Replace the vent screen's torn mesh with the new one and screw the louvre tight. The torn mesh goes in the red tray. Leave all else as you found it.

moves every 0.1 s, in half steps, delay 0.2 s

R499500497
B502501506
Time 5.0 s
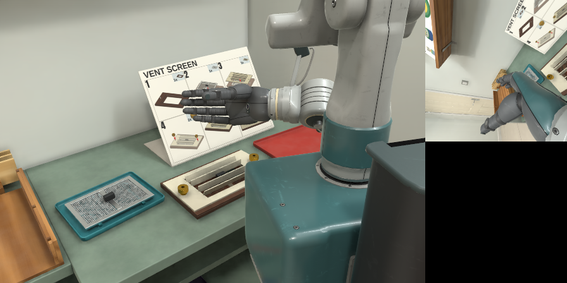C528 R491565417407482467463533587096t515488623i521606624m504606625r487607622l472604602e597623433

B508503521
B515506537
B519507545
B517506541
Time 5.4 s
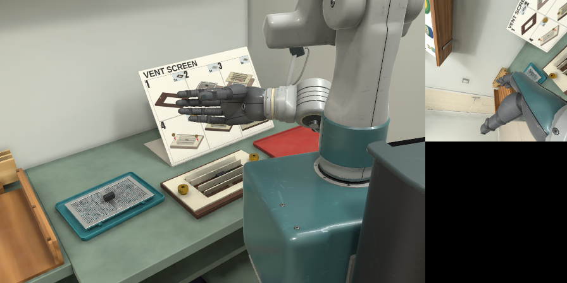C528 R487565416409482464460533585096t515488623i521606624m504606625r487607622l472604602e594623435

B510504525
hold
hold
hold
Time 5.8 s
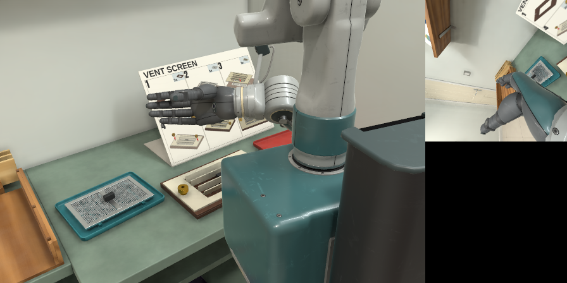C528 R475565416413482454451533581096t515488623i521606624m504606625r487607622l472604602e579623447

hold
hold
hold
hold
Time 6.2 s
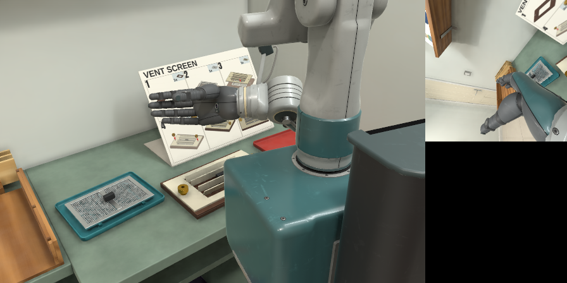C528 R476565416412482455452533581096t515488623i521606624m504606625r487607622l472604602e579623446

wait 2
Ri501500500r500492501l500499501
Ri502500500m501500500r500462496l502480507
Rm502500500r502437471l505448499
Ri502500500m502500500r502445450l507437472
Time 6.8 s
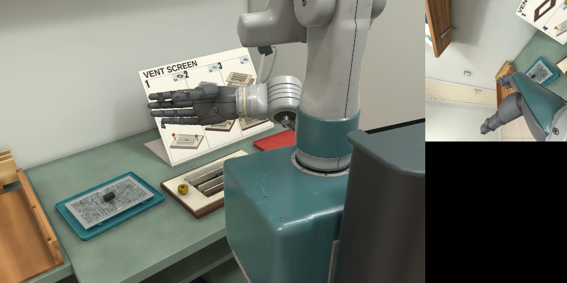C528 R476565416413482455452533581096t515488623i522605624m504606625r487602622l472603603e579623446

Rr502471450l505457452
Rr501494471
Rl500500480
Rr501501497
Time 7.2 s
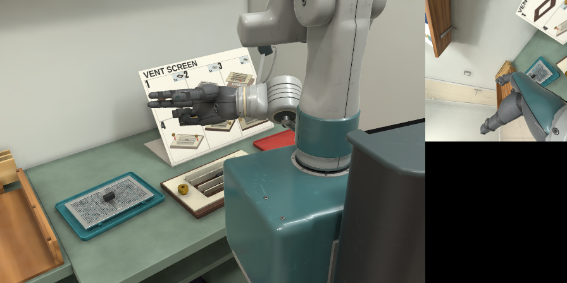C528 R476565416413482455452533581096t515488623i524605624m506606625r489540572l479538571e579623446

R498510506490498483500t500505501i500492501m500494500l501500498
R498526519471496452500t500511501i500486501m500489500
R500536526456498431500t500511501i500486501m500488500
R501538529451502422500t500513500i500489500m500488500
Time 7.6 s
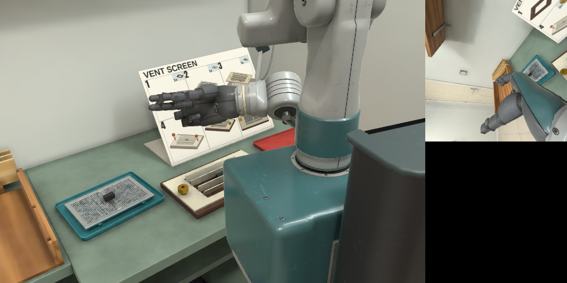C528 R476567417412488455454543578096t515490624i524601625m506603625r490540566l479539560e579621447

R499540528449508421500t500512500i500489500m500488500
R497540527451514422500t500513500i500489500m500488500
R497540527453522423500t500513500i500489500m500488500
R498540525456528422500t500512500i500494500m500488500e464406508
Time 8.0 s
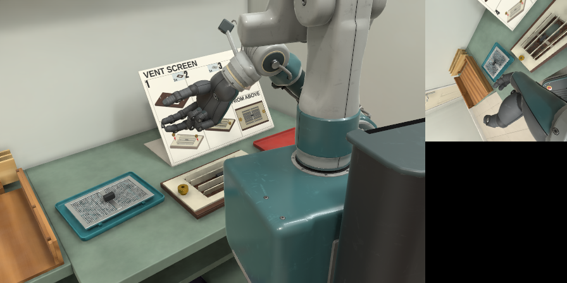C528 R476577424413521456494584553065t515506624i524585626m506588625r491541566l479539560e576601455

R496542524457534423500i500495500m500495500
R497540527460542426500t500502500i500496500m500495500e483386495
R494542528465548430500t500498500i500499500m500499500e486376487
R497540531470556433500t501509499i499494499m500493499r500500499l500500499e466408483
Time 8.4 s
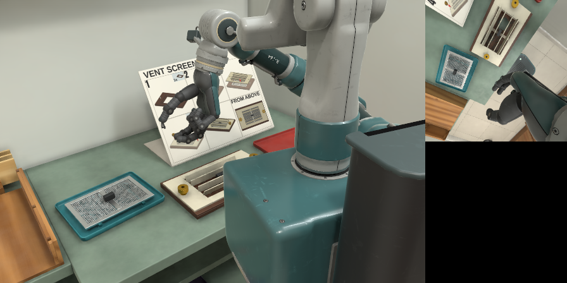C528 R476588430426555461553583517042t515519624i524576626m506576625r491541566l479539560e567584456

R494546528472560433500t500501500i500499500m500499500r499500500e448436479
R492544527475564437500t500508499i500495499m500496499r500500499e444450478
R492542527483568440500t499497500i500502500m500502500r500500501e444478482
R494544528488570442500
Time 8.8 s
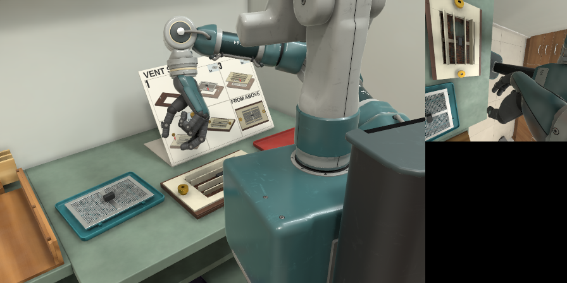C528 R476598438447580473584545470034t516522624i523572625m506572625r490540566l479539559e560562453

R493546525493574447500l500500501
R494546524498576449500
R494542519506578452500
R493540517513580455500
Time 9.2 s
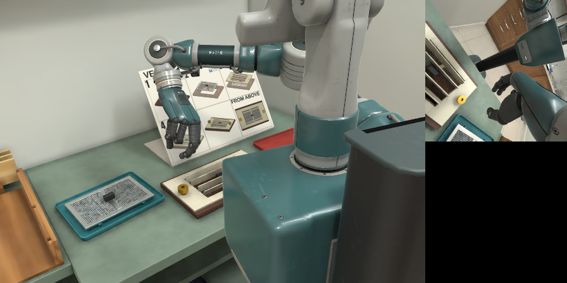C528 R476609445474596487565507424038t515520624i523573625m506573625r490540567l479539559e548561450

R496544514513562466500r500500499
R499552513506528485500
R500554511502506496500
R498546504
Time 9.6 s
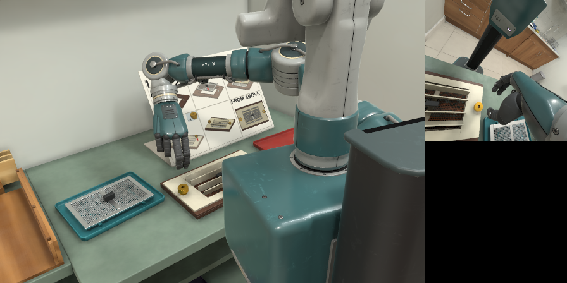C528 R476619449500600500522500402038t515520624i523573625m506573625r490540566l479539560e544563449

R499532497
hold
R501502498
hold
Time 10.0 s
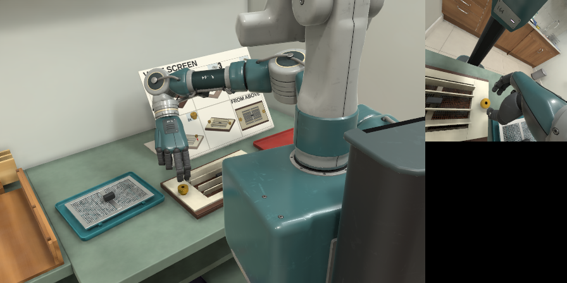C528 R476627450501600500521500402038t515520624i523573625m506573625r490540566l479539560e543568450

hold
hold
hold
R500498496
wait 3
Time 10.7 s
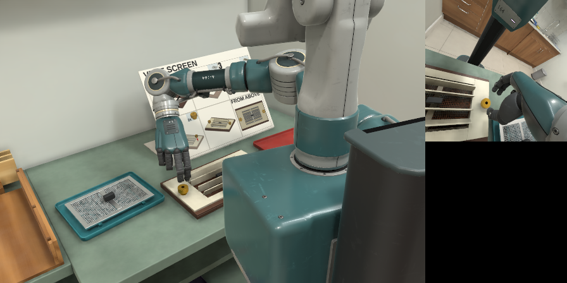C528 R476627450500600500522500402038t515520624i523573625m506573625r490540566l479539560e543569450

R498520495
R498540495
R498544495
R499534497
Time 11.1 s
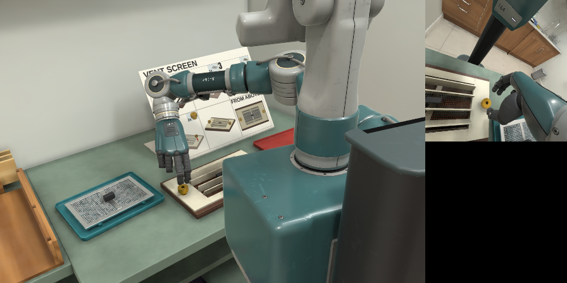C528 R476630450500600500522500402038t515520624i523573625m506573625r490540566l479539560e543569450

R499528497
R499520497
R499512497
R501504498
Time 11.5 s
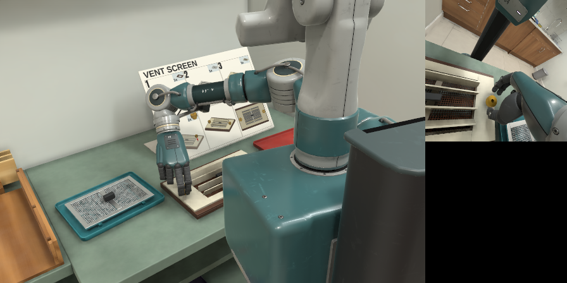C528 R476638450500600500522500402038t515520624i523573625m506573625r490540566l479539560e542574451

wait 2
Rt500502500i500498500m500498500
Rt500504500i500496500m500496500
hold
Rt500504500i500496500m500496500
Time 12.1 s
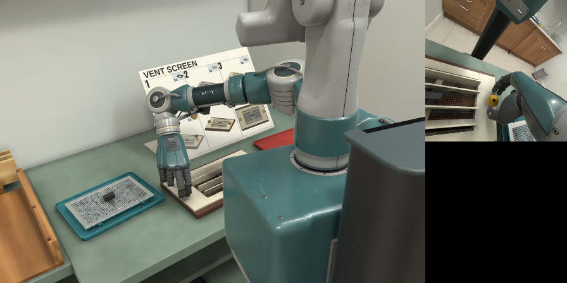C528 R476639450500600500522500402037t515521624i523572625m506572625r490540566l479539560e542574451

Rt500503500i500496500m500496500
Rt500503500i500496500m500496500
Rt500503500i500496500m500496500
Rt500499500i500496500m500496500
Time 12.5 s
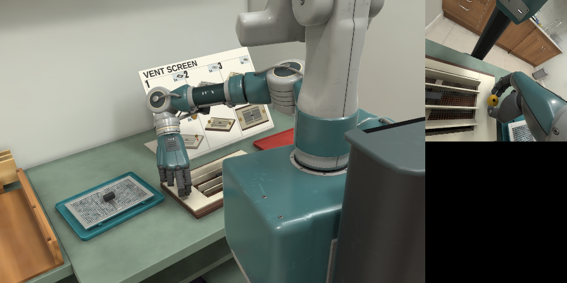C528 R476639450500600500522500402027t515525624i523567625m506567625r490540566l479539560e542574451

Ri500496500m500496500
Ri500496500m500496500
Ri500501500m500496500
Rm500496500
Rt501505499i500497499m500499499l500500499
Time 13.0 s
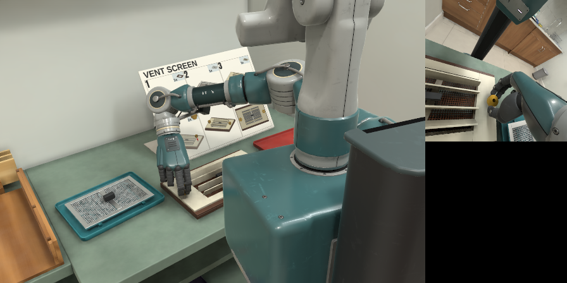C528 R476639450500600500522500402023t515524624i524563626m506562625r490540566l479539560e542574451

Rt501513497i499493498m500496497r500500497l500500497
R498500499500496500500l501500497
R499500497500470500500t501509498
R499498497500438500500t501510498i499493498m500494498r500500497l501501497e458518482
R499500497502412501500t501512497i499492498m500493498e446528479
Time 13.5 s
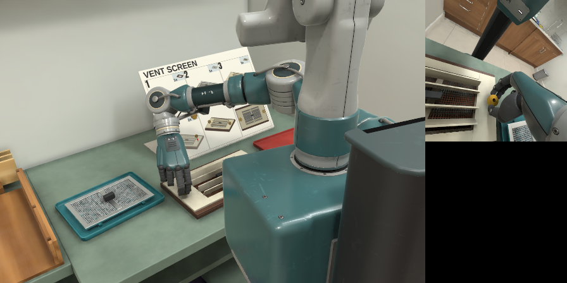C528 R476639450500600500525500403020t515527623i523563625m506562624r490540563l479539557e542575451

R501500498502398501500t500513497r500500497
R500500500501390498500t500515496i499490497m500493497r499500497l500500498
R498500499501388498500t499517495i499489496m499492496l500500498
R498500499503388499500t499518495m499491496r500501497l500500498
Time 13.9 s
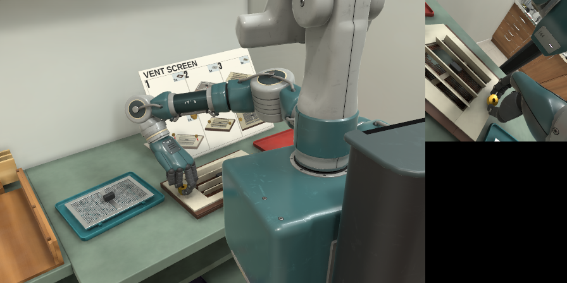C528 R476639450499600500580501440019t516527624i524563625m506561625r491540560l479540555e532578447

R500500500503388499500i498488496r500501498l500501498e502488501
R498500499501388498500t500517495r500501498e519498511
R498500499500388500500e533502519
R499500497502388501500e542500523
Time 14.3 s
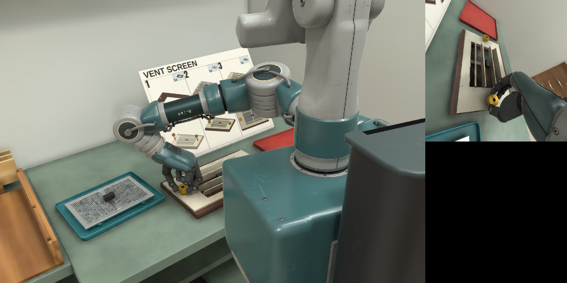C528 R476639450500600500598500520018t515528624i524562625m505561625r490541557l479541552e529574444

R497500497502388501500r500502499l500501499e548472519
R497502497500388500500
R497502497500390500500
R497500497500390500500
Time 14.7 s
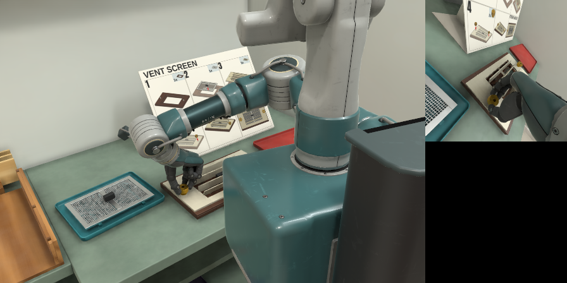C528 R476638450500600500551500586018t515528624i524562625m505561625r490542556l478542551e538571449

R498500495500388500500
R498502495498388499500
R498502495498390499500
R499502493499398502500
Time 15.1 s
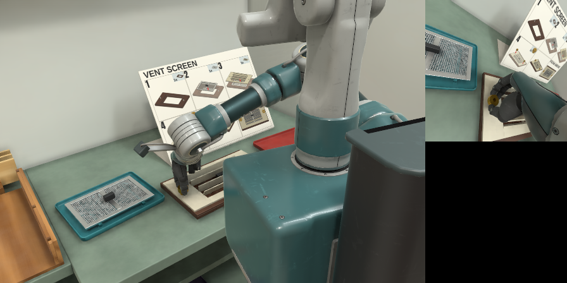C528 R476638450500600500470500595018t515528624i524562625m505561625r490543556l478542551e556565453

R499502493499404502500
R499502493500432500500
R500500496499470502500
hold
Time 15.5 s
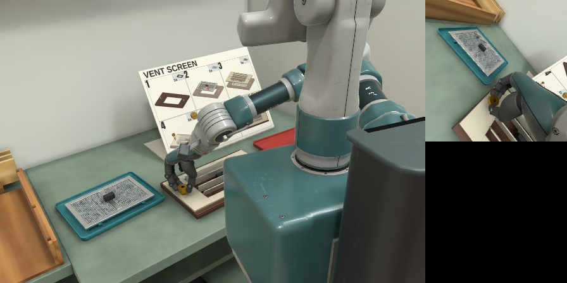C528 R476638450500600501413500550018t514528624i524561625m505561625r490543556l478542551e574566455

R500502496498500499500
hold
R499500497500500500500
hold
Rt503518495
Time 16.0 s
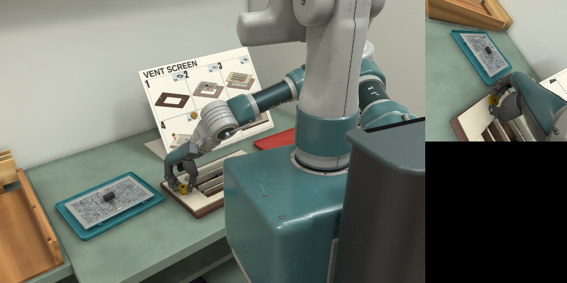C528 R476638450500600501410499543018t514528624i524561625m505561625r490543556l478542551e576566454

hold
hold
R499500497500500500500
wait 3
R500500496498508499500t502512497i498493498m501494498
R501502494498516499500t500503500i500498500m500499500
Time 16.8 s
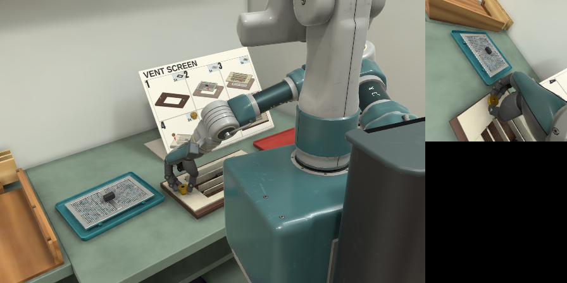C528 R476638450499600501409499542018t515528624i524561625m505561625r490543556l478542551e577566454

R501502494498518499500t500499500i500501500m500501500
R501502494500518500500t501498500i500501500
R500502496500526500500i500502499m500501499
R499502497501542498500t501497500i500502500m500501500
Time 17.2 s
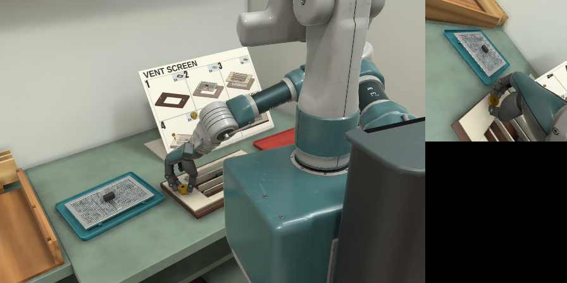C528 R476638450499600500414500552021t513527624i525563625m505564625r490543556l478542551e576566455

R499502497499572497500t500495500i500507500m500506500r500499502l500499501
R499502497500598500500t500497500i499508500m500507500r500497503l501497503
R499500497500610500500i499505500m501507499r500498506l500499504
R498498499501612498500m501503500r500499504l500499503
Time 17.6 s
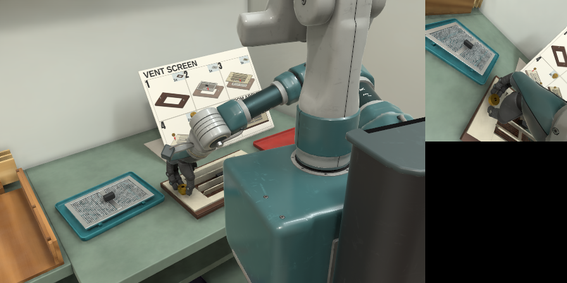C528 R476639450500600499443501582029t515523624i524568625m505568625r490542557l478541551e569567455

R498498499501612498500m501500500r500500503l500499506
R499498497501612498500r500500502e408512475
R499498497501612498500m500499500r500500502
R498498499501612498500r500500502
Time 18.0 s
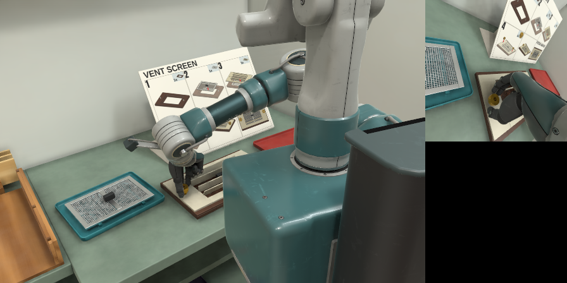C528 R476639450499600499512501599034t515523624i524571625m506572625r490541561l478540556e549569452

R499500497501612498500r500500502
R501500498501610498500r500500502e451514477
R501500498500610500500r500500502e461498479
R500496500500610500500e474498484
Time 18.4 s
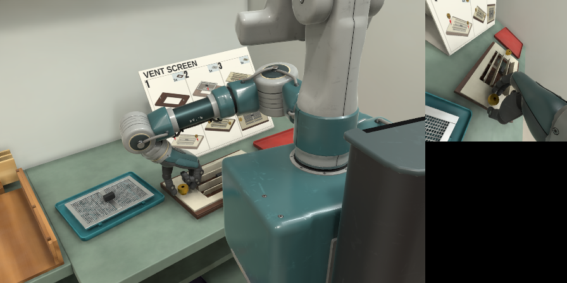C528 R476639450500600500588500548034t515523624i524571625m506572625r490540564l478539559e534575447

R501498498500610500500
R501500498500610500500
R501500498499610502500e521522516
R501498498499610502500
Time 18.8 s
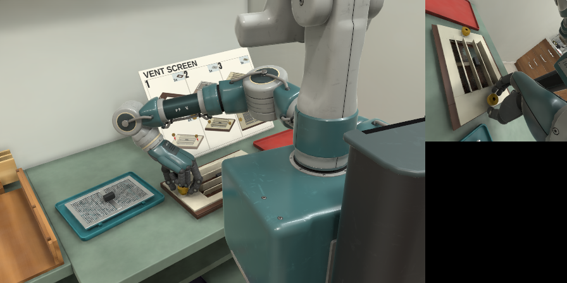C528 R476638450500600500597500477034t515523624i524571625m506572625r490540566l478539559e528575444

R503498499500610500500
R503500499500602500500e569522532
R501500498499564502500
R501498498499524502500
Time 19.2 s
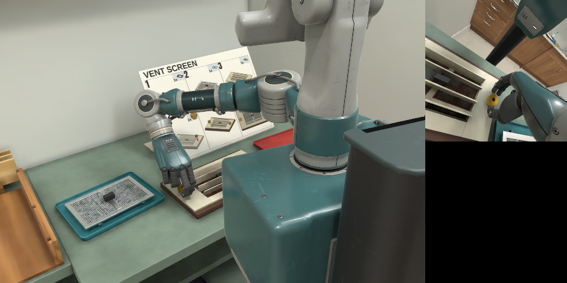C528 R476639450501600500540500408034t515523624i524571625m506572625r490540566l478539559e536579449

hold
hold
Rt500502500i500498500m500498500
Rt500504500i500496500m500495500
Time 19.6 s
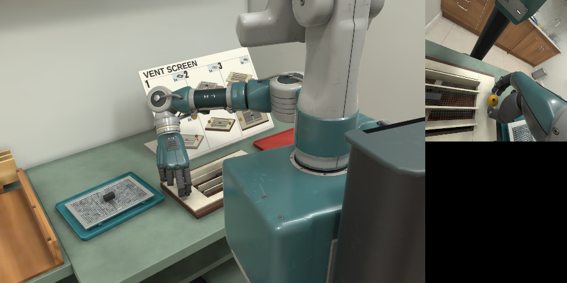C528 R476638450500600499521499402034t515523624i524571625m506572625r490540566l478539559e543581452

Ri500496500
Ri500496500m500495500
Rt500498500i500495500m500495500
Rm500495500
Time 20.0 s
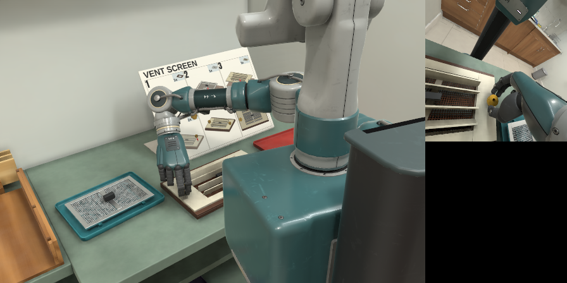C528 R476638450500600499521499402027t515525624i524567625m506567625r490540566l478539559e543581452

Ri500495500m500495500
Ri500495500m500495500
Ri500497500m500498500
Rt501505500i500498499m500498499
Rt501513498i499495498m500495497r500500497l501501498
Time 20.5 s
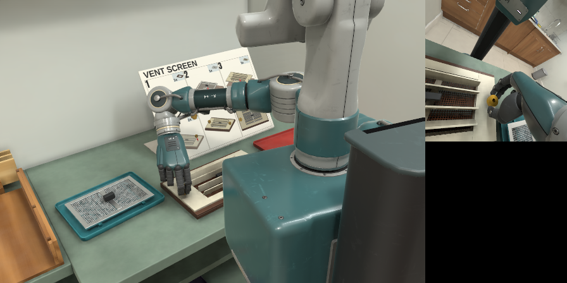C528 R476638449500600499521499402023t515523624i524562626m506561626r490540566l478539559e543581452

Rt502520495i498491497m499492496
R501500498502494501500t502519494i498490496m499491495l501501497
R501500498502468501500t502520494i498488496m499489495r500500497
R499500497501438498500m500489496l500500498
R498500499501414498500r500500497l500500498
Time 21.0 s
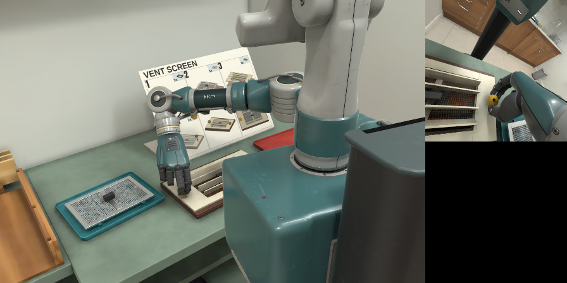C528 R476639450500600500523500403019t515527624i524562625m506561625r490541563l479540557e543581452

R498500499502398501500r500500497l500500498
R500500500502390501500e455470474
R498500499501388498500t500519494r499501497l500501498
R498500499501388498500
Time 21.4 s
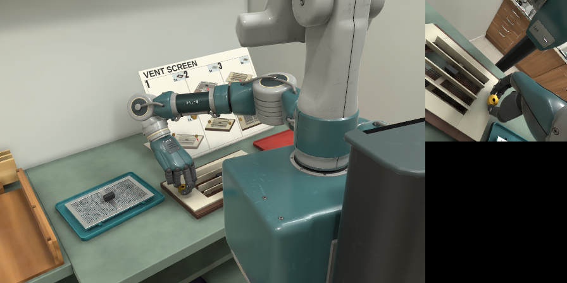C528 R476638450499600500574500433018t516528624i524562625m506561625r491540560l479540555e532580447

R498500499500388500500e508484501
R498500499502388501500r500501498l500501498e521492511
R498500499502388501500e537504520
R497500497502388501500e542504523
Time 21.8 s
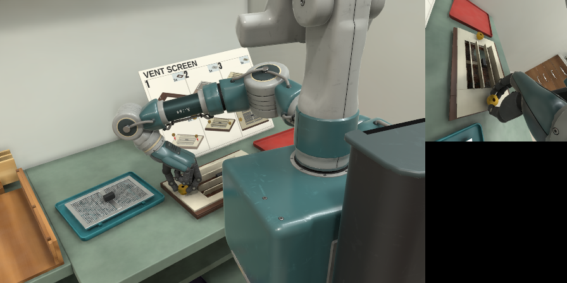C528 R476638450500600499600500510018t515528624i524562625m506561625r490541557l478541553e529573444

R497500497500388500500e548472519
R497500497500388500500e558452517
R498500495499388502500
R498500495499388502500e587488525
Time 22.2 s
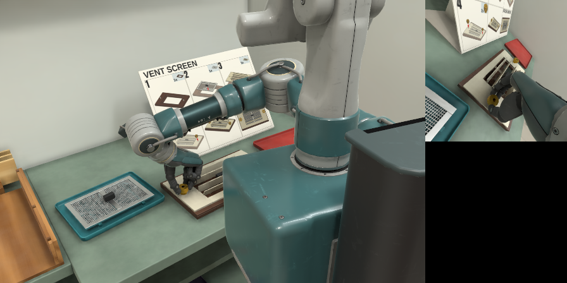C528 R476638450500600500568500574018t514528624i524562625m506561625r490542556l478542551e538571449

R498500495500388500500
R498500495500390500500
R499500493497390501500
R501500494497396501500
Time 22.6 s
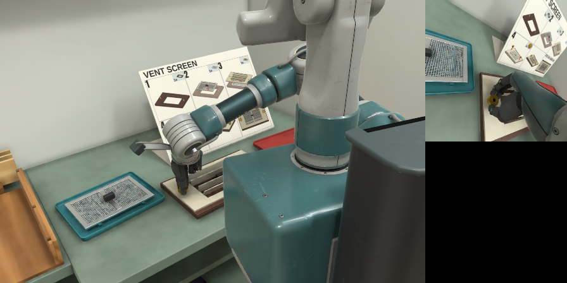C528 R476638451501600500480500598018t514528624i524562625m506561625r490542556l478542551e556566453

R501500494497404501500
R501500494499432502500
R501500494499470502500
R501500494497492501500
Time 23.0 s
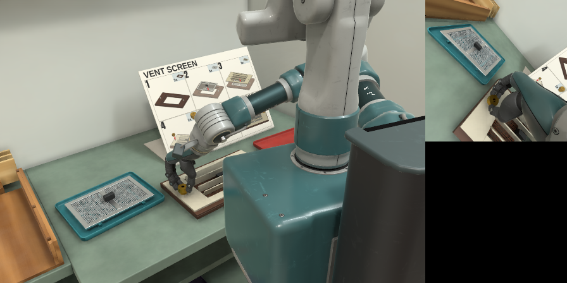C528 R476638451501600500417501555018t514528624i524562625m506561626r490542556l478542551e574566455

hold
Rt503518494m499488494r500501500
R499500497500500500500
hold
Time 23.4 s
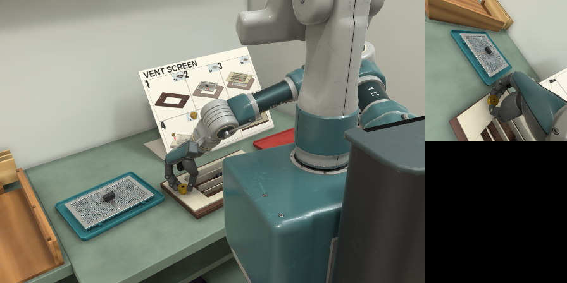C528 R476638451500600501410500543018t514528624i524562625m506561626r490542556l478542551e577566455

hold
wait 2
R499500497500500500500
hold
hold
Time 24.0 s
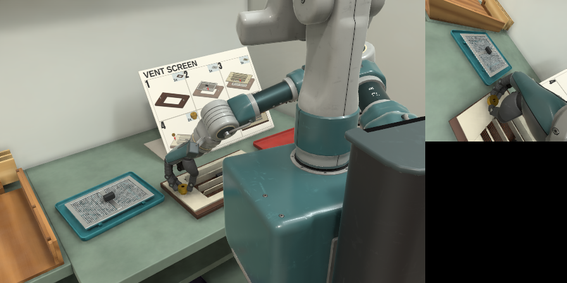C528 R476638451500600501409499542018t514528623i524561625m506560625r490543556l478542551e577567455

hold
R502500496498508499500t502513497i499493498m500493497
R502500494498516499500t500503500i500498500m500498500
R502500494498518499500t500499500i500501500m500501500
R501500494498518499500t500498500i500501500
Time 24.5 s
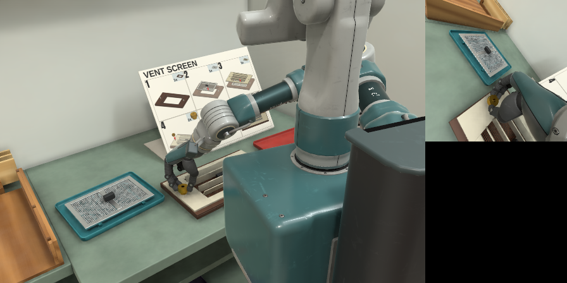C528 R476638451500600501411499545019t514527624i524562625m506561625r490543556l478542551e577567455

R500500496500528500500t501498499i499502499m500501499
R502502496500544500500t501497500i499502500m500501499
R502502496499572497500t501494500i499508499m500507499r500499502l500499501
R499502497499598497500t500496501i500508500m500508499r500497503l501497503
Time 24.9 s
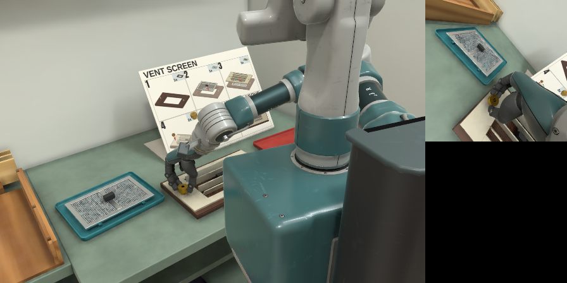C528 R476638450499600500421499561024t514525623i524564625m506564626r490543556l478542551e575567455

R496500498503610499500t500499501i500507500m500508500r500498506l501498505
R496498498503612499500i500502500m500503500r500499504l501499503
R499498497501612498500i500499500m500499500r500500503l500500502
R499500497501612498500m500498500r500500502l500500502e411506474
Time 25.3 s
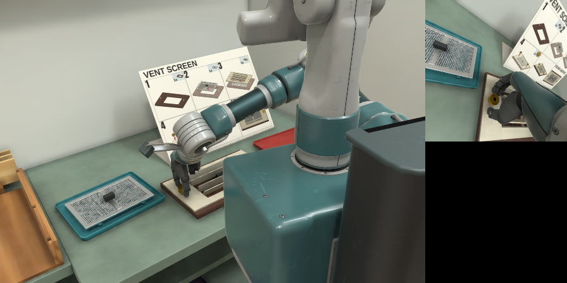C528 R476638450500600500481500598036t515521624i524573625m506573625r490540560l479539555e559568454

R499498497501610498500r500500502
R499496497501610498500r500500502e433542479
R499500497500612500500r500500502l500500502e443536480
R499502497500612500500r500500502e449508476
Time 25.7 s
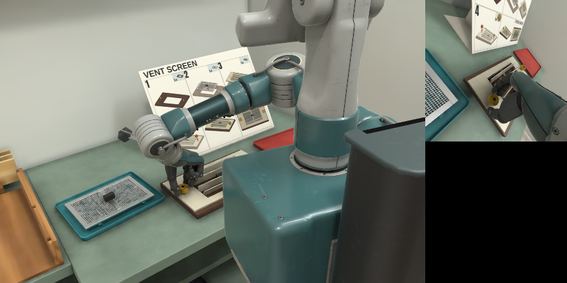C528 R476638450500600500560500580034t515522624i524571625m506571625r490540563l478539557e540570449

R499498497500610500500r500500502e458492477
R499498497500610500500l501500501e472496484
R501500498500610500500
R501500498500610500500
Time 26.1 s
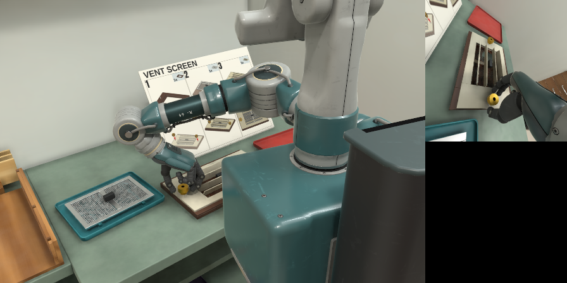C528 R476638450500600500600500508034t515522624i524571625m506571625r490540565l478539559e530574445

R503500499500610500500
R501498498499610502500
R501498498499610502500
R503500499500602500500
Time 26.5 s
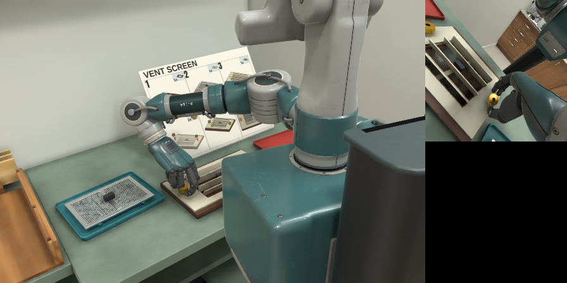C528 R476638450500600500573500432034t515522624i524571625m506571625r490540566l479539559e530578446

R503500499500564500500
R501498498499524502500
hold
hold
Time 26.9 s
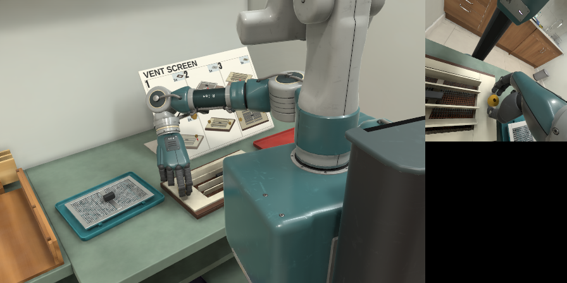C528 R476638450501600500522499402034t515522624i524571625m506571625r490540566l479539559e542580451

Rt500503500i500498500m500498500
Rt500505500i500495500m500496500
Rt500505500m500496500
Rt500505500i500495500m500496500
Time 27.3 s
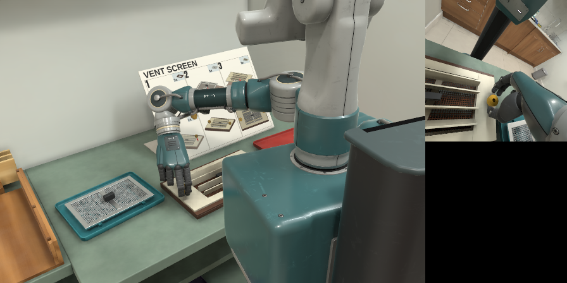C528 R476638450500600499521499402032t515524625i524570625m506570625r490540566l479539559e543581452

Rt501500500i500495500m500496500
R500500496i500495500m500496500
Ri500495500m500496500
Ri500497500m500496500
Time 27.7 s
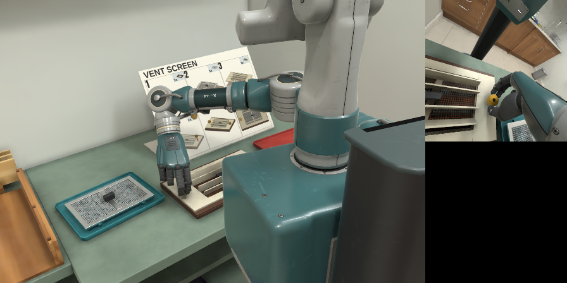C528 R476638450500600499521499402024t515526625i524564625m506565625r490540566l479539559e543581452

Ri500501500m500496501
Rm500496500
Rt500503500i500498500m500500499
Rt500511498i499493499m500497498r500500499
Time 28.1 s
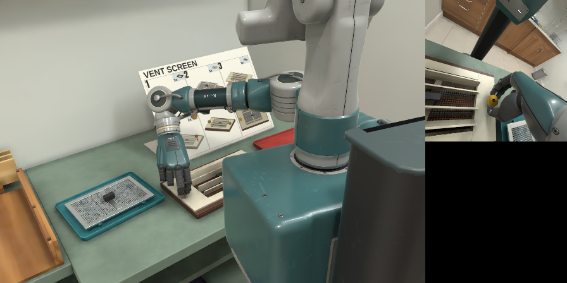C528 R476638450500600499521500402023t515524625i524563626m506561626r490540566l479539559e543581452

Rt501518496i499490498m500494497r500500497l500500497
Rt501517495i498491497m500493497
R499500497500494500500t502518495i498490497m500492497r500500497l501500497
R501500498500468500500t502517495r500500497l501501498
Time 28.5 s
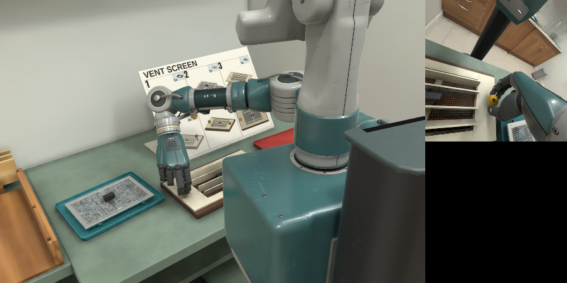C528 R476638450500600499521500402019t515526625i524561626m506561625r490540564l479539558e543581452

R501500498502438501500l501501498
R499500497503414499500t502518495r500500497l500500498
R498500499503398499500t502519495i498489496m499491497r500500497l500500498
R498500499501390498500t502521494i498487496m499491496l500500498e454476471
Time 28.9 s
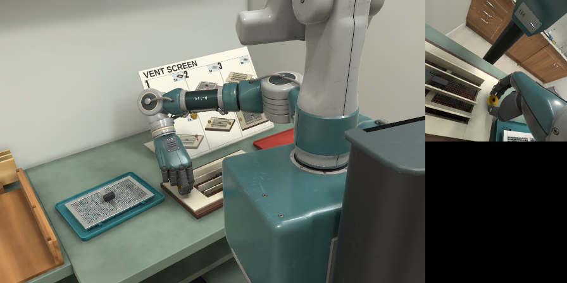C528 R476638450499600500551500414019t515527624i524562626m506560625r490540561l479540555e538580450

R500500500500388500500t501522493i498485495m499489495r500501498l500501498
R500500500500388500500r499501498
R498500499502390501500l500501499e504478500
R498500499502390501500r499501499l500501499e519494511
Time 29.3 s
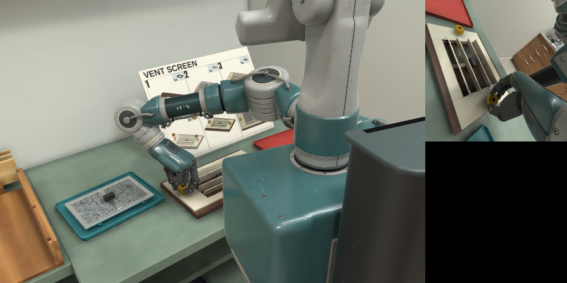C528 R476638450500600499598500479018t515528624i524562626m505560625r491541558l479540552e529576445

R498500499502388501500e535504520
R496500498502388501500e547498523
R497500497502388501500r500502499e553466519
R497500497499388502500
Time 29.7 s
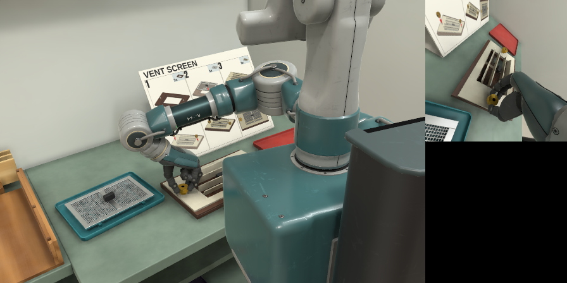C528 R476638450500600500581500558018t514528624i525562626m505560625r490541557l478541551e533573447

R497500497499388502500
R498500495500388500500e585486524
R498500495500388500500
R498500495497390501500t504521493i497485494
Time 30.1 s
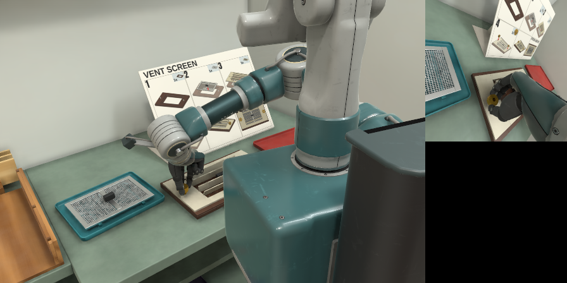C528 R476638450500600500511500599018t514528624i525562626m505560625r490543556l478541551e546566451

R499500493497390501500
R499500493500396500500
R500500491499404502500
R500500491497430501500
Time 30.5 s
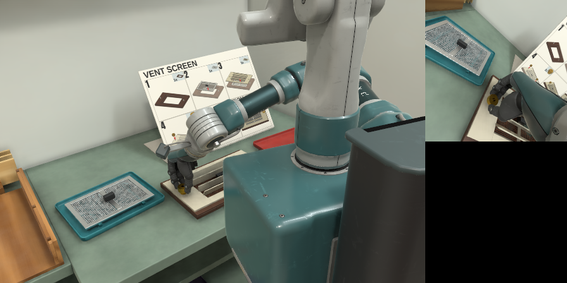C528 R476638451501600500434500575018t515528624i525562626m505560625r490543556l478541551e567566455

R501498494497468501500
hold
hold
R499500497500500500500
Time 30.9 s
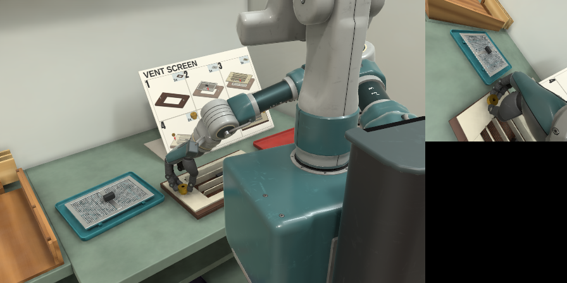C528 R476638450500600501410500543018t515528624i525562626m505560625r490543556l478541551e577566455

hold
hold
Rm501491496
hold
R499500497500500500500
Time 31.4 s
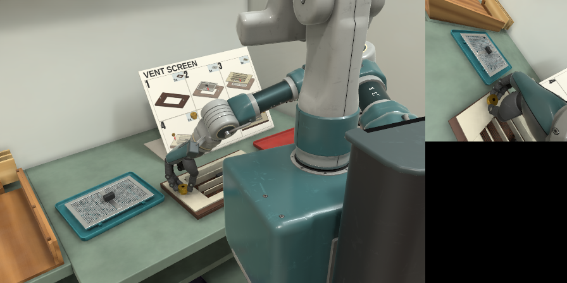C528 R476638451500600501409500542018t515528624i525562626m505559625r490543556l478541551e577566455

hold
hold
hold
R501500494498508499500t501514496i497490497m499494498
R500498491497516501500t500503499i499498499m500499499
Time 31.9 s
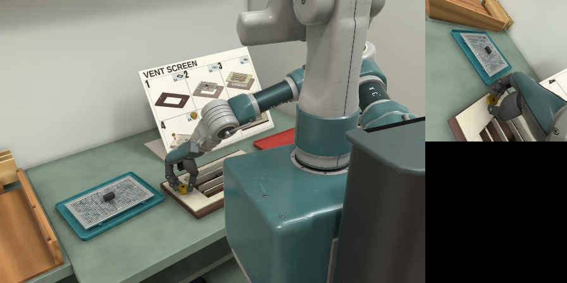C528 R476638451500600502409499542018t516528624i525562626m507560625r490543556l478541551e577566455

R499500493497518501500t500499500i500501500m500501500
R501500494498518499500t501499500i501501500
R500500496498528499500t501498500i500502500m500501500
R500500496500544500500t501497500i500502500m500501499
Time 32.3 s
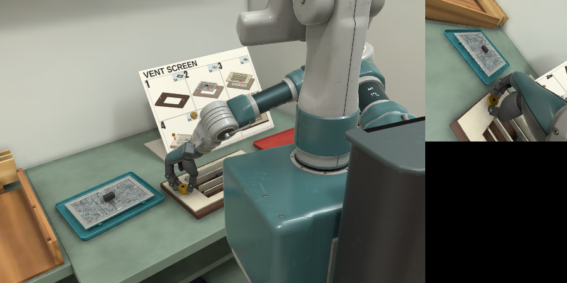C528 R476638450499600500414499551022t515526624i525563626m507562625r490543556l478541551e576567455

R500502496500572500500t500494500i500508499m500508499r500499502l500499501
R499502497498598499500t500496500i499507500m500509499r500500504l501497503
R498500499501610498500t500498500m500509500r500499504l500498505
R498498499501614498500m500503500r500498506l500499503
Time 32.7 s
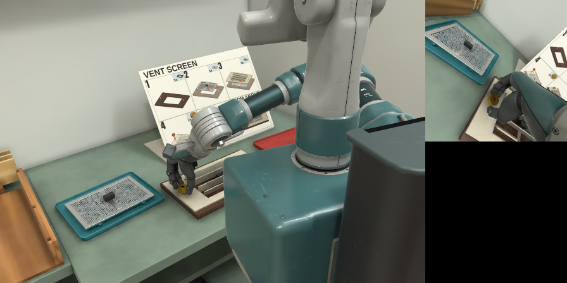C528 R476638450499600500442500582030t515522624i525568625m507568625r490542557l478541552e570567455

R499498497501614498500t500501500m500499501r500498505l500500502
R499500497501612498500r500499504l501500502e405500472
R499500497501612498500
R499498497501612498500r500500502e433542479
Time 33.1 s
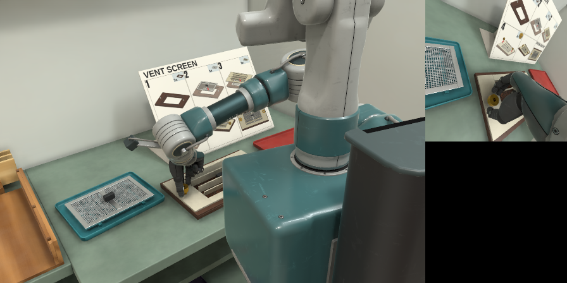C528 R476638450499600499522501598035t515522624i524572626m507572625r490540564l478539556e549569452

R499500497500612500500l500500502e443548482
R501500498500612500500e449514478
R500498496501612498500l500500502e460492476
R499498497500610500500e472496484
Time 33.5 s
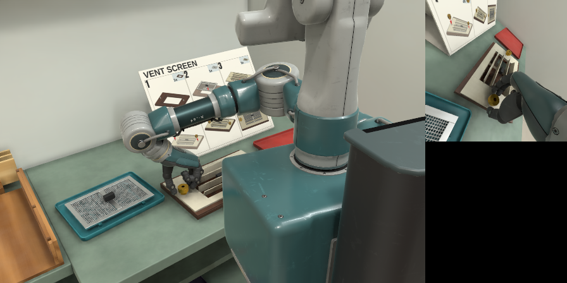C528 R476638450499600500587501549034t515522624i524572626m507571626r490540566l479539558e534575447

R501500498500610500500
R502498501500610500500
R501500498499610502500
R501500498499610502500
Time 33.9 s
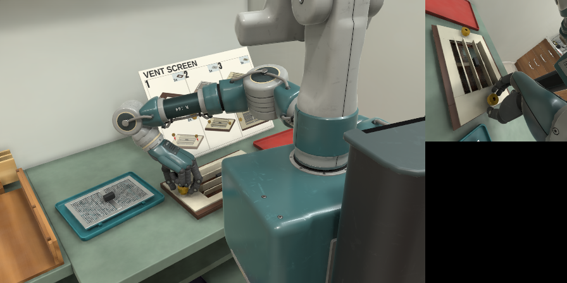C528 R476638449500600500594500467034t515522624i524572626m507571626r490540566l479539559e528575444

R501500498500610500500
R501498498500602500500
R501498498499564502500
R501498498499522502500
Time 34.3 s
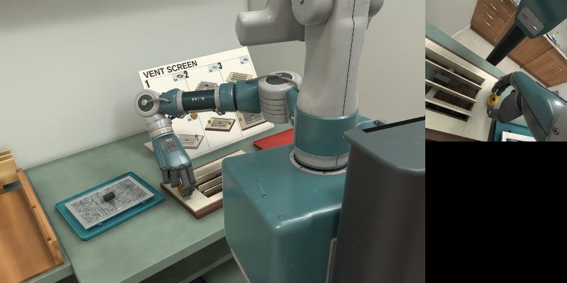C528 R476638449501600500540500408034t515522624i524572626m507571626r490540566l479539559e537580449

R500500496
hold
Rt500502500i500495499m500496499
Rt500505500i500493499m500494499
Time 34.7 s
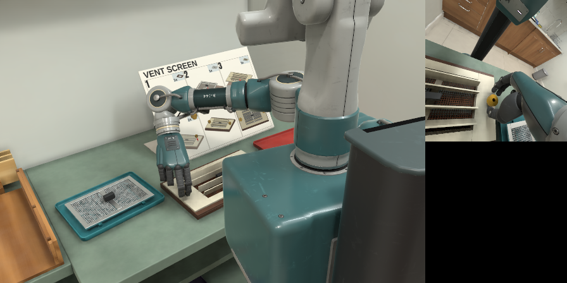C528 R476638449500600500522500402034t515522624i524572626m507571626r490540566l479539559e543580452

Ri500494500m500494500
Rt499504500i500496500m500495500
Rt499499500i500496500m500495500
Ri500495500m500495500
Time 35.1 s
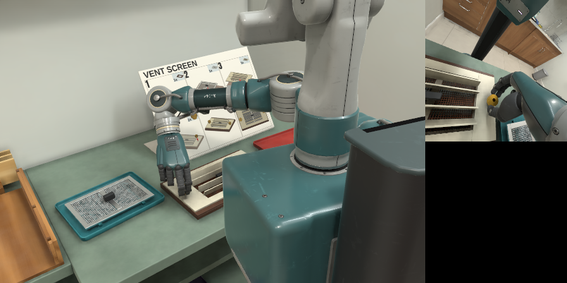C528 R476638449500600500522500403025t516526624i524566625m507566625r490540566l479539559e543581452

Rt500499500i500499500m500495500
Rt500505499i499498499m499499499
Rt501514497i499495498m499496497r500500498l500500498
Rt502520495i499491497m499493496r500500497l501500497
R499498497500496500500t501515496i499493498m500493497
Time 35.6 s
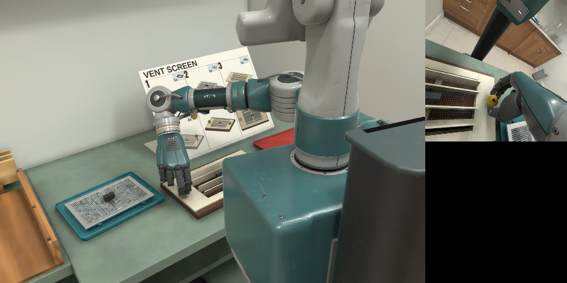C528 R476638449500600500522500403022t515525624i524563625m507561626r490540566l479539559e543581452

R499498497500470500500i499492498r500500497l501501497
R499500497502438501500r500500497
R499500497502412501500l500500498
R499498497503398499500t500515496i498491497m500492497r500500497l500500498
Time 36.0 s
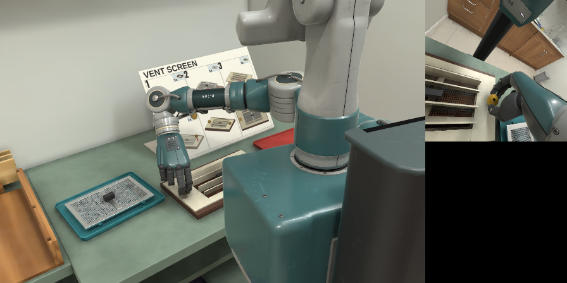C528 R476638450500600499531499405019t515528624i524563625m506562625r490540563l479539556e541581451

R499498497503390499500t500517496i498489497m500491497l500500498e453474473
R499500497501388498500t500518494i498488496m499490496r500501497l500501498
R501500498501388498500t500519494l500501498
R501500498501388498500r500501498e504480500
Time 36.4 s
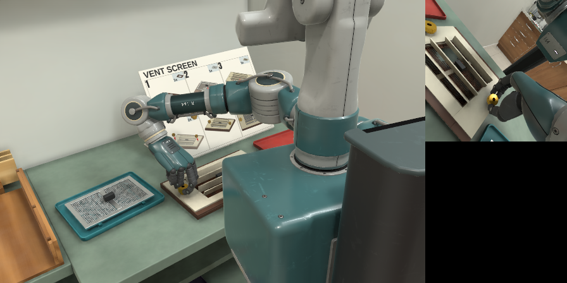C528 R476638449499600500587501450019t516529624i524564625m507562625r490540560l479540553e530577446

R499500497502388501500l500501499e519492511
R499500497500388500500e535506520
R499500497500388500500t500518494r499501499e547498523
R499500497502388501500
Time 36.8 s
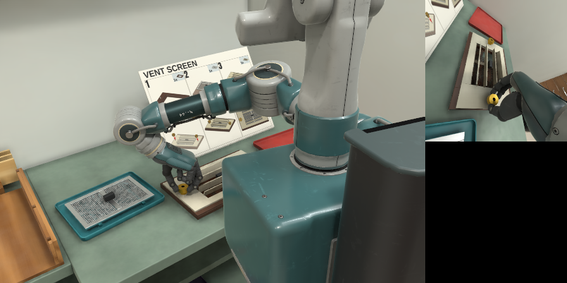C528 R476638449500600500595500531018t516529624i524563625m505561625r490541557l478541551e531573445

R499500497502388501500
R499500497500390500500
R500500496500390500500
R500500496500388500500
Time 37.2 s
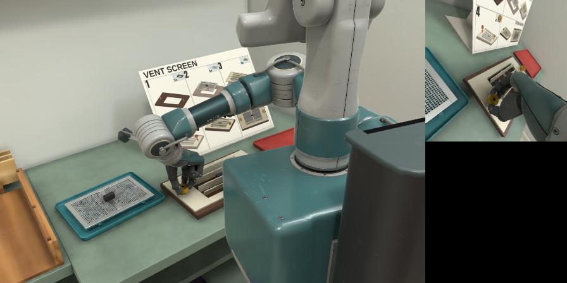C528 R476638450500600500541500591018t515529624i524563625m505561625r490542557l478541551e542569450

R500500496500388500500
R500498496498390499500
R500498496498398499500e589502506
R500500496499404502500
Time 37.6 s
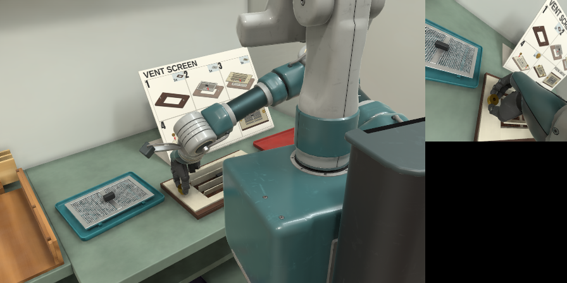C528 R476638450500600500459500591018t515529624i524563625m505562625r490542557l478541551e562565454

R500498496499432502500
R502498496499470502500
hold
hold
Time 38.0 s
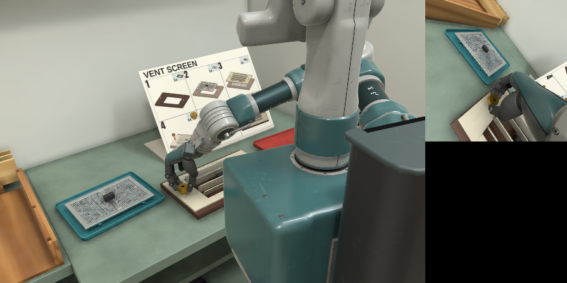C528 R476638450500600501411500546018t515529624i524563625m505562625r490542557l478541551e576566454

R500498496498508499500t500513496i498491497m500493497r500501499
R500498496498514499500t500504499i499497499m500498499r500501500
R500498496498516499500t500499500i500501500m500501500r500499500
R499500497498520499500t501499500i500501500m500501500r500499500
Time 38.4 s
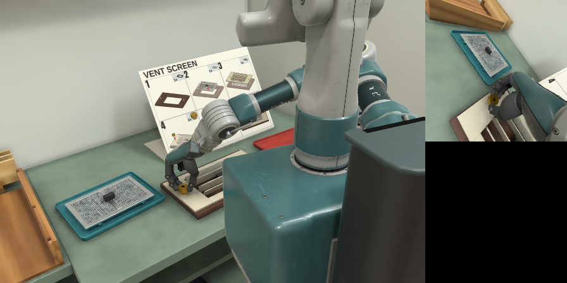C528 R476638450500600501410499544018t515529624i524563625m505562625r490542556l478541551e577566454

R499500497498530499500t501498500i500502500m500501500
R501500498500544500500t501497500i500502500m500501500
R501502498500572500500t501494500i500506500m500506499r500500502l500499501e444494498
R498502499498598499500t500495500m501507499r500500504
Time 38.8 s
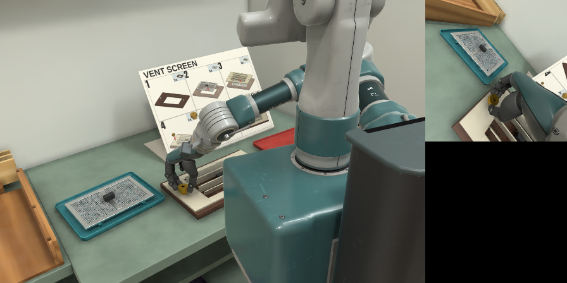C528 R476637450500600500418500557023t514527624i525566626m505565626r490542556l478541551e575566455

R496500498501610498500i499504500r500499503l501498505
R497500497501612498500t500499500m501502500r500499506l501499504
R499498497501612498500
R499498497501612498500r500500504l500500502e409518478
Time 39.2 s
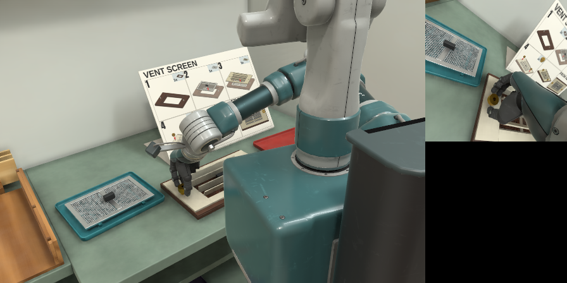C528 R476638450499600499470500595034t515522624i524571626m506572625r490541560l478540553e559566454

R499500497501612498500r500500502l500500502
R499500497501612498500r500500502
R499500497498612499500l500500502
R499500497498612499500e450520478
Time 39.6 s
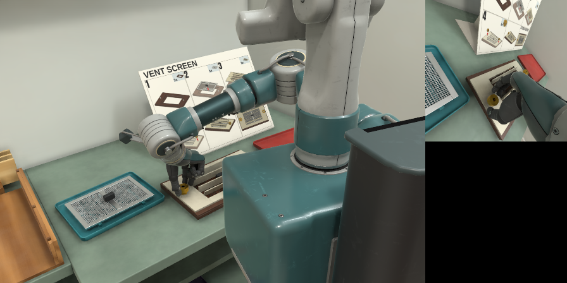C528 R476638450499600500551500586035t515522624i524572626m506572625r490540564l478539557e541569449

R501500498498612499500e459496478
R501498498500610500500l501500501e474494484
R499498497500610500500
R501500498500610500500
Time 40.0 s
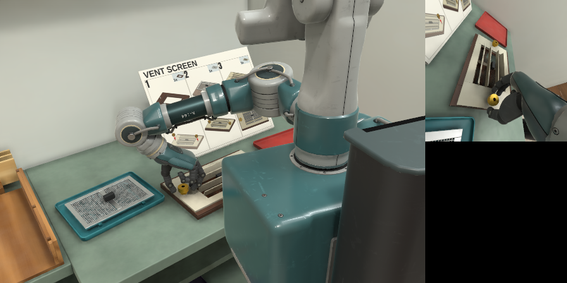C528 R476638449500600499598500519035t515522624i524572626m506572625r490540566l478539559e530573445

R501500498500610500500
R501498498500610500500
R501500498500610500500
R503500499499602502500
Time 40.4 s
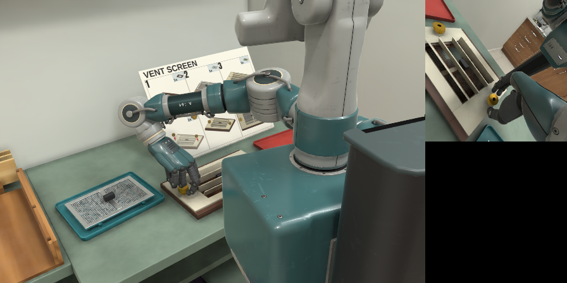C528 R476638449500600500580500440035t515522624i524572626m506572625r490540566l479539559e531577446

R503498497499564502500
R502498496
hold
R498500499500500500500
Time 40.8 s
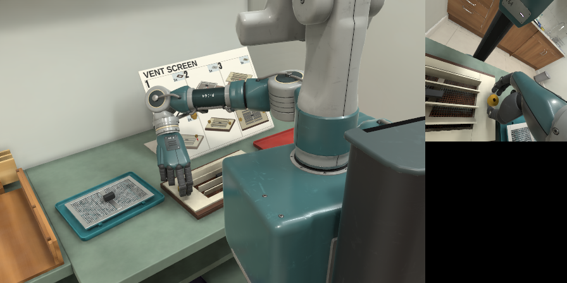C528 R476638450500600500523500403035t515522624i524572626m506572625r490540566l479539559e543580452

R500500500
hold
Rt500502501i500496500m500498501
Rt500504501i500494500m500496501
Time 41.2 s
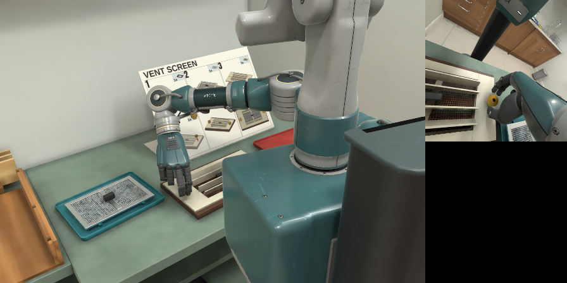C528 R476638449500600499522499402035t515522624i524572626m506572625r490540566l479539559e543580452

Rt500504500i500494500m500495500
Rt500506500i500494500m500494500
Rt500506500i500494500m500494500
Rt500500499i500494500m500495500
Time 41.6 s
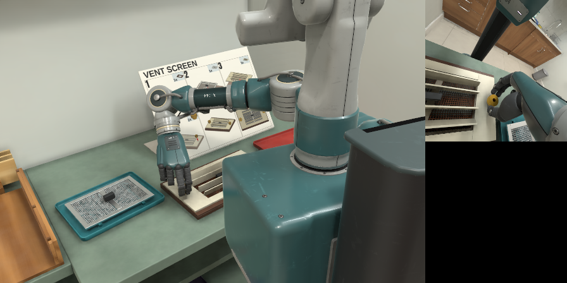C528 R476638449500600499522499402026t515525625i524566626m506567626r490540566l479539559e543580452

Rt500499500i500499500m500494500
Rt500504499i500497499m500498499
Rt501513498i499494498m500496498r500500499l500500499
Rt502521495i498490497m499494497r500500497l500500497
R499500497500494500500t501518495i498491497m499493497
R500500496502468501500i498490497r500500497
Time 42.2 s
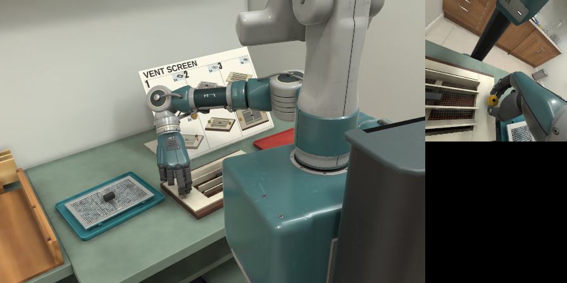C528 R476638449500600499522499402021t515527625i524562626m506562626r490540566l479539559e543580452

R500500496502440501500r500500497l501501498
R499500497500414500500t501518495m500493497l501501498
R499498497500398500500t501520494i499489497m500492497r500500497l501501498
R499498497503392499500t502522493i498487496m500491496r500500497l500500498e453474473
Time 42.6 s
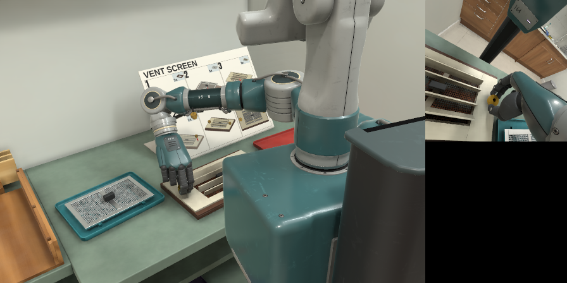C528 R476638449500600500544500410019t515528625i524562626m506562625r490540562l479540556e539580450

R499500497503390499500t502523493m500490496l500500498
R501498498501390498500r500501497l500500498
R501498498501390498500t501522493l500501498e503482499
R501500498500390500500e516492509
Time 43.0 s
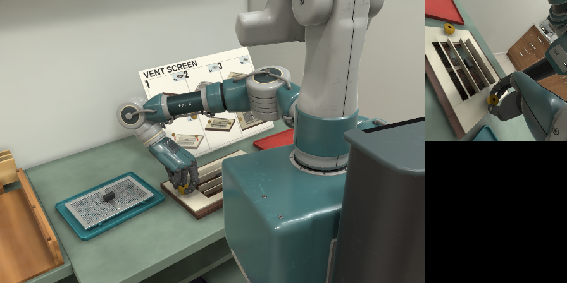C528 R476638449499600500591501458018t515529624i524562626m506562625r490540559l479540554e529575445

R501498498500392500500e531504518
R501498498502392501500i498486495r500501499l500501499e545496522
R501498498502392501500e549464517
R501498498500392500500
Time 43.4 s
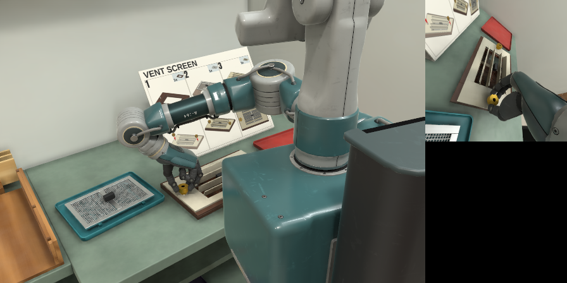C528 R476637450500600499588500547018t515529625i524562626m506562625r490541557l478541551e533573446

R501498498500392500500r499501499
R501498498500392500500e584484523
R501498498500392500500
R501498498500392500500
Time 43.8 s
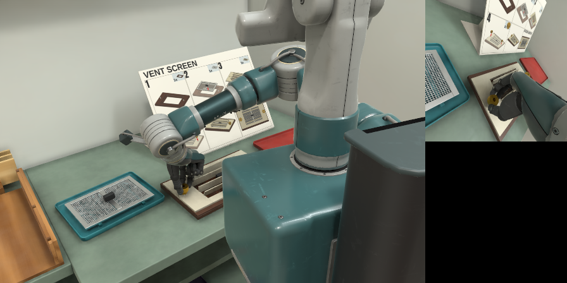C528 R476637450500600500526500597018t515529625i524562626m506562625r490542556l478542551e545566450

R501498498500392500500
R501498498499394502500
R501498498499400502500
R501496498499436502500
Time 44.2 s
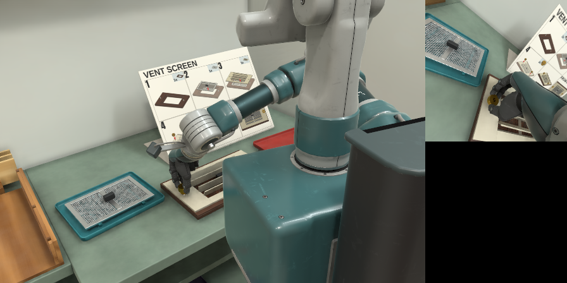C528 R476637450501600500447500585018t514529625i524562626m506562626r490542556l478542551e565564454

R501494498499476502500
R501492498
R501492498
R500494500
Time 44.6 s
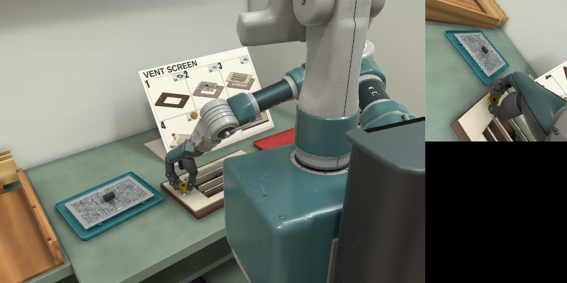C528 R476636450500600501413499549018t514529624i524562626m506562626r489542556l478542551e576565454

hold
Rt503520494i497488496m500491496r500501500
Rt503516496i498490497m500492497
hold
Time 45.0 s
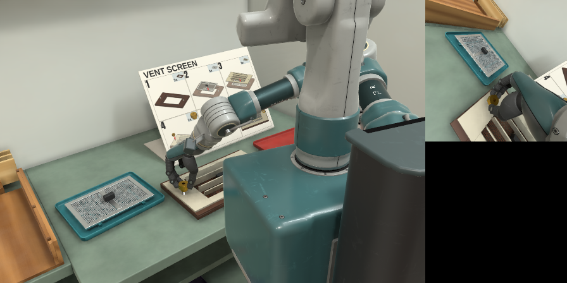C528 R477635450499600500413499549018t514529625i524562626m506562626r489542556l478542551e577565454

hold
Rt503517495m500493497
R497500497
hold
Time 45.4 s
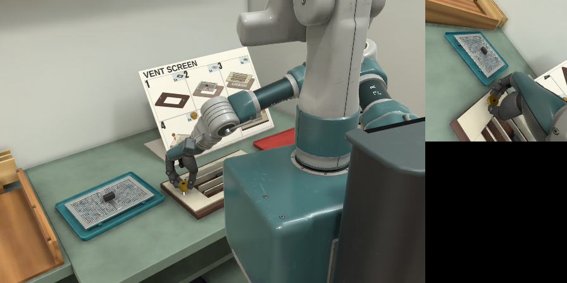C528 R477635450499600500413499550019t515528625i524562626m506562626r490543556l478542551e577565454

hold
hold
R499482497500512500500
R502464496500526500500
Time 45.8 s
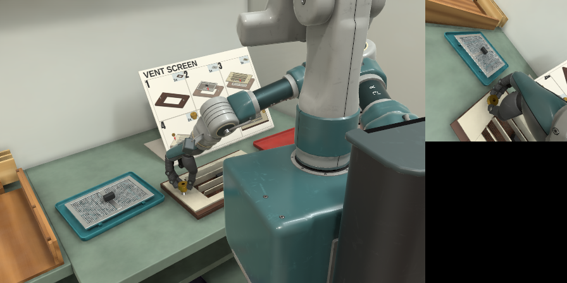C528 R476635450500600500413500550019t515528625i524562626m507562626r490543556l478542551e577565454

R511462485501534498500t502518495
R525472472501536498500
R540484458500538500500t502520494i497488496m499492496e499474493
R548494449500538500500t503522493i497487496m499490496e496480494
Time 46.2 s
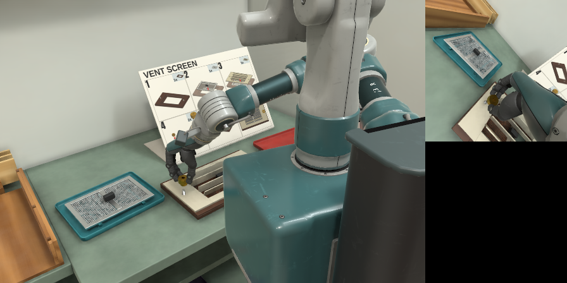C528 R477630449500600500422500563019t515528625i524562626m507562626r490543556l478542551e575561453

R552500446501538498500t503523492i497486495e492482494
R552502446501538498500
R552502446501538498500
R548506449499538497500
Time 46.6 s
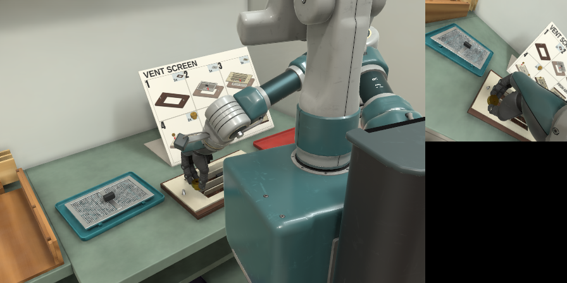C528 R487628439499600500443500582018t515528625i524562626m506561625r490543556l478542551e575556452

R537518460499538497500
R523530473501538498500
R511540485501538498500
R503546493498538499500
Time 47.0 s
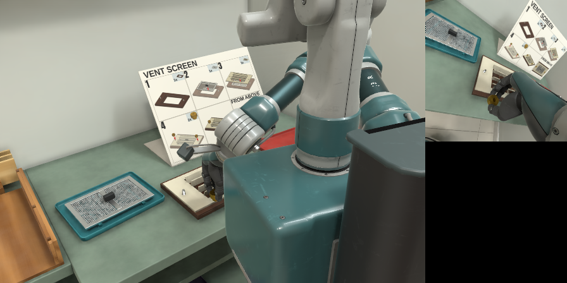C528 R498629429499600500469500595018t515529625i524562626m506562625r490543556l478542551e569555451

R500546496498534499500
R499540497501528498500
R499532497501522498500
R499524497500516500500
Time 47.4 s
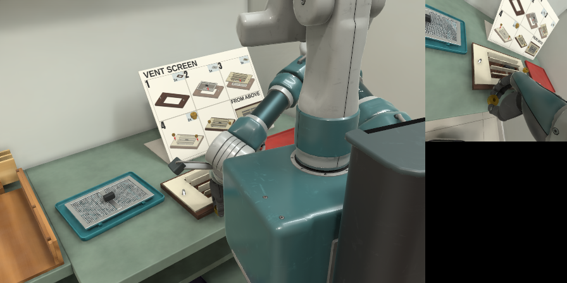C528 R499639427499600500497500600018t515529625i524562626m506562625r490543556l478542551e558561452

R501512498500508500500
hold
R499504497
hold
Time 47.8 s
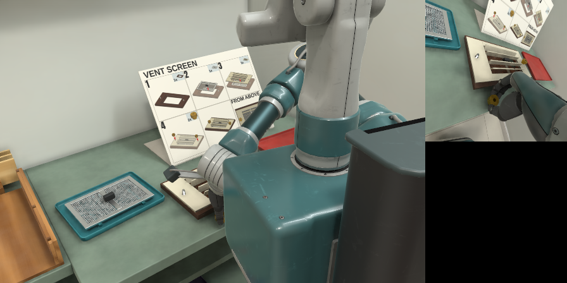C528 R499644427500600500509500600018t515528625i524561626m506561625r490543556l478542551e554565453

R499504497500500500500t501517495i498490497m500493497
Rt500506499i499497499m500498499
R499502497t500499500i500501500m500501500
Ri500501500m500501500
Rt501499500i500502500m500502500
Rt501498500i500502500m500502500
R499496497t500495500i500507500m500507500r500499501l500499501
R499470497t500491500i500510500m500510500r500499502
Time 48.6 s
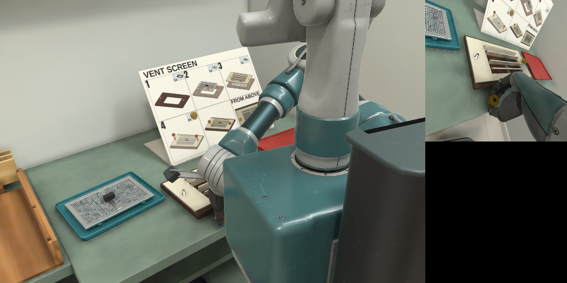C528 R499644427500600500510500600023t515526625i524564626m506563625r490543556l478542551e554565453

R500444500500502500500t500495500r500498506l500499504
R505432509500514500500t500498500r500499504l501498506
R510434522501530498500i500501500r500497504e521442487
R514454532501556498500t500501500r500499505l500500503e507442483
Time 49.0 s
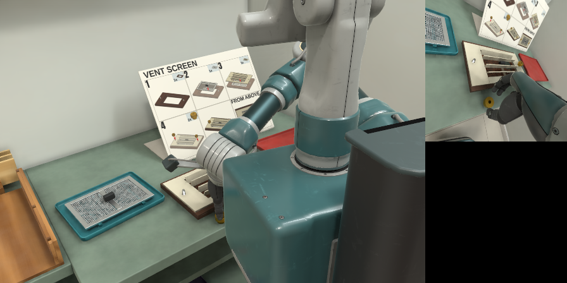C528 R499636428499600500511500599039t515519625i524573626m506573625r490541559l478541553e555562452

R517478540500578500500l500500502e491448476
R519492547500590500500e495472487
R521496551500592500500e501494498
R524500554500592500500r500500501l501500501e502490496
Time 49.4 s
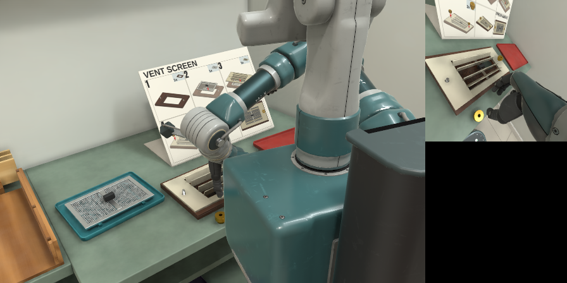C528 R503628436500600500555500583039t515520625i524574626m506574625r490540565l478540558e557550448

R524500554500590500500e505494498
R523498552500590500500e512512507
R523498552500590500500l500499501e516524513
R523500553501590498500e519524512
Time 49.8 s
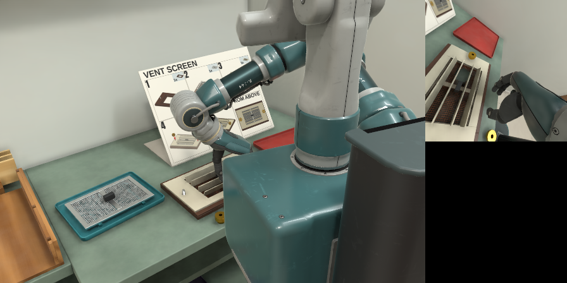C528 R508628448499600500596501528039t515520625i524574626m506574625r490540566l479540559e558548448

R523500553500592500500e521522511
R523498553500590500500e528524512
R525498552500590500500e529526513
R523500552500590500500
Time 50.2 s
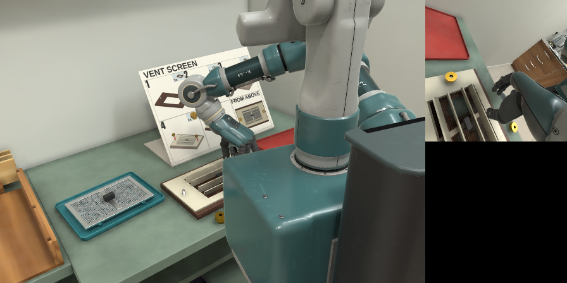C528 R514628460500600500592500460039t515520625i524574626m506574625r490540566l478539560e562553450

R523500553500590500500
R523500553500590500500
R523500552502592501500
R521500546502592501500
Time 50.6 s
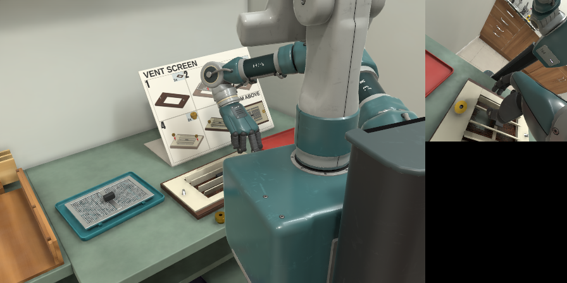C528 R519628472500600499545499411039t515520625i524574626m506574625r490540566l478539560e569558453

R519498541500586500500
R516502533500562500500
R510506526502536501500
R503506512
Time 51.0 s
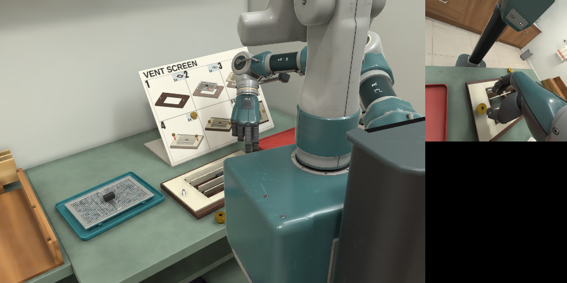C528 R524628483500600499481499402039t515520625i524574626m506574625r490540566l478539560e580562453

R501502503500504500500
hold
hold
hold
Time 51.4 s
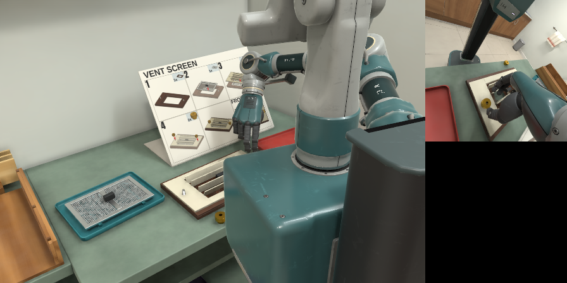C528 R525629486500600499470500405039t515520625i524574626m506574625r490540566l478539560e583563453

hold
hold
R498496495
hold
R499498497
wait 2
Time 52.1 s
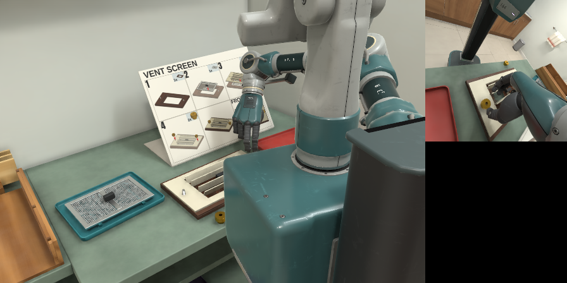C528 R525629485500600500471500404039t515520625i524574626m506574625r490540566l478539560e583563453

R499516497
R498534499
R500538500
R501532498
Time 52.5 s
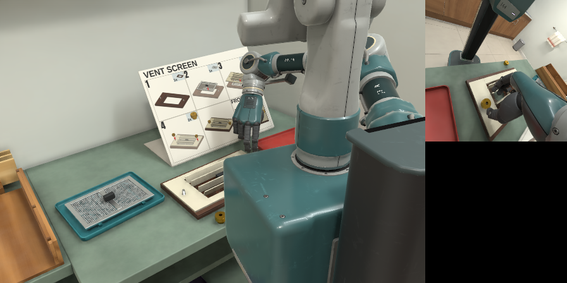C528 R525630485500600500471500404039t515520625i524574626m506574625r490540566l478539560e583564453

R499524497
R499518497
R499510497
hold
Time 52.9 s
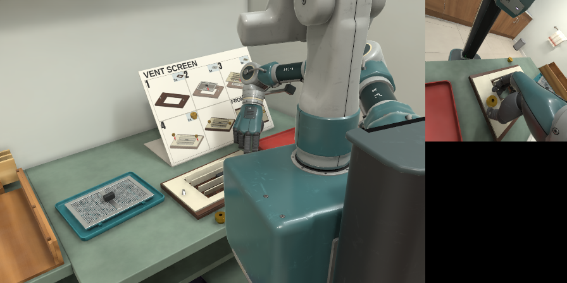C528 R526638486500600500471500404039t515520625i524574626m506574625r490540566l478539560e582567454

Rm501500500
hold
Rt500504499i500495499m501498500
Rt500506499i500493499m500495500
Rt500506500
Ri500496500m500495500
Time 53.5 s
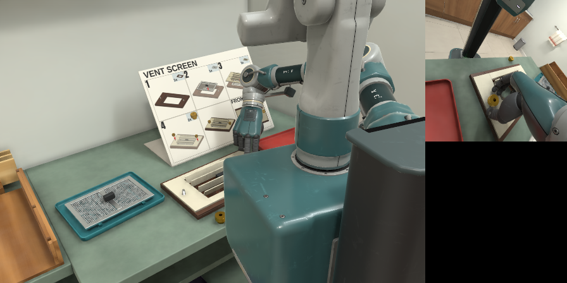C528 R526639486500600500471500404037t515520625i524573626m507573625r490540566l478539560e582568454

Rt500503500i500496500m500495500
Rt500504500m500495500
Rt500501500i500496500m500495500
Ri500496500m500495500
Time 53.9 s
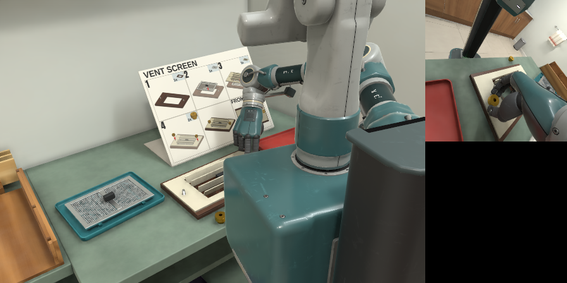C528 R526639486500600500471500404025t515526625i524566625m507566625r490540566l478539560e582568454

Rt500504499i500499500m500499499
Rt501513497i499497499m499496498r500501498l501501498
Rt502521493i499493497m499493496r500500497
Rt502523493i498491497m499491496l501501497
R498498495500494500500i499490497m500490496r500500497
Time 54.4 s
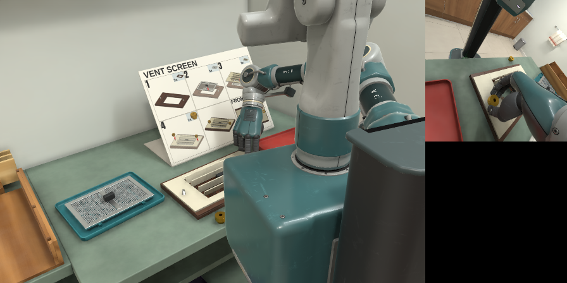C528 R526639486500600500471500404021t515527624i524563625m506563625r490540566l478539560e582568454

R498498495500468500500r500500497l501500498
R497498497502438501500r500500497l500500498
R499498497503414499500r500500497l500500498
R499498497501396498500
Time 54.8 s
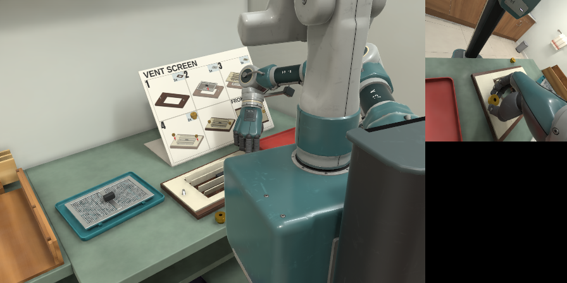C528 R526639486500600500475500403019t515529624i524562625m506563625r490540563l479540557e580569455

R499498497501388498500i498491497r500501497l500501498e440490498
R499500497501388498500
R499500497501388498500e473472492
R499498497501388498500t500520493r500501498l500501498
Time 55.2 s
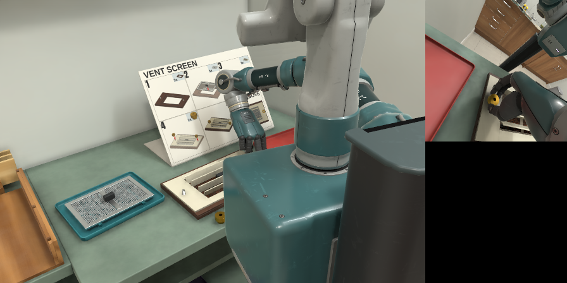C528 R525639486499600500551500414018t516529624i524563625m506562625r490540559l479540554e568568455

R499500497501388498500
R499500497501390498500
R499500497500390500500i498490497r500501499e533462490
R499500497500390500500
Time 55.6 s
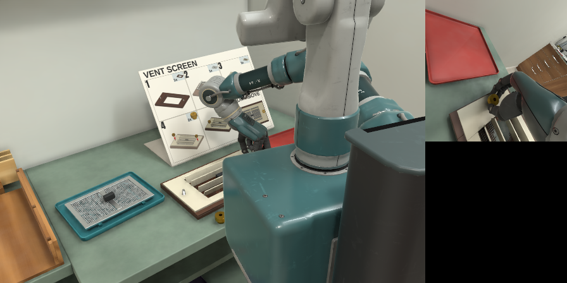C528 R525639486500600500598500480018t516529624i524563625m506563625r490541557l478542552e566561453

R499500497500388500500
R499500497500388500500e578490491
R497500497500390500500e596506490
R498500495500390500500t499520494r499501500
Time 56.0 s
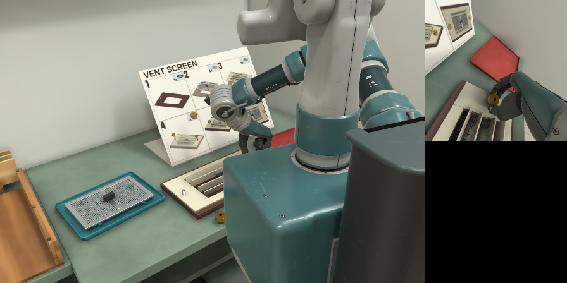C528 R525639486500600500580500560018t516529624i524563625m506563625r490542556l478542551e576553451

R498500495502390501500e615534480
R498500495501392503500
R500500496499398502500
R498502495500404500500
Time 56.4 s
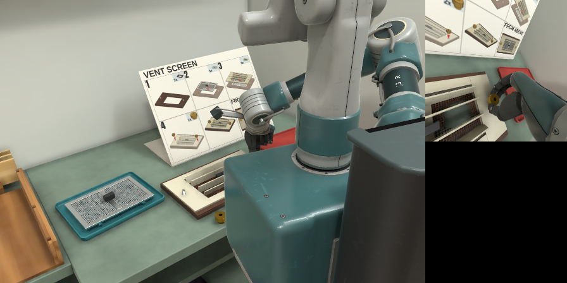C528 R525639486501600500509500600018t516530624i524563625m506563625r490543556l478542551e598556448

R498500495500432500500
R497500497499470502500
hold
hold
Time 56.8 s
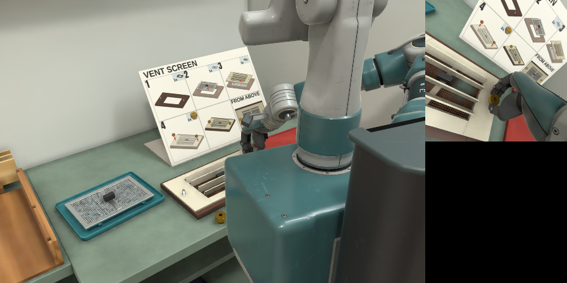C528 R526639486501600501445500584018t514530624i524564625m506564625r490543556l478542551e613560442

R499498497500500500500
hold
hold
hold
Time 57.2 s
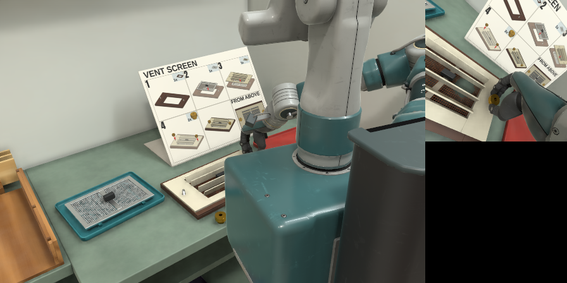C528 R525639486501600501442499581018t514530624i524563625m506564625r490543556l478542551e614560442

hold
R497500497497510501500t501511497i499494498m500493498
R497500497497516501500t500501500i500499500m500499500e498514506
R497500497497518501500t500499500i500501500m500501500
R499502497497520501500t501499500i500502500m500501500e499518506
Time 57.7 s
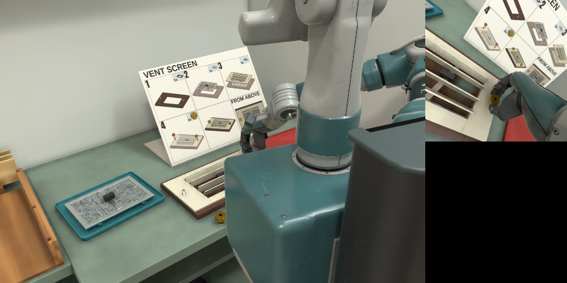C528 R525639486500600501444499583019t513530624i524563625m506564626r490543556l478542551e614560442

R499502497498530499500t501498500i500502500m500502500
R499502497498546499500t501498500i500503500m500502500
R499502497500572500500t501494500i500506500m500505499r500499502l500499501
R500500500500598500500t501495500i500506500m500505499r500500504l501498505e423490532
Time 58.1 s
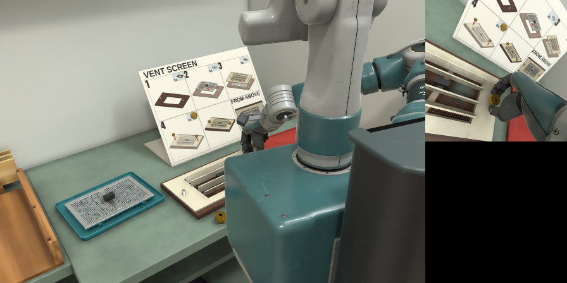C528 R525639485500600500461500592024t513527624i524566625m506568626r490543556l478542551e613563443

R500498500500610500500i500504500r500499504l500499503
R498498499501612498500i500501500m500501500r501497504l501498504
R499498497499612497500m500499500r500498504l501498503e399500526
R499498497498612499500r500499505e405500518
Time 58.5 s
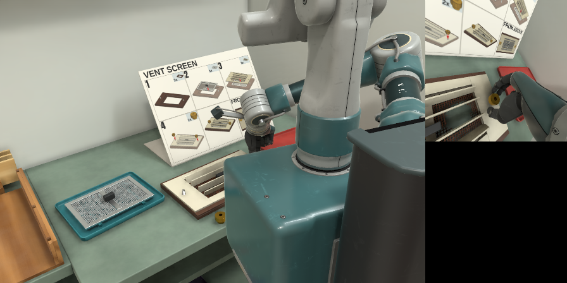C528 R525639485499600500531500595035t514522624i524572625m506573625r490542560l478540555e598562449

R498498499500612500500l500500502
R499500497498612499500r500500502l500500501e426516509
R499498497498612499500r500500501l500501501e429502504
R499498497498612499500r500500501l501501501e442510503
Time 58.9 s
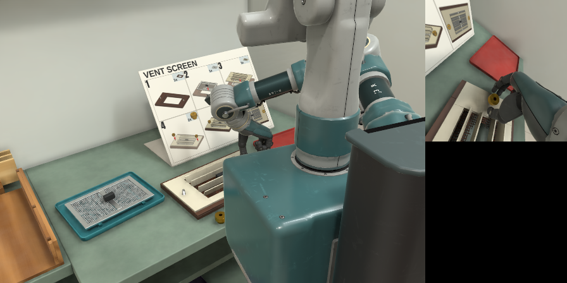C528 R525639486499600500591501541034t514522624i524572625m506572625r490540565l479538558e579563454

R498496499500612500500
R499498497500610500500
R499498497500610500500
R499500497500610500500
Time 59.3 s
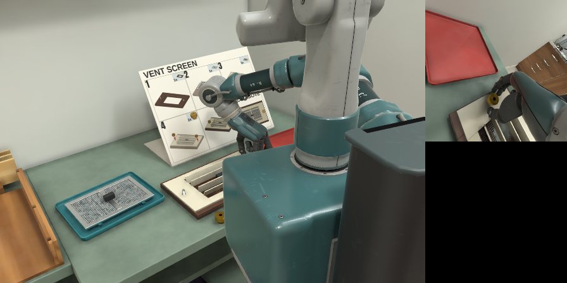C528 R525639486500600501591500458034t514522624i524572625m506571625r490540566l479539559e568566454

R501498498499610502500e526518505
R501498498499610502500
R501498498500610500500
R501498498500602500500
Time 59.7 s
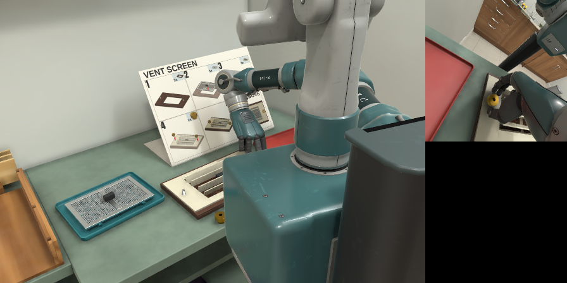C528 R525639485500600500530500405034t514522624i524572625m506571625r490540566l479539559e570571456

R499498497499564502500
hold
R496500498502502501500
hold
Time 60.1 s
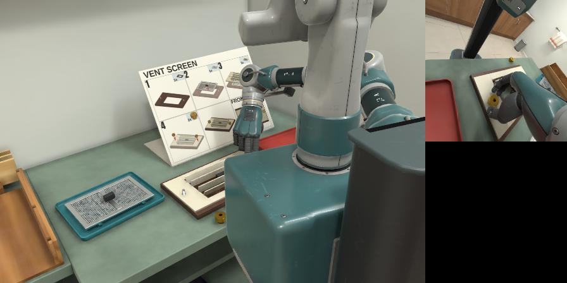C528 R526639486500600499472499404034t514522624i524572625m506571625r490540566l479539559e583572455

Rt501503500i500497500m500498500
R502498496500500500500t501505500i500495500m500495500
Ri500495500
Rt500504500i500495500m500495500
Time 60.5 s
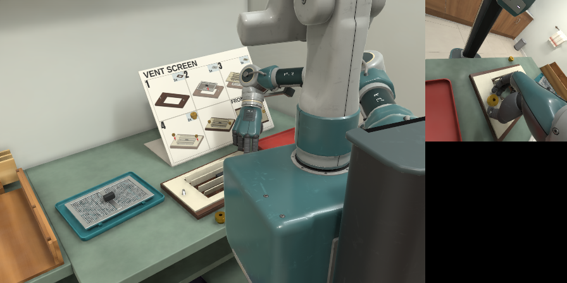C528 R525639486500600500471500404032t515523624i524570625m506571625r490540566l479539559e584572455

Rt500499500i500495500m500495500
Rt500499500i500495500m500495500
Ri500494500m500495500
Ri500496500m500495500
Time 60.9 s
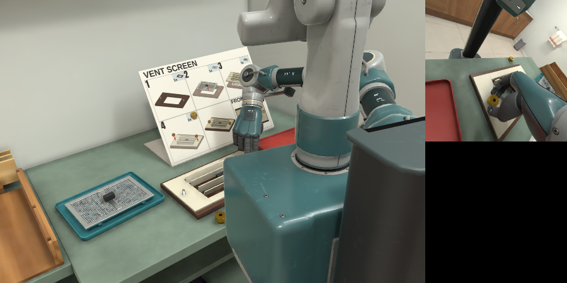C528 R525639486500600500471500404023t515525625i524564626m506564625r490540566l479539559e584572455

Ri500500499m500498500
Rt501509498i499495498m500497498r500500499
Rt501518496i498492497m500494497r500500497l500500498
Rt501516496
R499498497500496500500i498491497m500493497r500500497l501500497
R499498497502470501500r500500497
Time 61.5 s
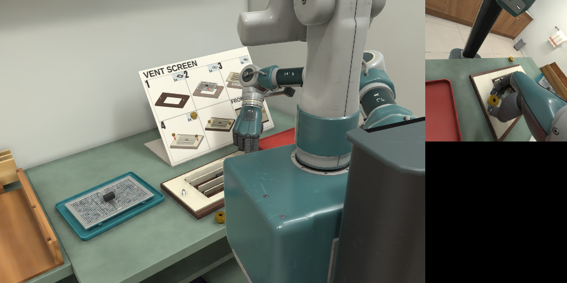C528 R525639486500600500471500404019t515527624i524561625m506561625r490540565l479539558e584572455

R499498497502438501500l501501498
R499500497501412498500r500500497l500500498
R498500499501396498500t501516496i499490497m499492497l500500498e430494500
R498498499501390498500t501518494i499488496m499491496r500500497l500500498
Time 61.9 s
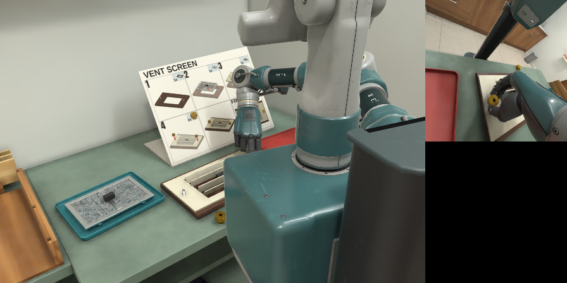C528 R525639485499600500503500400019t515527624i523562625m507561625r490540561l479540555e579573455

R498498499501388498500t501520494i498487496m499490496l500501498
R498500499501388498500r500501497l500501498
R501500498502388501500l500501498e496464494
R499500497502388501500
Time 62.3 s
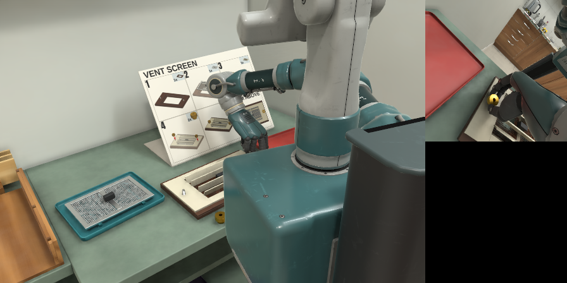C528 R526639486500600500575500434018t516528624i524562626m506561625r490540559l479540553e568570455

R498500499501388498500
R498500499501388498500t500519494r500502499l500501499
R498500499500390500500
R499500497500390500500
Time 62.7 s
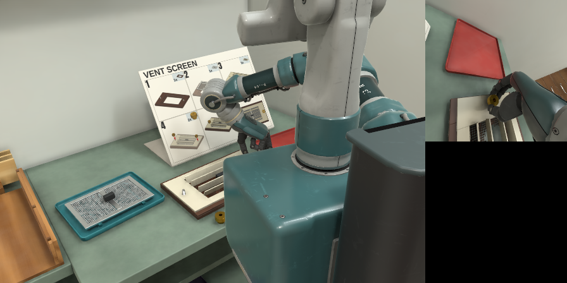C528 R526639486500600500599500512018t515528624i524561626m506561625r490541557l478541551e570562454

R499500497502390501500e574474484
R497500497502390501500
R498500495500388500500
R498500495500388500500
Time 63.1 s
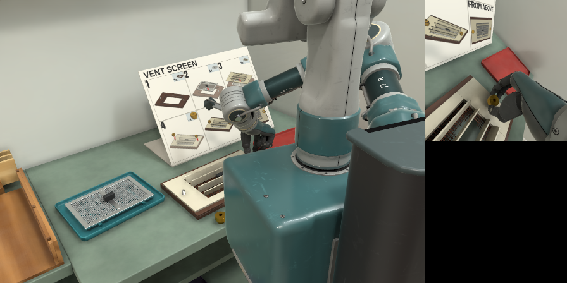C528 R526638486500600500558500581018t515528624i524561626m506561625r490543556l478542551e583556451

R498500495500392500500e606532472
R498500495500400500500
R500500496499406502500
R500500496499430502500
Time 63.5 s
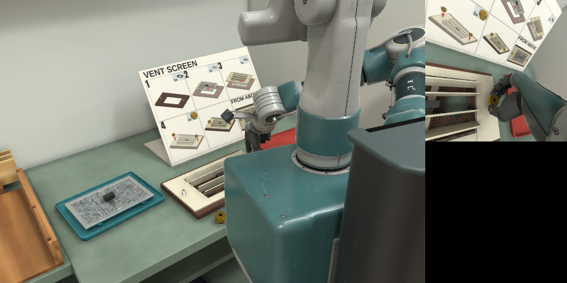C528 R525638486501600500480500598018t514528624i524561626m506561625r490543556l478542550e604558446

R500500496499468502500
hold
hold
R500500496498508499500t501515496i498490497m500492497
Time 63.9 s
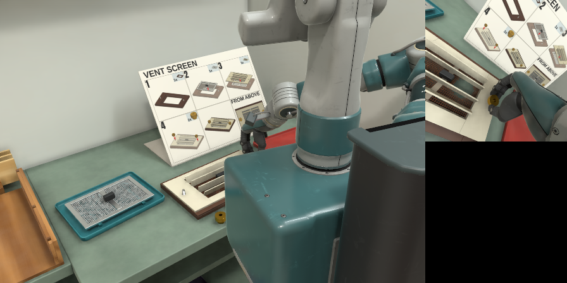C528 R525638486500600501442499581018t514528624i524561626m506561625r490543556l478542550e614561442

R500500496498514499500t500505499i499497499m500497499e500512504
R500500496498516499500t500499500i500501500m500501500
R500500496499520502500t501499500i500501500
R500500496500530500500t501498500i500501500m500501500
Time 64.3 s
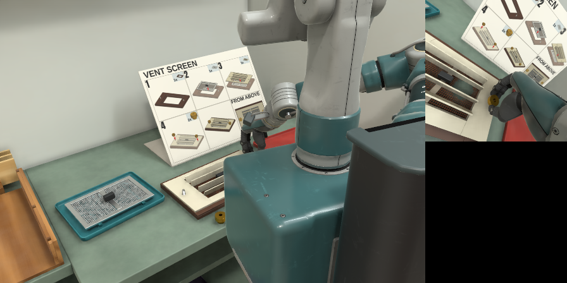C528 R525638486500600501446499584019t513528624i524562626m506562626r490543556l478542550e614562442

R501502498498546499500t501497500i500502500m500501499
R501502498498574499500t500494500i500507499m500506499r500499502l500499501
R501502498498598499500t500495500i499509499m500508499r500497503l501497503
R498500499500608500500t501498500r500498506l500499504
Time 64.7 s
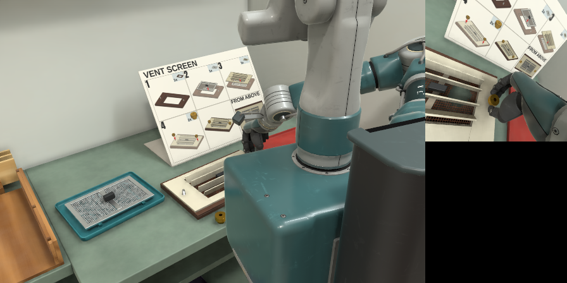C528 R525638486500600501465499594024t514526624i524564626m506565626r490543556l478542550e611563444

R496498498500612500500i500503500m500503500r500499504l501498504
R499498497499614497500i500499500m501500500r500500503l500499505e397496525
R499498497499612497500r500500502
R499498497501612498500m500499500r500500502l500500503e413512514
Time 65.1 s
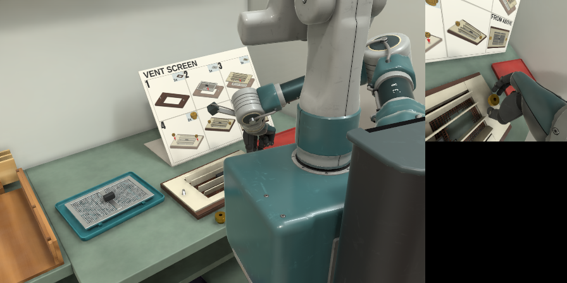C528 R525639486499600500550501587036t515522624i524573625m506573625r490540561l478539555e594563451

R499500497498612499500m500499500r500500502e422508508
R497498497498612499500r500500502l501500502e429500502
R497498497500612500500r500500502
R499498497500610500500
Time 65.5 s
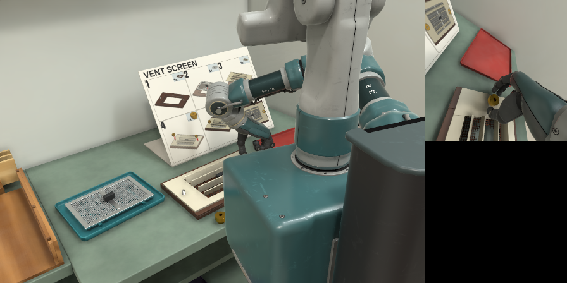C528 R526639486500600500595500531034t515522624i523571625m506572625r491540563l478539558e575563454

R499500497499610502500e480532506
R499500497500610500500
R499498497500610500500r500500501
R499498497499610502500
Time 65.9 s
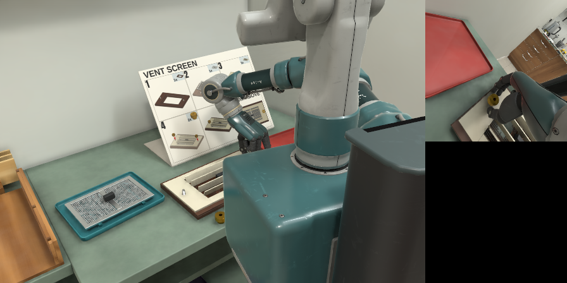C528 R525639486500600500581501441034t515522624i523571625m506571625r491540565l479539560e567568455

R501498498499610502500
R501498498500610500500
R499500497500602500500e570502495
R499500497499564502500
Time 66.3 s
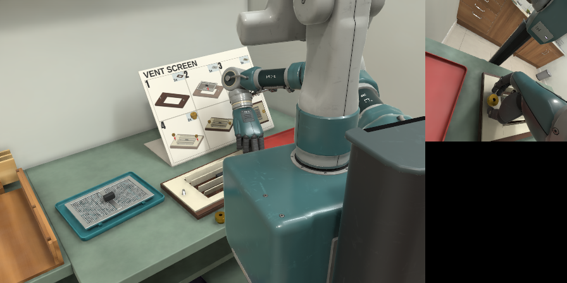C528 R525639486500600500510500401034t515522624i523571625m506571625r491540566l479539560e574573456

R499498497
R497498497502504501500
hold
hold
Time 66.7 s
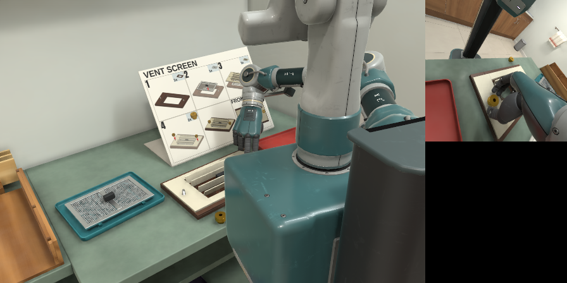C528 R525639486500600499472499404034t515522624i523571625m506571625r491540566l479539560e584573455

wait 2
R501500498
hold
R501500498
hold
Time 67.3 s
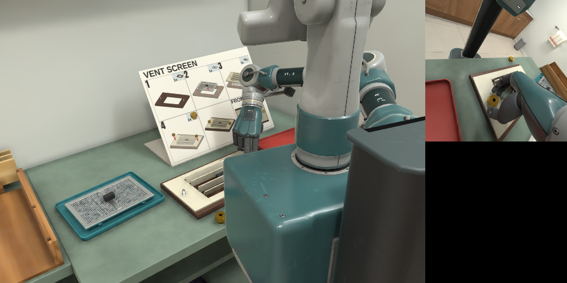C528 R525639486500600500471500404034t515522624i523571625m506571625r491540566l479539560e584572455

hold
Rt500502500i500498500m500498500
Rt500504500i500496500m500495500
hold
Rt500504500i500496500m500495500
Rt500503500i500496500m500495500
Rt500503500i500496500m500495500
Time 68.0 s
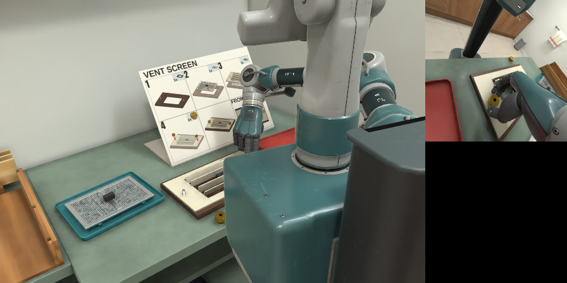C528 R526639486500600500471500404028t515525624i523568625m506567625r491540566l479539560e584573455

Rt500498500i500496500m500495500
Ri500496500m500501500
Ri500495500
Rt500506499i500499499m500497498l500500499
Rt501514497i499495498m499492497r499500497l500500498
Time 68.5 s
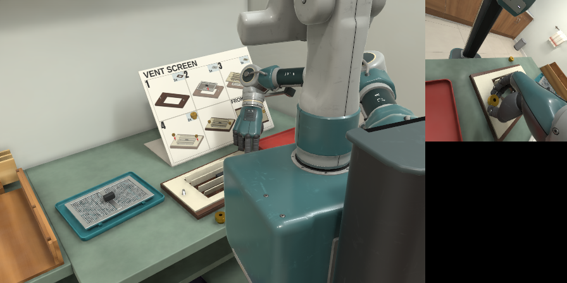C528 R525639486500600500471500404024t515525624i524563626m507564626r491540566l479539560e584573455

Rt501518496i499493497m499490497l501500497
R499498497500494500500t501513497i499494498m500493498
R499498497500468500500t501513497i499493498m500493498r500500497l501501497
R499500497500438500500m500493497
R499500497501414498500r500500497l500500498
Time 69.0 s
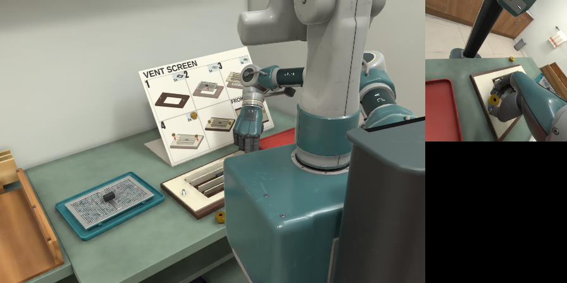C528 R526639486500600500473500404019t515528624i524562625m506562625r490540563l479539557e584573455

R499500497503398499500t500514496m500492497r500500497l500500498
R501500498501390498500t500516495i499491497m500491496l500500498e444486498
R501500498501388498500t500519494i498490497r500501497l500501498
R498498499501388498500m499490496l500501498e473464492
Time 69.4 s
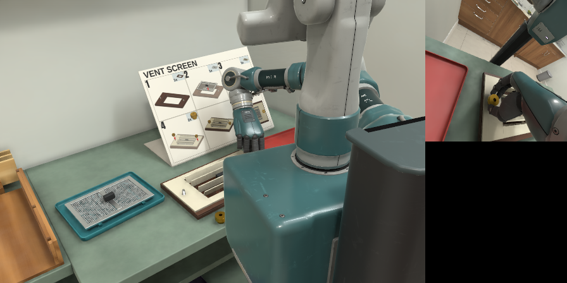C528 R525639486499600500532500405019t516528624i524563625m506562625r490540560l479539555e572573456

R501500498501390498500t501517495i498492498m499491497r500501498e485450489
R501500498501390498500t501519494i499490497m500490496r500501498
R499500497500388500500r500501499l500501499
R501500498500388500500r500501499
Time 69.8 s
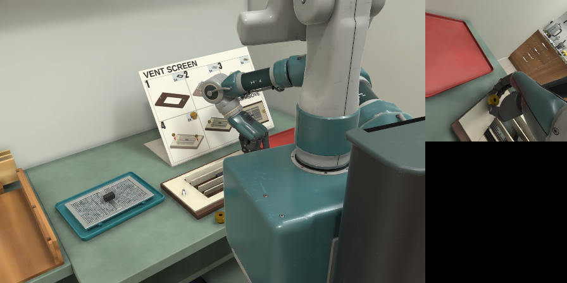C528 R526639486500600500592500460019t515528624i523562625m506562625r490541558l478540552e567565454

R501500498500390500500i498491497r500502499l500501499
R499500497500390500500
R499500497500390500500
R501500498502390501500
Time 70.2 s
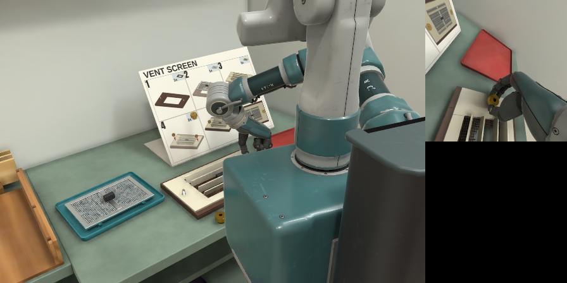C528 R526639486500600500591500542019t515528624i524561625m507561625r490542556l478541551e575557452

R499500497502390501500
R500500496500390500500
R500500496500392500500e610542474
R500500496499400502500
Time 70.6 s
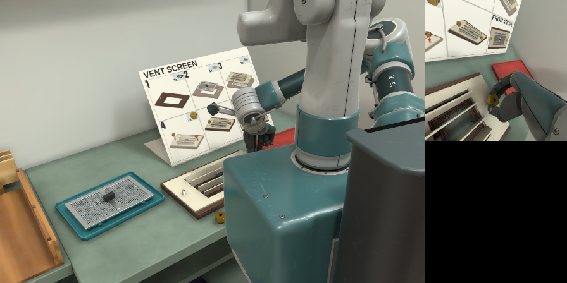C528 R526638486500600500529500596019t516528624i524562625m507562625r490543556l478542551e593555449

R502500496499408502500
R501500498499430502500
R501500498499468502500
hold
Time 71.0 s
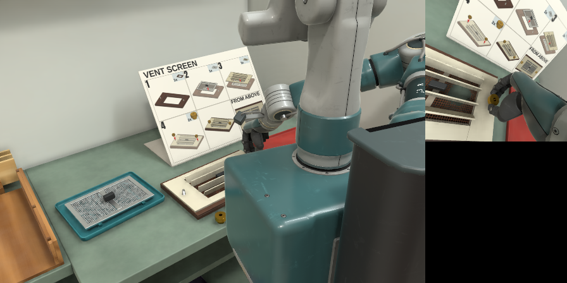C528 R526638486501600500455500589019t516529624i524563625m507562625r490543556l478542551e612561443

hold
R501500498499508502500t500514496i499492498m499492497
R501500498500514500500t500505499i500497499m500497499
R501500498500516500500t500499500i500501500m500501500
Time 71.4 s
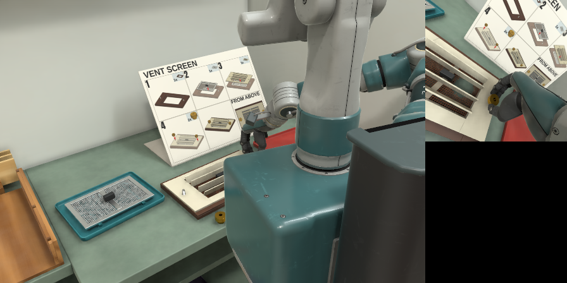C528 R526638486500600500442500581019t516529624i524563625m507562625r490543556l478542551e615562441

R501500498498518499500t500498500i499501500m500501500
R501500498498530499500t501498500i499502500m500501500
R499500497500544500500t501498500i500502500m500502500
R499500497500572500500t500495500i500506499m500507499r500499501l500499501
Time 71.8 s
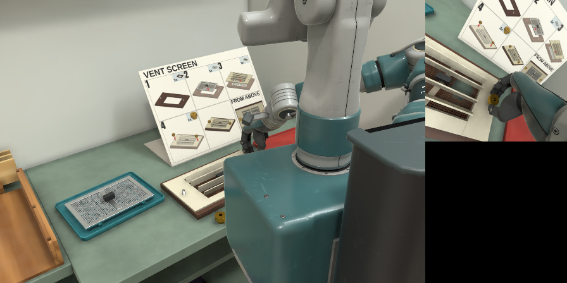C528 R526638486500600500451500587022t515527624i524565626m507565626r490543556l478542551e614562442

R499500497498598499500t500496500i500506499r500499502e420488533
R496500498500608500500i500505500m500505500r500498506l501498505
R496498498501610498500t500499500i500502500r500499504l501499504
R499498497499612497500r500497505l501498504
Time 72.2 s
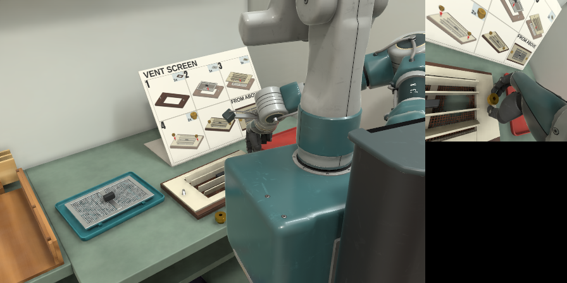C528 R526639486500600499500501600031t515523624i524570625m507570625r490542557l478541551e603561447

R499498497498612499500i500499500r500498504l501498503e408512521
R497500497500612500500
R497498497499612497500l500500502e422512509
R499498497498612499500r500501501e430508505
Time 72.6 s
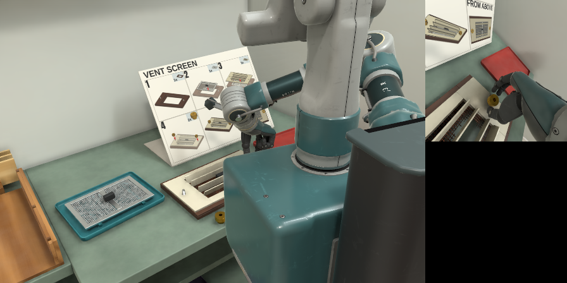C528 R526639486499600500574501567034t515522624i524572625m507572625r491539563l479538556e584562453

R497498497498610499500r500501501e443508501
R499500497500610500500l500501501e455514502
R498498499500610500500r499500501
R498498499500610500500
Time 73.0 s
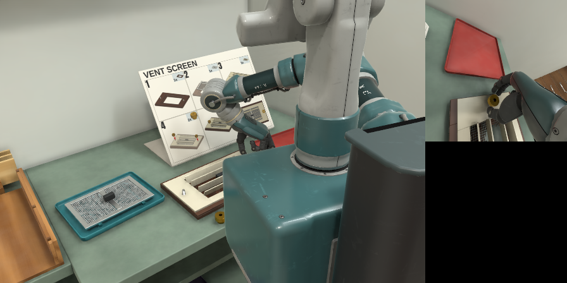C528 R526639486500600500599500489034t515522624i524571625m507572625r491540565l479538558e569564454

R499500497499610502500l500500501
R499498497499610502500
R499498497500610500500e542514503
R500500496500610500500
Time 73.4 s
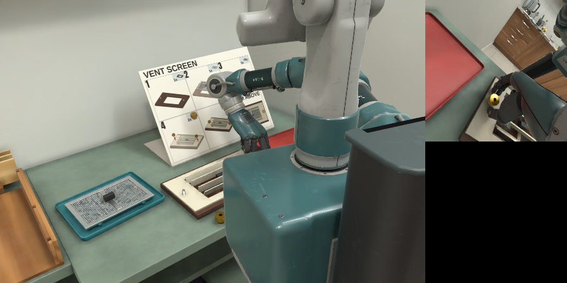C528 R525639486500600500559500419034t515522624i524571625m507572625r490540566l479539559e568569455

R500498496500602500500
R501498498499564502500
hold
R497500497502504501500
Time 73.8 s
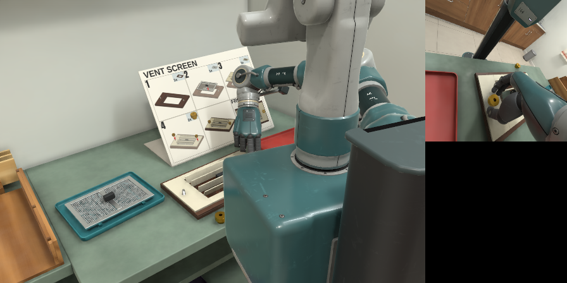C528 R526639486501600500482500402034t515522624i524571625m507572625r490540566l478539560e581571455

hold
hold
R501498498500498500500t500501501i500498501m500497500
Rt500504501i500496501m500495500
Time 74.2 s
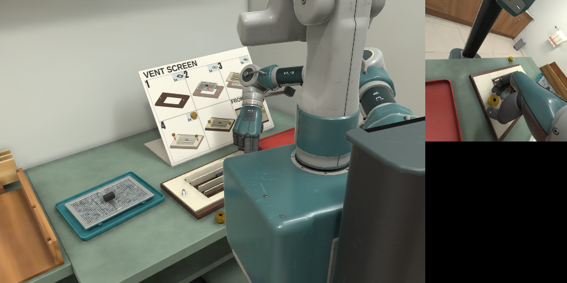C528 R525639486500600500471500404034t515522624i524571625m507572625r490540566l478539560e583571455

Ri500495500m500495500
Rt500505500i500493500m500494500
Rt499506500i500493500m500494500
Rt499503500i500494500m500494500
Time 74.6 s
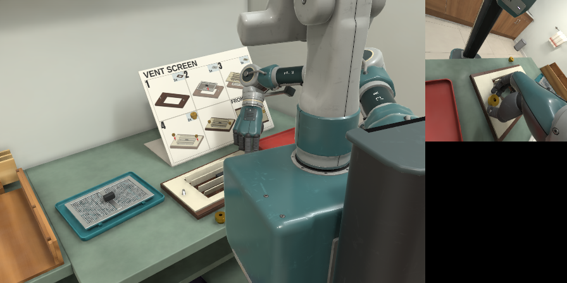C528 R526638486500600500472500404028t516525625i524568626m507568625r490540566l478539560e583571455

Rt500502499i499497499m500499499
Rt501510497i499495498m499496498r500501499l501500499
Rt502519494i498491497m499493496r500500497l501500497
Rt502524492i498489496m499490496
R499498497500496500500t502522493i498488496r500500497
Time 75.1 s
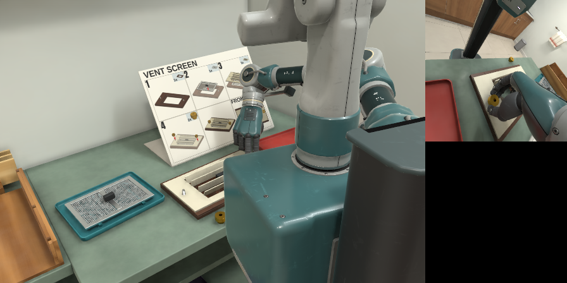C528 R526638486500600500472500404022t515526625i524563626m507564626r490540566l478539560e583571455

R497498497500470500500m500490496r500500497l501501497
R497498497502438501500t501515496i499492498m500493498
R497498497502412501500t501516495m500493497r500500497
R499498497501396498500t500519494i498490497m500492497r500501497l500500498
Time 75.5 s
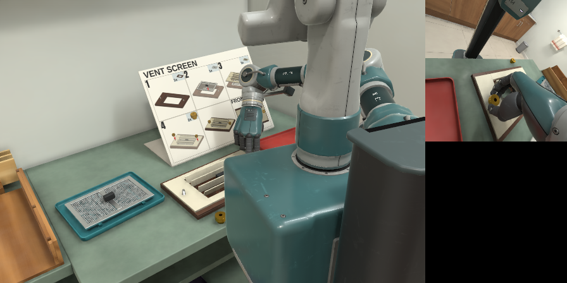C528 R526639486500600499481499402019t516529624i524562625m506563625r490540562l479539556e581571455

R499498497501390498500t500521493i498489496m500491496l500500498
R501498498501388498500t500522493i498488496r500501497l500500498
R501498498501388498500l500501498
R501498498503388499500r500501498e496466494
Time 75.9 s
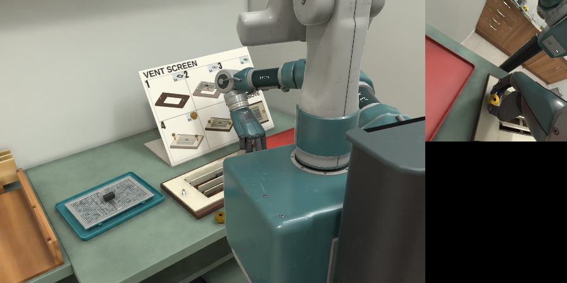C528 R525639486500600500551500414019t517529624i524563626m506563625r490540559l479540553e569571456

R501498498502390501500
R501498498500390500500
R501500498501390498500r500502499l500501499
R501500498501390498500e546466490
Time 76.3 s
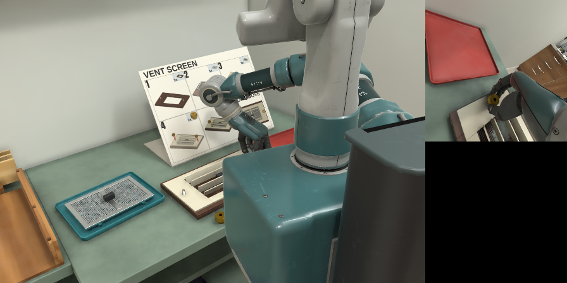C528 R526638486499600500598501481019t516529624i525562626m507563625r490541556l478541551e569564454

R501498498500390500500
R501500498500390500500
R501500498500390500500
R499498497500390500500e593494477
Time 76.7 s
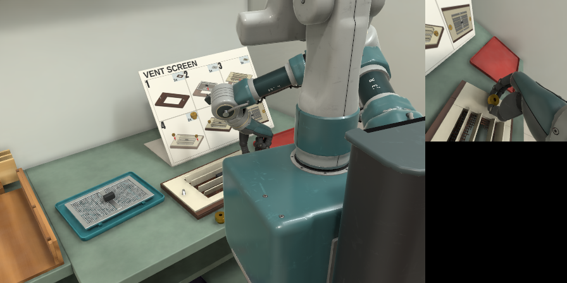C528 R526638486500600500580500560019t516529624i525562626m507562625r490543556l478542551e579557452

R499500497499390502500e605516474
R499500497501392503500e610536472
R502498496501398503500
R502500496500406500500t499521493
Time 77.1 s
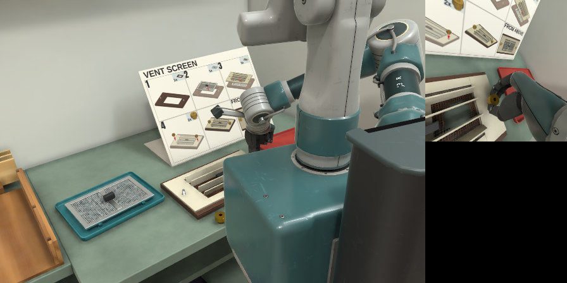C528 R526638486501600499519501598018t516529624i525562626m507562625r490543556l478542551e599556447

R499500497500432500500
R499498497501468503500
hold
hold
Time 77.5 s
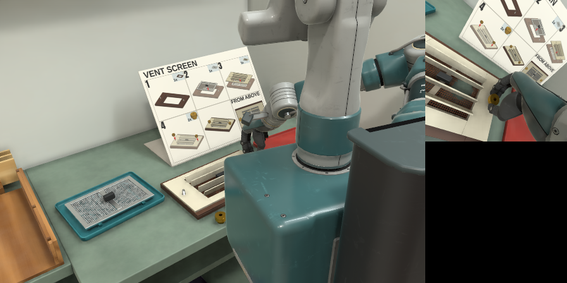C528 R526638486501600500445500583018t516530624i525563626m507563625r490543556l478542551e614561442

R501500498497508501500t500515495i498490497m499492497
R501500498497514501500t500505499i499497499m500497499
R499498497500516500500t500499500i500501500m500501500e498514506
R499498497501518498500i500502500
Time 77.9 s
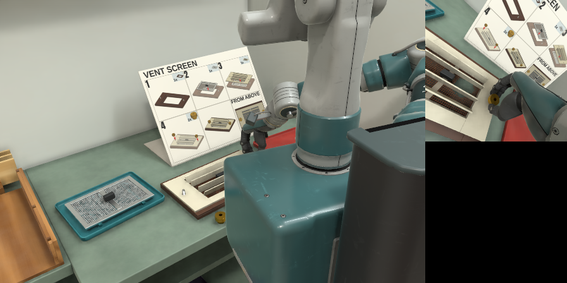C528 R526638486500600500443500582019t515530624i525563626m507564625r490543556l478542551e615562441

R501500498500528500500t501499500i500502500m500502500
R501500498500542500500t501498500i500502500m500502500
R499500497498570499500t501495500i500507500m500505500r500499501l500499501
R496500498499596497500t500494500i499508499m500505500r500499502l501497503
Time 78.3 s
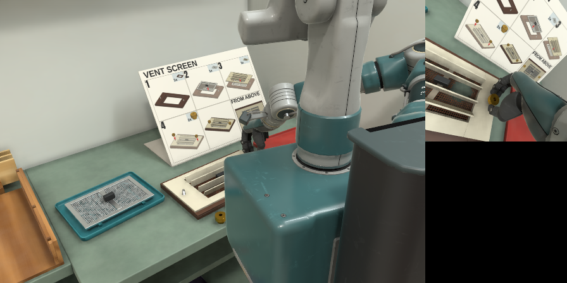C528 R526638486500600500457500590023t515527624i525565626m507566625r490543556l478542551e613563443

R496500498501610498500t499496500i499505499r500498506l500499504
R498498499501612498500i499501500r500499504l500499503
R499498497501612498500r500497505l501500506e400494524
R499498497499612497500r500498504
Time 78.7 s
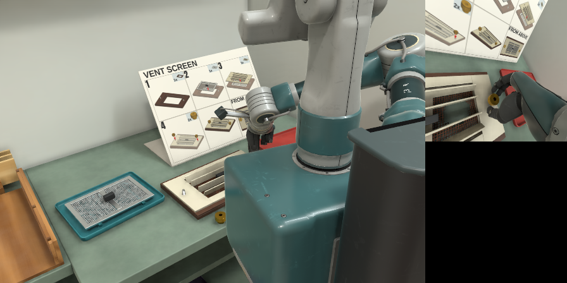C528 R526638486499600499510501600033t515523624i525572625m507571625r490542557l478540552e599562449

R499498497499612497500i500499500e416508513
R499500497498610499500l500500502e426512509
R497498497498610499500r500501501e431502503
R497498497498612499500r500501501e440508502
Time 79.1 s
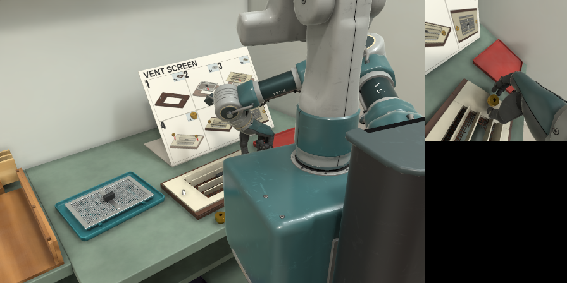C528 R526638486500600500587500550035t515522624i524572626m507571625r490539564l479539559e579563454

R496496498500612500500r500501501
R499500497500610500500r500501501
R501500498500610500500
R499498497500610500500
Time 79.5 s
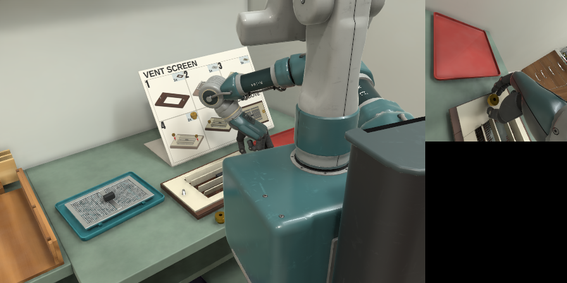C528 R525638486500600500595500469035t515522624i524572626m507571625r490540565l479539560e568565454

R499498497500610500500
R501500498500610500500e542514503
R501498498499610502500
R499498497499602502500
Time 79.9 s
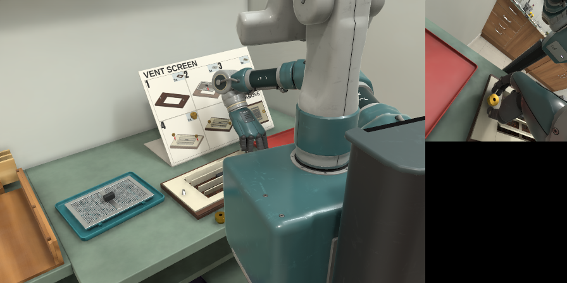C528 R525638486500600500540500409035t515522624i524572626m507571625r491541566l479539560e571572456

R499498497500564500500
hold
R497498497502502501500
hold
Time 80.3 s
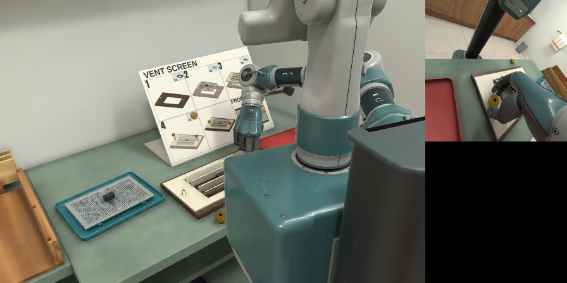C528 R526638486500600499473499404035t515522624i524571626m507571625r491541566l479539560e583572455

hold
Rt500503500i500496500m500497500
R499500497500500500500t500505500i500494500m500495500
Rt500505500i500494500m500495500
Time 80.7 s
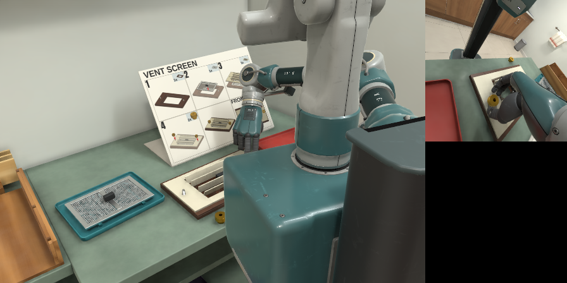C528 R526638486500600500472500404035t515522624i524571626m507571625r491541566l479539560e584572455

Rt500505500i500494500m500495500
Rt500504500i500494500m500495500
Rt500499500i500494500m500495500
Ri500498500m500494500
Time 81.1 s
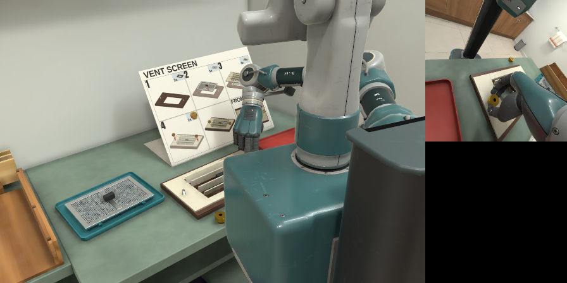C528 R526638486500600499472499404024t515526624i524565626m507566625r491541566l479539560e584572455

Rt501506499i499496499m500498499
Rt501516496i498493497m499496497r500500498l500500498
Rt502524493i498490496m499493496r500500497
R499498497500496500500t502520494l501500497
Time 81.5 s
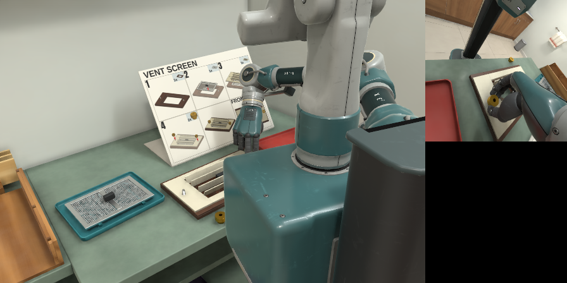C528 R525638485500600499472499404021t515526625i524562626m507562626r491541566l479539560e584572455

R499498497500470500500i498489496m500491496r499500497
R499498497502438501500t502519494r499500497l501501498
R499498497502414501500t502520494l500500498
R499498497501398498500t502521493i498488496r500500497l500500498
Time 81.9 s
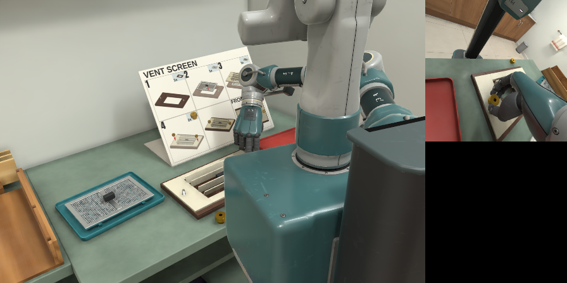C528 R526638486500600499481499402018t515529624i524562626m506563625r490540563l479539557e582573455

R499498497501392498500l500500498e443484497
R499498497501392498500m499491496r500501497l500501498
R501496498503390499500l500501498
R501496498500390500500
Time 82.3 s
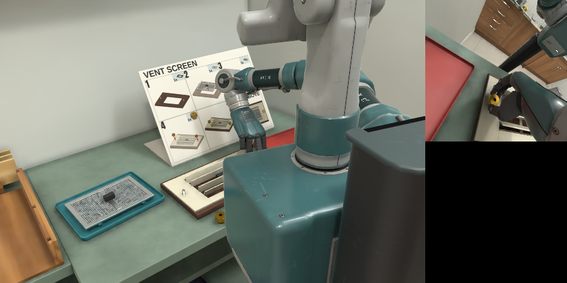C528 R526638486499600500550500414018t515529624i524562625m506562625r490540559l479540554e570571456

R501498498501392498500t501521493r500501498l500501498
R501498498503392499500e521460492
R502496496502392501500
R502496496500392500500r500502499
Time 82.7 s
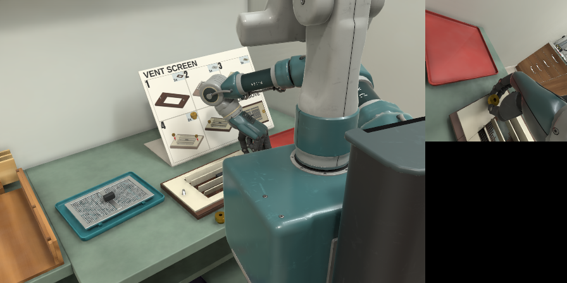C528 R526638486500600500598500478018t515529624i524562625m505562625r490541557l478541552e569565454

R501496498501392498500
R501496498501392498500
R501496498500394500500
R501496498499394502500e593490477
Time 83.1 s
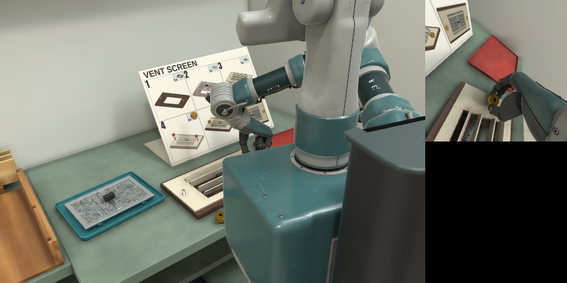C528 R526638486500600500582500557018t515529624i524562625m505562625r490543556l478542551e579558452

R502496496499392502500
R500498496502392501500e604524471
R501498498502396501500e598538471
R501498498499402502500
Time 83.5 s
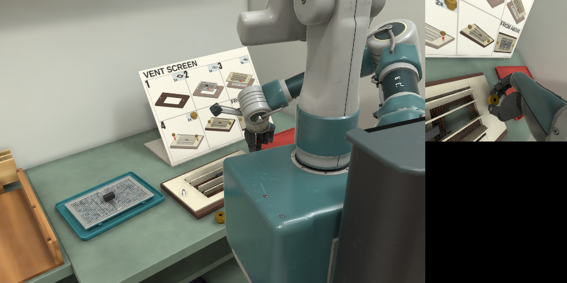C528 R526637486500600499515501599018t515529624i524562625m505562625r490543556l478542551e598556448

R501496498499436502500
R501494498501476503500
R501492498499496502500
R501492498
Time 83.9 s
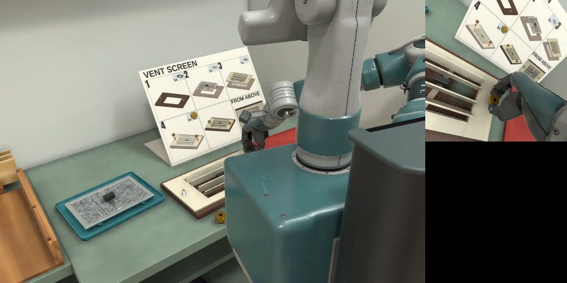C528 R526637486501600500450500587018t515529624i524562626m505562625r490543556l478542551e613561442

R500494500
hold
hold
hold
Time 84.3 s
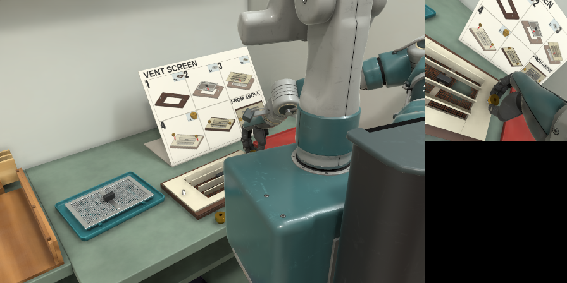C528 R526636486500600500448500586018t514529624i524562626m505562625r490543556l478542551e615561441

hold
R499482497500502500500t501521493i498487496m501491497
R502466494500504500500
R520462480500506500500
R541470466500508500500
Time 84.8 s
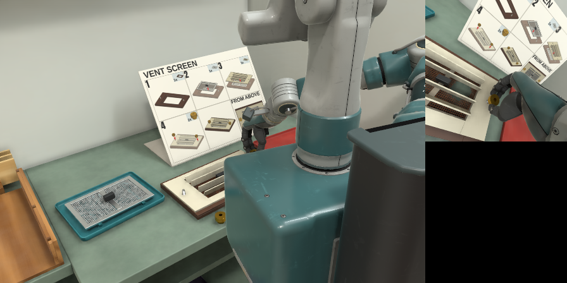C528 R526635486500600500449500586018t514529624i524562626m506563625r490543556l478542551e615560441

R562480453500508500500
R572492444500508500500e578536447
R576500441500508500500e581550439
R573504442501508498500t504520494m499489496e574548434
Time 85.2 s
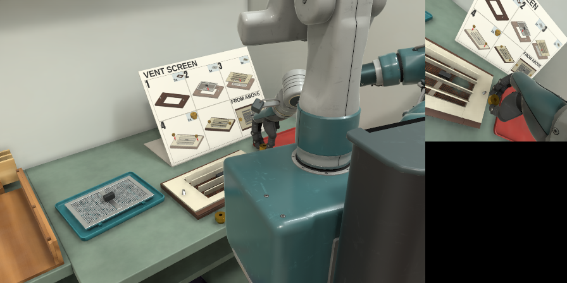C528 R534628480499600500454500589018t512529624i525561626m507563626r490543556l478542551e624560434

R560520452499508497500e557544444
R544536465498508499500e540544458
R522548479498506499500e520534480
R506548492501506498500t505521493
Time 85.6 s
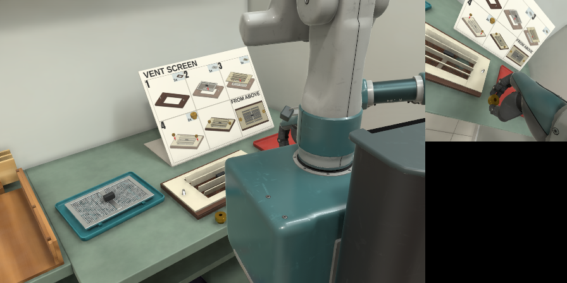C528 R550630468499600500459499591018t513529624i525561626m507563626r490543556l478542551e639570421

R499540497501506498500
R498532499500504500500
R499526497
R499520497500502500500
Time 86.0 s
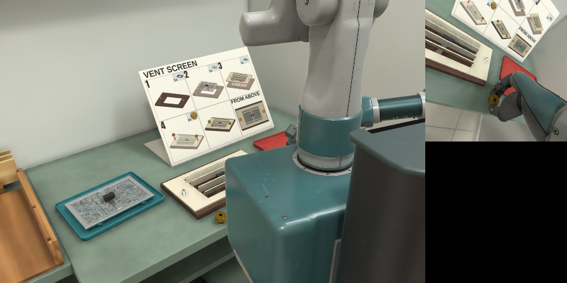C528 R553640466500600500464500593018t514529624i525561626m507562626r490543556l478542551e641575420

R499510497
hold
hold
Rt501511497i498494498m500495498
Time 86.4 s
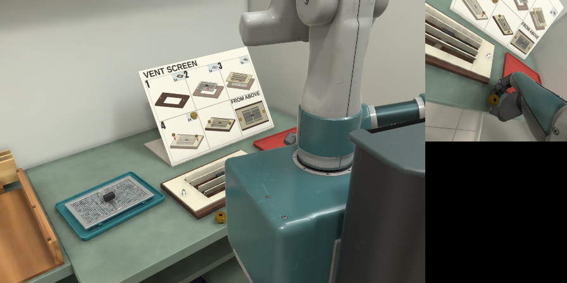C528 R553644466500600500465500594018t515529624i525561626m507562625r490543556l478542551e640576421

Rt499500500i500499500m500499500
R499498497t500499500i500501500m500501500
Rt500499500i500502500m500502500
Rt500499500i500502500m500503500
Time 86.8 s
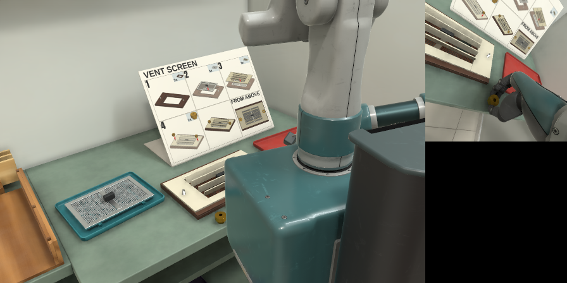C528 R553644466500600500465500594020t515527624i524562626m507562626r490543556l478542551e640576421

R498494499t500498500i500503500m500503500
R498470499t500492500i500510500m500509500r500498504l501498502
R494444498t501490500i499512500m500511500l501497503
R470436498500496504500t501493500r500498507l501498505
R441442500498492510500t500498500r500500504
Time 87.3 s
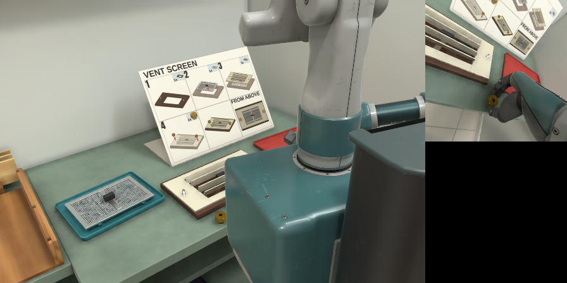C528 R553642466500600500465500594028t514524624i525567626m507567626r490543556l478541551e640576421

R416464503496488514500r500500504l500500503
R403488503495486515500e448474554
R396498503496484518500r500500502l500500502e444480554
R396500503496484520500r500500502e441486551
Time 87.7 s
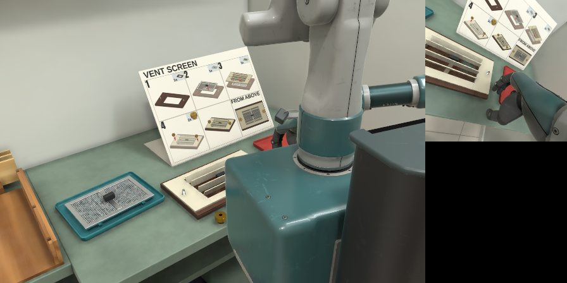C528 R542630466493600498460499592044t515517624i524576626m507576626r490541563l479539556e635570426

R401500503498486519500l500500502e441492546
R407500503498486519500r500499501
R419500502499488517500r500499501
R435500500500490515500
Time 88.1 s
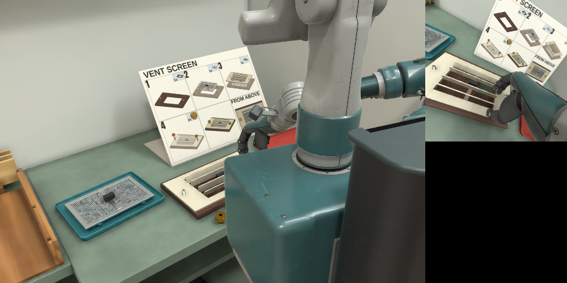C528 R519630468481598494450496587043t515518625i524576626m507576626r490541565l478539558e621566438

R451504498500492511500
R465508500499496506500
R480506500
hold
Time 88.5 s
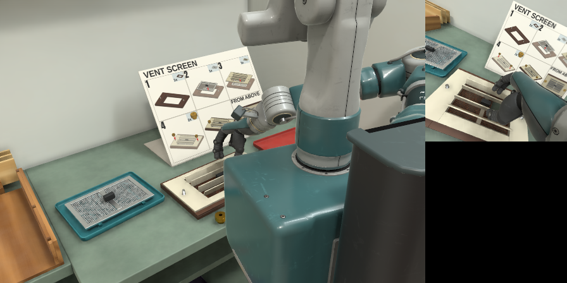C528 R504631468472595491444491582043t515518625i524576626m507576626r490540566l478539559e612568445

hold
hold
R500514496
R500530496
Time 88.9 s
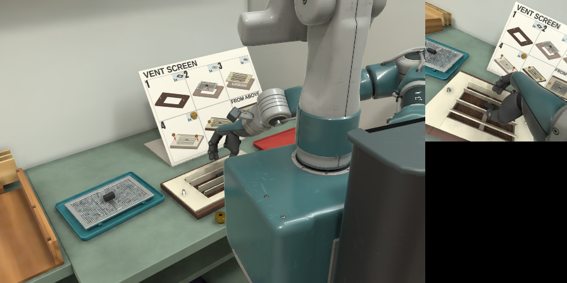C528 R501631469470595491444491582043t515518625i524576626m507576626r490540566l478539559e611569446

R501532498
R499528497502500501500
R499522497
R499516497
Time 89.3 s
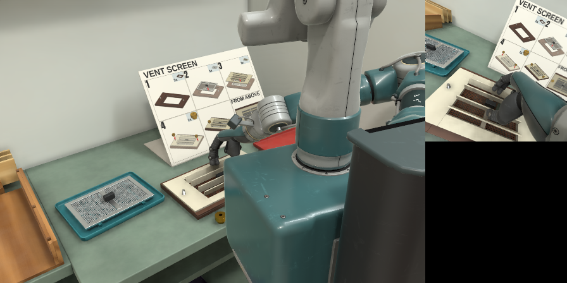C528 R502636468470595491444491582043t515518625i524576626m507576626r490540566l478539559e610572446

R499508497
hold
R499500497
hold
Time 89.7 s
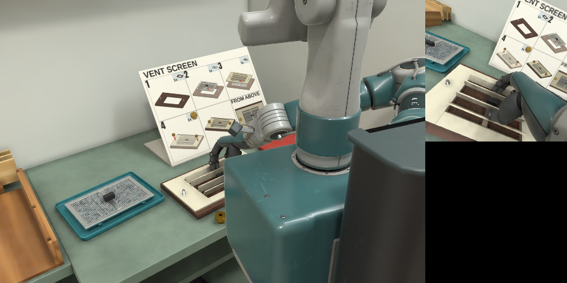C528 R502640468470595491444490582043t515518625i524576626m507576626r490540566l478539559e610575447

Rt500503500i500495500m499496500
Rt500505500i500493500m499494500
Rt500505500i500493500
Rt500505500m500494500
Rt500504499i500496499m500498499
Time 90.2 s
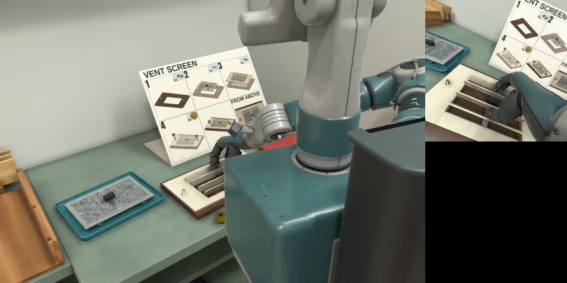C528 R502640468470595491444490582036t515521625i524572626m506572626r490540566l478539559e610575447

Rt501512498i499492498m500495498r500500498l501501498
Rt502519495i499489497m500492496r500500497
Rt502521495i499489497m500491497l501501497
R499496497t502522494i499488497m500490497r500500497
R499480497r500500497l500500498
R497460497l500500498e502468494
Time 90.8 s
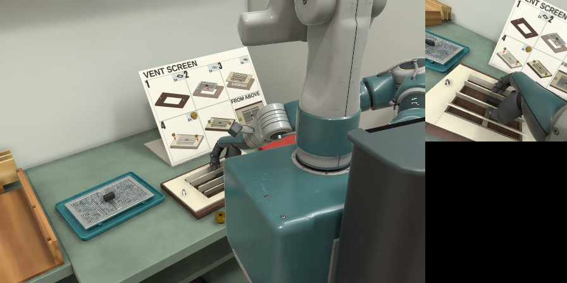C528 R502640468470595491444490582033t515522624i524570626m506570625r490540563l479540557e610575447

R487444484t502521495r500500497l500500498e493460497
R475438467
R459458445r500501497l500501498
R445484426
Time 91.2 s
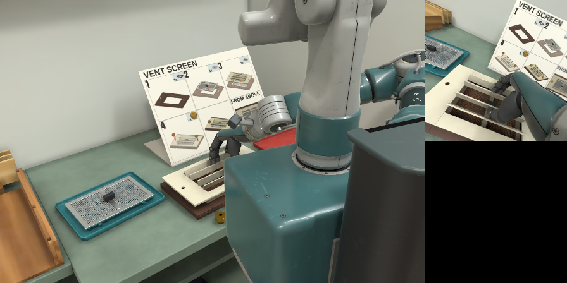C528 R501633467470595491444490582033t515522624i524570626m507570625r490540560l479540555e610569446

R437498418
R437500418r499501498l500501498
R437498418e412492521
R437498418501500498500
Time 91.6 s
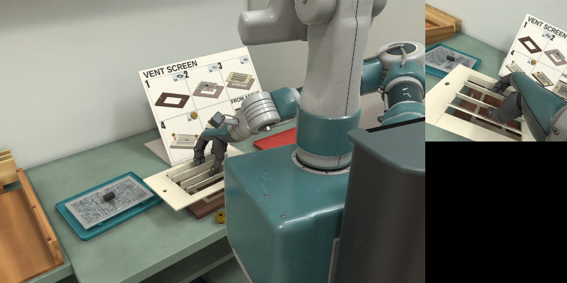C528 R490628453470595491444490582033t515522624i524570626m507570625r491541558l479541553e599567450

R437500418
R437500418r500501499
R437500418
R437498418
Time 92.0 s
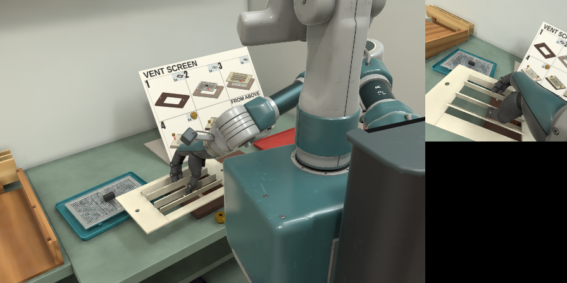C528 R476628436471595492444490582033t515522624i524570626m507570625r490542556l478542551e577565454

R437498418
R441502420
R449518432
R460536447502502501500e427538481
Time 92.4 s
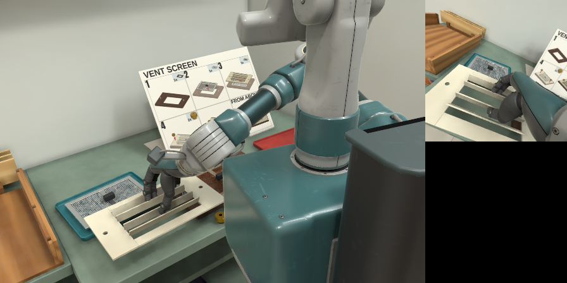C528 R462628418471595492444490582033t515522624i524570626m507570625r490542556l478542551e553565453

R478548471e459566495
R494550489e486576503
R501544498e503566508
R503536499e503550503
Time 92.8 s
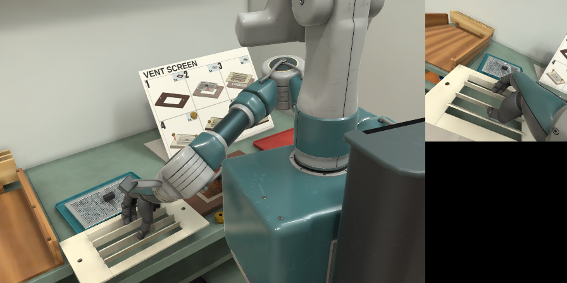C528 R453634407470595493445489583033t515522624i524570626m507570625r490542556l478542551e538573449

R501528498t503521494r500501500e504534502
R501522498e506530502
Re507522503
R501502498
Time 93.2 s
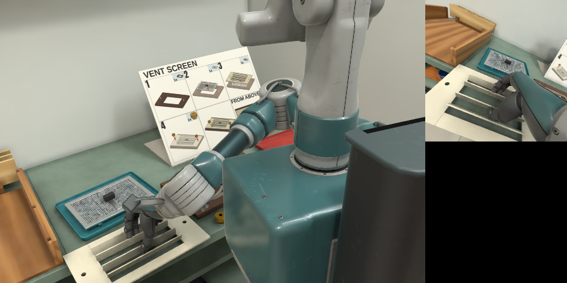C528 R454642407470595492445489583033t515522624i524570626m507570625r490542556l478542551e538585449

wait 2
Rt501511498i499494499m500495499
Rt500500501i500499500m500499500
Rt500499500i500501500m500501500
Rt500499500i500502500m500502500
Rt500499500i500502500m500502500
R499494497t500498500i500503500m500503500
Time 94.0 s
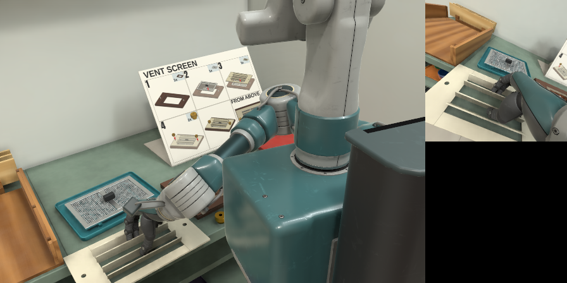C528 R454644407470595493445489583035t515521625i524570626m507571626r490543556l478542551e538588450

R499470497t500496500i500503500m500505500
R504444502t500498500i500503500
R520438524503500493500i500503500m500502500r500499502l500499501
R539446550508500486500i499501500r500498506l501498505
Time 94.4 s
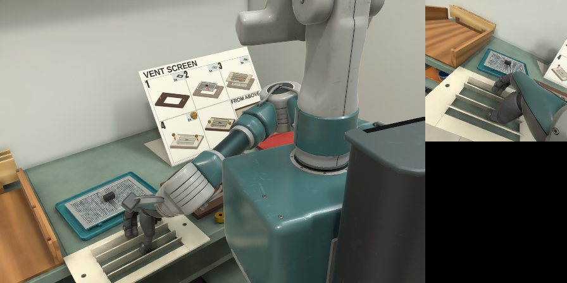C528 R454640407470595492445489583042t515517625i525574626m507575626r490543556l478542551e538586450

R553468569512498483500t500501500r500498504l500498504
R560488578514498482500r500499507l501498504
R561498581514500482500r500499505l500499504
R561498579514500482500r500499505
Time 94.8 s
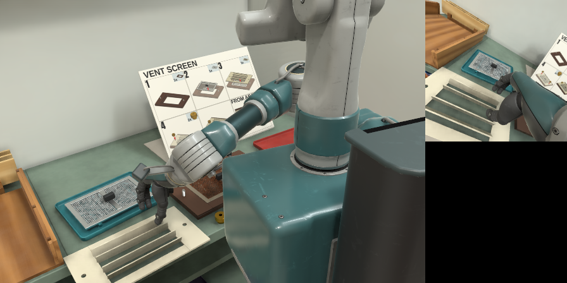C528 R463631419480598499443489582044t515517625i524576626m507576626r490541560l478540555e548575453

R561500579513500480500r500500502
R561500581513500480500r500500501l501500502
R559500580515500480500
R560498578515500480500
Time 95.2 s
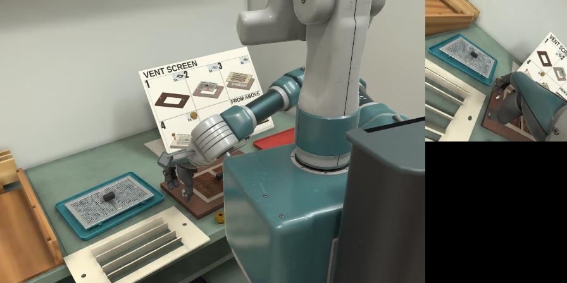C528 R478631438494599509441489580043t515518625i524576626m507576626r490540566l478539558e564570455

R558498578514500482500
R557500575512500481500
R548500565512500483500
R538502549511500485500
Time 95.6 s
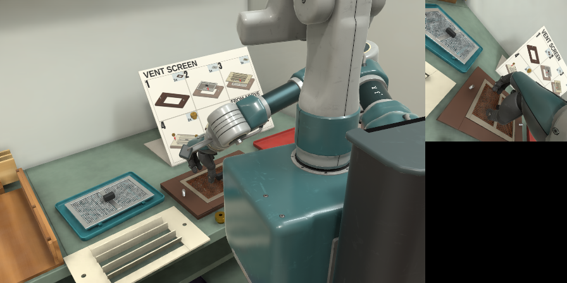C528 R491631456508598519440489579043t515518625i524576626m507576626r490540566l479539560e578566454

R528506536508500491500
R519508526504500495500
R511506514
R503502503501500498500
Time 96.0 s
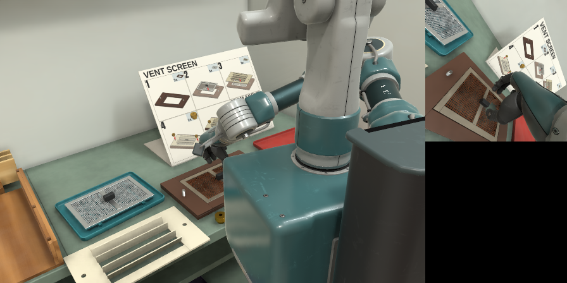C528 R499631466516596525439490578043t515518625i524576626m507576626r490540566l479539560e585564453

hold
R497498497
hold
hold
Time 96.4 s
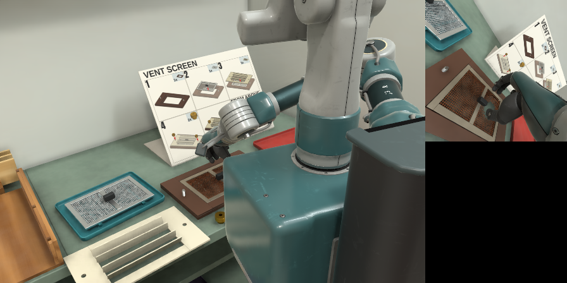C528 R501632468517595525438491578043t515518625i524576626m507576626r490540566l479539560e587565453

R497514497t500505500i500493500m499494500
R493528495
R495532496t500505500i500493500
R497528497t500505500i500495500m500494500
R499522497t500504500
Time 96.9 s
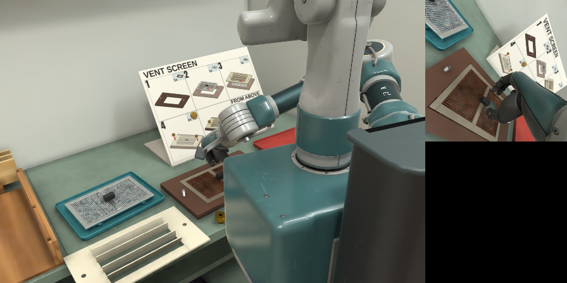C528 R500635468517595525438490578036t515521625i524571626m506572626r490540566l479539560e585567454

R499516497t500501499i500497499m500499499
R498508499t500508498i500496498m500496498r500500499l500500499
Rt499502500i500500499m500499500r499500500l500501500
Rr500500501
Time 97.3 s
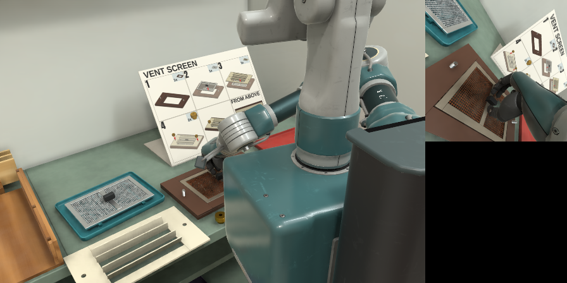C528 R500640468517595525438491578026t516526624i524566626m506567625r490540566l479539560e584570454

Rr500500501
Rt500501500i500500501m500498500
Rt500505500i500497501m500495500l500499500
hold
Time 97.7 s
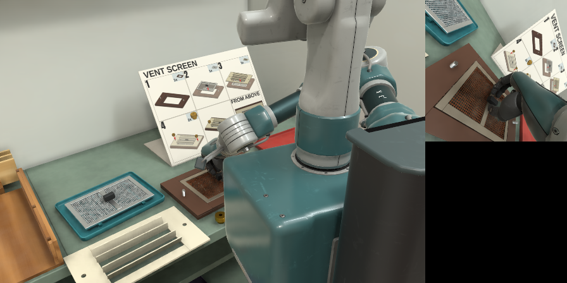C528 R500641468517595525438490578023t515528624i524566625m506566625r490540566l479540560e584570455

Rt500505500i500494500m500495500
Rt500504500i500494500m500495500
Rt500504500i500494500m500495500
Rt500499500i500494500m500495500
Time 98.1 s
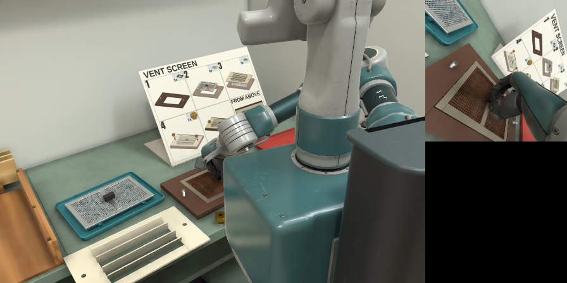C528 R500641468517595525438490578013t515532624i524561626m506560625r490540566l479539560e584570455

Rt500501500i500497500m500499500
Rt501508497i499496498m500497498r500500499l500501499
Rt502516495i499495497m500495497r500500497l501500497
R499498497t502520493i498493497m500493496
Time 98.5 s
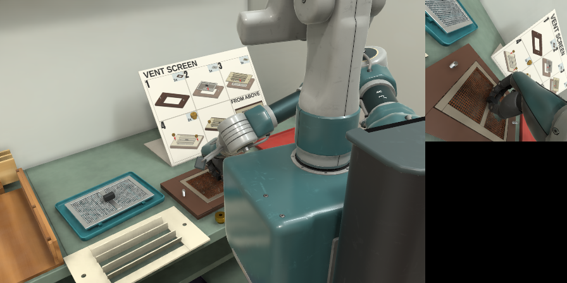C528 R500641468517595525438490578010t515532625i524557626m506557626r490540566l479539560e584570455

R499480497t502518494i498492497r500500497l501501497
R501460498t501517494m499492496r500500497l501500497
R512444507r500500497
R527440518500502500500i499491497r500500497l500500498
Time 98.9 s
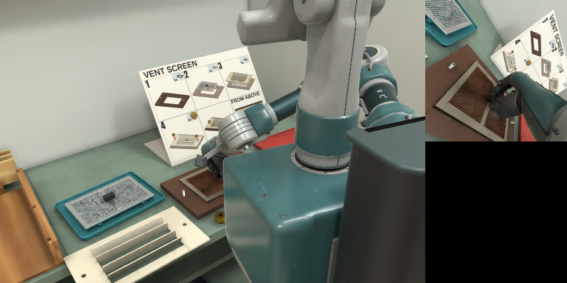C528 R500638468517595525438490578007t515535624i523557626m507557625r490540563l479539556e584569454

R550458535500506500500
R569482547500508500500r500500497l500500498
R579496554500508500500
R580498557500508500500r500501497l500501498e574506471
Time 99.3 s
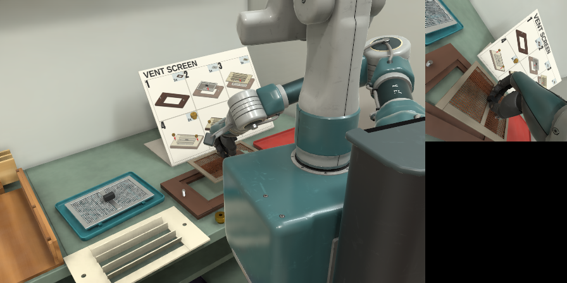C528 R509628474518595525441490580007t515535624i524557626m506557625r490540560l479540554e593564451

R578498556501508498500
R579498554501508498500
R579498554502508501500
R580498557502508501500r499501499l500501499
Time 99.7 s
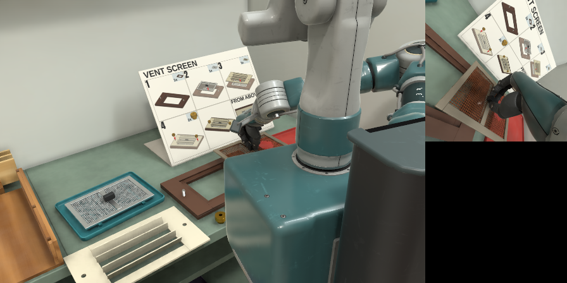C528 R526628486520595523446491583007t515535624i524557626m506557625r490541557l479540552e610565445

R578498556501508498500
R578498556501508498500
R578498556500508500500r500502499e539508471
R579498554500508500500e534506473
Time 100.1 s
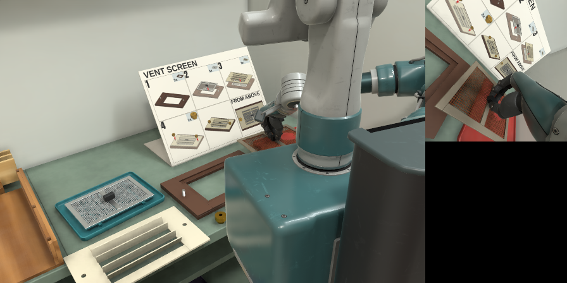C528 R545628499522595522451491587007t515535624i524557626m506557625r490542556l478541551e622569438

R572498549503508499500e524508480
R562502542503506499500
R545512533500504500500
R530522522500504500500
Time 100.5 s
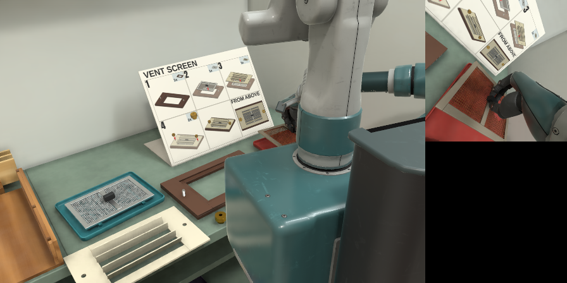C528 R561629510523595522456490589007t515535624i524557626m506557625r490543556l478542551e629570433

R514528508
R503526499
R499516497
hold
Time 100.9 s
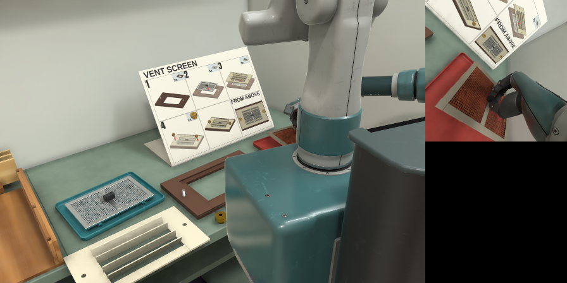C528 R567634515523595521458491590007t515535624i524557626m506557625r490543556l478542551e631573432

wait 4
R497496497
hold
hold
hold
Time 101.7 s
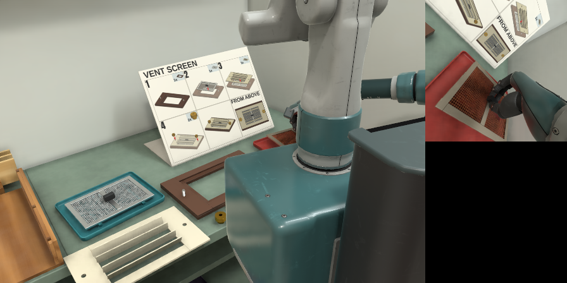C528 R567635515523595521458491590007t515535624i524557626m506557625r490543556l478542551e630573432

R498512499
R498524499499500502500
R498528499
R499522497
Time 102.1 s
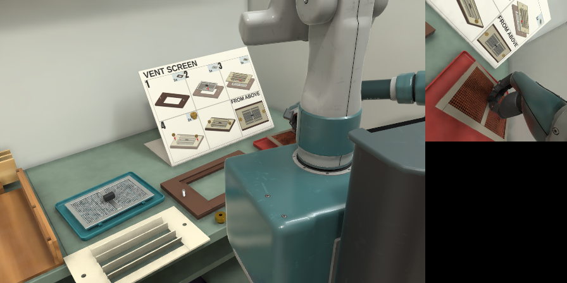C528 R567637515523595521458491590007t515535624i524557626m506557625r490543556l478542551e630574432

R497518497
R499514497
R499508497
hold
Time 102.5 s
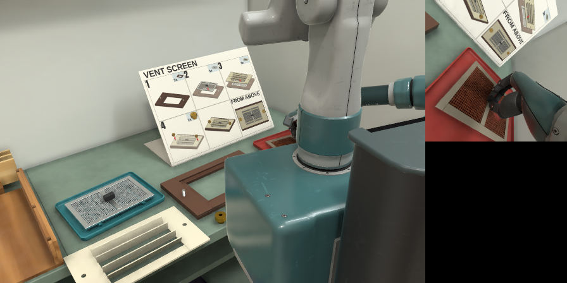C528 R567642515522595520458491590007t515535624i524557626m506557625r490543556l478542551e630576433

hold
R499498497t501508497i499495498m500496498
Rt501500500i500499500m500499500
Rt500499500i500501500m500501500
Rt500499500i500502500m500502500
Rt500499500i500503500m500503500
R499492497t500498500i500503500m500503500
R499468497t500492500i500509500m500508500r500498504l500499503
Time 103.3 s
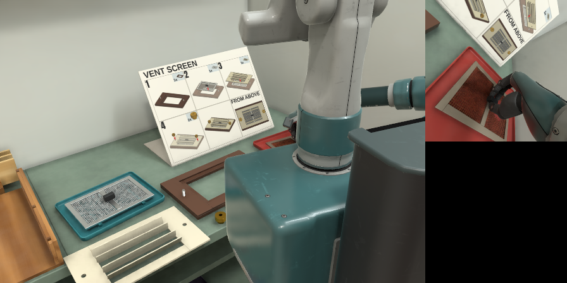C528 R567643515522595521458491590011t515533624i524558626m506559625r490543556l478542551e630576433

R495444496t500493500
R470436483497498503500t500496500r500498507l501498506e496474500
R443444471495496507500i500502500l500499504e485472509
R423468462495496507500
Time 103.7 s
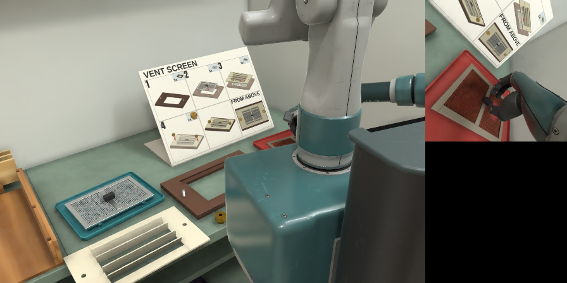C528 R567637515522595521458490590023t515527624i524566626m506565625r490541558l478541553e630574432

R413490455492496508500r500500502l500500502
R409498454492494509500r500500502
R407498453493494510500r500500502l501500502
R407498453493494510500r500500502
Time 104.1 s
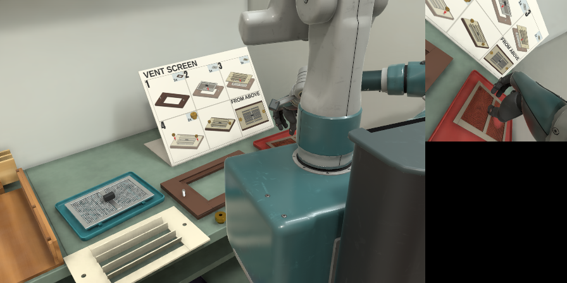C528 R551629507517597517456492589026t515526624i524568626m506567625r490541563l478540557e625570436

R407500453493494510500e452490529
R407500453493494510500l500500501e449486528
R407498453493494510500
R409498454493494510500
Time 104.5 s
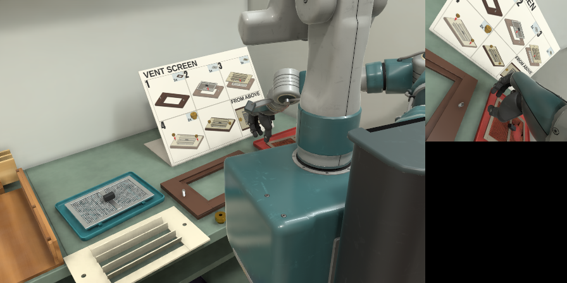C528 R530629497508599512452493588026t515526624i524568626m506567625r490541566l479539559e616568443

R409498454493494510500
R408498456493494510500
R408500456493494510500
R407500453493494510500
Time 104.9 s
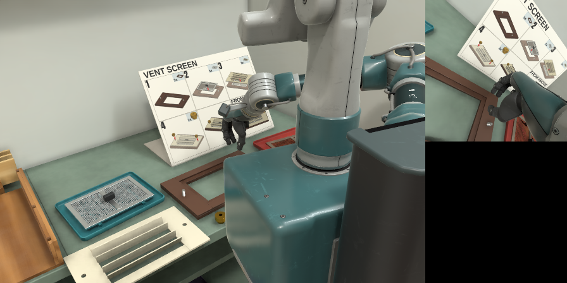C528 R513629489501600508449494586026t515526624i524568626m506567625r490541566l478539560e603567449

R407500453493494510500e434500517
R409498454495496511500
R409498454495496511500
R409500454495494511500
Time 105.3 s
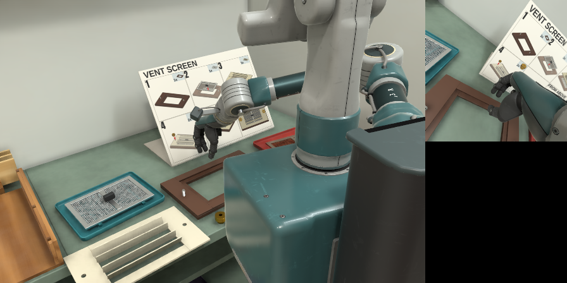C528 R489629478493600502445494584026t515526624i524568626m506567625r490541566l478539560e589567453

R406500455495494511500
R406500455494494513500
R407500453494494513500
R409498454495494511500
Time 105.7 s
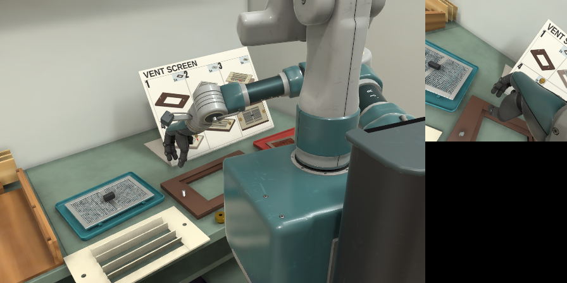C528 R469629468485599498443493582026t515526624i524568626m506567625r490541566l478539560e573569455

R409500454495494511500
R411500455495494511500
R416500457495496511500
R429500463498496510500
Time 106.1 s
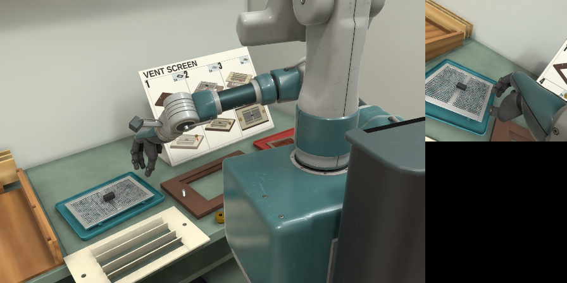C528 R448629459477597493440492579026t515526624i524568626m506567625r490541566l478539560e557573454

R443502471498496510500
R459510480
R473516486
R488512493
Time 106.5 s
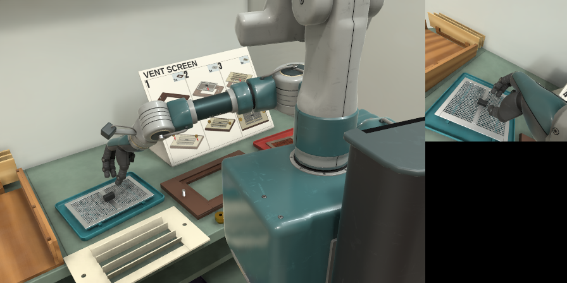C528 R432629451470595489438489578026t515526624i524568626m506567625r490541566l478539560e544577452

hold
hold
hold
hold
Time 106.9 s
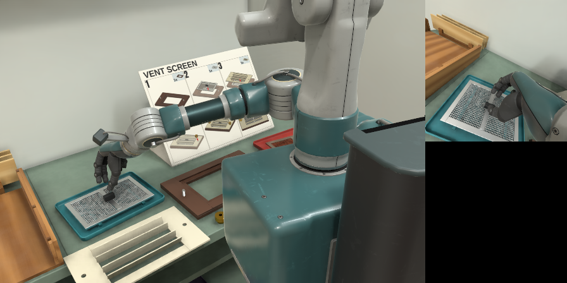C528 R428632449469595489438489578026t515526624i524568626m506567625r490541566l478539560e540579450

hold
hold
R502500496
hold
R501500498
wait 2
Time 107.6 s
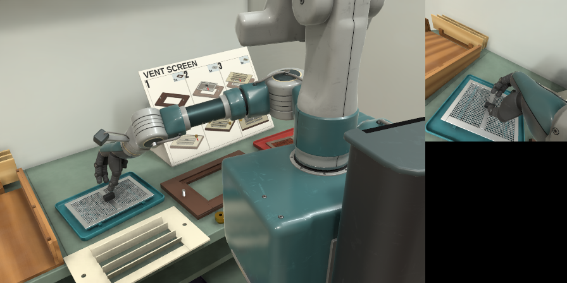C528 R429632449469595489438489578026t515526624i524568626m506567625r490541566l478539560e541579451

R500516500
R500530500499502502500
R500532500
R500526500
R501522498
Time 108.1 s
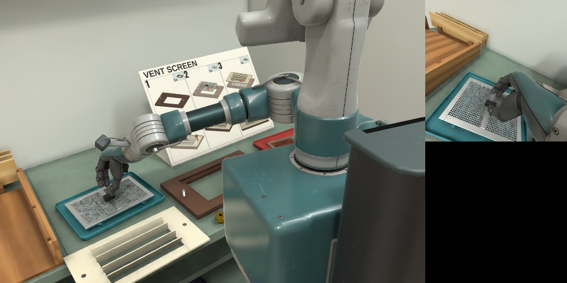C528 R429636450469594488438489578026t515526624i524568626m506567625r490541566l478539560e541581451

R499518497
hold
hold
R501500498
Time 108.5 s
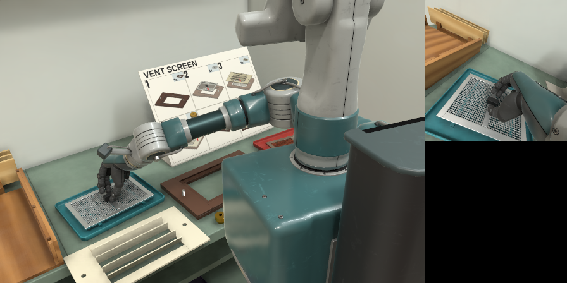C528 R429641450469594489438489578026t515526624i524568626m506567625r490541566l478539560e540584451

hold
Rt500502500i500496500m500497500
Rt500505500i500494500m500495500
Ri500494500
Rt500504500i500494500m500495500
Rt500504500i500494500m500495500
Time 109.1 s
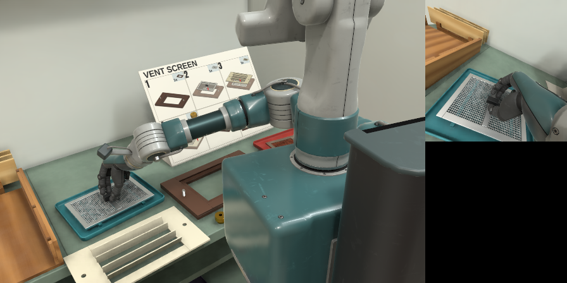C528 R429641450469594489439489578019t515529624i524564626m506564625r490541566l478539560e540584451

Rt500504500i500494500m500495500
Rt500504500i499494500m500495500
Rt500499500i499498499m500495500
Rt500503499i499496499m500499499
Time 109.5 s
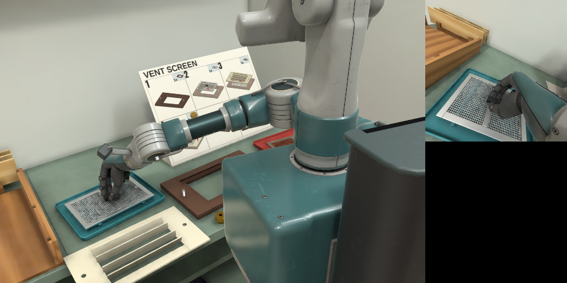C528 R429641450469594489439489578010t515533625i524558626m506558625r490541566l478539560e540584451

Rt501511497i499494498m500497498r500500498l501500498
Rt502518494i499492497m500495497r500500497
Rt502519493i498491496m500493496l501500497
R499496497i498490496m499492496r500500497
R499480497r500500497l501500498
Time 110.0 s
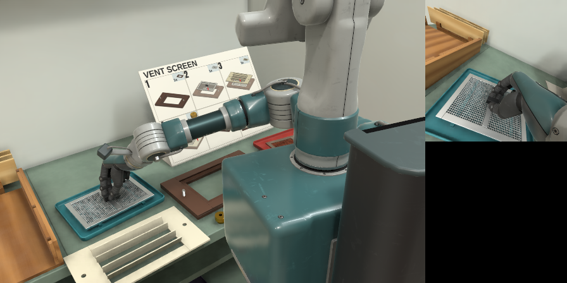C528 R429641450469594489439489578008t515534624i524556626m506557625r490541564l479539558e540584451

R504462500l500500498
R524452504r500500497l500500498
R550452511
R574468519501502498500r500501497l500501498
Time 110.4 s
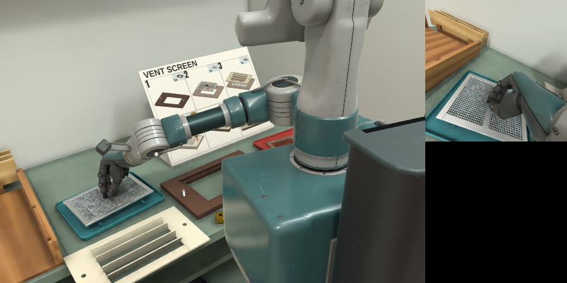C528 R429637450468594489439489578007t515534624i525556626m506557625r490540561l479539556e541582451

R591488522e587482520
R599498523500502500500e593488517
R599498523500502500500r500501498l500501498
R597500523498502499500
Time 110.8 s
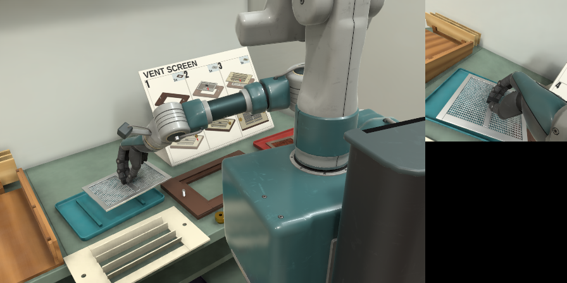C528 R444630454469594489439489579007t515534624i525556626m506557625r490541558l479540553e555576455

R596500524498502499500
R596500524r499501499l500501499
R596500524501504498500
R595500522
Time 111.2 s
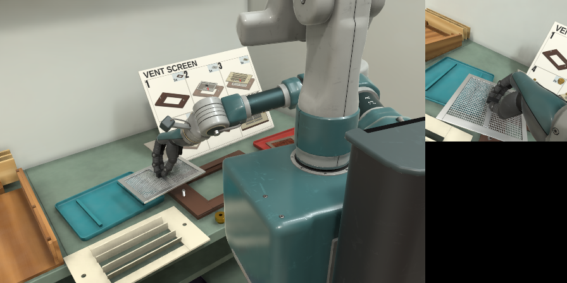C528 R465630459468594490441489580007t515534624i525556626m506557625r490542556l478541551e577576456

R593500521
R587500520498502499500e587496470
R577502518e575494469
R557512514
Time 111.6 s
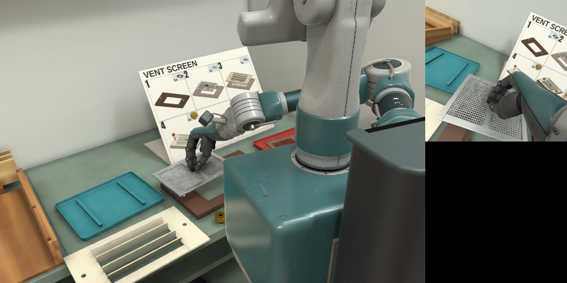C528 R487630465468594491442489581007t515534624i525556626m506557625r490543556l478542551e599576452

R537524510
R518530504
R504530500
R499518497500502500500
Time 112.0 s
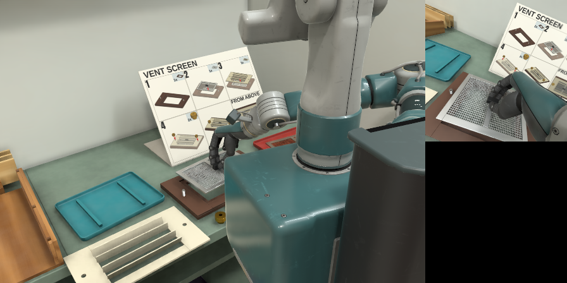C528 R500633468468594490443489582007t515534624i525556626m506557625r490543556l478542551e611577446

hold
hold
hold
R498502499
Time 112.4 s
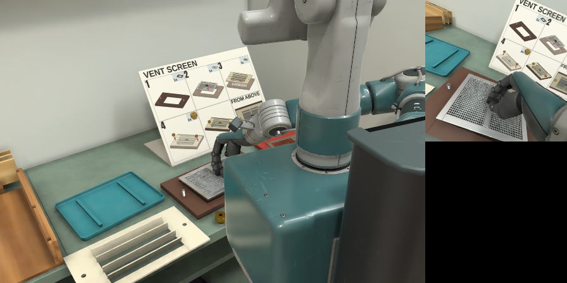C528 R501637468468594490444490582007t515534624i525556626m506557625r490543556l478542551e612579446

R500506500500504500500
R500508500498506499500
R501508498
R501508498500504500500
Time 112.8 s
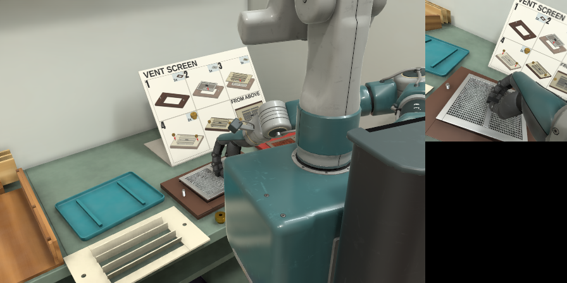C528 R501638469468594490445490583007t515534624i525556626m506557625r490543556l478542551e612580446

R501508498500502500500
R501508498
R498510499
R498508499
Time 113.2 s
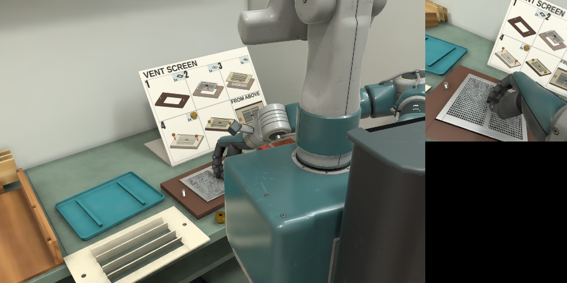C528 R501640469468594490447490584007t515534624i525556626m506557625r490543556l478542551e612581446

hold
R499498497
hold
hold
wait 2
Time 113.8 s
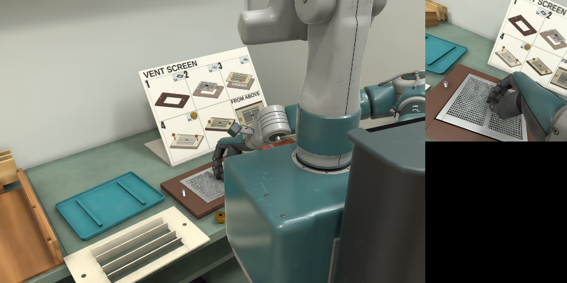C528 R501641469468594490447490584007t515534624i524556626m506557625r490543556l478542551e611582447

hold
Rt502512497i498493498m500495498
R499498497t500503500i500498500m500499500
Rt500499500i500501500m500501500
R499498497t500499500i500502500m500501500
Rt500498499i500502499m500502499
Rt500498499i500503499m500503499
Rt500493500i500509500m500507500r500499502l500499501
R499494497t500489500i500514500m500512501r501497503l501498505
R499472497t500487501i499516500m500514501r500498506l500498503
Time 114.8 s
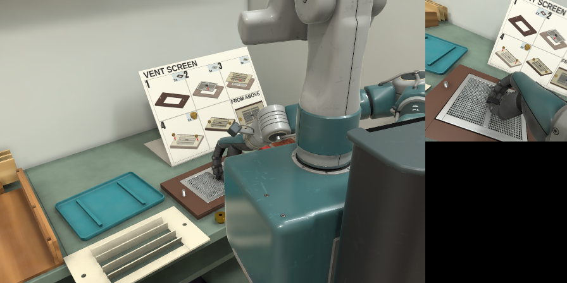C528 R501641469468594490447491584012t515531624i525558625m506559624r490543556l478542551e611582447

R496450494t500492500m500511500r500499504l501498505
R480444472i499505500r500500503l501499504
R460452446r500500502l501499504
R447472431501500498500r500500502l500500502
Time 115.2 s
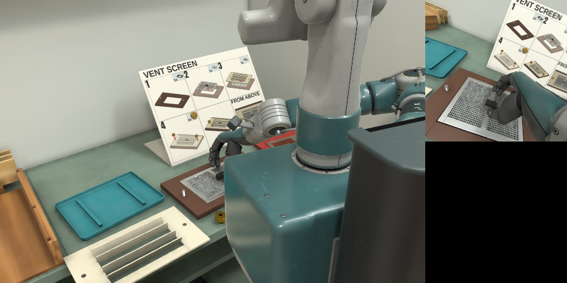C528 R501635469468594490447490584040t514519624i524575625m506574625r490540561l478540555e612579446

R440492422r500500502l500500502
R437500418501498498500r500500502e423494527
R439500419r500500502e413494523
R439500419r500500502e412496521
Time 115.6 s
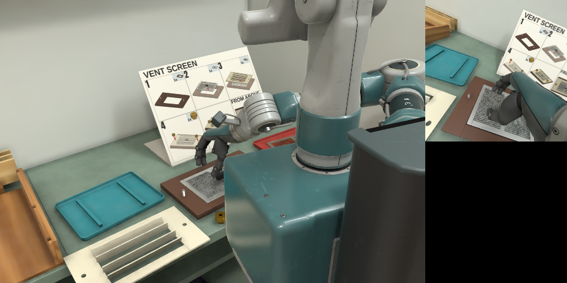C528 R491629455469594491447490584042t514518624i523576625m506576625r490540564l478539559e601576451

R440502417
R439500419501498498500
R439498419
R437500418
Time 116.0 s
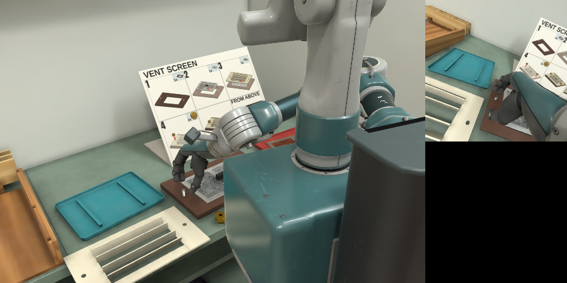C528 R477629438469595491446490584043t514518624i523576625m506576625r490540566l479539560e581575456

R439500421
R442500422503498499500
R447502427
R455510439
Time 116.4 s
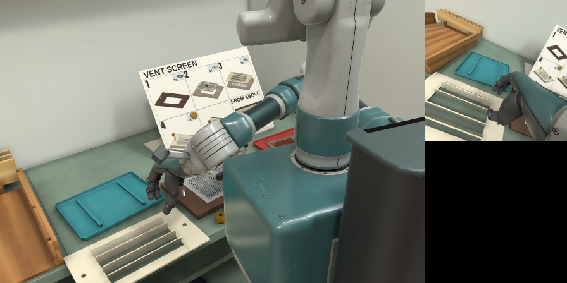C528 R464629421470595491445491583043t514518624i523576625m506576625r490540566l479539560e557575455

R467520455
R483528475
R493530491
R501520498
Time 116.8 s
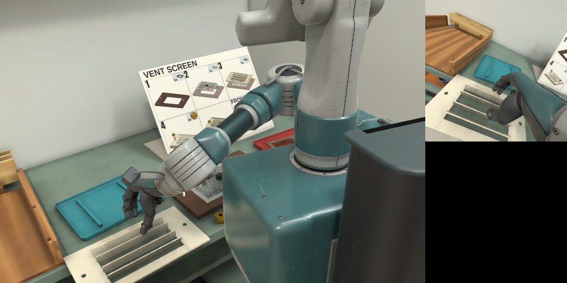C528 R454631408470595492444490583043t514518624i523576625m506576625r490540566l479539560e540576450

R501508498
hold
hold
R500514500
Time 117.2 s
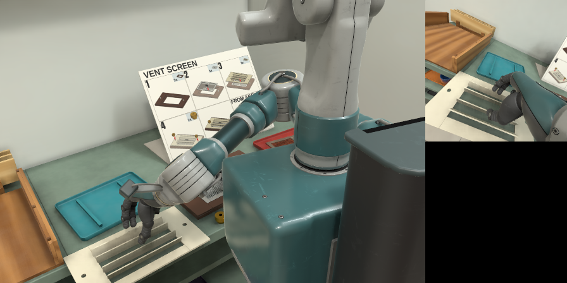C528 R453635407470595491444490583043t514518624i523576625m506576625r490540566l479539560e538579450

R500530500
R501532498
R499526497
R499522497
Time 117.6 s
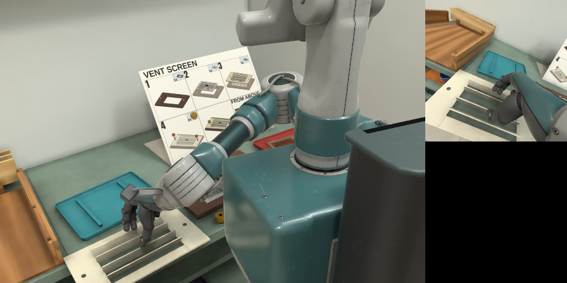C528 R453639407470595491444490583043t514518624i523576625m506576625r490540566l479539560e538581450

R499516497e504528502
R501510498e507528503
Re504508502
hold
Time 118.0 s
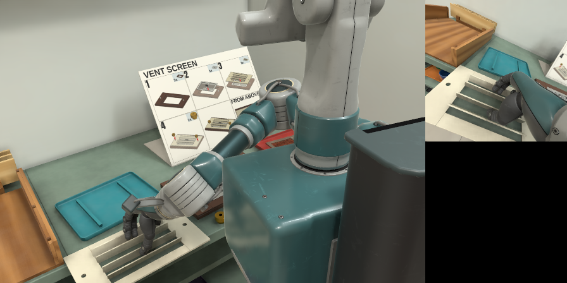C528 R453644407470595491444490583043t514518624i523576625m506576625r490540566l479539560e538585449

hold
Rt501502500i500497500m500498500
Rt501504500i500495500m500496500
Rt500504500
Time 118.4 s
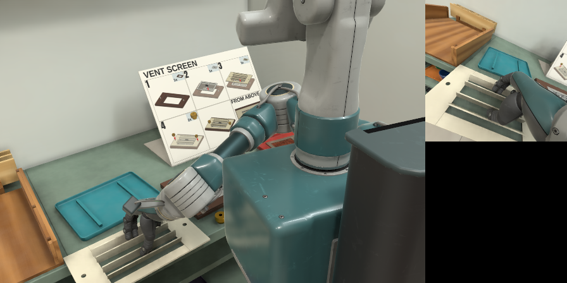C528 R453644407470595492444490582042t515518624i523576625m506576625r490540566l479539560e538586450

Rt500504500i500495500m500496500
Rt500499500i500498500m500496500
R499500497t500499500i500499500m500501500
Rt500507499i500496499m500498499r500500499l500500499
Rt501516497i499493498m500495498r500500497l501500497
R499496497t502521495i499490497m500491497
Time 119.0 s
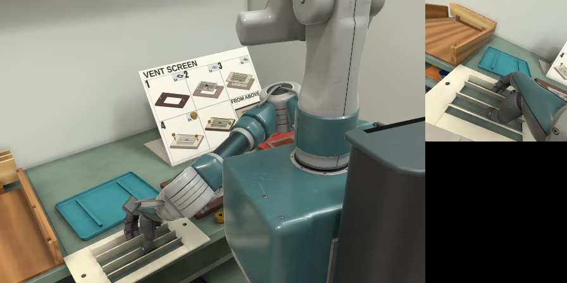C528 R453644407470595491445490583037t515519624i524571626m506571625r490540566l479539560e538586450

R499480497r500500497
R501456498i499489498m499491498r500500497l501500497
R508432508
R519424521r500500497
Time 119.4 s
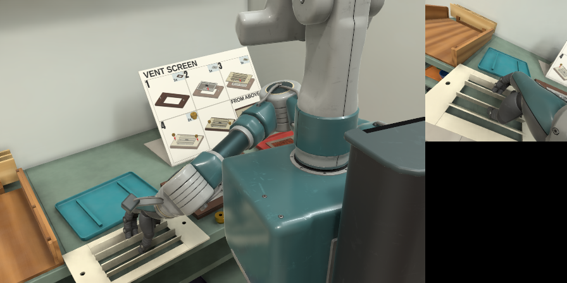C528 R453641407470595491444490583033t515522624i524570625m507571624r490540563l479539557e538585449

R538446547r500500497l500500498
R557476570
R564494583
R566498583r500501498l500501498
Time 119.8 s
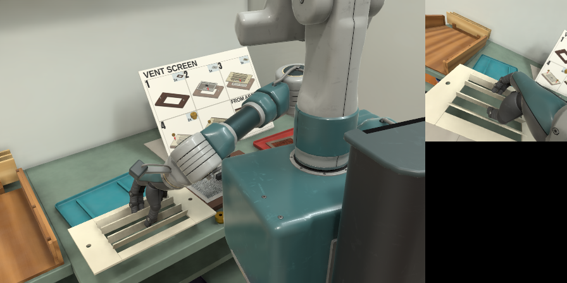C528 R459629414470595492444490583033t515522624i524570625m506570625r490540559l479539554e546577452

R564500583
R564500583
R564498583r499501499l500501499
R563498582
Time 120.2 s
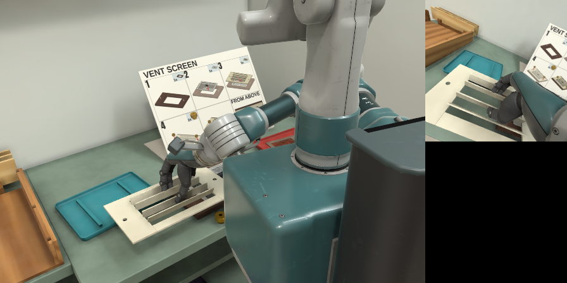C528 R474629433470595491444490583033t515522624i524570625m506570625r491540557l479540552e572576456

R563498582
R563498582500500500500r500502499l500501500
R560498577
R555498570
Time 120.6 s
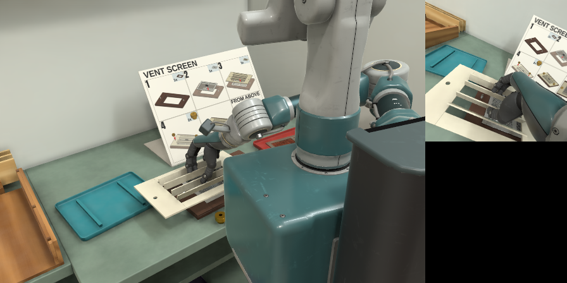C528 R488629452470595491444490582033t515522624i524570625m506570625r490541556l478541551e595577453

R543502556
R534508543
R517520525
R507526509
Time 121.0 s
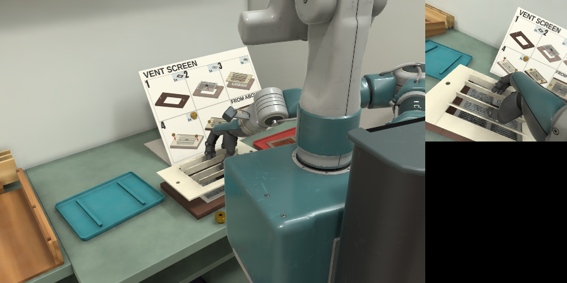C528 R500629466470595491444490582033t515522624i524570625m506570625r490543556l478542551e610577447

R500518500
hold
hold
hold
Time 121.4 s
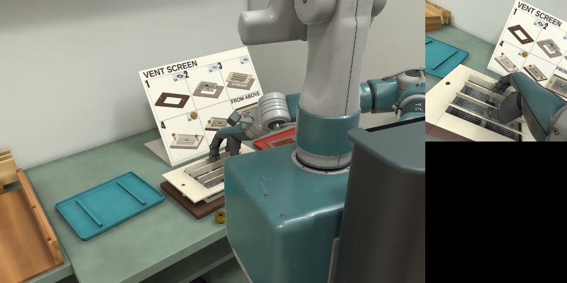C528 R501634469470595491444490582033t515522624i524570625m506570625r490543556l478542551e612580446

hold
hold
hold
R497498497
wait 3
R499500497500498500500
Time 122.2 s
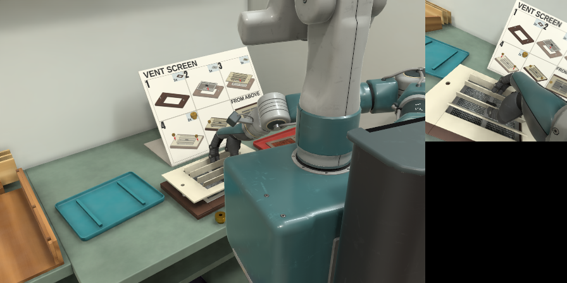C528 R501634468470595491444490582033t515522624i524570625m506570625r490543556l478542551e612580446

R498506499t501519495
R498510499501500498500e495498502
R496510498
R497508497
R499510497
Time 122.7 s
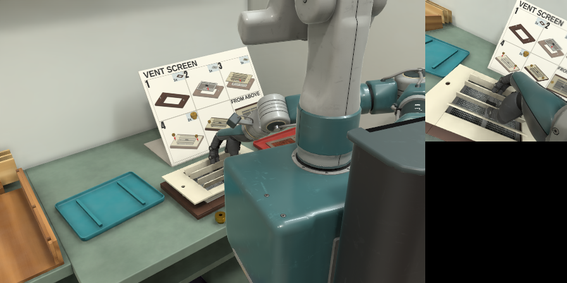C528 R501635468471595491444490582033t515522624i524570625m506570625r490543556l478542551e611580447

R501510498
R499510497
R499508497
R499510497
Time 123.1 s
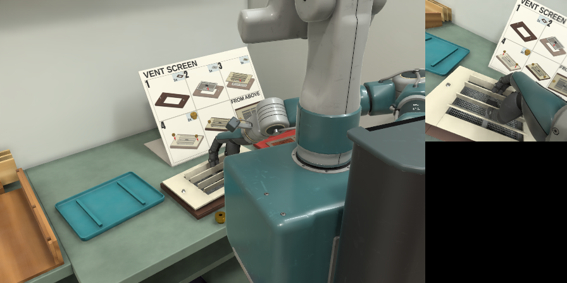C528 R501637468471595491444490582033t514522624i524570626m506570625r490543556l478542551e611581447

R499498497
hold
hold
hold
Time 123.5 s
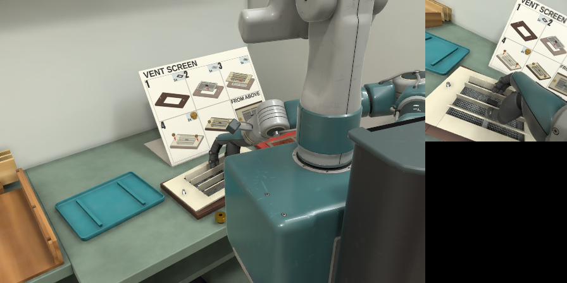C528 R501638468471595491444490582033t514522624i524570626m506570625r490543556l478542551e611581447

hold
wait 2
R498502499
R498504499502500501500
R499506497
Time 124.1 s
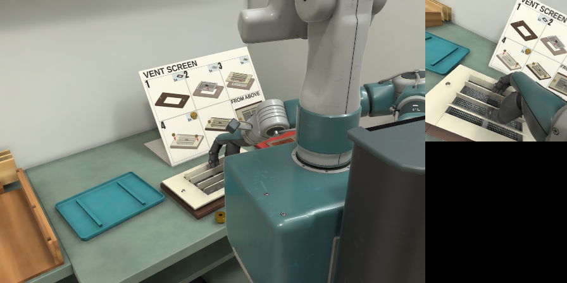C528 R501638468471595491444490582033t515522624i524570626m506570625r490543556l478542551e611581447

R499508497
R499508497
R498506499
R498504499
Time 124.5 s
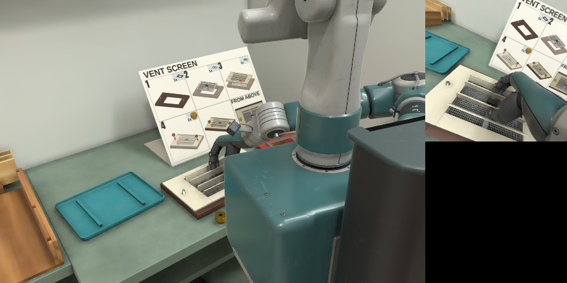C528 R501639468471595492444490582033t515522624i524570626m506570625r490543556l478542551e611583447

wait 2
Rt501513497i499493498m500495498
Rt500503500i500498500m500499500
R499500497t500499500i500501500m500501500
Rt500499500i500502500m500502500
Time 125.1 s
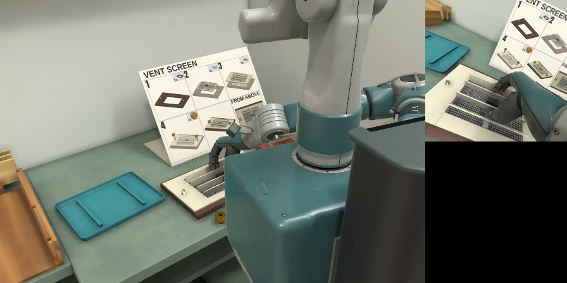C528 R501640469471595492444490582033t515521624i523569625m506570625r490543556l478542551e611583447

Rt500499500i500502500m500502500
R499496497t500498500i500503500m500503500
R499470497t500497500i500503500m500504500
R500444489t500498500
R498442455503500493500t501500500i500503500m500502500r500500503l501498502
R496456420505500483500t500501500i500502500r500499504l501497503
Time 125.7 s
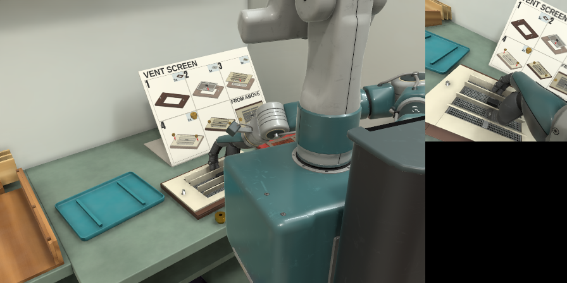C528 R501640468471595492444490582039t515518624i524573626m506573625r490543556l478542551e611582447

R492476398505500478500r500498507l501498505e455460518
R491494391506500476500r500499504l500499503
R491502389506500476500r500501504l500500502
R494504395506500476500r500500502l500500502
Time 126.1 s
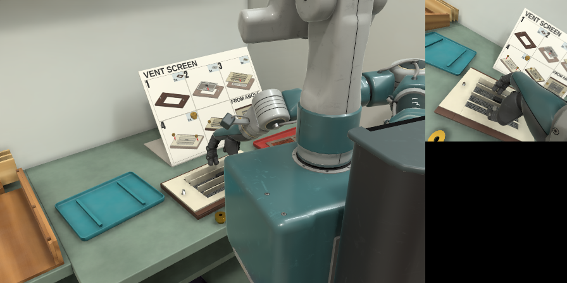C528 R501628454480598495443493582043t515518624i524576626m506575625r490542560l479539554e606574449

R493506410507500479500r500500502
R494514428505500483500
R498526455r500499501l500500502
R500534480r500499501
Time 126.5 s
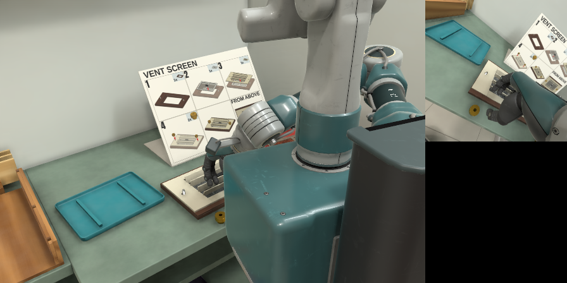C528 R500629433496600500443498582043t515518624i524576626m506575625r490541564l479539557e587568454

R501524494r500499501
Rr500500501
Rr500500501
hold
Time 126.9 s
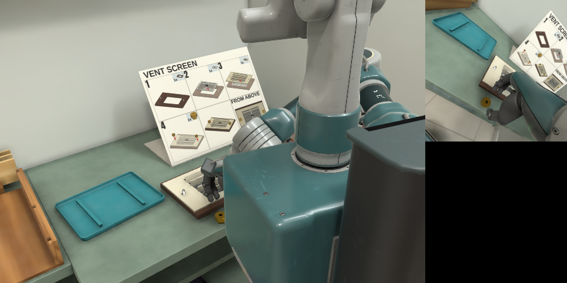C528 R500634427500600500443499582043t515518624i524576626m506575625r490541565l478539559e580570455

R496502498
R496516498e497504501
R496532498
R498536499
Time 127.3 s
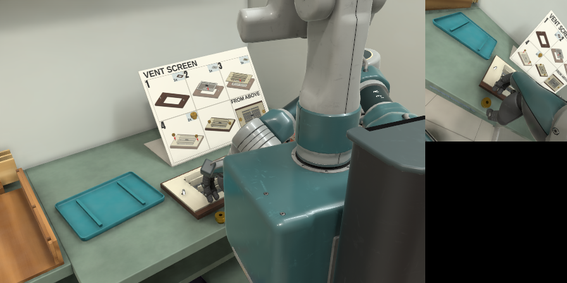C528 R499635427500600501443499582043t515518624i524576626m506575625r490540566l478539559e580570455

R498532499
R498524499
R499518497
R501510498
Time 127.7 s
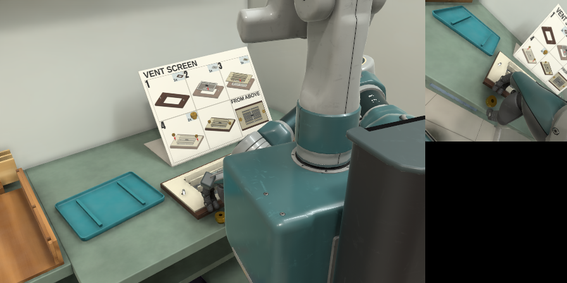C528 R499643428500600500442500582043t515518624i524576626m506575625r490540566l478539559e578574456

Rm501503501
R498506499m501504502
hold
Rt500502500i500498500m500501502
Rt500505500i500495500m500497501
Rm500497501
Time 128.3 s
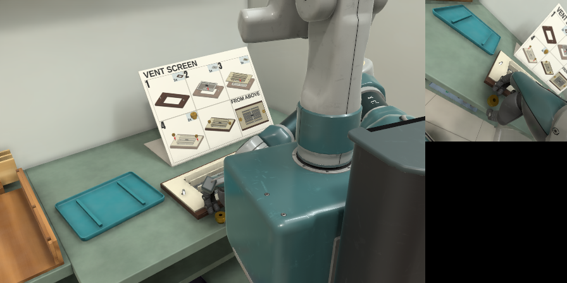C528 R499644427499600501442498582041t515518624i524575625m506573624r490540566l478539559e578576456

Rt500504500i500495500m500496501
Rt500504500i500495500m500497501
R501502498i500495500m500496500
Rt500504500i500495500m500495500
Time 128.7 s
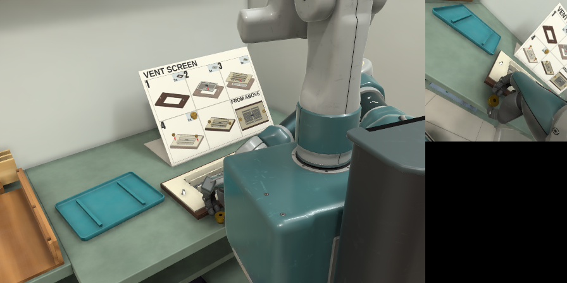C528 R499644428499600501442499582031t515522624i523570625m506568625r490540566l478539559e578576456

Rt500504500i500495500m500495500
Rt500504500i500495500m500495500
Rt499500500i500499500m500499500
Rt500505499i500497499m500498499r500500499
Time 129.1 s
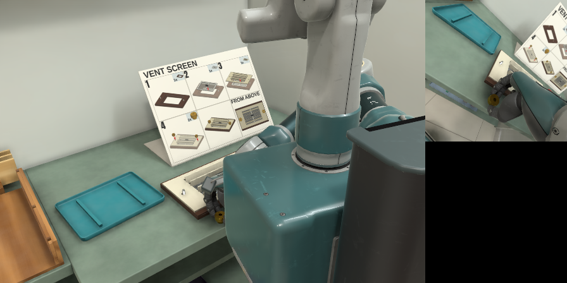C528 R499644428499600501442499582023t515526624i524564626m506563625r490540566l478539559e578576456

Rt501511497i499495498m500496498r500500497l501501498
R499496497t502515496i499493498m500494497
R499478497500494500500r500500497l501501497
R496456498500488500500t501514497i499492498m500493498r500500497
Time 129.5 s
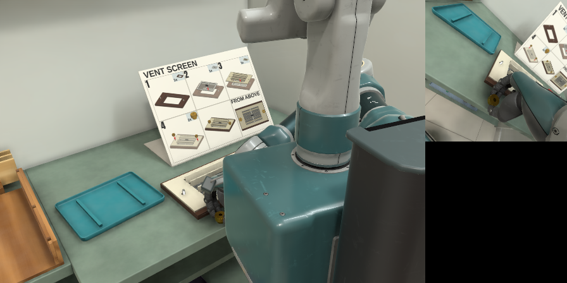C528 R499644428500600500443499582021t515526624i524563625m506562625r490540565l478539559e578576456

R491436505501478498500l500500498
R480428515501470498500r500500497l500500498
R456448540498466499500m499493497r500500497l500500498
R434476561497466501500
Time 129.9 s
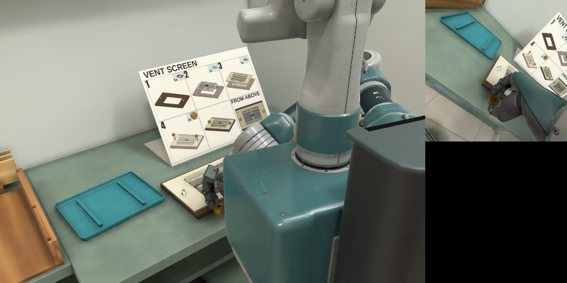C528 R498636428500600500435500576020t515528624i524563626m507562625r490540561l479540556e582570455

R427494568499466502500t502514496r500501497l500501498
R430500565502468501500
R444502554502474501500
R456506542499478502500r499501499l500501498
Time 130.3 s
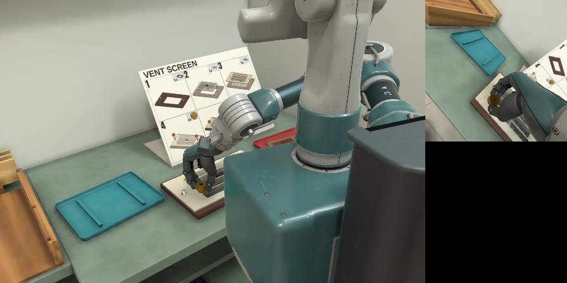C528 R488629438500600499420501560019t515527624i524563626m506561625r490540559l479540554e584567454

R472516525
R486524511502496501500
R496518500r500501499
hold
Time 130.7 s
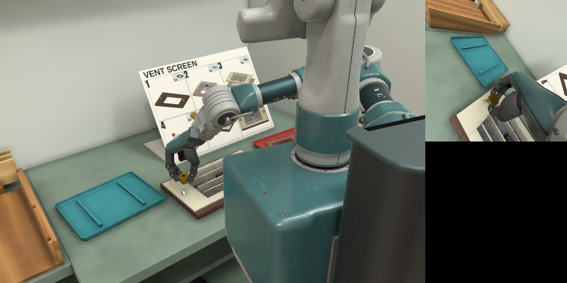C528 R477631450500600499410501544019t515528624i524563626m506561625r490542557l478542551e580569455

R499502497
Re498494499
hold
hold
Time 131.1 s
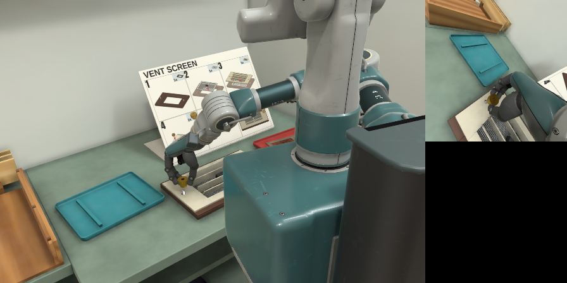C528 R476633450500600500410500543019t515528624i524563626m506561625r490543556l478542551e579571455

hold
R497502497
R497506497
R497510497
R497512497
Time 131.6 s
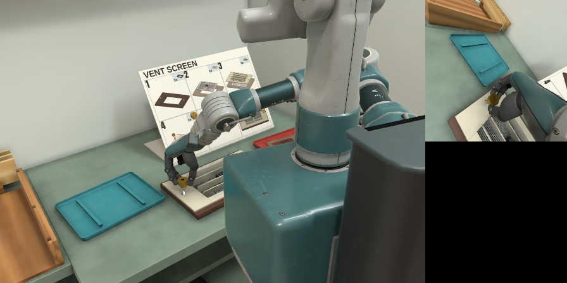C528 R476633450500600500410500543019t515528624i524563626m506561625r490543556l478542551e579570455

R499512497
R499510497
R499510497
R499510497
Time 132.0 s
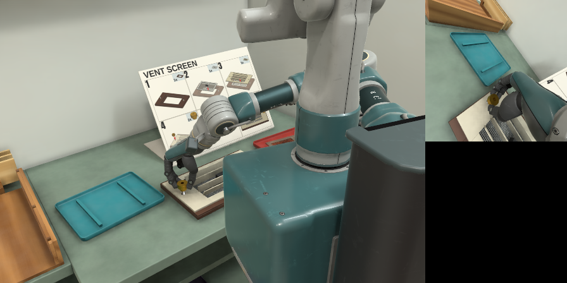C528 R476636450500600500410500543019t515528624i524563626m506561625r490543556l478542551e578571455

hold
Ri498491497m500495498
hold
hold
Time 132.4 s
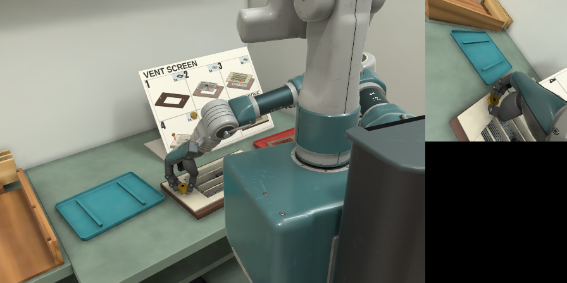C528 R476638450500600500410500543019t515528624i524563626m506561625r490543556l478542551e578573456

R499500497500532500500t502519494i498489496m500492497
R499500497500564500500t502521494i498488496
R500500496500588500500
R499500497500604500500
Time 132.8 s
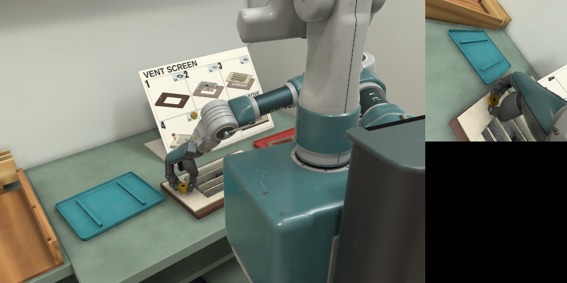C528 R476638450500600500414500551019t515528624i524563626m506561625r490543556l478542551e577573456

R497500497501612498500
R497500497501612498500
R497500497503612499500e400512480
R498500495501612498500e400480469
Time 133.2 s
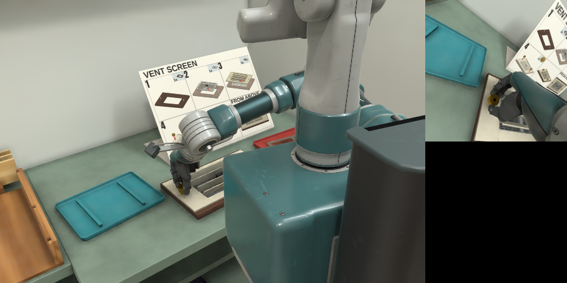C528 R476638450500600499471501596019t514528624i524562625m506561625r490543556l478542551e560574455

R498500495501612498500t505522493m500491496e407472464
R497498497501612498500e425520472
R497498497500612500500e442530477
R497500497500612500500e450500474
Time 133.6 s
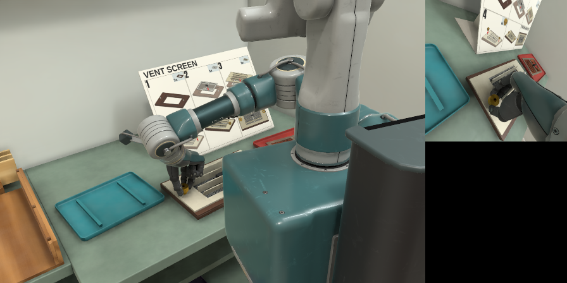C528 R476638450500600500551500586019t513528624i524562625m506561625r490543556l478542551e540571450

R495500496500612500500e458488475
R495500496500612500500e470498483
R494500498500612500500t506520494m499489495
R494500498499612502500
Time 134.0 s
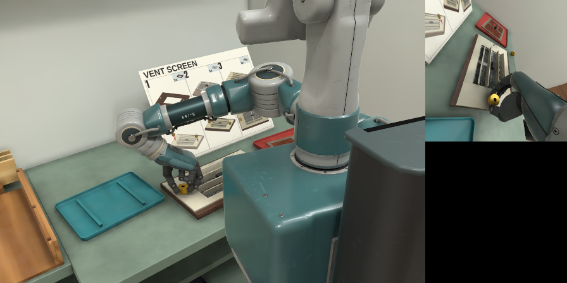C528 R476638450500600500598500520018t513529624i524562625m506562626r490543556l478542551e530574445

R496500498499612502500
R496500498499612502500
R498500499499612502500e555508528
R498500499499606502500t502519494i498486495m500491496
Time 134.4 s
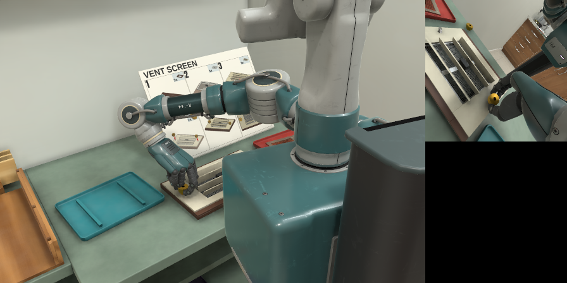C528 R476639449501600500580500441018t516529624i524564626m506562625r490543556l478542551e530578446

R498498499499568502500e546492520
hold
hold
hold
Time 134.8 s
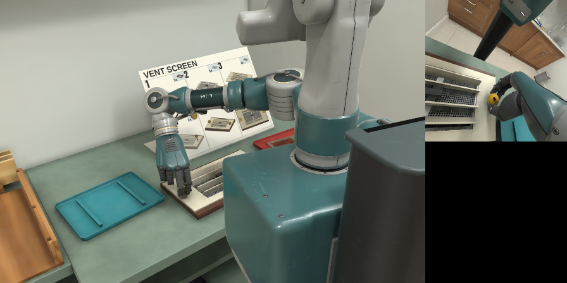C528 R476639450501600500524500403018t516529624i524563626m506561625r490543556l478542551e542578451

R499500497500494500500t502515496i498489497m500494498
R499500497500488500500t501505499i499496499m500498499
R499500497500486500500t500499500i500501500m500501500
R501500498500484500500t499499500i500501500
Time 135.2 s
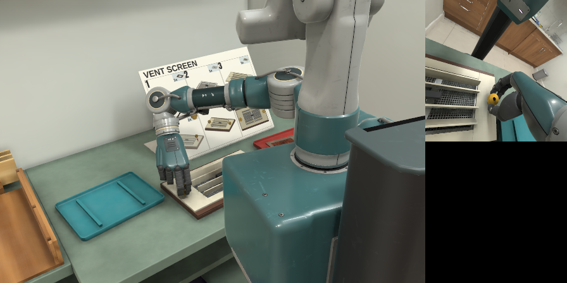C528 R476639450500600500524500403018t516529624i525563626m506560625r490543556l478542551e542578451

R501500498500472500500t499498500i500502500m500502500e480510491
R501500498502456501500t499498500i500502500m500503500e470518489
R500500500502430501500t500495500i500506500m500508500r500499501l500499501
R500500500503404499500t499496500i499506499m500510500r500497503
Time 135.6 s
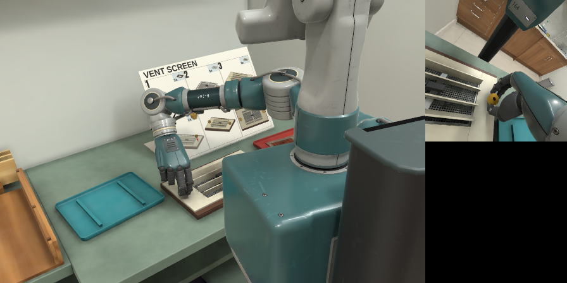C528 R476639449500600499538499407022t516527625i525566626m506562625r490543556l478542551e539579450

R499500497501392498500i499504500m500509500r500498506l501498505
R500496496501390498500i499501500m500503500l501499504e466466479
R502498496501388498500r500500503l501499506
R503498499501388498500r500500502l500499504e506484501
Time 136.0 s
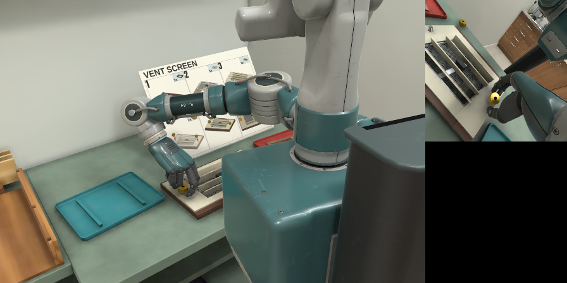C528 R476639450499600500581500441033t516523625i524571625m506571625r490541558l478541552e530578445

R501498498500390500500r500500502l500499504e523496512
R501500498500390500500r500500502l500500502e535504520
R501498498502390501500r500500502e542502523
R501500498502390501500r500500502e550470520
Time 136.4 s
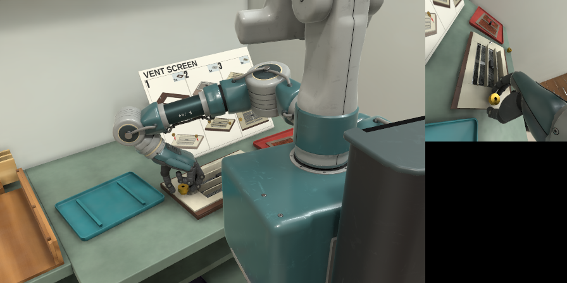C528 R476639450500600499595500531035t515522625i524572626m506572625r490540563l478539558e530573445

R500498500500390500500r500500502
R503498499501390498500
R503498499500392500500e585486524
R501498498500392500500
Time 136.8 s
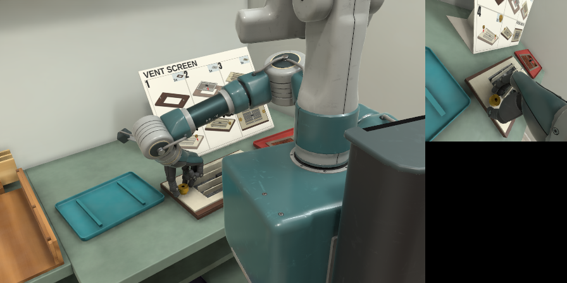C528 R475638450500600500541500591035t515522625i524571626m506572625r490540565l478539559e541568450

R501500498500390500500
R501500498500390500500
R501498498497394501500
R498498499497400501500e572490499
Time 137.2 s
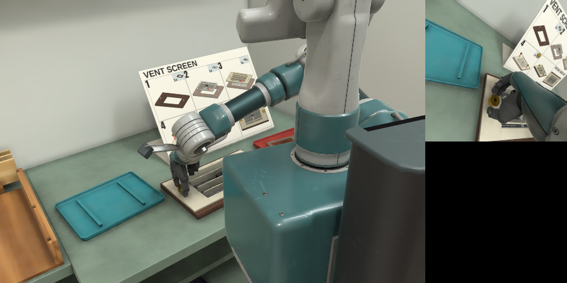C528 R476638450501600500460500592035t515522625i524571626m506572625r490540566l478539559e561565454

R497498501499434502500
hold
R498500499499496502500e503496499
hold
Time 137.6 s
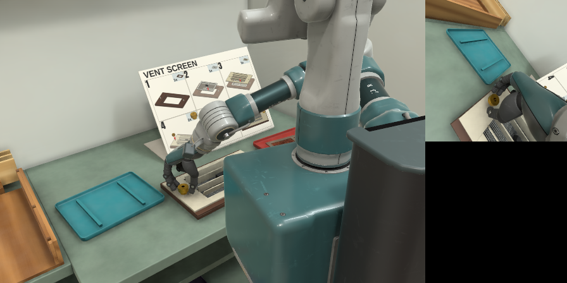C528 R476638450501600501411500545035t515522625i524571626m506572625r490540566l478539559e575564454

hold
hold
hold
Rt500505500i500494500m501496500
hold
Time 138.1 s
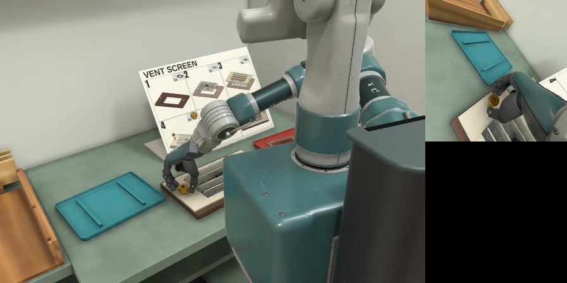C528 R476638450500600500410500543035t515522625i524571626m506572625r490540566l478539559e576563454

Rt500505500i500494500m500496501
Rt500505500i500493500m500495501
Rt499500500i500494500m500495500
Ri500493500m500494500
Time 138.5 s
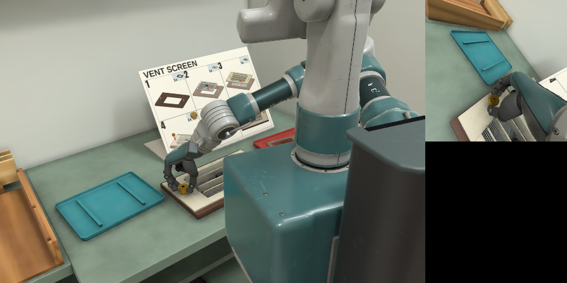C528 R476638450500600500410500544025t515526625i524565626m506568626r490540566l478539559e576563454

Ri500499499m500494499
Rm500494500
Rt500506499i499494499m500498499
Rt501514497i499490498m500496498r500500498l501500498
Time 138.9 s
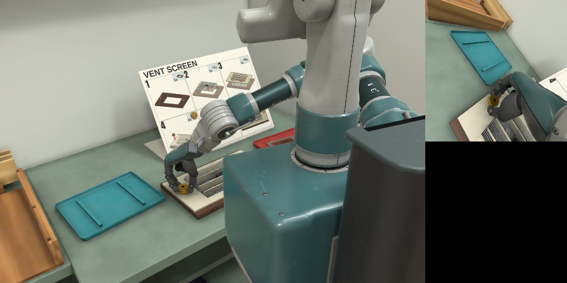C528 R476638450500600500410500544022t515525625i524562626m506562626r490540566l478539559e576563454

Rt502521494i498487496m499492495r500500497
Rt502522493i498487495m499490495l501500497
R501500498500512500500t501519494m499492496r500500497
R501500498500540500500r500500497l500500498
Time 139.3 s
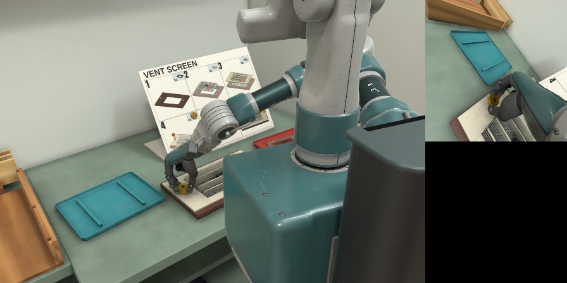C528 R476638450500600500410500544018t515528624i524561626m506561625r490540564l479539558e576563454

R501500498501570498500l500500498
R499500497501594498500t503519494i497487496m500491496r500500497l500500498
R501500498500606500500t504521493i496486495m500490495l500501498
R501500498500610500500m500490496r500501497l500501498
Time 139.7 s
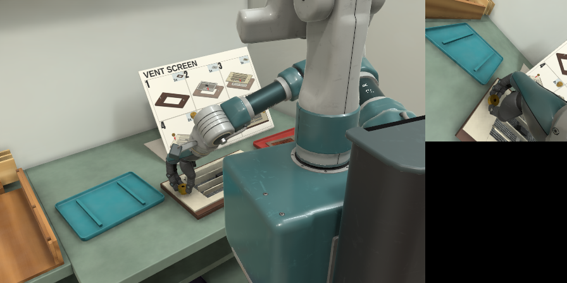C528 R476638450500600500432500574018t514528624i525561626m506562625r490540561l479540555e571564454

R501500498501612498500l500501498e399508482
R499500497501612498500r500501498l500501498
R500500496501610498500e415520476
R500500496500610500500e432544481
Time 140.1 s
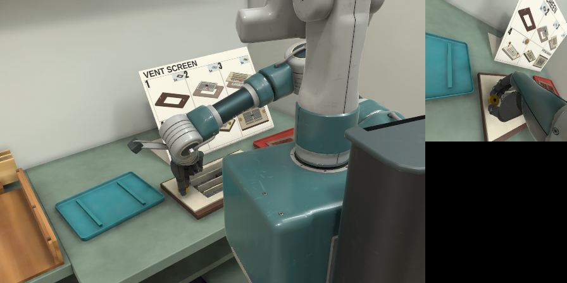C528 R476638450499600500509500600018t515528624i524561626m506561625r490541558l479541553e551565452

R498500495500612500500i498486495r499501499l500501499e441568485
R500500496498612499500e447542481
R500502496498610499500e456498476
R498500495500610500500r500502499e461492479
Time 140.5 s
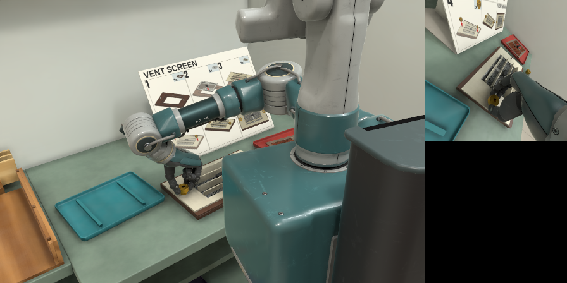C528 R476638450500600500580500560018t514528624i524561626m506562625r490541557l478542551e536574448

R497500497500610500500e475506487
R497500497499610502500
R497500497499610502500
R497502497499610502500
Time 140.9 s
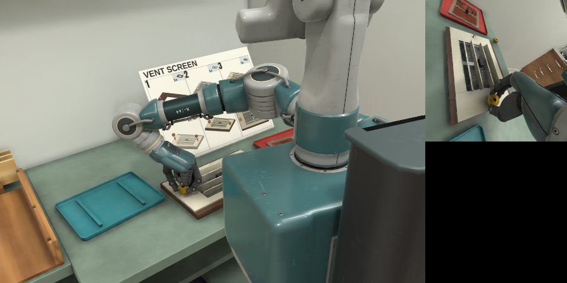C528 R476638449501600500598499481018t515528624i525561626m506562625r490543556l478542551e528574444

R497500497501612503500
R497500497501612503500e565504531
R497500497499594502500
R497500497499550502500
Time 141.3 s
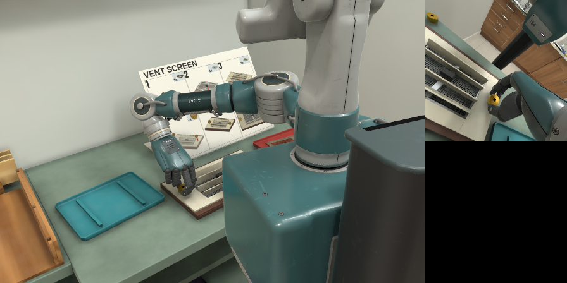C528 R476639449500600500551500414018t516528624i525561626m506561625r490543556l478542551e534579448

R497500497499514502500
R497500497
hold
R499500497500500500500
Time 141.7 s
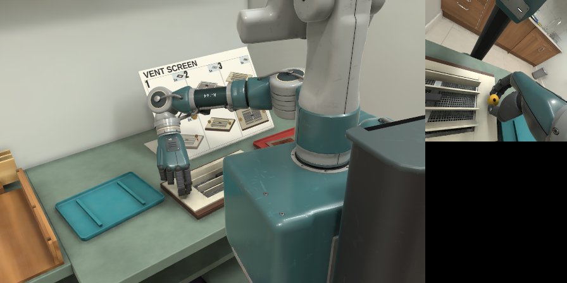C528 R476639449500600500521500402018t516528624i525561626m506561625r490543556l478542551e543579452

hold
hold
hold
R499500497500492500500t501516496i497490497m500494498
R497500497500486500500t500505499i499497499m500498499
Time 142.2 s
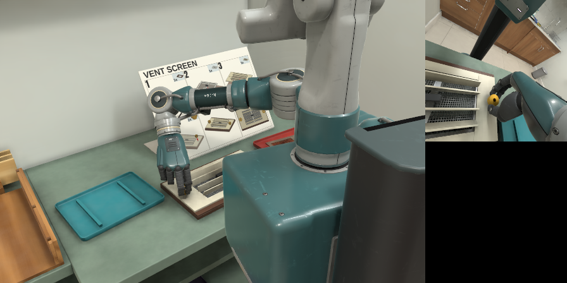C528 R476639449500600500520499402018t516528624i525561626m506561625r490543556l478542551e543579452

R497500497502484501500t500499500i500501500m500501500
R497500497502482501500t500499500
R499500497500470500500t499499500i500502500m500502500
R500500500500454500500t499498500i500502500m500503500e467510486
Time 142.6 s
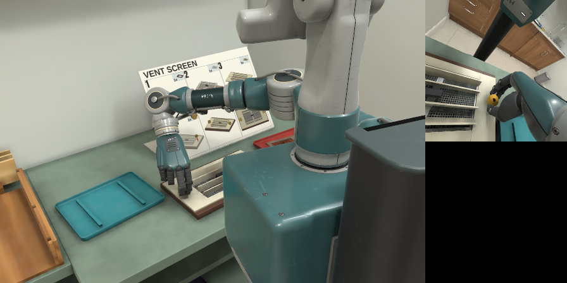C528 R476639449500600499527499404020t517526625i525562626m507561625r490543556l478542551e542579451

R500500500502426501500t499495499i500508499m500507500r500499502l500499501
R501500498503402499500t499494500i499510499m500508500r500498504l500498503
R501500498503392499500t499498500r500497505l501498506
R501498498501388498500i499503499r500499506l501499503e468470479
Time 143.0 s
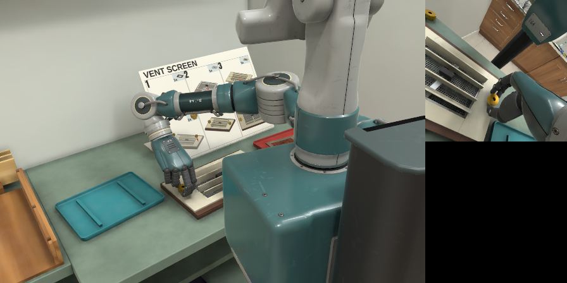C528 R476639449499600500566500425029t516523624i525567626m506566625r490543557l478542551e535580448

R502498501501388498500i500499500
R502498501501388498500t500501500i500498500r500500504l500500502e503482499
R503500499501390498500t500501500r500500502e518498510
R501498498502390501500r500500502e535504520
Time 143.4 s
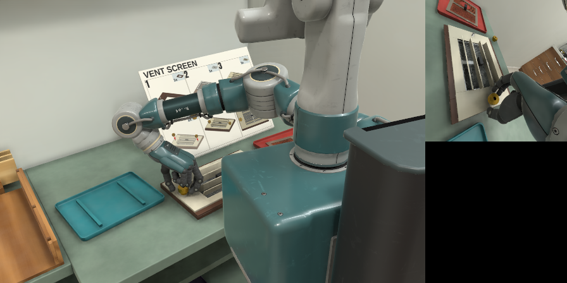C528 R476639449500600499600500499035t515521624i524573625m507571625r490541563l478540555e528574444

R501498498502390501500r500500502l500500502e542500523
R501500498500390500500e547468518
R501500498500390500500
R501498498500390500500l501499501
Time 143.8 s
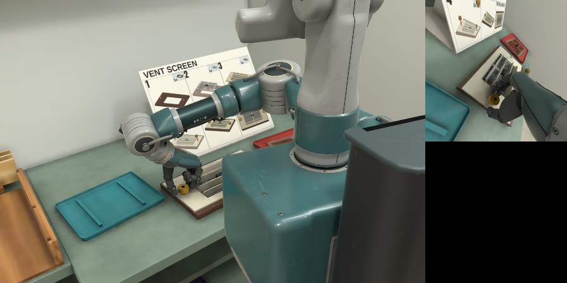C528 R476639449500600500567500574034t515522624i524572625m506571625r490541566l478540558e535573448

R501498498500390500500e585486524
R501498498500390500500
R500498500500390500500
R500498500499392502500
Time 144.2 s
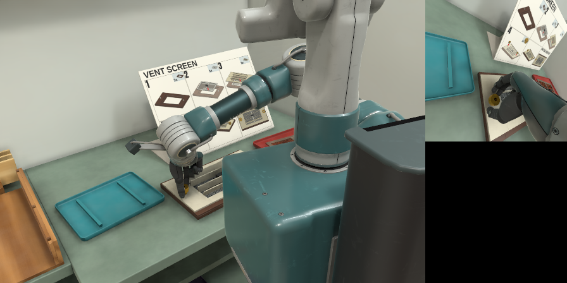C528 R476638449500600500490501599034t515522624i524572625m506571625r490540566l479539559e550566452

R501498498499396502500
R501498498499400502500e571490498
R498498499499434502500
R497498503499476502500
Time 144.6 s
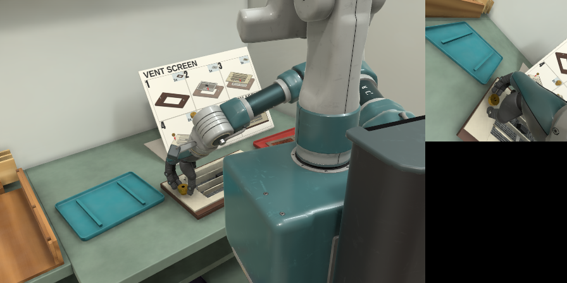C528 R476638449501600500427500569034t515522624i524572625m506571625r490540566l479539559e571566455

hold
hold
hold
hold
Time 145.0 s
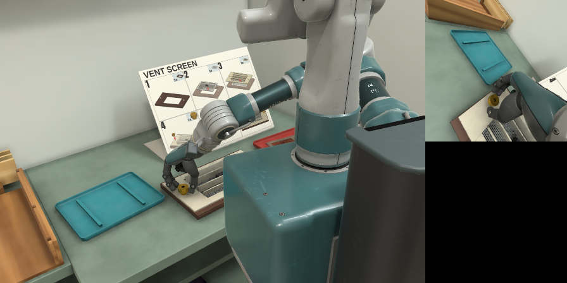C528 R476638450500600500410500544034t515522624i524572625m506571625r490540566l479539559e576564454

R499498497500500500500t500505500i500496500m500496500
Ri500495500m500495500
Rt500505500
Rt500504500i500495500m500495500
Rt500505500i500495500m500495500
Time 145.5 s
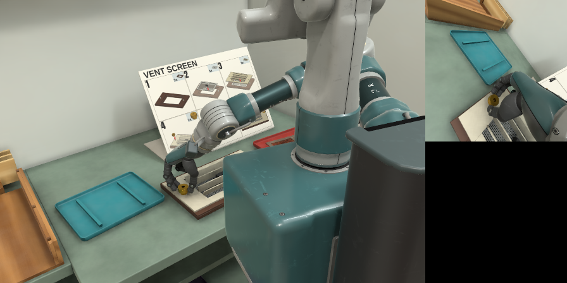C528 R476638450500600500410500544026t515526624i524568625m506567625r490540566l479539559e576564454

Rt500499500i500495500m500495500
Ri500495500m500501500
Rt500508498i499497499m500497499r500500499
Rt501518495i498495498m499494497r500500497l500500498
Rt501519495i498493497m499492497l501500497
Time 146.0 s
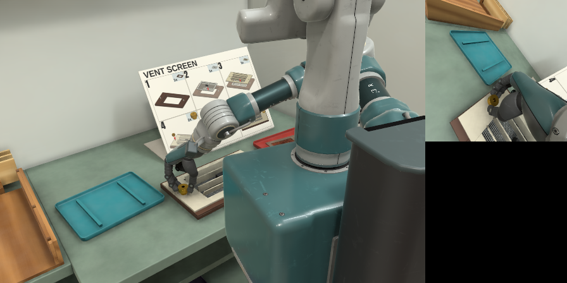C528 R476638450500600500410500544023t515526625i524563626m507564626r490540566l479539559e576564454

R499500497500512500500t501515496r500500497
R498500499500540500500r500500497l501501497e480494500
R498502499500568500500r500500497
R498502499501592498500t501515496r500500497l500500498
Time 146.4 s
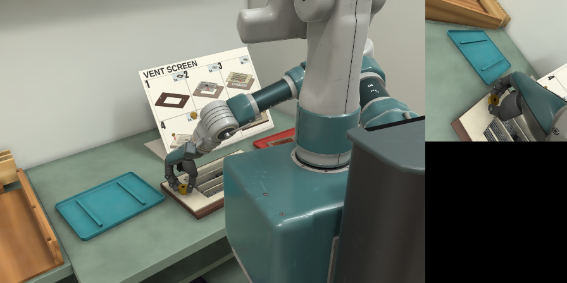C528 R476638450500600500414500551019t515529624i524563625m506563625r490540563l479539557e576564454

R498502499501606498500t501516496i499492498m500492497r500500497l500500498
R498502499500612500500t502518494i499491497l500500498
R501502498500612500500t502521493i499490497m500491496r500501497l500501498
R499502497501612498500t503522493m500490496l500501498
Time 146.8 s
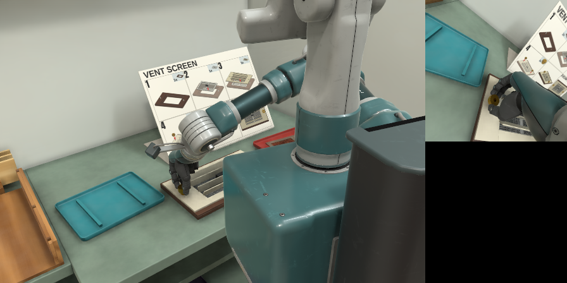C528 R476638450500600499467501595019t515529624i524562625m506563625r490540560l479540554e562564454

R499502497501612498500e411518474
R499500497501610498500i498491497r499501499l500501499e430542480
R499500497501610498500e439568484
R499502497498612499500e447542481
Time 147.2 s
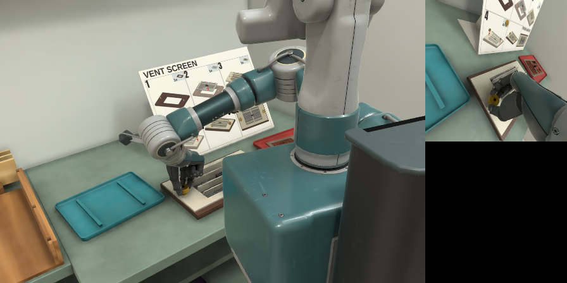C528 R476638450499600500539501592018t515529624i524562625m506563625r490541557l479541552e542567450

R499502497498612499500r500501499e456502476
R499502497500610500500e468492479
R499502497500610500500e480500487
R499502497499612502500
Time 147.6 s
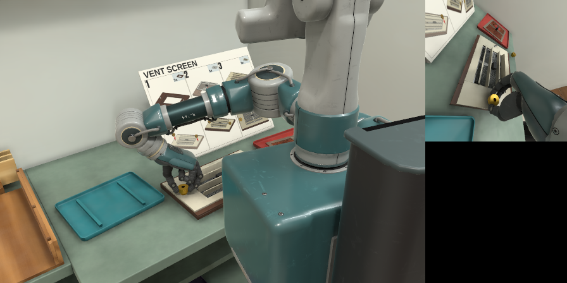C528 R476638450500600500598500522018t515529624i524562625m506563625r490542557l478541551e531574446

R500502496499612502500
R500502496499610502500
R499502497500610500500
R500502496500610500500e562506529
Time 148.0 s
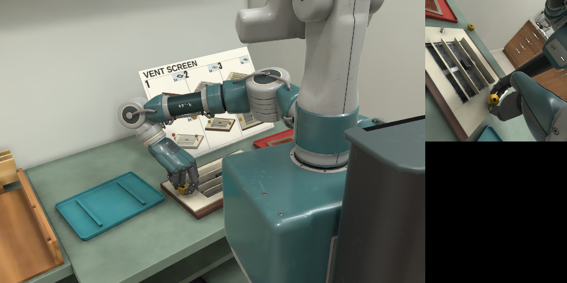C528 R476638450500600500587500451018t516529624i524563625m506563625r490542556l478541551e530577445

R500502496499594502500
R498500495499552502500
hold
R498502495
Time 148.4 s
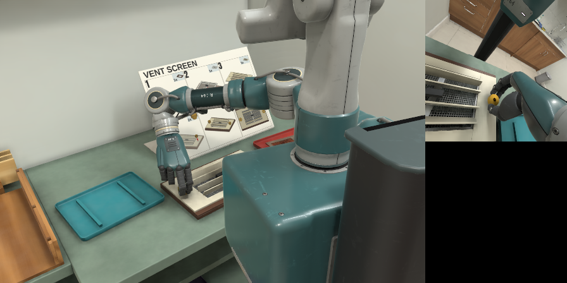C528 R476639450501600500523500403018t516529624i524563625m506563625r490542556l478541551e541578451

hold
R499498497500500500500t500521493r500501499
hold
hold
hold
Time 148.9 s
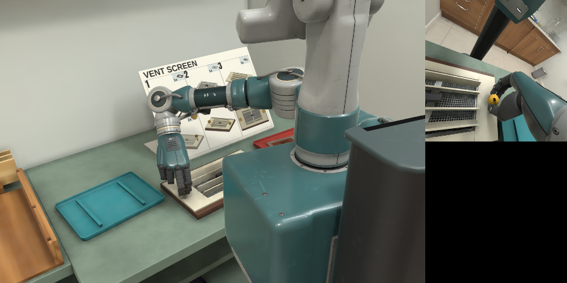C528 R476638450501600499520499402018t516529624i524563625m506562625r490543556l478541551e543578451

R499500497500500500500
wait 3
R500500496502492501500t500517495i498492498m500492497
R498502495501484503500t500507498i499497499m500497499
R498502495501482503500t500499500i500501500m500501500
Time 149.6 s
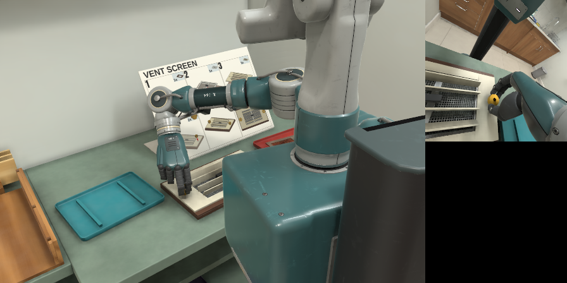C528 R476638450501600499520499402018t516529624i524563625m506563625r490543556l478541551e543579451

R498502495500482500500
R499502497500472500500t499499500i500502500m500503500
R499500497500458500500t499499500i500502500m500503500e471514487
R499500497502430501500t499496500i500505500m500506500r500499501l500500501
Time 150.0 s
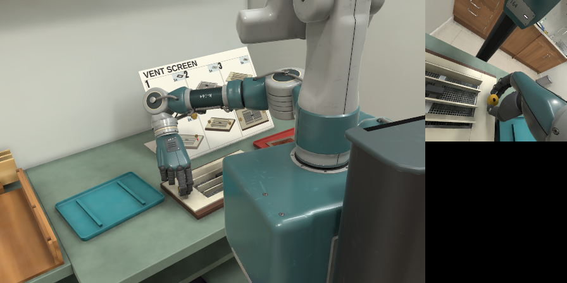C528 R476639449500600499534500406022t517526625i524564625m506563625r490543556l478541551e541579451

R499500497502402501500t498494499i500506500m500506500r500498504
R499498497503390499500t499496499l500498505
R501498498501388498500t499499500r500498506l500499503e466470479
R502498501501390498500m500501500r500500504l501497504
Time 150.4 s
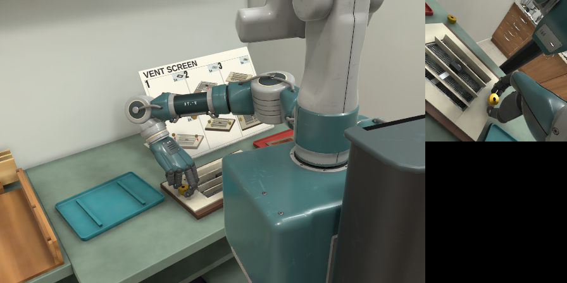C528 R476639449499600500574501432030t516523625i524568625m506569625r490542557l478541552e532579447

R502498501503390499500r500500503l501498503e504482500
R501498498503390499500r500500502e518496510
R501500498501390498500r500499503e531506518
R501498498500390500500r500500502l500501501e542500523
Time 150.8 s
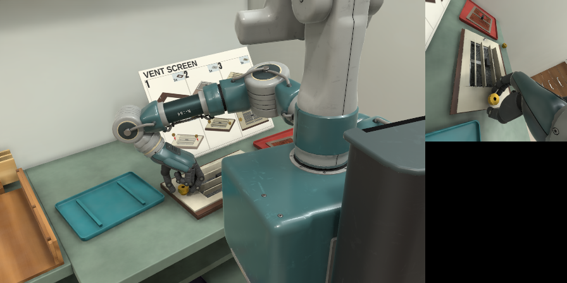C528 R476639449500600500598500520034t515522625i524571625m506571625r490541563l479538557e529573445

R501498498500390500500r500500502e550468520
R503498499502390501500l500501501
R503498499500390500500l500500501
R501498498500390500500
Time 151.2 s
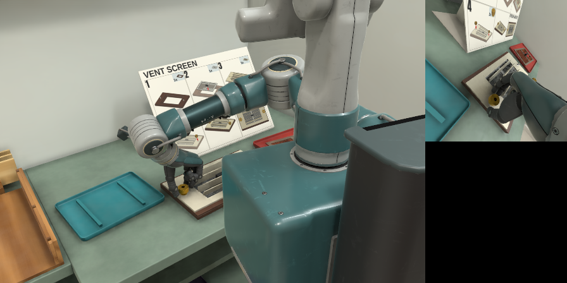C528 R476638450500600500551500586034t515522625i524571625m506571625r490540565l479539558e538571449

R501500498500390500500
R501500498500390500500
R500498500499392502500
R498496499499398502500
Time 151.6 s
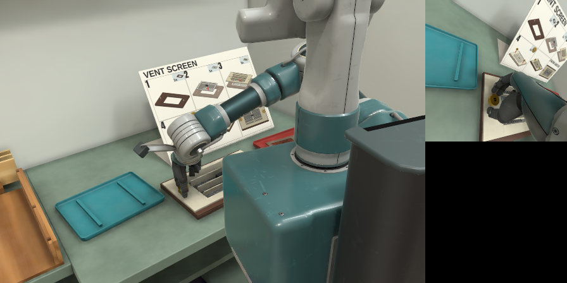C528 R476638449501600500470500595034t515522625i524571625m506571625r490540566l478539559e555565453

R498498499499404502500
R498500499499432502500
R497498501499470502500
hold
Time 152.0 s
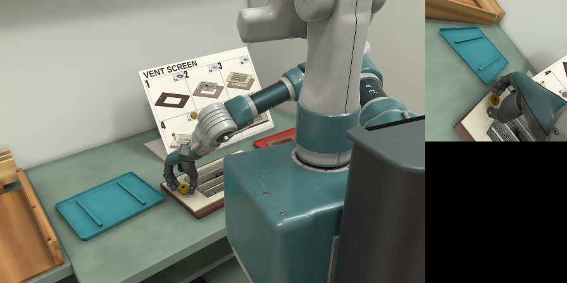C528 R476638449500600501413500550034t515522625i524571625m506571625r490540566l478539559e574565455

hold
hold
hold
hold
R501500498
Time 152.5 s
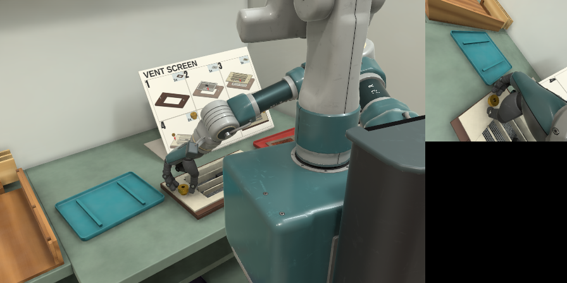C528 R476638450500600500410500544034t515522625i524571625m506571625r490540566l478539559e576565454

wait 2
Rt500501500
Rt500506500i500495500m500496500
hold
Rt500505500m500496500
Rt500505500i500495500m500495500
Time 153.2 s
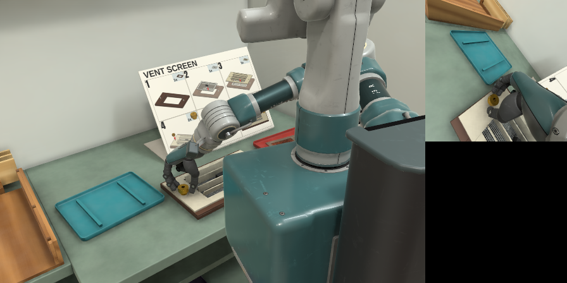C528 R476638450500600500410500544032t515523625i524570625m506571625r490540566l478539559e577565454

Rt500500499i500495500
R498500499i500495500m500495500
Rt500506498i499498499m500499499
Rt501516496i499496498m500496498r500500498l501501498
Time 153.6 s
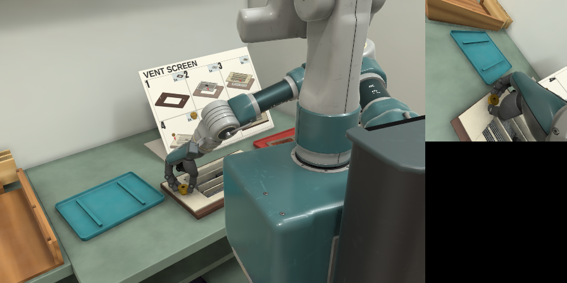C528 R476638450500600500410500544022t515528625i524565626m506565625r490540566l478539559e577565454

Rt502522494i498493497m500494497r500500497
Rl501501497
R499500497500520500500i498491497m499492497r500500497
R498500499500550500500r500500497l500500498
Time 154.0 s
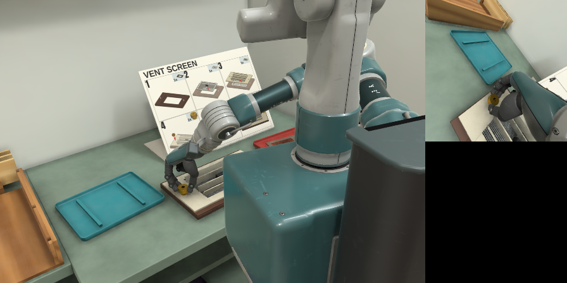C528 R476638450500600500410500544020t515529624i524564625m507564625r490540564l479539558e577565455

R496500498500578500500t502520494i499490497l500500498
R496500498501598498500m500492497r500500497l500500498
R498502499501608498500t502521493i499490497l500501498
R498502499501612498500r500501497l500501498
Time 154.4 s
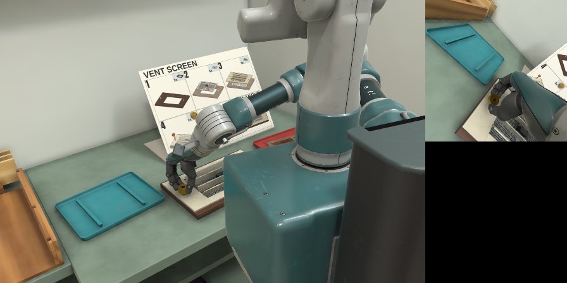C528 R476638450499600499430500571019t515530624i524564625m506564625r490540561l479540555e571566455

R498500499501612498500
R498500499501612498500
R498502499501612498500t503521493r499501498l500501498e414516473
R498500499501612498500
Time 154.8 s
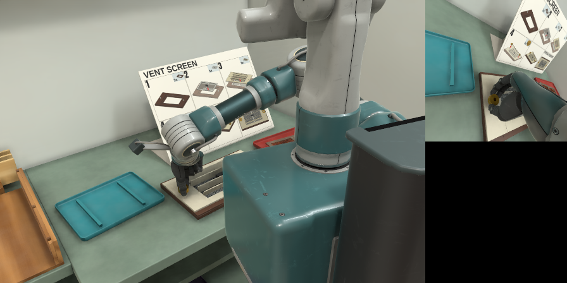C528 R476638450499600499505501600019t514530624i524563625m506564625r490541558l479541553e550568452

R498500499500612500500e443540480
R500502500500612500500e454528480
R501502498498612499500t504521493m500491496r500501499e455506478
R501502498498612499500e470498483
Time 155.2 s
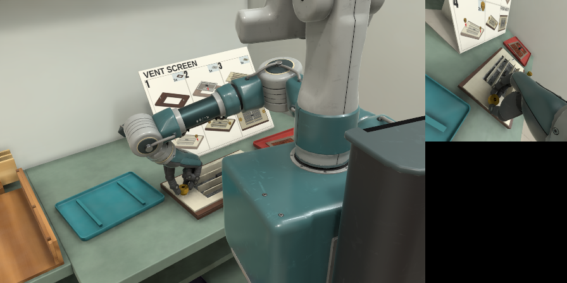C528 R476638450499600500577500563019t514530624i524563625m506564625r490542556l478542551e535574448

R501502498500612500500
R499500497499612502500e501522503
R499500497499610502500
R501502498499610502500
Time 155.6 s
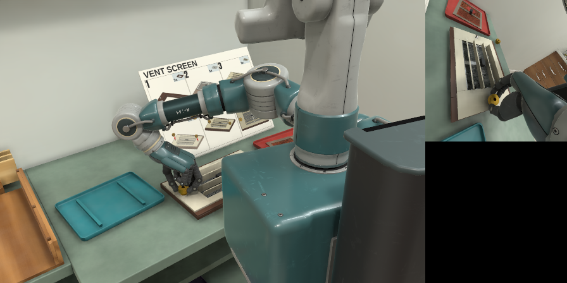C528 R476639450500600501599500485019t514530624i524563625m507564624r490543556l478542551e529575444

R501502498499612502500
R502502496497612501500
R500500496497582501500
R500500496499536502500
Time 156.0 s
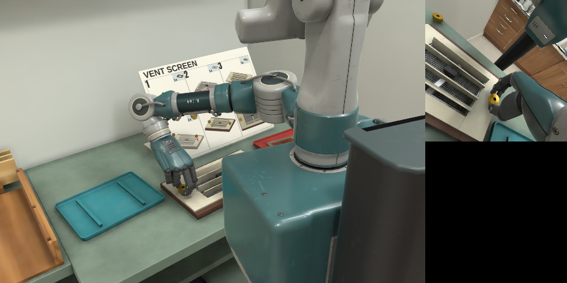C528 R476639450500600501555501416019t515530624i524564625m507564624r490543556l478542551e536579449

hold
R500500496500500500500
hold
Rt503520494m499492497
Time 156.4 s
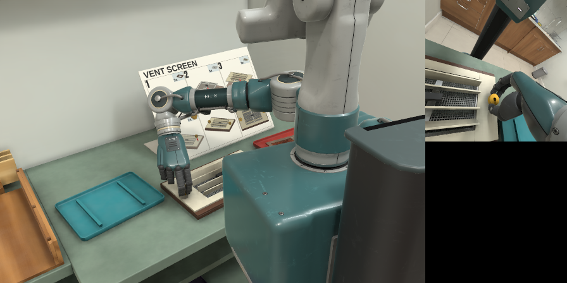C528 R476639450500600500520500402019t515530624i524564625m507564624r490543556l478542551e544580452

R500500496499494502500t501510498i499495499m500496499
R500500496499488502500t500499500i500501500m501500500
R500502496500486500500m500501500
R500502496500484500500t500499500i500502500m500502500
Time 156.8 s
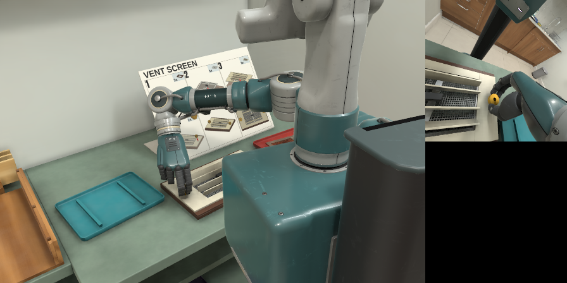C528 R476639450500600500521500402019t515529624i524564625m506564624r490543556l478542551e544580452

R499500497502476501500t499499500i500502500m500503500
R499500497502466501500t499498500i500504500m500504500
R499500497501440498500t499495499i500505500m500505500r500498503l500499501
R499500497501412498500r500498506l500498505
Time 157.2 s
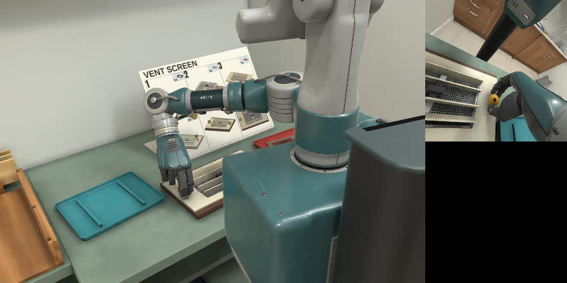C528 R476639450500600500534500406024t516527625i524566625m507566625r490543556l478542551e541580451

R499498497502394501500t500497500m500503501r500499505l500498504
R501498498502388501500r500500503l501499506e461472479
R501498498501388498500i499501500r500500502
R501498498501390498500r500500502l501500504e496476494
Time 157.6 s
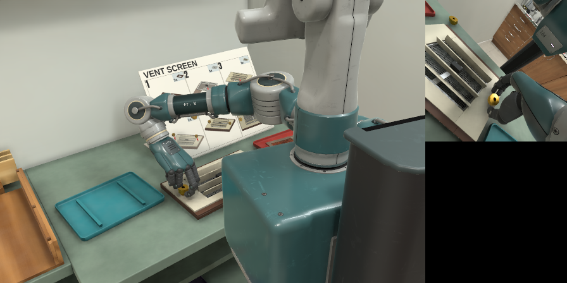C528 R476639449499600500581501442033t515522624i524570625m507571625r490541560l478540554e531579446

R501498498501390498500r500500502l500500502e515492506
R501500498503390499500r500500502e524504515
R501500498502390501500r500500502l500500501e537502520
R500498500500390500500r500500502
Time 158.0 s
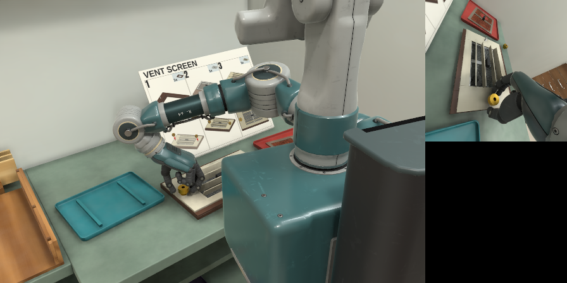C528 R476639449500600499598500522034t515522624i523571625m507572625r490541563l479539559e530574445

R500498500500390500500r500500502e554454517
R501500498500390500500
R502500496500390500500e579482524
R501498498500390500500
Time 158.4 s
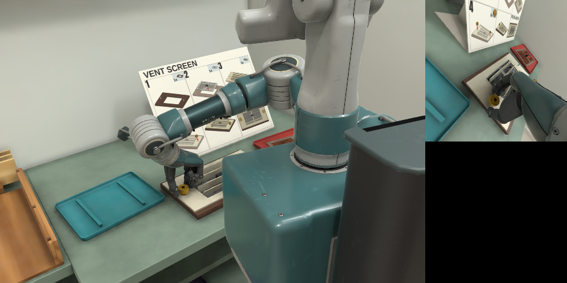C528 R476639450500600500558500581034t515522624i523571625m507572625r490541565l478539560e540569449

R501498498500390500500
R501498498500390500500
R501500498499396502500
R500498500499402502500
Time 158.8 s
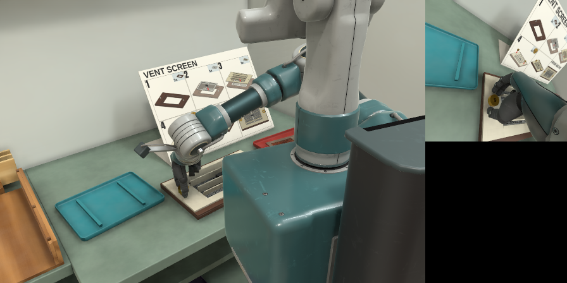C528 R476639450500600500478500598034t515522624i523571625m507572625r490541566l478539560e559565454

R498500499499418502500
R498498499499456502500
R497498501
hold
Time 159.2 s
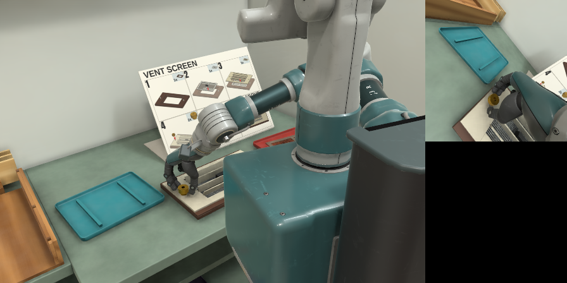C528 R476639449500600501413500550034t515522624i523571625m507572625r490541566l478539560e575566455

hold
Rt500504500i500497500m500496500
R499500497500500500500t500505500i500496500m500495500
Rt500505500m500495500
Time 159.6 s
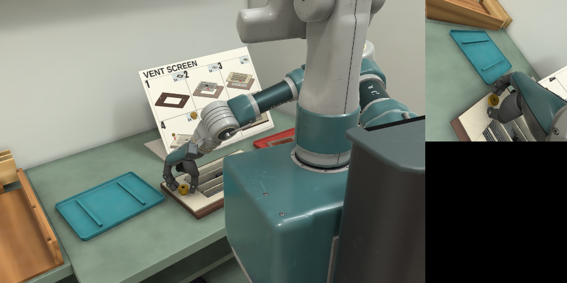C528 R476638450500600500411500545034t515522624i523571625m507571625r490541566l478539560e576566455

Rt500504500i500496500m500494500
Rt500504500i500496500m500495500
Rt500499500i500496500m500494500
Ri500496500m500500499
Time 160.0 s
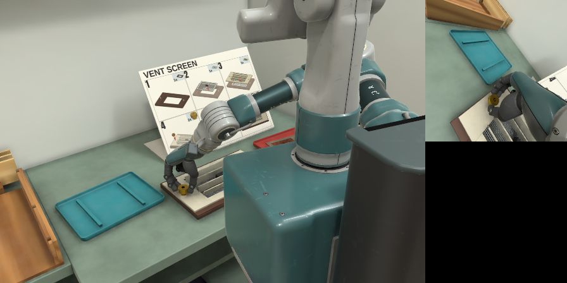C528 R476638450500600500411500545024t515527625i523567625m507565626r490541566l478539560e576566455

Rt500499500i500496500
Rt501511497i500497499m499494497r500500499
Rt502522494i499492497m499488496r500500497l501500497
R501500498500506500500
R499500497500528500500t502522493i498490497m500488496r500500497
R499500497500554500500t501522493r500500497l501500498e465498500
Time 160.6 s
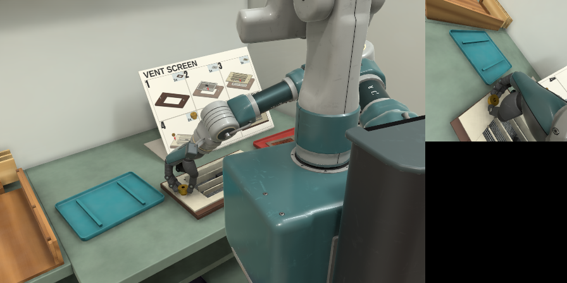C528 R476638450500600500411500545020t515528624i524563625m506563625r490541565l479539559e576566455

R499500497500582500500m499488495l501500498
R499502497501602498500t503524491i498489496m499486494r500500497l500500498
R498502499501610498500t503527490i498487495m499485493r500500497l500500498
R498500499500610500500t504530488i498486495m499483493l500500498
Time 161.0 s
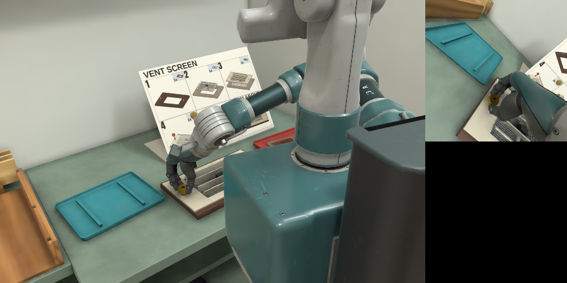C528 R476638450499600500434500575019t515529624i524563625m507563626r490540561l479539556e569566455

R499500497500610500500r500501497l500501498
R499502497499612497500t504531487l500501498e408516475
R499502497499612497500m500484492
R499500497500610500500e436548481
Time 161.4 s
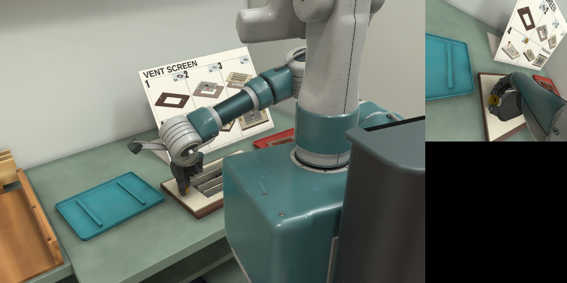C528 R476639450499600500510500599018t514529624i524562625m505562625r490540558l479540553e549568452

R499500497500610500500r499501499l500501499e447544481
R499502497498610499500e451510477
R499502497500610500500e458492477
R499500497500612500500e472498484
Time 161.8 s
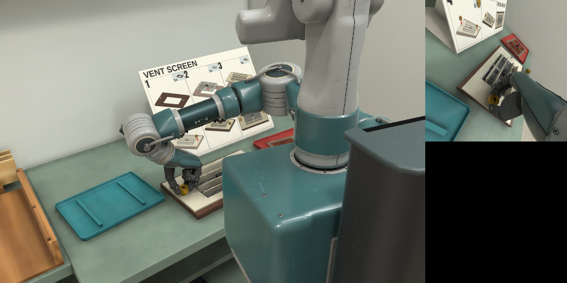C528 R476639450499600500581500559018t514530624i524563625m506562625r490541557l478541552e535575448

R499500497500610500500
R499502497499610502500
R499502497499610502500
R499500497500600500500
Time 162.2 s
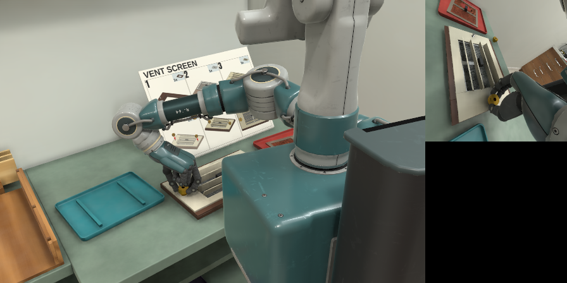C528 R476639450500600500598500479017t514530624i524563625m506563625r490542556l478542551e528576444

R499500497500574500500t504529489r500501499
R500500496499548502500t503526490i497487495m500485493
R500500496499538502500t503520493i498490497m500488495e526498511
R498500495500536500500t503523492i498489496m500487494
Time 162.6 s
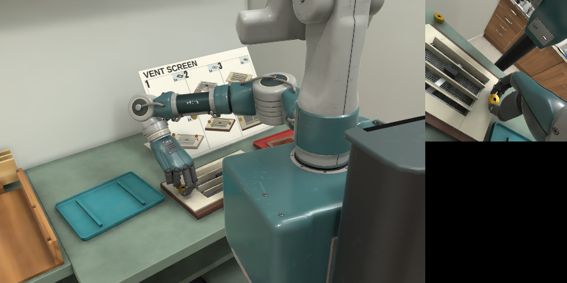C528 R476639450501600500560499420017t515530624i524563625m506562625r490542556l478542551e534580448

R497500497500536500500t503527490i498488496m499486493
R497500497500536500500t504530488i498486495m499484492
R500500496502536501500t503531488
R498500495502536501500i497486495
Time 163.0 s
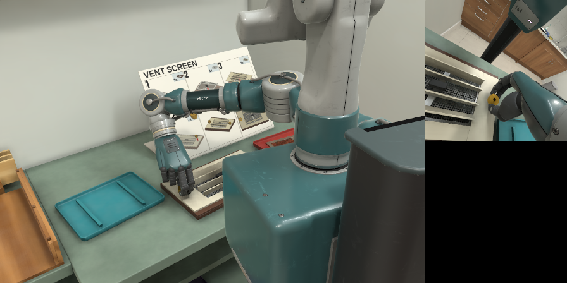C528 R476639450500600499536499407018t515529624i524563625m506562625r490543556l478542551e540580450

R498500495499536502500
R497500497499536502500
R497500497500538500500
R495500496500534500500t507531487
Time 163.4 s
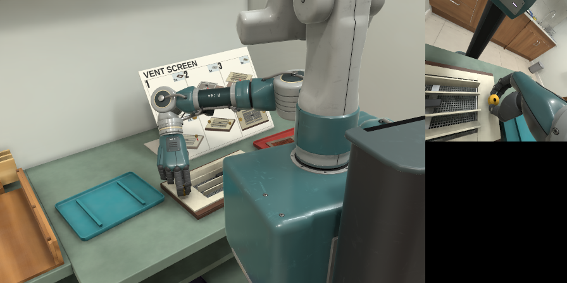C528 R476639450500600500509500400017t513529624i524562625m506562625r490543556l478542551e547580453

R495500496500524500500
R495500496501516503500
R495500496501514503500
R495500496500512500500
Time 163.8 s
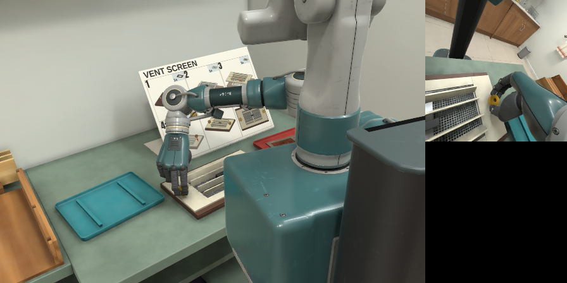C528 R476639450501600499485499401017t511529624i524561624m506562625r490543556l478542551e553580454

R495500496500512500500t509532487i498488495
R495500496502510501500
R499500497500494500500
Rt511532487i497489496
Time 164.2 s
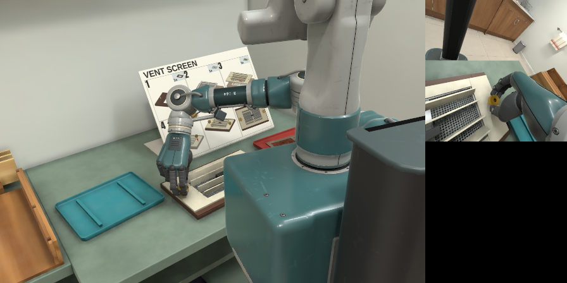C528 R476639450500600499475499403017t511529624i524561624m506562625r490543556l478542551e556580455

hold
hold
hold
R497498497t506517495i499494498m500491496
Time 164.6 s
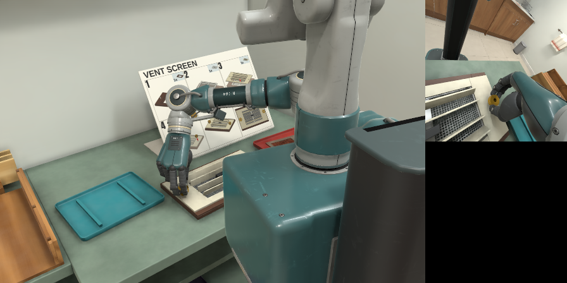C528 R476639450501600499478499403017t512529624i523561624m506562625r490543556l478542551e555580455

Rt501500500i501500500m500499500
Rt500499500i500501500m500501500
R499498497t500499500i500502500m500502500
Rt500499500i499502500m500502500
R501494498t500499500i500503500m500503500
R501470498t502493499i500509500m500508500r500500503l500499501
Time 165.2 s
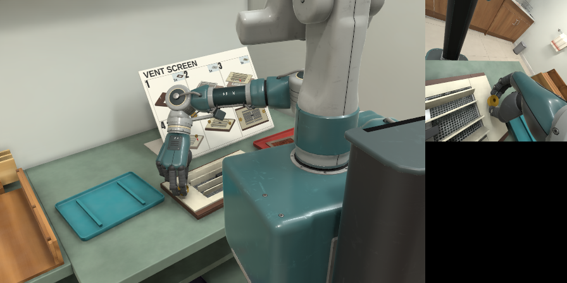C528 R476639449500600499478499402022t511526624i524563625m506564625r490543556l478542551e555580455

R503446499500496500500t503493500i500509501m500508500r500499503l501498505
R523444501500476500500t503495500r500498507l500499504
R547456507502452501500t502499500m500503500r500499504l500499503
R566476514502432501500t501501500l500500502
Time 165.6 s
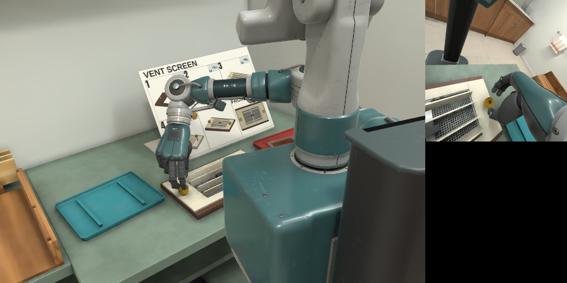C528 R477631450500600499481499402037t513520624i524572625m506571625r490542558l478540554e555577455

R578492517501416498500r500500502
R586498518501410498500l501500502e511486500
R587500516501408498500r500500502e519452495
R587500516501408498500r500500502l500500502e520424489
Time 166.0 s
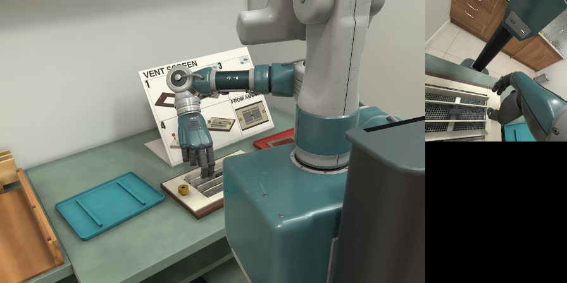C528 R492627453499600500534500406038t515520624i523573626m506573625r490541563l478540556e557574455

R587500516501408498500r500500502l500500502e525412483
R589500517501408498500e531406474
R590500518501408498500r500499501e542418475
R590500518502408496500e563448481
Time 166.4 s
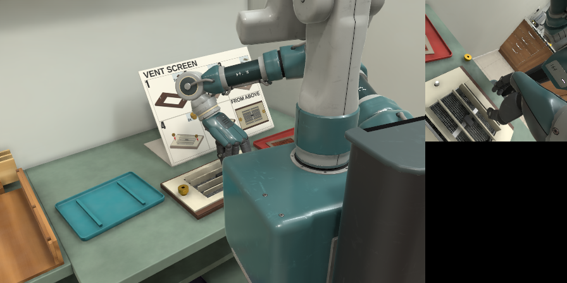C528 R511627457499600500586501449038t515520624i523573626m506573625r490541565l478540559e563560453

R589500517501408498500e583472486
R588500519499408497500e599482484
R588500519501408498500e613490477
R583502514501408498500e630510472
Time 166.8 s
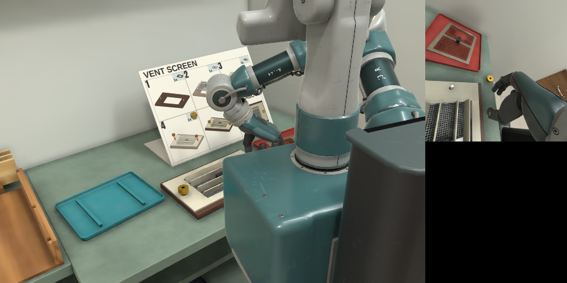C528 R531627461499600500599501515038t515520624i523573626m506573625r490540566l478540559e577547448

R579504513501412498500
R563514510503432499500
R543524506503454499500
R521532502501476498500e545538491
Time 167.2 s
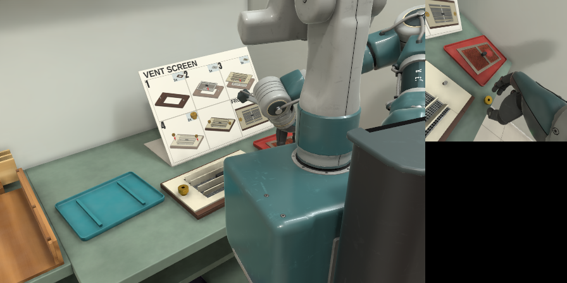C528 R549627465500600500569500573038t515520624i523573626m506573625r490540566l478540559e604548441

R506534501e519542506
R500522500e508530508
R499506497e506512502
Re503502499
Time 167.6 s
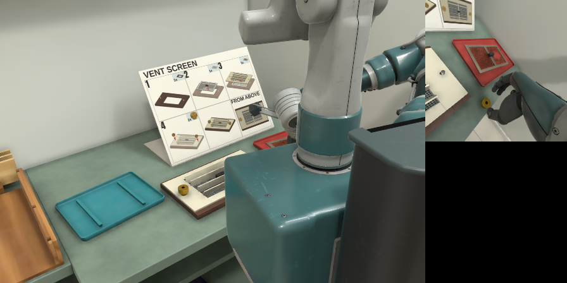C528 R553634466500600500557500582038t515520624i523573626m506573625r490540566l478540559e615555439

hold
R498502499
R499518497
R502532496
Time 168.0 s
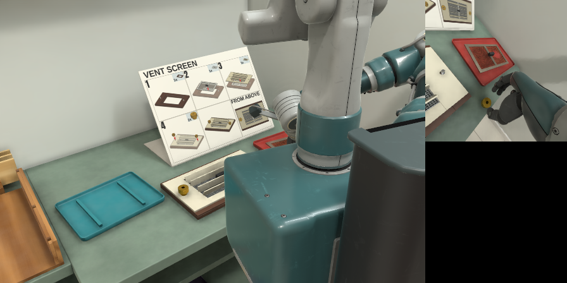C528 R553634465500600500557500582038t515520624i523573626m506573625r490540566l478540559e616557439

R502534496
R499530497e503526508
R499524497e506530507
R499518497e509524504
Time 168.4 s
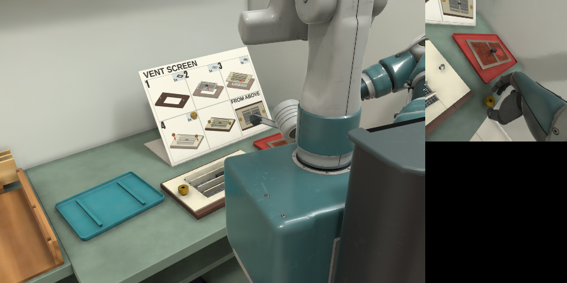C528 R553641465500600500557500582038t515520624i523573626m506573625r490540566l478540559e615559441

R499510497
hold
hold
hold
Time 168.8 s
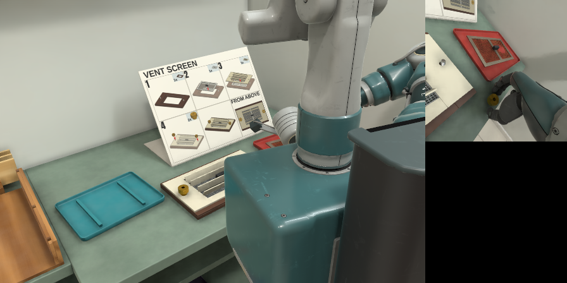C528 R553644465500600500557500582038t515520624i523573626m506573625r490540566l478540559e615564442

hold
Rt500504500i500495500m500495500
hold
Rt500504500i500494500
Rt500503500i500494500m500495500
Rt500503500i500494500m500495500
Rt500503500i500494500
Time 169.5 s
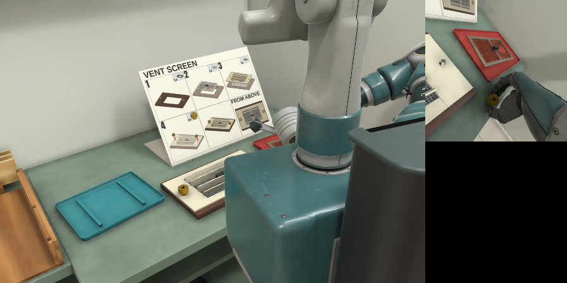C528 R553644465500600500557500582029t515524624i523568626m506569625r490540566l478540559e615564442

Rt500503500m500495500
Rt500499500i500499499m500495500
Ri500500499m500495500
Rt500501500i500498499m500500499
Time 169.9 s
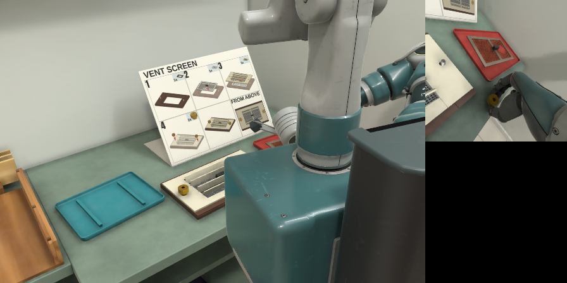C528 R553644465500600500557500582022t515526624i524563626m506563625r490540566l478540559e615564442

Rt501508499i499495499m500499499
Rt501513498i499493499m500497499r500500497l501500498
R499490497502494501500m500496499
R499472497502480501500i499493498r500500497l501501497
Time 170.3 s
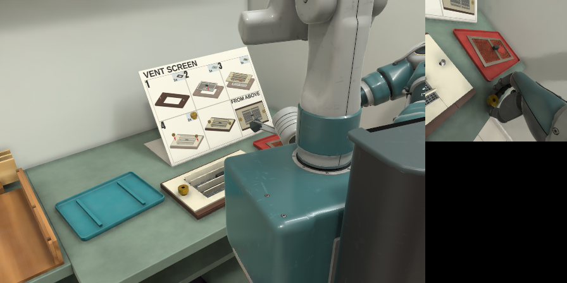C528 R553644465500600500557500582022t515525624i524562625m506561625r490540566l478540559e615564442

R498456499500470500500i499492498m500495498r500500497
R498450499500466500500t501511497l501500498
R496452500500464500500t501512497r500500497l500500498
R489458504500462500500t502514496i498491497m499494497r500500497l500500498
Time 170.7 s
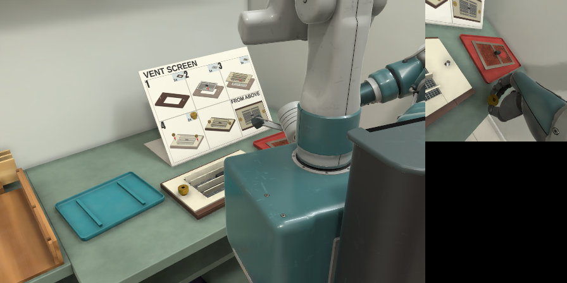C528 R553639465500600500546500589020t515527625i524562626m506561625r490540562l479540556e620563439

R478468510500462500500t502515496l500500498
R470480518500464500500r500501497l500501498
R464490523500464500500m500495498l500501498
R458496525502464501500l500501498e494496504
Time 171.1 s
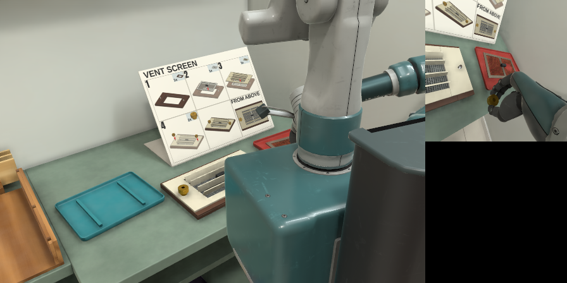C528 R551630467500600500520500598019t515527624i524562626m506560625r490540559l479540554e627561433

R456498527502462501500e491494507
R455496528502462501500r500501499
R457498529500464500500
R458498527500464500500
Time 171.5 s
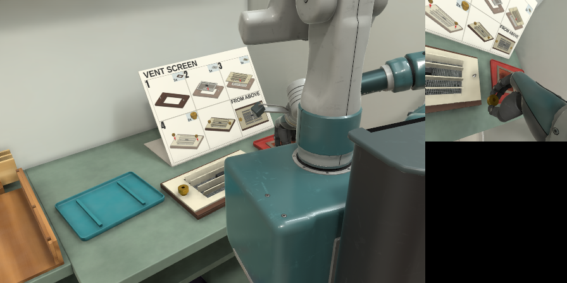C528 R543629473500600500492500600019t514527624i524562626m506560625r490541557l478541552e625560434

R458498527501464503500r499502499
R458498527501464503500
R458500525502464501500
R464502522502466501500
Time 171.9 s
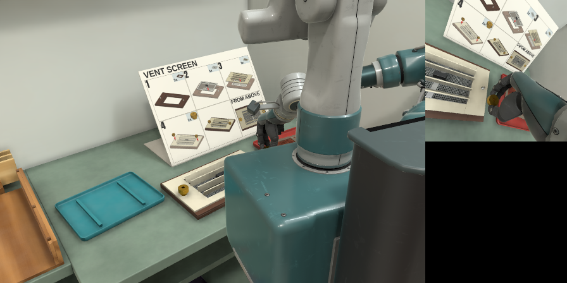C528 R534629480500600500464500593019t515527624i524562626m506560625r490542556l478541551e621560437

R473508517500474500500
R485520509e487504510
R490520502e491504507
R496510498e497504503
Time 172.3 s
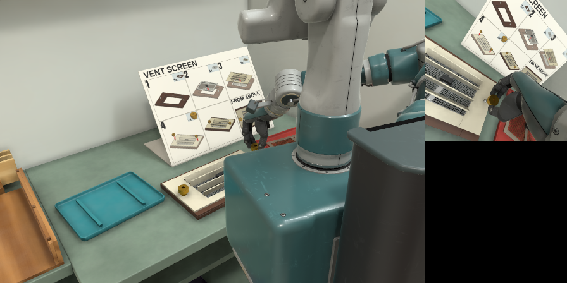C528 R526630485500600500443500582019t514527624i524562626m506560625r490543556l478542551e617561440

hold
hold
R499498497
hold
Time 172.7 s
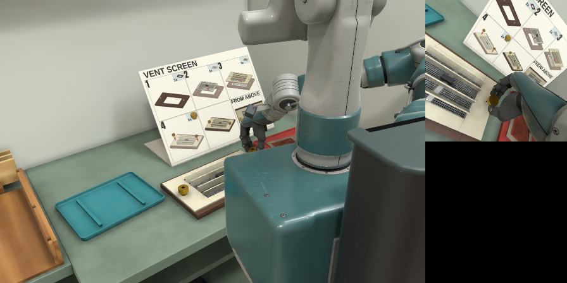C528 R525633486500600500442500582019t514527624i524562626m506560625r489543556l478542551e616561441

hold
R499496497
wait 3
R499502497
R500504500
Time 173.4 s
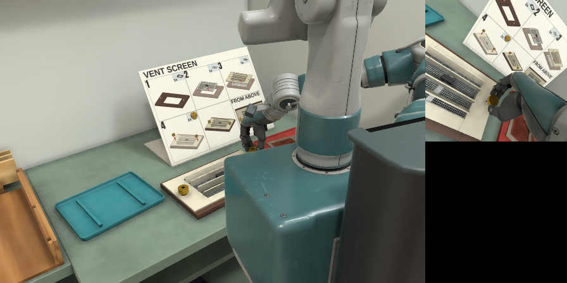C528 R525633486500600500442500582019t514527624i524562626m506560625r489543556l478542551e616561441

R499508502
R499508502
R500508500
R501508498i498490497m500496499
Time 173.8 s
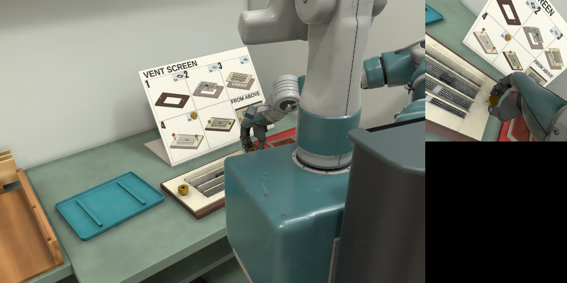C528 R525634486500600500442500582019t514527624i524562626m506560625r489543556l478542551e616561441

R499508497
R499508497
R499508497
R499510497
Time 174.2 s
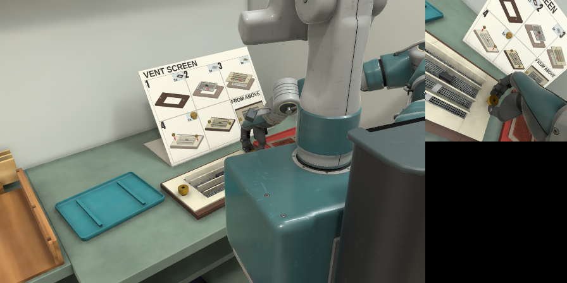C528 R525636486500600500442500582019t514527624i524562626m506561625r489543556l478542551e615562441

R499508497
hold
hold
R499500497500530500500t503517495i498489496m500494497
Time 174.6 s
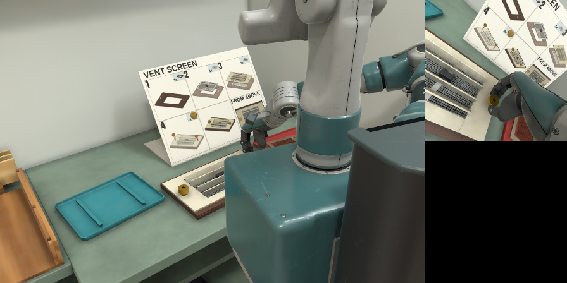C528 R526638487500600500442500582019t514527624i524562626m506561625r489543556l478542551e615563442

R499500497500564500500t503521494i498487495m500492497
R500500496500588500500t504521493e442490527
R500500496500604500500i498487495
R499500497500610500500
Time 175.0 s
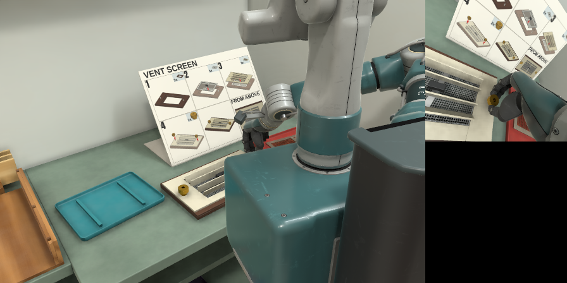C528 R526638486500600500462500593019t514527624i523562626m506561625r489543556l478542551e612563444

R499500497500612500500e399496532
R499500497498612499500
R499500497498612499500
R497500497498612499500
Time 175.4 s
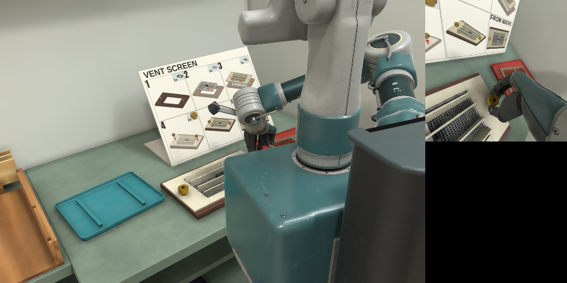C528 R526638486499600501550500587018t514527624i524561625m507560625r489543556l478542551e594561451

R498500495498612499500e420506509
R497500497498612499500e424486500
R497500497498612499500
R497498497500612500500
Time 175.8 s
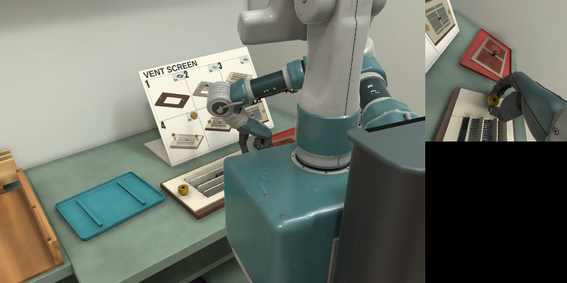C528 R526638486499600500598501521018t514527624i524561625m507560625r489543556l478542551e576564454

R496500498499612502500e478530506
R496500498499612502500
R496498498499612502500
R496500498499612502500
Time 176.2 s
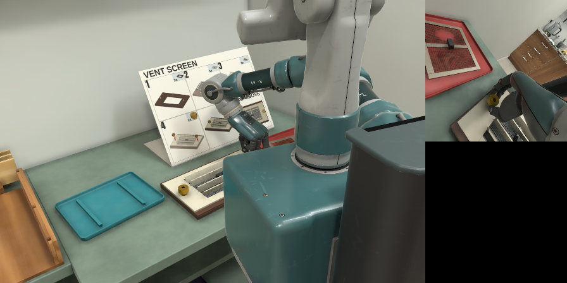C528 R526638485500600500587500450018t514528624i524561625m507560625r489543556l478542551e567567455

R496500498499612502500
R496500498501612503500
R496498498501604503500
R499498497499566502500
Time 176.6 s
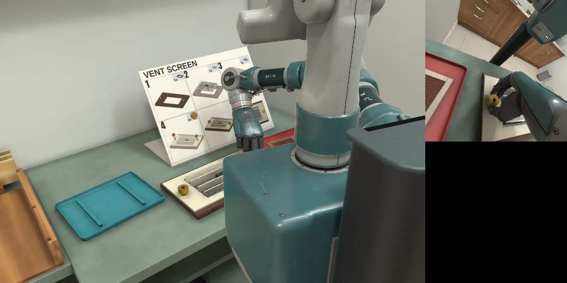C528 R525639485501600500511500401018t514527624i524561625m507560625r489543556l478542551e573572456

hold
Rt505521494
hold
Rt504516496i498490497m499494498
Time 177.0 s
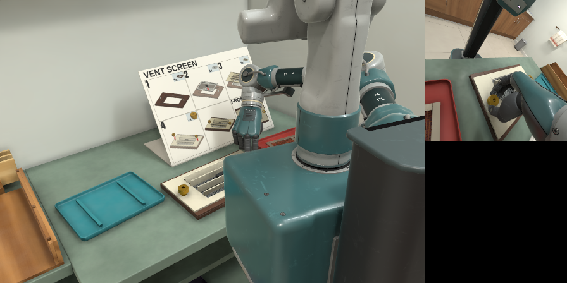C528 R525639485500600500472500404018t514527624i524561625m507560625r489543556l478542551e584573455

R499500497500494500500t501506499i499497499m500498499
R499500497500488500500t499500500i500501500m500501500
R499498497502486501500t500499500i500501500m501502500
R499498497502484501500t500499500i500502500m500503500e481496503
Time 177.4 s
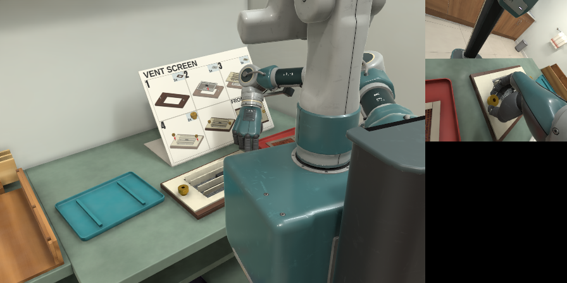C528 R525639485500600500475500403020t515526624i524562625m506560625r489543556l478542551e583573455

R499500497500472500500t500498500i500502500m500503500
R498500499501456498500t499495500i500507500m500508500r500499501l500499501
R498498499501430498500t500494499i500507500m500509500r500499502l500499504
R499498497501404498500t500497500i500506500m500507500r500498506l500499503
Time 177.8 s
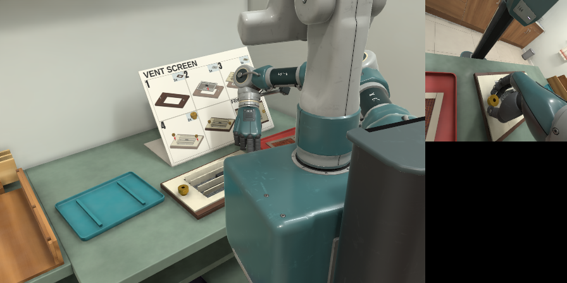C528 R525639485499600500488500401024t515524625i524564625m507563625r489543556l478542551e580572455

R499498497501392498500t501501500r500499504l501499506
R499498497501388498500r501497504l501499504e461476494
R502498496501388498500r501498503l500500503
R501498498503390499500t500501500r500499503l500500502
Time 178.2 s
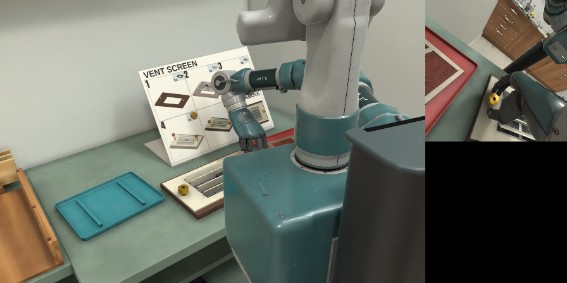C528 R525639486500600500560500420036t515521624i524571625m507572625r490541561l478540556e569571456

R501498498502390501500r500500502
R501496498501390498500r500501503l501499501
R499498497501390498500r500501502e534464491
R499498497501390498500
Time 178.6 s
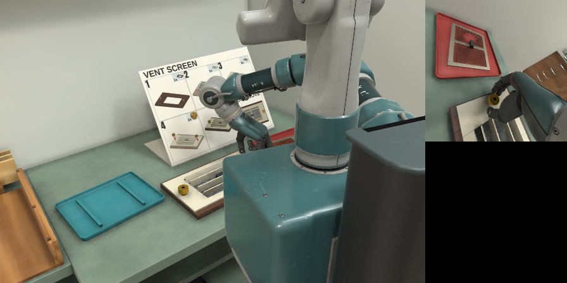C528 R525638486499600500600501491034t515522624i524571625m507572625r490539564l478540559e569564454

R501498498501390498500
R501498498500390500500
R499498497500390500500e584484482
R499498497500392500500
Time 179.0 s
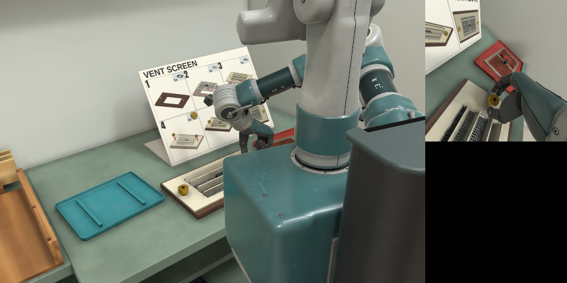C528 R525638486500600500573500568034t515522624i524571625m507572625r490540566l479539559e579557452

R497498497502390501500
R499498497501392503500e609534471
R501498498499400502500
R502498501500408500500
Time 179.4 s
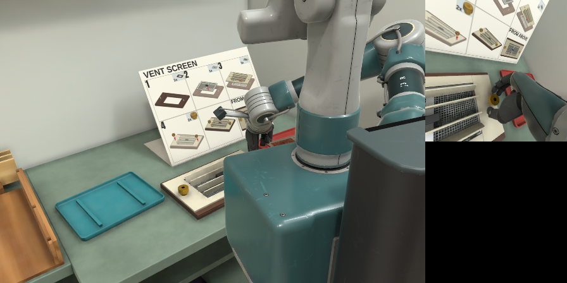C528 R525638485500600500498500600034t515522624i524571625m507572625r490540566l479539559e599556447

R499496502502432501500
R499498502501468503500
hold
hold
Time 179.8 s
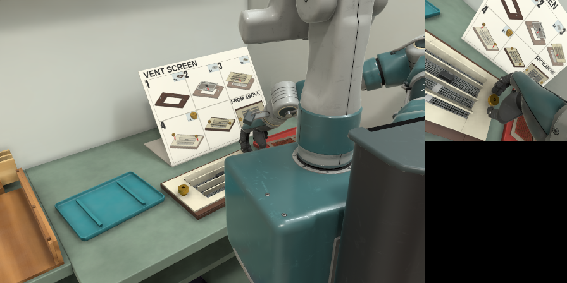C528 R526638486500600501443500582034t515522624i524571625m507572625r490540566l479539559e614560442

hold
R499498497
Rt500503500i500497500m500497500
Rt500505500i500495500m500495500
Rt500505500i500495500m500495500
Rt500505500i500495500m500495500
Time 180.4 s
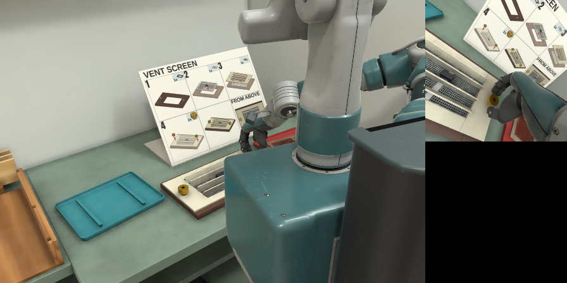C528 R526638486500600500443500582034t515522624i524571625m507571625r490540566l479539559e615561441

Rt500504500i500495500m500495500
Rt500499500i500495500m500495500
Rt500501500i500499500m500499500
Rt501509498i499496499m500496498r500500499
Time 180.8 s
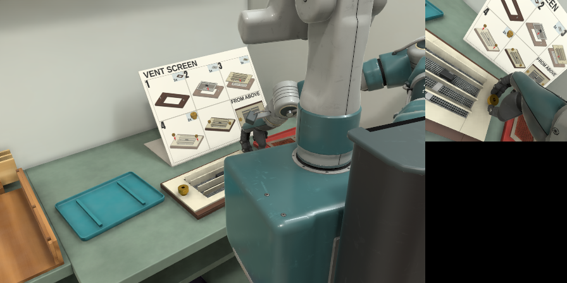C528 R526638486500600500443500582023t515527625i524565626m507565626r490540566l479539559e615561441

Rt502518495i499493497m499493496r500500497l500500498
Rt502523492i498489496m499490495l501500497
R499500497500504500500r500500497
R499500497500530500500t502521493i498489497m500490496r500500497l501501497
R499500497500562500500r500500497
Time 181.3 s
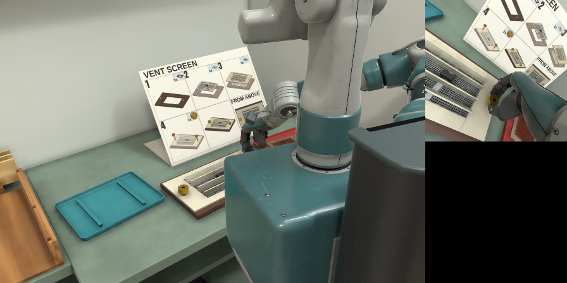C528 R526638486500600500443500582019t515529624i524563625m506563625r490540564l479539558e615561441

R499500497500588500500r500500497l500500498e440486526
R499500497500604500500r500500497l500500498
R498500499498610499500
R498500499498612499500
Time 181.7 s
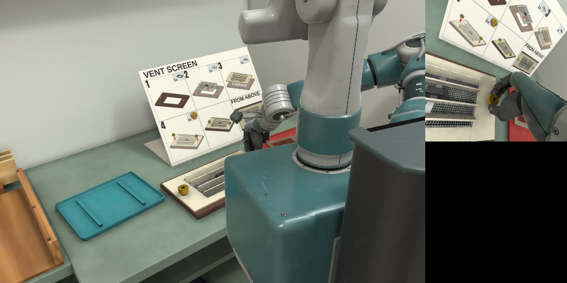C528 R526638486499600500471500596019t515530624i524563625m506563625r490540561l479540555e608560445

R499500497499612497500r500501498l500501498e399504526
R499500497499612497500
R499500497498610499500
R499500497498610499500r499501499l500501499e430522511
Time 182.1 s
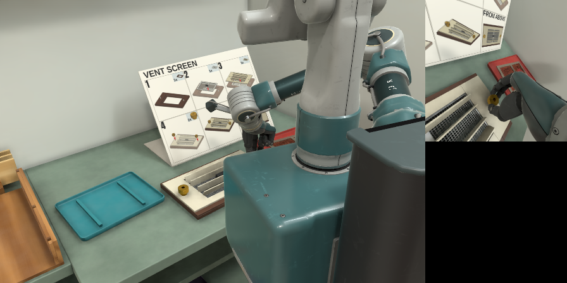C528 R525638486499600500559500581019t515529624i524563625m506563625r491540558l479540553e587559452

R499500497498612499500e432512505
R496500498500612500500
R497500497500610500500r500502499e461524505
R499500497499610502500e471514502
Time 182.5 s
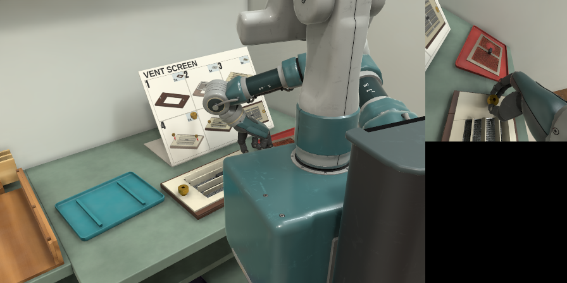C528 R525638486500600500598500520019t515529624i524563625m506563625r490541556l478541551e572563454

R496500498499610502500
R497500497499610502500
R499500497499610502500
R497500497500610500500
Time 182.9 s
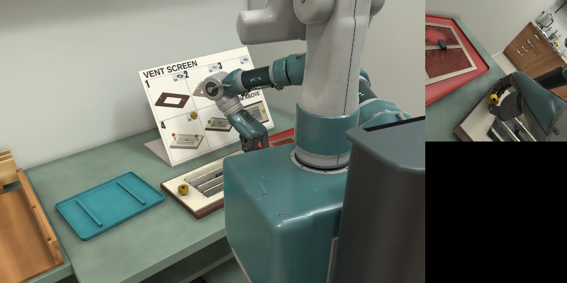C528 R525638486500600500574500433019t515530624i524563626m506563625r490543556l478541551e566567455

R497500497500610500500
R497500497499602502500
R497498497499564502500
R497498497500524500500
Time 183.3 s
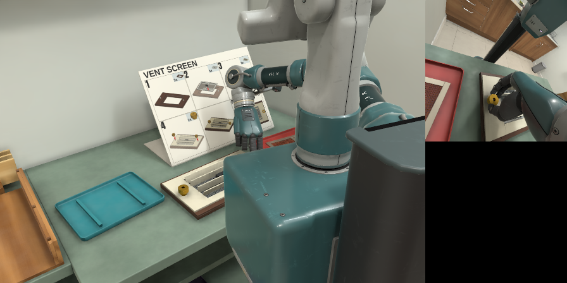C528 R525638486500600500500500400019t516529624i524563626m506563625r490543556l478541551e576571455

hold
Rt500521493i498489496m499492497
R499498497500500500500
hold
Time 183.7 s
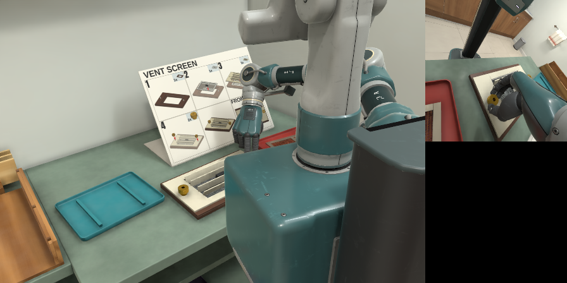C528 R525638486500600500470500405019t516529624i524563626m506562625r490543556l478541551e583571455

hold
hold
R497498497502490501500t500518494i498490497m500493497
R497500497502484501500t500508498i499496499m500497499
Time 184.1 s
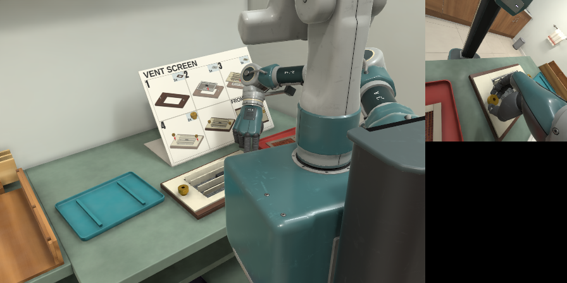C528 R525638486500600499469499405018t516529624i524563625m506563625r490543556l478541551e583571455

R497500497502482501500t500499500i500501500m500501500
R497498497500480500500
R497500497500470500500t499499500i500502500m500502500
R499500497503456499500t499499500i500502500m500503500
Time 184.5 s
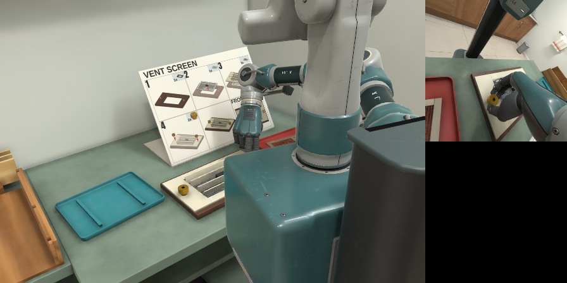C528 R525638486499600500479500402021t517527624i524564626m506563625r490543556l478541551e582571455

R501500498503428499500t499496500i500505500m500506500
R501498498501402498500t498494500i500506500m500506501r500499502l500499501
R499498497501390498500t499496500m500505500r500498506l500498505
R499498497503388499500i500502500r500498504l500499504e461474494
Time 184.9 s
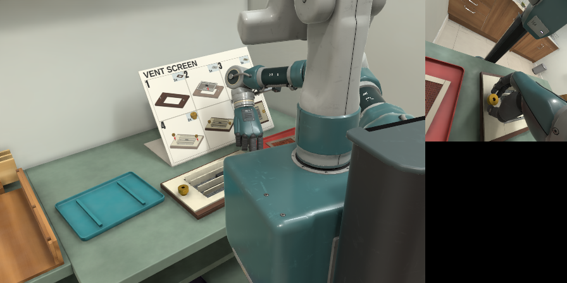C528 R525638486499600500522500402028t516525624i524568626m506567625r490543556l478541551e575571456

R502498496501388498500m501501500r500499507l501499506
R503496499502388496500
R501498498501388498500r500500504l501499504
R499498497503390499500r500500502l500500502
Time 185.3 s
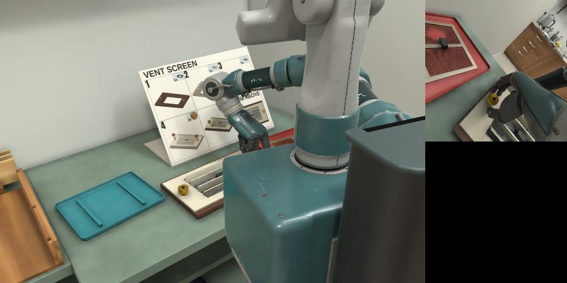C528 R525638486499600500587501451035t515522624i524571626m506571625r490541562l478540556e567567455

R499498497503390499500t500501500r500500502e534464491
R501498498501390498500
R501498498501390498500
R499498497500390500500
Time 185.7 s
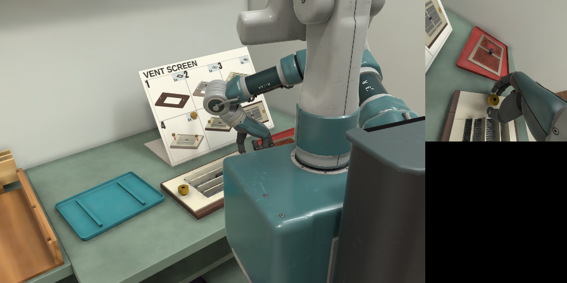C528 R525638486499600500595500532034t515522624i524571626m507571625r490541566l479539559e572559453

R499498497500390500500e582484481
R499498497502390501500
R499500497502390501500e608524477
R499500497500392500500
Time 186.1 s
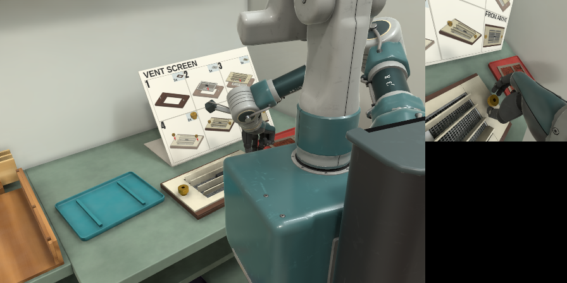C528 R525638486500600500539500592034t515523624i524571626m507571625r490541566l478539559e588554450

R501498498500400500500
R498498499501408503500
R498498499501432503500
R500498500499468502500
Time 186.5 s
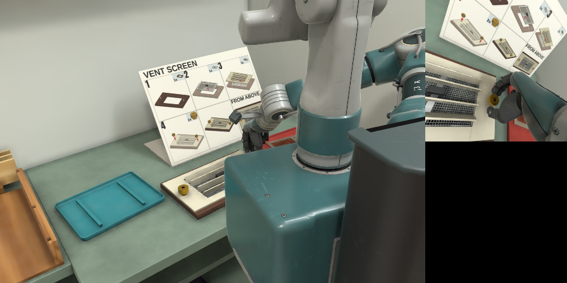C528 R525638486501600500462500593034t515523624i524571626m507571625r490541566l478539559e608558444

R500498500
hold
R500498500
Rt500505500i500494500m500495500
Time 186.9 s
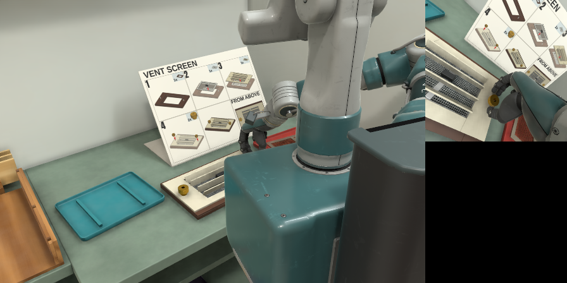C528 R525638486500600500442500582034t515523624i524571626m507571625r490541566l478539559e614560442

hold
Rt500505500i500494500m500495500
Rt500504500i500494500m500495500
Rt500499500i500494500m500495500
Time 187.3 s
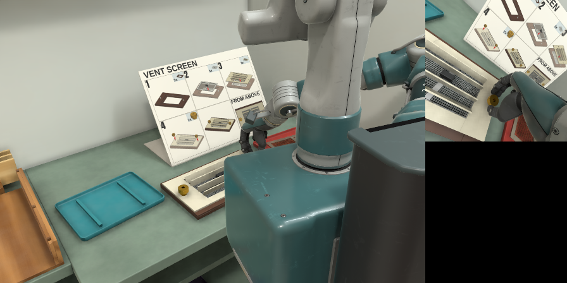C528 R525638486500600500442500582025t515526624i524566626m507567625r490541566l478539559e614560441

Ri500499500m500494500
Rt500508498i499496498m500497498r500500499
Rt501518495i498493497m499495497r500500497l500500497
Rt502521494i498491497m499493496l501500497
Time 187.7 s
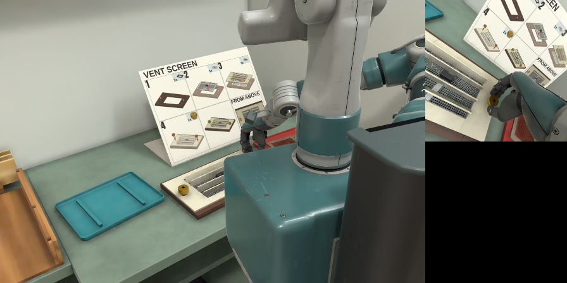C528 R525638486500600500443500582023t515525625i524563626m507563626r490541566l478539559e614560441

Rt501516496i499493498m499494497r500500497
R499500497500516500500i499492498m500493497r500500497l501501498e496508505
R498500499500546500500l501501498e487518514
R498500499500576500500r500500497l500500498
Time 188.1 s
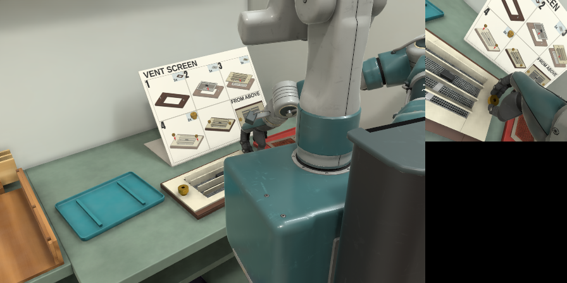C528 R525638486500600500444500583020t515529624i524563625m506564625r490541563l479539556e614560441

R498500499500598500500r500500497l500500498
R499500497501608498500t502517495i499491497m499492497l500500498
R501500498501610498500t502519494i498491497m499491496r500501497l500501498e401492533
R501500498500612500500t503521493i498490497m499490496l500501498
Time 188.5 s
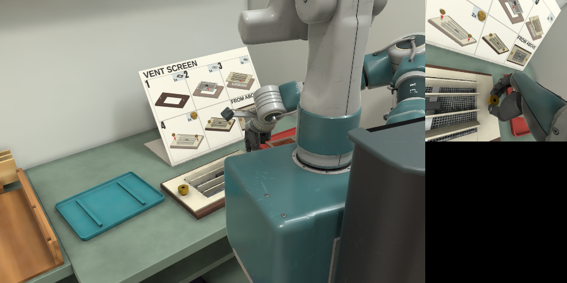C528 R525638486499600500501500600019t515529624i524562625m506564625r490541559l479540554e606562446

R499500497498612499500m500490496e402498520
R499500497498610499500r499501499l500501499
R499500497499610497500t502520493r499501499l500501499e423516512
R499500497498612499500e431514507
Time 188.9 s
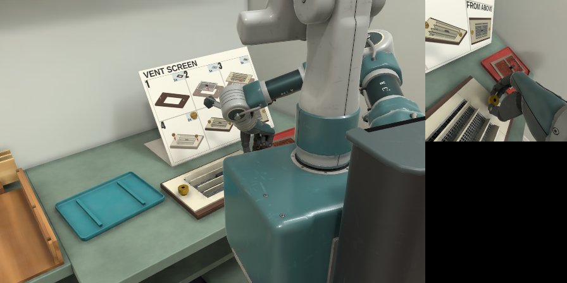C528 R525638486499600500575501566019t515529624i524562625m506564625r491541557l479541552e585561452

R499500497500610500500e438504501
R499500497500610500500
R499500497499610502500
R499500497499610502500e489532506
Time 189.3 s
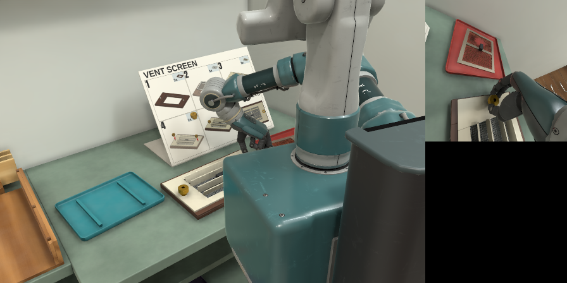C528 R525638486500600501599500489019t516529624i524562625m506564625r490542556l478542551e570563454

R497500497499610502500
R497500497500610500500
R497500497499610502500
R497500497499610502500
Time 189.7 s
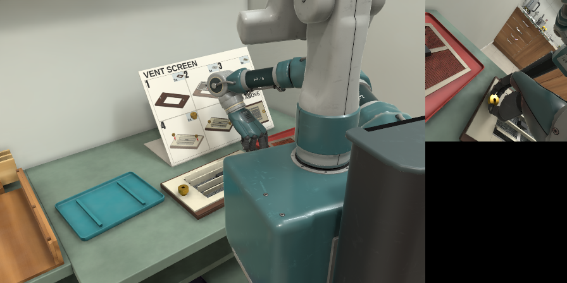C528 R526638486500600500558500418019t516530624i524563626m506564625r490542556l478542551e568569455

R497500497499610502500e571502496
R497498497499586502500t500519494i498489496r500501499
R497498497500542500500
Rt499513497i498492498m500493498
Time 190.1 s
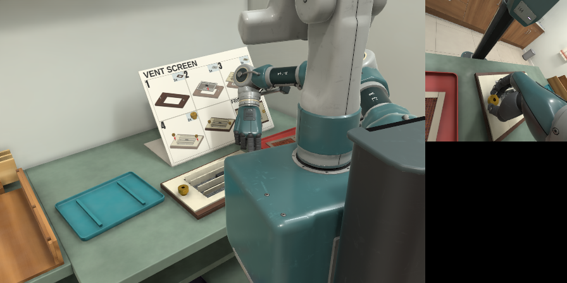C528 R526638486500600500481500402019t516529624i524563626m506564625r490542556l478542551e579572455

Rt500516495i498492497m500492497
Rt500519494i498491497
R499500497500500500500t500520494i498490497
Rm499491497
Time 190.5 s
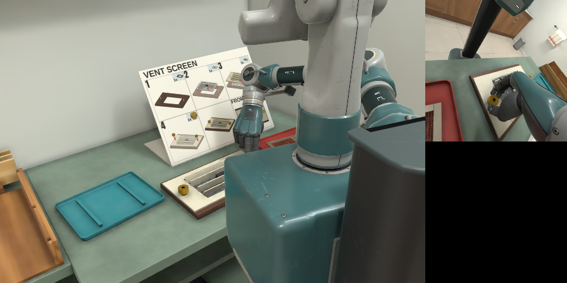C528 R526638486500600500470500405020t516528624i524563625m507563625r490543556l478542551e584571455

hold
hold
R496500498502490501500t500512497i499494498m500495498
R496500498502484501500t500502500i500499500m500499500
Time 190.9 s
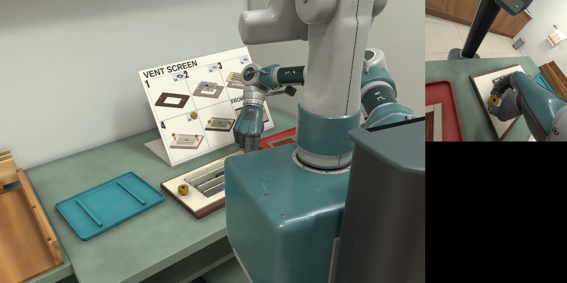C528 R526638486500600499469499405019t516529624i524563625m506563625r490543556l478542551e584571455

R496500498502482501500t500499500i500501500m500501500
R496500498500480500500t499499500i500501500m500502500
R499500497501470498500t499498500i500502500m500503500
R501500498503456499500t499498500i500502500m500503500
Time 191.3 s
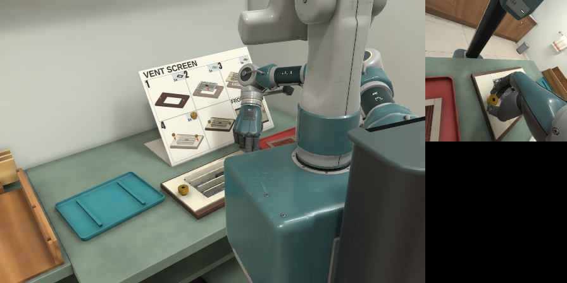C528 R525638486499600500479500402022t517527625i524564626m506564626r490543556l478542551e582571455

R501498498503428499500t500494500i499507500m500506500r500498502l500499502
R501498498501402498500t499496500r500499504l500499503
R499500497501390498500r500497505l501498506
R499498497501388498500i500501500r500499506l500499504e461478494
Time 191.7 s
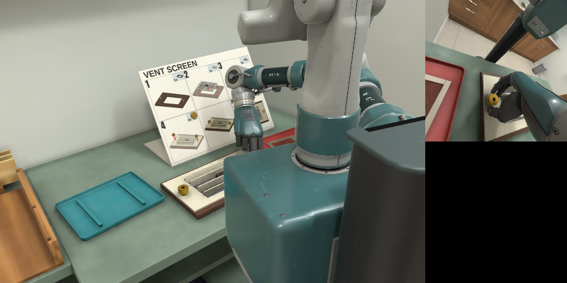C528 R525638486499600501512501401028t516525625i524568626m506567626r490542556l478542551e575572456

R502498496501388498500
R502498496502388496500r500500504l500500502
R501498498503390497500
R499498497503390499500r500500502e521462492
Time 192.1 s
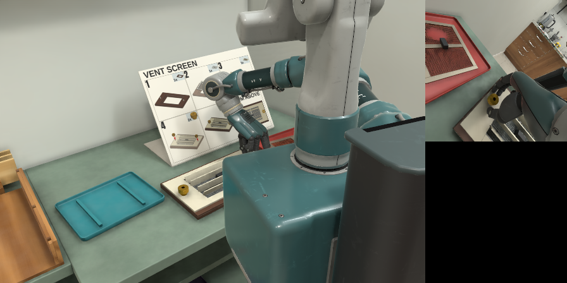C528 R525638486499600500587501451035t515522625i523572626m506571626r490540563l478540556e567567455

R501498498501390498500t500501500l500500501
R499498497501390498500r500500501
R499500497500390500500
R499500497500390500500l501500501e572476485
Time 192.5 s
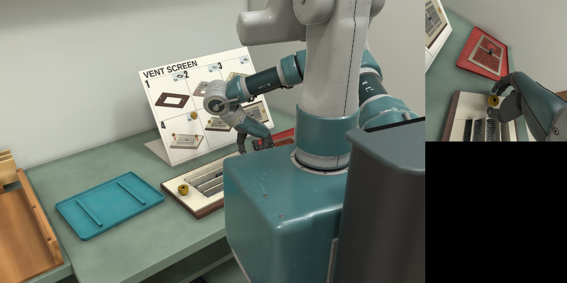C528 R525638486500600500595500532034t515522625i523572626m506571626r490540565l478540558e572560453

R499498497500390500500
R499498497502390501500l501499501
R499500497502390501500e606520476
R499498497502392501500e608534473
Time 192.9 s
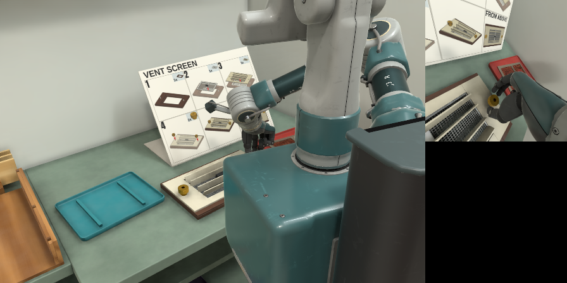C528 R525638486500600500549501587034t515522625i523572626m506571626r490540566l479540559e588555450

R501498498502400501500
R500498500500408500500
R498498499499432502500
R499498502501468503500
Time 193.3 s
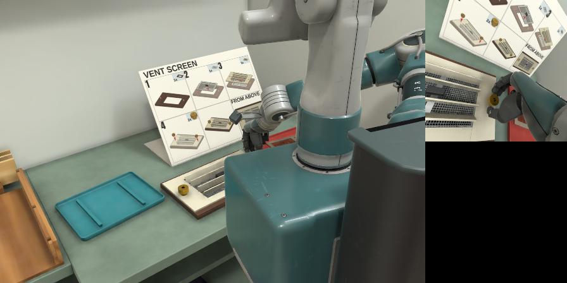C528 R525638486500600500462500593034t515522625i523572626m506571626r490540566l479539559e609559444

hold
hold
R499500497
Rt500506500i500493500m500495500
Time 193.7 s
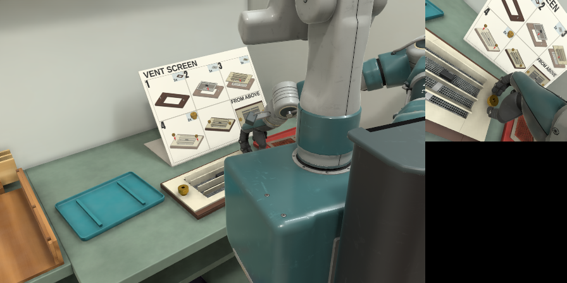C528 R525638486500600501442499582034t515522625i523572626m506571626r490540566l479539559e614561442

hold
Ri500493500m500495500
Rt500500499i500493500m500494500
Ri500493500m500495500
Ri500498500m500494500
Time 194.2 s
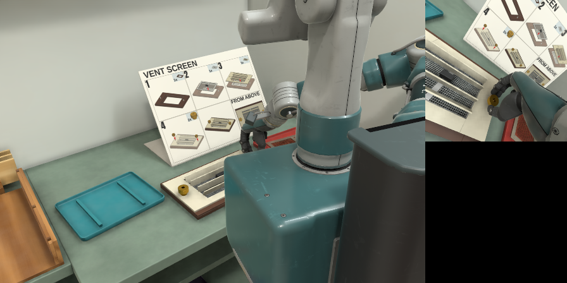C528 R525638486500600501443499582024t515527625i523565626m506566626r490540566l479539559e614561442

Rt500507499i500496498m500498499
Rt501516497i499493497m500496497r500501498l500500498
Rt502521495i498490497m500493496r500500497
Rt501516496i498492497m500494497l501500497
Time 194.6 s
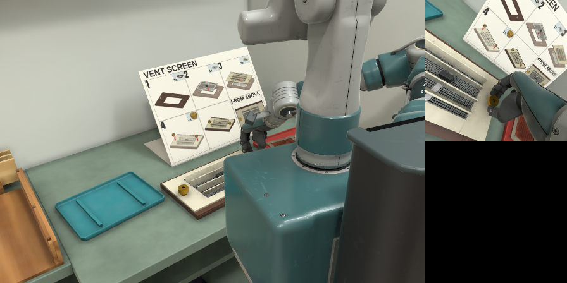C528 R525638486500600501443499582021t515526624i524562626m506563626r490540566l479539559e614561442

R499498497500516500500i498490497m500493497r500500497e496508505
R498498499500546500500t501515496r500500497l501501497e485516513
R498500499500576500500t502516496m499492497
R499500497500596500500r500500497l500500498
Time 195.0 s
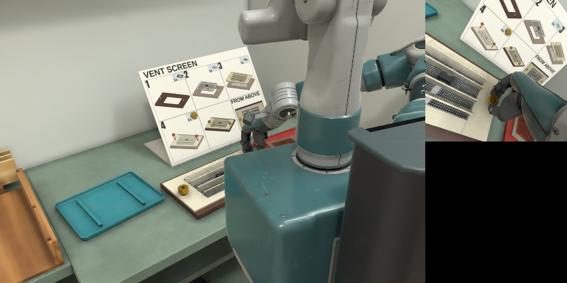C528 R525638486499600500451500587019t515528624i524562626m507563625r490540562l479539556e614561442

R499500497500606500500t503518495i498489497l500500498
R501500498498612499500t503520494i498488496m500491496r500501497l500500498e401492533
R501500498498612499500t504521493m500490496l500501498
R499500497499612497500r500501498e401500522
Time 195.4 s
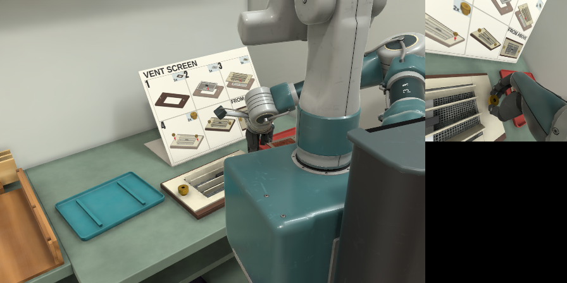C528 R525638486499600500521500598019t514529624i524562626m506563625r490540559l479540553e601562448

R499500497498612499500l500501499
R499500497500610500500r499501499l500501499e423514512
R499500497498610499500e428506506
R499500497498610499500e434502502
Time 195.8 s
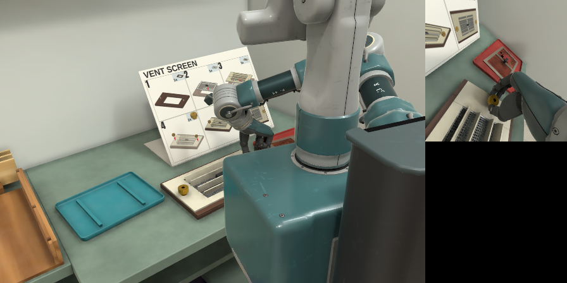C528 R525638486499600500587501549018t514529624i524561626m506563625r490541557l479541552e581562453

R497500497500610500500r500501499
R497500497500610500500
R497500497499610502500
R497500497499610502500
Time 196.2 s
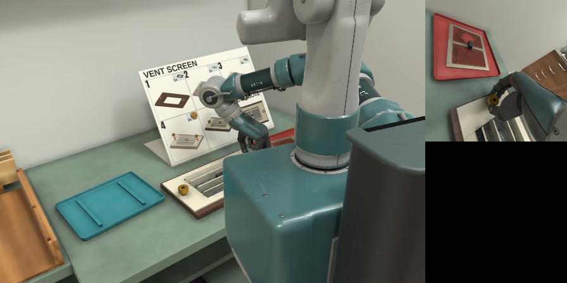C528 R526638486500600500595500468018t515529624i524562626m506563625r490542556l478541551e568564454

R497500497499610502500e520526504
R497500497499610502500
R497500497500610500500i498486495r500501499
R497500497500610500500
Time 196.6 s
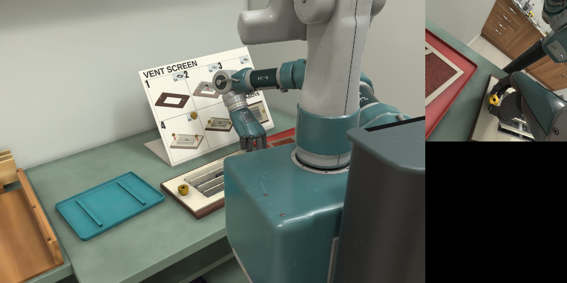C528 R526638486500600500540500408018t516529624i524562626m506563625r490542556l478541551e569571456

R497498497499586502500
R499498497499542502500
hold
hold
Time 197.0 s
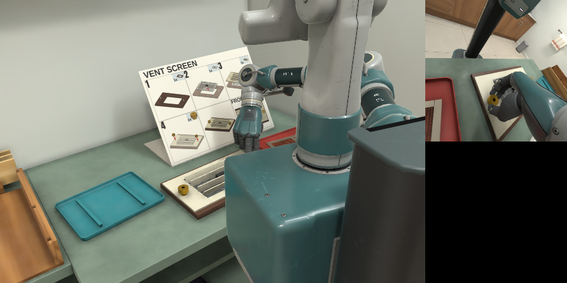C528 R525638486500600500472500404018t515529624i525561626m506562625r490543556l478541551e583573455

R497498497502492501500t502516496i497490497m500494498e491496500
R497498497502486501500t501506499i499497499m500498499e484494502
R497498497500484500500t499500500i500501500m500501500
R499500497500482500500t499499500i500501500m500502500
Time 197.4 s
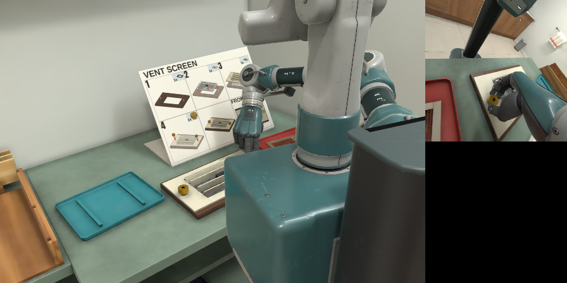C528 R525638486499600500474500404018t516528624i525562626m506562625r490543556l478541551e584572455

R499500497501472498500t499499500i500502500m500502500
R499498497503456499500t499498500i500502500m500503500
R499500497502428501500t499495499i500507499m500506500r500499501l500499501
R501500498501402498500t499494499i499509499m500507500r500499502l501498503
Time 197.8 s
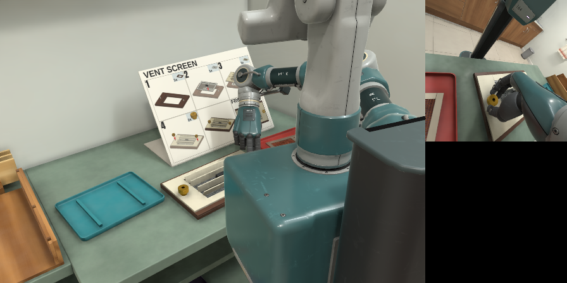C528 R525638486500600500487500401023t516526625i525564626m506564625r490543556l478541551e580572455

R499500497501390498500t499497499i499507499r500498506l501498505
R499498497501388498500t500500501i499502500r500499504e461478494
R503498499501388498500r500497504
R503496499503388497500t500501500r500498504l500500502
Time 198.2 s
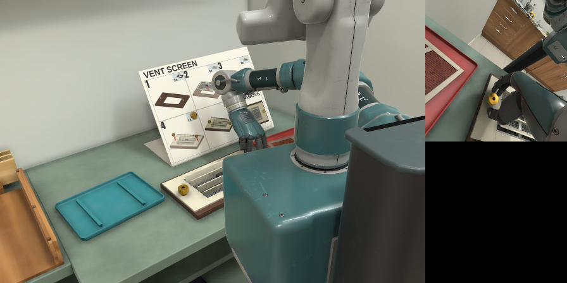C528 R525639486499600500559501419036t515521624i524573625m506571625r490541560l479539555e569571456

R501498498503390499500t500501500
R499498497501390498500l500500502
R501498498501390498500r500501501l500500502e534464491
R499498497501390498500r500501501
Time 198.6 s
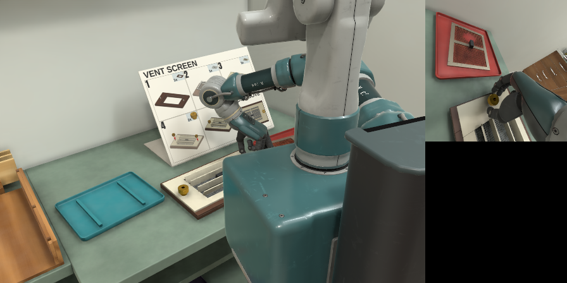C528 R525638486499600500600501490034t515522624i524571625m506571625r490539564l479539557e569565454

R499498497501390498500r500501501l500500502
R501500498502390501500r500501501
R501500498502390501500r500500501e584484482
R499498497500390500500
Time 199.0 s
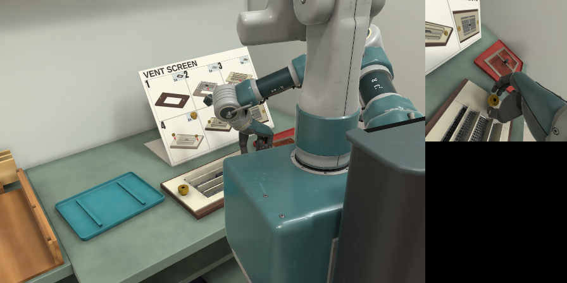C528 R525638486500600500580500560034t515522625i524571625m506571625r490540565l478539559e579558452

R497498497500390500500
R499498497502392501500e606534472
R501498498502398501500
R500500500499406502500
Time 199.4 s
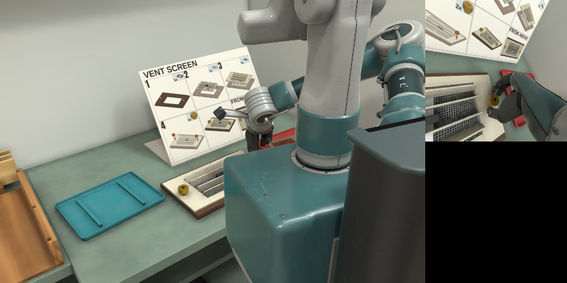C528 R525638486500600500499500600034t515522625i524571625m506571625r490540566l478539560e598556447

R500498500499432502500
R499498502501470503500
hold
hold
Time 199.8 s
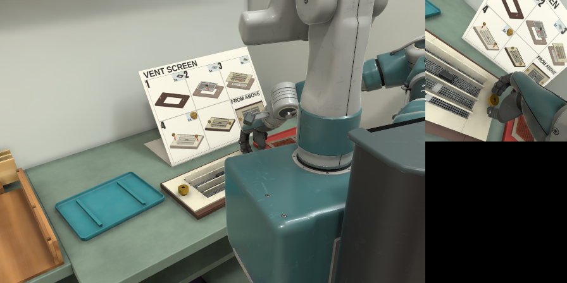C528 R525638486500600500443500582034t515522625i524571625m506571625r490540566l478539560e614561442

hold
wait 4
R500500496t500504500i500497500m500497500
Rt500506500i500495500m500496500
Rm500496500
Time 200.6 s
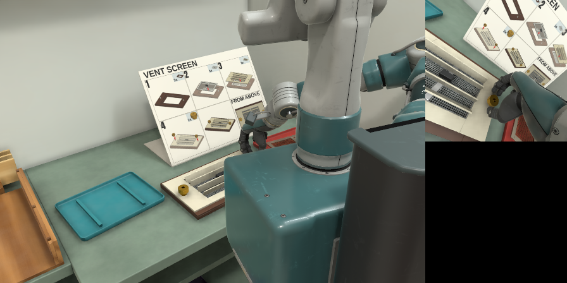C528 R525638486500600500443499582034t515523625i524571625m506571625r490540566l478539560e614561442

Rt500505500i500495500m500496500
Rt500502500i500495500m500496500
Rt500500499m500496500
Rm500496500
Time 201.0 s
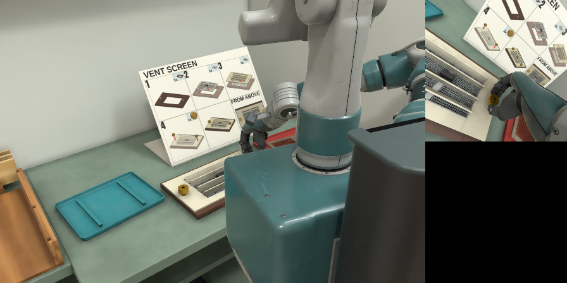C528 R526638486500600500443500582023t515528625i524566625m506566625r490540566l478539560e615561442

Rt500508498i499497499m500498499l501500499
Rt502521494i498492497m500493497r500500498l501500497
Rt503532488i497486495m500488494r500500497
R498498499500506500500t504533487i498485495m500486494
R498498499500526500500r500500497l501500497e494514508
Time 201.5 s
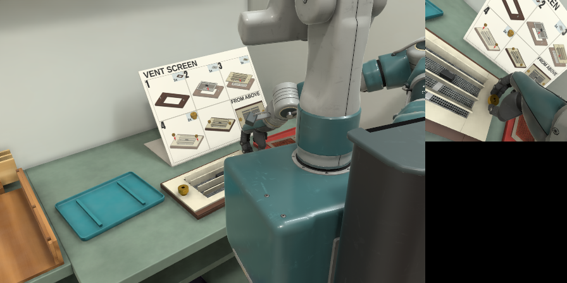C528 R526638486500600500443500582019t515529624i524563625m506564625r490540565l479539558e614561442

R498498499500550500500r500500497
R498500499500580500500t504531487
R498500499500602500500r500500497l500500498
R500500500500610500500
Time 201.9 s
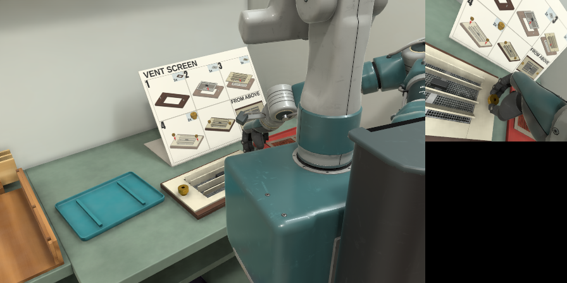C528 R526638486499600500467500594018t515530624i525563625m507564625r491540561l480539555e612563443

R500500500499610497500t505531487r500500497l500500498
R500500500499612497500e399494526
R500500500501612498500
R501500498501612498500r499501499l500501499e415510515
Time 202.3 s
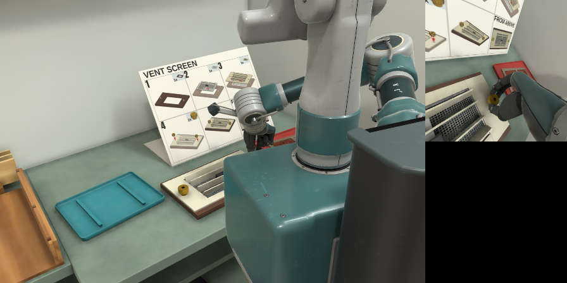C528 R525639486499600500546501589018t514530624i525562625m507564625r491539559l479539553e595563451

R501500498498612499500e422508509
R501500498498612499500e427498503
R501500498498612499500t506531487r500501499l500501499
R499500497500612500500
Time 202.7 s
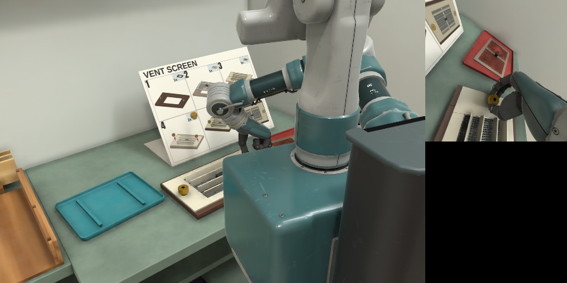C528 R525639486499600500597501526018t514530624i525562625m507563625r490540557l479540552e576563454

R499500497499612502500e476530505
R499500497499612502500m498486493r500502499l500501499
R499500497500610500500
R499500497497610501500
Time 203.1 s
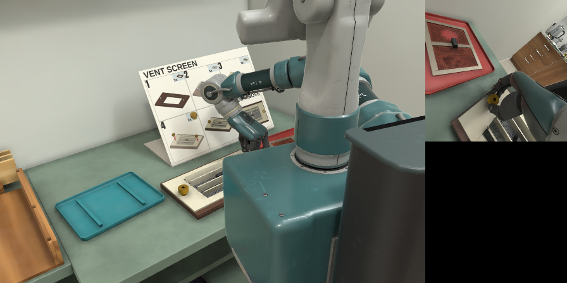C528 R525639486499600501584501445018t515530624i525562625m507564625r490541557l478541551e567567455

R500498496499604502500
R500498496499578502500
R498498495499550502500
R498498495500538500500
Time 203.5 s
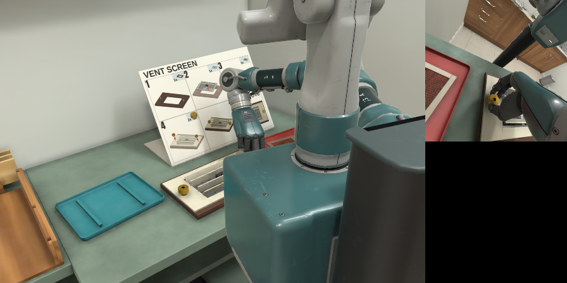C528 R526639486500600500528500404017t515530624i525562625m505563624r490543556l478542550e572572456

R496498494500534500500
R495498496499526502500
R495498496499518502500t509531487i496486494m500486494
R496498494502512501500
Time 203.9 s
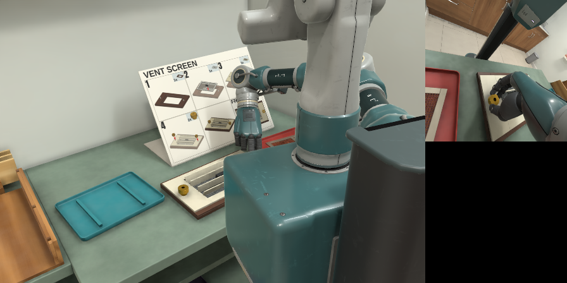C528 R526639486500600500492500400017t512530624i525562625m505563624r490543556l478542550e578573456

R496498494502512501500
R496498494500512500500
R499498497500496500500t511531487
hold
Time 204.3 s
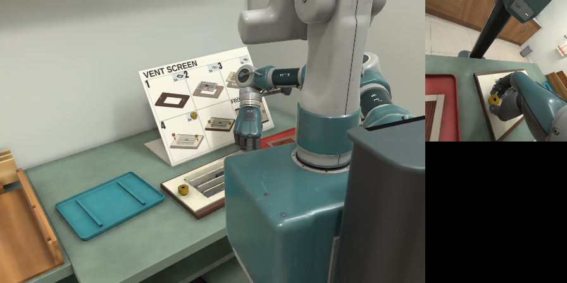C528 R526639486500600500482500402017t512530624i525562625m505563624r490543556l478542550e581573455

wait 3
Rt506518494i498491497m500492497
R497496497t501502500i500499500m500499500
Rt500499500i500501500m500501500
Rt500499500i500502500m500502500
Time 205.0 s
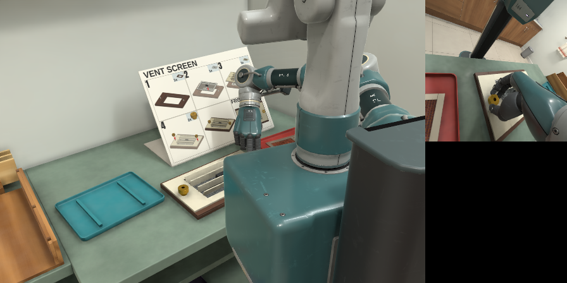C528 R526639486500600500485500401018t513530624i525563625m505563624r490543556l478542550e581574455

Rt501499500i500502500m500502500
R499492497t501498500i500502500m500503500
R500468496t501492500i499508500m500508500r500498502l500499501
R502440494500498500500t502486499i499514500m501513500r500498506l501498505
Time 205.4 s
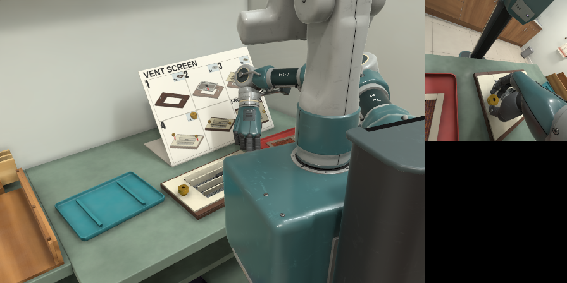C528 R525638486500600500485500401023t513527624i525565625m505566625r490543556l478542550e581573455

R507426483504494502500t502484499i499518500m501517500r500500505l500498504
R511426470508488501500t501488500i500512500r500499504l501498506
R516438459512480503500i500506500m501506500r500500502
R517450455515472505500r500500502l501499504
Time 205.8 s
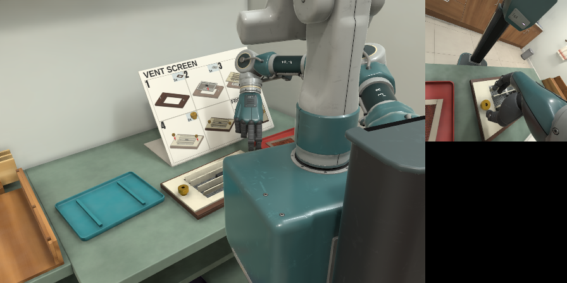C528 R526626484499600502488502401053t515513624i524581625m506581625r490541561l478540555e583568454

R520458450518468504500r500500502
R520458445518468504500r500500502
R520458443519468502500r500500502e541466476
R522458444518468499500r500500502e537466475
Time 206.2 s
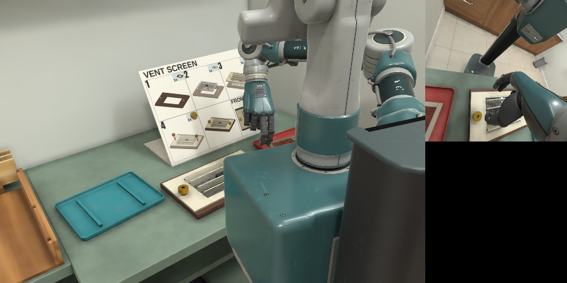C528 R530615475495599514509514401060t514509624i524584625m507584625r490541563l479539559e593560450

R522460444518468499500
R521464448518470499500
R517468455516476498500
R511476465512482498500
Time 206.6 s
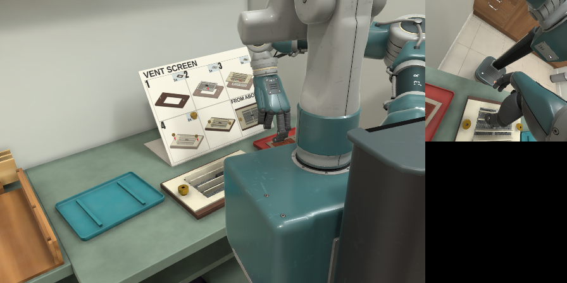C528 R535606463489596526532528410060t514509624i524584625m507584625r490541565l479539559e602553445

R504486480505490498500
R501494492
hold
hold
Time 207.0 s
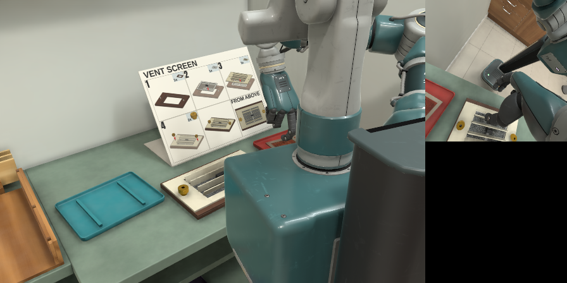C528 R537601458487594532542535416060t514509624i524584625m507584625r490541566l479539559e606549441

hold
hold
hold
hold
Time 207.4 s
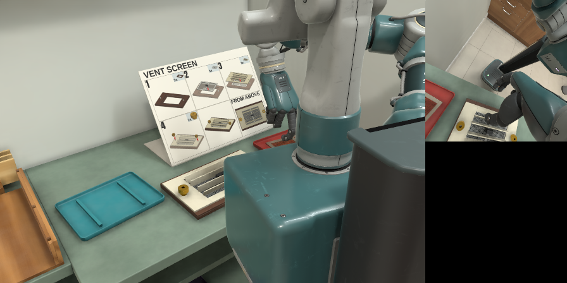C528 R537601458487594532543534416060t514509624i524584625m507584625r490541566l479539559e606549441

hold
hold
hold
hold
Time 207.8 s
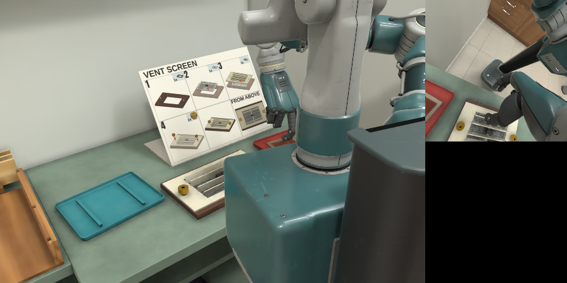C528 R537601458487594532543534416060t514509624i524584625m507584625r490541566l479539559e606549441

done
